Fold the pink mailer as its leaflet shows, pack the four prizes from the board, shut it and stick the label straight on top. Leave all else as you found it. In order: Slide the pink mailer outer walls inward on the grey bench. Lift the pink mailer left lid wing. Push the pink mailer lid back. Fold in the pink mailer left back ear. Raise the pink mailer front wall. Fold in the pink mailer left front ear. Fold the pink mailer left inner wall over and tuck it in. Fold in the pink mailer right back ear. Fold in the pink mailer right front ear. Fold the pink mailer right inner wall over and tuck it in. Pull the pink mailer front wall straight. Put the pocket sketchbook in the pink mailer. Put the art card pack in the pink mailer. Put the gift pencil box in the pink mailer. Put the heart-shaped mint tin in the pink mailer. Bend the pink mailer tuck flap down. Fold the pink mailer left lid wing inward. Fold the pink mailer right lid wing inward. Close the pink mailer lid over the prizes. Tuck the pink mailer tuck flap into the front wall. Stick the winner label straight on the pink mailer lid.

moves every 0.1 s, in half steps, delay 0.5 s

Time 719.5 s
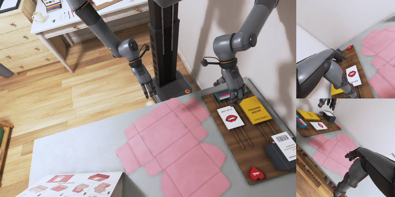C560 R475670361499600500544500410096t517487622i529606624m506607625r482607621e417551405 L566659335501600499456501590096t517513622i529394623m506393625r482393621e613594424

hold
B500500498
B499500493
B498500485
B497500476
R496500502 B496500469
L496498500 B494500463
B493500457
B493500450
R499498503 L499500503 B492500444
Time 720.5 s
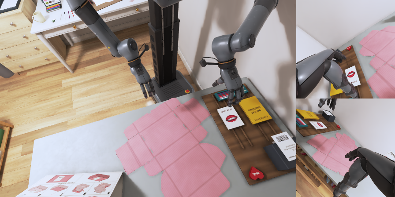C560 R473670362499600500543501410096t517487622i529606624m506607625r482607621e416551408 L563659334500600500457501590096t517513622i529394623m506393625r482393621e611594423

B491501440
L498500501 B491501435
R499500503 B491501431
B490501427
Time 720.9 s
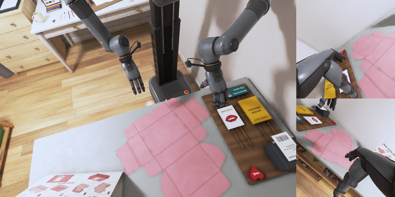C560 R460670370499600500533501405096t517487622i529606623m506607625r482607621e408551422 L545659332500600500467501595096t517513622i529394623m506393625r482393621e603594416

B488501423
B488501421
B488501418
B488501417
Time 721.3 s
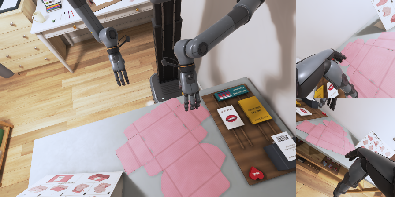C560 R439670386499600500515501401096t517487622i529606624m506607625r482607621e398551446 L517659334500600499485501599096t517513622i529394623m506393625r482393621e589594405

R500500500 B488501416
B488501417
B489501418
B489501419
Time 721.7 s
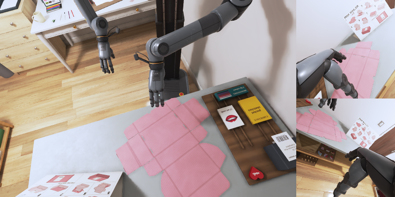C560 R418670412500600501492501400096t517487622i529606623m506607625r482607621e392551480 L482659343500600499508501600096t517513622i529394623m506393625r482393621e568594396

B488501420
B488501424
B489501427
B490501430
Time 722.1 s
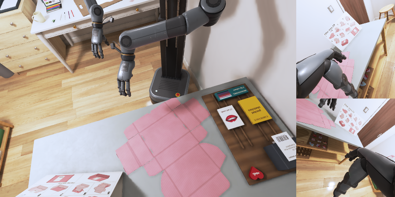C560 R402671445500600501467501406096t517487622i529606623m506607625r482607621e394551517 L446659362500600499533501594096t517513622i529394623m506393625r482393621e544594391

B491501434
B492501441
B492501446
B493501451
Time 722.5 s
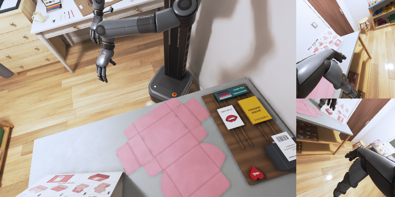C560 R396671479500600501445500416096t517487622i529606623m506607625r482607621e405551551 L418659388500600499555501584096t517513622i529394623m506393625r482393621e520594393

B494501457
R501498497 B495501464
L501500497 B496501471
B497501478
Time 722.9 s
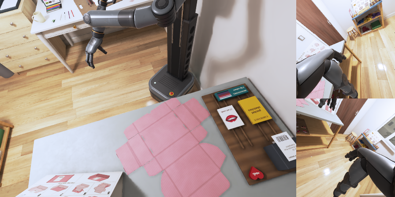C560 R397670508500600501429500429096t517487622i529606623m506607625r482607621e421551577 L400659415500600499571501571096t517513622i529394623m506393625r482393621e501594399

B498501485
R501500497 L503500496 B499501492
B502501498
B508501500
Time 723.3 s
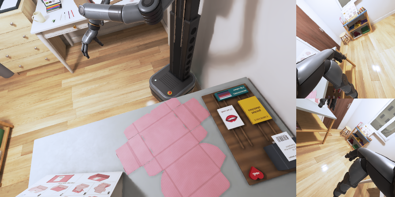C560 R401670527500600501420500440096t517487622i529606624m506607625r482607621e434551592 L392659434500600499580501560096t517513622i529394623m506393625r482393621e489594405

B518501500
B527501498
B536500495
B543500493
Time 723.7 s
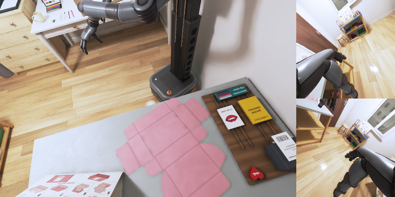C560 R403670534500600501417500444096t517487622i529606623m506607625r482607621e439551597 L389659441500600499582501557096t517513622i529394623m506393625r482393621e485594407

B550500494
L497502499 B555500495
B560499495
B564499495
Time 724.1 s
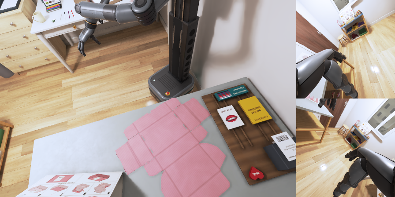C560 R398670528500600500418500442096t517487622i529606624m506607625r482607621e432551592 L385658435499600499582501558096t517513622i529394623m506393625r482393621e480594402

B566499497
B567499498
B566499498
B563499499
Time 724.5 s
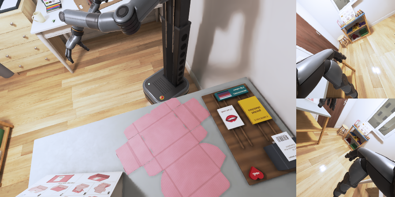C560 R380670516500600501418500443096t517487622i529606623m506607625r482607621e415551580 L367659423500600499582501557096t517513622i529394623m506393625r482393621e463594390

B560499500
B555499500
B549499501
B542499502
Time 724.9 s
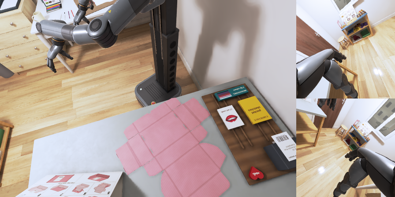C560 R356670500500600501418500443096t517487622i529606623m506607625r482607621e392551564 L343659407500600499582501557096t517513622i529394623m506393625r482393621e438594374

B534499502
B526499502
B517499502
hold
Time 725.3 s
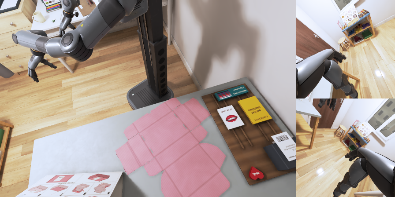C560 R334670486500600501417501444096t517487622i529606623m506607625r482607621e370551549 L320659393500600499583500556096t517513622i529394623m506393625r482393621e416594359

B500499505
B498499511
B498499519
B496499528
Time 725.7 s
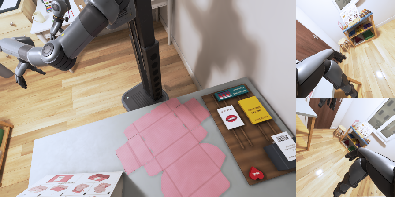C560 R321671477500600501417501444096t517487622i529606623m506607625r482607621e358551541 L307660384500600500583500556096t517513622i529394623m506393625r482393621e403594350

R497502495 L499502494 B495499536
B494499543
R502498499 B493499549
B492499555
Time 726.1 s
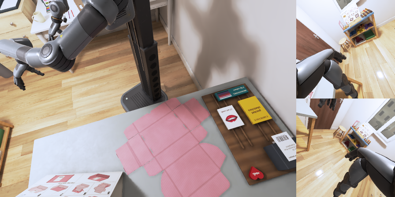C560 R320670474500600501418500442096t517487622i529606623m506607625r482607621e355551538 L308659381500600499582501558096t517513622i529394623m506393625r482393621e403594348

R502498499 L503498501 B491499561
B490499566
L501500497 B489499571
B489499574
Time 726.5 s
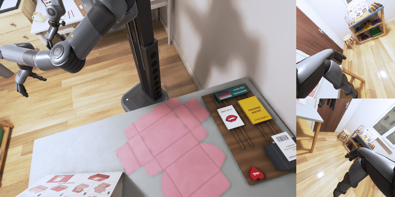C560 R319671462500600501425501434096t517487622i529606623m506607625r482607621e347551530 L317659368500600499575501566096t517513622i529394623m506393625r482393621e416594346

B489499577
B489499580
B488498581
B488498581
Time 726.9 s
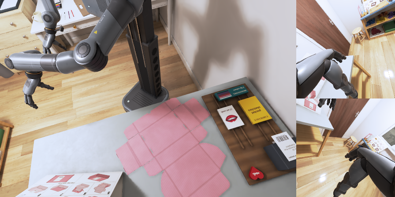C560 R322670441500600501438500421096t517487622i529606623m506607625r482607621e337551513 L337659349500600499562501579096t517513622i529394623m506393625r482393621e439594345

B489498579
B489498576
R500500500 B489498575
B490498572
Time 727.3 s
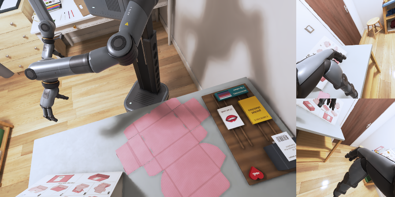C560 R331670416500600501459500409096t517487622i529606623m506607625r482607621e329551489 L368659330500600499541501591096t517513622i529394623m506393625r482393621e467594350

B491498568
B491498563
B492498558
L498500501 B493499552
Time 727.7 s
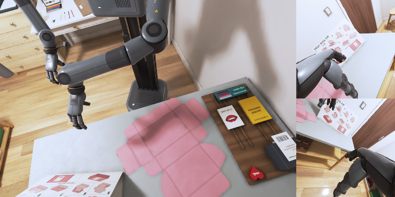C560 R346670393500600501482501402096t517487622i529606623m506607625r482607621e326551463 L404659318500600499518501598096t517513622i529394623m506393625r482393621e495594363

B494499545
R498500501 B495499538
B496499532
R498500501 B497499524
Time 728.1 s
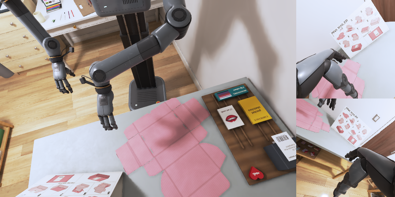C560 R364670376499600501504501400096t517487622i529606623m506607625r482607621e329551441 L436659316500600499496501600096t517513622i529394623m506393625r482393621e515594379

R498500501 L498500501 B499499515
L496500500 B500499507
hold
hold
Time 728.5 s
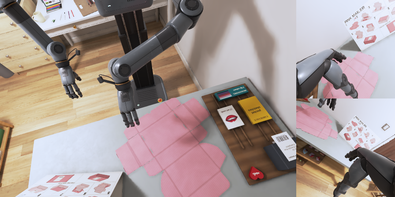C560 R377670368499600500518500402096t517487622i529606623m506607625r482607621e333551427 L457659318500600499482501598096t517513622i529394623m506393625r482393621e527594391

hold
R501500502
hold
hold
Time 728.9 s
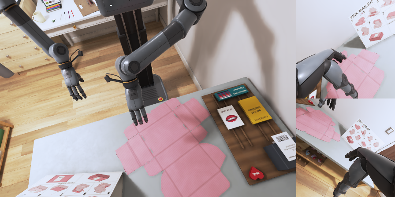C560 R382670366499600500522500403096t517487622i529606623m506607625r482607621e335551422 L463659319500600499478501597096t517513622i529394623m506393625r482393621e530594396

hold
hold
B500500500
L495502503500498504500
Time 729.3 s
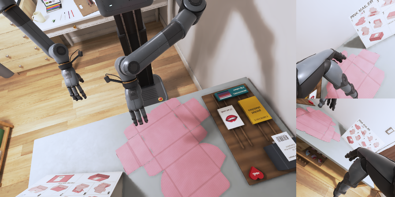C560 R382670365499600500523500403096t517487622i529606623m506607625r482607621e336551422 L463659319500600499477501597096t517513622i529394623m506393625r482393621e530594396

L486504507502496513500
L475506513503494523500
L464506518505490531500e511512508
L455504523507486541500e512514510
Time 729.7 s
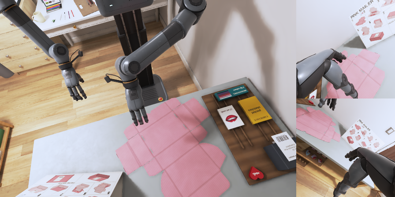C560 R382671365499600500523500403096t517487622i529606623m506607625r482607621e336551422 L464659319500600499477501597096t517513622i529394623m506393625r482393621e530594396

L448500526510480551500e514522515
L441494530513476561500e517528520
L438484532517470568500e518532522
L438472532521464577500e520536526
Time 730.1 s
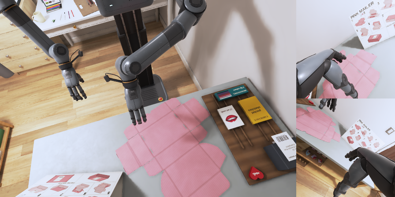C560 R382670365499600500523500403096t517487622i529606623m506607625r482607621e336551422 L460660321491600501475497597096t517513622i529394623m506393625r482393621e530596397

L439460531527460583500e523540531
L449444524534456588500e523540536
L463430516542450595500e523542540
L481418507547446602500e524544546
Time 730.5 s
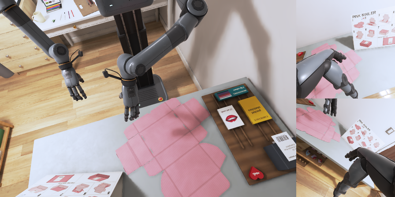C560 R382670365499600500523500403096t517487622i529606623m506607625r482607621e336551422 L447660326455589504466479592096t517513622i529394623m506393625r482393621e533601400

L504412498554444607500e524546551
L530410489561444610500e524544555
L557412480565442615500e522544561
L587414469567440623500e519542564
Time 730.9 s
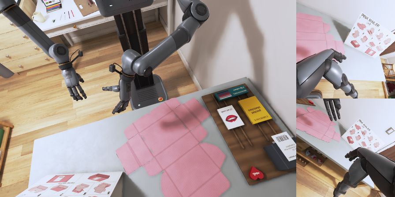C560 R382670365499600500523500403096t517487622i529606623m506607625r482607621e336551422 L433649333411545497466439572096t517513622i529394623m506393625r482393621e538609406

L618418458567440632500e514538563
L645426446564440638500e508534556
L666442443556440640500e501530547
L674470445548438630500e494526537
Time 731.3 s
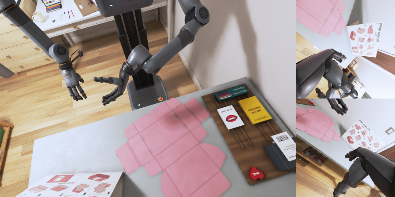C560 R382671365499600500523500403096t517487622i529606623m506607625r482607621e336551422 L433628331411478461510405531096t517513622i529394623m506393625r482393621e543618417

L676498458545438623500e490524530
L674536472545436619500e489520526
L663568494543434615500e489518523
L646592513542432609500e489516523
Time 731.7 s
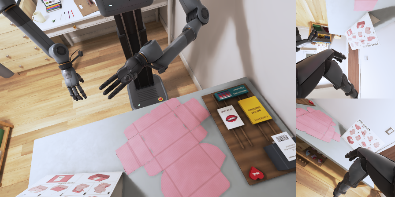C560 R382670365499600500523500403096t517487622i529606623m506607625r482607621e336551422 L460609320481454413584446510096t517513622i529394623m506393625r482393621e547625429

L623610534543432602500e490514521
L596618552545434594500e492512520
L574614566545438585500e496510518
L552592568541444571500e502504513
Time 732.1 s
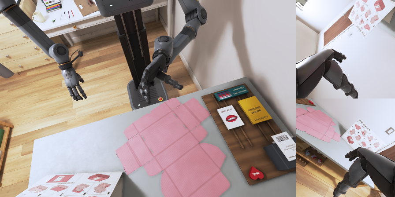C560 R382670365499600500523500403096t517487622i529606623m506607625r482607621e336551422 L501610310548505412585524547096t517513622i529394623m506393625r482393621e546630436

L537560564537452560500e508496503
L526522552533462546500e515490495
L519490537525476537500e520482487
L515468526519486528500e526476485
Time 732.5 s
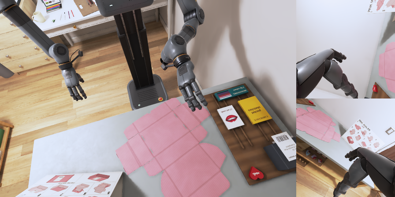C560 R382670365499600500523500403096t517487622i529606623m506607625r482607621e336551422 L529636318552571453518544588096t517513622i529394623m506393625r482393621e545633441

L512454519515492521500e528474484
L508450516511496517500e525476483
L505452513508498512500e524476486
L504458512507500510500e520478487
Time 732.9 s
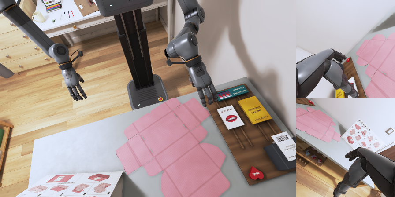C560 R382670365499600500523500403096t517487622i529606623m506607625r482607621e336551422 L537651333521597491469515594096t517513622i529394623m506393625r482393621e547633443

L502464508505502509500e515482490
L501474506503502505500e511488495
L500482504e507492496
L500492504503500501500
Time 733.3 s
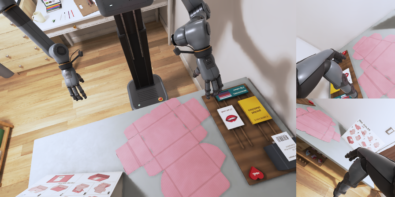C560 R382671365499600500523500403096t517487622i529606623m506607625r482607621e336551422 L539642339503600504461498592096t517513622i529394623m506393625r482393621e552628440

L501498502
hold
hold
hold
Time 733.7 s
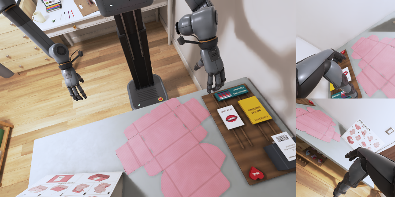C560 R382670365499600500523500403096t517487622i529606623m506607625r482607621e336551422 L540635341497600507462492592096t517513622i529394623m506393625r482393621e556624439

R502498495498500501500
R503496480494498501500
R508494458489496501500
R513488433482496505500
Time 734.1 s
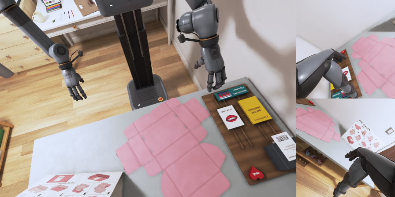C560 R382670365499600500523500403096t517487622i529606623m506607625r482607621e336551422 L540634341497600508462491592096t517513622i529394623m506393625r482393621e556623438

R517480410477496507500
R521472391473496509500
R526462375469496509500 L500500500
R527450363465500511500
R526438357466504513500e507576465
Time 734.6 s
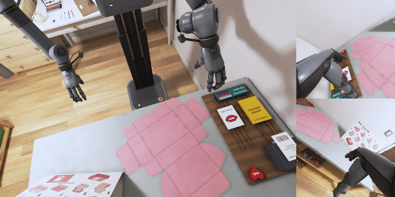C560 R383670360499600496524496403096t517487622i529606623m506607625r482607621e335553421 L540634342497600508462491592096t517513622i529394623m506393625r482393621e556623438

R525430355469508514500e516586461
R521424359473512514500e526584453
R521420368480514513500e536582448
R521424382488516513500e548582444
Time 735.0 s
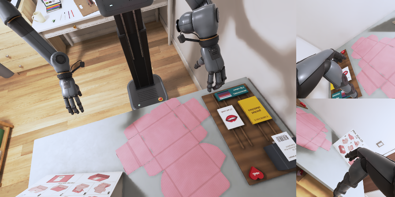C560 R387664337493597477528479406096t517487622i529606623m506607625r482607621e334564417 L540634341497600508462491592096t517513622i529394623m506393625r482393621e556623438

R522434397498516510500e559578443
R526448415509514504500e569572442
R534464435519508502500e578564442
R547478451526500498500e585554446
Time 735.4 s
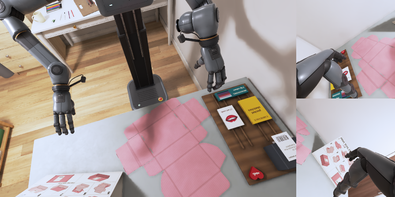C560 R392649304482588457526462411096t517487622i529606623m506607625r482607621e337581408 L539634341497600508462491592096t517513622i529394623m506393625r482393621e556623438

R560494467531492495500e589546450
R574502483535482494500e591534454
R585508495537474493500e592524460
R590508506534468492500e587516465
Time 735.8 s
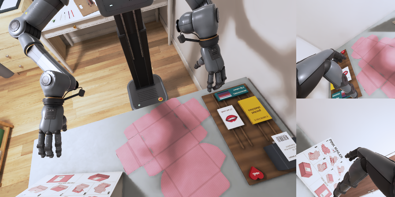C560 R396635281472587459519463409096t517487622i529606623m506607625r482607621e350597395 L540634341497600508462491592096t517513622i529394623m506393625r482393621e556623438

R590506515530464489500e580510473
R585502517526462489500e571502477
R578500521521464489500e562498482
R567500522518468491500e552496487
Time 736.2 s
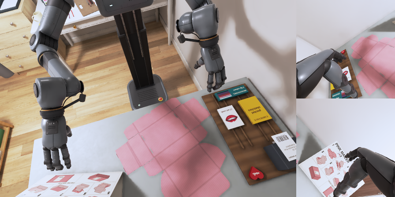C560 R409634274477595479524485404096t517487622i529606623m506607625r482607621e369607384 L540634341497600508462491592096t517513622i529394623m506393625r482393621e556623438

R555498519512474492500e538496492
R539498514508480494500e527498495
R522498509504488495500
hold
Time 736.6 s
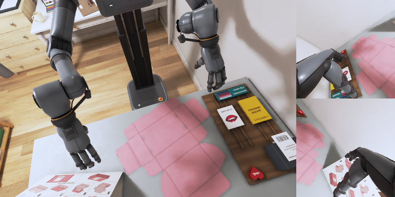C560 R430635277488599498548504412096t517487622i529606623m506607625r482607621e387609377 L540634341497600508462491592096t517513622i529394623m506393625r482393621e556623438

hold
hold
hold
R500500500
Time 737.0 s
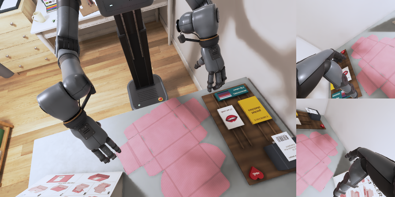C560 R442635281493600506566509425096t517487622i529606623m506607625r482607621e396609375 L540634341497600508462491592096t517513622i529394623m506393625r482393621e556623438

R500504500 L500504500
R500514500e500512500 L500512500e501512502
R500524500e500524500 L500524500e501524502
R500532500e500534500 L500532500e501534502
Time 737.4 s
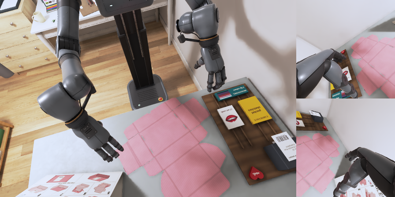C560 R444635282494600507567509426096t517487622i529606623m506607625r482607621e397609374 L540634341497600508462491592096t517513622i529394623m506393625r482393621e556623438

R500540500e500540500 L500540500e499540503
R500548500e501544502 L500548500e500544504
R500548500e501544502 L500548500e500544504
R498546501e499544503 L500546500e499544503
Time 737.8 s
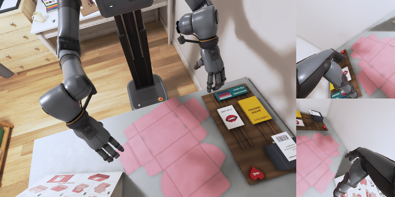C560 R444637282494600506567509426096t517487622i529606623m506607625r482607621e397610375 L540636341497600508462491592096t517513622i529394623m506393625r482393621e556624438

R498542501e498542501 L500542500e499542503
R500538500e500540500 L500538500e501540502
R500538500e500540500 L500536500e501540502
R500542500e500542500 L500540500e501542502
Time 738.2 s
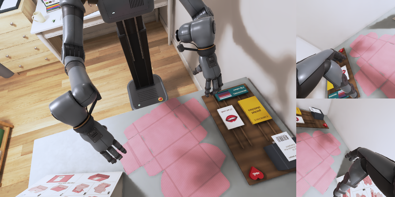C560 R444647282494600507567509426096t517487622i529606623m506607625r482607621e397618375 L540645341497600508462491592096t517513622i529394623m506393625r482393621e556633438

R500542500e500542500 L500542500e501542502
R500540500e500540500 L500540500e501542502
R500540500e500540500 L498540501e499542503
R498538501e500540500 L498538501e501540502
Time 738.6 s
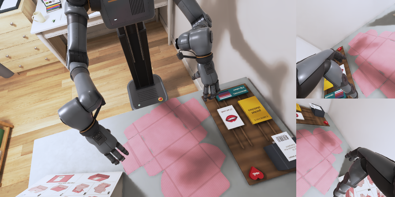C560 R444656282494600506567509426096t517487622i529606623m506607625r482607621e397627375 L540655341497600508462491592096t517513622i529394623m506393625r482393621e556642439

R499540503e500540500 L500540500e501540502
R501538502e500540500 L500538500e501540502
R500538500e500540500 L501538502e501542502
R500538500e499540498 L500538500e500542500
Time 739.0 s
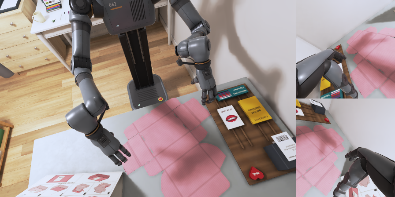C560 R444665282494600507567509426096t517487622i529606623m506607625r482607621e397636375 L540664341497600508462491592096t517513622i529394623m506393625r482393621e556651439

R500542500e500542500 L500542500e500542500
R500542500e500542500 L500542500e501542502
R500540500e500540500 L500540500e501542502
R500538500e500540500 L500538500e500540500
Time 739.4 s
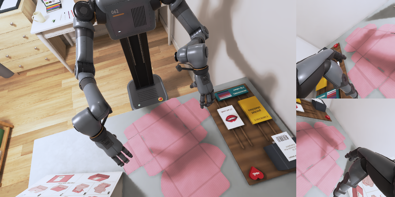C560 R444674282494600507567509426096t517487622i529606623m506607625r482607621e397645375 L539673341497600508462491592096t517513622i529394623m506393625r482393621e556660439

R500540500e500540500 L500540500e501542502
R500538500e500540500 L500538500e500542500
R500530500e499538498 L500530500e501538497
R500518500e499526498 L500518500e501528497
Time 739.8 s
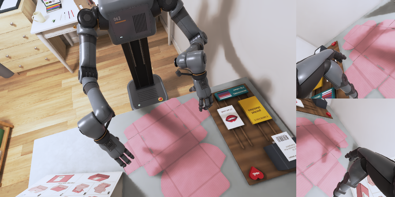C560 R444683282494600507567509426096t517487622i529606623m506607625r482607621e397654375 L540682341497600508462491592096t517513622i529394623m506393625r482393621e556669439

Re500512500
hold
hold
hold
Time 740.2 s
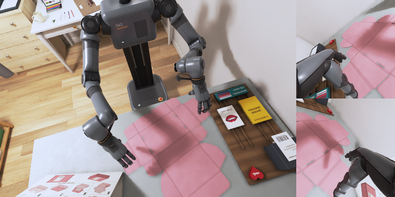C560 R444692282494600507567509426096t517487622i529606623m506607625r482607621e397663375 L540690341497600508462491592096t517513622i529394623m506393625r482393621e556678439

hold
R500502500
Lt509495502i500496498m500499500
Lt540471501i502485493m500489498r500496499
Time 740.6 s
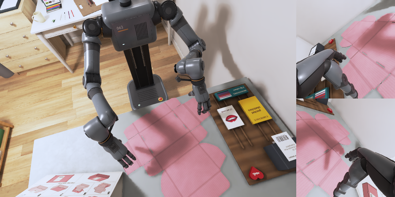C560 R444693282494600506567509426096t517487622i529606623m506607625r482607621e397667375 L540692341497600508462491592096t517513622i529394623m506393625r482393621e556681438

Lt559440486i503476486m500478494r498484493
Lt549416466i503470479m500466486r498477488
Lt507412453i503474477m500471485r497474484
Lt484439465i502485486m500481487r498482487
Lt479470483m500489490r499486488
Li500497496m500493493r499492492
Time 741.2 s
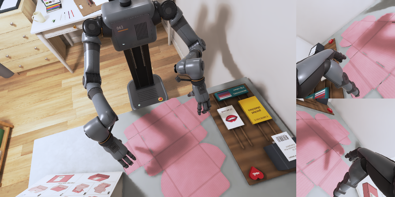C560 R444693282494600507567509426096t517487622i529606623m506607625r482607621e397667375 L540692341497600508462491592096t530506624i529391622m506390624r482392621e556681438

Lt493495498
Rt509505502i500504498m500501500
Rt540529501i502515493m500511498r500505499
Rt559560486i503524486m500523494r499515494 Lt499499500
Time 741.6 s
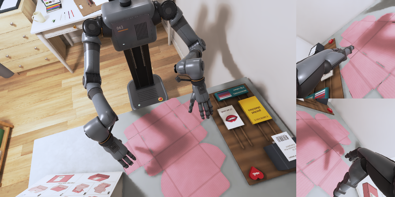C560 R444693282494600507567509426096t517487622i529606623m506607625r482607621e397667375 L540692341497600508462491592034t573408579i533360600m506354609r479364605e556681438

Rt549584465i503530479m500536483r498523488 Lt498499500
Rt507588453i503526477m500533480r497526484 Lt498499500
Rt484560465i502515486m500518487 Lt501500500
Rt479530483i501507492m500507494r499510492
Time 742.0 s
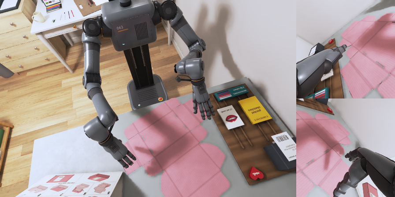C560 R444693282494600507567509426096t519488622i529606623m506607625r482607621e397667375 L540692341497600508462491592029t560398574i533357597m506347602r478356597e556681438

Rm500504496r499505494
Rt493505498i500501498r500504495 Lt499500500
R500516500r499504495 L498516501t498499500
R500538500t496502499m500501499 L498538501498502501500
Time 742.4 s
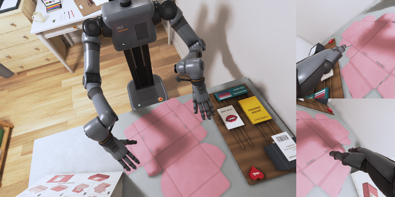C560 R444693282494600507567509426052t583571592i532635605m506643610r480630610e397667375 L540692341497600508462491592028t559397574i533357596m506347602r478356597e556681438

R500556500t500500499r500502498 L500556500
R500562500t499500500 L502562499
R502558499 L502560499t501500500
R502550499 L499548498
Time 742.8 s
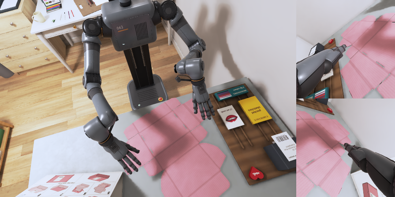C560 R444693282494600507567509426029t562601575i533642597m506652602r478641600e397667375 L540692341497600508462491592028t560397574i533357596m506347602r478356597e556681438

R500530500 L499530498
R500512500 L500512500
hold
Lt498499500
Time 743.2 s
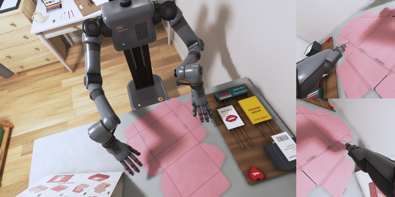C560 R444704282494600507567509426028t559603574i533642597m506653601r478644597e397670376 L540703341497600508463491592028t558397574i533357596m506347602r478356597e555684442

hold
R503514501 L499516503
R508536503 L499538507500498500500t500501500
R510540506 L496540506t501500500
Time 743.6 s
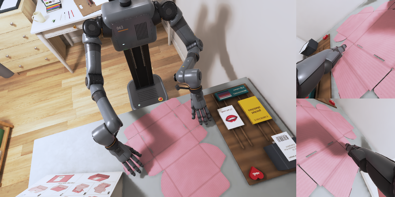C560 R444711282494600507567509426028t558603574i533642597m506653601r478644597e398671377 L540710341497600508463491592029t560398574i533357596m506347602r478356597e554686444

R506526508 L493524504t499500500
R501512515 L483512506
R500506527 L475508508m500501501
R494504537501502502500m500498503 L480504513503504501500
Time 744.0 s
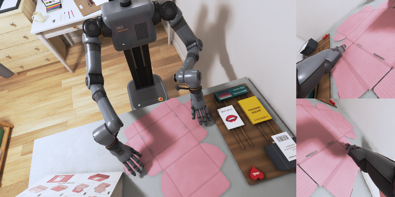C560 R444714282494600507567509426028t558603574i533642597m506653601r478644597e398672378 L539712341497600508463491592028t559397574i533357596m506347602r478356597e554686445

R487504545501506502500 L492504515503508501500m500503503
R483504551503510501500m500497504 L500504518503510501500m500504504
R482502552503510501500m500497503 L503502519503512501500i500501501m500504505r500500499
R479502551503510501500 L500502518503512501500m500503504r500501500
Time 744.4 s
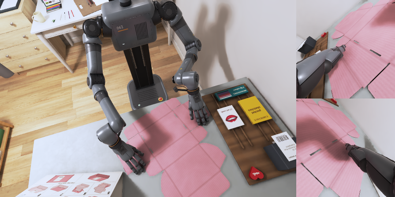C560 R446718284495600506567508426029t558603574i533643596m506655599r478644597e399674380 L537717343497600507462493592029t558397574i533357596m506345599r478356597e553688447

R476504550504510503500m500497504 L495504516503512501500m500503504
R474504549504510503500m500496505 L492504515503512501500m500505505
R474502549503510501500m500495506 L489504514504510503500i500501501m500505506
R474504551503510501500m500496504 L492504515504510503500m500505506r500499500
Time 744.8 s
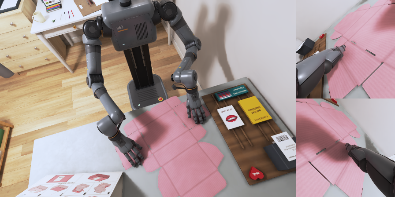C560 R443718294495600505563507423030t558603574i533643596m506655599r478644597e393682387 L536717346498600507467493594029t558397574i533357596m506345599r478355597e553689450

R476504550504512503500m500496504 L494504514503512501500
R479504551504512503500m500495505 L494504514503512501500m500506507e513492512
R481504550503510501500 L495504516504512500500
R483504547503508501500 L494504514504510500500
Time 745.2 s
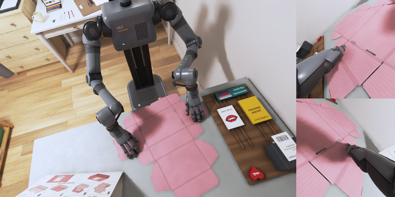C560 R438718305496600506557507418029t558603574i533643596m506655600r478644597e387688396 L535717349498600507475493597029t558397574i533357596m506346599r478356597e555688454

R484504539505508502500 L495506512504510503500i500499500
R487506536505508502500m500496505 L494506510504508503500m500506506
R487506536503508501500 L494506510504508500500
R487504536503506501500 L495506512504508500500i500500499
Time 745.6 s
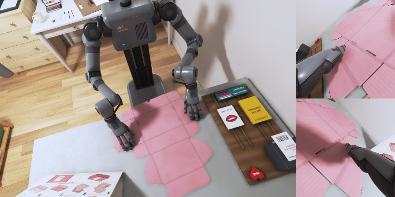C560 R434718316496600506550507414029t558603574i533643596m506653601r478644597e382693406 L534717352499600506482493598028t558397574i533358597m506346601r478355597e557687457

R486504534505506502500 L495506512505508502500i500499498
R490504525505506502500 L497506508505506502500i500500499
hold
Rm500495506 L498506501i500501501
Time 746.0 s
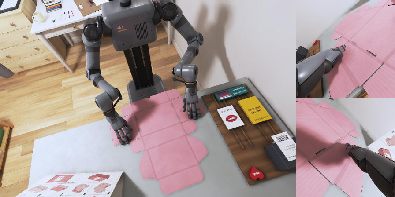C560 R431718324497600506544507411029t558603574i533643596m506654600r478644597e379696414 L533717354499600506488494599028t558397574i533357596m506347601r478355597e558687459

hold
Rm500495505 Lm500506507
Rm500494506
Rm500494505 B498500500
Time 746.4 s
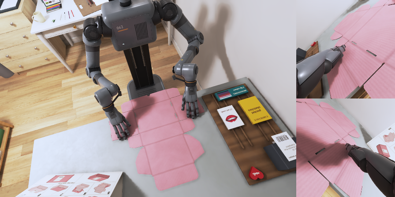C560 R429718330497600506541507409029t558603574i533643596m506653601r478644597e377697421 L533717356499600507493493600028t558397574i533357596m506347601r478355597e559686461

Rm500495505 B496500500
B494500500
Rm500494506 B493500500
B491500500
B490500500
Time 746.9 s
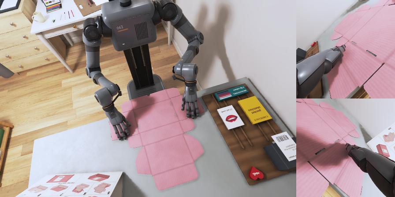C560 R429718330497600506541507409028t558603574i533643596m506653601r478644597e377697421 L532717356499600507493493600028t558397574i533357596m506347601r478355597e559686461

Rm500495506 B490500500
B491500500
B491500500
Lm500507507 B491500500
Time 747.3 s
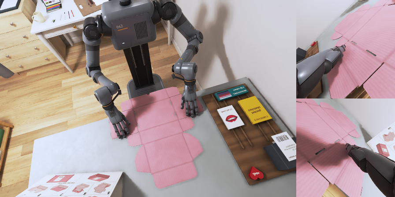C560 R428718333497600506540507409028t558603574i533643596m506653601r478644597e377697423 L532717358499600507493493600028t558397574i533357596m506346601r478355597e558686463

B492500500
B493500500
B494500500
hold
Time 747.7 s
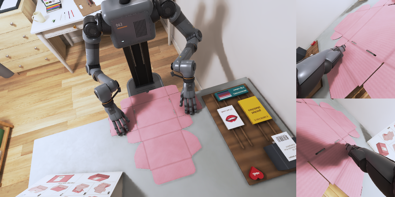C560 R427718337497600506540507409028t558603574i533643596m506653601r478644597e376697427 L531717362499600507493493600028t558397574i533357596m506346601r478355597e557686467

Lm500507507 B499500500
hold
hold
hold
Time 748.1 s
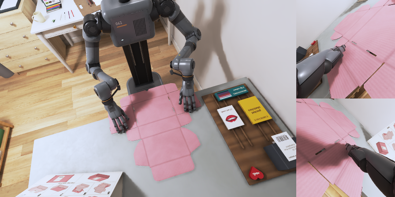C560 R426718340497600506540507409028t558603574i533643596m506653601r478644597e375697431 L530717366499600507493493600028t558397574i533357596m506347601r478355597e556686470

R500502500503500501500 L500502500503500501500
L500500500504500500500m500507507
R499482498504498503500 L504486498m500506507
R501462497504494503500m500496504 L510470493504502500500
R505462502499484503500m500499500 L520474474498512501500
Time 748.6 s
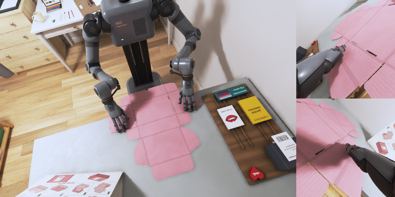C560 R426718341497600506540507409028t558603574i533643596m506653602r478644597e375697432 L530716366499600506493494600028t558397574i533357596m506348602r478355597e556686471

R509478513496472505500m500504496 L529488456489520501500m500496495
R511486517493466508500m500505495 L535500446483526502500m500494493
R514490518493464508500 L538510442482528500500m500494493
R514492520493464508500 L540512442481528498500
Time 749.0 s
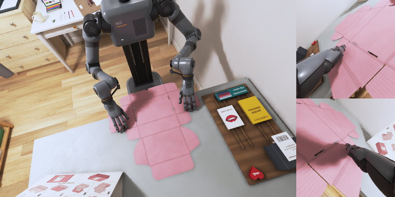C560 R426715340496600507541508409026t558603574i533643596m506649606r478644597e375697431 L530714366500600507493493599025t558397574i533357596m506352607r478355597e556686471

R513492520492464506500 L542514441480528501500
R512492519494464505500 L541514443480528501500
R512492519494464505500 L540514442480528501500
R512492519492466506500 L540514442480528501500
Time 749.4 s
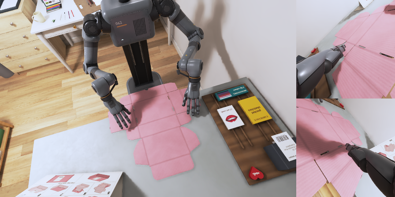C560 R428710343491600501559507420028t558603574i533643596m506652602r478644597e372695428 L537712356499600499509501600027t558397574i533357596m506349604r478355597e559683467

R511494521493466508500 L540514442480528501500
R511494521493464508500 L541514443481528498500
R512492519492464506500 L541514443481528498500
R512492519494464505500 L539512444482526500500
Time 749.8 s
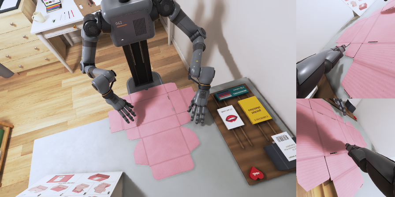C560 R431708347487599493579506439028t558603574i533643596m506653602r478644597e367693428 L545715342498599486531514594028t558397574i533358596m506347601r478355597e561679461

R512492519495464507500 L532514452485522501500
R512492519493466508500 L519522470490514498500
R510492520492466506500e493492495 L510528488495506498500
R511492521494464505500 L504520500
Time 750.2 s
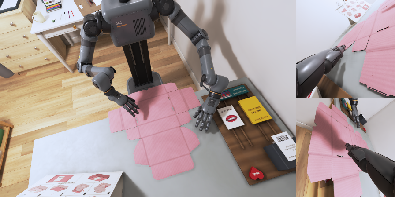C560 R433707351484597483592508462028t558603574i533643596m506653602r478644597e363690427 L554719329493596473550526582028t558397574i533358596m506347601r478355597e561675450

R512494523494464505500
R518502531494468505500
R527510540494474505500
R533518546497484504500
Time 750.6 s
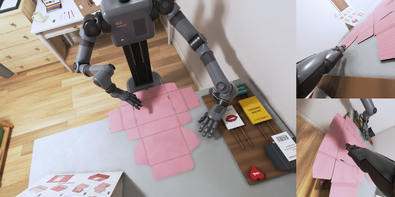C560 R436705355485595473599512488028t558603574i533643596m506653602r478644597e360687425 L559723320488593466561534572028t558397574i533358596m506347601r478355597e555670435

R536524549
R533526544500500500500
R528522537
R515512521
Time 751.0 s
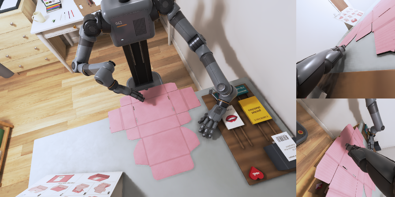C560 R440704360489593465598516513028t558603574i533643596m506653602r478644597e358685424 L560724320488593465561534571028t558397574i533358596m506347601r478355597e554671434

R505502506
hold
hold
R498514501500498500500
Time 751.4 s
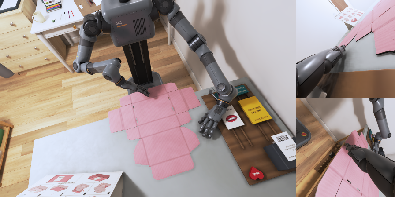C560 R447709370490592463597518517028t558603574i533643596m506653602r478644597e359687426 L560724320489593465561534571028t558397574i533358596m506347601r478355597e554671434

R499530503497498499500
R499532498492498497500
R500526496487496497500
R501524493483496497500
R501526493481498498500
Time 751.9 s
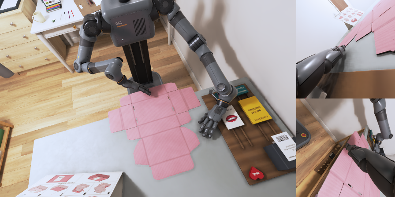C560 R448710372490593463597517517028t558603574i533643596m506653602r478644597e360688427 L560724320489593465561534571028t558397574i533358596m506347601r478355597e554671434

R501524493483498497500e497506529
R501518493486498498500e499506525 L496500497
R501512497491498500500 L485504492
Rm500499501 L470506486
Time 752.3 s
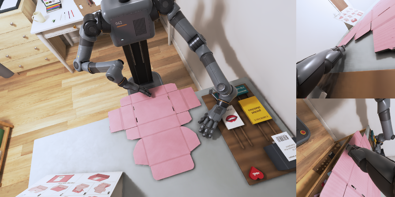C560 R448716372492591458597517519029t558603574i533643596m506653602r478644597e358688431 L560724320489593465561534571028t558397574i533358596m506347601r478355597e554671434

L463506485
Rm500499501 L463504485
L466504490
R500498500 L469500491
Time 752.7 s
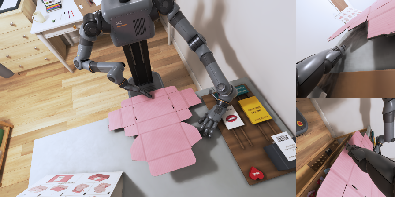C560 R449721370495585447597517518029t558603574i533643596m506654601r478644597e357689437 L559724320489593465561534571028t558397574i533358596m506347601r478355597e554671434

R499484503508502503500m500498502 L482500496
R498468505518504504500
R500456509524506503500 L500500500
R503454510528510502500
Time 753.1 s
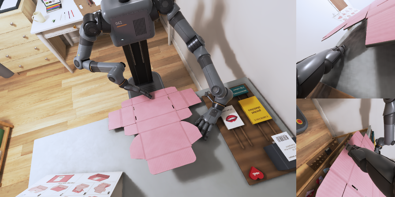C560 R449721370495584446597517519029t558603574i533643596m506654601r478644597e357689437 L552725317489593465561534571028t558397574i533358596m506347601r478355597e552672433

R515470503524518494500m500501499
R526494494516526487500
R530506489511530486500
R533508490510530484500
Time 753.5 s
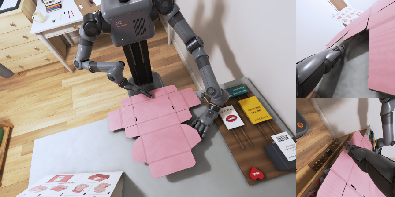C560 R449718370494587452597517518028t558603574i533643596m506652602r478644597e358689434 L548725316489593465561534571028t558397574i533358596m506347601r478355597e551673433

R533508490510530484500
R531510491510530484500
R531510491510530484500
R531510491510530484500
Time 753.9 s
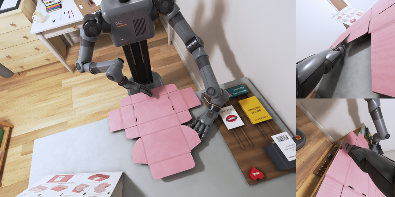C560 R452712371492594468599511508028t558603574i533643596m506652602r478644597e363690429 L548726316489593465561534571028t558397574i533358596m506347601r478355597e551673433

R531508491508530485500
R531508491508530485500
R531508491510530484500
R531510491510528484500e544518529
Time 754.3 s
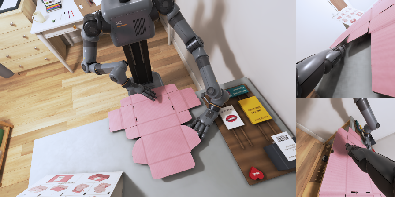C560 R459714369497597477599499485028t558603574i533643596m506653601r478644597e370695433 L548726316489593465561534571028t558397574i533358596m506347601r478355597e551673433

R529512490508528485500
R525516492507524487500
R516526496504516491500
R506534499 Li500500501
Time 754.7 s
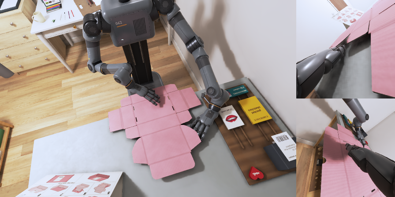C560 R466716367504599484592490462028t558603574i533643596m506653601r478644597e378700437 L548725316489593465561534571028t558397574i533358596m506347601r478355597e551673433

R502536499
R500538500500500500500 Li500499500m500500501
R498540501
R498544501m500498503 Lm500499500
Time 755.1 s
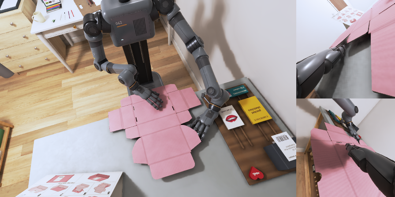C560 R473719366512599489581484443028t558603574i533643596m506653601r478644597e387703443 L548726316489593465561534571028t558397574i533358596m506347601r478355597e551673433

R498538501i500498503m500495507r500497504
R498532501i500497504m500493509 Lm500500499
Rm500493509r501494507
Ri499495506m500491511r501493508 Li500498497m500500499
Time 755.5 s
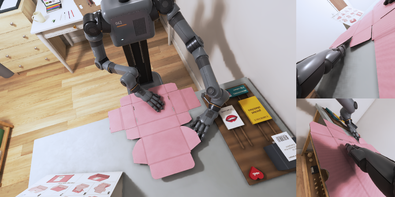C560 R474725365516598488578480440030t558603574i533644595m506656598r478646595e388703446 L548725316489593465561534571028t558397574i533357597m506348602r478355597e551673433

Ri499495507r501492509 L499500498501500502500m500501500
Ri499493509m500491511r501494508 L490496498505500509500i500498496m500501500
Ri499492510 L482492500506502517500m500496495
Ri499493508m500491511r501493508 L472486498508506525500i500497494
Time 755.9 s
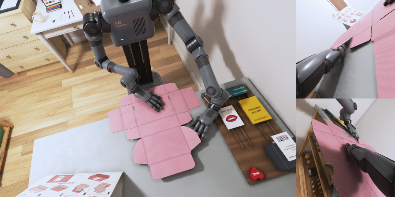C560 R474728365519597485577476441034t558603574i534647590m506659594r478649591e386703449 L548725316489593465561534571027t558397574i533359599m506348603r478355597e551673433

Ri499493509m500490512r501493508 L464484500512508528500i501496494
Ri499492509m500489512r501493508 L448482499508506521500i500497494
Ri499491510m500488513r501491510 L438480502502504513500i500498495
Ri499490510m500488514r501491510 L449470510496510509500t499500500i500499496m500501500
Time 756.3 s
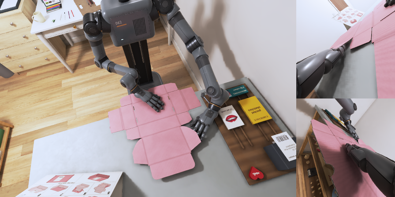C560 R475727365520597484577475441033t558603574i534646592m506658595r478647593e386703449 L547725316486593467560535572024t558397574i533360600m506352608r478355597e550673432

Rm500488513r501491509 L469458518492518506500i500497495
Rm500487513 L483452524490524503500m500496495
Ri499492508m500489512 L485450528490530498500t501500500m500494493
Ri499492508m500488512 L487456531492530493500t500499500i500497498
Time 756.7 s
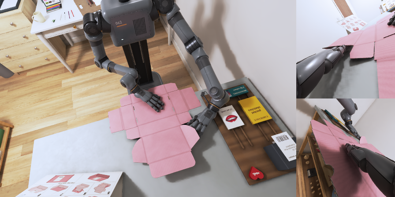C560 R475727365520597484577474441032t558603574i534645593m506657597r478646594e386703449 L539721317469591473556540572026t558397574i533359597m506350605r478355597e549672430

Rr501493507 L486460534495526491500t498499500e525486514
Ri499492508m500489511 L483462547500526487500t499500500m500501500
Rm500488512 L485466564503524480500t498499500
L484480575504518482500
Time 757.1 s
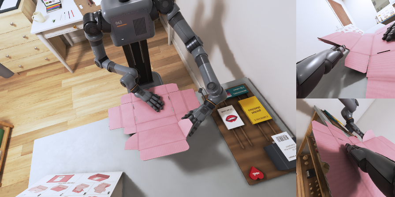C560 R475726365521596483576473441029t558603574i533642596m506654600r478643598e386703449 L532712322461588473561547564024t557397574i533359595m506353608r478355597e551674434

Rm500487512 L483496581503512487500i500499499m500495493
L482518579496504493500t498499501i500499500
Rr501494507 L481538573491498496500t499500501
L482554561485492497500t497499501
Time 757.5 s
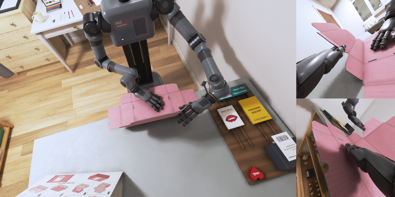C560 R475726365521596483576473441029t558603574i533642597m506654601r478643598e386703449 L529703330461589477574545549027t559397574i533357594m506350606r478355597e556672438

Rm500487513r501494506 L486560548480488497500t494498500i500500501
Ri499492509r501494506 L489554532483490497500t496498500m500501500
L493544517487492497500t499500500i500501503m500497496
Ri499493508m500486513r501495505 L496530506t501500500i499503505
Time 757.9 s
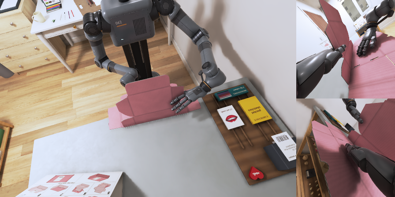C560 R475726365521596483576473441028t558603574i533642597m506653600r478643598e386703449 L526701348468593480582537543027t559397574i534356593m506351607r478355597e562674453

R497538504 Lt497499500i499506509
Ri499494507m500486513 Lt494498499i499509512
Lt497499499i499510513
Ri499493507m500486514 L502510495504502494500t501500499i499510513
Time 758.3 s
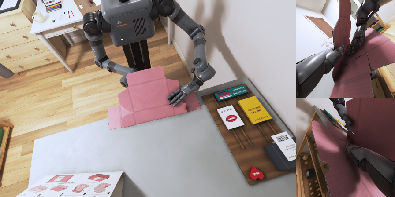C560 R475726365520596483576473441029t558603574i533642597m506654600r478643598e387703449 L523712359471589466579543544028t556396574i534352590m506351606r478355597e561681471

Rr501495505 L504492482511506495500i499510512
Rr501496505 L511470468517510494500i499510512
Ri499494506 L516456447520512494500i499509509m500501500
Ri499493507m500485515 L521450431521512498500t498499500i499505505m500497496
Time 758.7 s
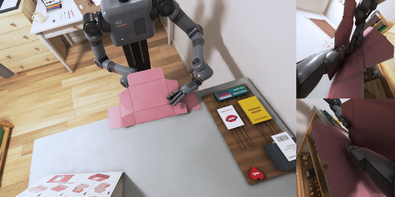C560 R475726365521596483576473441029t558603574i533643597m506653600r478643598e387703449 L522714360470588462577545545029t556396574i534352589m506350606r478355597e560682474

L524458418516508501500i500502501m500496495
Rm500484515r501496505 L524472414511502504500t499500501
Rm500485515r501496504 L520494416504496507500i500499499
Rr501495505 L522514424496490511500i500501501
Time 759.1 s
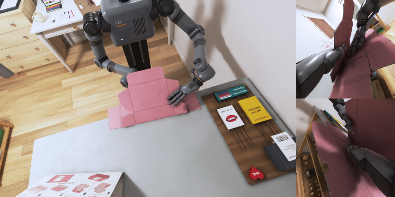C560 R475726365521596483576473441029t558603574i533643597m506654600r478644597e387703449 L523710358469590469579542544025t558397573i533359599m506350606r478355597e562680468

Rm500484515r501494506 L546520450496488511500i500500501
Rr501496504 L574518478497490508500i500499500m500501500
L596512503t500500499i501495495m500497496
L604510515500496500500i500497496m500496495
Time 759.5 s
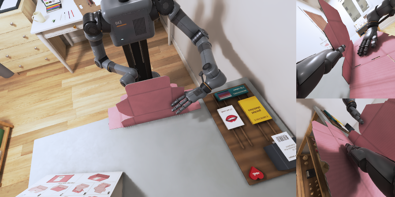C560 R475726365521596483576473441029t558603574i533643596m506654600r478644597e387703449 L527700342467593482582538544023t557396574i533363603m506351606r478355597e561672446

L590516517506496490500t501500500i500497495e522472504
L566528520514494479500
Rm500484515 L546536519518490473500
Rm500483515 L523542515519490470500m500501500
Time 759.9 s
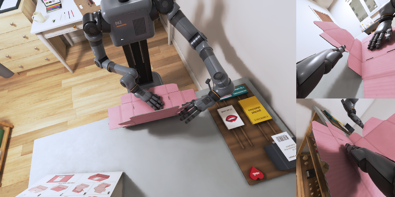C560 R475726365521596483576473441029t558603574i533642597m506654601r478644598e386703449 L536702331461590478575544548023t557397574i533362602m506351606r478355597e557670436

Rr500497503 L500546513516492474500i500501500m500497496
L477544512512494480500i500497496
L464538509
L462528504
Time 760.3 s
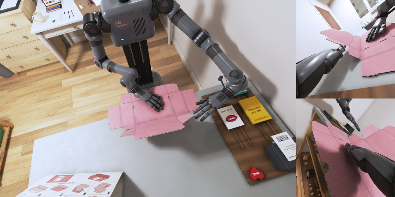C560 R475726365521596483576473441029t558603574i533642597m506654601r478644597e386703449 L555706336469593481577537553025t558397574i533360601m506350606r478355597e561665437

L476518501
Rm500483516r500497504
Ri499494506 Li500501500
Li500497496
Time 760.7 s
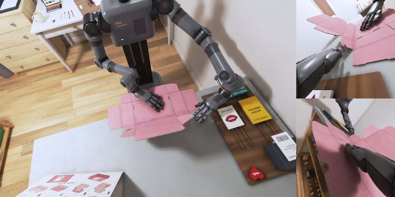C560 R475726365521596483576473441029t558603574i533642597m506653601r478644597e387703449 L557715340488599491578515561024t559397574i533362602m506351607r478355597e563667442

Rm500482516 Lm500501500
Rr500497503 Lm500497496
Rm500482517 L502504495m500496495
Rm500482517 L504506494
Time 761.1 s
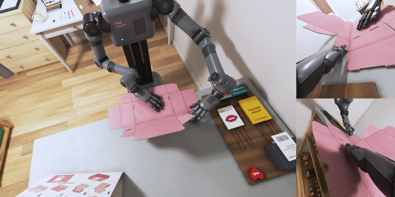C560 R475726365521596483576473441029t558603574i533642597m506653600r478644597e387703449 L551718341489599491578514561025t559397574i533360600m506350606r478355597e562669444

L502506495502500499500i500501500
Rm500481517 Li500497496
Lm500501500
Ri499494507 Lm500497496
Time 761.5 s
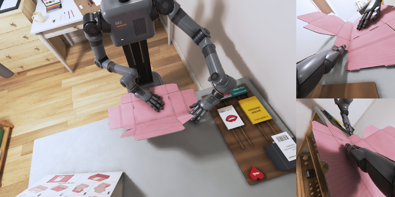C560 R475726365521596483576473441029t558603574i533643596m506654600r478644597e387703449 L551718341489599491578514561024t558397574i533360600m506352608r478355597e562669444

Rm500481517 L500506496500502500500m500496495
L492510488500510500500i500501500
Rm500480517 L485508492502516499500
Ri499494506 L483492515504520498500i500497496
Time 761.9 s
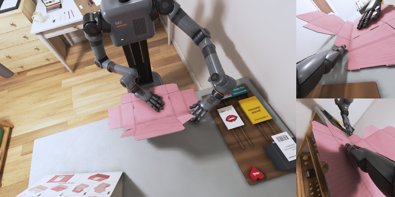C560 R475726365521596483576473441029t558603574i533643596m506654600r478644597e387703449 L551718341489599491578514561024t558397574i533362602m506350606r478355597e562669444

L484476539504520495500m500501500
L480470548504520494500i501494492m500497496
L470472547504520494500i501495493
Rm500480518 L456478538504516495500i501495493
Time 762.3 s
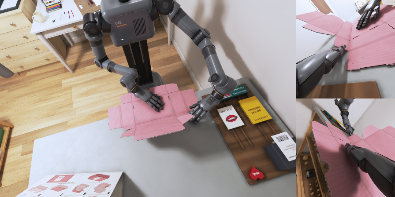C560 R475726365521596483576473441029t558603574i533643597m506653601r478644597e387703449 L551719340489599492580514559025t558397574i533360601m506351606r478355597e561669442

L447482532504508495500i501496493
L442488527504500495500i501496493
Rr500498502 L440492519504496495500i500497494
L436498510503494496500i500499497m500496495
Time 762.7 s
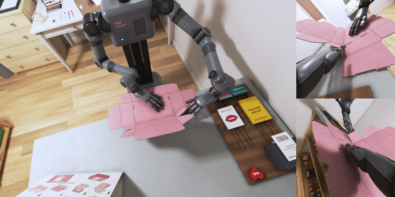C560 R475726365521596483576473441028t558603574i533642597m506653601r478644597e386703449 L546714347492600495588510546024t558397574i533361601m506352608r478355597e564668445

L436506501503492496500i500500499m500496494
L440514492503490496500i500501500m500496494
L448518482503490496500i500501500m500496494
L460522475502492499500i500501500m500500499r500499499
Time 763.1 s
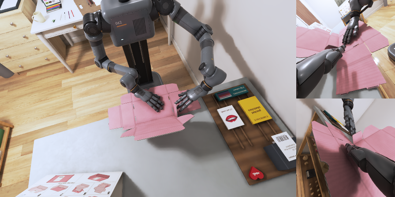C560 R475726365521596483576473441029t558603574i533642597m506653601r478644597e387703449 L535710356496600498591504541026t558397574i533358598m506351606r478355597e566668451

Ri499495505m500479519 L474522475500494500500i500496495
L490514485m500501500r500499498
L503502496m500495494r500500499
Ri499495506 L517490512501504502500r500499499
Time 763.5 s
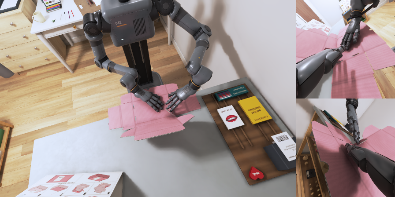C560 R475726365521596483576473441029t558603574i533642597m506653601r478644597e387703449 L522710357500600500588500547025t558397574i533360600m506350605r478355597e565670452

Rm500479518 L534484519501508502500i500501500r500501501
L553484516499510503500i500497496r500502502
L564490508499510503500m500501500r500501501
Rm500478519 L570498496500510504500r500501501
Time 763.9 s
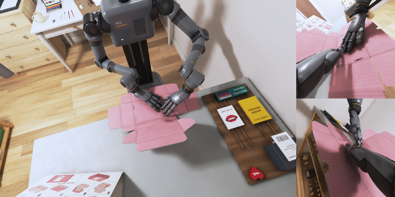C560 R475726365521596483576473441029t558603574i533643596m506654601r478644597e387703449 L515713354500600500586500551023t558397574i533361601m506353608r478355596e562673448

Ri499495505 L567504486498510505500
L554506482498508505500i500501500m500495494
L537508485499506503500i500497496
L520506490m500494493
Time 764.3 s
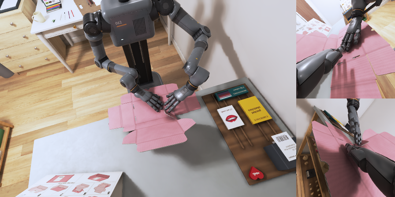C560 R475726365521596483576473441029t558603574i533643597m506654601r478644597e386703449 L522710357499600499589501547025t558397574i533362602m506349605r478355596e565670452

hold
hold
Rm500478519 Li500501500m500501500
hold
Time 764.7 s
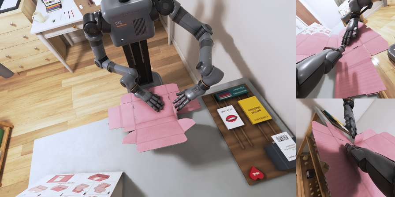C560 R475726365521596483576473441029t558603574i533642597m506653601r478644597e386703449 L535710356495600498592505540023t558397574i533361601m506353608r478356597e566668451

R499522503m500477519 L503506514501498502500i500497496e510496520
R502500499r500499503 L502510539500498504500m500495493
R507478496 L503512568497496508500
R508462494r500501500 L502514589495494512500
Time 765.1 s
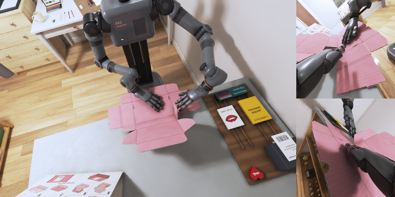C560 R475726365521596483576473441029t558603574i533642597m506653601r478644597e387703449 L537710355495600497592505539025t558397574i533360600m506350605r478356597e566668450

R498462492509488513500i500503497m500481513r500501498 L499514599496494513500
R486468487507476514500i501504495m500489507r500501498 L494514604496494513500
R481476480505468513500m500497502 L485516599493496517500
R478482480504466512500i500502498m500509495r500501499 L475518596490498521500m500501500
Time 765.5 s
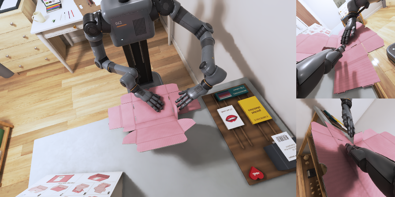C560 R475725364519597485577475441026t558603574i533640599m506650604r478643599e387703447 L538711359494600497592507539023t558397574i533361601m506353609r478356597e568668455

R478486480505466511500m500517488 L466520596489500523500m500497496
R481486480505466509500m500517487 L460522594490500525500
R482484478503466510500m500512490e496476448 L452532583491500522500
R484484477503468510500m500508492 L441544568491502518500
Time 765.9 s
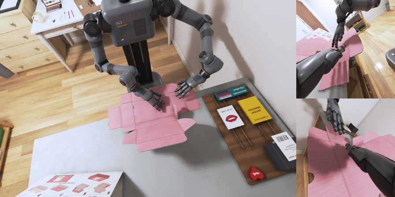C560 R475717362513599490583484447016t558603574i533640599m506629620r478643598e388702437 L537714380485599492589517543025t558397574i533360600m506350606r478356597e571668480

R486484476505468509500m500505494 L432552555494504514500
R486484476503468510500 L430556547496504511500
R487486480502474508500 L428552534497504508500
R490490485503482505500 L429546518497504508500e479520504
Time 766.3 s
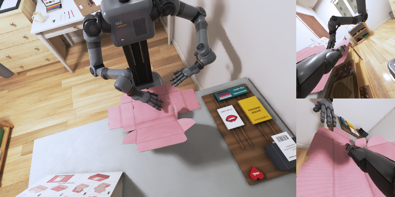C560 R470713358507600496595492470024t558603574i533643597m506644610r478644597e384697423 L530717401469594484584535542024t558397574i533360600m506351607r478356597e565669503

R495494491502488504500 L435536500
L441526485
L449518479
L456516480
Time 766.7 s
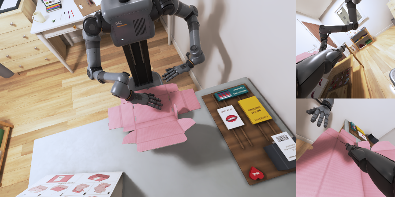C560 R466710353500600499600500495028t558603574i533642597m506653602r478644597e384691412 L515728414458588480580547538025t558397574i533360600m506350606r478356597e555673515

L471510488
hold
L499500498
hold
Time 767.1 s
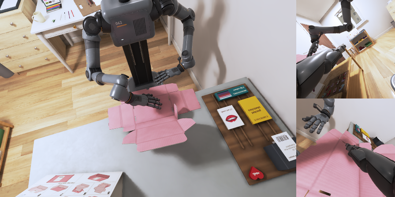C560 R465708351497600500600503505028t558603574i533642597m506653601r478644597e385688407 L501736415454587480579550536025t558397574i533360600m506350606r478356597e552678513

hold
hold
L501500502
L500498504
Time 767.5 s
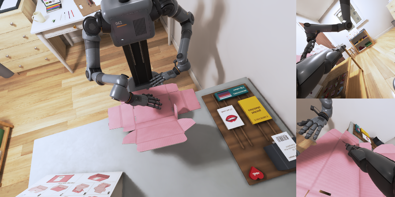C560 R465708351497600500600503505028t558603574i533642597m506653601r478644597e385688407 L494738412455587480579550536025t558397574i533360600m506350606r478356597e550681510

hold
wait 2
R497500499 L499500498
R495500496500502500500 L497500495 B499500503
R494500492 L495500491500502500500 B497500507
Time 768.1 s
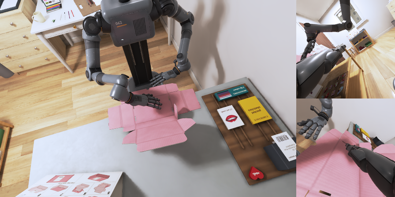C560 R465708351497600500600503505028t558603574i533642597m506653601r478644597e385688407 L494738412455587479579550536025t558397574i533360600m506350606r478356597e550681510

R493500490500502500500 L496500488 B495500512
R492498488500502500500 L498500487500502500500 B494500516
R488498486500504500500 L495500482500504500500 B493500519
R482500482500506500500 L493498477500506500500 B492500520
R477502480500506500500 L491500473500506500500 B491500520
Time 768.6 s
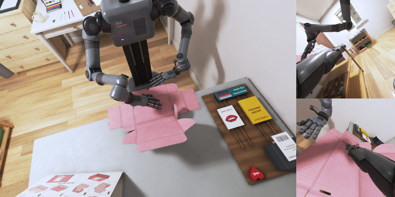C560 R465708351497600500600503505028t558603574i533642597m506653601r478644597e385688407 L494738412455587479579550536025t558397574i533360600m506350606r478356597e550681510

R471500479500506500500 L488500472500506500500 B491500521
R469500480500508500500 L485498471500508500500 B491500521
R469500480500508500500 L485500471500508500500 B492500520
R469500482500508500500 L486500473500506500500 B492500518
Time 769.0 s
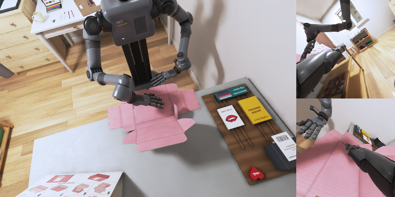C560 R468708351497600500600503507028t558603574i533642597m506653601r478644597e387688406 L496738413455587478578550538025t558397574i533360600m506350606r478356597e549683513

R469500482500508500500 L487500475500506500500 B493500516
R472500485500506500500 L485500479498506501500 B495500513
R474500489500504500500 L486500482500506500500 B497500509
R478502491500504500500 L489500488500506500500 B498500505
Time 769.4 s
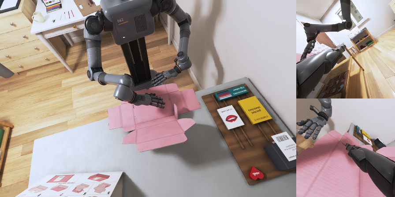C560 R470708352497600500600503508028t558603574i533642597m506653601r478644597e388687406 L496738413455587478578550539025t558397574i533360600m506350606r478356597e547686516

R482500496500504500500 L491500491500504500500
R484498499500504500500 L491500496500502500500
R488500499 L493498495500502500500
R495500498
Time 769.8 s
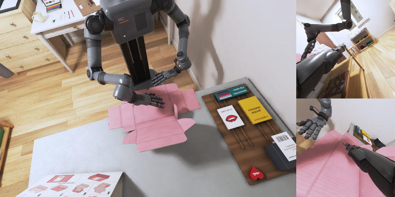C560 R468708352498600500600502507028t558603574i533642597m506653601r478644597e388687407 L496738413455587478578550538025t558397574i533360600m506350606r478356597e545689516

R497500499
hold
hold
hold
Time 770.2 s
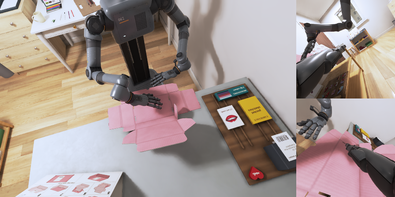C560 R465708351498600500600502505028t558603574i533642597m506653601r478644597e385687408 L494738412455587479578550537025t558397574i533360600m506350606r478356597e544690514

hold
Rt507495503i500497504m500499502
Rt522473517i498487513m500490510r500496504
Rt518444535i497479519m500476518r501488511
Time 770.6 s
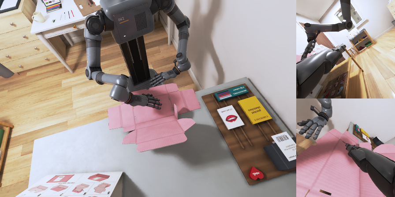C560 R464708351498600500600502505028t558603574i533642597m506653601r478644597e385687408 L494738412454587479579550536025t558397574i533360600m506350606r478356597e544690513

Rt489418545i497473520m500463519r503473520
Rt443409533m500465513r503476516
Rt447437516i498483509r502477512
Rt461466501r501486506
Rt485486497
Rt492499499i500497501m500497500r500495501
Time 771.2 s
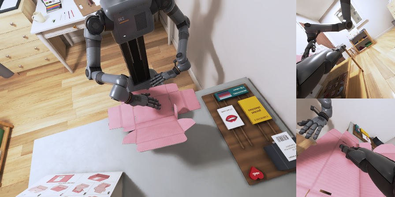C560 R464708351498600500600502505041t577580590i532631609m506642612r479640602e385687408 L494738412454587479579550536025t558397574i533360600m506350606r478356597e544690513

R506500495t496508500i499493501m500492500r501492500
R512502489t498514501i499488501m500488500r501488500
R519502484i499487501m500488500r501488500
R523502479i499495500m500490500r500495500
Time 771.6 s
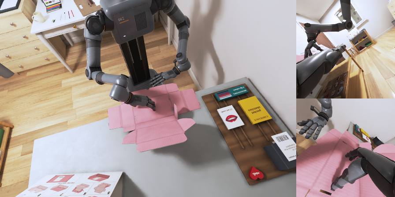C560 R464708351498600500600502505096t525493624i529607623m506608624r482611620e385687408 L494738412454587479579550536025t558397574i533360600m506350606r478356597e544690513

R525502478i500496500m500495500r500495500
R523504479t500496499i500499500m500499500r500496500
R518508482t500505501i499492500m500496500
R513510486t500501500i500499500m500499500
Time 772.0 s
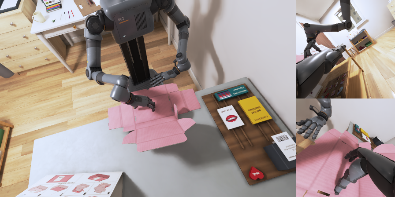C560 R466708350498600500600502505087t517496623i528598625m506600624r483600621e386687407 L494738412455587479579550536025t558397574i533360600m506350606r478356597e544690514

R510512493t500510500i500497500m500498500
R504514495t500515499i500494500m500497500 L499500498
R502516499t500498499i500502500m500501500 L495498487500498500500
R500516500m500501500 L489498470501496497500
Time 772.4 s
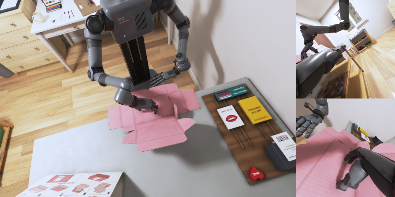C560 R471709345497600500600503505073t517502624i528591625m506591624r483592621e391685403 L494738412455587479579550536025t558397574i533360600m506350606r478356597e544690514

R497522499 L486494460501496497500
R498528501i501506500m500502501 L489488456
R498528501i501506500 L497468463499504498500
R500528500i501507499m500502500 L508444471501510497500r500499499
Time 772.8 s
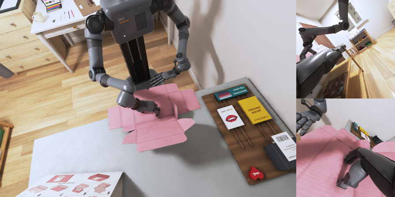C560 R473712343498600500600502505060t517511624i527586625m506589624r484590621e393684402 L494738412454587479579550536025t558397574i533360600m506350606r478356597e544690513

Rt500498500 L517434471503514496500
R500528500i501508499 L521434462504516494500
Ri501507500m500503501 L526440453503510492500
Rt499499500i501508500 L529448447504504491500r500498497
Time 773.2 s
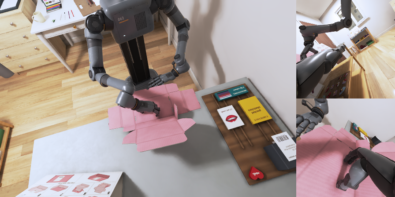C560 R473712343500600500600500505067t517505623i527586625m506589624r484590621e393685403 L491736404456587479578549538025t558397574i533360600m506350606r478356597e544692507

R496528502 L535460442505498488500r500497497
Rm500503501 L543474438505492488500
Rt499498501i500501501m500504502 L548494440505490488500m500501500r500497497
Ri500497501 L550508443506490486500i500501500m500497496r500498497
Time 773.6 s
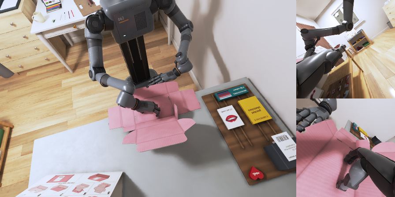C560 R473712343500600499600500505068t517504623i527588624m506589624r484590621e393685403 L494724399458589484584545531025t558397574i533360600m506350606r478357599e549689497

Ri500495500 L544514453506492486500i500497496m500496495
Rt499501500i500499500m500502501 L534516465507494487500
R496528500t500507500i500497501m500500501 L520514478507494492500r500501500
Rt500514499i500494501m500497500 Lr500500499
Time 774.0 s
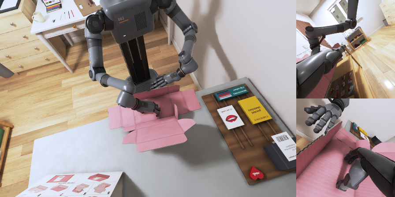C560 R474712343499600499600501505072t517504623i528595624m506589624r484590621e393685403 L501715388466593487588536532025t558397574i533360600m506350606r478356597e554685485

Rt500516499i499492501 L498506501502494504500r500501501
L485500514499496512500m500501500
Rt501510500 L470496533498500514500i500501500m500497496r500500499
Rt501504500i500493500m500500501 L456496549497504515500i500497496m500496495r500501499
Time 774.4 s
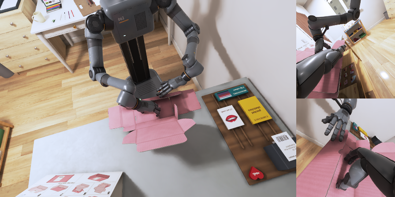C560 R474712343499600498600501504070t517504624i528593625m506588624r484590621e393685403 L509717379476596489590527535024t558397574i533361601m506351606r478354595e555681477

Rt501501500i500495500 L459504557498506514500r500499497
Rt500499500m500502500 L473512557499508512500r500499496
Rt500498500i500496500 L500514549r500497495
Rt500497500i500497500 L528508542502502499500i500501500
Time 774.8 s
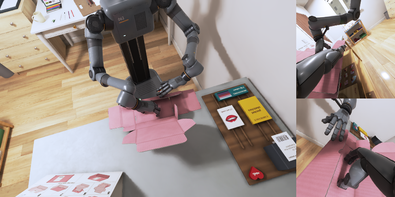C560 R474712343499600499600501505064t516509624i528593625m506587624r484590621e393685403 L508716380473595488589530535025t558397574i533360600m506351606r478355597e554682479

Rm500503501 L557494532505500488500i500497496m500501500r500500501
Rt500496500 L576484522510498479500m500497496r500501502
L585478513512494476500
Ri500498500 L587476512511494474500
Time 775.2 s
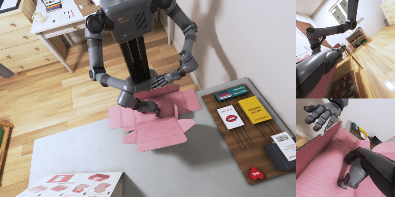C560 R474712343499600499600501505063t517509624i528592625m506586624r484590621e393685403 L500716392463592486587540530025t558397574i533360600m506350606r478356598e553686490

L583476514511496474500
Rt500496500 L578478512510496475500i500501500
L567482508510496479500i500497496
L548488507508496485500
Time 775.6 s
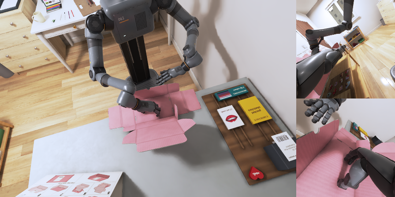C560 R474712343499600499600501505064t516509623i528592624m506586624r484590621e393685403 L511715400470595489589532532024t558397574i533361601m506352608r478355596e558681497

L528494502
L510498497501500497500
Rt500495500 Li500501500
hold
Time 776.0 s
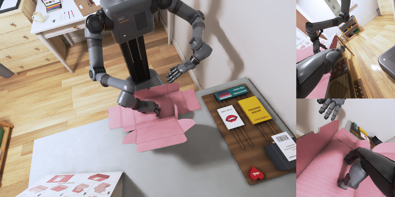C560 R474712343499600499600501505064t516509623i528592624m506586624r484590621e393685403 L530709404489599495592512537025t558397574i533361601m506350606r478356597e565672499

Li500497496
hold
hold
L499504494
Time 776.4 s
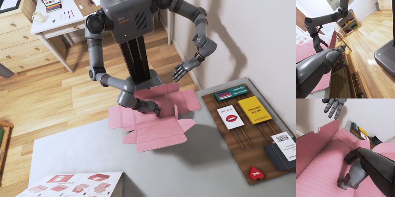C560 R474712343499600499600501505064t516509623i528592624m506586624r484590621e393685403 L537707405496600498592504539025t558397574i533360600m506350606r478356597e567669500

L498504492
L499502494
hold
hold
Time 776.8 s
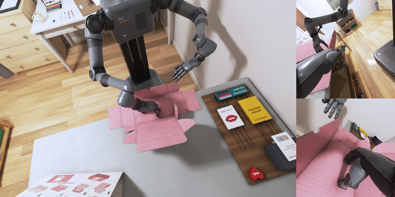C560 R474712343499600499600501505064t516509623i528592624m506586624r484590621e393685403 L537707405496600498592504539024t558397574i533361601m506350606r478356597e567669500

Li500497497m500496495
Lt510509506i500503504m500499499r500501501
Lt522536522i498515513m500512509r501507508
Lt511566540i497523519m500526516r502515513
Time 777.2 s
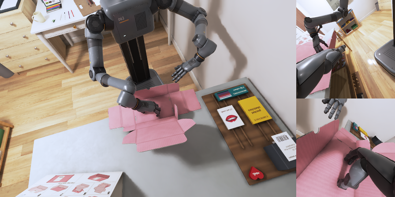C560 R474712343499600499600501505064t516509623i528592624m506586624r484590621e393685403 L537708405496600498592504539025t558397574i533360600m506350606r478356597e567669499

Lt476588544i497524516m500538516r503530520
Lt445583529m500527510r502523514
Lt447554510i499513506m500515504r502516508
Lt471528498m500507501r501511504
Lt488512497
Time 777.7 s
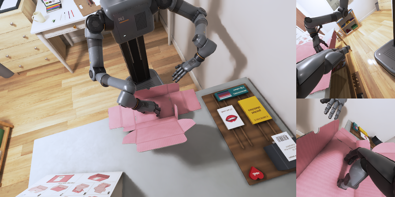C560 R474712343499600499600501505064t516509623i528592624m506586624r484590621e393685403 L537708405496600498592504539036t574415586i532369608m506357612r479360601e567669499

Lt494505498
hold
hold
hold
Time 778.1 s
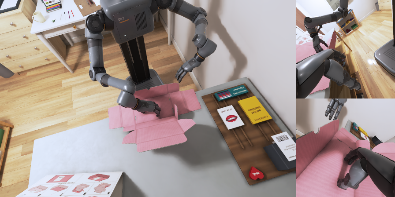C560 R474712343499600499600501505064t516509623i528592624m506586624r484590621e393685403 L537708405496600498592504539096t526505624i529391622m506390625r481387619e567669499

hold
hold
hold
hold
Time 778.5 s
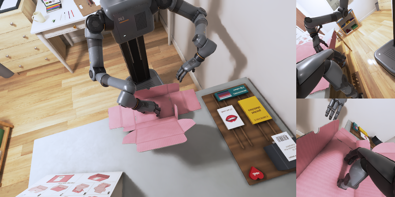C560 R474712343499600499600501505064t516509623i528592624m506586624r484590621e393685403 L537708405496600498592504539096t517513622i529394623m506393624r482393621e567669499

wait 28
R494532501 L481510485
R494534501 L461520473
R491534500503500505500 L456520462502502499500
L463516454
L485502445500502500500
L506490436500504500500
L511486434500504500500
L509486430
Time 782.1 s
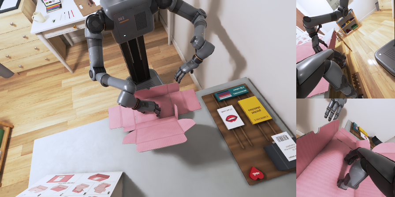C560 R474712343499600499600501505064t516508623i528591624m506586624r484590621e393685403 L533709402496600498592504539096t517513622i529394623m506393624r482393621e566671497

L502486429500504500500
L494488431500504500500r500499500
L480492434500504500500
L470494437500504500500
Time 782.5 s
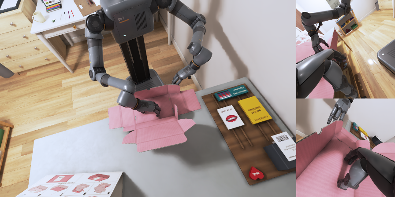C560 R474712343499600499600501505065t516508623i528592624m506586624r484590621e393685403 L529710392497600499593504536096t517513622i529394623m506393624r482393621e564672485

L460494444500504500500r500499500
L452496455500506500500
L447502475500510500500
L445508494498512501500i500500501
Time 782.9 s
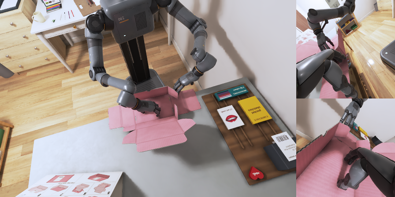C560 R474712343499600499600501505065t516508623i528592624m506586624r484590621e393685403 L529706378497600499594504534096t517513622i529394623m506393624r482394621e562670470

L451512509498510501500
L464514514500508500500i500499500
L481510507i500497499
L499506498
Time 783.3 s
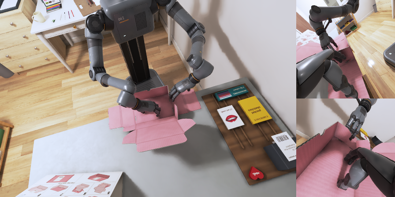C560 R474712343499600499600501505065t516508623i528592624m506586624r484590621e393685403 L521705366496600499595504530096t517513622i529395623m506393625r482393621e556669457

L523498484502496499500i500497499
L546492476502490499500
L564494494500486500500
L575498516499484503500
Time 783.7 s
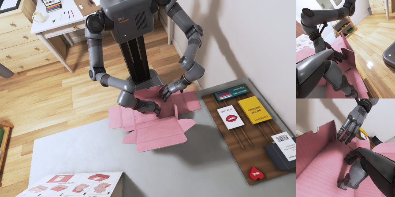C560 R474712343499600499600501505065t516508623i528592624m506586624r484590621e393685403 L511706368496600499597504522096t517513622i529396624m506393625r482393621e553671456

L573502537497480508500i500501500
L565500548493474513500
L559496551492472515500i500501500
L556494548491472518500
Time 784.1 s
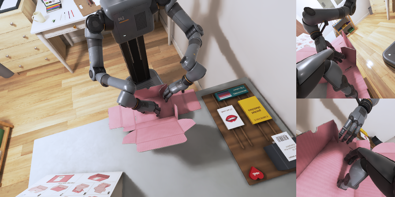C560 R474712343499600499600501505065t516508623i528592624m506586624r484590621e393685403 L515705366497600499597504525096t517513622i529392623m506393625r482393621e554669455

L552500545490470521500
L549506543489470519500
L541518540487472518500
L531532538484474517500e480522589
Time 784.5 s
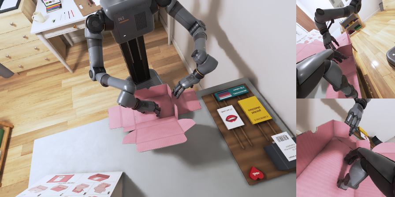C560 R474712343499600499600501505065t516508623i528592624m506586624r484590621e393685403 L530704374492599495591510540096t517513622i529394623m506393625r482393621e561671470

L523542536482474518500e468526583
L519548533481474516500
L516550532481474516500
L518548531481474516500
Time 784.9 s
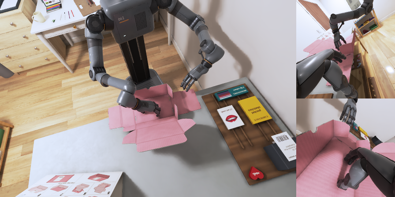C560 R474712343499600499600501505065t516508623i528592624m506586624r484590621e393685403 L541703385480597483578526558096t517513622i529394623m506393625r482393621e563675491

L519548533480474514500
L516550532480474514500
L505554518484478513500
L494554501488482511500
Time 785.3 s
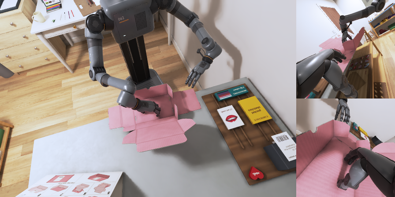C560 R474712343499600499600501505065t516508623i528592624m506586624r484590621e393684403 L547711393473590465560544567096t517513622i529394623m506393625r482393621e556681509

L482546487
L477534476499498503500
L485518479
L495506491
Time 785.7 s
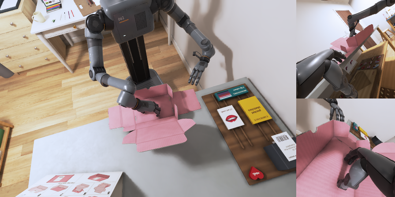C560 R474712343499600499600501505065t516508623i528592624m506586624r484590621e393684403 L550720400471579446540561568096t517513622i529394623m506393625r482393621e543688522

hold
hold
hold
hold
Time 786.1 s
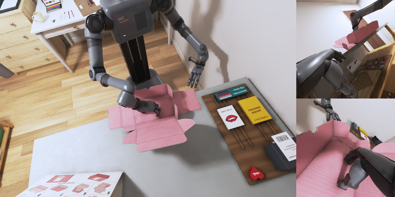C560 R474712343499600499600501505065t516508623i528592624m506586624r484590621e393684403 L547730399472574439531567567096t517513622i529394623m506393625r482393621e534693521

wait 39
L492502479
R493536499 L482498464
L477490460
L478482462
L489458470500504500500
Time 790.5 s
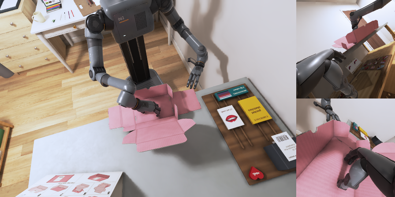C560 R474712343499600499600501505065t516508623i528592624m506586624r484590621e393684403 L546730398472574439531567567096t517513622i529394623m506393625r482393621e534693521

L499436476500510500500e538486487
L509442473500522500500
L512454462500532500500
L511458456500536500500
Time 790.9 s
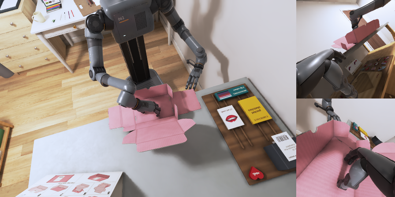C560 R474712343499600499600501505065t516507623i528592624m506586624r484590621e393684403 L543729393472574439531567567096t517513622i529394623m506393625r482393621e535694517

L507456456502536499500m500498499
L502456456502536499500
L497458454500534500500
L489460452501534502500i500501501m500499500
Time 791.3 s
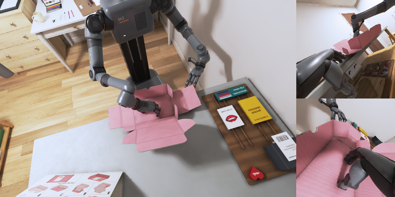C560 R474712343499600498600501505065t516507623i528592624m506586624r484590621e393685403 L542718388467574442537567564096t517513622i529394623m506394625r482393621e542692513

L484462452503532501500
L486472460502526499500i500498499m500501500
L491482469500520500500
L495492482i500495498
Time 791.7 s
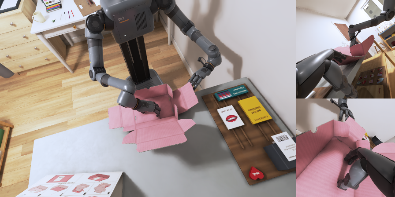C560 R474712343499600499600501505065t516507623i528591624m506586624r484590621e393685403 L543708380453574453554567552096t517513622i529395623m506393624r482393621e551688495

hold
Lm500500501
Li500498499
hold
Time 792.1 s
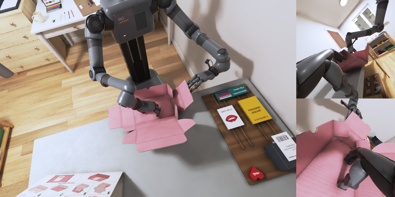C560 R474712343499600499600501505065t516507623i528592624m506586624r484590621e393685403 L540699372443574466564567538096t517513622i529397625m506392624r482393621e555681476

Li500500499
L501504493i500503501
L501506493i500504502
L501506493i499505502
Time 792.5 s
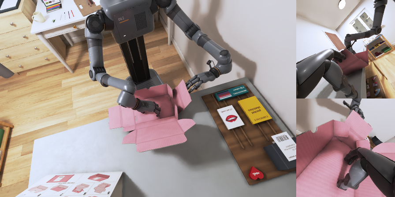C560 R474712343499600499600501505065t516507623i528592624m506586624r484590621e393685403 L539698370441574468565567535096t517513622i529394623m506393624r482393621e555680473

Li499505502
Li500499500
Li501495498
Li501494498m500499499
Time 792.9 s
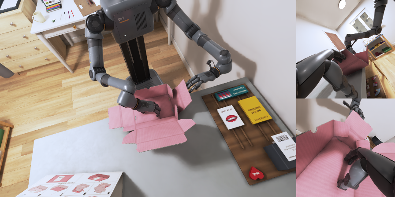C560 R474712343499600499600501505065t516507623i528592624m506586624r484590621e393685403 L539698370441574468565567535096t517513622i529396623m506393625r482393621e555680473

hold
hold
Li500497499
Li500496498
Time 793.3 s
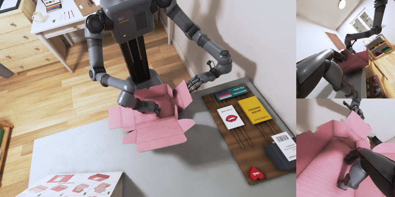C560 R474712343499600499600501505065t516507623i528592624m506586624r484590621e393685403 L540698370441574468565567535096t517513622i528400625m506393625r482393621e555680473

hold
Li500497499
Li500497499
Li500498499
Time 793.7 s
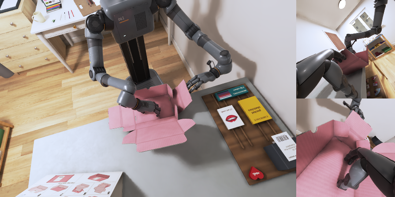C560 R474712343499600499600501505065t516507623i528592624m506586624r484590621e393685403 L540698370441574468565567535096t517513622i529396624m506393624r482393621e555680473

Li500499499
L497500490502504499500i500501500
L483488471502518499500i500502501
L465476448500530500500i500504501
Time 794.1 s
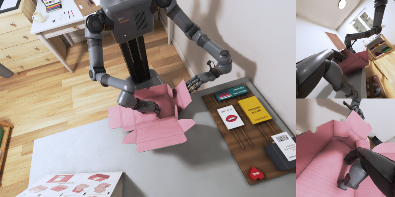C560 R474712343499600499600501505065t516507623i528592624m506586624r484590621e393685403 L540698370441574468565567535096t517513622i529394623m506392624r482393621e555680473

L441472436500536500500i500504501
L424476438502532499500i500504501
L418490454502520499500i500498500
L426504473i500495499
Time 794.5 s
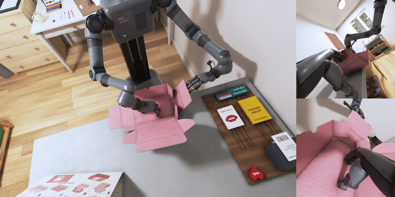C560 R474712343499600499600501505065t516507623i528591624m506586624r484590621e393685403 L539697369441574470567567533096t517513622i529395623m506392624r482393621e555679472

L457508486m500500501
L490504494e503502505
L530500501i500499500m500499501e513488504
L557500507500498500500i500499500m500499500e520484503
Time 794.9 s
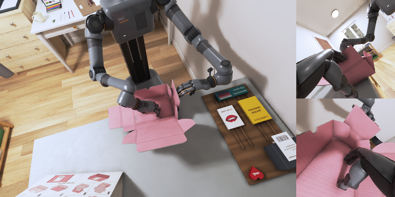C560 R474712343499600499600501505065t517507623i528591624m506586624r484590621e393685403 L525691358435574485572567516096t517513622i528400624m506393624r482393621e550669450

L569508517500492500500
L572518526500486500500
L565528539503476501500
L553536547503466501500
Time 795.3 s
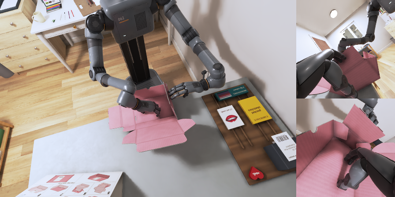C560 R474712343499600499600501505065t516507623i528592624m506586624r484590621e393685403 L518691357435574486573567515096t517513622i529395623m506394625r482393621e547670448

L541544553500462500500
L531542547500462500500
L521532532500472500500
L513520516500486500500
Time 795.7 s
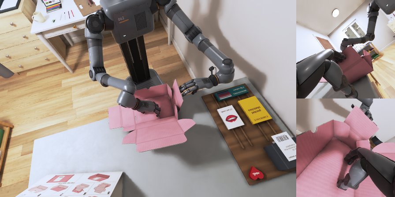C560 R474712343499600499600501505065t517507623i528592624m506586624r484590621e393685403 L533693362436574480571567521096t517513622i529394623m506393625r482393621e552670453

L504512503501494502500
hold
hold
hold
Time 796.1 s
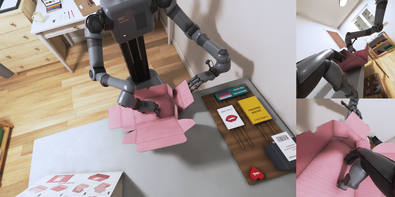C560 R474712343499600499600501505065t516507623i528592624m506586624r484590621e393685403 L541701373444574463563567540096t517513622i529394623m506393625r482393621e555681477

hold
hold
hold
hold
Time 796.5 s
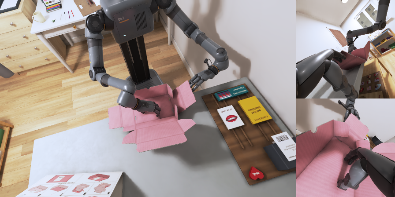C560 R474712343499600499600501505065t516507623i528592624m506586624r484590621e393685403 L542702375445574461561567543096t517513622i529394623m506393625r482393621e554684483

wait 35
R492510502t500504500i500497501m500497501r501491500 L503504501504492498500t500491502i499508502m500504500r500504500
R492482502t501513500i499492501m500495501 L505506509505482497500i499509502m500505500r500505500e505504545
R496446500t502524498i499486501m500490500 L505506518507474496500i499507501r500505500
R496418500502500499500t502529495i499483499m500489498r500497500 L505504527508468494500m500504500r500505500
R488436499505504497500t499497500i500500499m500499500r500498500 L504502525506472495500m500504500r500505500
R489474496t499490502i500501500m500498501r500495500 Lm500504500
Ri500500501 L502504499500496500500t499496501i500502500m500499500
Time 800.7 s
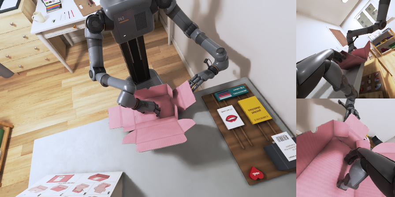C560 R474712343498600499600502505067t516506623i528591624m506587624r484588621e393685403 L543703375447575460560566545096t517511622i529396624m506393625r482394621e554684484

Ri500496500 Lt499500500i500501500m500502500
Li500499500
Li500499500
R496494500502502499500 L500500504500496500500t500501500
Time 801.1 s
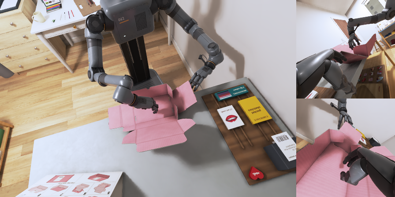C560 R472699343498600502600502504028t518531621i526576624m506576623r484581621e393681399 L544704379458579455551562560086t517504624i528403625m506399625r483401621e555685498

R484482495507506496500 L500500513504488498500
R468472489513512495500 L499502521507478496500
R451478482521516492500 L494506519509470495500
R442488478524520490500 L489510514508468494500
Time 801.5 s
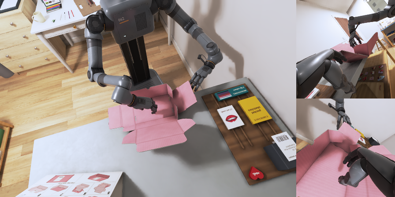C560 R472699342498600502600502503042t517518624i526576625m506576625r485577621e393681399 L544704379459579454550562561084t517503624i528404625m506402625r483402621e554685499

R439494473526522489500 L487512509508466494500
R439496473526522489500 L486514507508466494500
R438494475526522489500 L485512505506466495500
R439494477527522491500 L487510505506468495500
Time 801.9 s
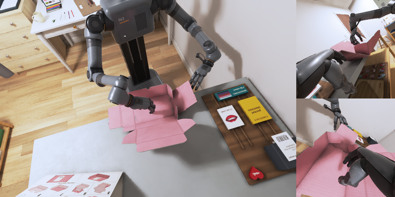C560 R468695341501600508600499498042t517518624i526576624m506576625r485577621e391680398 L545704381465581453545559567085t516504624i528403625m506402625r483402621e554685505

R438496475527524491500 L488508504507474496500
R440496474526524489500 L495508503505482497500
R445496476526522489500 L498504501
R453494479527522491500
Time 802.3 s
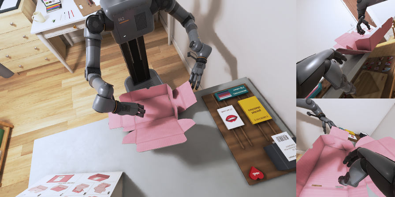C560 R455693337512596526598493482042t517518624i526576624m506576625r485577621e387680399 L543707384481585451528553580085t516504624i528403625m506402625r483402621e551685514

R465494480527522491500
R477496480526522489500
R485498483526522489500
R489500483526522489500
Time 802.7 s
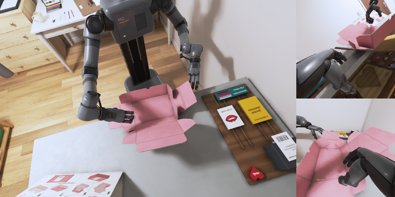C560 R442691332525588541592491463042t517518624i526576624m506576625r485577621e383679400 L541709385492587452513549586085t517504624i528403625m506402625r483402621e539693516

R491498482524522490500 L500500500500498500500
R492498484524522490500
R490498485526522489500
R490498485526522489500
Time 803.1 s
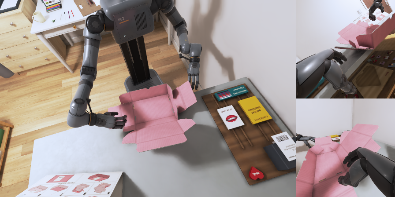C560 R435690328540575552584493446042t517518624i526576624m506576625r485577621e382677399 L541709385493588452513548587085t517504624i528403625m506402625r483402621e539693516

R490498485527522491500
R490500485527522491500
R490500485526524489500
R490498485526524489500
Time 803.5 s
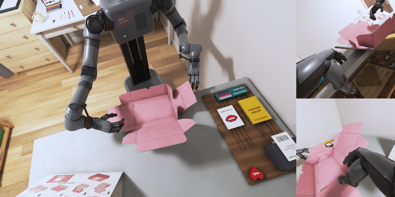C560 R433689324555561558573499432042t517518624i526576624m506576625r485577621e382678399 L541709385493588452512548587085t517504624i528403625m506402625r483402621e538694516

R491496487526522489500
R489498488526522489500
R491498487526522489500
R491498487526522489500
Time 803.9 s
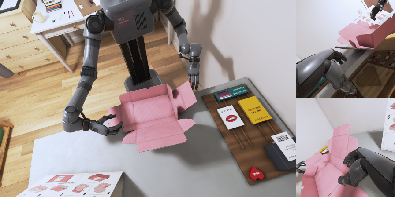C560 R431688321568544558561509421042t517518624i526576624m506576625r485577621e382679400 L541709385493588452512548587085t517504624i528403625m506402625r483402621e538694516

R491498487526522489500
R491498487526522489500
R492496488524522490500
R492498488526522489500
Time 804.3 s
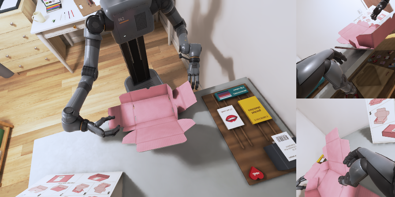C560 R430687317581527552548521415042t517518624i526576624m506576625r485577621e382681402 L541709385493588452512548587085t517504624i528403625m506402625r483402621e538694516

R492498488526524489500
R492498488526524489500
R492496488526522489500
R492496488526522489500
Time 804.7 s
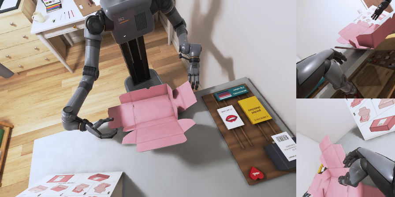C560 R428686314591510541535535413042t517518624i526576624m506576625r485577621e382684405 L541709385493588452512548587085t517504624i528403625m506402625r483402621e538694516

R494498488526522489500
R501502479524520490500
R517516458517516494500
R529526443512510496500
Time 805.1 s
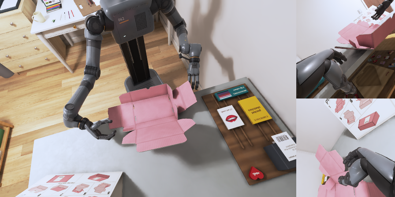C560 R426685310597496525523549416042t517518624i526576624m506576625r485577621e382687410 L541709385493588452512548587085t517504624i528403625m506402625r483402621e538694516

R532526448
R524520463
R512510483
hold
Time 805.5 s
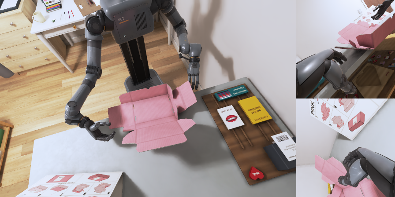C560 R425684306599485507515564424042t517518624i526576624m506576625r485577621e383690412 L541709385493588452512548587085t517504624i528403625m506402625r483402621e538694516

hold
hold
hold
hold
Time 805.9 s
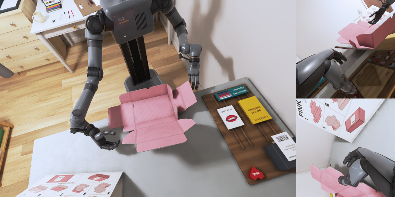C560 R431689296598483502513567427042t517518624i526576624m506576625r485577621e388685404 L541709385493588452512548587085t517504624i528403625m506402625r483402621e538694516

L499498503
L500496504
L500498504
hold
hold
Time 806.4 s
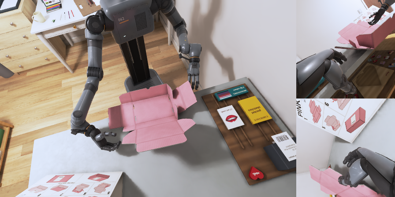C560 R432690295599483502513567427042t517518624i526576624m506576625r485577621e389685404 L541709385493588452512548587085t517504624i528403625m506402625r483402621e538694516

R502498499
R517494498504498500500
R535490498511496499500
R542490499508496498500
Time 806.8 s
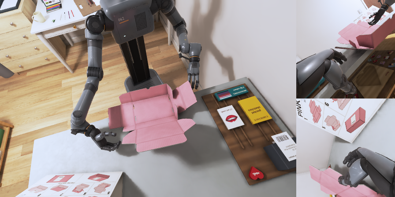C560 R432689295599483502513567427042t517518624i526576624m506576625r485577621e389685404 L541709386493588452512548587085t517504624i528403625m506402625r483402621e538693516

R545492500504498500500
R545490500
R544490502
R539494502
R535494502
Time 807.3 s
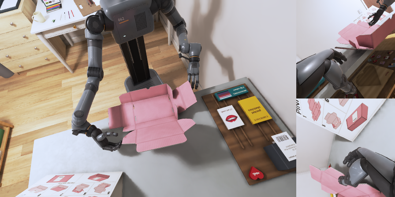C560 R435688295598483503514570430042t517518624i526576624m506576625r485577621e390684403 L541708385493588452512548587085t517504624i528403625m506402625r483402621e538693516

R521496503
R506498499
hold
hold
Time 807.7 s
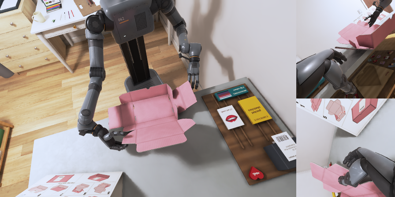C560 R445686295598483503515571431042t517518624i526576624m506576625r485577621e394684402 L541708385493588452512548587085t517504624i528403625m506402625r483402621e538693516

hold
hold
Rt500505500i500496500m500495500r500495500
hold
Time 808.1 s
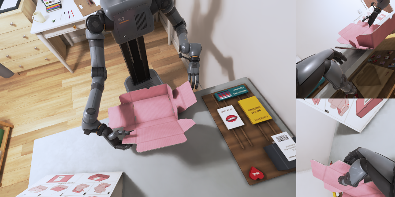C560 R450686295598483503515571431042t517518624i526576624m506576625r485577621e396685402 L541709385493588452512548587085t517504624i528403625m506402625r483402621e538693516

Rt500505500i500496500m500495500r500495500
Rt500505500i500496500m500495500r500495500
Rt500505500i500496500m500495500r500495500
Rt500505500i500496501m500495500r500495500
Rt500505500i500496501m500494500r500495500
Rt500505500i500495500m500495500r500495500
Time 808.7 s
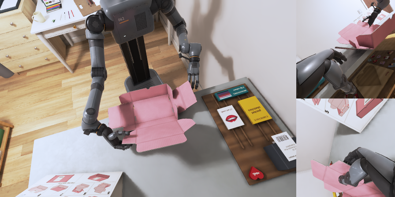C560 R450686295598483503515571431035t517521624i526573624m506572625r485573621e396685402 L541708385493588452512548587085t517504624i528403625m506402625r483402621e538693516

Rt500505500i499493500m500494500r500495500
Rt500505500i499493500m500494500r500495500
Rt500505500i499494500m500494500r500495500
Rt500506499i499493499m500494499r500495500
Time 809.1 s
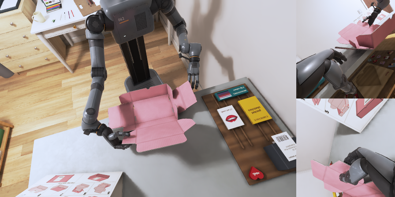C560 R450686295598483503515571431025t517527624i525569625m506567625r486567621e396685402 L541709385493588452512548587085t517504624i528403625m506402625r483402621e538693516

Rt500506499i499493499m500494499r500495500
Rt500505500i499494500m500495500r500495500
Rt500503499i500498499m500499499r501493500
Rt501513495i500494497m500497498
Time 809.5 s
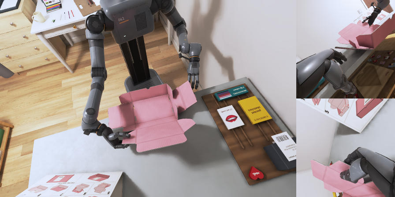C560 R450686295598483503515571431012t517532624i525562625m506560625r486561621e396685402 L541709385493588452512548587085t517504624i528403625m506402625r483402621e538693516

Rt503523490i499490495m500494496r500496498
Rt503525489i499489495r500494498
Ri499488494m500492496
Ri499488495r500495498
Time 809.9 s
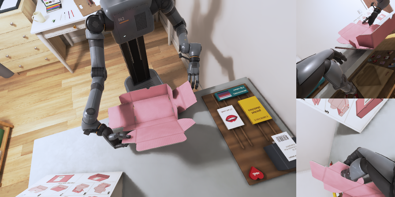C560 R450686295598483503515571431001t517537624i524554625m506554625r487556621e396685402 L541709385493588452512548587085t517504624i528403625m506402625r483402621e538693516

Rm500493497r500494497
Rt504524489
hold
hold
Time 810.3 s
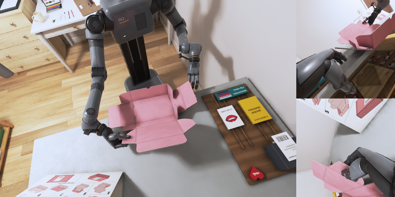C560 R450686295598483503515571431000t517539623i524553624m506554624r487553622e396685402 L541709385493588452512548587085t517504624i528403625m506402625r483402621e538693516

hold
R499494507492500497500
R498488514485498497500
R497484520478498496500
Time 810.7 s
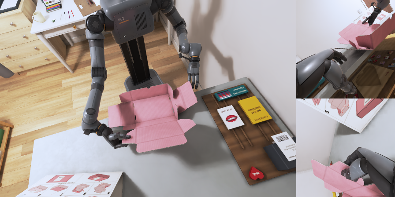C560 R450686295598483503515571431000t517539623i524553624m506553624r487553622e396685402 L541709385493588452512548587085t517504624i528403625m506402625r483402621e538693516

R496482522470498495500
R495482525468498494500
R493480526467498492500
R495482530467498492500
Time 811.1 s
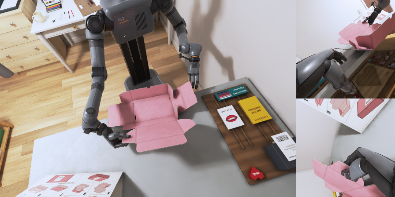C560 R450685296598482504515568428000t517539623i524553624m506553624r487552621e396685403 L541709385493588452512548587085t517504624i528403625m506402625r483402621e538693516

R493482530468498494500
R493486535468498494500
R492484538467498492500
R493488539468498494500
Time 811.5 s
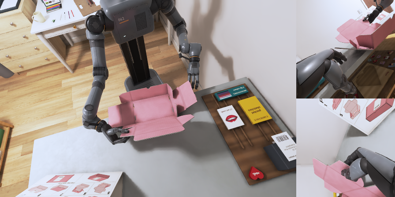C560 R449681301597480509519550415000t517539623i524553624m506553624r487552621e396689408 L541709385493588452512548587085t517504624i528403625m506402625r483402621e538693516

R492490538470498495500
R494492532477498494500
R496496522484498495500e497506513
R499498512490498498500
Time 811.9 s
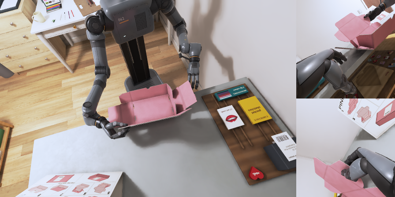C560 R447677308596478516521526406000t517539623i524553624m506553624r487551621e397693414 L541709385493588452512548587085t517504624i528403625m506402625r483402621e538693516

hold
hold
R500500500
L497500499
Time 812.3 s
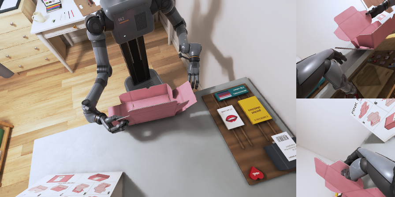C560 R446675316595477521523506403000t517539623i524554624m506552624r487550621e398696419 L541708385493588452512548587085t517504624i528403625m506402625r483402621e538693516

L487510496
L476518492499502498500
L478504491
L482480496
L478460496
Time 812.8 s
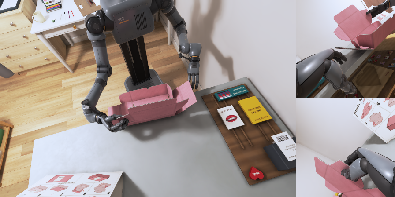C560 R446675317595477522523503403000t517539623i524554624m506552624r487550621e397697420 L541709385493588452512548587085t517504624i528403625m506402625r483402621e538693516

L469450496
L459448494
L453454492
L451460491
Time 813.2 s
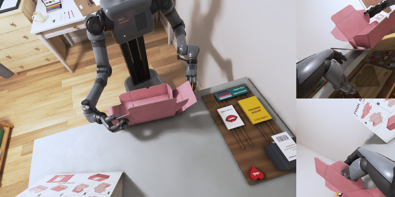C560 R446675317595477522523503403000t517539623i524554624m506552624r487550621e397697420 L537710384493587452513548586085t517504624i528403625m506402625r483402621e536695515

L451466491
Rt503523490i499487494r500498499 L453472490496500502500i500499500
L453480492495500503500
L451488491489494501500
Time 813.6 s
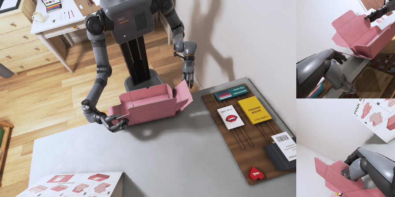C560 R446675317595477522523503403000t517539623i524554624m506552624r487550621e397697420 L530701383493587452513548586085t517504624i528403625m506402625r483402621e534697512

L448496491485488501500
R498500501 L449502492487486502500
L453502492489486501500e436510506
L462502492494488501500i500499499e462504501
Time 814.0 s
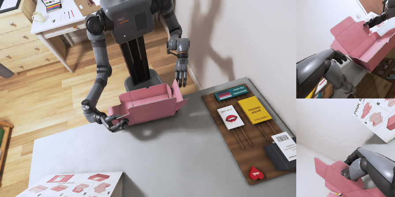C560 R446675317595477522523503403000t517539623i524554624m506552624r487550621e397697420 L520693381493587451513549586085t517504624i528403625m506402625r483402621e529699507

L470502493497492499500e482502496
L482502496500496500500e493500495
L493502499e499500498
Le502500499
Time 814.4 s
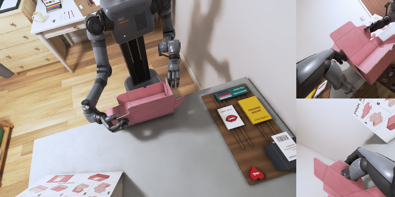C560 R446675317595477522523503403000t517539623i524554624m506552624r487550621e397697420 L509691379496582443506557582085t517504624i528403625m506402625r483402621e515703507

Li500498500
L496500500502498499500i500497500
R503500501500498500500 L471502501502488499500e472502498
L448502499500480500500e460500496
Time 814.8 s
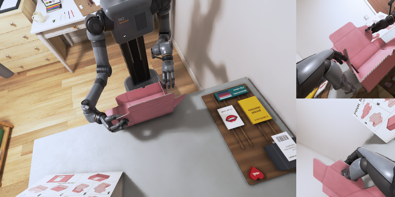C560 R446674317595477522523503403000t517539623i524554624m506552624r487551621e397697420 L503691378500580441500559580084t517504624i528404624m506402625r483402621e509704507

R500500500497496499500 L455502487500484500500e478502480
L477502472502492499500e510504463
R503500501497494499500 L490506463502496499500e531504455
R503500501495492498500 L494508462t502499500e536502457
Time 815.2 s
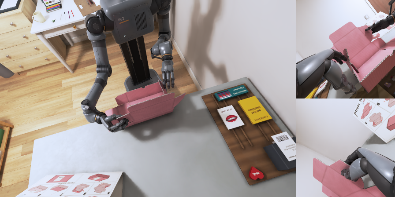C560 R446674317595478522523503403000t517539623i524554624m506552624r487551621e397697420 L502691378501581441499559581085t517504624i528403625m506402625r483402621e508704506

R503502501495492498500 L494510467i500501500e533500463
R503502501495492498500 L492512471t503495501e525498469
R504500500495492498500 L491514478503502501500i500502500e521498476
R503500501495492498500 L489516488504504500500t502497501e522498482
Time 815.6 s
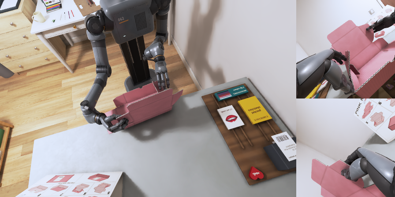C560 R445674317594477524525501403000t517539623i524554624m506553624r487551621e397696419 L494691376507580441490559580086t515505624i528401624m506402625r483402621e504704503

L492514493509506500500e528496481
L495510494512508501500i500501501e531494477
L495506496507506501500t501500500e521496485
Lt501501500
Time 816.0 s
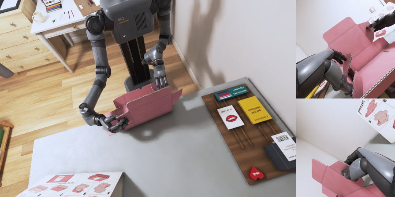C560 R445674317593477530530497405000t517539623i524553624m506553624r487552621e397694416 L492692369508581441489559580086t516505623i528402624m506402625r483402621e510704495

hold
Lt500502499
L501500502502502499500t500502499i500501500
L501496511500510500500
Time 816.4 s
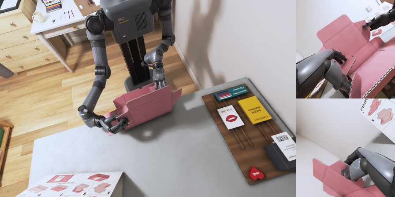C560 R445674317591477534533494406000t517539623i524553624m506553624r487551621e397693414 L490695367505584446492555583083t518502624i528402624m506402625r483402621e516703490

L502490521496518502500t500503500
L509488531494520501500t499502500
L515490537493518499500
R500500500500502500500 L520492535493512499500
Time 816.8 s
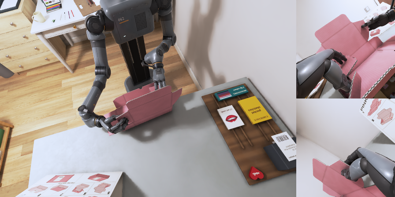C560 R445674317591477534534494406000t517539623i524553624m506553624r487551621e397693414 L490695367505584446493554584083t518502624i528403625m506402625r483402621e517703490

R500500500500504500500 L523492528496508500500i500502500
R500500500500506500500 L524494521498508501500
R500500500500508500500 L523498515500508500500
R499502503500510500500 L519500511502508499500i500502500
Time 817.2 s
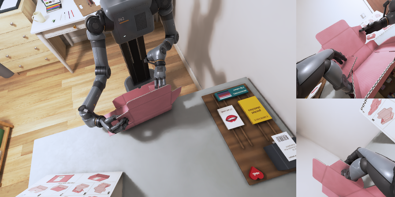C560 R446674318591477534534494406000t517539623i524554624m506553624r487551621e397693414 L491693371499583444502556583086t518504624i528402625m506402625r483402621e523702494

R499502503500510500500 L514498506502506499500t500499500
R498500501500510500500e497508517 L513500503
R500500500500508500500e492506515 L510500497500500500500
Re493504508 L505500497
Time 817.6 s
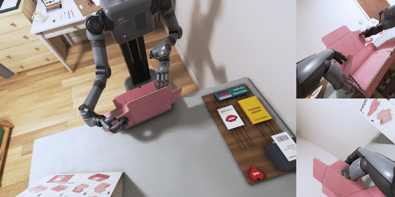C560 R446674318592477532531494405000t517539623i524554624m506552624r487551621e398694415 L495691377494580441508559580085t517505624i528403625m506402625r483402621e531699503

hold
Li500500501
hold
R500500500499502498500 L498500501
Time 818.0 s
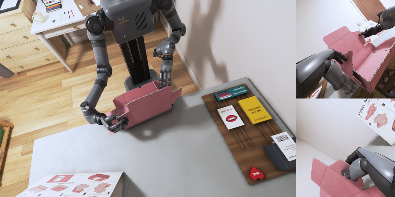C560 R446674318594477525524495403000t517540623i524554624m506552624r487550621e398696419 L499691379492581442512559580084t517504624i528404624m506402625r483402621e536697505

L491500509500502500500
R500500500500500500500 L483500520500504500500
L478500527500494500500i500500499
L479500529500482500500
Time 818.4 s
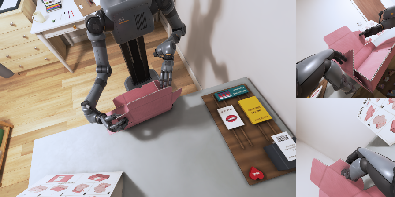C560 R446674318595477523523495403000t517540623i524554624m506552624r487550620e397697420 L500691379492581442511559580084t517504624i528404625m506402625r483402621e537697505

R498500501 L480500526500478500500
L482500522502482499500
L486500516502484499500
L491500509500486500500
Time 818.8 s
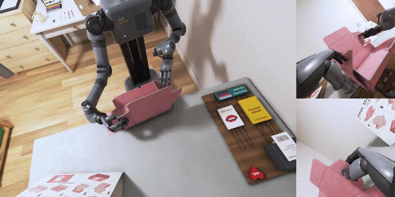C560 R446674317595477523522494403000t517540623i524554624m506552624r487550620e397697420 L498691381491581441512559580084t517504624i528403625m506402625r483402621e536697506

L495500503
Li500500501
L500500500
hold
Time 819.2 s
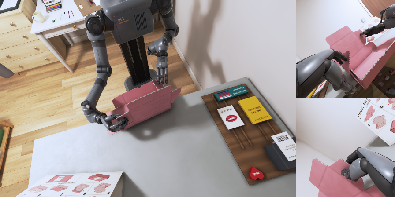C560 R445674318595477523522494403000t517540623i524554624m506552624r487550620e397697420 L494691386499581441501559581084t517504624i528403624m506402625r483402621e522701512

hold
L495504507497496499500
L488506513493492499500
L483506511490482498500i500501500
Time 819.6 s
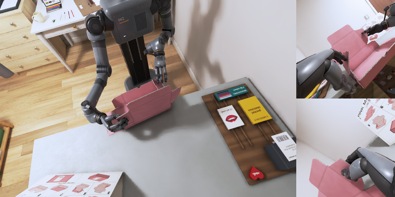C560 R445674318595477523522494403000t517540623i524554624m506552624r487550620e397697420 L493691388503581441496559580084t517504624i528403624m506402625r483402621e517702513

L481504507492472497500e436498515
L479504502495468498500e457500495
L480504497495468498500e471506479
L482502491497468499500e476510461
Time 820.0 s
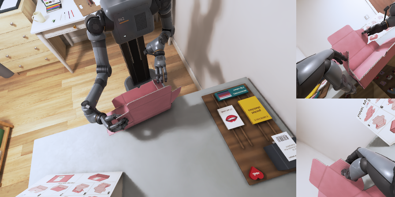C560 R446674317595477523522494403000t517540623i524554624m506552624r487550620e397697420 L492691388504580440495560580085t517504624i528402625m506402625r483402621e515702515

L483500488500468500500e478510453
L489500492500480500500i500501499e487506466
hold
hold
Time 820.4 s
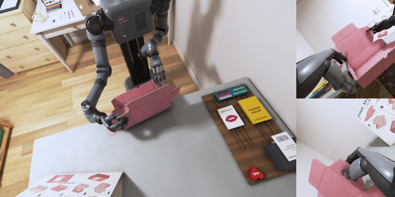C560 R445674318595477523522494403000t517540623i524555624m506552624r487550620e397697420 L489692390516576437481565574084t517504624i528403625m506402625r483402621e503701518

hold
L500500500
L499500498500498500500i500500501
L494500492500492500500e493502481
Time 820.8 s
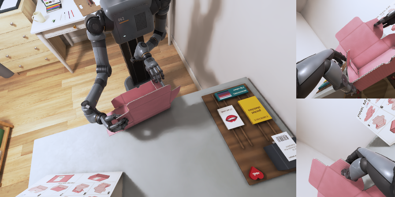C560 R445674317595477523522494403000t518540623i524555624m506552624r487550620e397697420 L486692388529575441466566567084t517504624i528403625m506402625r483402621e499703510

L489500488502488499500e492504466
R502500499 L496498479e506504459
R503500496 L508498471504502503500e526504458
R504500495500498500500 L524500463504510503500e546504459
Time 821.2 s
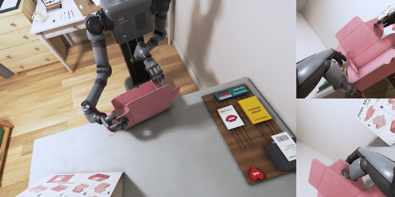C560 R446674318595477523522494403000t517540623i524555624m506552624r487550620e397697420 L486692388529575441466566567084t517504624i528403624m506402625r483402621e499703510

R506500495500496500500 L536500460504516503500e563502461
R507500492500496500500t502522491i499485494 L539500458505522502500e584496462
R507500492500496500500 L538498456505526502500e582490467
R505500493500496500500 L538498456504526503500e566488475
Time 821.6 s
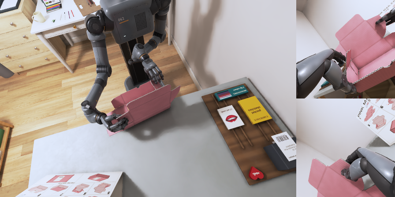C560 R445674318595477523522494403000t517540623i524555624m506552624r487550620e397697420 L485692386533575443462566565084t517504624i528403625m506402625r483402621e499704504

R505500493500496500500 L533498463503524501500
L520498477502514499500
Li500499500
hold
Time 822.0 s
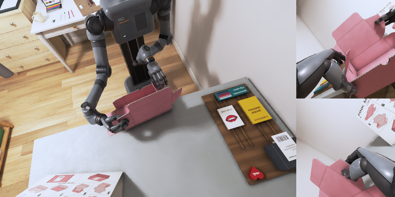C560 R446674316594477525524495403000t517540623i524554624m506552624r487550620e397696418 L491692377525578443469563571085t517505623i528403625m506402625r483402621e512704495

Lt500498501
hold
Li500501500
L496502497501508502500
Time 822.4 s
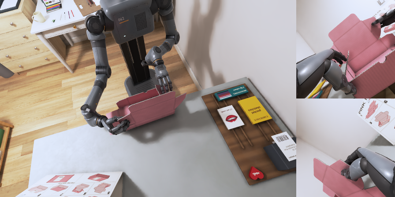C560 R447674315593477527527494404000t517540623i524554625m506552624r487551621e398694415 L497691369515580441481561577085t517505623i528403625m506402625r483402621e523702491

L488504490503518501500t500497500r500504500
L484508486504520500500t500494501i500503501m500502500r500505500
L483512484504514500500
L486514485507510501500t501494501i500503501r500503500
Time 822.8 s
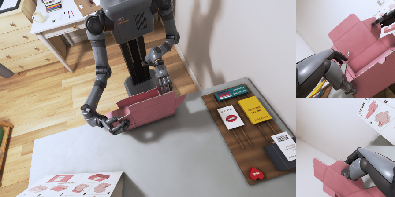C560 R447674315593477527526494404000t517539623i524554625m506552624r487551621e398694415 L497691369515579441481561577086t517504624i528402625m506402625r483402621e523702491

L492514484510510502500
L501510488510510502500i500502500
L508506494507506501500
L511504495507504501500t500499500i500501500
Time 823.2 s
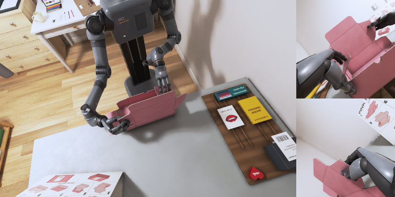C560 R447674315593477527526494404000t517539623i524554624m506553624r487551621e398694415 L495692368509581442488559580084t516504624i528403625m506403625r483406621e526701489

L509506495504504500500
R500500500500502500500 L507508496504506500500t500501500i500500499
L505510497509506500500t500501500
L503510496512506501500t500501500
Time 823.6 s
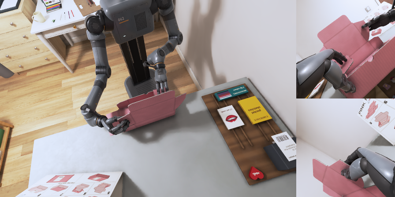C560 R447674315593477527526494404000t517539623i524554624m506553624r487551621e398694415 L493695365504584446494554584079t517501624i528405626m506404625r483408621e529700486

L500512496515508499500r500501500
L499512494518510500500
L497510495516512501500r500499500
L498510496513510500500t500501500r500501500
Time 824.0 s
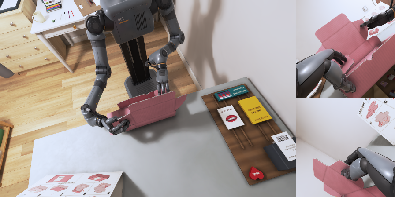C560 R447674315594477527526494404000t517539623i524554624m506553624r487551621e398694415 L494696364502586450497550586080t517500624i528404625m506404625r483408621e531698484

Li500499501m500499500r500495500
L501506497503502501500
Lt500501499i500499500m500498500
hold
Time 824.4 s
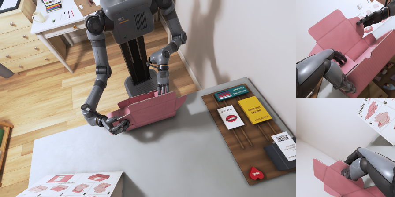C560 R447674315594477526526494403000t517539623i524554624m506553624r487551621e398694416 L494698364499591459502541591081t517502624i528404624m506404625r483408621e535696480

L500502500
L496504511503504501500t500501500r500500501
L489506526504512500500
R500500500500502500500 L491508531506522499500
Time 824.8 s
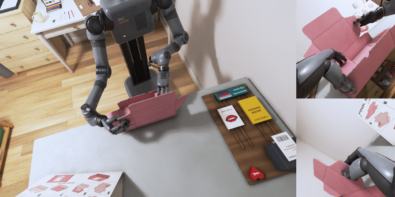C560 R447674315594477526526494403000t517539623i524554624m506553624r487551621e398694416 L494699364498593463507537593083t517503624i528403625m506403625r483403621e537695478

R500500500500504500500 L503506523504532500500m500502500r500503501
R501500502501504502500 L515502512504536500500
R501500502501504502500 L521502505504536500500m500502500r500504500
R500500500500506500500 L520502499504536500500m500503500r500505500
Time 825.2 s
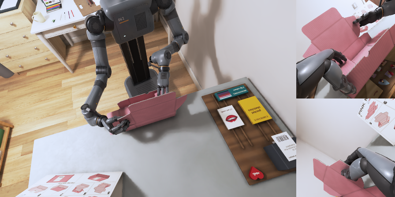C560 R447674315594477526526494403000t517539623i524554624m506553624r487551621e398694416 L494699364497593464508536593085t517504623i528403625m506401625r483401621e538694478

L519502497504536500500
L520502494503536501500r500504501
L520504490501536502500r500504501
L517504489501528502500
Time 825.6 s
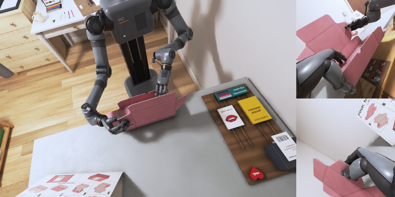C560 R447674315594477524523495403000t517539623i524554624m506553624r487551621e398695417 L494700369491594468529533590085t517504624i528403625m506401625r483400621e547690481

hold
R500500500498502501500 Lm500499500r500502500
L502502499502500499500r500501500
R500500500500500500500
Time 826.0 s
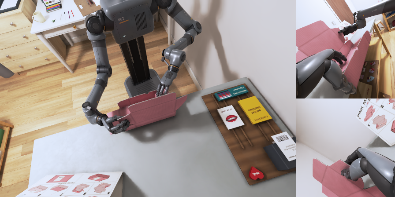C560 R447674315595477521521495402000t517539623i524554624m506552624r487551621e398696418 L497700369484595473552532579085t517504624i528403625m506403624r483403621e558678479

hold
L500504500r500501500
L504504495501508502500t500494500i499506500m500506500
L512506489501524502500t500489500i499512500m500501500r500501500
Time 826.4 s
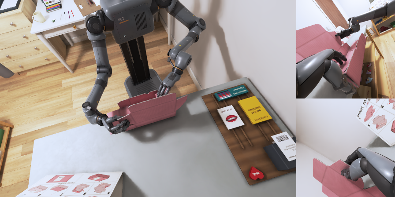C560 R447674315595477521520494402000t517539623i524554625m506552624r487551621e398696418 L499700368479595475562532572084t517504624i528403625m506404624r483404621e562673477

L519504484500534500500t500488500i499513500
L517504480499536503500t500489500i499512500m500499500r500500501
L514504479499538503500t500489500i500499500r500499500
R500500500 L512504480499538503500t500490500i500498500
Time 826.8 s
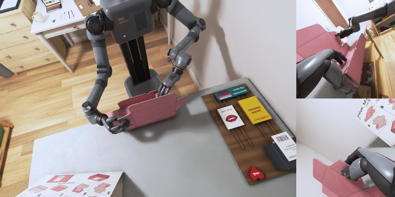C560 R447674315595477521520494402000t517539623i524554625m506552624r487551621e398696418 L499700368480595475562532571085t517504624i528403625m506403624r483403621e562673476

L509504478497536504500t500491500
L504504473496536509500t500502500i500503500m500501500
L498502479497528508500t500500499i499507500m500503500r500501500
L495500487
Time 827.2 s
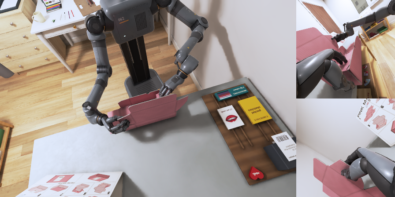C560 R447674315595477521520494402000t517539623i524554625m506552624r487551621e398696418 L502701365473594480576533556067t517492624i527413625m506404624r483404621e563668470

L495500496501502497500t500497499i500506500m500503500
L496500500500500496500t500495500m500503500r500501500
L496502500501500493500
L497504499504500489500t501494500r500501500
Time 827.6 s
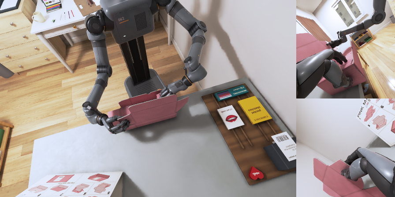C560 R447674315595477521520495402000t517539623i524554625m506552624r487551621e398696418 L504701360464592487587538531059t517482624i527410624m506403624r483403621e558667458

L497506499504500487500i500504500m500501500r500501500
L499508498506500481500t500494499m500501500
L500510500507500478500r500501500
L503510501505500479500t500495499i500504500m500502500r500501500
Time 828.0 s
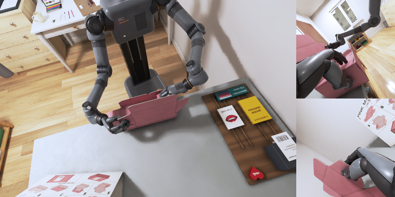C560 R447674315595477521520494402000t517539623i524554625m506552624r487551621e398696418 L503701359463592489589538526057t517485623i527415624m506407624r483404621e556666455

L504508500504500482500t500496500
L504508500504498487500i500504500m500502500r500502500e504482491
L502516499504500482500t500497500i500504500m500502500
L499528494507506474500i500504500
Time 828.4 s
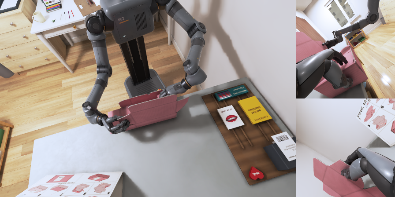C560 R447674315595477521520494402000t517539623i524554625m506552624r487551621e398696418 L503702359473596492592528527053t517483623i527417624m506409624r483405621e556664453

L498532492508506476500i500504500m500502500r500501500
L500526496t500498500i500504500r500501500
L500518500t500496500i500504500m500502500r500502500
Lt500495499i500504500m500502500
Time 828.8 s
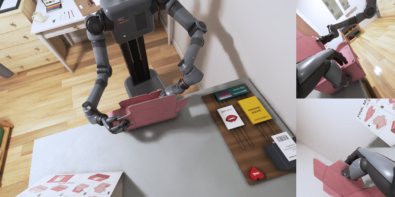C560 R447674315595477521520494402000t517539623i524554625m506552624r487551621e398696418 L504703359486599495595515528047t517478623i527419624m506410624r483406621e557660451

L500502500500502500500t501494499i500504500m500502500r500502500
Lt501493499i500505500m500503500r500502500
Lt501492499i500505500r500502500
Lt500491499i500506500m500503500r500502500
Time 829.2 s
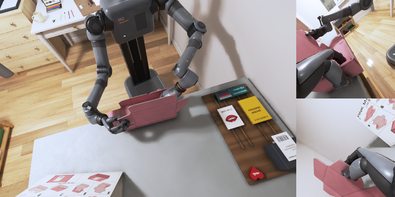C560 R447674315595477521520494402000t517539623i524554625m506552624r487551621e398696418 L504709358500600500597500526044t517477623i526421624m506413624r483408621e554658446

Lt500489498i500506499m500503500r500503500
Lt500488498i500507499m500504500
Lt501487497i499508499m500504500r500503500
Lt501487497i499508499r500503500
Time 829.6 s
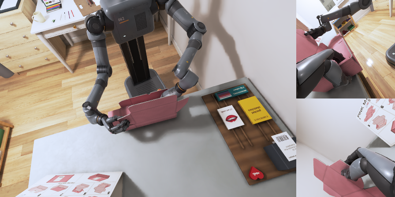C560 R447674315595477521520494402000t517539623i524554625m506552624r487551621e398696418 L504710358500600500597500525039t517475623i526424624m506415624r484410621e553659446

Lt501486496i499509498m500504499r500503500
Lt501484495i499510498r500503500
L500502500t501483495m500503499r500503500
L503502501t501482495i499511498m500502500r500503500
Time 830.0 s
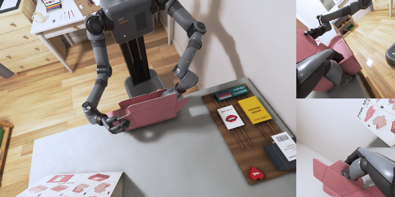C560 R447674315595477521520494402000t517539623i524554624m506553624r487551621e398696418 L504710358500600500597500525032t517472623i526427624m506419624r484413621e553659446

Li499512498m500502500r500503500
L503502501t501482494i499514497m500502500r500503500
L503502501t502481493i499516496m500503499r500503500
Rt504523490r500498499 L504502500t502480493i499516496r500503500
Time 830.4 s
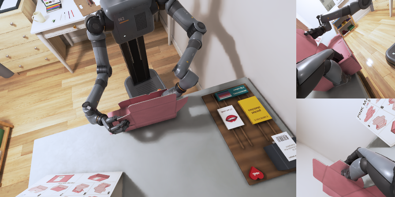C560 R447674315595477521520494402000t517539623i524554624m506553624r487551621e398696418 L505710358500600500597500525028t517470623i526428624m506423624r484416621e553659446

L504502500t502479493i499517496m500503500r500504500
L505502502
Lt502477491i499518495m500504499r500504500
L504502503i499520495m500505499r500504500
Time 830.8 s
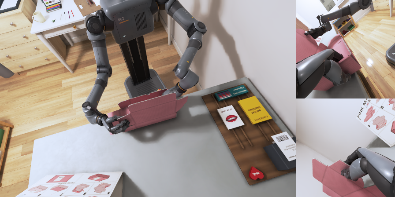C560 R447674315595477521520494402000t517539623i524554624m506553624r487551621e398696418 L505710358500600500597500525025t517468623i526428625m506425624r484420621e554659446

L505502502
Lt503478491r500504499
hold
hold
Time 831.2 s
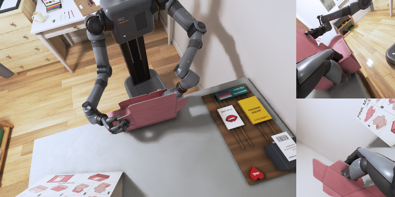C560 R447674315595477521520494402000t517539623i524554624m506553624r487551621e398696418 L506710358500600500597500525023t517467622i526428625m506426624r485424621e554659447

Lt503479492i499517495m500503499r500502500
hold
hold
Lt503479492i499517495r500502500
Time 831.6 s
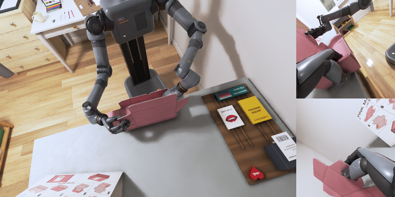C560 R447674315595477521520494402000t517539623i524554624m506553624r487551621e398696418 L507710358500600500597500526018t516465622i526431624m506429623r485428621e554659447

hold
hold
Li499516495m500502500r500502500
hold
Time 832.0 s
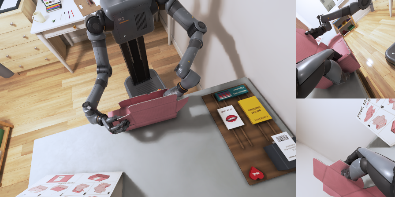C560 R447674315595477521520494402000t517539623i524554624m506553624r487551621e398696418 L507710359500600500597500525015t517463622i525433624m506430623r485430620e554659447

hold
Lt502481492i499515495m500502500r500502500
hold
L500498500r500502500
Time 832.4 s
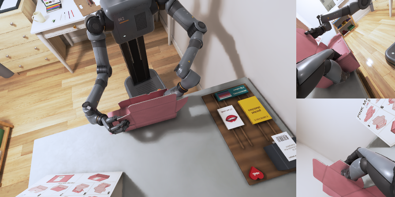C560 R447674315595477521520494402000t517539623i524554624m506553624r487551621e398696418 L507710359500600500597500525011t517461621i525435624m506432622r485431620e554659447

Li499515495m500501500r500502500
Lm500501500r500502500
L500498500r500502500
Lt502482493i499516495m500501500r500502500
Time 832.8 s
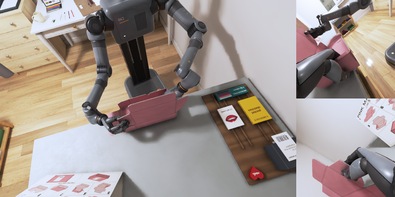C560 R447674315595477521520494402000t517539623i524554624m506553624r487552621e398696418 L507710359500600500597500525006t517458621i525438623m506433622r486433620e554659447

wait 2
Lt502480492i499517494m500502500r500503499
hold
Rt502522490i499487494
hold
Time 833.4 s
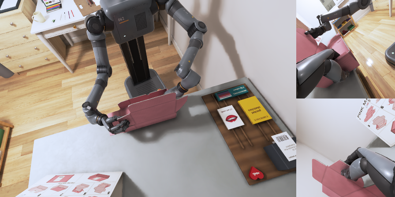C560 R447674315595477521520494402000t517539623i524553624m506553624r487552621e398696418 L507710359500600500597500525005t516458621i525438624m506435623r486436621e555659447

hold
Lt501488496i499510497r500501500
Lt500499500i500501500m500501500r500501500
Lt500501500i500499500m500499500r500499500
Lt500501500i500499500m500498500r500498500
Lt500501500i500498500m500497500r500497500
Lt500502499i500498499m500497500r500497500
Lt500503499i500497499
Li500498500m500501500r500501500
Lt500504500i500500501r500502500
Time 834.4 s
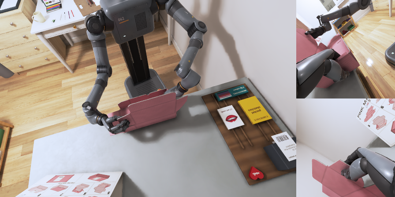C560 R447674315595477521520494402000t517539623i524554624m506553624r487552621e398696418 L507710359500600500597500525007t516460623i525437625m506436623r486436621e555659447

Lt500507501i500501500m500502501
L499492494t501507501m500502501
L494472480m500501501
L493448477500502500500t501503501
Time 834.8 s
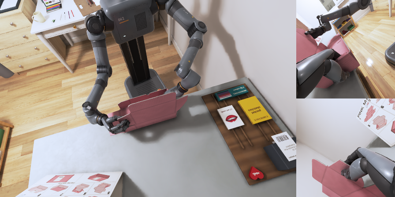C560 R447674315595477521520494402000t517539623i524554624m506553624r487552621e398696418 L507710359500600500597500525012t516462622i525435624m506433623r486433621e555659447

L495424487
L498418496
L500430500t500501500
L500452500
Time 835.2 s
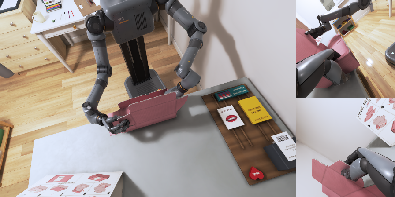C560 R447674315595477521520494402000t517539623i524554624m506553624r487552621e398696418 L507710358500600500597500525017t516468623i525435624m506434624r486435621e554658447

L498480501
hold
hold
L502502499t500498500i500501500m500502500r500502500
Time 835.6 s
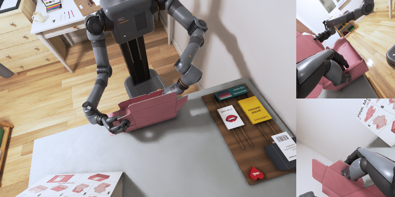C560 R447674315595477521520494402000t517539623i524554624m506553624r487552621e398696418 L506695355500600500597500524020t517471624i525435624m506435624r486435621e554653443

Lt500495500i500504500m500505500r500504500
L500504500r500504500
L498506501t500496500i500504500m500505500r500504500
L500506500t500496500i500504500m500505500r500504500
L500506500t500496500i500504500m500505500r500504500
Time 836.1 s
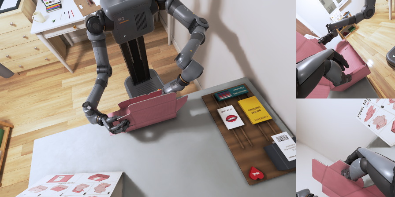C560 R447674315595477521520494402000t517539623i524554624m506553624r487552621e398696418 L506689355500600500597500524021t517472624i525435624m506435624r486435621e554650443

L500508500t500496500i500504500m500505500r500504500
L500510500t500496500i500504500m500505500r500504500
L500510500t500496500i500504500m500504500r500504500
L500512500t500496500i500504500m500503500r500505500
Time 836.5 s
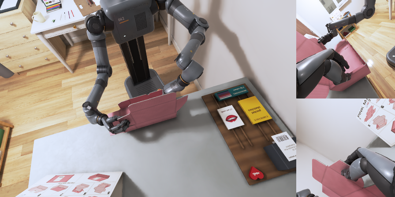C560 R447674315595477521520494402000t517539623i524554624m506553624r487552621e398696418 L506690355500600500597500524012t517468624i525438624m506440624r486439621e554651443

L500512500t500496500i500505500
L500512500t500493498i500503499m500502499
Lr500505500
L500512500t501493498i500503499m500504499
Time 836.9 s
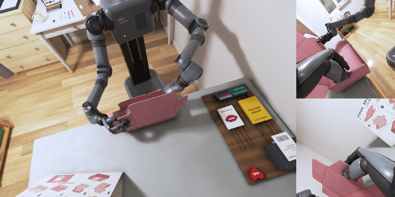C560 R447674315595477521520494402000t517539623i524554624m506553624r487552621e398696418 L506691355500600500597500524002t517463624i524443624m506446625r487444621e554651443

Lt501493498i500504499
Lt501491498
Lt501490496i500504498m500504498r500502499
Lt501489496i500505498m500504498
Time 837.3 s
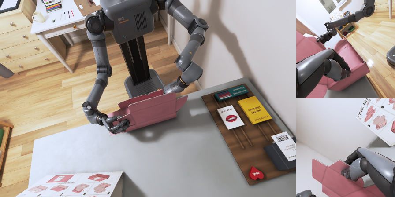C560 R447674315595477521520494402000t517539623i524554624m506553624r487552621e398696418 L506692355500600499597500524000t517460624i524447625m506448625r487448621e554652443

Rt502517494i499490496m500495498r500498499 L500508500i500504498
Rt501506498i500497499m500498499r500499500 L500488500t500500499i501494501m500494501r500496500e504490500
R498502496t500499500i500501500m500501500r500501500 L494466496500498500500t500521501i502476502m500473503r498472502e504480495
Rt500499500i500501500r500502500 L467464483499492498500t500533502i503465501m500461502r496460501e491478482
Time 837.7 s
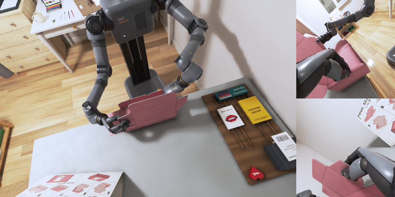C560 R447674315595477521520494402000t517539623i524554624m506553624r487552621e398696418 L506692355500600499597500524000t517460624i524448624m506449625r487452621e554652443

R496500500t500499500i500502500m500502500r500503500 L438478471501484497500t500533501m500472499r497469500e473486469
Rt500498500i500502500m500503500r500503500 L425494462503482496500t500521499i502483499
R494502496t500495500i501506500m500507500r499507500 L426508461501482497500m500494498r499493499
R486504494t500489500i501511500m500511500r499513500 L444532470499486498500m500496499
R472506489t500485500i501515500m500514500r498517500 L467556483500490500500
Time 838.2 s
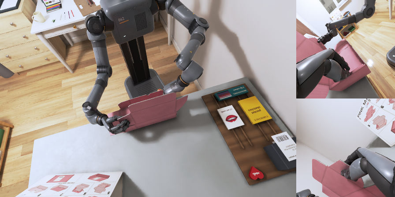C560 R447674315595477521520494402000t517538623i524555625m506553625r487552621e398696418 L505689355500600499597500525004t517462623i525441625m506441626r487445622e554650442

R453510490t500482500i502517500m500518500r498519500 L485572492
R439514495498500501500t500481500i502518500m500519500 L496576497
R444516499490496507500t500481500i502518500m500518500r499514501 L500572500
R455514500482490514500t500487500m500513500r499513500 L501564502
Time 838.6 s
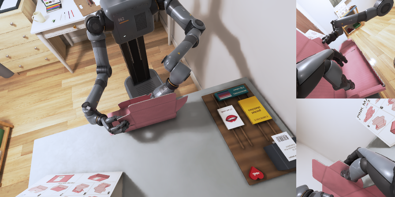C560 R446674314595477521520495402006t517535623i524558625m506557624r487556621e398696418 L490687347502600501593497537066t517495624i527411625m506413625r484413622e546648435

R470510502478486518500 L501552502
R483508502477486521500 L502538499
R489506501475486522500 L503522501499500498500
R491510500472486521500 L503522501i500499500
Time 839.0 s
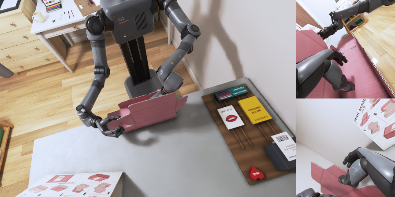C560 R437677313595478521520494402045t517516624i526577625m506577625r485577621e394694416 L486702345502600502591497541069t517496624i527411625m506410625r484411621e541654434

R492512497472486521500 Li500499500m500499501
R491510496475486522500 Lm500498501
R490508498475486522500
R491510500475486522500 Li500498500
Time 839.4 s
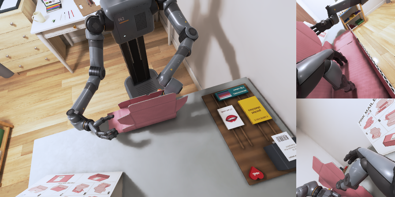C560 R429679314595493532530482406070t517503624i527589625m506590625r484590621e389689409 L486711345501600500591499540068t517496624i527411625m506411624r484411621e539658434

R492510497475486522500 Lm500497501
R492510497474486520500
R491510500474486520500
R491510500475486522500 Li500497500
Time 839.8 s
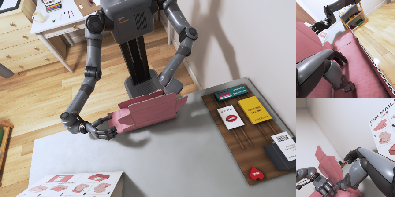C560 R427682315590516541544469415070t517503624i527589625m506590625r484590621e386682402 L486711345501600499591500540068t517496624i527411625m506411624r484411621e540658435

R493510499475486522500 Lm500496502
R494510496474488520500
R495514494474488520500
R496518488475486522500 Lt500501499i500497499m500495501
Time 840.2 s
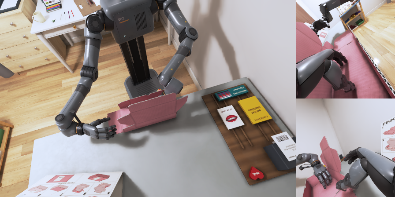C560 R425684315581538545557462428070t517503624i527589625m506590625r484590621e384676397 L486711345501600499591500540068t517496624i527411625m506411624r484411621e540658435

R500520482475486522500
R501522479475486522500
R501522479475486522500 Lm500494502
R501522479474486520500
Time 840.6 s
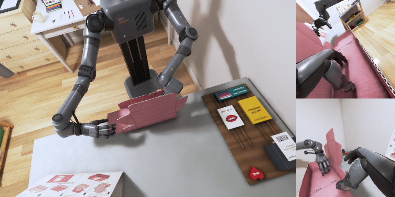C560 R422687316569558543570459442070t517503624i527589625m506590625r484590621e383672394 L486711345501600499591500540069t517496624i527411625m506411624r484411621e540658435

R502524481474486520500 Lt500499501i500500501
R502524481475486522500 Li500502501m500493503
R499524480473486523500
R499522480472488521500 Lm500492502
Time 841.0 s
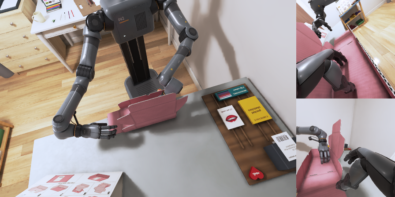C560 R421691313554576536582461458070t517503624i527589625m506590625r484590621e384667390 L486711345501600499591500540071t517497623i528409624m506411624r484411621e540659435

R502524481474488520500 Li500502500m500492502
R504526482476486519500
R512524483476486519500 Lm500491502
R520522486480490517500
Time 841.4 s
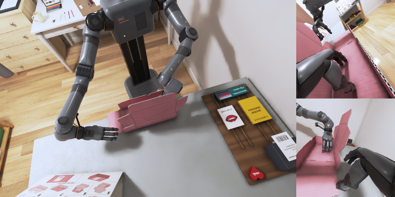C560 R421696310538589525592468475070t517503624i527589625m506590625r484590621e386663388 L486711345501600499591500540070t517497623i528408625m506412624r484411621e540659435

R532518493488494511500
R539512498 Lm500490502
R526506498
R509504495
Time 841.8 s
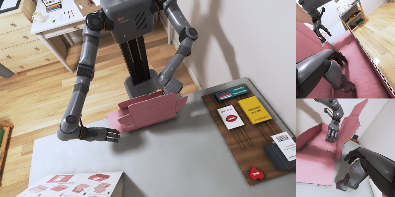C560 R420701306521597509597479490070t517503624i527589625m506590625r484590621e387663387 L486711345501600498591500540069t517497624i528410625m506412624r484411621e540659435

Lm500490502
hold
Lm500489502
hold
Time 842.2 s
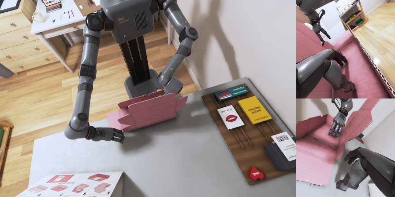C560 R426704304513599499599487497070t517503624i527589625m506590625r484590621e389666388 L486711345501600498591500540069t517496624i527410625m506411624r484411621e540659435

R500506496
R499508494
L502522499m500489501
R501506493
hold
R500504496 Lm500489501
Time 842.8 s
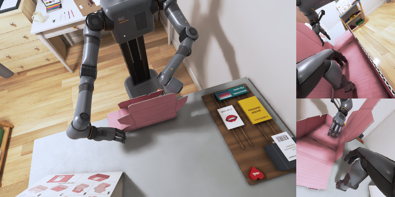C560 R427704304513599499599487497070t517503624i527589625m506590625r484590621e389666388 L486711345501600498591500540069t517496624i527411625m506411625r484411621e540659435

R499504498
R497504504 L502528499505500497500i500499500
R497504508500502500500 L502532499504500498500
Lm500489502
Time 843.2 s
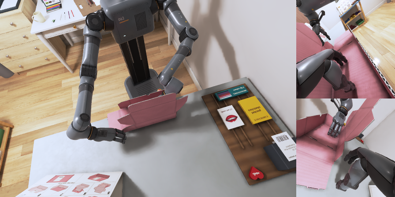C560 R427705304513599499599487497070t517503624i527589625m506590625r484590621e390666388 L486711345501600498591500540069t517496624i527411625m506410624r484411621e540659435

hold
hold
hold
R500506496 Lm500488501
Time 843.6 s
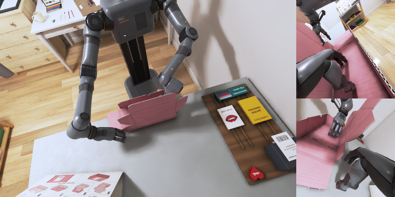C560 R427704305513599499599487497070t517503624i527589625m506590625r484590621e389666388 L486711345500600498592500540070t517497624i527410625m506410624r484411621e540659435

hold
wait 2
Lt499500500
R501506493
R503508492
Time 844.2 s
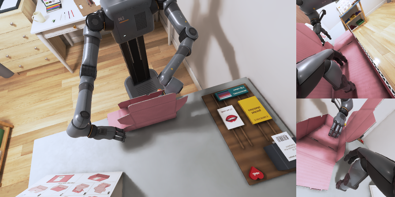C560 R427704306513599499599487496070t517503624i527589625m506590625r484590621e388668390 L486711345500600498592500540070t517497624i528410625m506410625r484411621e540659435

R503508492
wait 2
R498504514t500498500i500503500m500503500r500503500 L502534499
R498504535t500492500i501509500m500508500r499509500 Lt499499499
R494506550502496499500t500488499i501511500m500513500r499510500 L503536501
R494506555502494499500t500487498i501511499m500514500r499511500 Li500501500
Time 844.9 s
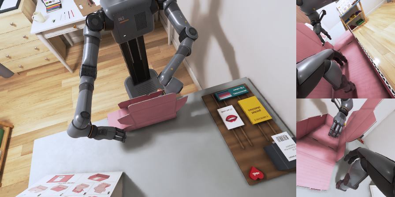C560 R427705305513599499599487496070t517503624i527589625m506590625r484590621e388668390 L486711345500600498591500540070t517497624i528410625m506410625r484411621e540659435

R503506555503494501500i501507499 Lt499499500
R511506553503496501500i501505499r499506500
R524506551502496499500i501506498 Lt499499501
R535504547502494499500
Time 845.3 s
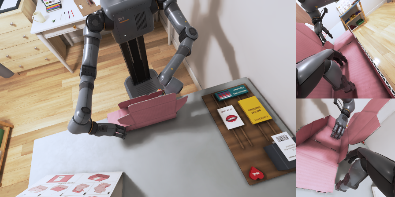C560 R427705311513599499599487497081t517498624i528595625m506595625r483596621e385672393 L486711345500600498591501540071t517497623i528410625m506410624r484411621e540659435

R545504540
R549506535
R553506529502502499500
R551506521502506499500i500499500
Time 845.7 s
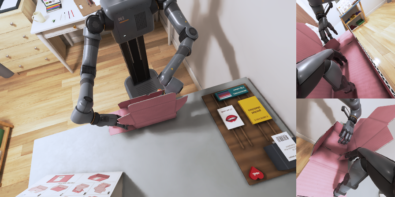C560 R428705325513599499599487500096t517488622i529605624m506607625r482606621e379680403 L486711345500600498591501540071t517497623i528410625m506410624r484411621e540659435

R548506511502506499500 L502536499504500500500
R542506499500504500500r500502499
R525506492 Lt499498500
R504506491r500503499
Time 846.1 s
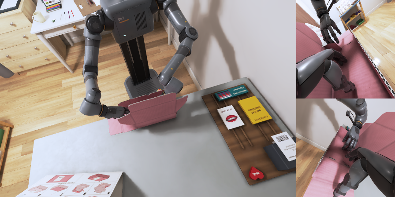C560 R438705335513599500599487502096t517487622i529608623m506607625r482607621e379685409 L486711345501600498591500541070t517497624i528410625m506410624r484411621e540659435

R478504491502498499500
R452504486502494499500
R437506469501494502500
R432506454501494502500
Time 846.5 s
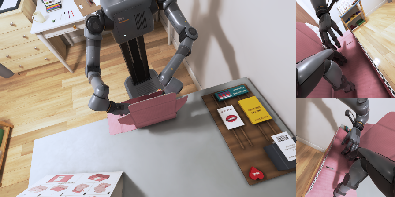C560 R447705338513599499599487498096t517487622i529603625m506607625r482606621e382688411 L486711345500600498591501541070t517497624i527410625m506410624r484411621e540659435

R427506463 Lt499497501m500489502
R425506484502500499500r500499500
R421508518
R422506546
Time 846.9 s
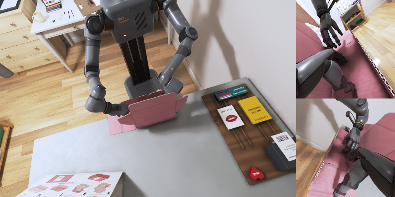C560 R441704336513599500599487501096t517487622i529602625m506607625r482608621e380687410 L486711345500600498591501541070t517497623i527410625m506409624r484411621e540659435

R423506561 L503536501t499499500m500494501
R429506568501498502500 Lt500496500i500503500m500499500
R442508576 Lt500492500i500505500m500502500
R459506583 Lm500502500
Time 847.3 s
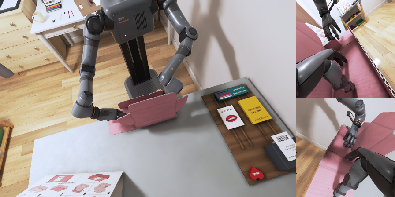C560 R424705332514599500599486502096t517487622i529602625m506607625r482607621e375683409 L486711345500600498591501541070t517497624i527411625m506410625r484411621e540659435

R478504585e460498585 Lt500491500i500503500
R500504579e465494576 Lt500493500i500501500
R522504552 Lt500494500m500500501
R536504522 Lt500495501i500500501
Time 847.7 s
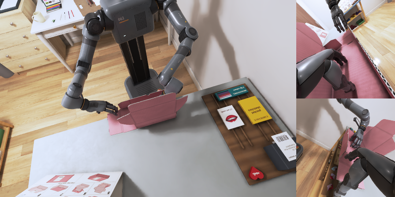C560 R408705347513599499599487503096t517487622i529602625m506607625r482607621e364686423 L485711345500600498591500541070t517498624i527411625m506411624r484411621e540659435

R528504502
Lt500496501
R502504495 Li500499500m500499500
Lt500496500i500500499
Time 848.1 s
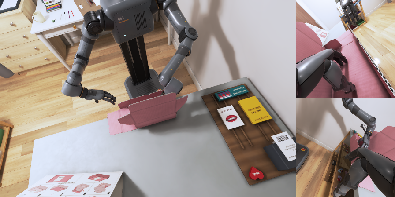C560 R404705366513599499599487503096t517487622i529602625m506607625r482607621e356687441 L485711345500600498591500541071t517499623i527412624m506411624r484411621e539659435

Lt500494500i500501500m500500501
hold
R502502495 Lt500495501i500500501m500500501
Lt500496500
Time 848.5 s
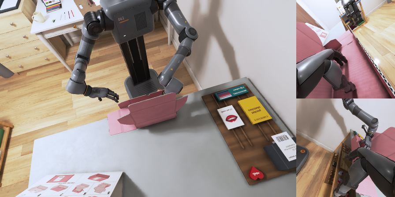C560 R409705368513599500599487503096t517487622i529602625m506607625r482607621e357688443 L486711345500600498591501541070t517498624i527412625m506411624r484411621e540659435

R502502495
Lt500497500
hold
hold
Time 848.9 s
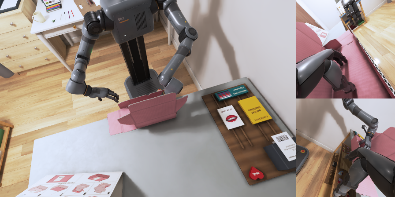C560 R409705368513599500599487503096t517487622i529602625m506607625r482607621e357688443 L486711345500600498591501541070t517498623i527411625m506411624r484411621e539659435

Li500499500
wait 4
Lt500498501
hold
hold
Lm500499500
Lt500497500i500499500
Lt500496500i500500499
R520502490 Li500501500
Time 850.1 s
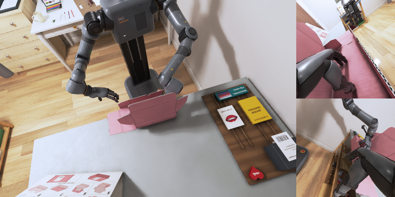C560 R409705368513599500599487503096t517487622i529603625m506607625r482607621e357688443 L486711345500600498591501541071t517498623i527411625m506411624r484411621e540659435

R541502484 Li500500501
R543502465500498500500 L505534502504500498500i500500501
R531502442 Lt500497501
R523502430502496499500
R524502427502496499500
R534502431500496500500 Lt500497500
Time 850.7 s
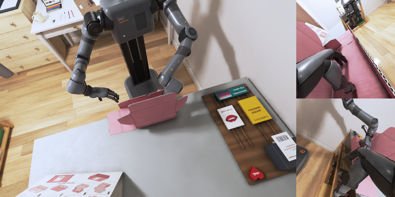C560 R410705367513599500599487503096t517487622i529603625m506607625r482607621e357688442 L485711345500600499591500541071t517499623i527411624m506411624r484411621e539659435

R545502439500496500500r500501500 Lt500495500m500500501
R553502446500496500500 Lt500494500i500501500
R560504454500496500500 Lt500495500
R564504472498492501500 Lt500496500
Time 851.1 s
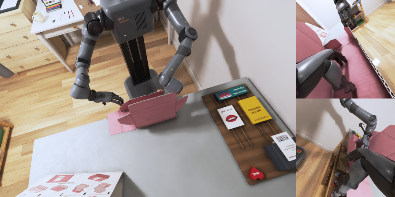C560 R418705357513599501599487505096t517487622i529603625m506607625r482607621e361687431 L486711345500600499591500541070t517498624i527411625m506410624r484411621e539659435

R567504491498490501500 Li500500501
R556504509500490500500 Lt500496501
R541504519500490500500i501505498 Lt500497501
R523506515i501506498
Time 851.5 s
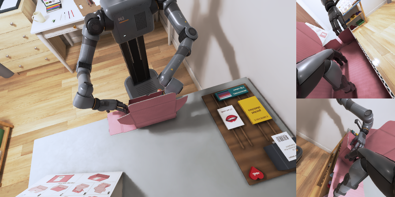C560 R427704345513599502599487509096t517487622i529603624m506607625r482607621e367685417 L486711345500600499591500541070t517498623i527411625m506411624r484411621e539659435

R508506503502498499500i501507498 Lt500497500i500500499
R487504484502504499500i501507498 Lt500494500i500501499m500501500
R468502469502508499500 Lt500492500i500502500
R445504476500512500500e484500513 Lt500493501
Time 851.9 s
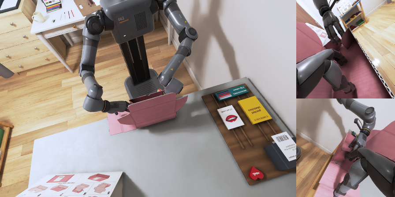C560 R440704343512599502598488515096t517487622i529602625m506607625r482607621e374684410 L486711345500600499591501541070t517498623i527411625m506411624r484411621e539659435

R428504494500514500500 Lt500495501i500501501m500500501
R420504514500518496500
R419500526500522491500i500498501 Lt500496500
R422498528501528488500i500497501 Li500500499
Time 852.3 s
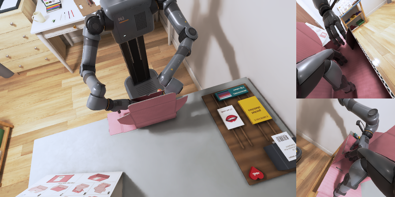C560 R441704344513599502598487517096t517487622i529607623m506607625r482607621e374684411 L485711345500600499591500541071t517498623i527411625m506411624r484411621e539659435

R426498526501530488500 Li500500499
R431504524499532485500 Lt500496500
R436512524498532483500 Lt500496501i500500501
R447524525495528482500 Lt500496501
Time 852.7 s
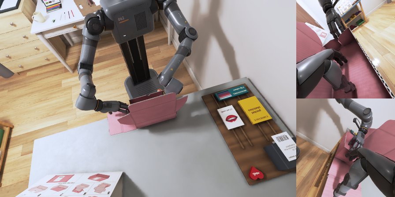C560 R427704344515599500599485506096t517487622i529609622m506607625r482607621e368685417 L486711345500600499591500541070t517498624i527411625m506411624r484411621e539659435

R458534524493526481500 Lt500497501
R465542520492526479500 Li500499500
R470548520491524478500
R471550522489524479500 Lt500497500
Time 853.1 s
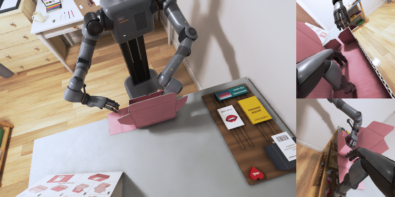C560 R411703351524597494596475484096t517487622i529606623m506607625r482607621e361689436 L485711345500600499591500541071t517499623i527411624m506411623r484411621e539659435

R471548522489526479500
R471548522489526479500
R472548521489524479500e528498555
R487552514491520482500e512492546
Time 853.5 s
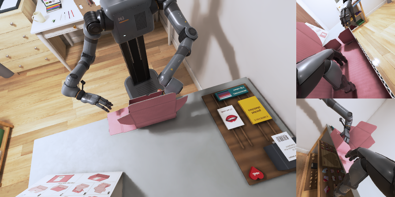C560 R401709356536592483585460466096t517487622i529606623m506607625r482607621e364694455 L485711345500600499591500541070t517498624i527411625m506411624r484411621e539659435

R505552504495516485500e508494529
R521546492497510490500e500496513
R529536485e487494502
R523522488e487496497
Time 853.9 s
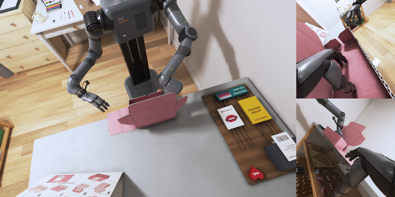C560 R394718362546582467569443456096t517487622i529606623m506607625r482607621e374697470 L486711345500600499591500541071t517498623i527411624m506411624r484411621e539659435

Re494498501
hold
hold
hold
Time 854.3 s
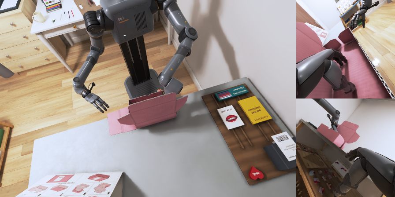C560 R394728364551574456556433451096t517487622i529606623m506607625r482607621e376696477 L486711345500600499591500541071t517498623i527411624m506411624r484411621e539659435

hold
hold
hold
hold
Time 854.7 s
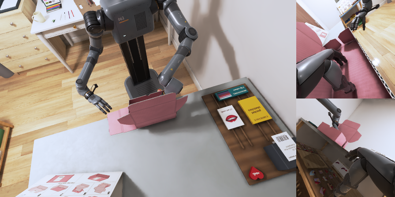C560 R397731363551574456556433451096t517487622i529606623m506607625r482607621e374695477 L486711345500600499591500541071t517498623i527411624m506411624r484411621e539659435

hold
hold
hold
R502504495
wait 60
R514500484e488498495
R527494473e486498487
R534486469
R532476470500498500500
R520456477500494500500
R513438478500486500500
R511442470501476502500
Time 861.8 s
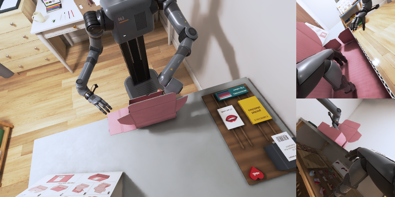C560 R398730362551574456556433451096t517487622i529606623m506607625r482607621e373695477 L486711345500600499591500541071t517498623i527411624m506411624r484411621e539659435

R509456460501468502500r500503499
R509458455501464502500r500501500
R513456455501464502500m500504499
R520456456503464501500m500506498
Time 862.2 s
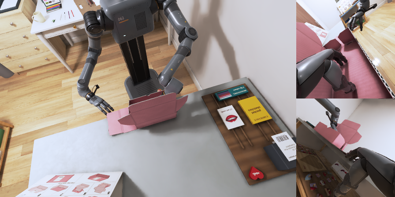C560 R403724357551574457556433452096t517487622i529606623m506607625r482604622e371695473 L486711344500600498591500541071t517499623i527411624m506411624r484411621e539659435

R526454458502464499500m500507498r500499500
R530456458500466500500m500508498
R534460460501468502500m500509498
R531468468503474501500
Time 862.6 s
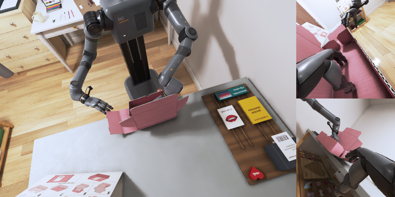C560 R405713351559574468566433466096t517487622i529606623m506603625r482608621e364694459 L486711344501600498591500542071t517498623i528410624m506411624r484411621e539659435

R524480477502480499500m500507499
R512492487500490500500
R506498495
Rm500503500
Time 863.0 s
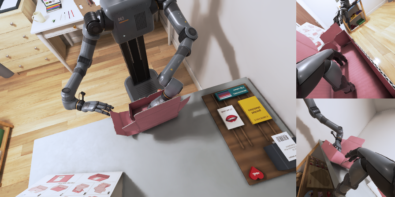C560 R410703343565574485573433485096t517487622i529606623m506603625r482607621e361690438 L486711344501600498591500541072t516498623i528409624m506411624r484411621e539659435

Rm500502500
hold
Rm500501500
Rm500501500
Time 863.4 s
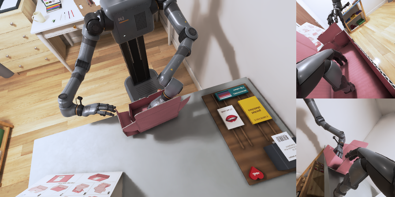C560 R414698339567574495574433495096t517487622i529606623m506609624r482607621e362686426 L486711344501600498591500541072t516498623i528409624m506411624r484411621e539658435

Rm500500501
hold
Rm500499500
hold
Rm500499499
hold
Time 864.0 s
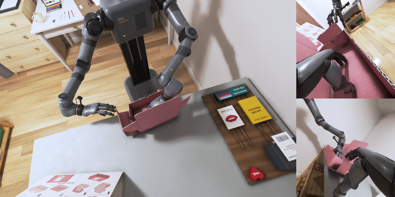C560 R414697339567574495574433495096t517487622i529606623m506610624r482607621e362686426 L486711344501600498591500541072t516498623i528409624m506411624r484411621e539659435

hold
hold
R520492487500488500500t500511502i499490502m500495500r500495500
R538482478500478500500t500517502i498484502m500489501r501490500
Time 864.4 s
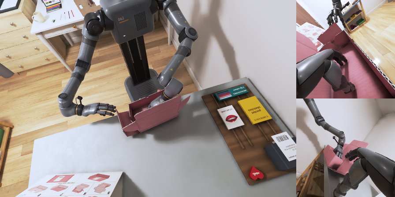C560 R414697339567574495574433495096t517487622i529606623m506608625r482607621e362686426 L486711344501600498591500541072t516498623i528409624m506411624r484411621e539659435

R545476473501474502500t500517501i498484501m500487500r501488500
R546478472501478502500t500507500i499490500m500488500r501488500
R549482477501482502500t500504500i501505500m500495500r501490500
R553484484500486500500t500504500i500501500m500501500
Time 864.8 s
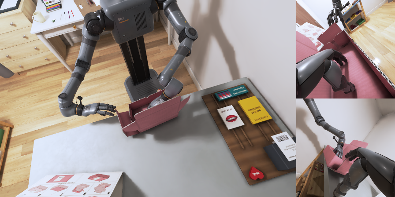C560 R414697339567574495574433495096t517487622i529606623m506607624r482607621e362686426 L486711344501600498591500541072t516498623i528409624m506411624r484411621e539659435

R553486489502488499500t500502500m500499500
R548488493503490501500i500495500
R547494499t500501500i500498500
R547500505t500502500
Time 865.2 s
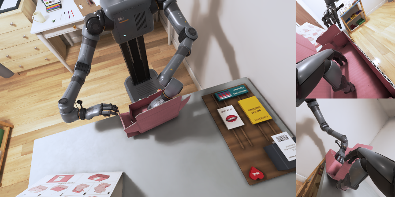C560 R422693336566574507574433508067t517505624i527587625m506589624r483594621e367682414 L486711344501600498591500541072t515498623i528409624m506411624r484411621e539659435

R547502508t499503500
R544504507499500498500t499504500
R541508506t500505500
R536512504
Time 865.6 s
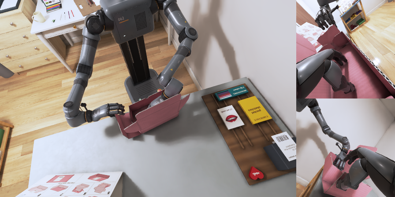C560 R433689335565574514573433515067t517505623i527588625m506588624r484588621e373680406 L486711344501600498591500541072t515498623i528409624m506410624r484411621e539658435

R533516503t501505501
R533516503
R528520502500500504500
R523526502501500506500
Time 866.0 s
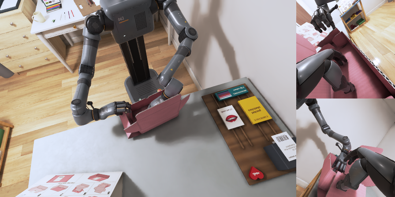C560 R442689337565575514573433516066t516504623i527587625m506587624r484588621e376682407 L486711344501600498591500541072t515498623i528409624m506410624r484411621e539658435

R515520499499500507500t500501500
R513518498497500508500t499500500
R510518497498500510500t500499500e492494497
R508518498499500512500
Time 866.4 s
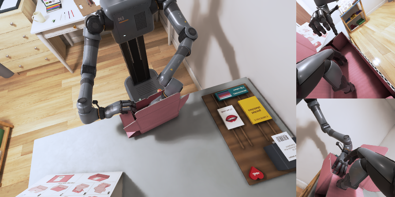C560 R449690338565575513573434516063t517508624i527587625m506587624r484588621e378683407 L486711344501600498591500541072t515498623i528409624m506411624r484411621e539659435

R505518497497500513500t500499500
R505516497498500510500t500498500
R504512495
R502508495501500502500t501497499
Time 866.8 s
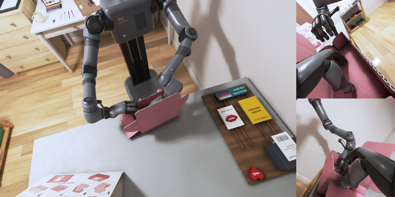C560 R452694339560579513577439517062t517509624i527587625m506587624r484588621e379684407 L486711344501600498591500541072t515498623i528409624m506411624r484411621e539659435

hold
hold
R500480496t500495500i500502500m500502500r500502500
R495456494t500488500i501508500m500508500r499508500
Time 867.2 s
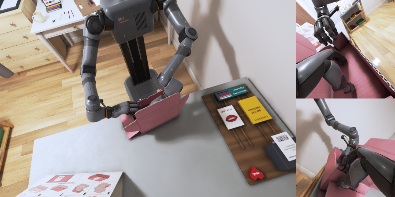C560 R453697339553584511582446518062t516509624i527587625m506587624r484588621e377683406 L486711344501600498591500541072t515498623i528409624m506410624r484411621e539659435

R483444488501502493500t500484500i501510500m500513500r499511500
R470442481503504487500t501479496i501513500m500516500r499513500
R456444475504506482500t501483494i501509499m500513500r499512500
R444448470505506479500t501488495i501506499
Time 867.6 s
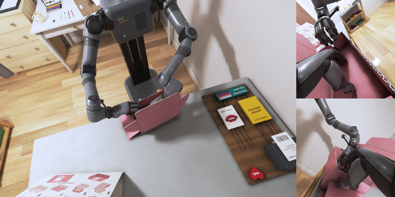C560 R453698339552585512583447518064t517507623i527587625m506587624r484588621e378682406 L486711344501600498591500541072t515498623i528409624m506410624r484411621e539659435

R434466466504506478500t500501501i500504499
R428484465504506478500t500506503
R424504465504506478500t499507503
R426518466504506478500
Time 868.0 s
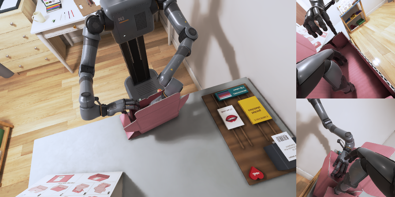C560 R450686338556582511580443517093t517489623i528598625m506600625r483599621e376680405 L486711344501600498591500541072t515498623i528409624m506410624r484411621e539659435

R445540472503506480500
R467556479503506485500
R485558488504506489500
R495550494501504493500
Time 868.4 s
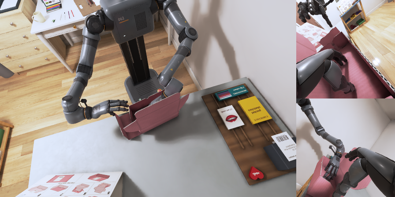C560 R436677331570571510570430511096t517483620i529606624m506607625r482606621e373679404 L486711344501600498591500541072t515498623i528409624m506410624r484411621e539659435

R498532496500502496500
hold
hold
hold
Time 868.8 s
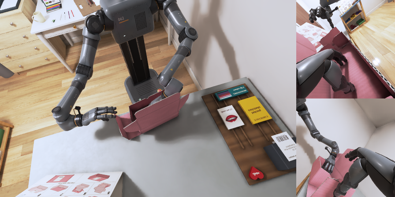C560 R423683326580559508559419506096t517487622i529606624m506607625r482606621e374678404 L486711344501600498591500541072t515498623i528409624m506410624r484411621e539659435

hold
hold
hold
hold
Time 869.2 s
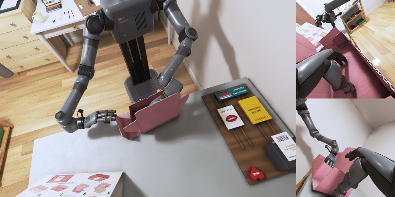C560 R422690326583555506555417505096t517487622i529606624m506607625r482606621e376680404 L486711344501600498591500541072t515498623i528409624m506410624r484411621e539659435

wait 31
R506506495499496507500t500509502i500498501m500497500r500498500
R510506493497492517500t500512502i500496501m500495500r500495500
R516506492496488522500i500496501m500495500
R519508493496484527500t500506500i499494500m500495500r500496500
R519510493495482530500t500505500i499494500m500495500r500496500
R519508493493484530500t500505500m500495500r500496500
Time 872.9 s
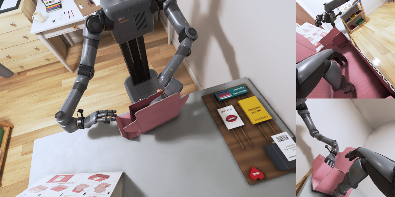C560 R422690326583556506556417505096t517487622i529606624m506607625r482606621e376680404 L486711344501600498591500541072t515498623i528409624m506410624r484411621e539659435

R519508493493484530500t500506500i500495500m500495500r500496500
R518510491494484528500t500507500i499495500m500495500r500496500
R516514492495486525500t500507500i500495500m500495500r500495500
R512518494496488522500t500506500i500495500m500495500r500495500
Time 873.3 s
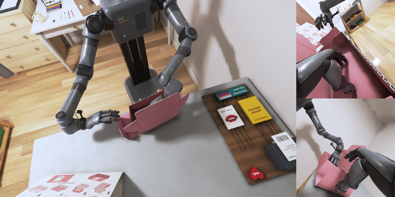C560 R425691325572568512567427513086t517499624i528600625m506602625r483601621e377676400 L486711344501600498591500541072t515498623i528409624m506410624r484411621e539659435

R505526493497492513500t500504500i499495500m500495500r500495500
R501532493t500504500i499495500m500495500r500495500
R500524496i499495500m500495500r500495500
Rt500503500i500495500m500495500r500495500
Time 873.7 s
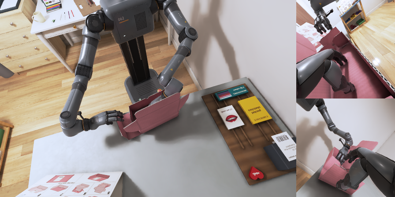C560 R428693325554583516579444525072t517505624i528593625m506595625r483596621e379670394 L486711344501600498591500541072t515498623i528409624m506410624r484411621e539659435

Rt500503500i500495500m500495500r500495500
Ri500495500m500495500r500495500
Rt500503500i500495500m500495500r500495500
Rt500503500i500495500m500495500r500495500
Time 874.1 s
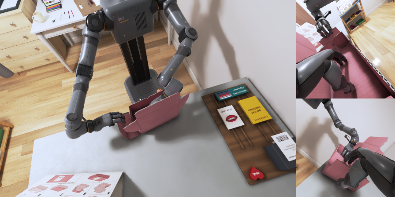C560 R429698324544588517582453532060t517511624i527587625m506589625r484590621e382667391 L486711344501600498591500541072t515498623i528409624m506410624r484411621e539659435

Rt500503500i500495500m500495500r500495500
Rt500503500i500495500m500495500r500495500
Rt500503500i500495500m500495500r500495500
Rt500503500i500495500m500495500r500495500
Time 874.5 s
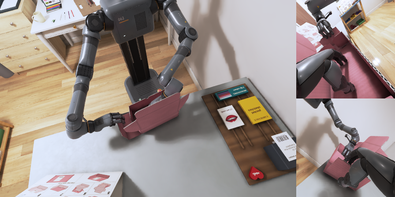C560 R429699324544588517582453532051t517515624i527581625m506583625r484584621e382668391 L486711344501600498591500541072t515498623i528409624m506410624r484411621e539659435

Rt500504500i500495500m500495500r500495500
Rt500504500i500495500m500495500r500495500
Rt500504500i500495500m500495500r500495500
Rt500504500i500495500m500495500r500495500
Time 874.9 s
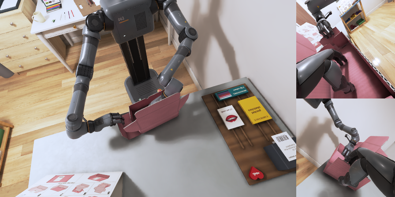C560 R429699324544588517582453532041t517518624i526575625m506577625r485578621e382668391 L486711344501600498591500541072t515498623i528409624m506410624r484411621e539659435

Rt500504500i500495500m500495500r500495500
Rt500504500i500495500m500495500r500495500
Rt500505500i500495500m500495500r500495500
Rt499505500i500495500m500495500r500495500
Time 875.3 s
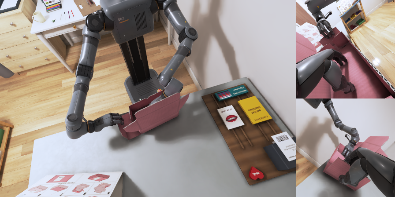C560 R429699324544588517582453532031t517522624i525569625m506571625r485572621e382668391 L486711344501600498591500541072t515498623i528409624m506410624r484411621e539659435

Rt499505500i499495500m500495500r500495500
Rt500505500i499495500m500495500r500495500
Rt500505500i499494500m500495500r500495500
Rt500505500i499495500m500495500r500494500
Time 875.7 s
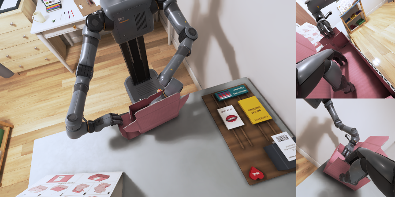C560 R429699324544588517582453532021t517526624i525563625m506565625r486566621e382668391 L486711344501600498591500541072t515498623i528409624m506410624r484411621e539659435

Rt500505500m500495500r501494500
Rm500496500r500495500
Rt501510497i499494498m500498499r500497499
Rt502520492i499489495m500496497r500496498
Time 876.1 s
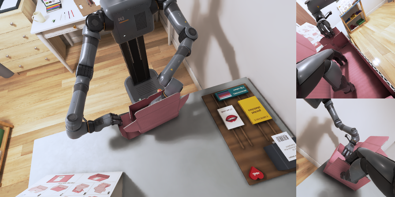C560 R429699324544588517582453532009t517532624i524557625m506558625r486560621e382668391 L486711344501600498591500541072t515498623i528409624m506410624r484411621e539659435

Rt504527488i499485493m500494496r500494498
Rr500495498
Rt504526489i499485494m500493497
Rr500494497
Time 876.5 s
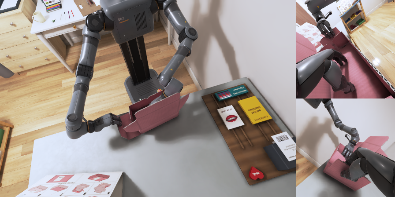C560 R429699324544588517582453532001t517535624i524552625m506553625r487554622e382668391 L486711344501600498591500541072t515498623i528409624m506410624r484411621e539659435

hold
hold
hold
R504498495501502502500
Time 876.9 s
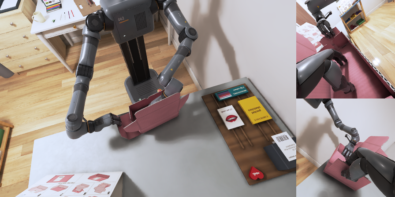C560 R429699324544588516582453532000t516537623i524551624m506553624r487554622e382668391 L486711344501600498591500541072t515498623i528409624m506410624r484411621e539659435

R505494497499502503500
R505492497499500503500
R505492497
R505494497499500503500
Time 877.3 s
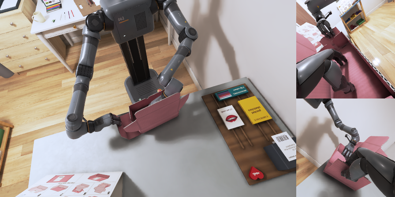C560 R429699324544588517582453532000t516537624i524550625m506552624r487554621e382668391 L486711344501600498591500541072t515498623i528409624m506410624r484411621e539659435

R505494497499502503500
R505492497501502502500
R505490497499500503500
R508490498499500503500
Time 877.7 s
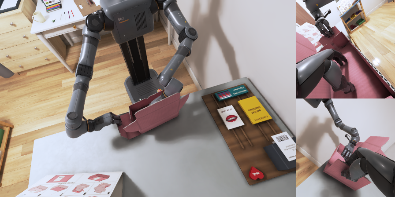C560 R429697325542589516583455532000t516537624i524550625m506552624r487554621e382668392 L486711344501600498591500541072t515498623i528409624m506411624r484411621e539659435

R508492498
R508492498501500502500
R508492498499500503500e491496500
R506492499 Le498504501
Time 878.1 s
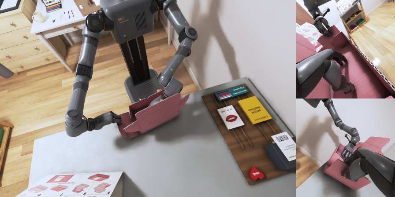C560 R430695325540590515584457532000t516537624i524550625m506552624r487554621e381668392 L486711344501600498591500541072t515498623i528409624m506411624r484411621e539659435

hold
hold
hold
hold
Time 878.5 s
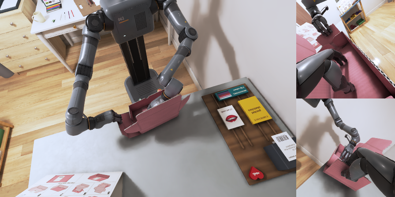C560 R431693325538591515585459533000t516537624i524550625m506552624r487554621e381668392 L486711344501600498591500541072t515498623i528409624m506411624r484411621e539659435

hold
R503500496
R503500496502502499500
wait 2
R517488503496502506500
R531476509496502513500
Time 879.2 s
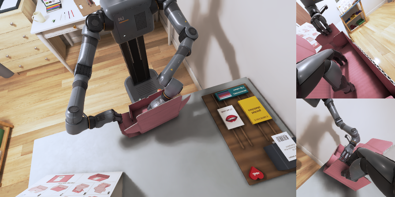C560 R432692326538591514585460533000t516537624i524550625m506552624r487554621e379667392 L486711344501600498591500541072t515498623i528409624m506411624r484411621e540658435

R539472514495502516500
R543474514495500516500
R546480515495500516500
R546484515494502519500
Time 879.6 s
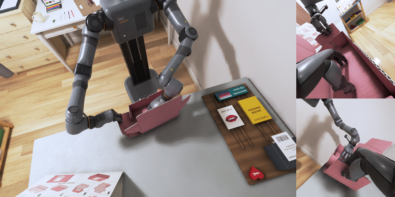C560 R432691326537592514586460532000t516537624i524550625m506552624r487554621e379667392 L486711344501600498591500541072t515498623i528409624m506411624r484411621e540658435

R540490513493502517500t506527488m500495497
R534494510496500513500
R520498503499500507500
R508502498
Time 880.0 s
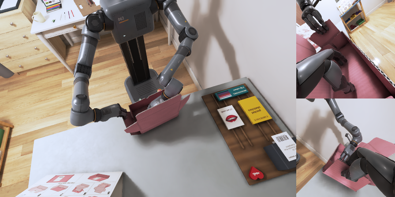C560 R440685329525596509590473534000t516537624i524550625m506552624r487554621e379668393 L486711344501600498591500541072t515498623i528409624m506411624r484411621e540658435

hold
hold
R503506496t504520492i499491496
Rt502504500i502517503m500508501r500500499
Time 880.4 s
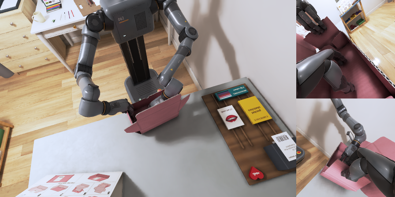C560 R447682332513599504593486535000t516537624i524550625m506552624r487554621e380667391 L486711344501600498591500541072t515498623i528409624m506411624r484411621e540658435

Rt499469502i505547500m500540502r498520503
Rt496440492i507572487m500567492r495552497
Rt499437487i506559482m500565483r494565487
Rt502457484m500539483r495554480
Rt503477487i501510493r497529484
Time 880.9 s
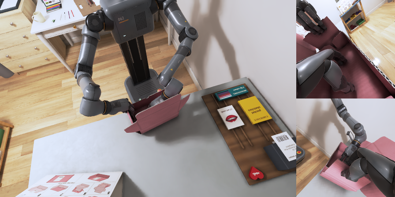C560 R447682333513599504593486535000t516536624i524551625m506552624r487554621e381667391 L486711344501600498591500541072t515498623i528409624m506411624r484411621e540658435

Ri501506494m500507494
Rm500504497r500504497
Rt500497497
Rt500498498i500502499
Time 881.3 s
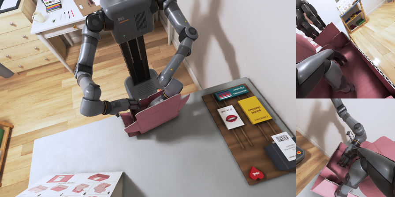C560 R447682333513599505593486535096t515479618i531621614m506620616r482611617e381667391 L486711344501600498591500541072t515498623i528409624m506410624r484411621e540658435

Rt500499498
hold
hold
R496506493503500492500
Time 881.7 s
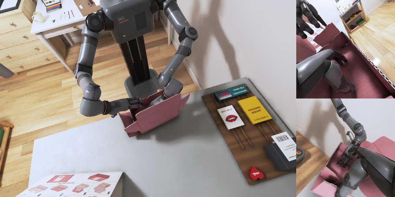C560 R447682333513599505593486534096t517464608i532629607m506631608r480630605e381667391 L486711344501600498591500541072t515498623i528409624m506410624r484411621e540658435

R493510490507502483500
R488516490510504475500
R486518489511506470500
R483518488511506465500
R485520488513506464500
R486522489513504464500
R486522489511504465500
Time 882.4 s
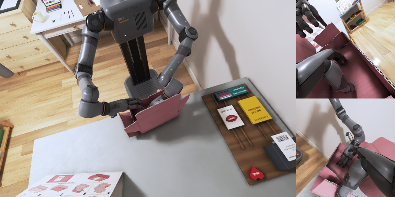C560 R447683332519598507592479533096t517464607i532630606m506631608r480631604e380668392 L486711344501600498591500541072t515498623i528409624m506410624r484411621e540658435

R487526491511506465500
R487528491510506466500
R487528493510506466500
R489528492510504466500
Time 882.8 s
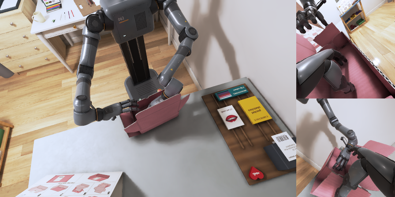C560 R444686331544589513585454527096t517464607i532630606m506631608r480631604e380673396 L486711344501600498591500541072t515498623i528409624m506410624r484411621e540658435

R492528493510504466500
R497526495509504469500
R510522502508504476500
R524516508505502484500
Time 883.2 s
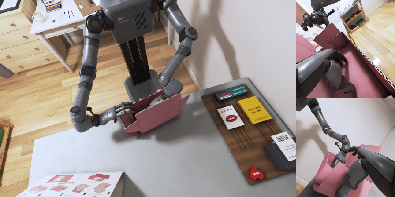C560 R441690330567572517570431519096t517464607i532630606m506631608r480631604e382678399 L486711344501600498591500541072t515498623i528409624m506410624r484411621e540658435

R522510509503500492500
R514502502
R512496496500498504500
R513494495499498507500
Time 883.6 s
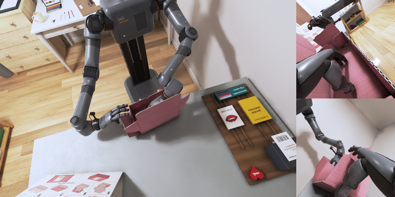C560 R440694330584551519550414512096t517464607i532630606m506631608r480631604e386680400 L486711344501600498591500541072t515498623i528409624m506410624r484411621e540658435

R518492495498498510500
R521490496497496513500
R521490496497496513500
R521494496497498513500
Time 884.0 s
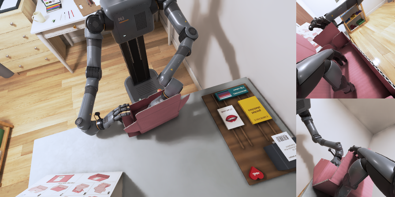C560 R444695332588544519543410510096t517463606i532630606m506631608r480631604e388683402 L486711344501600498591500541072t515498623i528409624m506410624r484411621e540658435

R523496497497496515500
R524498499496496518500t500499499
R526498498496496518500
R524498499495496516500
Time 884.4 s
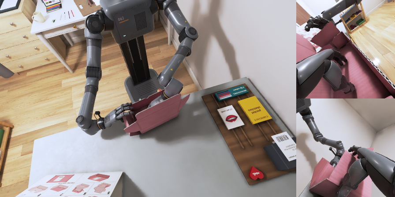C560 R447693332584551520549414512096t517463606i532630606m506631608r480631604e388682401 L486711344501600498591500541072t515498623i528409624m506411624r484411621e540658435

R517498498498498510500
R507500496500500504500
hold
hold
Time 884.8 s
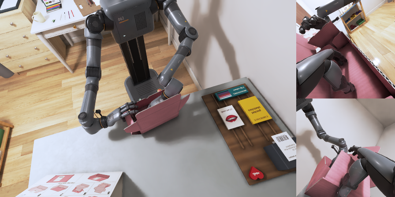C560 R451692332577561521558420516096t517463606i532630606m506631608r480631604e388681400 L486711344501600498591500541072t515498623i528409624m506410624r484411621e540658435

Rt499500500
Rt500502502i500497503m500499501
Rt500507506i499493507m500494505r500497503
Rt500515511i498481514m500486511r501490509
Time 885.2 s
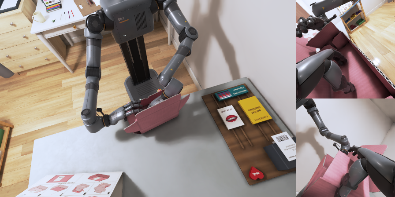C560 R454691333571567521564426519096t517463606i532630606m506631608r480631604e388681400 L486711344501600498591500541072t515498623i528409624m506410624r484411621e540658435

Rt499518512i498479514m500483513r502486512
Rt499516510m500483512r502484511
Rt500512506r501490507
Rt500509504m500493503r501493504
Rt500508503r501494503
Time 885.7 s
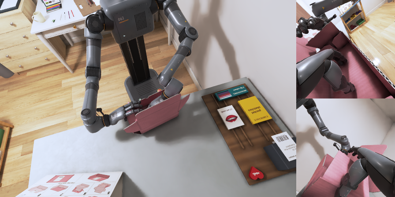C560 R454691332571567521564426519096t517466609i531626611m506628611r480629606e388681400 L486711344501600498591500541072t515498623i528409624m506410624r484411621e540658435

Rt500507502i499493501m500496500r501492502
R503504496500498500500t500504501i499487501m500492500r501489501
R503506496500496500500t500502501i499485501m500487500r501486501
R505506497500494500500i499488500m500487500r501487500
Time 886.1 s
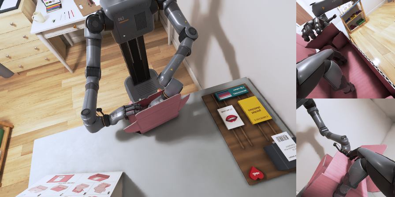C560 R454691332571567521564426519096t517482620i529607623m506609624r481613618e388681400 L486711344501600498591500541072t515498623i528409624m506411624r484411621e540658435

R510508497i500499500m500488500r501488500
R512512496501496502500t500520505i500497501m500501501r500495500
R512514496500496504500t501532506i500493501m500501501r500498500
R511514495499496507500t501540505i499485500m500499500r500495500
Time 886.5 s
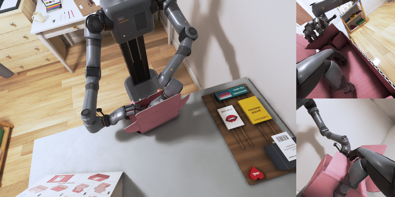C560 R454692333571567521564426520096t517486621i528596624m506602624r482602621e389680399 L486711344501600498591500541072t515498623i528409624m506411624r484411621e540658435

R512518494497496508500t500537504i499485500r500494501
R515520495496496511500t500535504
R516520496495498512500t499533503r501493501
R520522494495496512500
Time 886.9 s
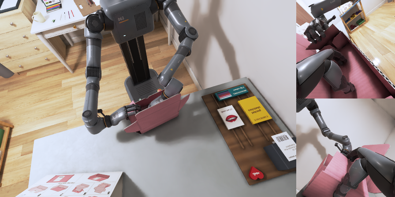C560 R455692333569568523565427522091t517484621i528592625m506592625r483593621e390679398 L486711344501600498591500541072t515498623i528409624m506411624r484411621e540658435

R519524493496496511500 L504534507
R516522492496496511500
R513522491496496511500
R513522491496496511500t498527502i499486500r501494500 L505534504
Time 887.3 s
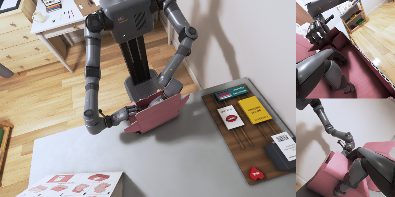C560 R455695332561576522572435526083t518489622i527589625m506590625r483593621e390677396 L485711344501600498591500541072t515499623i528410624m506411624r484411621e540658435

R510520488496498511500
R506514490498500505500 L502534504
Ri499486500r501493500
R507510492
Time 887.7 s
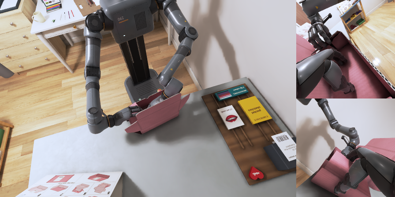C560 R455697332550584520578446532079t518494623i527589625m506590625r483592621e390675395 L486711344500600498591500541072t515499623i528409624m506411624r484411621e540658435

L505534504
hold
Rt498518502i500488500r501494500
R503504492504504494500t499507501i500496500r500498500
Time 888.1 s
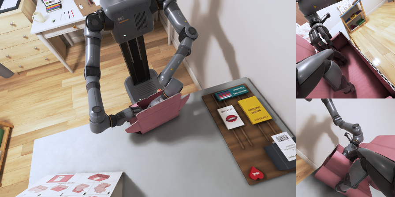C560 R455699331543589518581454535076t517497624i527589625m506590625r483591621e391674393 L486711344501600498591500541072t515499623i528409624m506411624r484411621e540658435

R498496492506506490500t500499500i500501500r500501500
R497490490508504485500m500502500r500501500
R497482490510502479500t501499500i500501500m500503500r500501500
R495478491511502477500t500500501i500501500m500504500r500502500 L503534505
R496478493512502476500t500498500i501506500m500506500r500505500
R496480493511502474500t500496499i501511500m500513500r499511500
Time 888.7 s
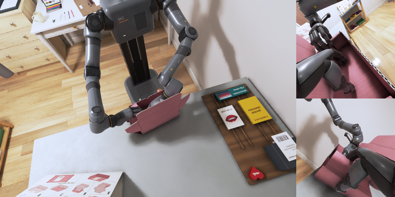C560 R455699331544588518581452534077t517496624i527589624m506590625r483592621e391674394 L486711344500600498591500541072t515498623i528409624m506411624r484411621e540658435

R495484491511500474500t501496499i501510500m500513500r499514499
R499488494508500480500r499509500
R506492499505500488500i500504499r500503500
R512496501t500503501r500499500
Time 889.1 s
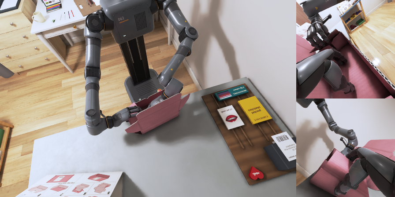C560 R455695331556580522574440530085t517491623i528591624m506592625r483594621e391675394 L486711344500600498591500541072t515499623i528409624m506411624r484411621e540658435

R517500503 L505534504
R517504503t500505502e497504504
R513506503t500506502
R508506498502500499500t500506502
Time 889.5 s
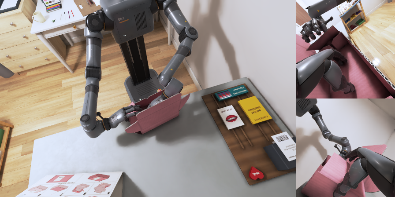C560 R454690330570566527562425525096t517484621i529603624m506606625r482608621e393674393 L486711344500600498591500541072t515499623i528409624m506411624r484411621e540658435

R505506497
hold
Rt501504501
hold
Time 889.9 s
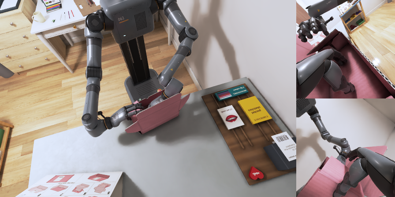C560 R457689332571565527560424524096t517484621i529606623m506607625r482607621e393675394 L486711344500600498591500541072t515499623i528409624m506411624r484411621e540658435

hold
hold
hold
Rt501504501
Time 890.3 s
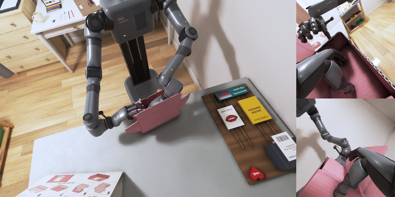C560 R457689332571564528560424524096t517487622i529606623m506607625r482607621e393676394 L486711344500600498591500541072t515499623i528409624m506411624r484411621e540658435

hold
Rt501504501
Rt501504501
Rt501504501
hold
Rt501503500
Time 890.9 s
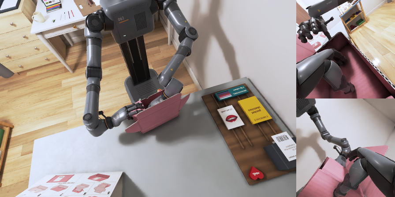C560 R457689332571564528560423524096t517488622i529606623m506607625r482607621e393676394 L486711344500600498591500541072t515499623i528409624m506411624r484411621e540658435

hold
hold
hold
hold
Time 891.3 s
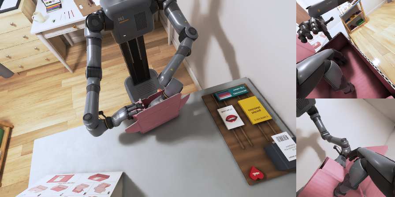C560 R457689332571564528560423524096t517489622i529606623m506607625r482607621e393676394 L486711344500600498591500541072t515499623i528409624m506411624r484411621e540658435

hold
hold
Rt500502501
hold
hold
Rt500502500
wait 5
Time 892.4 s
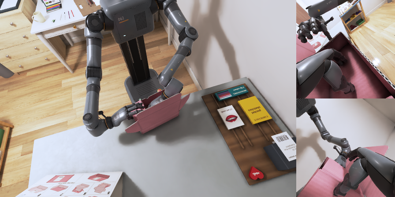C560 R457689332571564528560424524096t518490622i529606623m506607625r482607621e393676394 L486711344500600498591500541072t515499623i528409624m506411624r484411621e540658435

hold
Rt499502501
hold
hold
Rt500502500
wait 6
Rt500510504i499493502m500497500r500497500
R502504495t500508503i499488502m500492500r501491500
R499506494t500506502i499485501m500488500r501487500
R501510493t500502501i499489500m500488500r501488500
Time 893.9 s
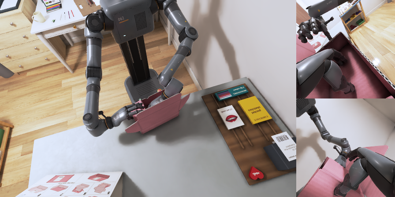C560 R457689332571564528560424524096t517490622i529606623m506607625r482607621e393676394 L486711344500600498591500541072t515499623i528409624m506411624r484411621e540658435

R501510493500498500500i499493499m500488500r501489500
R501512493m500495500r501495500
Rm500495500r500496500
R499510494t500507501i500499500m500500499r500495500
R499510494501498502500t500508502i500498501m500500499
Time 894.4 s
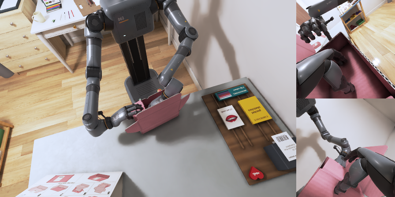C560 R457689332571565528560424524084t517493624i528591625m506597625r483596621e393676394 L486711344500600498591500541072t515499623i528410624m506412624r484411621e540658435

R499510494499498503500t500508501i500497500m500499500r500496500
R501510493499500503500r500497500
R501510493500500504500
R501510493498498505500t499504500i500499500m500499500r500498500
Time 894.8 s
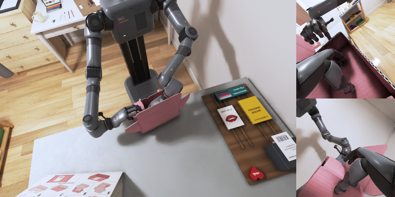C560 R456691331571565528560424524078t517493624i527587625m506589625r484588621e393675393 L486711344500600498591500541072t515499623i528410624m506411624r484411621e540658435

R501510493498498505500t499504500i500498500m500499500r500498500
R502510495497500508500m500498500
R504510494496500511500t500503500i500498500
R506512495496498513500t500503500i500498500m500498500r500498500
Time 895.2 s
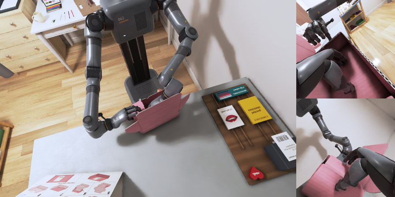C560 R456692331569566528561425525069t518500625i527584625m506588624r484583621e394674393 L486711344500600498591500541072t515499623i528410624m506411624r484411621e540658435

R507512496494498514500i500498500m500498500
R507514496493498517500t500503500i500498500r500498500
R505516497493500517500i500498500m500498500r500498500
R504516495493500517500t500503500i500498500
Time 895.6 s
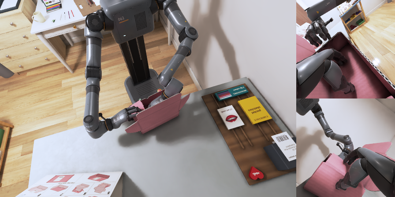C560 R455694330565571527565430528065t517503625i527582625m506586624r484581621e393673392 L486711344500600498591500541072t515499623i528409624m506411624r484411621e540658435

R504518495495500516500i500498500m500498500r500498500
R504518495494500514500i500498500
R502516495494500514500t500503500i500497500m500498500r500498500
R500512496r500498500
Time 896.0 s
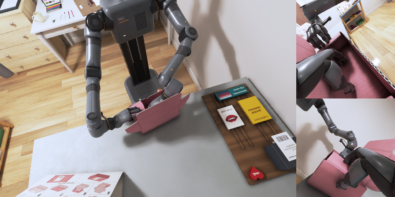C560 R456696330556579524573439532060t517505625i527580625m506584625r485579621e393672392 L486711344500600498591500541072t515499623i528409624m506411624r484411621e540658435

Rt500499499i501509500m500505500r499510500
Ri501510500
Ri501511500
hold
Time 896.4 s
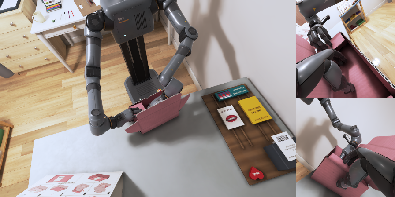C560 R456699330546587520579450535057t517507625i526579625m506582625r485577621e392673392 L486711344500600498591500541072t515499623i528409624m506411624r484411621e540658435

Ri500499500m500501500
L500504496500500500500
hold
Lt501498500
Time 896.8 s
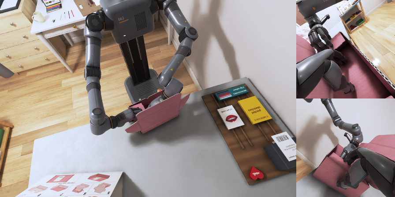C560 R456700330544588519580452535063t517507624i527587625m506586625r484586621e392673392 L486711344500600498591500541072t515499623i528409624m506411624r484411621e540658435

Ri500499500 Lm500499500
Rm500499500
Ri500498500
L501510502502500499500
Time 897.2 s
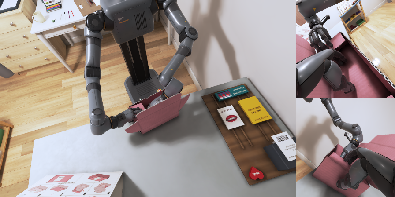C560 R456700330544588519580452535065t517507624i527588625m506588624r484587621e392673392 L486711344500600498591501541070t516497623i528410624m506411624r484411621e540658435

Rm500499500 L504526507504500500500
R498502501 L505540511506500499500
hold
R500504496501500502500 L506542508
hold
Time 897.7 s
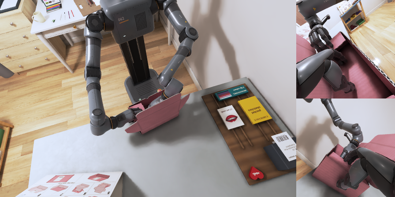C560 R456700330544588519580452535064t517507624i527587625m506588624r484587621e392673392 L486711344500600498591500541070t517497623i527410625m506410624r484411621e540658435

hold
hold
hold
R504506494
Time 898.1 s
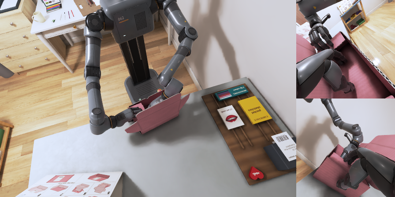C560 R456700330544588519580452535064t517507624i527587625m506587624r484587621e392673392 L486711344500600499591500541070t515497623i528410624m506410624r484411621e539658434

hold
R501506493
hold
R502506495
Rt500501500r500499500
R504506494t500507500r501493500
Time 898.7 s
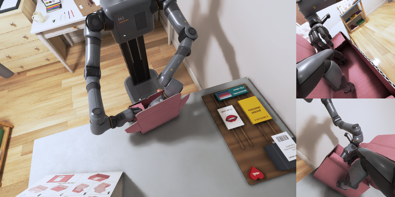C560 R456700330543588519581453535064t517507624i527587625m506587624r484587621e392673392 L486711344500600499591500541070t515497623i528410624m506410624r484411621e539658434

R503508492t500512500r501488500
R503512492496502509500t500512500i500499500m500500501r501488500
R504516494492502520500t500501500i500498500m500499500r500499500
R504518494493500522500t500503500i500496500m500498500
R504516494493500517500
R502516495493500517500t500504500i500495500m500497500r500499500
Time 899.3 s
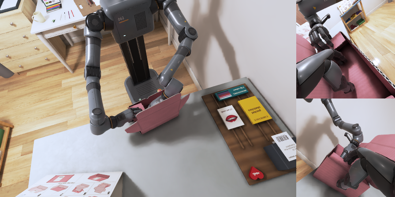C560 R456700330544588519581452535062t517508624i527587625m506587624r484585621e392673392 L486711344500600499591500541070t515497623i528410624m506410624r484411621e539658434

R500516496494500519500t500504499i500495500m500496500
R499514494493500522500t500504499
R499514494493500522500t500504500i500495500m500496500
R498512492495500516500t500503500i500495500r500499500
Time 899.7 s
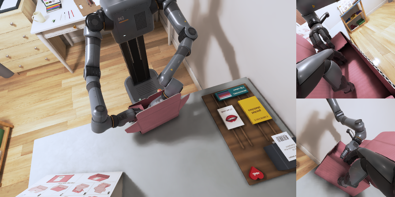C560 R456702330534593514585463537055t517514624i527585625m506587625r484581621e392672392 L486711344500600499591500542070t515496623i528410624m506410624r484411621e539658434

R498508492497500508500t500503500i500495500m500497500
Rt500503500i500495500m500496500
Ri500495500r500499500
R502504495t500502499i500494499m500496499 L502504495500500500500
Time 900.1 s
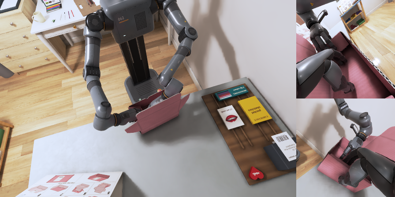C560 R455703329522597509589476539047t518519623i527582625m506583625r484580621e391672392 L486711344500600499591500542070t515496623i528409624m506410624r484411621e539658434

Rt500502499m500496499
Rt500502499i500495499r500499500
Rt500503500i500497500m500498500
Ri500497500
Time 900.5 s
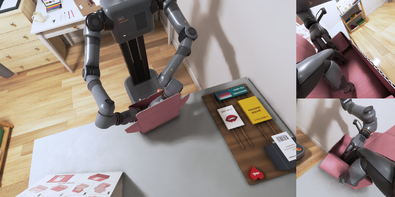C560 R455704329515599506591484539041t518522623i527580625m506581625r484580621e391671391 L486711344500600499591500541070t515496623i528409624m506409624r484411621e539658434

R499502498r500499500 L502514504502500499500
R496502500497500504500t500504500i500496500m500498500 L503530510504502500500
R496510502495498512500t500505499i500495500m500497500r500499500 L505542513506502499500
R504526498491496522500r500499500
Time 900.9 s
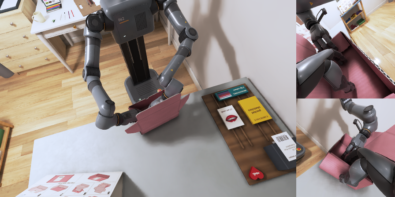C560 R455705329514599506591484539037t518524623i526576624m506578624r485579621e391671391 L486711343500600499591500542070t517496623i528410625m506410624r484411621e539658434

R508536494491494522500t500504499i500495499m500496499 L505542511
R507532492496496513500t500504499i500495499r500499500
R504522494t500506499m500497500r500498500
R503514496t501507499i500496500m500498500
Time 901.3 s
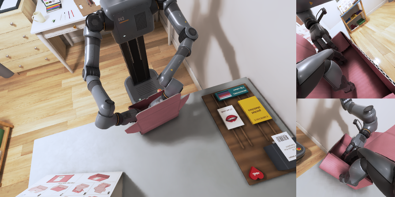C560 R454704329514599505591485539036t517525623i526576625m506578624r485578621e390671392 L486711343500600499591500541070t516496623i528410624m506410624r484411621e539658434

R503508496t501508499i500496500m500498500r500498500
Ri500496500m500498500r500498500
Rt501504499i500497500
Rt500502500i500499500
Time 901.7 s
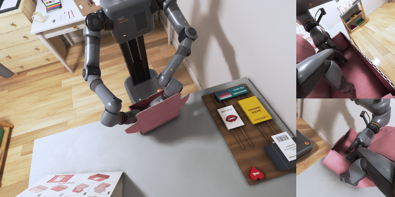C560 R454709329500600500590500543029t517527622i526572624m506574624r485577621e392671391 L486711344500600499591500541070t514496623i528410624m506410624r484411621e539658434

Rt501508498i500496499r500498500
R500508496t501514496i500493498m500497499r500497499
R499508494t502515495
R499508494t502516496i499491499m500495499r500497500
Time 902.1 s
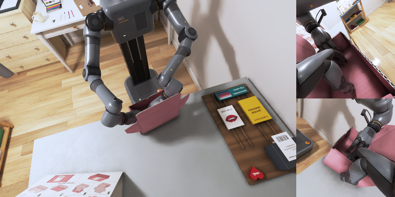C560 R454710328500600500590500543025t517529623i526570624m506571624r485575621e392671391 L486711344500600499591500541070t514496623i528410624m506410624r484411621e539658434

R499508494t502516496
R496508493t502516495i499489498r500498500
R496508493t502517494i499488497m500493498r500497499
R496508493
R495508491t502519494i499486497
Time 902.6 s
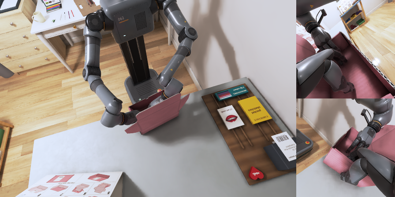C560 R454710328500600500590500543024t517530622i526570624m506571624r485572620e392671391 L486711344500600499591500541070t514496623i528409624m506410624r484411621e539658434

R494508492
R494508492t502520493i499485496m500492498
R493508490t503521492m500491497
Ri499483495
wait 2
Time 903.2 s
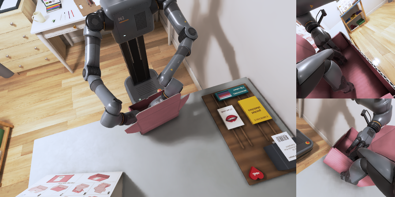C560 R454710328501600500590499543023t517532622i526571625m506571624r485571621e392671390 L486711344500600499591500541070t514495623i528409624m506409624r484411621e539658434

hold
hold
R491508491
R490508489
hold
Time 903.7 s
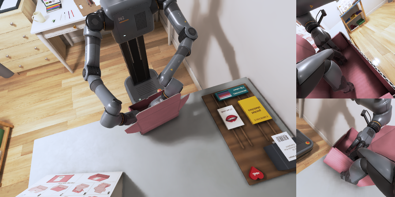C560 R453710328501600500590499543022t517532622i526571625m506571624r485571621e392670390 L486711344501600499591500541070t514495623i528409624m506409623r484411621e539658434

R490508489
hold
hold
hold
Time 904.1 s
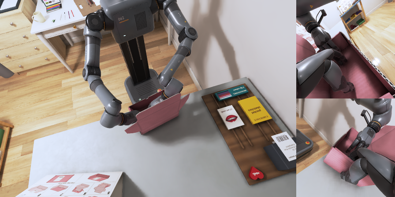C560 R453710328501600500590499543022t517533622i526571625m506571624r485571621e392670391 L486711344501600499591500541070t514495623i528409624m506409623r484411621e539658434

hold
hold
R490506489
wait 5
Rt502517494m500490497r500496499
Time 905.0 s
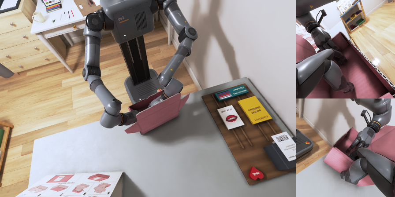C560 R453710328501600500590499543022t517533622i526571625m506572624r485571621e392670390 L486711344501600499591500541070t514495623i528409624m506409623r484411621e539658434

hold
hold
hold
R494504492
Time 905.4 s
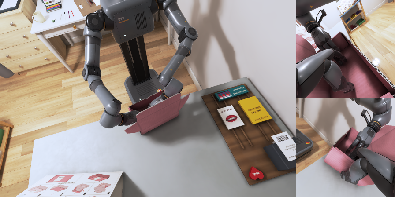C560 R453710328501600500590499543020t517534622i526571624m506571624r485571620e392670390 L486711344501600499591500541070t514495623i528409624m506409623r484411621e539658434

hold
hold
hold
hold
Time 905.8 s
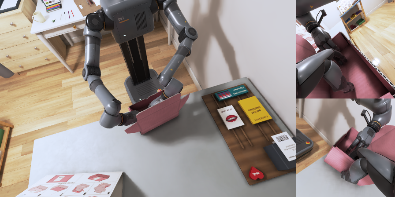C560 R453710328501600500590499543019t517535622i526570624m506570624r485570620e392670390 L486711344500600499591500541070t514495623i528409624m506409623r484411621e539658434

hold
hold
hold
hold
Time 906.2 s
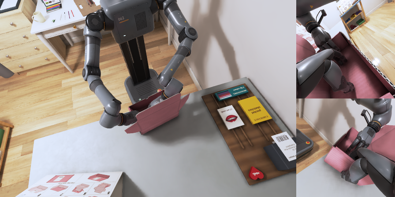C560 R453710328500600500590500543018t517535622i526569624m506570624r485569620e392670391 L486711344500600499591500541070t514495623i528409624m506409623r484411621e539658434

hold
R495502491
hold
hold
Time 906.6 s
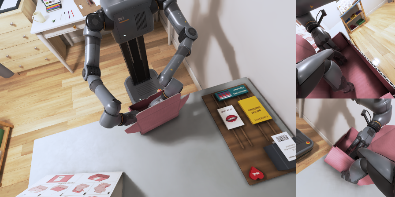C560 R453710328500600500590500543017t517535622i526569624m506569624r485569620e392670391 L486711344500600499591500541070t514495623i528409624m506409623r484411621e539658434

hold
hold
hold
Ri499487497m500492497r500497500
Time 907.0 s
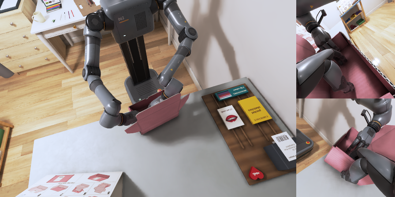C560 R453710328500600500590500543017t517536622i526569624m506569624r485569620e392670390 L486711344500600499591500541070t514495623i528409624m506409623r484411621e539658434

Rt503517494i499484496m500490497
hold
hold
Ri499486496r500497499
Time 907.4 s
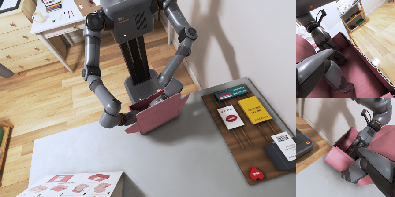C560 R453710328500600500590500543016t517536622i525568624m506569624r485569620e392670390 L486711344500600499591500541070t514495623i528409624m506409623r484411621e539658434

Rt503518493i499485496m500490496r500497499
hold
hold
hold
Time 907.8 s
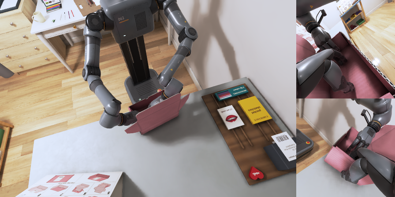C560 R452710328500600500590500543015t517536622i525567624m506567624r486568620e392670390 L486711344500600499591500541070t514495623i528409624m506409623r484411621e539658434

hold
hold
R499500494
Rt503517493i499487496m500492497r500499501
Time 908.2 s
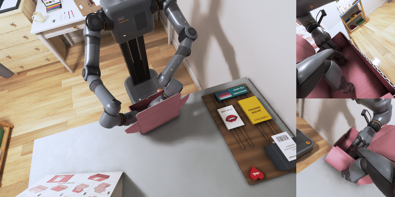C560 R452710328500600500590500543011t517537622i525565624m506565623r486566620e392670390 L486711344500600499591500541070t514495623i528409624m506409623r484411621e539658434

hold
hold
R502498495m500492497r500498500
hold
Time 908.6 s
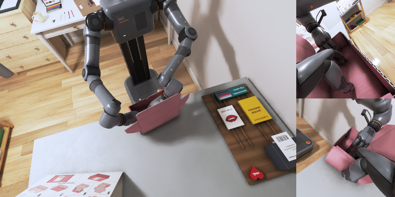C560 R452710327500600500590500543009t517538621i525563624m506564623r486565619e392670390 L486711344500600499591500541070t514496623i528409624m506409623r484411621e539658434

R502498495
Rt503517494r500498500
Ri499489497m500493498
Ri499489496r500498500
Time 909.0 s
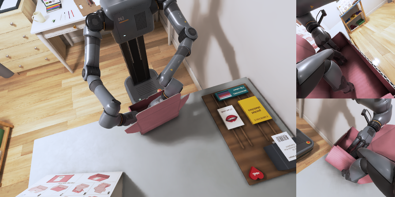C560 R452711327500600500590500543006t517540621i525561624m506562622r486564620e392670391 L486711344500600499591500541070t514496623i528409624m506410623r484411621e539658434

Rt503518493i499487496r500497499
Rt503519492m500491496
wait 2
Rt502514495i500491497m500494498r500498500
Rt501504498i500497499m500498499r500499500
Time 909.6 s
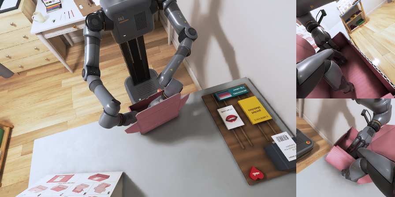C560 R452710327500600500590500543004t517540622i525560624m506561623r486562620e392670390 L486711344500600499591500541070t514496623i528409624m506410623r484411621e539658434

Rt500499500i500501500m500501500r500501500
Rt500499500i500502500m500502500r500502500
Rt500499500i500502500m500502500r500503500
Rt500498500i500502500m500502500r500503500
Rt500497500i500503500m500503500
Rr500500499
Rt500495500i500501500m500501500r500499500
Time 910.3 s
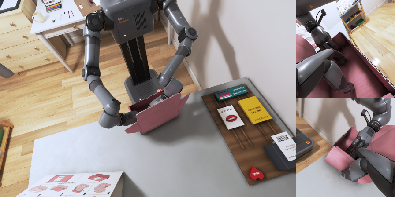C560 R452710327500600500590500543007t517538622i525562624m506562623r486562621e392670390 L486711344500600499591500541070t514496623i528409624m506410623r484411621e539658434

Rt500494501m500500501r500500501
R503500496r500501501
R506480495t500496501
R510456493
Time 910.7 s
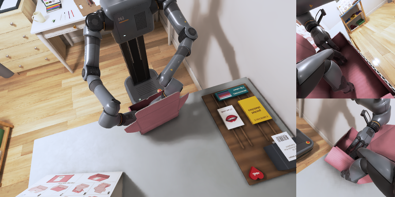C560 R452710327500600500590500543013t517536623i525565624m506565623r486565621e392670390 L486711344500600499591500541070t514496623i528409624m506410623r484411621e539658434

R508436494
R504428495
R503438496
R503456496
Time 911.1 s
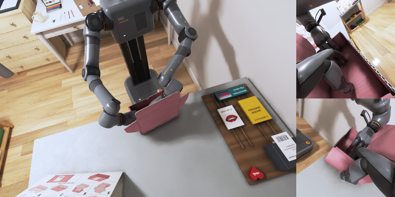C560 R452709327500600500590500543019t517530623i525565624m506566624r486565621e391670390 L486711344500600499591500541070t514496623i528409624m506410623r484411621e539658434

R503480496
R504496494
hold
R502506495
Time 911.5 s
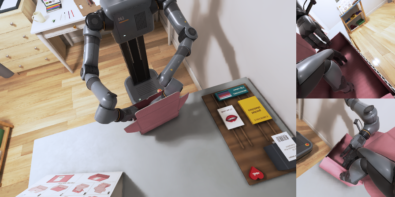C560 R453694327500600500590500543020t517528624i525565624m506565624r486565621e392666388 L486711344500600499591500541070t514496623i528409624m506410623r484411621e539658434

hold
Ri500501500r500501500
R503500496502504499500t500495500i500505500m500505500r500505500 L506526508
R503494501504510498500 L506500508
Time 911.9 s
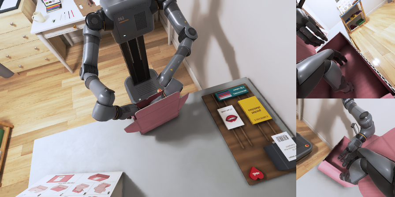C560 R453689327500600500590500543020t517528624i525565624m506565624r486565621e392664387 L486711344500600499591500541070t514496623i528409624m506410623r484411621e539658434

R503492505508520498500 L504464507
R503494514510528497500 L502426504
R501496520510532497500 L504402503t500501500
R500498518510534497500 L509402509500496500500e526458498
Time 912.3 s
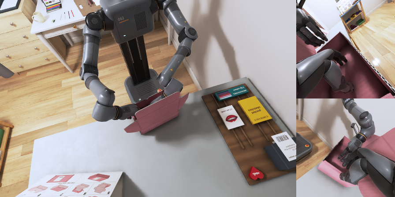C560 R453689327500600500591500542021t517528624i525566625m506566624r486566621e392664387 L486711344500600499591500541070t514496623i528409624m506409623r484411621e539658434

R501500515512534496500 L531424520500486500500
R504500516512532496500 L559456537502474499500
R505500518512532496500 L576474549502466499500
R503498519512534496500 L582484555500464500500
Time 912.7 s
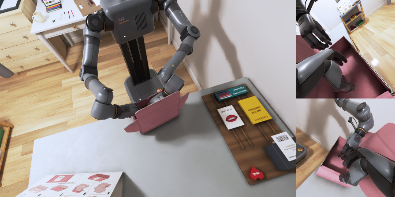C560 R454688329502600506596496527030t517524624i526570625m506570624r485570621e389667389 L487701345501600501591499541069t516496623i527410625m506410624r484411621e542656435

R501498520512534496500 L580488556500464500500
R502500517510532497500 L576490553500466500500
R501500515510532497500 L578488552500464500500
R502500517512532496500 L578490552502464499500
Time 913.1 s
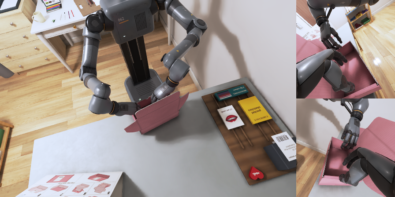C560 R455688333507599513600493501030t517524624i526570625m506570624r485570621e385672394 L495687351501600501584498553070t516496623i527410625m506410624r484411621e551650440

R503500519512534496500 L578488552502464499500
R501500520512534496500 L578488552500466500500e532474580
R500500518512532496500 L578488552500466500500
R502498517510532497500 L578488552502464499500
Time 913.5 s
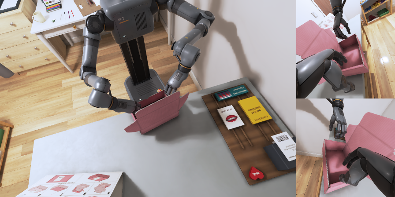C560 R455687337513597518596492475030t517524624i526570625m506570624r485570621e381677399 L513683363501600500567499574070t516496623i527410625m506410624r484411621e566651457

R502498517510534497500 L578490552502464499500
R500500518512534496500 L578488552500464500500
R501500520512532496500 L578488552500464500500
R503500519510532497500 L579488554502464499500
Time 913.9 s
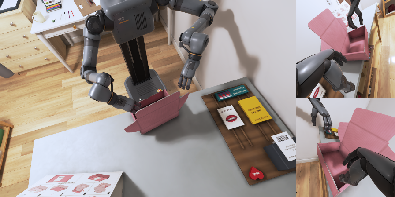C560 R456687341521595523586493450030t517524624i526570625m506570624r485570621e378682405 L531681374501600500544499590070t516496623i527410625m506410624r484411621e574647475

R503500519510532497500 L578488552502466499500
R502500517512532496500 L578488552500466500500e484418566
R513504520512530496500 L578488552500464500500e476404559
R530512528508524498500 L577486550500464500500e466394544
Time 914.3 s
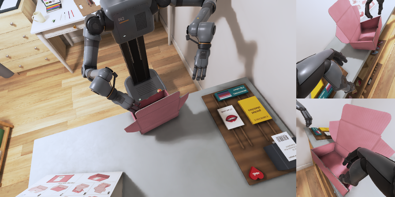C560 R457686345529593524571496429030t517524624i526570625m506570624r485570621e377686411 L548678386500600500517500598070t516496623i527410625m506410624r484411621e578639494

R539516527504514500500 L565488543500470500500
R540518522 L550492533502478499500
R530512514 L531496520502486499500
R512506505500500500500 L513500507
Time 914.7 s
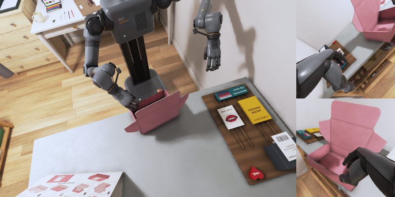C560 R458686349537590523551501414030t517524624i526570625m506570624r485570621e377690417 L565675397500600500490500600070t516496623i527410625m506410624r484411621e576624510

hold
R500500500
hold
hold
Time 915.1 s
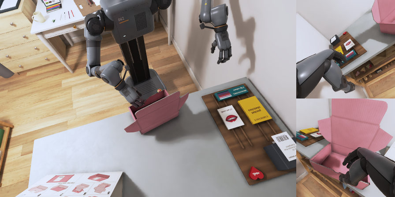C560 R466689354540589522543503410030t517524624i526570625m506570624r485570621e380693420 L578673406500600501470500596070t516496623i527410625m506410624r484411621e569603517

hold
R497498504
R498496505
hold
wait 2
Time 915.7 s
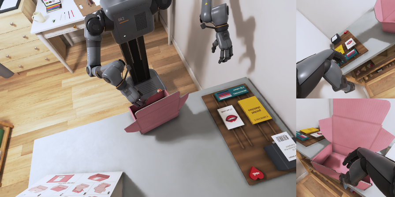C560 R467690355540589522543503410030t517524624i526570625m506570624r485570621e381693420 L579673406500600501469499595070t516496623i527410625m506410624r484411621e568601517

Lt500501500i500498500
Lt500510500i501488497m500494499r500497499
Lt500524496i502479494m500484497r499488497
Lt500533488i503470488m500468489r497474492
Lt501527486i503473486m500467486r497470489
Lt501518487m500478489r497473487
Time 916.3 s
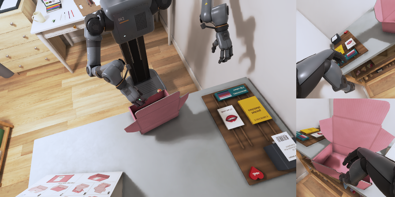C560 R467689355540589522543503410030t517524624i526570625m506570624r485570621e381693420 L579673406500600501469499595070t516496623i527410625m506410624r484411621e568601517

Li501490492m500488492
Lt500504496r499491493
Li500498498
R502502499t500506500i500496500m500495500r500495500
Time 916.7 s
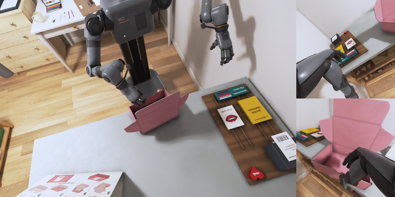C560 R467689355540589522543503410030t517524624i526570625m506570624r485570621e381693420 L579673406500600501469499595096t516524617i530384616m506387618r482392617e568601517

R505508502
R510512502t500506500i500496500r500495500
R510516502t500505500i500495500m500495500r500494500
R510516502t500504500r500495500
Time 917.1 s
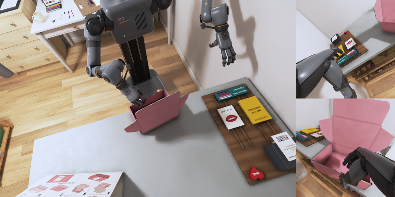C560 R467689355540589522543503410030t517524624i526570625m506570624r485570621e381693420 L579673406500600501469499595096t517536607i532370606m506369608r480370605e568601517

R509518504t500504500i500495500m500495500r500494500
R507516505t500504500i500495500m500495500r501494500
R507516505t500505500i500495500m500495500r501494500
R507516505t500505500i500495500m500495500r501494500
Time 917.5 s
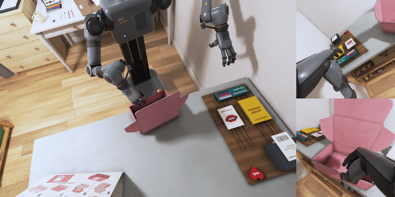C560 R468691355540589522543503410020t517530624i525566625m506566624r486565621e381693421 L579673406500600501469499595096t517537606i532370606m506369607r479369604e568601517

R506518504t500505500i500495500m500495500r500495500
R506518504t500505500i500495500m500495500r500499500
R507518505t500501500i500497500m500500499r500498499
R509518504t500507497i500498498m500500499r500497499
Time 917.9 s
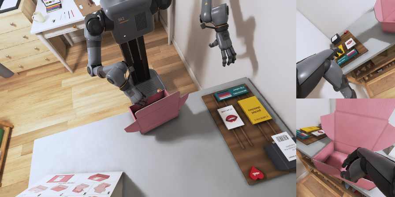C560 R470695356540589522543503410009t517534624i525560625m506559625r486558621e381694422 L579673406500600501469499595096t517537606i532370606m506369607r479369604e568601517

R508516503t501513495i500495497m500498498r500497499
R508512498500504500500t502517494i499493497m500496499r500497499
R513510486500510500500t502516494
R521508471502516499500r500496498
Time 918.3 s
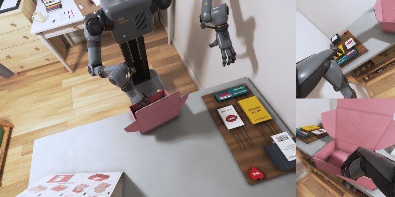C560 R471699357540589522543503410000t517538625i524554625m506554625r487554622e382695424 L579673406500600501469499595096t517537606i532370606m506369607r479369604e568601517

R525508456503520501500
R522508446501518502500r500497499
R517508442500514500500r500498499
R516508438500510500500
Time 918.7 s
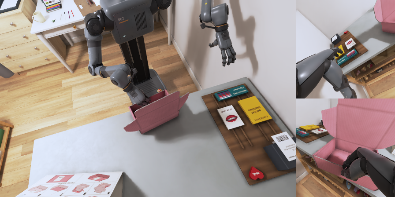C560 R473700357541589521541503409000t517539624i524553624m506554624r487554621e382696425 L579673407500600501469499595096t517537606i532370606m506369607r479369604e568601517

R515508436501506502500
R515508441501506502500 L501500497
R511508447500506500500
R509508460
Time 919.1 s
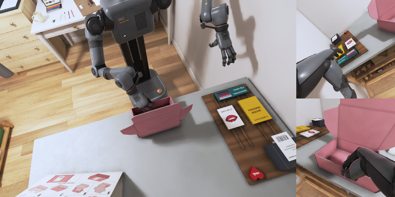C560 R478701348543589516530503405000t517539623i524554624m506554624r487552621e389696420 L579673407500600501469499595096t517537606i532370606m506369607r479369604e568602517

R503508480
R501508493
hold
hold
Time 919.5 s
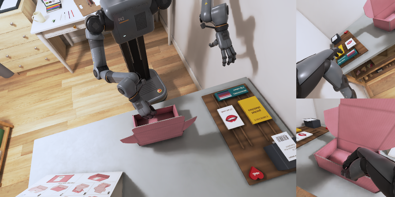C560 R481701336543589515526503403000t517539623i524554624m506554624r487553621e395693413 L579673407500600501469499595096t517537606i532370606m506369607r479369604e568601517

R498506496t501508497i500496498m500498499r500499500
Rt500501500i500499500m500499500r500499500
Rt500499500i500501500m500501500r500501500
R498504496t500499500i500502500m500502500r500502500
R499500498t500499500i500503500m500503500r500503500
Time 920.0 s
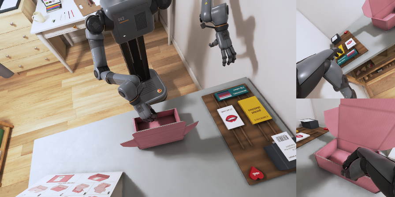C560 R482701332544589514525503403000t517539623i524554624m506554624r487553621e397691410 L579673407500600501469499595096t517537606i532370606m506369607r479369604e568601517

R497496499t500498500i500503500m500503500r500504500
Rt500492499i501508500m500508500r499510500
R497494499t500487499i501513500m500512500r499510500
R492480497t500487500i501514501m500512501r499513500
R480464497m500510501r499510500
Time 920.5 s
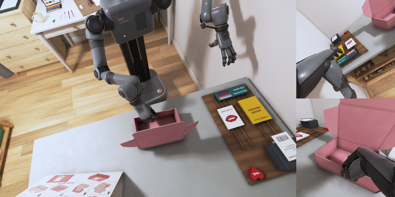C560 R482701332543589514525503403002t517537624i524555624m506554624r487553621e397691410 L579673406500600501469499595096t517537606i532370606m506369607r479369604e568601517

R462452499497494504500r499507500
R445446501494486505500m500503500
R431454510493478508500
R423466517489472510500
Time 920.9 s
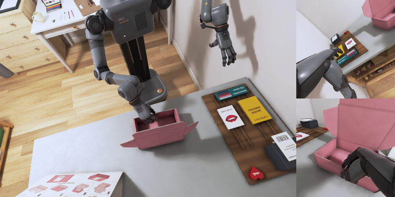C560 R481701331543589514525503403016t517530623i525563624m506562624r486562621e397691410 L579673406500600501469499595096t517537606i532370606m506369607r479369604e568601517

R420470518488470513500
R421470520490470512500
R421472520490468512500
R421474520488468513500
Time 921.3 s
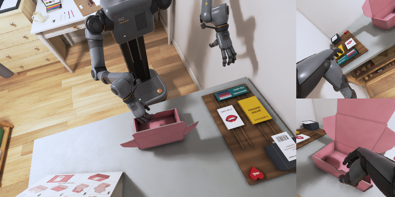C560 R474691331541590514529502404034t517521624i526572625m506572625r485572621e392689408 L579673406500600501469499595096t517537606i532370606m506369607r479369604e568601517

R421472520488470513500
R421470520490470512500
R421470520490468512500
R421472520490470512500
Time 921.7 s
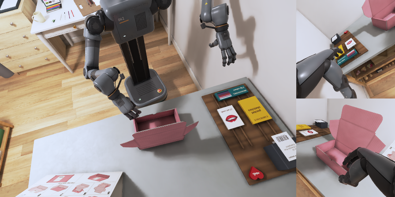C560 R456684335530594514549497413035t517521624i526572625m506572625r485572621e379685409 L579673406500600501469499595096t517537606i532370606m506369607r479369604e568601517

R421472520488470513500
R421472520488470513500
R421472520490470512500
R427476519492472511500
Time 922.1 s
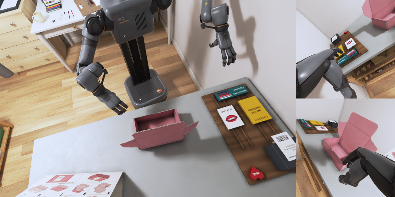C560 R438678340519598511569495427035t517521624i526572625m506572625r485572621e368681412 L579673406500600501469499595096t517537606i532370606m506369607r479369604e568601517

R440480515494478510500e468476512
R455486509495484507500e464470514
R476492506497490504500e478478509
hold
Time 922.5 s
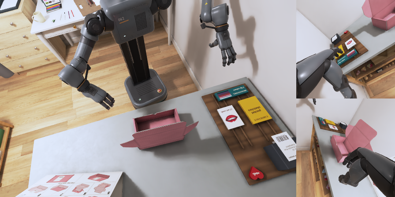C560 R420671344508600505584496446035t517521624i526572625m506572625r485572621e360677415 L579673406500600501469499595096t517537606i532370606m506369607r479369604e568601517

hold
hold
B501500499
B507500490
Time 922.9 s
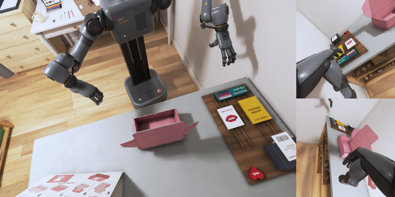C560 R407667347501600500592499462035t517521624i526572625m506572625r485572621e353672418 L579673406500600501469499595096t517537606i532370606m506369607r479369604e568601517

B519500474
R500504496 L499502494 B532499455
R499506489 B542498442
R497506490 B546497436
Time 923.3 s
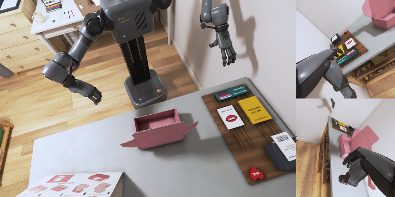C560 R406666348500600500593500463035t517521624i526572625m506572625r485572621e352671418 L579673406500600501469499595096t517537606i532370606m506369607r479369604e568601517

L498500496 B546497439
B540498447
B530499461
B517499478
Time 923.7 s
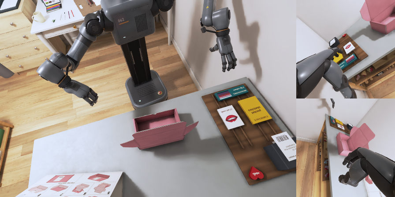C560 R399666345500600499590499457035t517521624i526572625m506572625r485572621e350671418 L576672391500600500476500597096t517537606i532370606m506369607r479369604e572601501

R503496505 L502496508
L503496510
hold
hold
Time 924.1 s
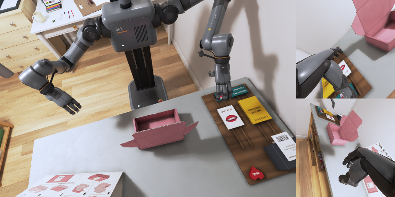C560 R378667336500600500581500441035t517521624i526572625m506572625r485572621e344671419 L561673349500600501494499600096t517537606i532370606m506369607r479369604e578602459

hold
hold
hold
hold
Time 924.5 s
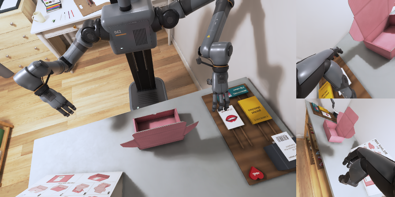C560 R374666335500600500578500438035t517521624i526572625m506572625r485572621e343671418 L557673341501600501498499600096t517537606i532370606m506369607r479369604e578602450

hold
hold
L510504497500490500500t500495503i499505504m500505504r501505505
L523508497500480500500t500492508i499510509m500511509r501510509
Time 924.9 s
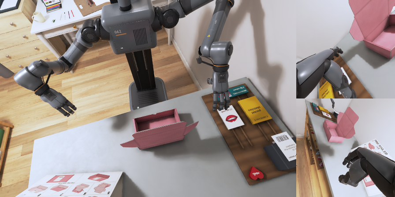C560 R374667335500600500578500438035t517521624i526572625m506572625r485572621e343671418 L557673341500600501498499600096t517537606i532370606m506369607r479369604e578601451

L537512497500474500500t500488509i499511509m500512509r501511510
L542512494499468498500t500492507i500501501m500501501r501506505
L544514493499464498500t500491506i500504502m500502501r500504503
L544514493499464498500t500499500i500503502m500503502
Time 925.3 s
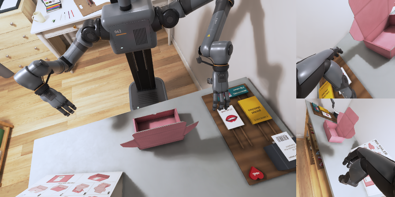C560 R374666335500600500578500438035t517521624i526572625m506572625r485572621e343671418 L557673341500600501498499600096t517537606i532370606m506369607r479369604e578601451

L545514495500464500500t500501499r500502501
L544514493500464500500t500501499i500503503m500504503r500502501
L544516493499464498500i500501501m500501501r500501500
L544516493499464498500
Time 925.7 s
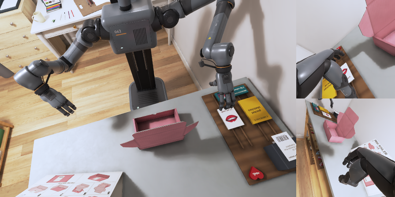C560 R374666335500600500578500438035t517521624i526572625m506572625r485572621e343671418 L564675341500600501479499598096t517526615i531380614m506379616r481380613e579604450

L544514493499464498500m500499500
L545514495499464498500
L545514495500466500500
L544514493500466500500
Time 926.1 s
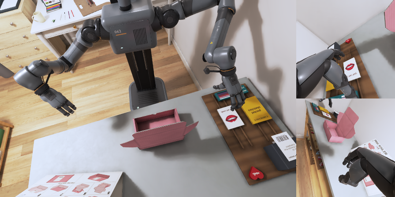C560 R374666335500600500578500438035t517521624i526572625m506572625r485572621e343671418 L574678339500600501453500588096t517525616i530383616m506382618r481382614e582612448

L544516493501464497500
L544516493501464497500
L544514493499464498500
L545514495499464498500
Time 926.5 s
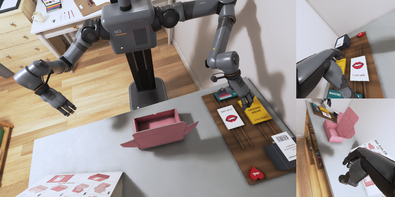C560 R374666335500600500578500438035t517521624i526572625m506572625r485572621e343671418 L584682338501600500430501572096t517524617i530383617m506382618r481382614e584623445

L545514495499464498500
L544514493499464498500
L544516493500464500500
L544514493500466500500
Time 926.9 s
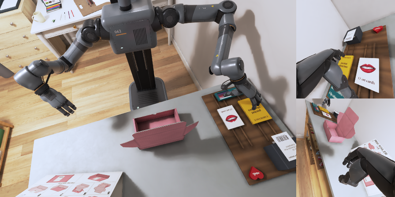C560 R374666335500600500578500438035t517521624i526572625m506572625r485572621e343671418 L593685336501600501413501550096t517524617i530383617m506382618r481382614e584632440

L544514493499464498500
L544514493499464498500
L544514493499466498500
L542512494499468498500
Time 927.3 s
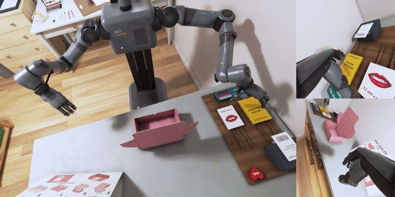C560 R374666335500600500578500438035t517521624i526572625m506572625r485572621e343671418 L603688335502600500403501524096t517524617i530383617m506382618r481382614e583639433

L534512496499474498500
L523508497502480499500
L511502499
L502500499499498498500
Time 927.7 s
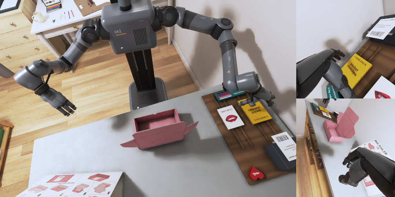C560 R374666335500600500578500438035t517521624i526572625m506572625r485572621e343671418 L613691334501600500400501497096t517524617i530383617m506382618r481382614e580645425

hold
hold
hold
hold
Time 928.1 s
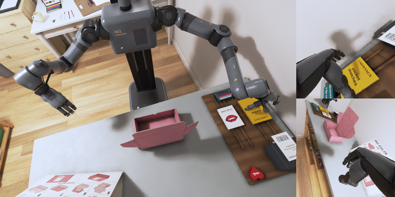C560 R374666335500600500578500438035t517521624i526572625m506572625r485572621e343671418 L621694333501600501403502476096t517524617i530383617m506382618r481382614e576647416

L501524502
L501546502e497510499
L500558500
L500556500
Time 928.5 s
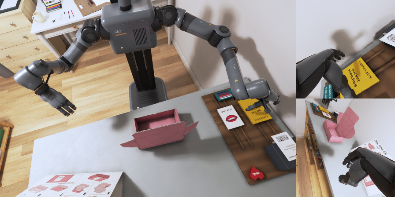C560 R374666335500600500578500438035t517521624i526572625m506572625r485572621e343671418 L621694332502600500403502475096t517524617i530383617m506382618r481382614e576647416

L500548500
L500534500
L500516500
L500504500
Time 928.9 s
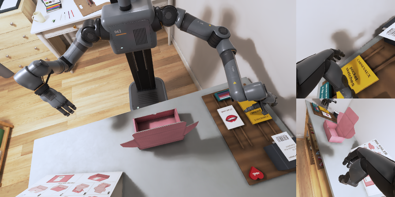C560 R374666335500600500578500438035t517521624i526572625m506572625r485572621e343671418 L621700333502600500403502475096t517524617i530383617m506382618r481382614e575649416

hold
hold
L500502500
L500506500
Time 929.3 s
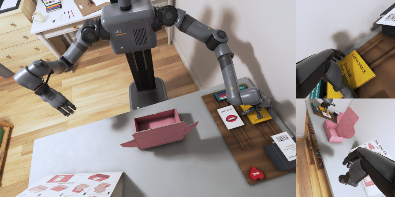C560 R374666335500600500578500438035t517521624i526572625m506572625r485572621e343671418 L621710332502600501403502476096t517524617i530383617m506382618r481382614e574653415

L500508500
L500508500
L500508500
L498508501
L500498500
L500498500
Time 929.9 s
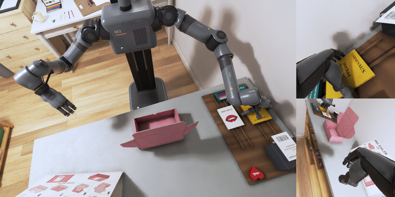C560 R374666335500600500578500438035t517521624i526572625m506572625r485572621e343671418 L621711332502600500403502476096t517524617i530383617m506382618r481382614e573653415

hold
hold
hold
hold
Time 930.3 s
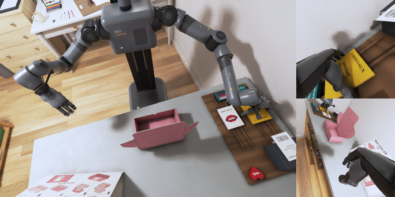C560 R374666335500600500578500438035t517521624i526572625m506572625r485572621e343671418 L621712332502600500403502475096t517524616i530383617m506382618r481382614e573654415

L501494502t500496501i499505503m500506503r500504503
L500488504
Lt500496502i499505503m500505503r500504503
Lt500496502i500504503m500504503r501505503
Li500504503m500504503r501505503
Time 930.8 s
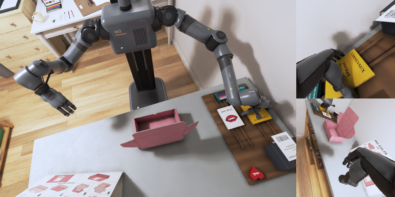C560 R374666335500600500578500438035t517521624i526572625m506572625r485572621e343671418 L621711332502600500403502476096t517524617i530383617m506382618r481382614e573654415

Lt500499500i499506503m500505503r501505503
Lt500496502i499507503m500506501r501505502
Li500502501m500506501r501506501
L500500500t500499501m500505500r500505500
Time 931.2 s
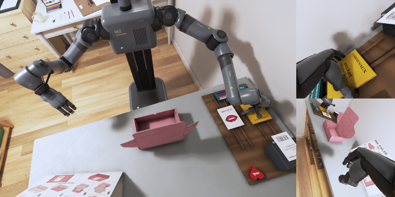C560 R374666335500600500578500438035t517521624i526572625m506572625r485572621e343671418 L621710333502600500403502476096t517520618i530388620m506387621r481387618e574653416

Lt500502499m500506500r500505500
Lm500501500r500505500
Lt500492503i500505502r500501500
Lt500484505i499508503m500501501r500501500
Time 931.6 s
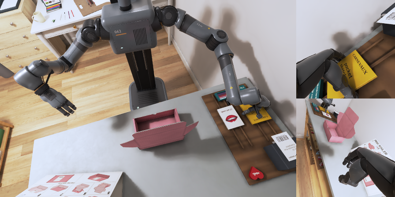C560 R374666335500600500578500438035t517521624i526572625m506572625r485572621e343671418 L621710333502600500403502476096t517517619i529393623m506394624r482393621e574653416

Lt500481505i499510503m500504501r500504501
hold
Lt500486503m500506500
Lt499487503i499510503
hold
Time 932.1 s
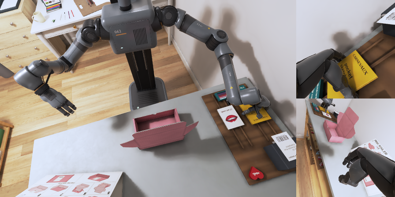C560 R374666335500600500578500438035t517521624i526572625m506572625r485572621e343671418 L621710333502600500403502476096t517519619i529393623m506398624r483399621e574653416

L503504501502500499500m500507501
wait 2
L497476499
L492448497
L477420494
L458408492500504500500
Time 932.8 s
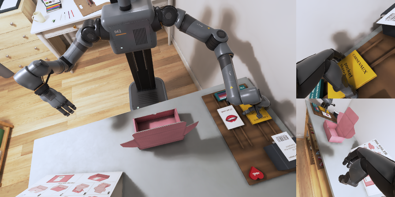C560 R374666335500600500578500438035t517521624i526572625m506572625r485572621e343671419 L621709333502600500403502476096t517515621i529394623m506396625r482397621e574653415

L436418494500514500500t498488502r501507502
L417442495501526502500e516476523
L410468499501532502500
L410486503501536502500
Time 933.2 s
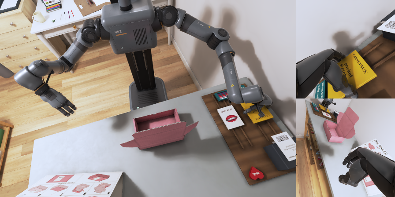C560 R374666335500600500578500438035t517521624i526572625m506572625r485572621e343671418 L620702333502600501403502476096t518515621i529394623m506396625r482397621e575651416

L410494503501538502500
L407494502501538502500
L407494502501538502500e506494517
L409494502501538502500e505490511
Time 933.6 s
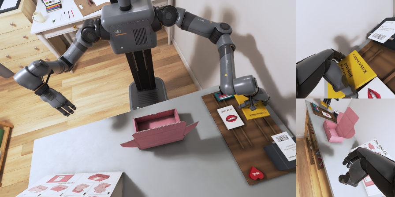C560 R374666335500600500578500438035t517521624i526572625m506572625r485572621e343671418 L605687331502600500401502489096t518514621i529393623m506396625r482396621e578646419

L409496502502538504500
L409496502502538504500t497490502i499512504r501506501
L409494502501536502500
L406494501499536503500
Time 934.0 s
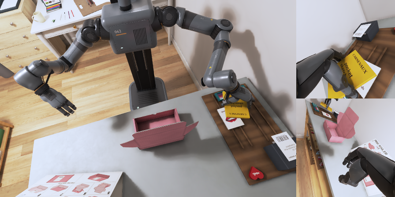C560 R374666335500600500578500438035t517521624i526572625m506572625r485572621e343671418 L585685332502600500402502517096t518514621i529393623m506396625r482396621e580645425

L403496495499538503500
L400498488501538502500
L398500480501536502500e481516458
L395502475501536502500t499490502r501507501e475516450
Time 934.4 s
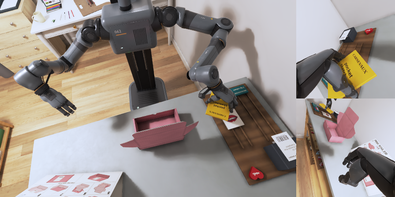C560 R374666335500600500578500438035t517521624i526572625m506572625r485572621e343671418 L564685332501600500411501545096t517514621i529393623m506396625r482396621e581644427

L395502470500534500500e467522443
L398504467498532501500e465520444
L400504466499530503500
L400504466501530502500
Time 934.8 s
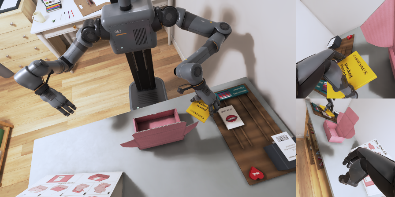C560 R374666335500600500578500438035t517521624i526572625m506572625r485572621e343671418 L543684331500600500427500568096t516515621i529394623m506396625r482397621e579648423

L399506464500532500500
L399506464498532501500
L400508466498530501500t500490502e450504449
L409516470498528501500e451502456
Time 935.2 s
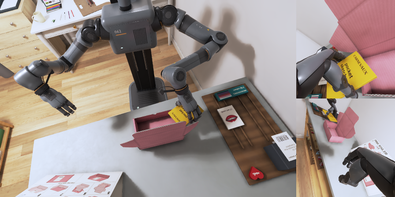C560 R374666335500600500578500438035t517521624i526572625m506572625r485572621e343671419 L520685324501600500447500584096t516515621i529394624m506397625r482397621e572652411

L438542480499520503500e467514479
L470566490501510502500
L492578497
L500574500
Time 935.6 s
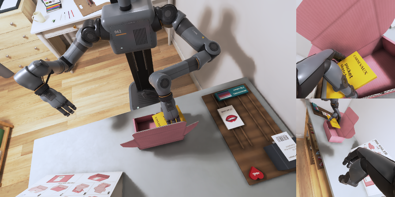C560 R374666335500600500578500438035t517521624i526572625m506572625r485572621e343671418 L497686316501600500468500595096t517515621i529394624m506397625r482397621e561655398

L501562502
L501546502
L503524501
hold
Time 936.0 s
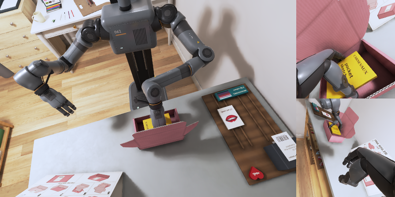C560 R374666335500600500578500438035t517521624i526572625m506572625r485572621e343671418 L485697312501600501481499598096t518515621i529394624m506397625r482397621e553658392

hold
hold
hold
L500502500
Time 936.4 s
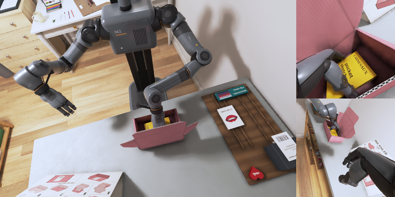C560 R374666335500600500578500438035t517521624i526572625m506572625r485572621e343671418 L485710312500600501480499598096t518515621i529394624m506397625r482397621e551663394

L500506500498500501500t498490502i500511503r501508502
L500510500
L500510500
L500498500i500510503r501506501
L501498502
hold
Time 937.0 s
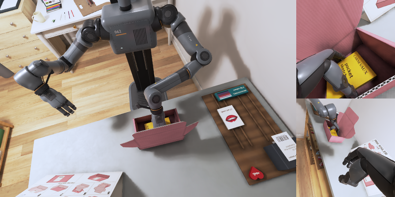C560 R374666335500600500578500438035t517521624i526572625m506572625r485572621e343671418 L485710312500600501480499598096t518515621i529394624m506397625r482397621e551664395

hold
hold
hold
Lt498492502i500508503m500505501r501505501
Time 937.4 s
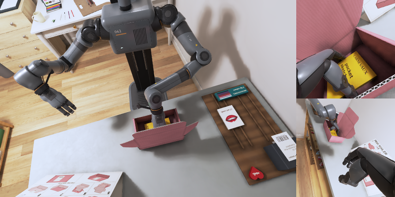C560 R374666335500600500578500438035t517521624i526572625m506572625r485572621e343671418 L485711312500600499480501598096t518515621i529395624m506397625r482398621e551664395

L500498500t499497501i500503501m500502500r500502500
Lt500501500i500499500m500499500r500499500
L500496500t500501500i500498499m500499500r500499500
Lt500501500i500497499m500498500r500498500
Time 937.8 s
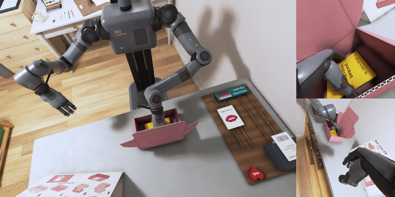C560 R374666335500600500578500438035t517521624i526572625m506572625r485572621e343671418 L485711312500600500480500598096t518515621i529395624m506397625r482397621e551664395

L500496500i500496499m500497500r500497500
Lt500505498i501489495m500492497r499492497
L500494500i501490495m500492496
L501476502t500502498i501494496m500495497
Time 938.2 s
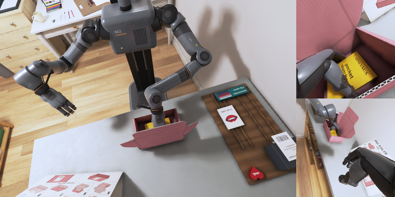C560 R374666335500600500578500438035t517521624i526572625m506572625r485572621e343671418 L485710312500600500480500598096t517517620i529394624m506396625r482397621e551664395

L500452500t500500499i500497498r500498499
L499424498m500497499
L505406502500498500500t499500499
L530416511500490500500t499504498i500502500m500499500e521466498
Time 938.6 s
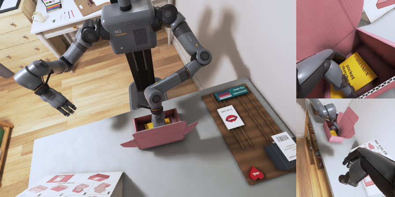C560 R374666335500600500578500438035t517521624i526572625m506572625r485572621e343671418 L485710312500600500480500598096t517520619i530390622m506391624r482391620e551664395

L560440521502482499500t500499500i500499499e537472515
L584468529502476499500t500498501e546484533
L595486532500470500500i500497498
L600494534500468500500i500497498
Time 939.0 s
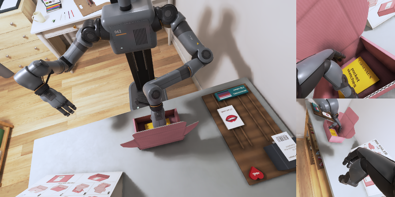C560 R374666335500600500578500438035t517521624i526572625m506572625r485572621e343671418 L486697312500600500480500598096t517520619i530389621m506388622r481388618e552661394

L600496534502470499500
L599496535502470499500i500497498
L600494534502468499500e542480555
L600494532501468497500e538474553
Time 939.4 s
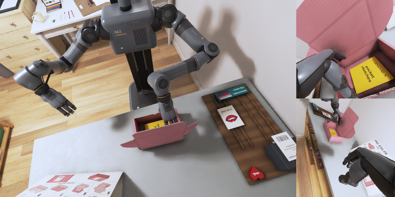C560 R374666335500600500578500438035t517521624i526572625m506572625r485572621e343671418 L500686317500600500465500594096t517519618i529393623m506388622r481388618e559656397

L599496531501466497500i500497498
L595500524502464499500
L589502515500464500500
L575506507499464498500
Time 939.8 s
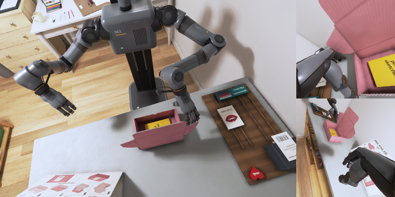C560 R374666335500600500578500438035t517521624i526572625m506572625r485572621e343671418 L522685325499600500444500583096t517518619i529394623m506388622r481388618e570654409

L565510500501464497500i500497498
L559512492501464497500i500497498
L555512490501464497500e495502485
L553512489499464498500
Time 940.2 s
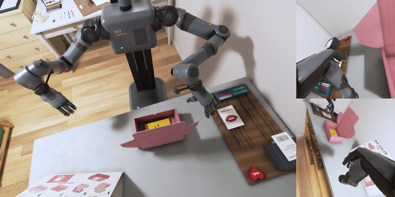C560 R374666335500600500578500438035t517521624i526572625m506572625r485572621e343671418 L543684330500600500424500565096t517518619i529395624m506388622r481388618e577650420

L553512489499462498500
L553512489499462498500
L553512489501464497500
L553514489501464497500
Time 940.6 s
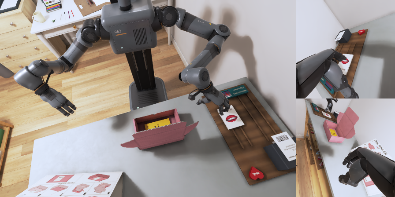C560 R374666335500600500578500438035t517521624i526572625m506572625r485572621e343671418 L558686330501600500409500542096t517518619i529396624m506388622r481388618e577650422

L552512487498464496500
L553512489498464496500
L551512490499466498500
L540510491499474498500
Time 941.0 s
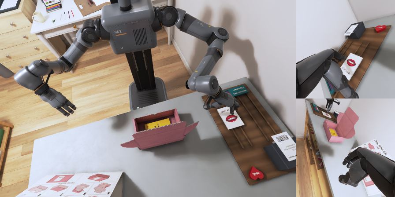C560 R374666335500600500578500438035t517521624i526572625m506572625r485572621e343671418 L570689328501600500401501515096t517518619i529396624m506388622r481388618e575652418

L529506494499480498500
L514502497
L504500500
L500500500500500500500
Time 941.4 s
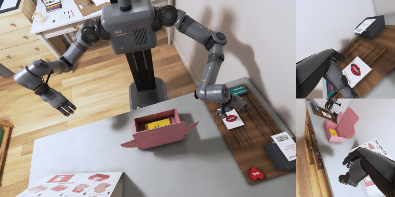C560 R374666335500600500578500438035t517521624i526572625m506572625r485572621e343671418 L581692325503600501401503487096t517518619i529396624m506388622r481388618e572653412

hold
hold
L501524502t500499501i501492497m500501501r500501501e501502502
L501548502e497510504
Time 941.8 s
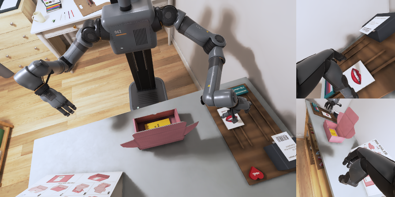C560 R374666335500600500578500438035t517521624i526572625m506572625r485572621e343671418 L587693324503600501403503475096t517518619i529396624m506388622r481388618e569654408

L503558501e495516503
L502558499t500499500i500499499
L501548502
L501534502i500501500
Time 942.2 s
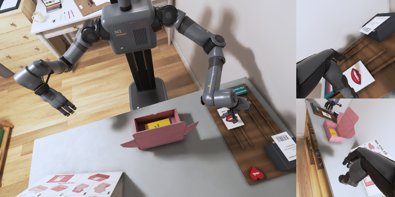C560 R374666335500600500578500438035t517521624i526572625m506572625r485572621e343671418 L587694324503600501403503475096t517518619i529396624m506388622r481388618e569654408

L500518500
hold
hold
Lt500497502i500504502m500504502r500504502
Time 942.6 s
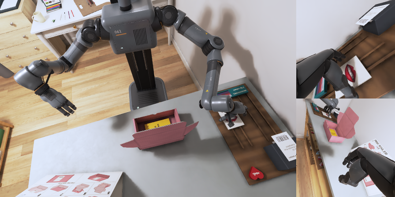C560 R374666335500600500578500438035t517521624i526572625m506572625r485572621e343671418 L587706324503600501403503475096t517517620i530389621m506389623r482389619e568657408

Lt500495503i499506503m500506502r501506502
Lr501506502
Lt500494502i500505502m500505500r500505500
Lt500492502i500504501m500505500r500505500
Lt500493502i500505501m500505500r500505500
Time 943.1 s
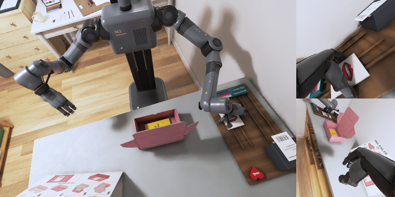C560 R374666335500600500578500438035t517521624i526572625m506572625r485572621e343671418 L587710324503600501403503475096t517517620i530390621m506389623r482389619e567659409

Lt499500500i499505500m500506500r500505500
Lt500499500m500505500r500505500
Lt500499500i500499500m500505500r500505500
Lt500498500m500505500r500505500
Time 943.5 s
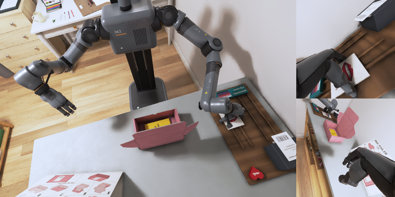C560 R374666335500600500578500438035t517521624i526572625m506572625r485572621e343671418 L587709324503600501403503475096t517511623i529396624m506396624r482396621e567659409

Lt500495501i500503500m500501500r500501500
Lt500489503i499508501m500501501r500501500
Lt500483503i499510501m500502500r500502500
Lm500504500
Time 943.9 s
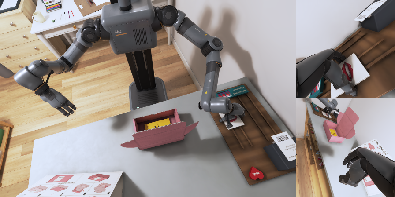C560 R374666335500600500578500438035t517521624i526572625m506572625r485572621e343671418 L587709324503600501403503475090t517508623i528402625m506402624r483402621e567659409

Lt500485502r500503501
Lm500505500r500504501
hold
Lr500503500
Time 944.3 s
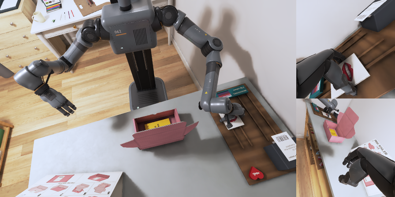C560 R374666335500600500578500438035t517521624i526572625m506572625r485572621e343671418 L587709324503600501403503475088t517507624i528403625m506402625r483403621e567659409

hold
L498496501
L496474500
L492446497
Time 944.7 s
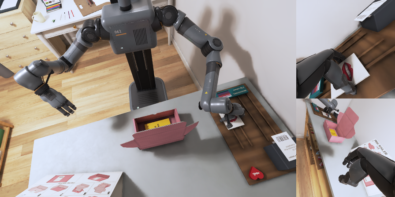C560 R374666335500600500578500438035t517521624i526572625m506572625r485572621e343671418 L587709324503600501403503475086t517506624i528403625m506403624r483403621e567659409

L478422493
L463414494502502499500
L452422498500514500500e507478496
L446442505501526502500e516478510
L452466511501532502500e519484520
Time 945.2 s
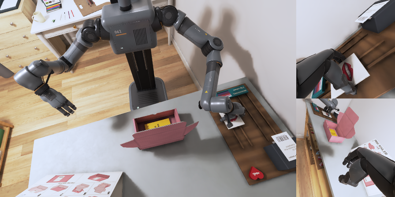C560 R374666335500600500578500438035t517521624i526572625m506572625r485572621e343671418 L586706324503600501403503475086t517506624i528403625m506403624r483403621e568658409

L455486514501536502500
L457496513501536502500t499487502r500504501
L457496513501536502500
L457496513501536502500
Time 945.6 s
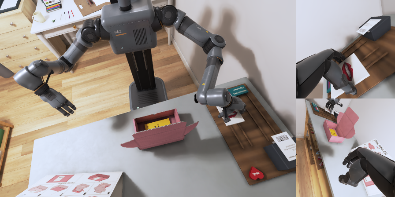C560 R374667335500600500578500438035t517521624i526572625m506572625r485572621e343671418 L578689323503600500402503482086t517506624i528403625m506403624r483403621e569654407

L455496514501536502500
L455494514501536502500i500507501r500503500
L455494514502536504500
L455494514501536502500e514486522
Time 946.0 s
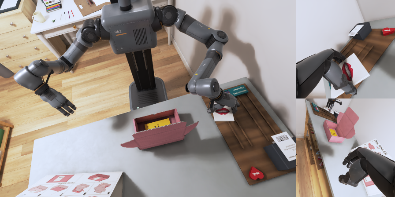C560 R374666335500600500578500438035t517521624i526572625m506572625r485572621e343671418 L568686326503600500400503509086t517506624i528403625m506403624r483403621e573652412

L454496512499536503500
L447496507501536502500
L436496499501536502500
L424500487501536502500
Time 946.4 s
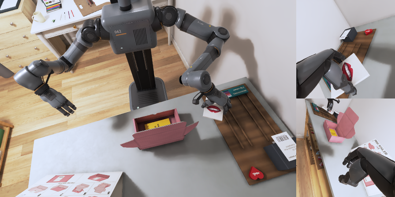C560 R374666335500600500578500438035t517521624i526572625m506572625r485572621e343671418 L558685329502600500407502536086t516506624i528403625m506403624r483403621e576651418

L413502479501536502500
L406502474501534502500e476514456
L401504469498532501500e469512448
L400504466498532501500t501487502
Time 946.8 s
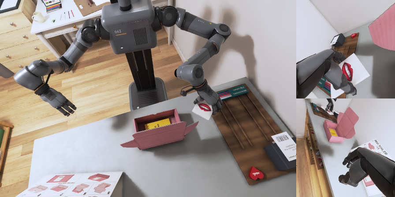C560 R374666335500600500578500438035t517521624i526572625m506572625r485572621e343671418 L547684331501600500421501561086t516506624i528403625m506403624r483403621e578649421

L400504466501530502500
L401504465501530502500
L401504465498530501500
L402506467498530501500e452502450
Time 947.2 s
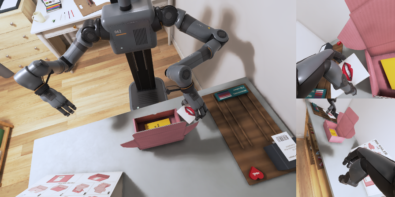C560 R374666335500600500578500438035t517521624i526572625m506572625r485572621e343671418 L527684326500600501439500580086t516506624i528403625m506403624r483403621e574652414

L406510469498530501500
L427532476498524501500
L454556485501514502500
L481570494501506502500
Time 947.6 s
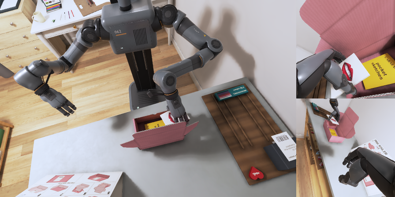C560 R374666335500600500578500438035t517521624i526572625m506572625r485572621e343671418 L505685318500600501460499592086t517506624i528403625m506403624r483403621e564655402

L497572499
L503560501498500501500
L503544501
L500522500e502502504
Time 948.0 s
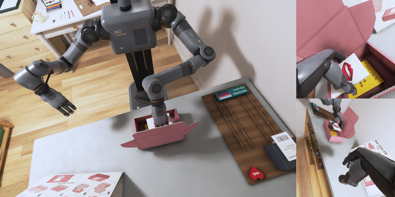C560 R374666335500600500578500438035t517521624i526572625m506572625r485572621e343671418 L487690312501600500479500598086t517506624i528403625m506403624r483403621e554656392

hold
hold
hold
hold
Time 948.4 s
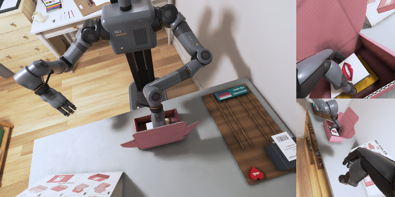C560 R374666335500600500578500438035t517521624i526572625m506572625r485572621e343671418 L486704312500600501480500598086t517506624i528403625m506403624r483403621e551662394

L501500502
L501504502
L500508500
L500510500
L500510500
L500512500
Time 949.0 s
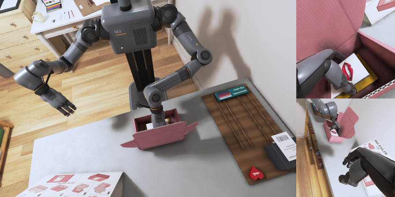C560 R374666335500600500578500438035t517521624i526572625m506572625r485572621e343671418 L485706311500600500480500598086t517506624i528403625m506403624r483403621e551662394

L500498500
hold
hold
L500500500
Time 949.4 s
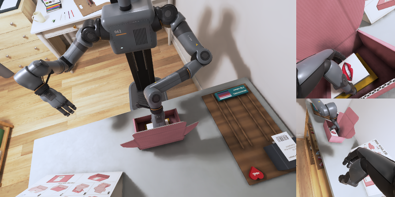C560 R374666335500600500578500438035t517521624i526572625m506572625r485572621e343671418 L485708312500600500480500598086t517506624i528403625m506403624r483403621e551663394

hold
hold
Lt500490502i500506501m500503500
L500498500t500496501i500502500m500501500r500501500
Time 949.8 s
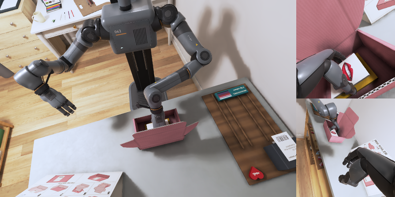C560 R374666335500600500578500438035t517521624i526572625m506572625r485572621e343671418 L485708312500600500480500598086t517506624i528403625m506403624r483403621e551663394

Lt500501500i500499500m500499500r500499500
L500496500
Lt500501500i500498500m500498500r500498500
L500496500t500501500i500498500m500497500r500497500
L500496500t500505499i501495500m500493500r499492500
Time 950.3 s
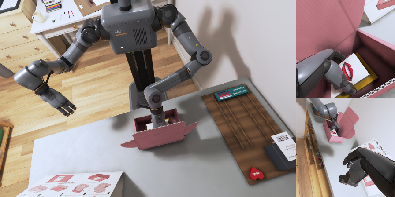C560 R374666335500600500578500438035t517521624i526572625m506572625r485572621e343671418 L485708312500600500480500598086t517506624i528403625m506403624r483403621e551663394

L502492499t500504499i501494499m500493500
L500476500
L501452502
L504424503
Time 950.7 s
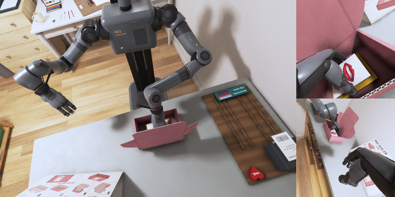C560 R374666335500600500578500438035t517521624i526572625m506572625r485572621e343671418 L485708312500600500480500598090t517508623i528402625m506402624r483402621e551663394

L513408504
L543426514500498500500e534466510
L576458526e561474541
L598480533500498500500e568480559
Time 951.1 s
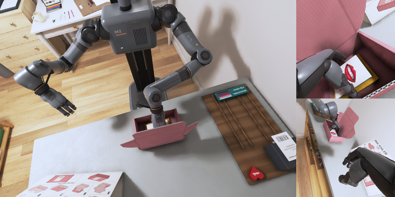C560 R374666335500600500578500438035t517521624i526572625m506572625r485572621e343671418 L485705311500600500480500598096t517512622i529395624m506394624r482394621e551662394

L604492537500498500500e568482571
L601494536500496500500e563478576
L601494536e558470578
L601496536503496501500e552466581
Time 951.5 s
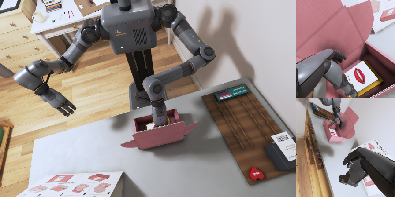C560 R374667335500600500578500438035t517521624i526572625m506572625r485572621e343671419 L490688313500600500480500598096t517512622i529395624m506394624r482394621e556656394

L601496536e546456582
L601496536500496500500
L602498538
L600502541500496500500
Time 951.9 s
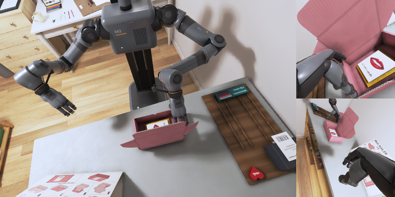C560 R374666335500600500578500438035t517521624i526572625m506572625r485572621e343671419 L512685321500600499478501597096t517512622i529395624m506394624r482394621e571652409

L599504544500494500500
L596508548500494500500
L595510550
L593512551499496498500
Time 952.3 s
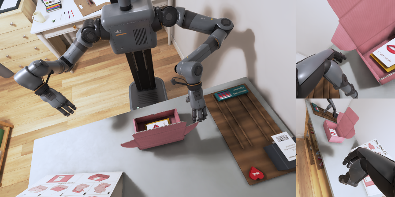C560 R374666335500600500578500438035t517521624i526572625m506572625r485572621e343671418 L534684328500600500475500597096t517512622i529395624m506394624r482394621e581642428

L593512551499494498500e448360517
L592512552500494500500
L596510552500494500500
L596514552500494500500
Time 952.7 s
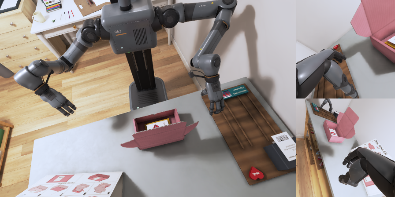C560 R374666335500600500578500438035t517521624i526572625m506572625r485572621e343671418 L556685338499600500472500596096t517512622i529395624m506394624r482394621e584623446

L591514550
L571510542500496500500
L551506530
L525504514
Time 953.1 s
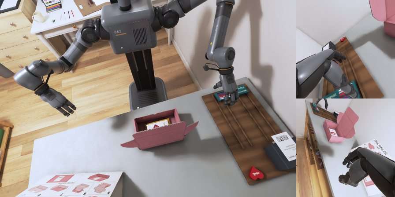C560 R374667335500600500578500438035t517521624i526572625m506572625r485572621e343671418 L576688349500600499469501595096t517512622i529395624m506394624r482394621e575595451

L507502505
hold
L500500500
L500504500t500498500i500501500m500503500r500503500
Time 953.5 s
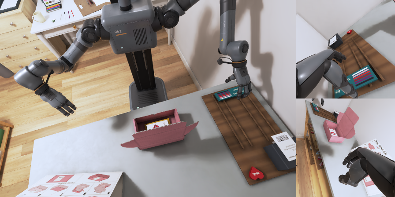C560 R374666335500600500578500438035t517521624i526572625m506572625r485572621e343671418 L595691360500600499466501594096t517512622i529395624m506394624r482394621e571589453

L496524502500506500500t500493501i499506501m500509500r501509500
L495546503500512500500t500490501i499509501m500512500r501512500
L495556503500514500500t500491501m500506500r501506500
L495558503500514500500t500494501i500505500m500505500r500504500
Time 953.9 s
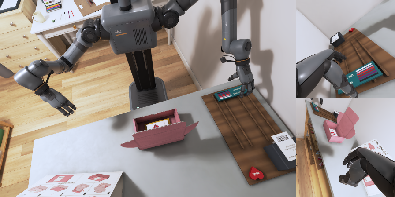C560 R374666335500600500578500438035t517521624i526572625m506572625r485572621e343671418 L599691362500600499465501594096t517512622i529395624m506394624r482394621e571589454

L494548501t500496501i500501500m500502500
L496534500t500492501i500503501m500503501
L498518501t500499500i500501500m500501500
Lt500496500i500503500m500501500
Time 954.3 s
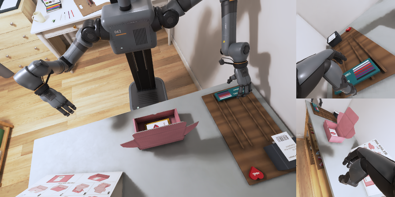C560 R374666335500600500578500438035t517521624i526572625m506572625r485572621e343671418 L598698362500600499471501596085t517504623i528402625m506404624r483404621e574594454

Lt500504499i500500499m500500499
Lm500499500
Li500499500
Lt500501500
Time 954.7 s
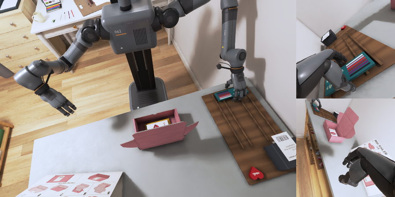C560 R374666335500600500578500438035t517521624i526572625m506572625r485572621e343671418 L597708363500600499475501597074t517497624i528406625m506407625r483406621e579603455

Lt500494500i499506500m500505500r501506500
Li500505500
Li500505500m500505500r501505500
Lt500495500i500505500m500505500r500505500
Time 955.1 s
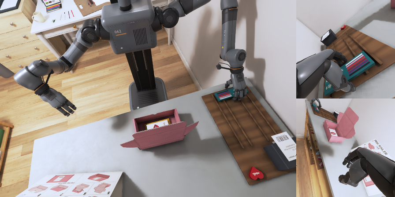C560 R374666335500600500578500438035t517521624i526572625m506572625r485572621e343671418 L597708363500600499475501597077t517500623i528406625m506406624r483406621e579604455

Lt500495500m500505500r500505500
Lt500495500i500505500m500505500r500505500
Lt500495500i500505500m500505500r500505500
Lt500496500i500505500m500505500r500505500
Lt500496500i500505500m500505500r500505500
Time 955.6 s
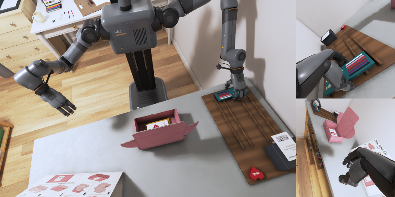C560 R374666335500600500578500438035t517521624i526572625m506572625r485572621e343671418 L597708363500600499475501597067t517495623i527411625m506411624r484412621e579604455

Lt500501500i500501500m500505500r500505500
Lt500497500i500501500m500499500r500500501
Lt500492500i500502500m500499500r500501500
Lt500487499i500505499m500500499
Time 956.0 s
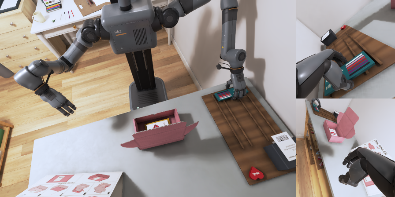C560 R374666335500600500578500438035t517521624i526572625m506572625r485572621e343671418 L597708363500600499475501597055t517489623i527417625m506417625r484417621e579604455

Lm500503499
Li499507499m500504499
Lm500504500
hold
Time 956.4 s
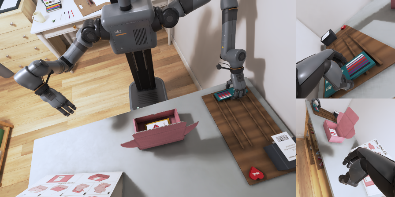C560 R374666335500600500578500438035t517521624i526572625m506572625r485572621e343671418 L597708363500600499475501597053t517490623i527420625m506421625r485421621e579603455

hold
L497474499t501489499
L494446496
L479424495
L461414490
L443424477500494500500
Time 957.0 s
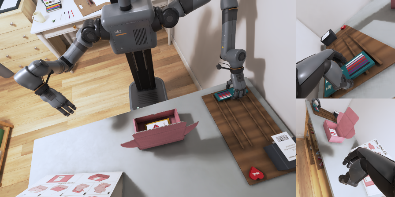C560 R374666335500600500578500438035t517521624i526572625m506572625r485572621e343671418 L597708363500600499475501597050t517487623i527420624m506420625r484420621e579604455

L428444465500488500500
L420468453500482500500e499498489
L419488447500480500500
L428498451501482502500
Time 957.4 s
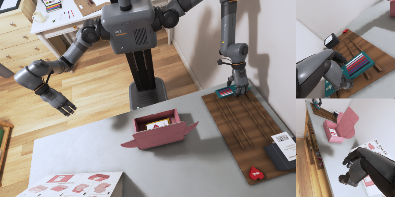C560 R374666335500600500578500438035t517521624i526572625m506572625r485572621e343671418 L594695362500600499475501597050t517487624i527420624m506420625r484420621e574595455

L439498459501484502500
L446496465500486500500
L449496465499486498500e559660488
L449498465500486500500e541664470
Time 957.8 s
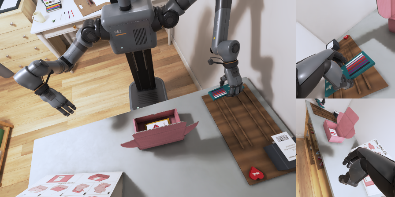C560 R374666335500600500578500438035t517521624i526572625m506572625r485572621e343671418 L578685353500600499465501594050t517487624i527420624m506420625r484420621e569586453

L440498461500488500500e516636443
L429498458502490499500e499608422
L414498454502492499500
L407500453500498500500
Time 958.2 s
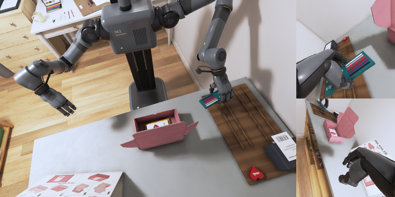C560 R374666335500600500578500438035t517521624i526572625m506572625r485572621e343671418 L565684345500600499454500589050t517487624i527420624m506420625r484420621e579604450

L406500456500504500500
L404504461500510500500
L403504464498516501500
L404504466498520501500
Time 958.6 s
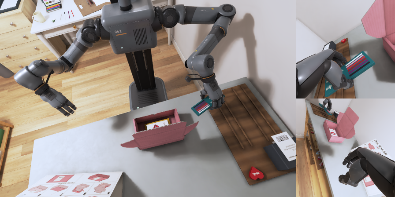C560 R374666335500600500578500438035t517521624i526572625m506572625r485572621e343671418 L551684336499600500446500584050t517487624i527420624m506420625r484420621e584634439

L402504467500522500500e458514436
L402504467500522500500
L404502466498522501500
L402504467498522501500
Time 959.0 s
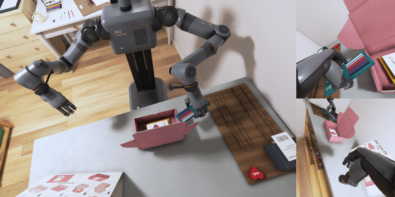C560 R374666335500600500578500438035t517521624i526572625m506572625r485572621e343671418 L529684326500600500450500586050t517487624i527420624m506420625r484420621e577649419

L405504468498520501500
L418520472500518500500
L437540478500514500500
L465558489498508501500e478516491
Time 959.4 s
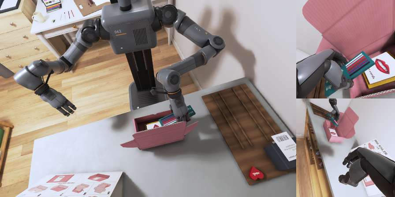C560 R374666335500600500578500438035t517521624i526572625m506572625r485572621e343671418 L508685319500600500464500593050t517487624i527420624m506420625r484420621e567653405

L489564496
L501558502
L503546501
L501528502
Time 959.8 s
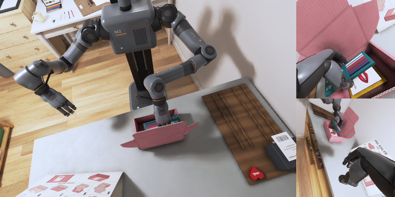C560 R374666335500600500578500438035t517521624i526572625m506572625r485572621e343671418 L489689312501600500478500598050t517487624i527420624m506420625r484420621e555656393

hold
hold
hold
hold
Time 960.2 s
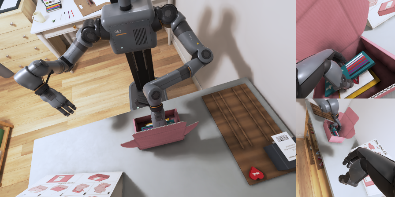C560 R374666335500600500578500438035t517521624i526572625m506572625r485572621e343671419 L486701311500600500480500598050t517487624i527420624m506420625r484420621e552661393

hold
L500500500
L500506500
L500510500
L500510500
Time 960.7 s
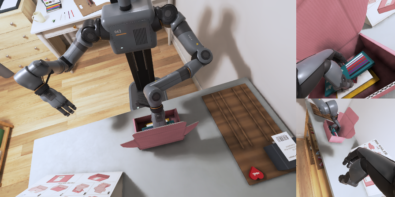C560 R374666335500600500578500438035t517521624i526572625m506572625r485572621e343671418 L486704311500600499480501598050t517487624i527420624m506420625r484420621e552662394

L500510500
L500512500
L501498502
hold
hold
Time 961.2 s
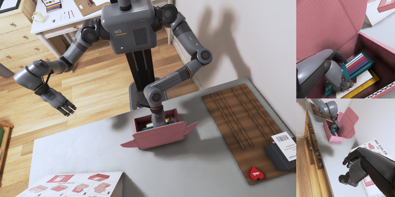C560 R374666335500600500578500438035t517521624i526572625m506572625r485572621e343671418 L486705311500600500480500598050t517487624i527420624m506420625r484420621e552663394

L500500500
hold
hold
Lt500494500i500503500m500502500r500501500
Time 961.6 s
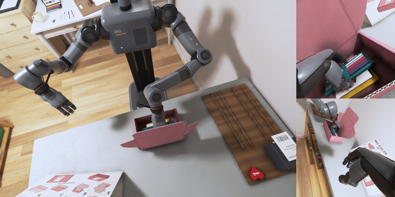C560 R374666335500600500578500438035t517521624i526572625m506572625r485572621e343671419 L486705311500600500480500598050t517487623i527421624m506420625r484420621e551663394

L500498500t500501500i500501500m500501500r500501500
L500496500i500499500m500499500r500499500
Lt500501500i500498500m500498500r500498500
L500496500t500501500i500497500m500497500r500497500
L500496500t500502500i500497500m500497500r500496500
L500496500t500506500i501493500m500493500r499493500
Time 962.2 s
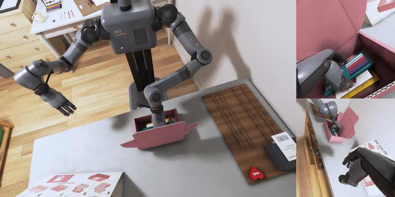C560 R374666335500600500578500438035t517521624i526572625m506572625r485572621e343671418 L486706311500600499480501598050t517487624i527420624m506420625r484420621e552663394

L500494500t500505500
L500476500
L503452501i500499500
L508426503
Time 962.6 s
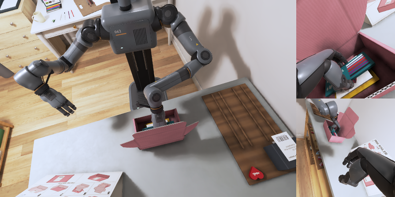C560 R374666335500600500578500438035t517521624i526572625m506572625r485572621e343671418 L486705311500600499480501598055t517490624i527418624m506418625r484418621e552663394

L522414507502498499500
L554436518502492499500e537470515
L585470531500486500500e558480543
L600490537501486502500e564488559
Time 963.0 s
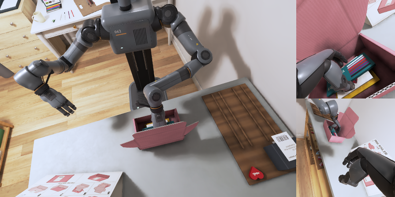C560 R374666335500600500578500438035t517521624i526572625m506572625r485572621e343671418 L486702311500600499480501598066t517495624i527412624m506412625r484412621e552662394

L601494536503486501500e561486563
L601494536502486499500e556482566
L600494534502486499500e551478569
L601494536500486500500e548470572
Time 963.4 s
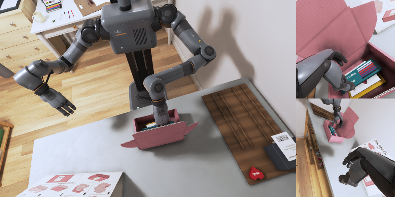C560 R374667335500600500578500438035t517521624i526572625m506572625r485572621e343671419 L492687313500600500478500597067t517495624i527412624m506411625r484412621e556656394

L600496534500484500500e544464574
L606498523502482499500
L606498505502482499500
L602504480500480500500
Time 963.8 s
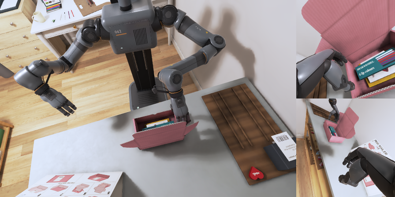C560 R374666335500600500578500438035t517521624i526572625m506572625r485572621e343671418 L514685321499600500467500594067t517495624i527412624m506411625r484412621e570653408

L595506458499478498500
L586508440499478498500
L577510427499480498500
L573512423499480498500
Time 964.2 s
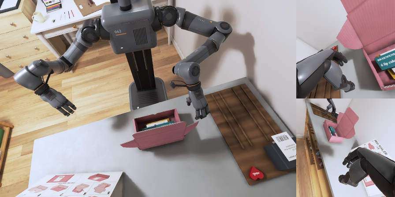C560 R374666335500600500578500438035t517521624i526572625m506572625r485572621e343671418 L537684328499600500456500590067t517495624i527412624m506411625r484412621e579646424

L572512421499478498500
L570512422499478498500
L569512420499480498500e456500426
L569512420499480498500e448490419
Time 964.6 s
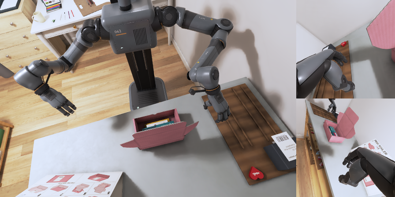C560 R374666335500600500578500438035t517521624i526572625m506572625r485572621e343671418 L558685320499600500442499582067t517495624i527412624m506411625r484412621e580645424

L567510424498480496500
L553508437496484497500
L535504455496488497500
L518500478
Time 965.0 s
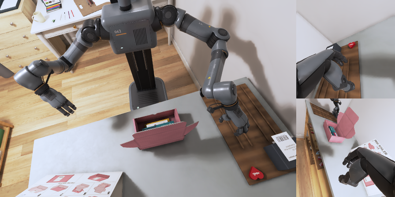C560 R374666335500600500578500438035t517521624i526572625m506572625r485572621e343671419 L574688303499600501430499571067t517495624i527412624m506411625r484412621e573649410

L504498491
L499500498
hold
B501500500
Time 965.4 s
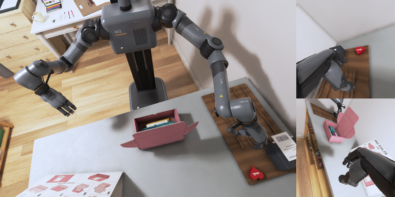C560 R374667335500600500578500438035t517521624i526572625m506572625r485572621e343671419 L588690287499600501421499561067t517495624i527412625m506411625r484412621e560646393

B509500500
B524500500
B539500504
B548501510
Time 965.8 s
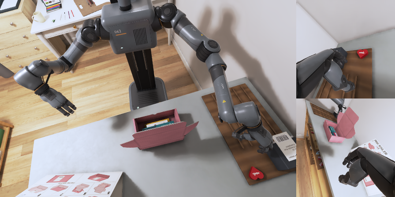C560 R374666335500600500578500438035t517521624i526572625m506572625r485572621e343671419 L591690284500600500419500559067t517495624i527412625m506411625r484412621e555645389

B549501511
B545502509
B534502507
B518502505
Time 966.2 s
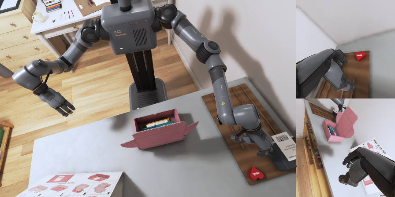C560 R372666333500600499577499436035t517521624i526572625m506572625r485572621e343671416 L588689278500600499420501560067t517495624i527412625m506411625r484412621e555645383

hold
hold
hold
hold
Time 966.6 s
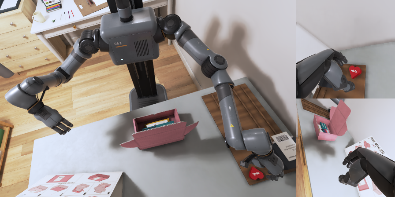C560 R376667310500600500578500437035t517521624i526572625m506572625r485572621e345671394 L592692257500600500419500559067t517495624i527412625m506411625r484412621e557645363

hold
hold
hold
hold
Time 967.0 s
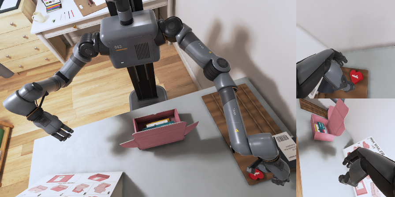C560 R378666305500600500579500438035t517521624i526572625m506572625r485572621e346671388 L595690255500600500419501558067t517495624i527412625m506411625r484412621e559645360

hold
L502506499 B500500500
L505528497500502500500t500501500i500498500m500498500r500498500
L508550498
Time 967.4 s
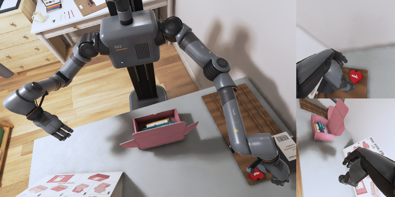C560 R377667305500600500578500438035t517521624i526572625m506572625r485572621e346671389 L594691254500600500419501558067t517495624i527412625m506411625r484412621e558645360

L510564497500502500500m500499500
L510566497499504498500
L505554497
L502538499
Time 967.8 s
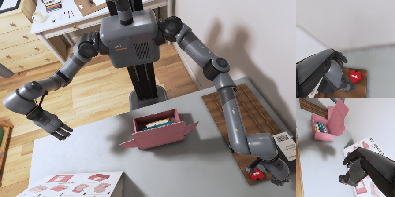C560 R377666305500600500578500438035t517521624i526572625m506572625r485572621e346671389 L594691254500600500419501559067t517495624i527412625m506411625r484412621e558645359

L500518500
hold
hold
Lt500497500i500504500m500503500r500503500
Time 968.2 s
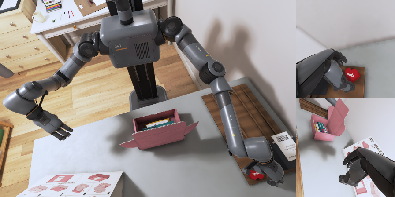C560 R377666305500600500578500438035t517521624i526572625m506572625r485572621e346671389 L596704254501600500420501561069t516496624i528410625m506410625r484410621e553649357

L500500500t500495500i499506500m500505500r500505500
Lm500505500
Lt500495500i499506500m500505500r500505500
Lt500496500i499505500m500505500r500505500
Lt500496500i499505500m500505500r500505500
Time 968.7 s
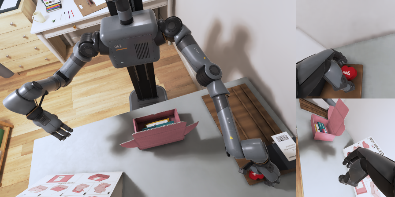C560 R377666306500600500578500438035t517521624i526572625m506572625r485572621e346671389 L596709254501600499421501561069t516496624i528410625m506410625r484410621e551651356

Lt500496500i500505500m500505500r500505500
Lt500496500i500505500m500505500r500505500
Lt500496500i500505500m500505500r500505500
Lt500496500i500505500m500502500r500505500
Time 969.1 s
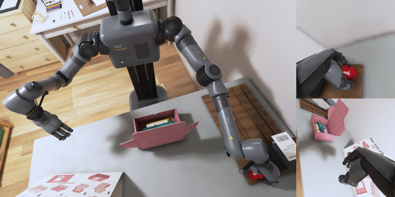C560 R377666305500600500578500438035t517521624i526572625m506572625r485572621e346671389 L596709254501600499421501561059t517491624i527416625m506415625r484415621e551651356

Lt500501500i500505500m500500499r500505500
Li500505500r500505500
Lt500496500i500501500m500502500r500504500
Lt501489499i500502499m500504500
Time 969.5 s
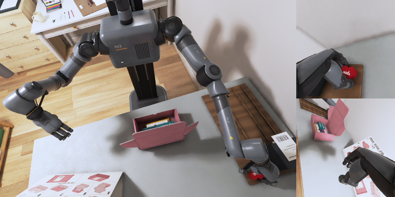C560 R377666305500600500578500438035t517521624i526572625m506572625r485572621e346671389 L596709253501600499421501561048t517487624i526423625m506421625r485421621e551651356

Lt501486498i500503499
Li500504499m500505499
Lt500488498i500506499m500508498r500502500
hold
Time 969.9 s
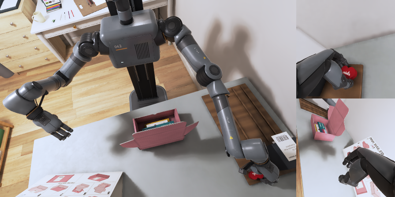C560 R377666305500600500578500438035t517521624i526572625m506572625r485572621e346671389 L596709253501600499421501561046t516487624i526428625m506422624r485427621e551651356

hold
L499474503t501489499
L498446505
L499424512
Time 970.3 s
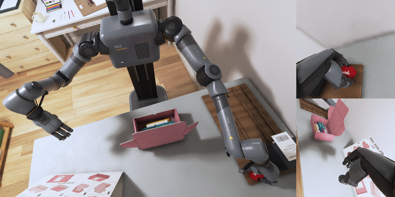C560 R377666306500600500578500438035t517521624i526572625m506572625r485572621e346671389 L596709253501600499421501561042t517483623i526428624m506422625r485430621e551651356

L497416517
L497424515501500502500e536472522
L496444511
L498470505
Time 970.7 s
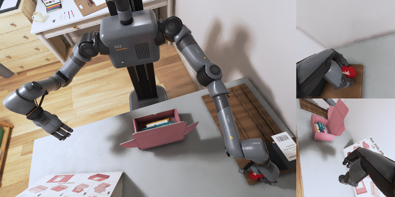C560 R377667305500600500578500438035t517521624i526572625m506572625r485572621e346671389 L596707254501600499421501561041t516484623i526429624m506422625r485432621e552651357

hold
L500500500
hold
B499500500
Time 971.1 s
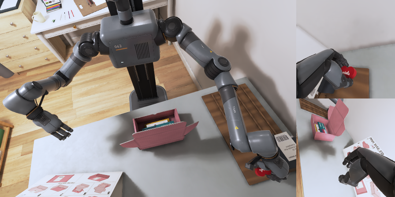C560 R377666306500600500578500438035t517521624i526572625m506572625r485572621e346671389 L595690257501600499420501561041t517484624i526430624m506422625r486432621e561646363

B491500503
B476500507
B461500512
B453499516
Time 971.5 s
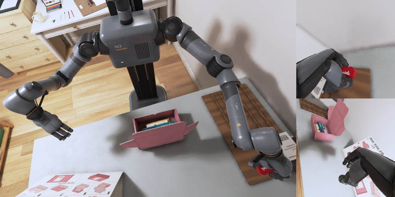C560 R377666305500600500578500438035t517521624i526572625m506572625r485572621e346671389 L595687257501600500420501561041t517484624i526430624m506422625r486432621e563645363

B452499517
B458499513
B471500507
hold
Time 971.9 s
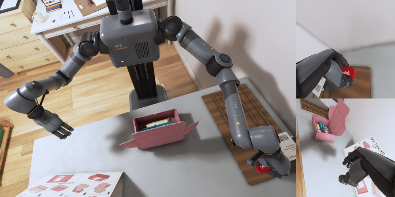C560 R377667308500600501579500438035t517521624i526572625m506572625r485572621e345671393 L595688261501600500420500560041t517484624i526430624m506422625r486432621e563645368

hold
hold
hold
hold
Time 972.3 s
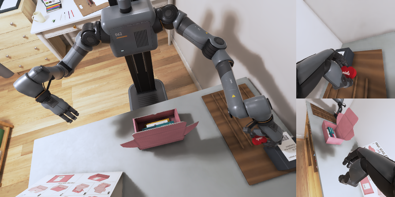C560 R380666327500600499581499442035t517521624i526572625m506572625r485572621e345671408 L600686290501600499418501557041t517484624i526430624m506422625r486432621e563645393

hold
Li500504499
hold
hold
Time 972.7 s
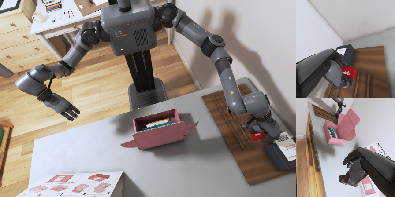C560 R381667328500600500582500442035t517521624i526572625m506572625r485572621e345671410 L601687292501600500417501556041t517484624i526430624m506422625r486432621e563645397

hold
L474498497
L449498497500502500500
L432498517500510500500
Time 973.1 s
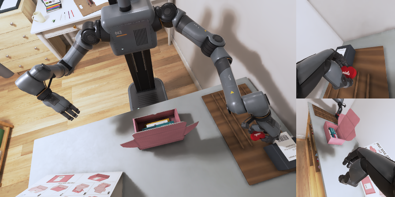C560 R380666329500600500582500442035t517521624i526572625m506572625r485572621e345671410 L600686292501600499417501556041t517484624i526430624m506422625r486432621e563645396

L424496545500516500500
L424494566501520502500
L424492570501522502500e545502571
L422492571503522501500e539496568
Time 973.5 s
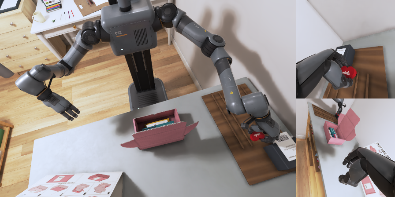C560 R380666329500600500581500442035t517521624i526572625m506572625r485572621e345671410 L598686292501600499417501556041t517484624i526430624m506422625r486432621e563645396

L422494571503522501500e532496562
L421494569501522502500e527492558
L421494569501522502500
L421494565503522501500
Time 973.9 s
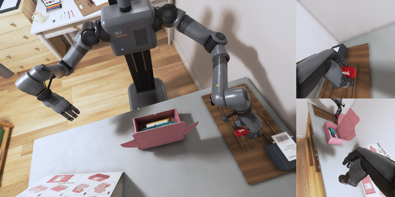C560 R380666329500600500581500442035t517521624i526572625m506572625r485572621e345671410 L582686300501600499424501565041t517484624i526430624m506422625r486432621e570649407

L415496557503522501500
L406498541503522501500
L402500523503522501500
L399500500501520502500
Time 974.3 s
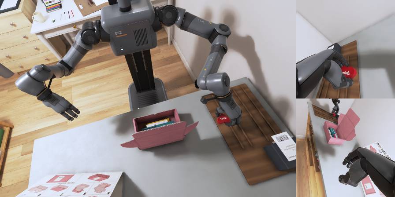C560 R380667329500600500582500442035t517521624i526572625m506572625r485572621e345671410 L565684315501600499436502576041t517484624i526430624m506422625r486432621e578647421

L399500482501518502500e473522442
L398502471501516502500e465520430
L402502467501514502500
L402502467501514502500
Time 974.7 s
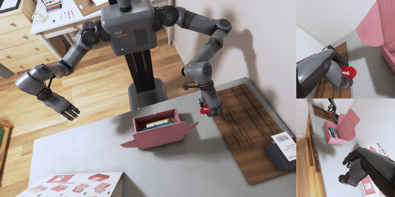C560 R380666329500600500582500442035t517521624i526572625m506572625r485572621e345671410 L547684327501600499449501586041t517484624i526430624m506422625r486432621e580647428

L404502466500514500500
L404504466500516500500i500503500m500508498
L404504466500516500500
L408510468498514501500e444502448
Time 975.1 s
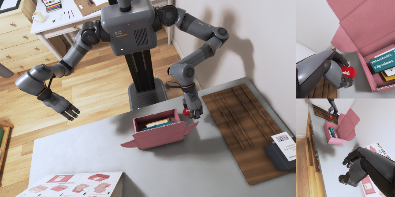C560 R380666329500600500581500442035t517521624i526572625m506572625r485572621e345671410 L525684325500600500461500592041t517484624i526430624m506422625r486432621e574652416

L418520470498512501500
L451542482
L481560494
L500558500
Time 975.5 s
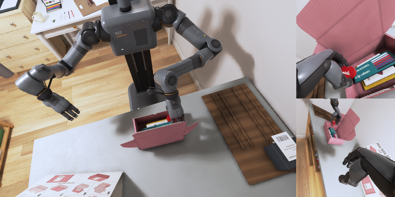C560 R380666329500600500581500442035t517521624i526572625m506572625r485572621e345671410 L503685317500600501472499596041t517484624i526429624m506422625r486432621e562656401

L503544501
L501522502
hold
L500500500
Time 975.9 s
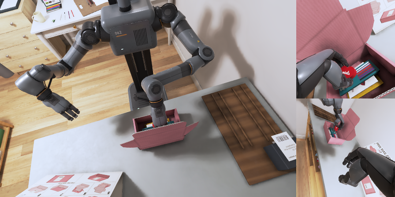C560 R380667329500600500581500442035t517521624i526572625m506572625r485572621e345671410 L486690311501600501480500598041t517484624i526429624m506422625r486432621e551658392

hold
hold
L500504500
L500508500
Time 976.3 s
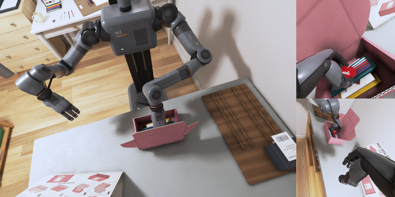C560 R380666329500600500582500442035t517521624i526572625m506572625r485572621e345671410 L486699311500600500480500598041t517484624i526429624m506422625r486432621e551662394

L501512502
L501510502
L500510500
L500512500
L500498500
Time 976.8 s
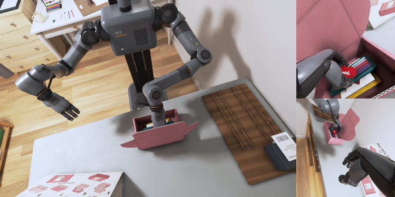C560 R380666329500600500582500442035t517521624i526572625m506572625r485572621e345671410 L486700311500600500480500598041t517484624i526429624m506422625r486432621e551662394

hold
hold
Lt500488498
hold
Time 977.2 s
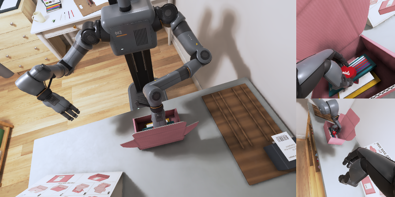C560 R380666329500600500582500442035t517521624i526572625m506572625r485572621e345671410 L486702311500600500480500598041t517484624i526430624m506423624r486432621e551663395

hold
Rt500499500m500501500r500501500 Lt500491499i500502500m500506499
R502500499 L500498500t500497500i500501500m500502500
R503498501 Lt500501500i500499500m500499500r500499500
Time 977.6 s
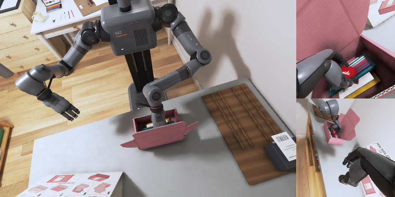C560 R380667329500600500581500442035t517521624i526572625m506572625r485572621e345671410 L486702311500600500480500598041t517484624i526430624m506423624r486432621e551663394

R503498501 L500496500t500501500i500499500r500498500
R502498499 L500496500t500502500i500498500m500498500r500497500
R504498498500502500500 L500496500t500502500i500497500m500498500r500497500
Lt500505500i501493500m500494500r499493500
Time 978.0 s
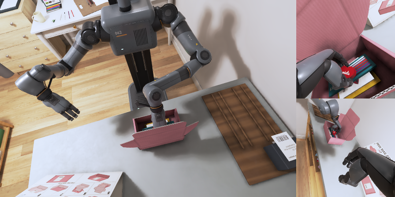C560 R380666329500600500581500442035t517521624i526572625m506573625r485573621e345671410 L486702311500600500480500598042t517484623i526429625m506422625r486432621e551663394

L500494500t500508500i501487500m500491500r499485500
R502500499 L501476502t500506500m500494500r499488500
R502498499 L501454502m500498500r499491500
R503498501 L511432504498500505500
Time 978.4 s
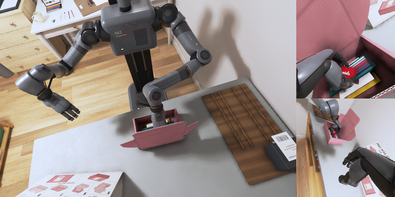C560 R381666328500600500581500442036t517520624i526572625m506573625r485573621e345671410 L486701311500600500480500598046t516486624i526428625m506420625r485429621e551663394

R506498499499502498500 L524420508496498511500i500499500
R521492496497506499500 L548432516494492519500
R539482489497510499500 L568450524491490527500t501499500e565496561
R565472483496516497500 L579462527489490532500
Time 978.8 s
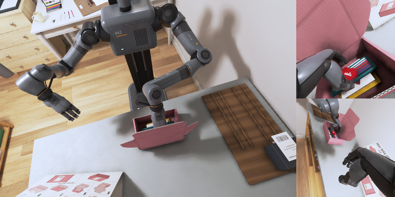C560 R381666328500600500581500441036t517520624i526572625m506573625r485573621e345671410 L486697311500600500480500598063t516493624i527415625m506413625r484416621e551662394

R587464476494520496500 L579466527490488534500
R595462474494522496500 L576468526489488532500
R594462473494524496500 L576468526489488532500
R595462474493524495500 L576468526491488531500
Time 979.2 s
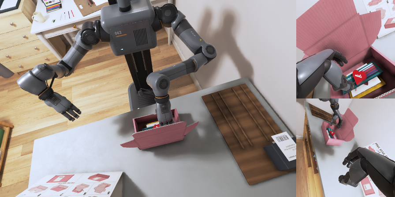C560 R384665327501600499579499439036t517520624i526572625m506573625r485573621e345671409 L493682313489599496476501597064t516494624i527414625m506413625r484414621e557659397

R595462474493524495500e530478435 L576468526489488532500
R595462474493524495500e539476431 L576468526489488532500
R595462474493524495500e545472430 L576468522491488531500
R595462474493524495500e553470428 L570462496491490527500
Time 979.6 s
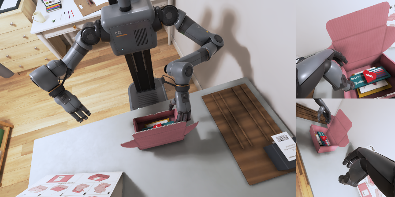C560 R403657322502600495569495427036t517520624i526572625m506573625r485573621e347667401 L509674319466593486467502594063t517493624i527414625m506413625r484414621e570659416

R594462473493524495500 L561456469493492522500e504492503
R593462471495522494500 L542456445496496513500
R594462473495522494500 L525460431
R594464473494524496500 L513468437
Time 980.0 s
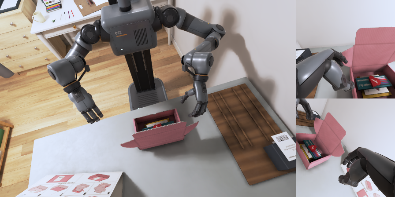C560 R424649316504599490554489416036t517520624i526572625m506573625r485573621e353662386 L526667324446580475459500591063t517493624i527414625m506413625r484414621e578659435

R594464473494522496500 L508474453
R592470473494518496500 L503486476
R590476470495514496500 L501496493
R585486464496508497500
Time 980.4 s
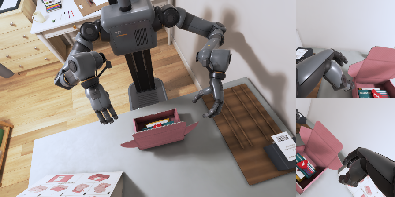C560 R444640310505599485537484409036t517520624i526572625m506573625r485573621e366654371 L537657316436571469455498589063t517493624i527414625m506413625r484414621e579657438

R577496461
R561500466
R545500475
R525500487
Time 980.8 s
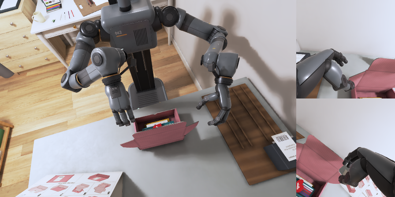C560 R465633303504598480522480405036t517520624i526572625m506573625r485573621e385645359 L538653308436571469455498589063t517493624i527414625m506413625r484414621e577655427

hold
R497500499
hold
hold
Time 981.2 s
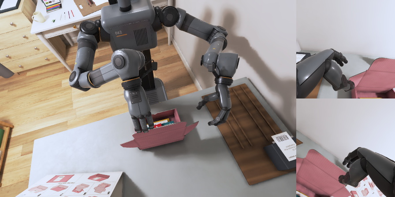C560 R481632295504598479520479404036t517520624i526572625m506573625r485573621e400639356 L538653307437571469455498589063t517493624i527414625m506413625r484414621e577655427

hold
R498516496 Lt500494500i499505500m500506500r500505500
R498530492 Lt500489500i499511500m500511500r501511500
R497538490499502498500 Lt500488500i499512500m500512500r501512500
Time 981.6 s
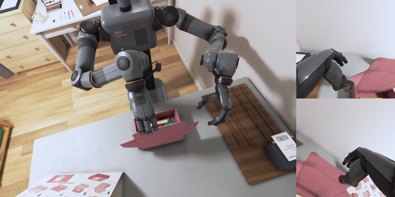C560 R482632294504598479520479404036t517520624i526572625m506573625r485573621e403638355 L538653308437571469455498589063t517493624i527414625m506413625r484414621e577655427

R497538490497502499500 Lt500498500i500501500m500501500r500505500
R500536491 Lt500494499i500502499m500501499r500504500
R501532493 Lt500498500i500503500m500503500
R500520496 Lt500497500
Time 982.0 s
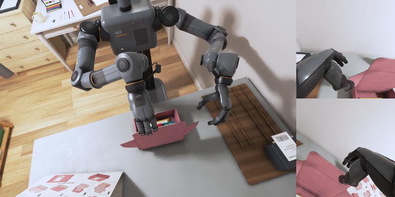C560 R482634293504598479520479404036t517520624i526572625m506573625r485573621e402639356 L538653308437571469455498589057t517490624i527417625m506416625r484416621e577655427

Lt500498500i500502500m500501500
Lt500499500m500501500
Lt500497500i500502500m500501500
Lt499500500i500500501
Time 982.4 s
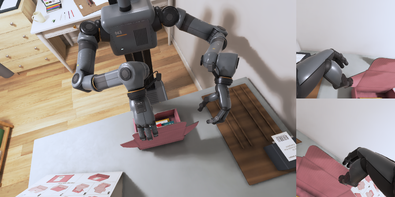C560 R482642291504597478519477404036t517520624i526572625m506573625r485573621e401643356 L538653308437571469455498589042t517481623i526424624m506422624r485425621e577655427

Li500500501
Rt500505500i499493500m500495500r500495500 Lt500501500i500499500
hold
Rt500505500i499493500m500495500r500495500
Rt500505500i499493499m500495500r500495500
Ri499493499m500495500r500495500
Rt500504500i499493500m500495500r500495500
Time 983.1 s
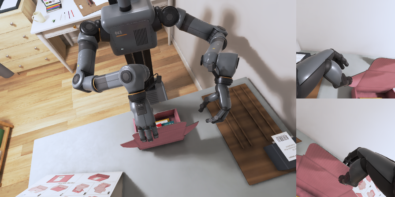C560 R482644291504597478519477404036t517520624i526572625m506573625r485573621e401645357 L538653308437571469455498589035t517479623i526427625m506427625r485427621e577655427

Rt500504500m500494500r500495500
Rt500505500i500495500m500495500r500495500
Rt500505500i499493500m500494500r500495500
Rt499505500m500494500r500495500
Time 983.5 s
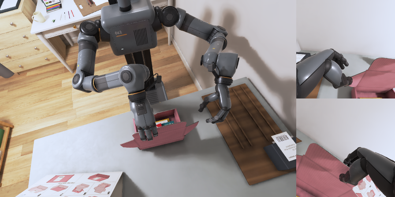C560 R482644291504597478519477404023t517526624i525564625m506567625r486567621e401645357 L538653308437571469455498589036t517479623i526427625m506427625r485427621e577655427

Rt499505500m500494500r500495500
Rt500505500i500498499m500494500r500495500
Rt501505498i499494498m500499499r501492500
Rt502515495i499489496m500498498r501492500
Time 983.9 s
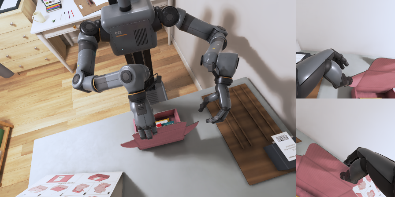C560 R482644291504597478519477404011t517531624i524557625m506560625r486561621e401645357 L538653308437571469455498589036t517479623i526427625m506427625r485427621e577655427

Rt503524490i499485494m500496497
Rt503527488i499485493m500495497r500495498
Rt504528488i499484493m500495498r500494497
hold
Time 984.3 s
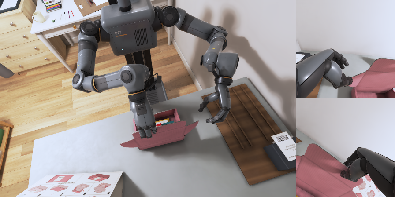C560 R482644291504597478519477404001t517535624i524552626m506553625r487555621e401645357 L538653308437571469455498589036t517479623i526427625m506427625r485427621e577655427

R497498504495500498500t504526489
R497500508485500497500
R496502513475500495500e470518506
R496504518468500494500
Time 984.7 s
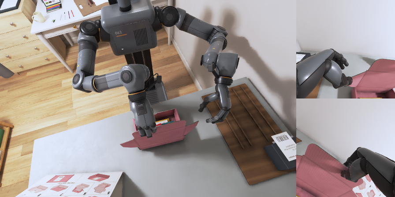C560 R482644291504597478519478404000t516536623i524550625m506551623r487551622e401645357 L538653308437571469455498589036t517479623i526427625m506427625r485427621e577655427

R494506519465500493500
R496508518464500491500
R496510518462502492500 L500500500
R496514518462500492500
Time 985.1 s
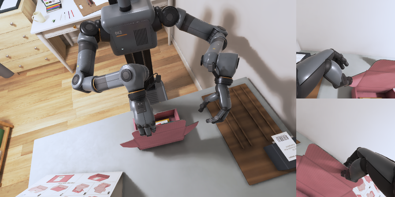C560 R482644292506595471519470406000t516536623i524550625m506551623r487550622e399646357 L538653308437571469455498589036t517479623i526427625m506427625r485427621e577655427

R497518517462500492500
R497520515462500492500e472526519
R496524513462500492500e473524518
R497530513462500492500e479528520
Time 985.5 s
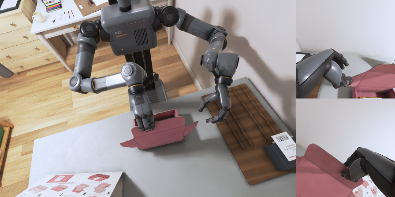C560 R481645295511584447516446417000t516535624i524550625m506550623r487550622e391652360 L538653308437571469455498589036t517479623i526427625m506427625r485427621e577655427

R496534511462500492500e484528522
R496538511462500492500e488526520
R497542508463502494500e492524515
R498546505465502493500e499520512
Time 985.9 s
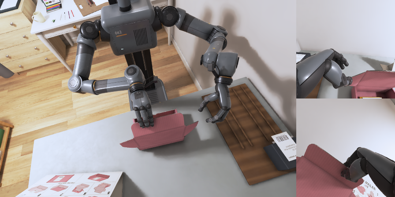C560 R480647299515566426513425435000t516536624i524550625m506550623r487550622e385659364 L538653308437571469455498589036t517479623i526427625m506427625r485427621e577655427

R500548500464500491500
R500552496465500493500
R502548495470500495500t505527489i499485493
R501538493478500496500
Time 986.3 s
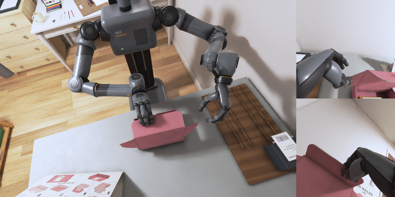C560 R480651302518541411508409460000t516536623i524550625m506551623r487550622e381664368 L538653308437571469455498589036t517479623i526427625m506427625r485427621e577655427

R501530493487500497500
R501520493497500499500
hold
Rt505525489i499482492m500494497r501492496
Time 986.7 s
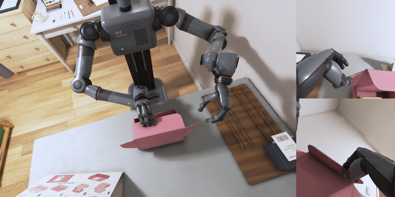C560 R479658303519514403503401486000t516536623i524550625m506551623r487550622e382668370 L538653308437571469455498589036t517479623i526427625m506427625r485427621e577655427

hold
Rt502513496i499491497m500497499r500496498
Rt499500500i500501500m500500501r500500501
R501510497t500499500m500501500r500501500
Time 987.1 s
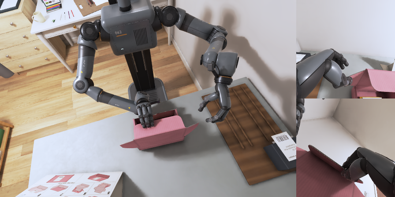C560 R479661303519503402501400497000t517537623i524552625m506552624r487551622e384669370 L538653308437571469455498589036t517479623i526427625m506427625r485427621e577655427

Rt500499500i500504501m500501500r500501500
Rt500499499m500502499r500503500
R499504498t500498499i500502499m500503499r500503500
R500502500t500492500i501512499m500508500r499511499
Rt500488500i502517496m500512500r499515499
R497500504504500500500t500487501i502521496m500518500r498518498
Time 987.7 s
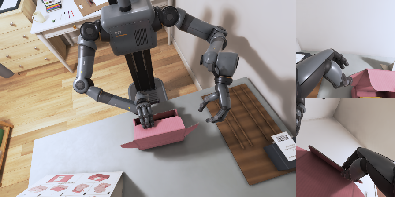C560 R480662303519504402501400496002t516535624i524553626m506553625r487553623e384669370 L538653308437571469455498589036t517479623i526427625m506427625r485427621e577655427

R496498513t500492500i501514498m500515499r499512498
R493490530507500501500i500503501m500512499
R490482546511502504500i500497502e476500510
R480478548516500501500m500498501r500499500e466498513
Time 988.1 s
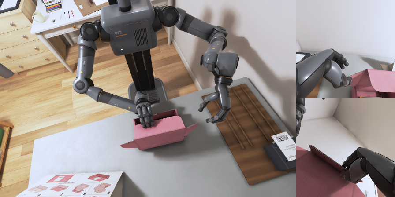C560 R480662303520505402501400495010t516532623i524558626m506558624r486558622e384669371 L538653308437571469455498589036t517479623i526427625m506427625r485427621e577655427

R466478540523496497500i500497501m500494501r500498500e453494517
R453484517527492495500i500497500m500493501r500498501
R444490491530490494500r500498501
R438494475532490493500i500499500
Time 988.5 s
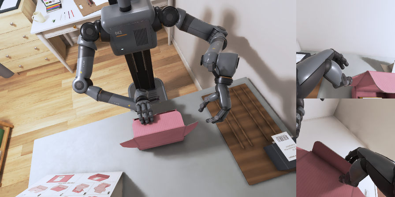C560 R479661307520509402502400491041t516521624i526577623m506578624r485576620e382670372 L538653308437571469455498589036t517479623i526427625m506427625r485427621e577655427

R437498474533488490500e427458528
R439496473533488490500i500501500e431450528
R444496470531488491500e438446527
R451494466531488491500
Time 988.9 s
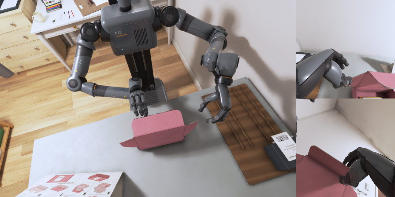C560 R472658315523525406502403475038t516520623i526573625m506575625r485575620e371668375 L538653308437571469455498589036t517479623i526427625m506427625r485427621e577655427

R459494463533488490500
R467492461533488490500
R468492460532490493500
R468492458532490493500
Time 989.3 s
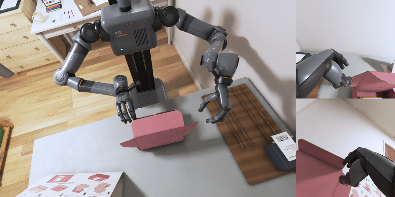C560 R459658310533546417498413451036t516520623i526573625m506573625r485573621e356660382 L538653308437571469455498589036t517479623i526427625m506427625r485427621e577655427

R468492458533488490500
R470494459533488490500
R471494461534488492500
R477496464534488492500
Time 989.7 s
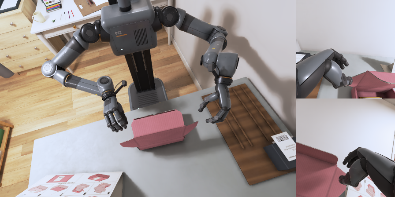C560 R450657302544561435498428431037t516520623i526573625m506573625r485573621e347648386 L538653308437571469455498589036t517479623i526427625m506427625r485427621e577655427

R486496469531490491500
R494498474533490490500
R498500479534488492500
R501500479532490493500
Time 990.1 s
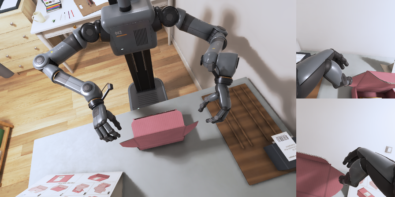C560 R443656294554572456500447415037t516520623i526573625m506573625r485573621e343637387 L538653308437571469455498589036t517479623i526427625m506427625r485427621e577655427

R501502479532490493500e529452474
R503504483528490493500e529466474
R504500489521492494500
R503502496516496496500
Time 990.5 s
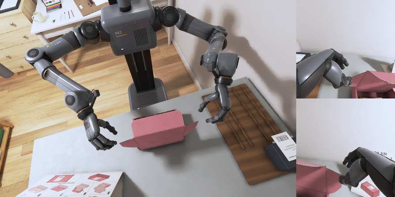C560 R440655288562575480505470405037t516520623i526573625m506573625r485573621e345625385 L538653308437571469455498589036t517479623i526427625m506427625r485427621e577655427

R502500499508498498500
R500500500
hold
hold
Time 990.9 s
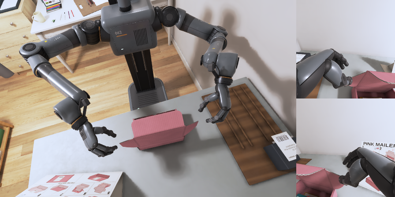C560 R441655284568573502512491401037t516520623i526573625m506573625r485573621e351615379 L538653308437571469455498589036t517479623i526427625m506427625r485427621e577655427

R509512509498504501500 L483514497499496498500
R519522515496508502500 L466528495496492497500
R523526515496506500500 L462532495497492499500
R525524510 L464530491497494499500
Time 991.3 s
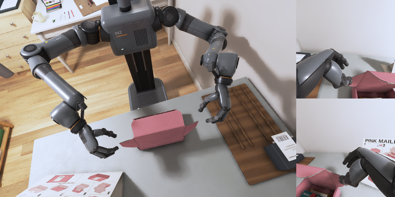C560 R441655283570571509515498401037t516520623i526573625m506573625r485573621e352615377 L538653308437571469455498589036t517479623i526427625m506427625r485427621e577655427

R523526506 L471530488
R521524501 L477528485
R521522501e510508488 L479524486
R519518502e512506487 L483522488
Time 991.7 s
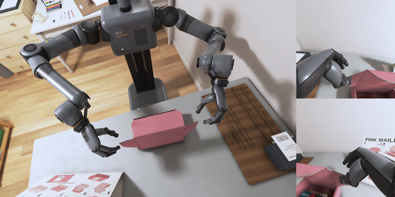C560 R443658285569572506511497401037t516520623i526573625m506573625r485573621e352615378 L535656307438571466452500588036t517479623i526427625m506427625r485427621e576657426

R512510501 L490514494
hold
hold
hold
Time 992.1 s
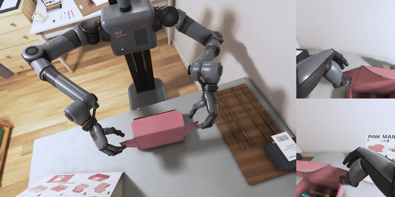C560 R448663286569572504511496401037t516520623i526573625m506573625r485573621e353617376 L528662304440571464450501586036t517479623i526427625m506427625r485427621e573662424

hold
Rt501503500i500498500m500497500r500497500 Lt500498500i500504500m500503500r500504500
Rt501505500i500495500m500495500r500495500 Lt500496500i499506500m500505500r501506500
Rm500495500r500495500 Lt500496500m500505500
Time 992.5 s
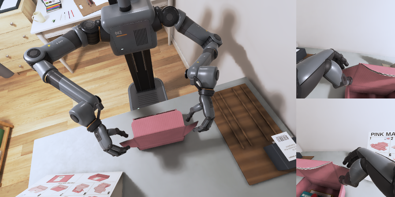C560 R451666286569572504511496401037t516520623i526573625m506573625r485573621e354618374 L526665303440571464450501586036t517479623i526427625m506427625r485427621e571664423

Rt500504500i500495500m500495500r500494500 Lt500496500i499506500m500505500r501506500
Rt500504500i500495500m500495500r500494500 Lt500496500i499506500m500505500r501506500
Ri500495500m500495500r501494500 Li499506500m500505500r501506500
Rt500504500i500495500m500495500r501494500 Lt500496500i499506500m500505500r501506500
Rt500504500i500495500m500495500r501494500 Lt500496500i499506500m500505500r501506500
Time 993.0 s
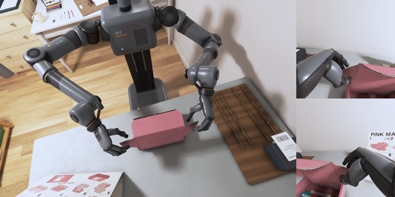C560 R451666286569572504511496401030t517523623i526570625m506570625r485570621e354618375 L526665303440571464450501586029t517477623i526431625m506430625r485431621e572664423

Rt500504500i500495500m500495500r501494500 Lt500496500i499506500m500505500r501506499
Rt500504500i500495500m500495500r501494500 Lt500496500i499507500m500505500r501506499
Rt500504500i500495500m500495500r501494500 Lt500496500i499506499m500505500r501506500
Rt500504500i500495500m500494500r500495499 Lt500495500m500505500
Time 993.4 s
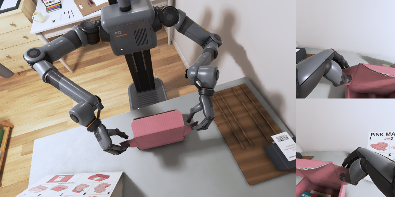C560 R451666286569572504511496401020t517527624i525564625m506564625r486563621e354618375 L526665303440571464450501586019t517473623i525438625m506436625r486438621e572664423

Rt500505500i499495500m500494500 Lt500495500m500506500r500503500
Rt500505500i500495500 Lt500497500r500501499
Rt500503499i500498499m500499499 Lt500494498i500504499m500501499r500503499
Rt501510496i500495497m500498497r500498499 Lt501487495i499508497m500502498r500503499
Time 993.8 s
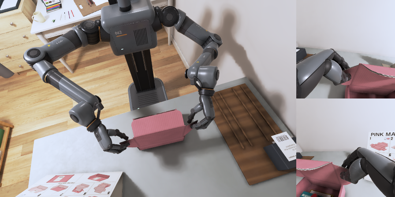C560 R451666286569572504511496401010t517532624i525558625m506558625r487556622e354618375 L526665303440571464450501586008t517468624i524445625m506442625r487445621e572664423

Rt502517493i499492496m500495497r500497499 Lt502481493i499511496m500503497r500503499
Rt502518493m500495497 Lt502482493m500504497r500504498
Ri499492497m500494498 Lt502482493i499511495m500505497
Rr500497499 Lm500504498
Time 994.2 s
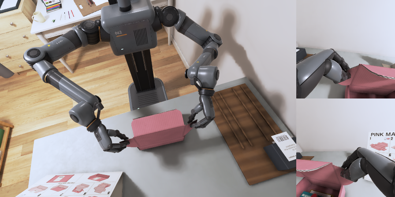C560 R451666286569572504511496401001t517535624i524553625m506553625r487553621e354618375 L526665303440571464450501586001t517465624i524448624m506448625r487448621e572664423

Lr500503499
hold
hold
hold
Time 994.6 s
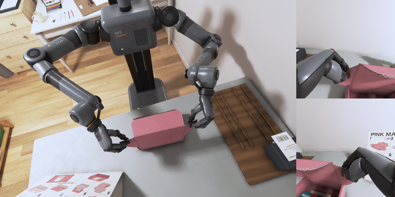C560 R451666286569572504511496401000t517537623i524552624m506552624r487553621e354618375 L526665303440571464450501586000t517463623i524449625m506448624r487448621e572664423

R499500507503514501500 L497500504504492503500
R500500513506526499500 L496500506505484506500
R501500515507530496500 L493500508505480506500
R503500514507530496500r500496498 L493500508507480505500
R503500514507530496500 L492500506507482505500
R505500513507530496500 L492500506505482506500
R507500514509528495500 L492500506506482508500
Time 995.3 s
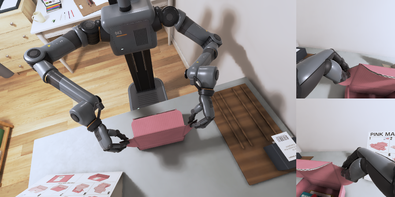C560 R451666286569572502507496400000t517537623i524552624m506552624r487552621e354619375 L526665303440571463448500585000t517463623i524449624m506448624r487448621e571664422

R507500514511526495500 L489500505506482508500
R509500513510526493500 L489500505505480509500
R511500512512526492500e512502489 L489500505505480509500e493506490
R512500514512526492500e512496487 L488500506505482509500
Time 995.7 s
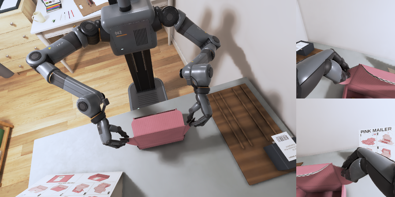C560 R451666289569571489484501401000t517537623i524551624m506552625r487553621e352624376 L525665304443570458436494576000t517463623i524449624m506448624r487448621e569666421

R514500513512526492500e512502485 L487500505505482509500i499512495m500503499
R513500512512526492500 L487500505505482509500
R514500511509524491500 L486500503503482510500
R514500511508524489500 L486500503502482508500
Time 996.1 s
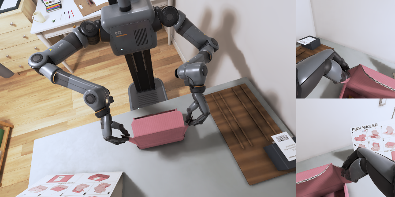C560 R451666291568570479464508407000t517537623i524551624m506552624r487553621e352627376 L523665305445569452426487566000t517463623i524449624m506448624r487448621e567668420

R514500511508524489500 L485502501502482508500
R516500510508524489500t503518493i499493497r500498499 L485502501503482510500
R516500510506524490500 L486502503501482511500
R517502512504526489500 L482502505498480510500
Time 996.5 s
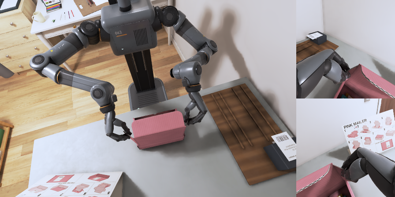C560 R453666293567568471446517417000t517537623i524551624m506552624r487552620e355627373 L522665306449567447418480554000t517464623i524449624m506448624r487449621e565669417

R517504516501526488500 L479504508496476509500
R516504519499524489500i499494497m500494497r500499500e527540486 L479506511493474508500
R518506518496524488500e528552488 L478508509493476508500
R520506517496524488500e538580492 L478508509494476510500
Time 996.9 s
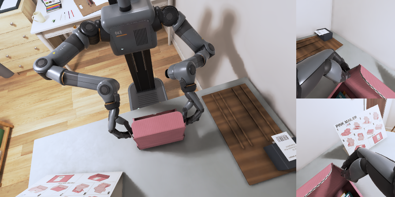C560 R455666295565565461433525430000t517536623i524551624m506552624r487551620e359629370 L520665306453565441412474541000t517464623i524449624m506448624r487449621e562671414

R518508518495522487500e544606502 L477510512490476512500t504480493m500503499
R509520531486514485500e523616527 L479522524481486507500
R501532547473504487500e499616552 L481534541470498502500e505542572
R498542553470498489500e491612570 L482544549466504499500e494558598
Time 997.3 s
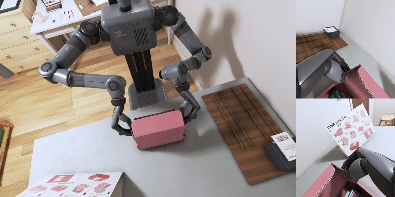C560 R456666297560561448422529445000t517536623i524552624m506553624r487552620e364635367 L518666308462561431408471525000t517465623i524450624m506447624r487449621e557675412

R498550548467496488500e489608584 L484552544466506499500e479562609
R499552538468494489500t505519493i500494498m500490495r500495498e490596590 L487554536469506500500e476552607
R498552532472492494500e494584595 L489554530471508497500e478538599
R498552523476490497500e497572596 L491554522475510495500e480526589
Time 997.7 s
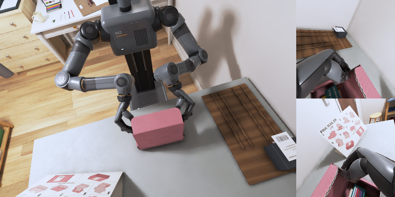C560 R458668301554553435416532456001t516535623i524552623m506555625r487553621e371655368 L515667311473553420406469511001t517466623i524450624m506446624r487448621e553679413

R500546518479490497500e501558589 L493550517479510495500i499511495m500506498r500507497e482518574
R503532510488492499500e502534557 L493536508489508496500e489508544
Re502512521 Le497502517
R507508496t506519493i500495498
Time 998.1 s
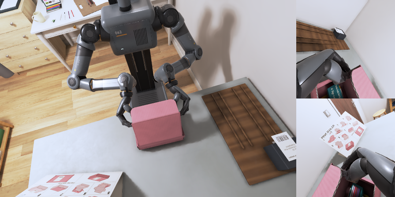C560 R456675311557531424418525449001t515536623i524551623m506555625r487554621e369677384 L514675321473531409405475520001t516465623i524450624m506446625r487446622e551690434

hold
Rt505515496i500496499m500493497r500496498
Rt501505499i500499500m500497499r500499499e503504505
R505508497t500499500i500501500m500501500r500501500e505510513
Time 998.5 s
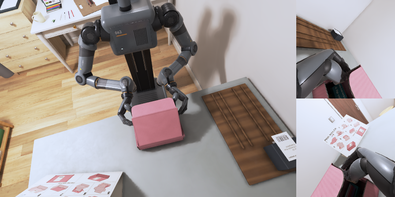C560 R455683316560518422420516442001t516536623i524551623m506555625r487554621e369689402 L513682326471517406405484527001t516465623i524450624m506445626r487446622e547695449

R506506499503496501500m500502500r500502500e505510515 Lt506479493m500506497
R506506499t500499500i500502500m500503500r500502500e507510514
R504506500t500498500i500502500m500503500r500503500e508510516 L495508496
R503506501503496501500t500494500i501507500m500507500r499507500e508512516
Rt501489500i501512500m500511500r499511500e508510516
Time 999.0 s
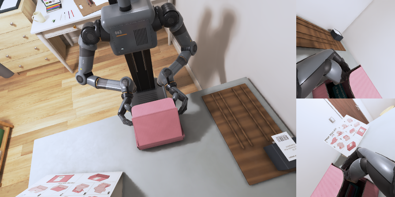C560 R455683316560517422420516442002t516535623i524552624m506555625r487554621e369689403 L513682326471517406405485527001t516466623i524450624m506445625r487446622e547695449

R501502502501498502500t501485500i502520500m500511499r498517500e506510517
R496502511498496505500t501483500i502523500m500516500r498519499e497506521
R492502520498492510500t500483500i502519500m500514500r498518500e485502528
R480498523499488516500t500490500i501510500m500514500e473498536
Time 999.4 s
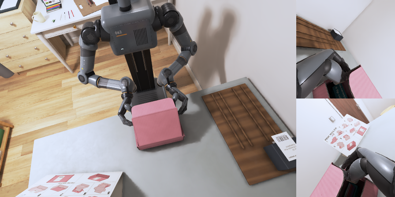C560 R455683316561518423421516441007t516533623i524555624m506558625r487556621e371692406 L513682326471517406405484527001t516466624i524450624m506446625r487446622e547694449

R467492519499486521500e464492540
R447490493506480517500e458486541
R432490463516474510500e444470522
R438490449520470508500
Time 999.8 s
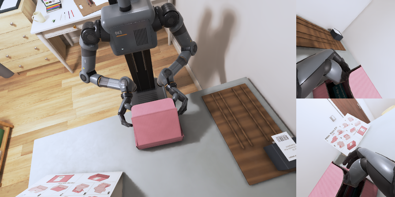C560 R455684317563519425422515439038t517518624i526575624m506571625r485574621e371694410 L513682325470517406405484527001t517466624i524450624m506446625r487446622e547695449

R455490442520470508500
R482490438522472507500
R503490436522472507500
R515492432522472507500e480420412
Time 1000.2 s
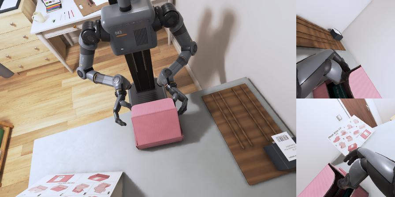C560 R448683320568529433428506431060t517508624i527585624m506585625r484585621e364692419 L513682325470517406405484527001t517466624i524450624m506446625r487446622e547695449

R517494431522472509500e490416411
R515494432522472509500
R519496436522472509500
R532498448522472507500
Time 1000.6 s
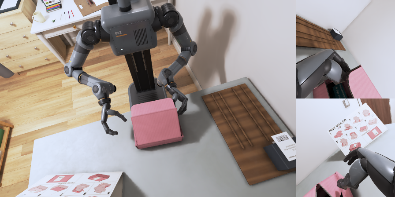C560 R439681309579541455445515418060t517508624i527585624m506585625r484585621e351679410 L512682325470517406405484527001t517466624i524450624m506446625r487446622e547695449

R544500459522472507500
R555504467522472509500
R561504474521470510500
R563504475520470508500
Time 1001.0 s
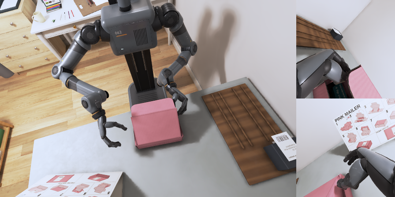C560 R442679295584551480463526411060t517508624i527585624m506585625r484585621e349662392 L512682325470517406405484527001t517466624i524450624m506446625r487446622e547695449

R562506475522472507500
R564508481522472509500
R567510491520472508500
R568518506520472508500 Lt506479493i499510496
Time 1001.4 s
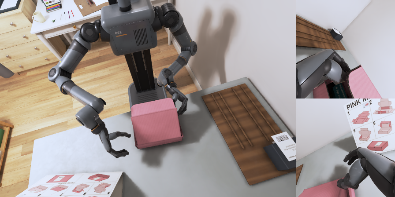C560 R451679286583556507481539410060t517508624i527585624m506585625r484585621e358653376 L512682325470517406405484527001t517466624i524450624m506446625r487446622e547695449

R564524519518474509500
R552522523514480506500
R539516519511486504500 L499506498503504501500
R520508508505492502500
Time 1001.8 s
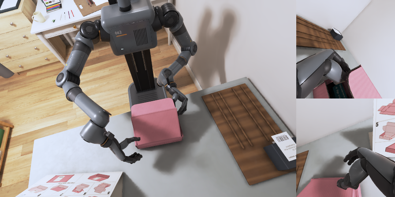C560 R464680282575556534499553415060t517508624i527585624m506585625r484585621e378648363 L512682325470517406405484527001t517466624i524450624m506446625r487446622e547695449

hold
R499502498
hold
hold
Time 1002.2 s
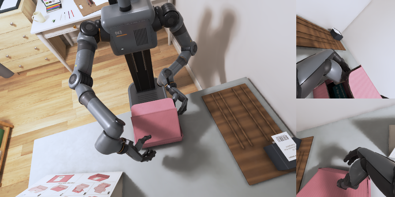C560 R478684286564554556512564424060t517508624i527585624m506585625r484585621e397645357 L512683325470517406405484527001t517466624i524450624m506446625r487447622e547695449

hold
R499500498
hold
R499500498
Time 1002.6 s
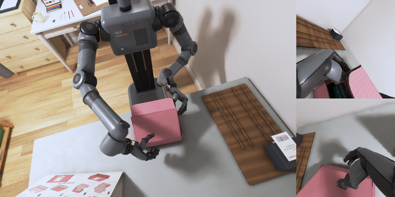C560 R480685287561553559514566427060t517508624i527585624m506585625r484585621e401644357 L512683325470517406405484528001t517466624i524450624m506446625r487447622e547694449

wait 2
R509516509503504501500
R516532519505508502500
R515534521504506500500
R508526521
R505514513
hold
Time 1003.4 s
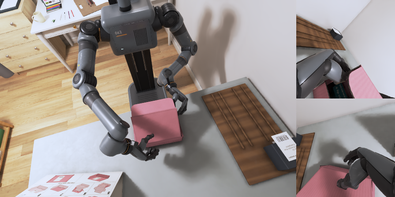C560 R480685287561553559514566426060t517508624i527585624m506585625r484585621e401644357 L512683325470517406405484528001t517466624i524450624m506446625r487447622e547694449

hold
hold
hold
Lt504479493i499509496r501507496
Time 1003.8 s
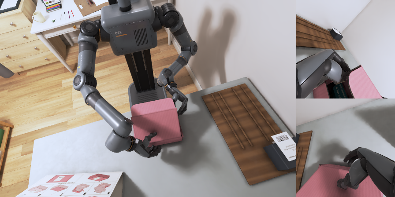C560 R483691292563551558511568428060t517508624i527585624m506585625r484585621e399649358 L512683325470517406405484528001t518466624i524450624m506446625r487447622e547694449

R503502501
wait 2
Lr500506497
Rt499501500
L500500500500500500500
hold
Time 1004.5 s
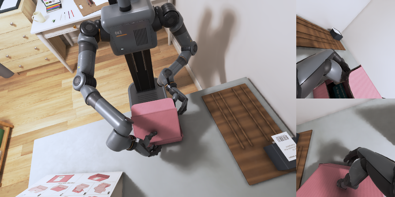C560 R483692292563551558511568428060t517508624i527585624m506585625r484585621e398649358 L512683325470517406405484528001t517466624i524450624m506446625r487447621e547694449

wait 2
R499500503496502500500 L499504498504504503500t503488497i500506498m500503499r500503499
R500502504491500500500 L497506499t500498500i500501500m500501500r500501500e491506509
R499504507490500498500 Lt500501500i500499500m500499500r500499500e481510512
R501504506490500498500 L497504499501504502500t500501500i500499500m500498500r500499500e481510512
Lt501501499i500498499m500497499r500498500e482508509
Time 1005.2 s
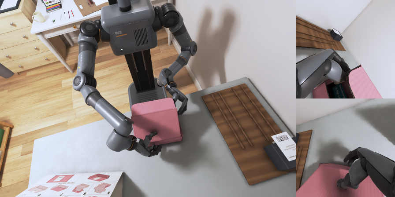C560 R483692292563551558511568428060t517508624i527585624m506585625r484585621e398649358 L513682325471517406405485527001t517465624i524450624m506447625r487447621e547695449

L497500499500502500500t501502500i500497500m500497500r500497500e481508507
R502506504 L498498501t500507500i501489500m500491500r499493500e483508506
Rt497500500 L499498503500502500500t500507500i502483500m500490500r499488499e484506508
Rt497500500 L496496509500506496500t500504500i501487500e490502516
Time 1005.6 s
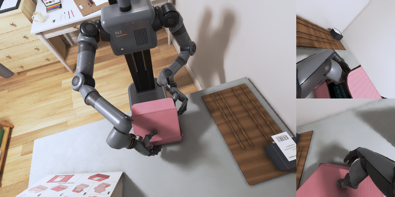C560 R483691293564554555511565425060t518509624i527585624m506585625r484585621e395651359 L512683326469518407405484528003t517467624i524449625m506446625r487446622e545696450

L494494519502512490500t500499500i500495500r499494500e499498525
L503488528503514483500i500501500m500499500r500499500e513492534
Rt496500500 L520484530506514477500e533480535
L549478518509516473500r500501500e565462521
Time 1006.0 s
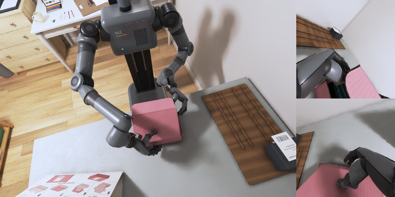C560 R483692293564555554511563423060t518509624i527585624m506585625r484585621e394651359 L512683326468518407406484529011t517470624i524444625m506441625r486442621e542697453

L576474499511516474500e587444507
L580468486511516474500e594432495
L567462482513516473500
Rt497502499 L530458480516516474500
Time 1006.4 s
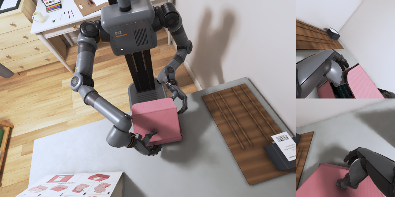C560 R483692293564554554511563423060t518508624i527585624m506585625r484585621e394651359 L511682329463522410407490536023t517473624i525433625m506434625r486433621e541697458

L500452478515516472500
L486450476515516472500
L483452475515518472500e545430439
L483452475515518472500e541426439
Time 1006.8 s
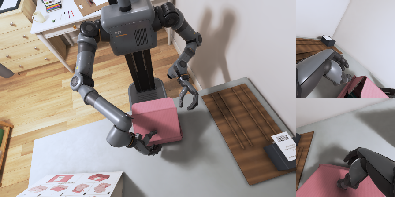C560 R483692293564555554511563423061t517507624i527585624m506585625r484585621e394651359 L525677331458537417412505547022t517472624i525434624m506434625r486434621e559686460

R498504501t497503500 L482454478515516472500
L473458482515518472500
L462466492515518472500
L447484507515518472500
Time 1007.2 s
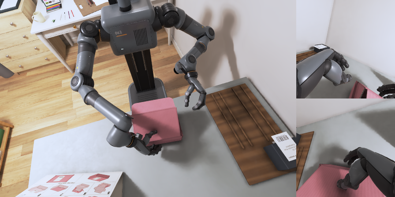C560 R483692293564555554511563423061t517508623i527585624m506585625r484585621e394651359 L528668326458554428421517559022t517472624i525434624m506434625r486434621e572672450

L431498519515518472500
Rt498503501 L423504526515518472500
L421508529515518472500e484486438
L421508529516518474500
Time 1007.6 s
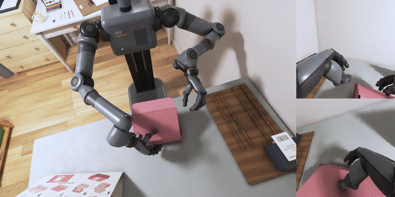C560 R483692293564555554511563423061t517508623i527585624m506585625r484585621e394651359 L523658322462571440434525571022t517472624i525434624m506434625r486434621e579657437

Rt498503500 L419508530516518474500
L420508527515518472500
L420510527515518472500
L422510528516516474500
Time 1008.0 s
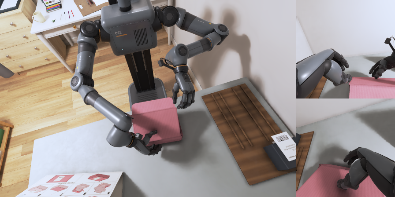C560 R483692293564555554511563423061t517508623i527585624m506585625r484585621e394651359 L510657326472584454451529582022t517472624i525434624m506434625r486434621e577652425

L426508526514516475500e448470428
Rt497504499 L439506522511514478500e458466443
L456504516509510487500
L478502509505506493500
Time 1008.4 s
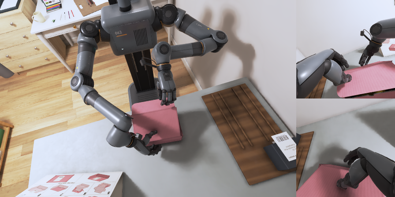C560 R483691293564555554511563423060t517508624i527585624m506585625r484585621e394651359 L492659333485593467468528591022t517472624i525434624m506434625r486434621e570651409

hold
Rt497502500 L500500500
hold
L500504500
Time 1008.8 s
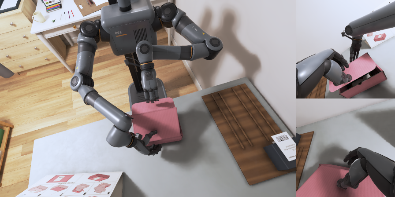C560 R483692293564555554511563423060t517508624i527585624m506585625r484585621e394651359 L477661339501597477484523596022t517472624i525434624m506434625r486434621e559646393

R498504505498502501500 L504518503
R497504508496502500500t498502500 L505532506498502501500
R498504510496502500500 L507536510
R500502509 L507538510496502500500
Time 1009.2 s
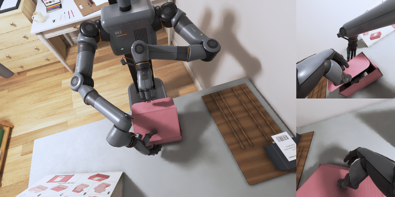C560 R483692293564555554511563423060t517509623i527585624m506585625r484585621e394651359 L474662340504598479487521597022t517472624i525434624m506434625r486434621e556645391

R498502505497502499500t497500500 L505532504488502499500
L502528499481500498500
Rt498499500 L501526497479500497500
R501504502t498498500 L501526497479500497500e506506508
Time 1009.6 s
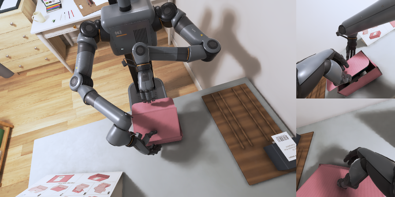C560 R483692294564555553511562423059t517510624i527585624m506585625r484585621e392651360 L475665340503598479488522597022t517472624i525434624m506434625r486434621e557647392

L501524493479500497500
L502524490477500498500
Rt498498500 L502524490477500498500
Rt498497500 L502524490478500496500i500498501
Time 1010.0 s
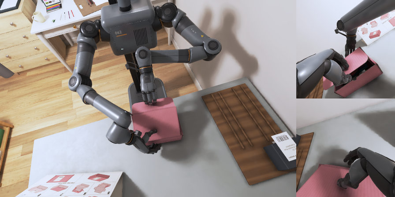C560 R483691295565556552510561422058t517511624i527585624m506585625r484585621e390652360 L476672341503595470489530595022t517472624i525434624m506434625r486434621e560650396

L503524487479500497500
L502524486479500497500
R501502502498500501500 L503522483479500497500i500497501
L503522483479500497500e493508499
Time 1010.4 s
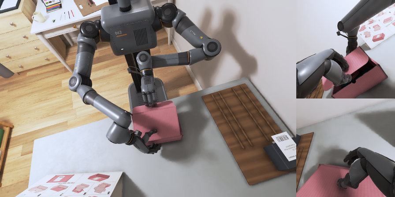C560 R483692295565556552510561422059t517510624i527585624m506585625r484585621e390653360 L476677339505589454489546588021t517472624i525435624m506434624r486434621e561653398

R499502503497500499500t498497499 L503522479483500497500i500496501e491504496
R499502503495500498500 L503524474490500498500e494504496
R500504504490500498500 L503530483e496508500
R499508507484500499500t498495500 L502532495i500500499e495512503
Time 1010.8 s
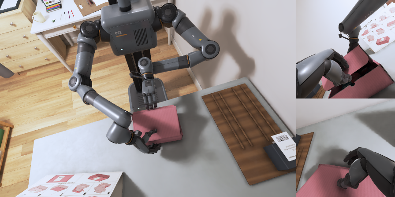C560 R483692295565556551510561421059t517509624i527585624m506585625r484585621e390653360 L476682337507579440491561579021t517472624i525435624m506434624r486434621e561656399

R500512509481500498500 L501528506i500502499m500496501e496512505
R501512511481498498500 L501524511m500496502e498510505
R501514511483498497500t496496500 L501520511m500495502e497508504
R501518511486500498500t495496500 L499516512505498502500
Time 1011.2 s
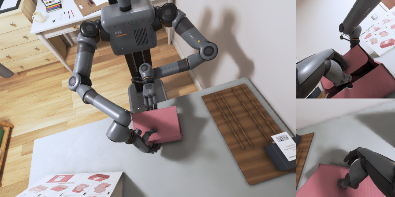C560 R483692295565557550510559420059t517510623i527585624m506585625r484585621e389653361 L477685333508570429492571570021t517472624i525433625m506436624r486434621e559657399

R502518513487500500500t494496500 L499506516
R502518513489500501500t493497500 L499498521m500494501
Rt492497500 L499496521
L500498518m500494501
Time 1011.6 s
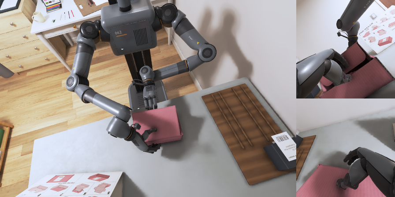C560 R482692296566562543511549413060t519509623i527585624m506585625r484585621e384655363 L476691335508570429492571570021t517472624i525433624m506436624r486434621e559660400

R502510504t493498499 Lm500496501
R501508502497500499500t494498499 L499500503m500501500
Lm500503499
Rt495500500 Lm500504499
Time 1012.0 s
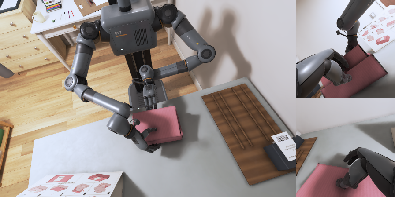C560 R482694297567564537511541409060t520509624i527585624m506585625r484585621e381657365 L476693339508572431491570571021t517472624i525434624m506435624r486434621e559662401

L504496500t500503499i500498500m500500499r500497500
R496512511494500501500 L522484500507500501500t500504499i500496500m500497500r500496500
R497518520491500500500t496501499 L544470498512500501500t500504500e547456521
R498524519490500498500 L566454498517502503500e564430537
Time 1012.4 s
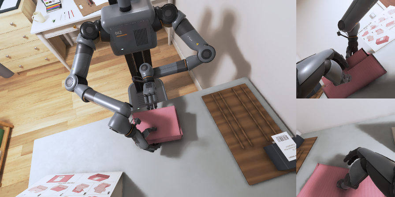C560 R483694297567564537511541409062t516506624i527585624m506585625r484585621e381658365 L476693341508572431491570571024t517472624i525434624m506430625r486434621e559663402

R498526510490500498500 L577446497521500503500e571418551
R500520504 L562458498517500503500e550434546
Rt496502500 L538474499509500500500
Rt496502500 L527484495506500499500
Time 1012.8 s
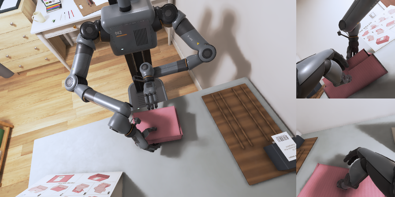C560 R483695298567565536511539409061t516507624i527585624m506585625r484585621e380658365 L478692341508573433491568573026t517474623i525432624m506432624r485431621e561661403

L524486494505500502500e516486528
Rt496503500 L525486496505500502500e515512539
Rt495504500 L518486500507502501500e506562551
R500512504 L525484496e493604571
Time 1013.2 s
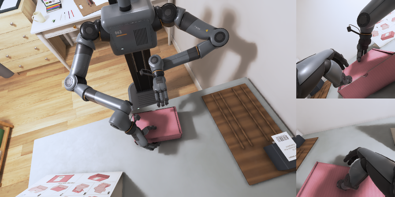C560 R482697300568566532511534407062t516507623i527585624m506585625r484585621e378660368 L492682341506582443491558581030t517477624i526430624m506430624r485430621e574646412

R502494504t495504501 L559488479500498500500e503568581
R501470502 L589492464495496498500e522492574
R497444499495496503500t497503500 L596494456490498498500e527452558
R488432499493492504500t503500500 L595496454488500499500e524446551
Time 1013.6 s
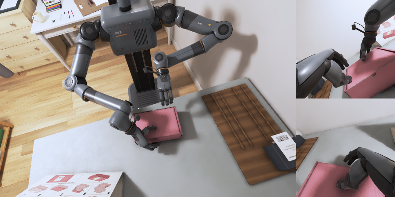C560 R482698300568566533512535407062t517506623i527585624m506585625r484585621e378660368 L497679341506584447491554584030t517477624i526430624m506430624r485430621e578643418

R478446500488486506500t504498500 L594496455488500499500e517454543
R469468500484478508500 L594498455488500499500e511464535
R465480502482472509500 L595500456488500499500e506476530
R464484500481472512500 L597500462488498499500e503484523
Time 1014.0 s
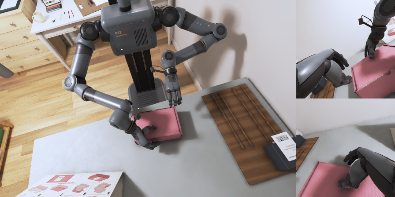C560 R482695300568566533511535407059t513510624i527585624m506585625r484585621e377659367 L509676337506585448490552585030t517477624i526430624m506430624r485430621e579654434

R465484502481472512500 L599500470488496499500
R465482502481474512500 L601500478488496499500
R465482502481474512500 L604502488489496496500
R465484502481472512500 L603502495489496496500e496520531
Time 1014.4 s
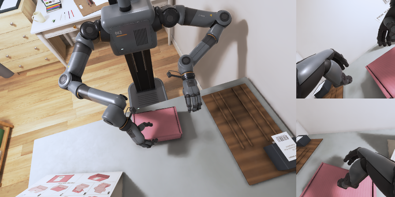C560 R478684301561572534520527406059t516509624i527585624m506585625r484585621e374653366 L530675327507581441491559580030t517477624i526430624m506430624r485430621e583644443

R463486503481472512500 L603504499488494499500e491536531
R463486503482474509500 L602504502488494499500e484558531
R463484503482474509500 L605504503487494497500e474580524
R464486505481472512500 L605504503489494496500e462600513
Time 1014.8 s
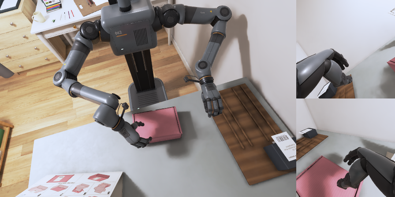C560 R469681301547582534538516409060t516509624i527585624m506585625r484585621e369649367 L552675319508575435490566575030t517477624i526430624m506430624r485430621e584642449

R466484504481472512500 L606504502490494498500
R465484502481474512500 L606504502488494499500
R463486503481474512500 L604504501489494496500
R463486503483472511500 L602506502489494496500
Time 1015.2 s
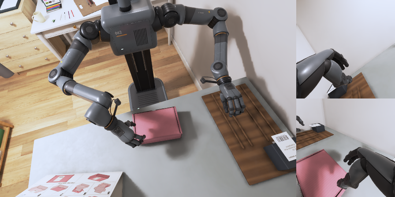C560 R461677301533589530555507417060t516509624i527585624m506585625r484585621e365645368 L575675318512570429489572569030t517477624i526430624m506430624r485430621e582650456

R464486505483472511500 L592506491490494498500
R464484505481474512500 L582510476491494500500
R466486504481474512500 L555510463495496498500
R466488504483476511500 L527512460
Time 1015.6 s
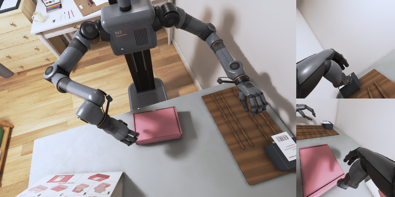C560 R453674302520596522571501429060t516509624i527585624m506585625r484585621e361642370 L599676319516564424487577562030t517477624i526430624m506430624r485430621e571673455

R471490504487480509500 L509506473
R479492504492484506500
R490494503495492503500 L500498500
R498496501498498501500
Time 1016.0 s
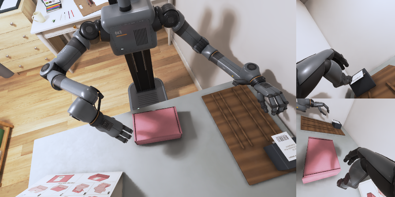C560 R444671302508599511584499446060t516509624i527585624m506585625r484585621e358639372 L620678317519558421486582556030t517477624i526430624m506430624r485430621e562683440

hold
hold
L503516487
L506536472
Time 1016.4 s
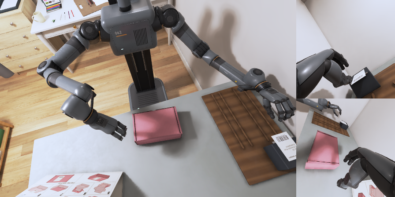C560 R438669303501600501592500460060t516509624i527585624m506585625r484585621e355637374 L623680310520557421486582556030t517477624i526430624m506430624r485430621e560682431

R499500498 L506548463
L508548462
L510540463500498500500
L509528464
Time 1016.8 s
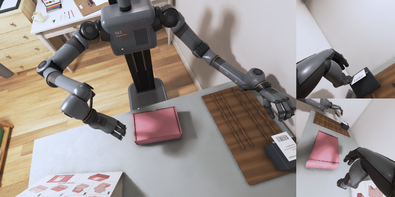C560 R438669303500600500592500461060t516509624i527585624m506585625r484585621e355637374 L623680310520557421486582556030t517477624i526430624m506430624r485430621e560682431

L506514468
L507506470
L510500470
L509498473
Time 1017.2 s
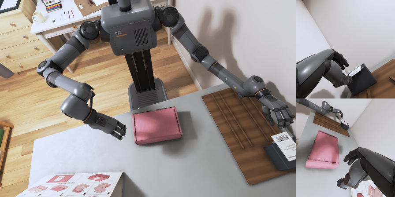C560 R438669303500600500592500461060t516509624i527585624m506585625r484585621e355637374 L625689303520557421486582555030t517477624i526430624m506430624r485430621e556681420

hold
L503500496
hold
L500498500
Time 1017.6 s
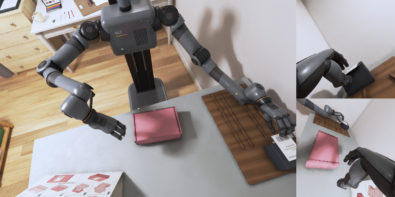C560 R438669303500600500592500461060t516509624i527585624m506585625r484585621e355637374 L626693296521557420486582555030t517477624i526430624m506430624r485430621e555674408

hold
hold
Lt500495500i500502500m500503500r500503500
Lt500493500i500504500m500505500r500505500
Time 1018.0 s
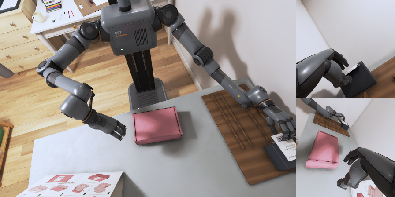C560 R437669303500600500592500461060t516509624i527585624m506585625r484585621e355637374 L628693292521557421486582555030t517477624i526430624m506430624r485430621e556667402

Lm500505500
Lt500495500i500504500m500505500r500505500
Lt500495500i500504500m500505500r500505500
Lt500495500i500504500m500505500r500505500
Lt500495500i500504500m500505500r500505500
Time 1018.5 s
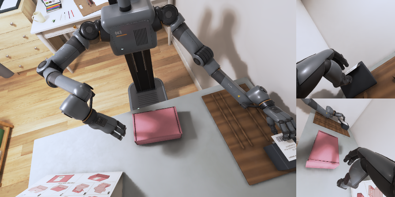C560 R438669303500600500592500461060t516509624i527585624m506585625r484585621e355637374 L628693292521557421486582555029t517476624i526430624m506430625r485430621e556667402

Lt500495500i500504500m500505500r500505500
Lt500495500i500504500m500505500r500505500
Lt500495500i500505500m500505500r500505500
Lt500495500i500505500m500505500r500505500
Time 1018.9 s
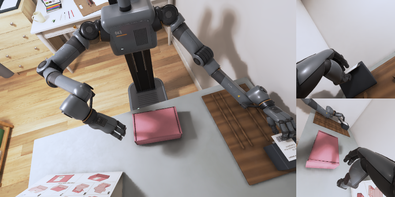C560 R438669303500600500592500461060t516509624i527585624m506585625r484585621e355637374 L628693292521557421486582555016t517468624i525435624m506437625r486437621e556667402

Lt500499500i500505500m500500499r500504500
Li500505500m500500499r500501500
Lt500495499i500501500m500503499r500501499
Lt501491497i500502499m500504499r500502499
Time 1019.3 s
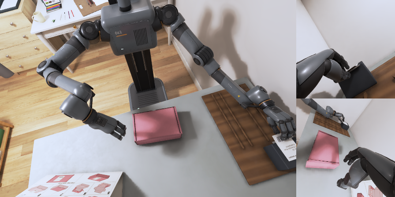C560 R438669303500600500592500461060t516509624i527585624m506585625r484585621e355637374 L628693292521557421486582555004t517462624i525440625m506443625r487443621e556667402

Lt501487496i500503498m500505499
Li500505498m500505498
hold
hold
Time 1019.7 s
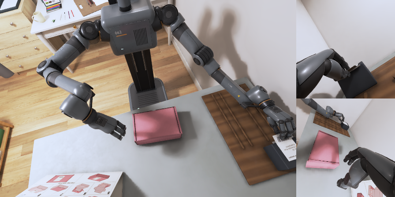C560 R438668303500600500592500461060t516509624i527585624m506585625r484585621e355637374 L628693292521557421486582555001t517462625i524445625m506444625r487446622e556667402

R499502507t500501500i500496501m500497500r500497500 L499484507
R500504513t500507500i499491501m500492500r501492500e490490507 L497462517
R499500512t500510500i499488500m500488500r501488500e492494506 L492442533m500505498
Rt500510500i499488500m500488500r501488500e498498501 L488430547e517544577
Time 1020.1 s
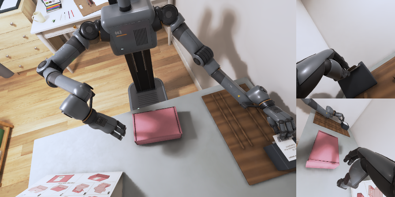C560 R437669303500600500592500461060t516509624i527585624m506585625r484585621e355637374 L628693292521557421486582555000t517459624i524445625m506445625r487446621e556667402

Rt500510500i499494500m500488500r501489500 L483428556
Rt500510500i499494500m500494500r501494500 L481430564
Rt500500499i500498500m500499500r500496500 L464438566
Rt501505499i499493499m500497499 L446444561
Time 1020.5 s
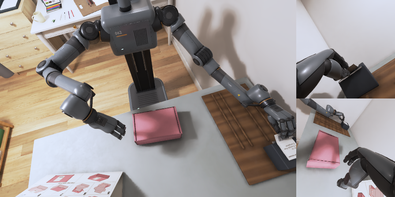C560 R437669304500600500592500461055t516510624i527581625m506582625r484582621e354636375 L627689293521558421486582556000t517458624i524445625m506445625r487448621e556672407

Rt500502500i500498500m500498500 L422464540498504501500
Rt501506499i500497499m500498499 L404482519498506501500
R499502498t501512497i500494498m500497499 L396492508
Rt500501500i500499500m500499500 L395496506500504500500
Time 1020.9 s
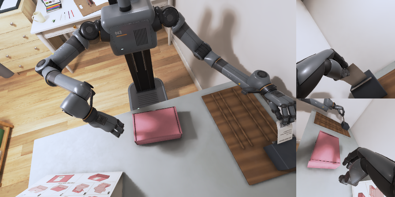C560 R437669304500600500592500461030t516523624i526570625m506568625r486568621e353636375 L624674306522558421485582556000t517458624i524445625m506446625r487448621e562679427

Ri500502501m500500501 L396496508500506500500e541430542
L396496508e540424527
Rm500501500 L396496508500504500500t502492498
Ri500501500 L396498508501504502500
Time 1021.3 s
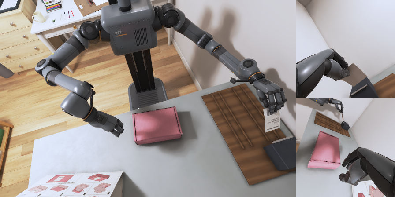C560 R437669305500600500592500461023t517526624i525565625m506566624r486567621e353636375 L608666316520557420486582555000t517458624i524445625m506446625r487448621e569676448

L395496509501504502500
L396496508502504499500e510478484
L398496507502504499500e506488477
L396496508500504500500e500504473
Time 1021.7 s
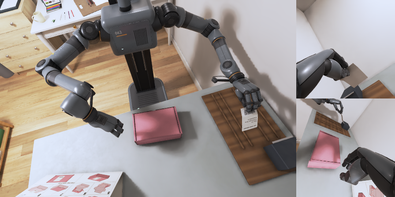C560 R437669305500600500592500461021t517528623i525565625m506566625r486567621e353636375 L585665317518557420488582555000t517458624i524445625m506446625r487448621e577662457

L396496508t501492497m500505497e495518469
L396496508500504500500e490528463
L396496508500504500500e485536458
L396494508500504500500e478542453
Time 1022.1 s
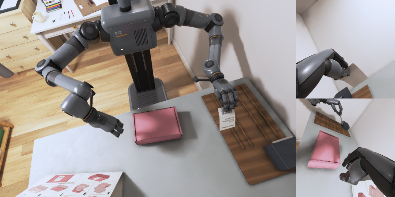C560 R437669305500600500592500461022t517528623i525566625m506566624r486567621e353636375 L562665319516557420489582556000t517458624i524445625m506446625r487448621e580655456

L396494508500504500500e472546449
L396496508500504500500e466548446
L396496508500504500500e459548442
L396496508500504500500e453546439
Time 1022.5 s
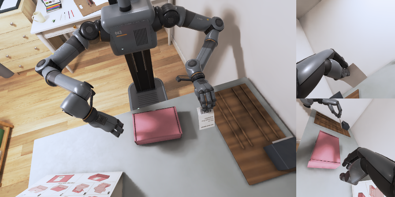C560 R437669305500600500592500461022t517528623i525566625m506566624r486567621e353636375 L539664321514557419490582556000t517458624i524445625m506446625r487448621e579659449

L400500506500504500500e447544440
L403504500e441542442
L412512491500502500500e441534445
L423518485e444526452
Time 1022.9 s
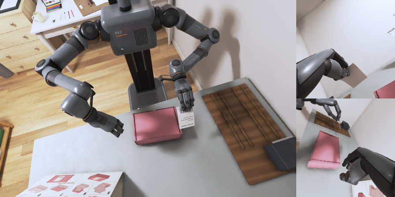C560 R437669305500600500592500461022t517528623i525566625m506566624r486567621e353636375 L516663323512557419492582556000t517458624i524445625m506446625r487448621e573669438

L436518485e452520464
L452514489e462514474
L474508493
hold
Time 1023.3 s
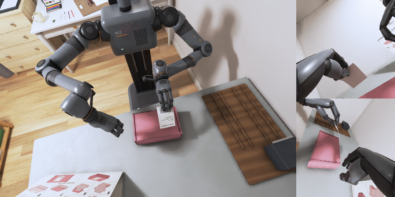C560 R437669305500600500592500461022t517528623i525566625m506566624r486567621e353636375 L494663324510557418493582556000t517458624i524445625m506446625r487448621e561679424

hold
hold
L500500500
hold
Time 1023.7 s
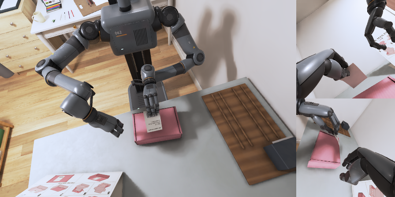C560 R437669304500600500592500461022t517528623i525566625m506566624r486567621e353636375 L479666321510557418493582556000t517458624i524445625m506446625r487448621e549684415

hold
R500498500
hold
hold
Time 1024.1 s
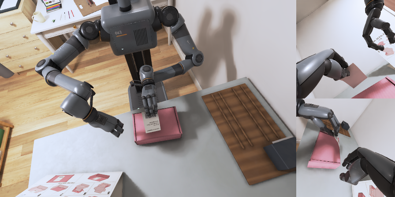C560 R437669305500600500592500461022t517528623i525566625m506566624r486567621e353636375 L478667320510557418493582557000t517458624i524445625m506446625r487448621e549684415

hold
R523506502501492502500 L501518502500504496500
R548514502500482504500 L503534501503508492500t501493498i500506498
R568520501500476504500 L504536500503508492500
R577522501500474504500 L503530501500506496500
R581524504501474506500 L501526502
R576522504501474506500 L499524503499502498500e505498506
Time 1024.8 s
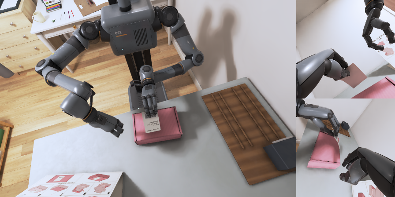C560 R437669305500600500592500461022t517528623i525566625m506566624r486567621e353636375 L478667320510557418493582557000t517458624i524445625m506446625r487448621e549684415

R564516503500478504500 L498528510497502499500e506500508
R548512502501484502500 L497530517493500499500e505506515
R526506503500492500500 L497528524493500499500
L496524527493500499500
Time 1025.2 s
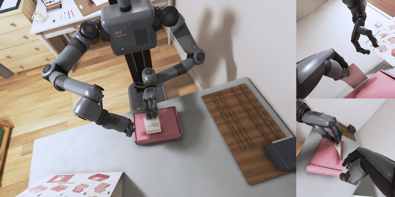C560 R451673305497600501597503477022t517528623i525566625m506566624r486567621e364639368 L479674321509557418500582557000t517458624i524445625m506446624r487448621e552683418

R498500501500500500500 L497528524493500499500
L497530520493500499500
L499532516493500499500
L499530512494502501500
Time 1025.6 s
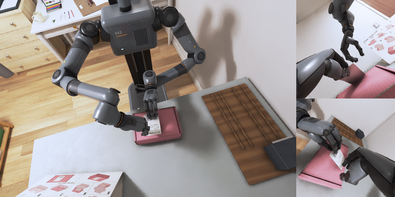C560 R465677305493600501600507493022t517528623i525566625m506566624r486567621e377641361 L478680323509555417502583555000t517458624i524445625m506446624r487448621e553684420

L500518504496502500500
L499506503
hold
hold
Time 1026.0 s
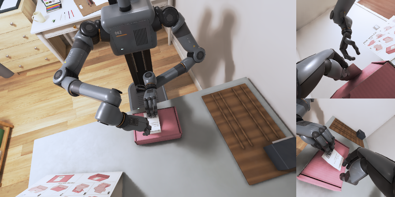C560 R465677306493600501600507494022t517528623i525566625m506566624r486567621e378641361 L478686328509550414502586550000t517458624i524445625m506446624r487448621e553686424

R516518505
R533536512
R539546516
R538546517
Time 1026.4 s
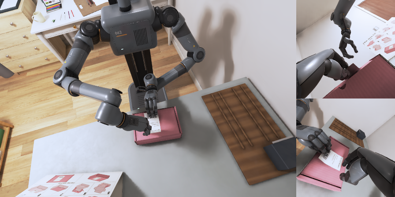C560 R466677305493600501600507494022t517528623i525566625m506566624r486567621e378641361 L478690329508547412503588547000t517458624i524445625m506446624r487448621e553686426

R526542511
R514536506
R505532502
R503528501
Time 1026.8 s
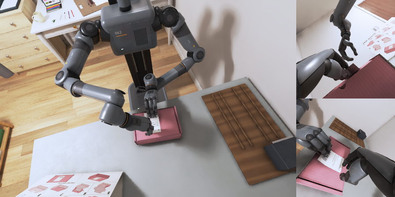C560 R469681307493600501600507494022t517528623i525566625m506566624r486567621e380643360 L477690329508547412503588547000t517459624i524445625m506446624r487448621e553686426

R500516500
Re497496499
Ri500503501
hold
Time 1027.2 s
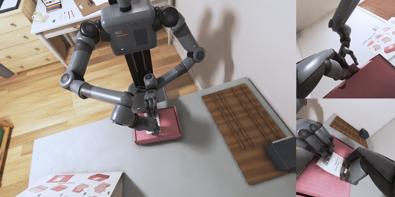C560 R475690309493600501600507494022t517528623i525566625m506566624r486567621e383647360 L477690329508547412503588547000t517458624i524445625m506446624r487448621e553686426

R496512500i500504501 Lt501494498i500504498m500504498
R494514510 Lt500498499i500501499m500501499
R494516519i500505501m500501501 Lt500501500i500499500m500499500r500499500
R495516525 Lt500501500i500498500m500498500r500498500
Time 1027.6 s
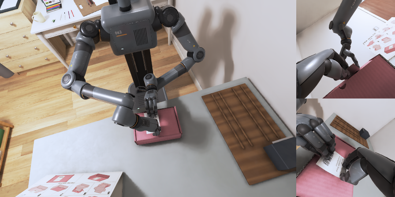C560 R476693309494600500600506494021t517528623i525564624m506566624r486567621e383648360 L477690329508547412503588547000t517459624i524445625m506446624r487448621e553686426

R494518528 Lt500502500i500498500m500498500r500497500
R494520528i500505501 L502496495505498502500t500503500i500497500m500497500r500497500
R493522526i500504502m500501501 L502492490513498503500t500507499i501495500m500494500r499494500
R494522519i500505502 L502490490516498501500t500510499i501493500m500492500r499492500
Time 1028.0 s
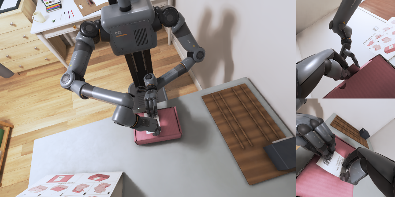C560 R476693310494600500600506494021t517528623i525564624m506566624r486567621e383648361 L477690329508547412503588547000t517459624i524445624m506446624r487448621e553686426

Rm500502502 L501492493518500500500t500510499i500496500m500495500e500496491
L503492492519500502500t499507499r500496500
L502492490516498501500
L501494493509498500500t499501499
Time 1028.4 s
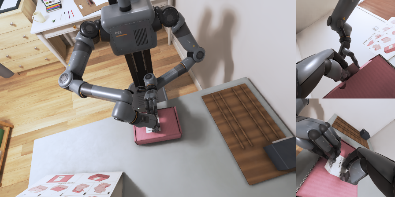C560 R475693314495600500600505494021t517528623i525565624m506565624r486567621e379648362 L477690329508548413502587549002t517462624i524443624m506444624r487445621e553686426

R496522505m500503501 L501498497503500501500t499499499
Ri501506501 Lt499497500
Lt499496500
Rm500503501 Lt499495500
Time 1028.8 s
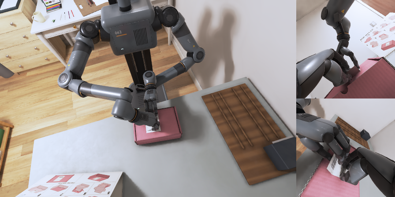C560 R475693316495600500600505494021t517528623i525565625m506565625r486567621e378649362 L478689328508560420501580560019t518473623i525437624m506437624r486438621e553686424

Ri501506502 L500498500t499496500
Rm500503502 L499498503t499496500
L499496507t499496500
Rm500504502 L500494509
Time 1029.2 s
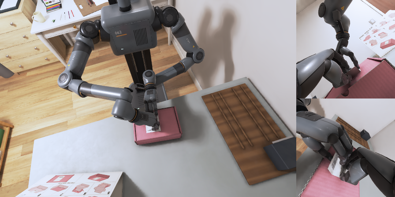C560 R475693316495600500600505494021t517528623i525565624m506565624r486567621e378649362 L478688327509563423500578563020t517474623i525437624m506437624r486437621e552686424

L500492509t500495499
L499492512t500494499
R502500499500500500500 L501500497
R501500497i501507501 Lt500493498
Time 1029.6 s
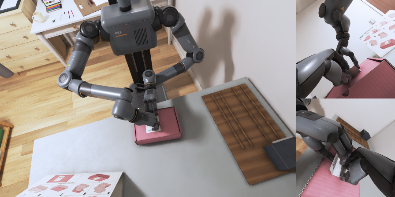C560 R475693316495600500600505494021t517528623i525566625m506566624r486567621e378649362 L478688327509563423501578563018t517472624i525437624m506437624r486437621e552686424

Ri500504501
Ri500499500m500501500 L500500500
Ri500498499
Ri500497499m500499499 Lt501499500
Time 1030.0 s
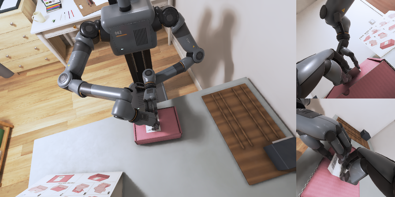C560 R475693316495600500600505494021t517528623i525565625m506565625r486567621e378649362 L477688329509563423501578563019t516473624i525437624m506437624r486437621e552686425

Ri500497499 L500496496507500501500
Rm500499499 L502490490518498500500t501500500
Ri500498500m500499500 L500488491518498500500t501500500
Rm500499500 L500492496510500502500
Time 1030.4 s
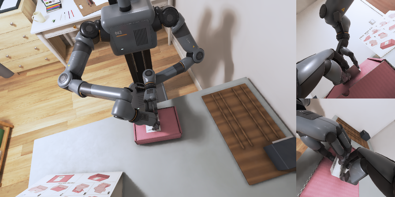C560 R475692316496600500600504494025t517528623i526570626m506568626r486567621e378649362 L478688328509563423501578563013t516467623i525437624m506437624r486437621e552686424

hold
L500500500t500499500
Ri500498499 Lt500499500
Ri500499500 Lt500501500
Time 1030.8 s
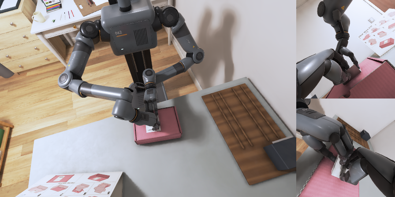C560 R475693316495600500600505494023t517528623i525567625m506567625r486567621e378649362 L478687327509568427500574568014t517468623i525437624m506437624r486437621e551687423

hold
Ri500501500 L499500503499500498500
L499500507497500499500
L498500510496500500500
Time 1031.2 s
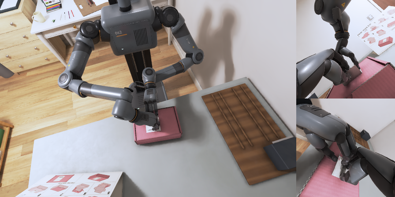C560 R475693316495600500600505494022t517528624i525566625m506566625r486567621e378649362 L478686326508571430499570571014t517468623i525437624m506437624r486437621e551686422

L498500510496500500500
L500498509496500500500
L500498509496500500500
L498498510496500500500
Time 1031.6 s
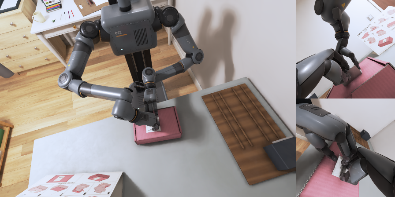C560 R475693316495600500600505494022t517527624i525565625m506566625r486567621e378649362 L478686327509570430500571571015t517469623i525437624m506437624r486437621e551687422

L498498510496500500500
L498500510
L498500510497500499500
L498498510495500498500
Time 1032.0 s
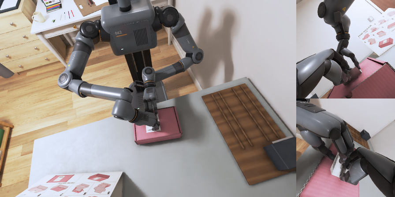C560 R475693316495600500600505494022t517528624i525566624m506566625r486567621e378649362 L478686329509568427500573568015t517469623i525437624m506437624r486437621e551687424

L498498510
L499500507497500499500
hold
hold
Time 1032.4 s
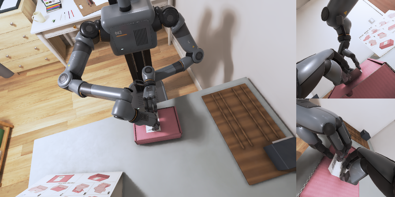C560 R475693316495600500600505494022t517528624i525566624m506566625r486567621e378649362 L477685331509566425500575566015t517469623i525437624m506437624r486437621e551687425

hold
L512482519t500506500i501494500m500494500r499493500e517490507
R499502503 L527464536t500512500i501488500m500488500r499490500
R496506513500500504500 L549456535504500503500t500517500i502484500m500484500r499485501
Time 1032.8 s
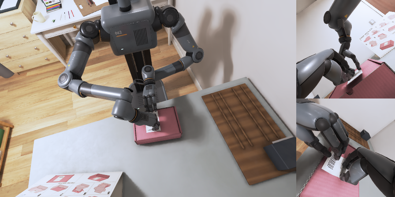C560 R475693316495600500600505494022t517528624i525566624m506566625r486567621e378649362 L477685333509564423500577564015t517469623i525437624m506437624r486437621e552688426

R494512528501500506500 L571458525509498504500t500517500i502483500m500483500r499488501
R492512538 L590462508513496504500r499488500e564448537
R491512540 L599466492515496503500e568434537
R486510539 L603470486516496505500e564426542
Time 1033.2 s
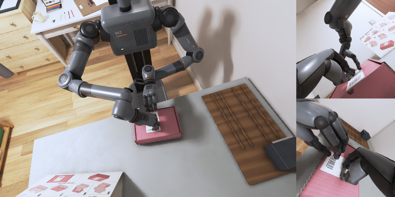C560 R475693316495600500600505494022t517528624i525566624m506566624r486567621e378649362 L478684334509563423501577564017t517470623i525436624m506436624r486436621e553687427

R480510535i500502501 L603470486518496504500r500498500
R471510508 L600470489518496504500t500501500
R468510476i500502501m500501501 L596472490516496505500
R477510446 L575478489513496503500e528426533
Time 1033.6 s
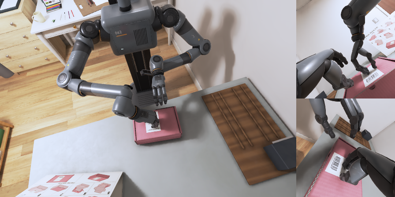C560 R474693321493600499600507494021t517528624i525565624m506565624r486567621e376649363 L493675340508568427498573568055t517489624i527417624m506417624r484420621e565679435

R493512429 L554484488508496503500e518442522
R504512424 L531492491
R511512429m500501500
R532512452 L501502497502500499500
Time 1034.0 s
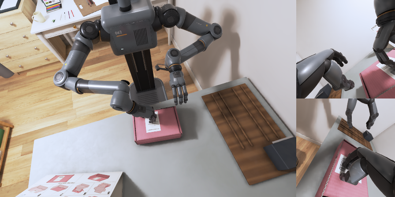C560 R471693326493600500600507494023t517528624i525567625m506566624r486567621e370649366 L515668337507578437494563577059t517491623i527415624m506415624r484415621e578661445

R550514479i500504501m500502501
R556512508m500503501 L501502497500500500500
R548512529i501509502m500504502
R528512551i501510503m500505502
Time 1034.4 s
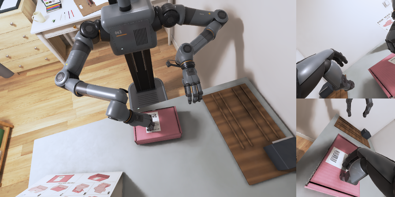C560 R469693314493600500600507494021t517528624i525564624m506565624r486567621e375648363 L528664336506582443491557581060t517492623i527415624m506415624r484415621e582648451

R505512567i501511503m500505502e470508511
R492514573i501509502m500505502e460506514
R490510573i501508501m500503501
R492494556
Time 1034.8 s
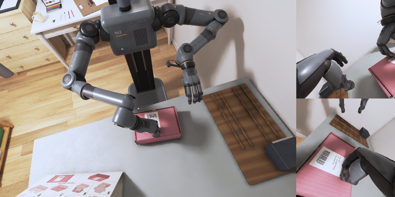C560 R477693308493600500600507494018t517528624i525560623m506563623r486567621e385648360 L528665336506582443491557582060t517492623i527415624m506415624r484415621e582648451

R494470532m500500501
R488446511500504500500i500497500m500498500
R474438497499508498500i499494499m500497499
R443446489500516496500
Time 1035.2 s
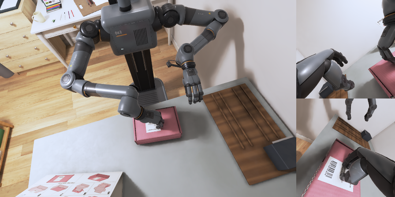C560 R480693320493600499600507494023t517528624i525567625m506568625r486567621e381649361 L528665336506582443491557582060t517492623i527415624m506415624r484415621e582648451

R415460478499524494500
R402470476498528492500
R398472476498528492500i500499500e419470552
R400472475498528492500
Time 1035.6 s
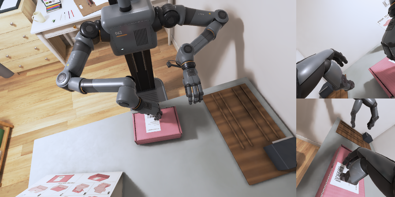C560 R478687328493600500599507492026t517528623i526572626m506569626r486567621e376647363 L528665336506582443491557582060t517492623i527415624m506415624r484415621e582648451

R402472476498528492500
R403472477498528492500
R408474477496528493500
R425480480497522495500
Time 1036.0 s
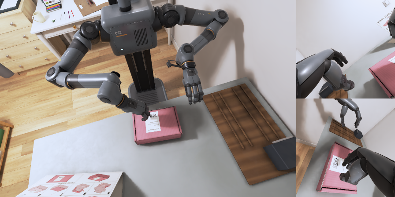C560 R462677324497600499597502476023t517527624i525567625m506566625r486567621e362643370 L528665336506582443491557582060t517492623i527415624m506415624r484415621e582648451

R448486486498514496500
R474492493499508498500
hold
R500500500
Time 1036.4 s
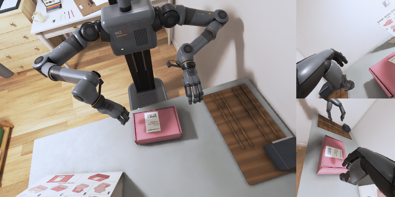C560 R440671319504600497590495456022t517527624i525566625m506566625r486567621e346635384 L528665336506582443491557582060t517492623i527415624m506415624r484415621e582648451

hold
Rt500497500i500503500m500502500r500502500
Rt500492500i501508500m500508500r499508500
Rt500486500i501514500m500513500r499513500
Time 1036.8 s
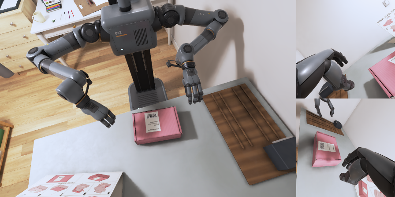C560 R428667316507600494583491445022t517527624i525566625m506566625r486567621e340630392 L528665336506582443491557582060t517492623i527415624m506415624r484415621e582648451

Rt500484500i502516500m500514500r499513500
Rm500511500r499511500
hold
Rm500503500
hold
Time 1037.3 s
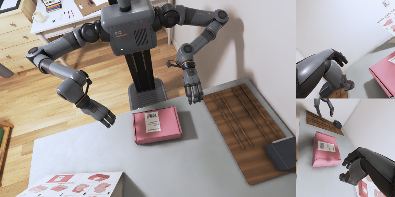C560 R428667316507600495583492445028t517525624i526569625m506569625r485569621e340630392 L528665336506582443491557582060t517492623i527415624m506415624r484415621e582648451

hold
hold
hold
hold
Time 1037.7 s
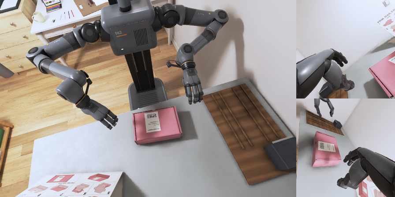C560 R428667316507600495583492445058t517510624i527584625m506584625r484584621e340630392 L528665336506582443491557582060t517492623i527415624m506415624r484415621e582648451

hold
hold
hold
hold
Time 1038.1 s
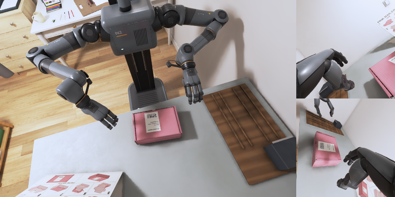C560 R428667316507600495583492445060t517509624i527585625m506585625r484585621e340630392 L528665336506582443491557582060t517492623i527415624m506415624r484415621e582648451

hold
hold
hold
hold
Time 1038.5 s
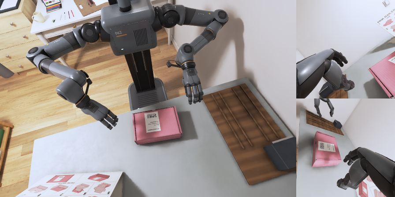C560 R428667316507600495583492445060t517509624i527585625m506585625r484585621e340630392 L528665336506582443491557582060t517492623i527415624m506415624r484415621e582648451

done
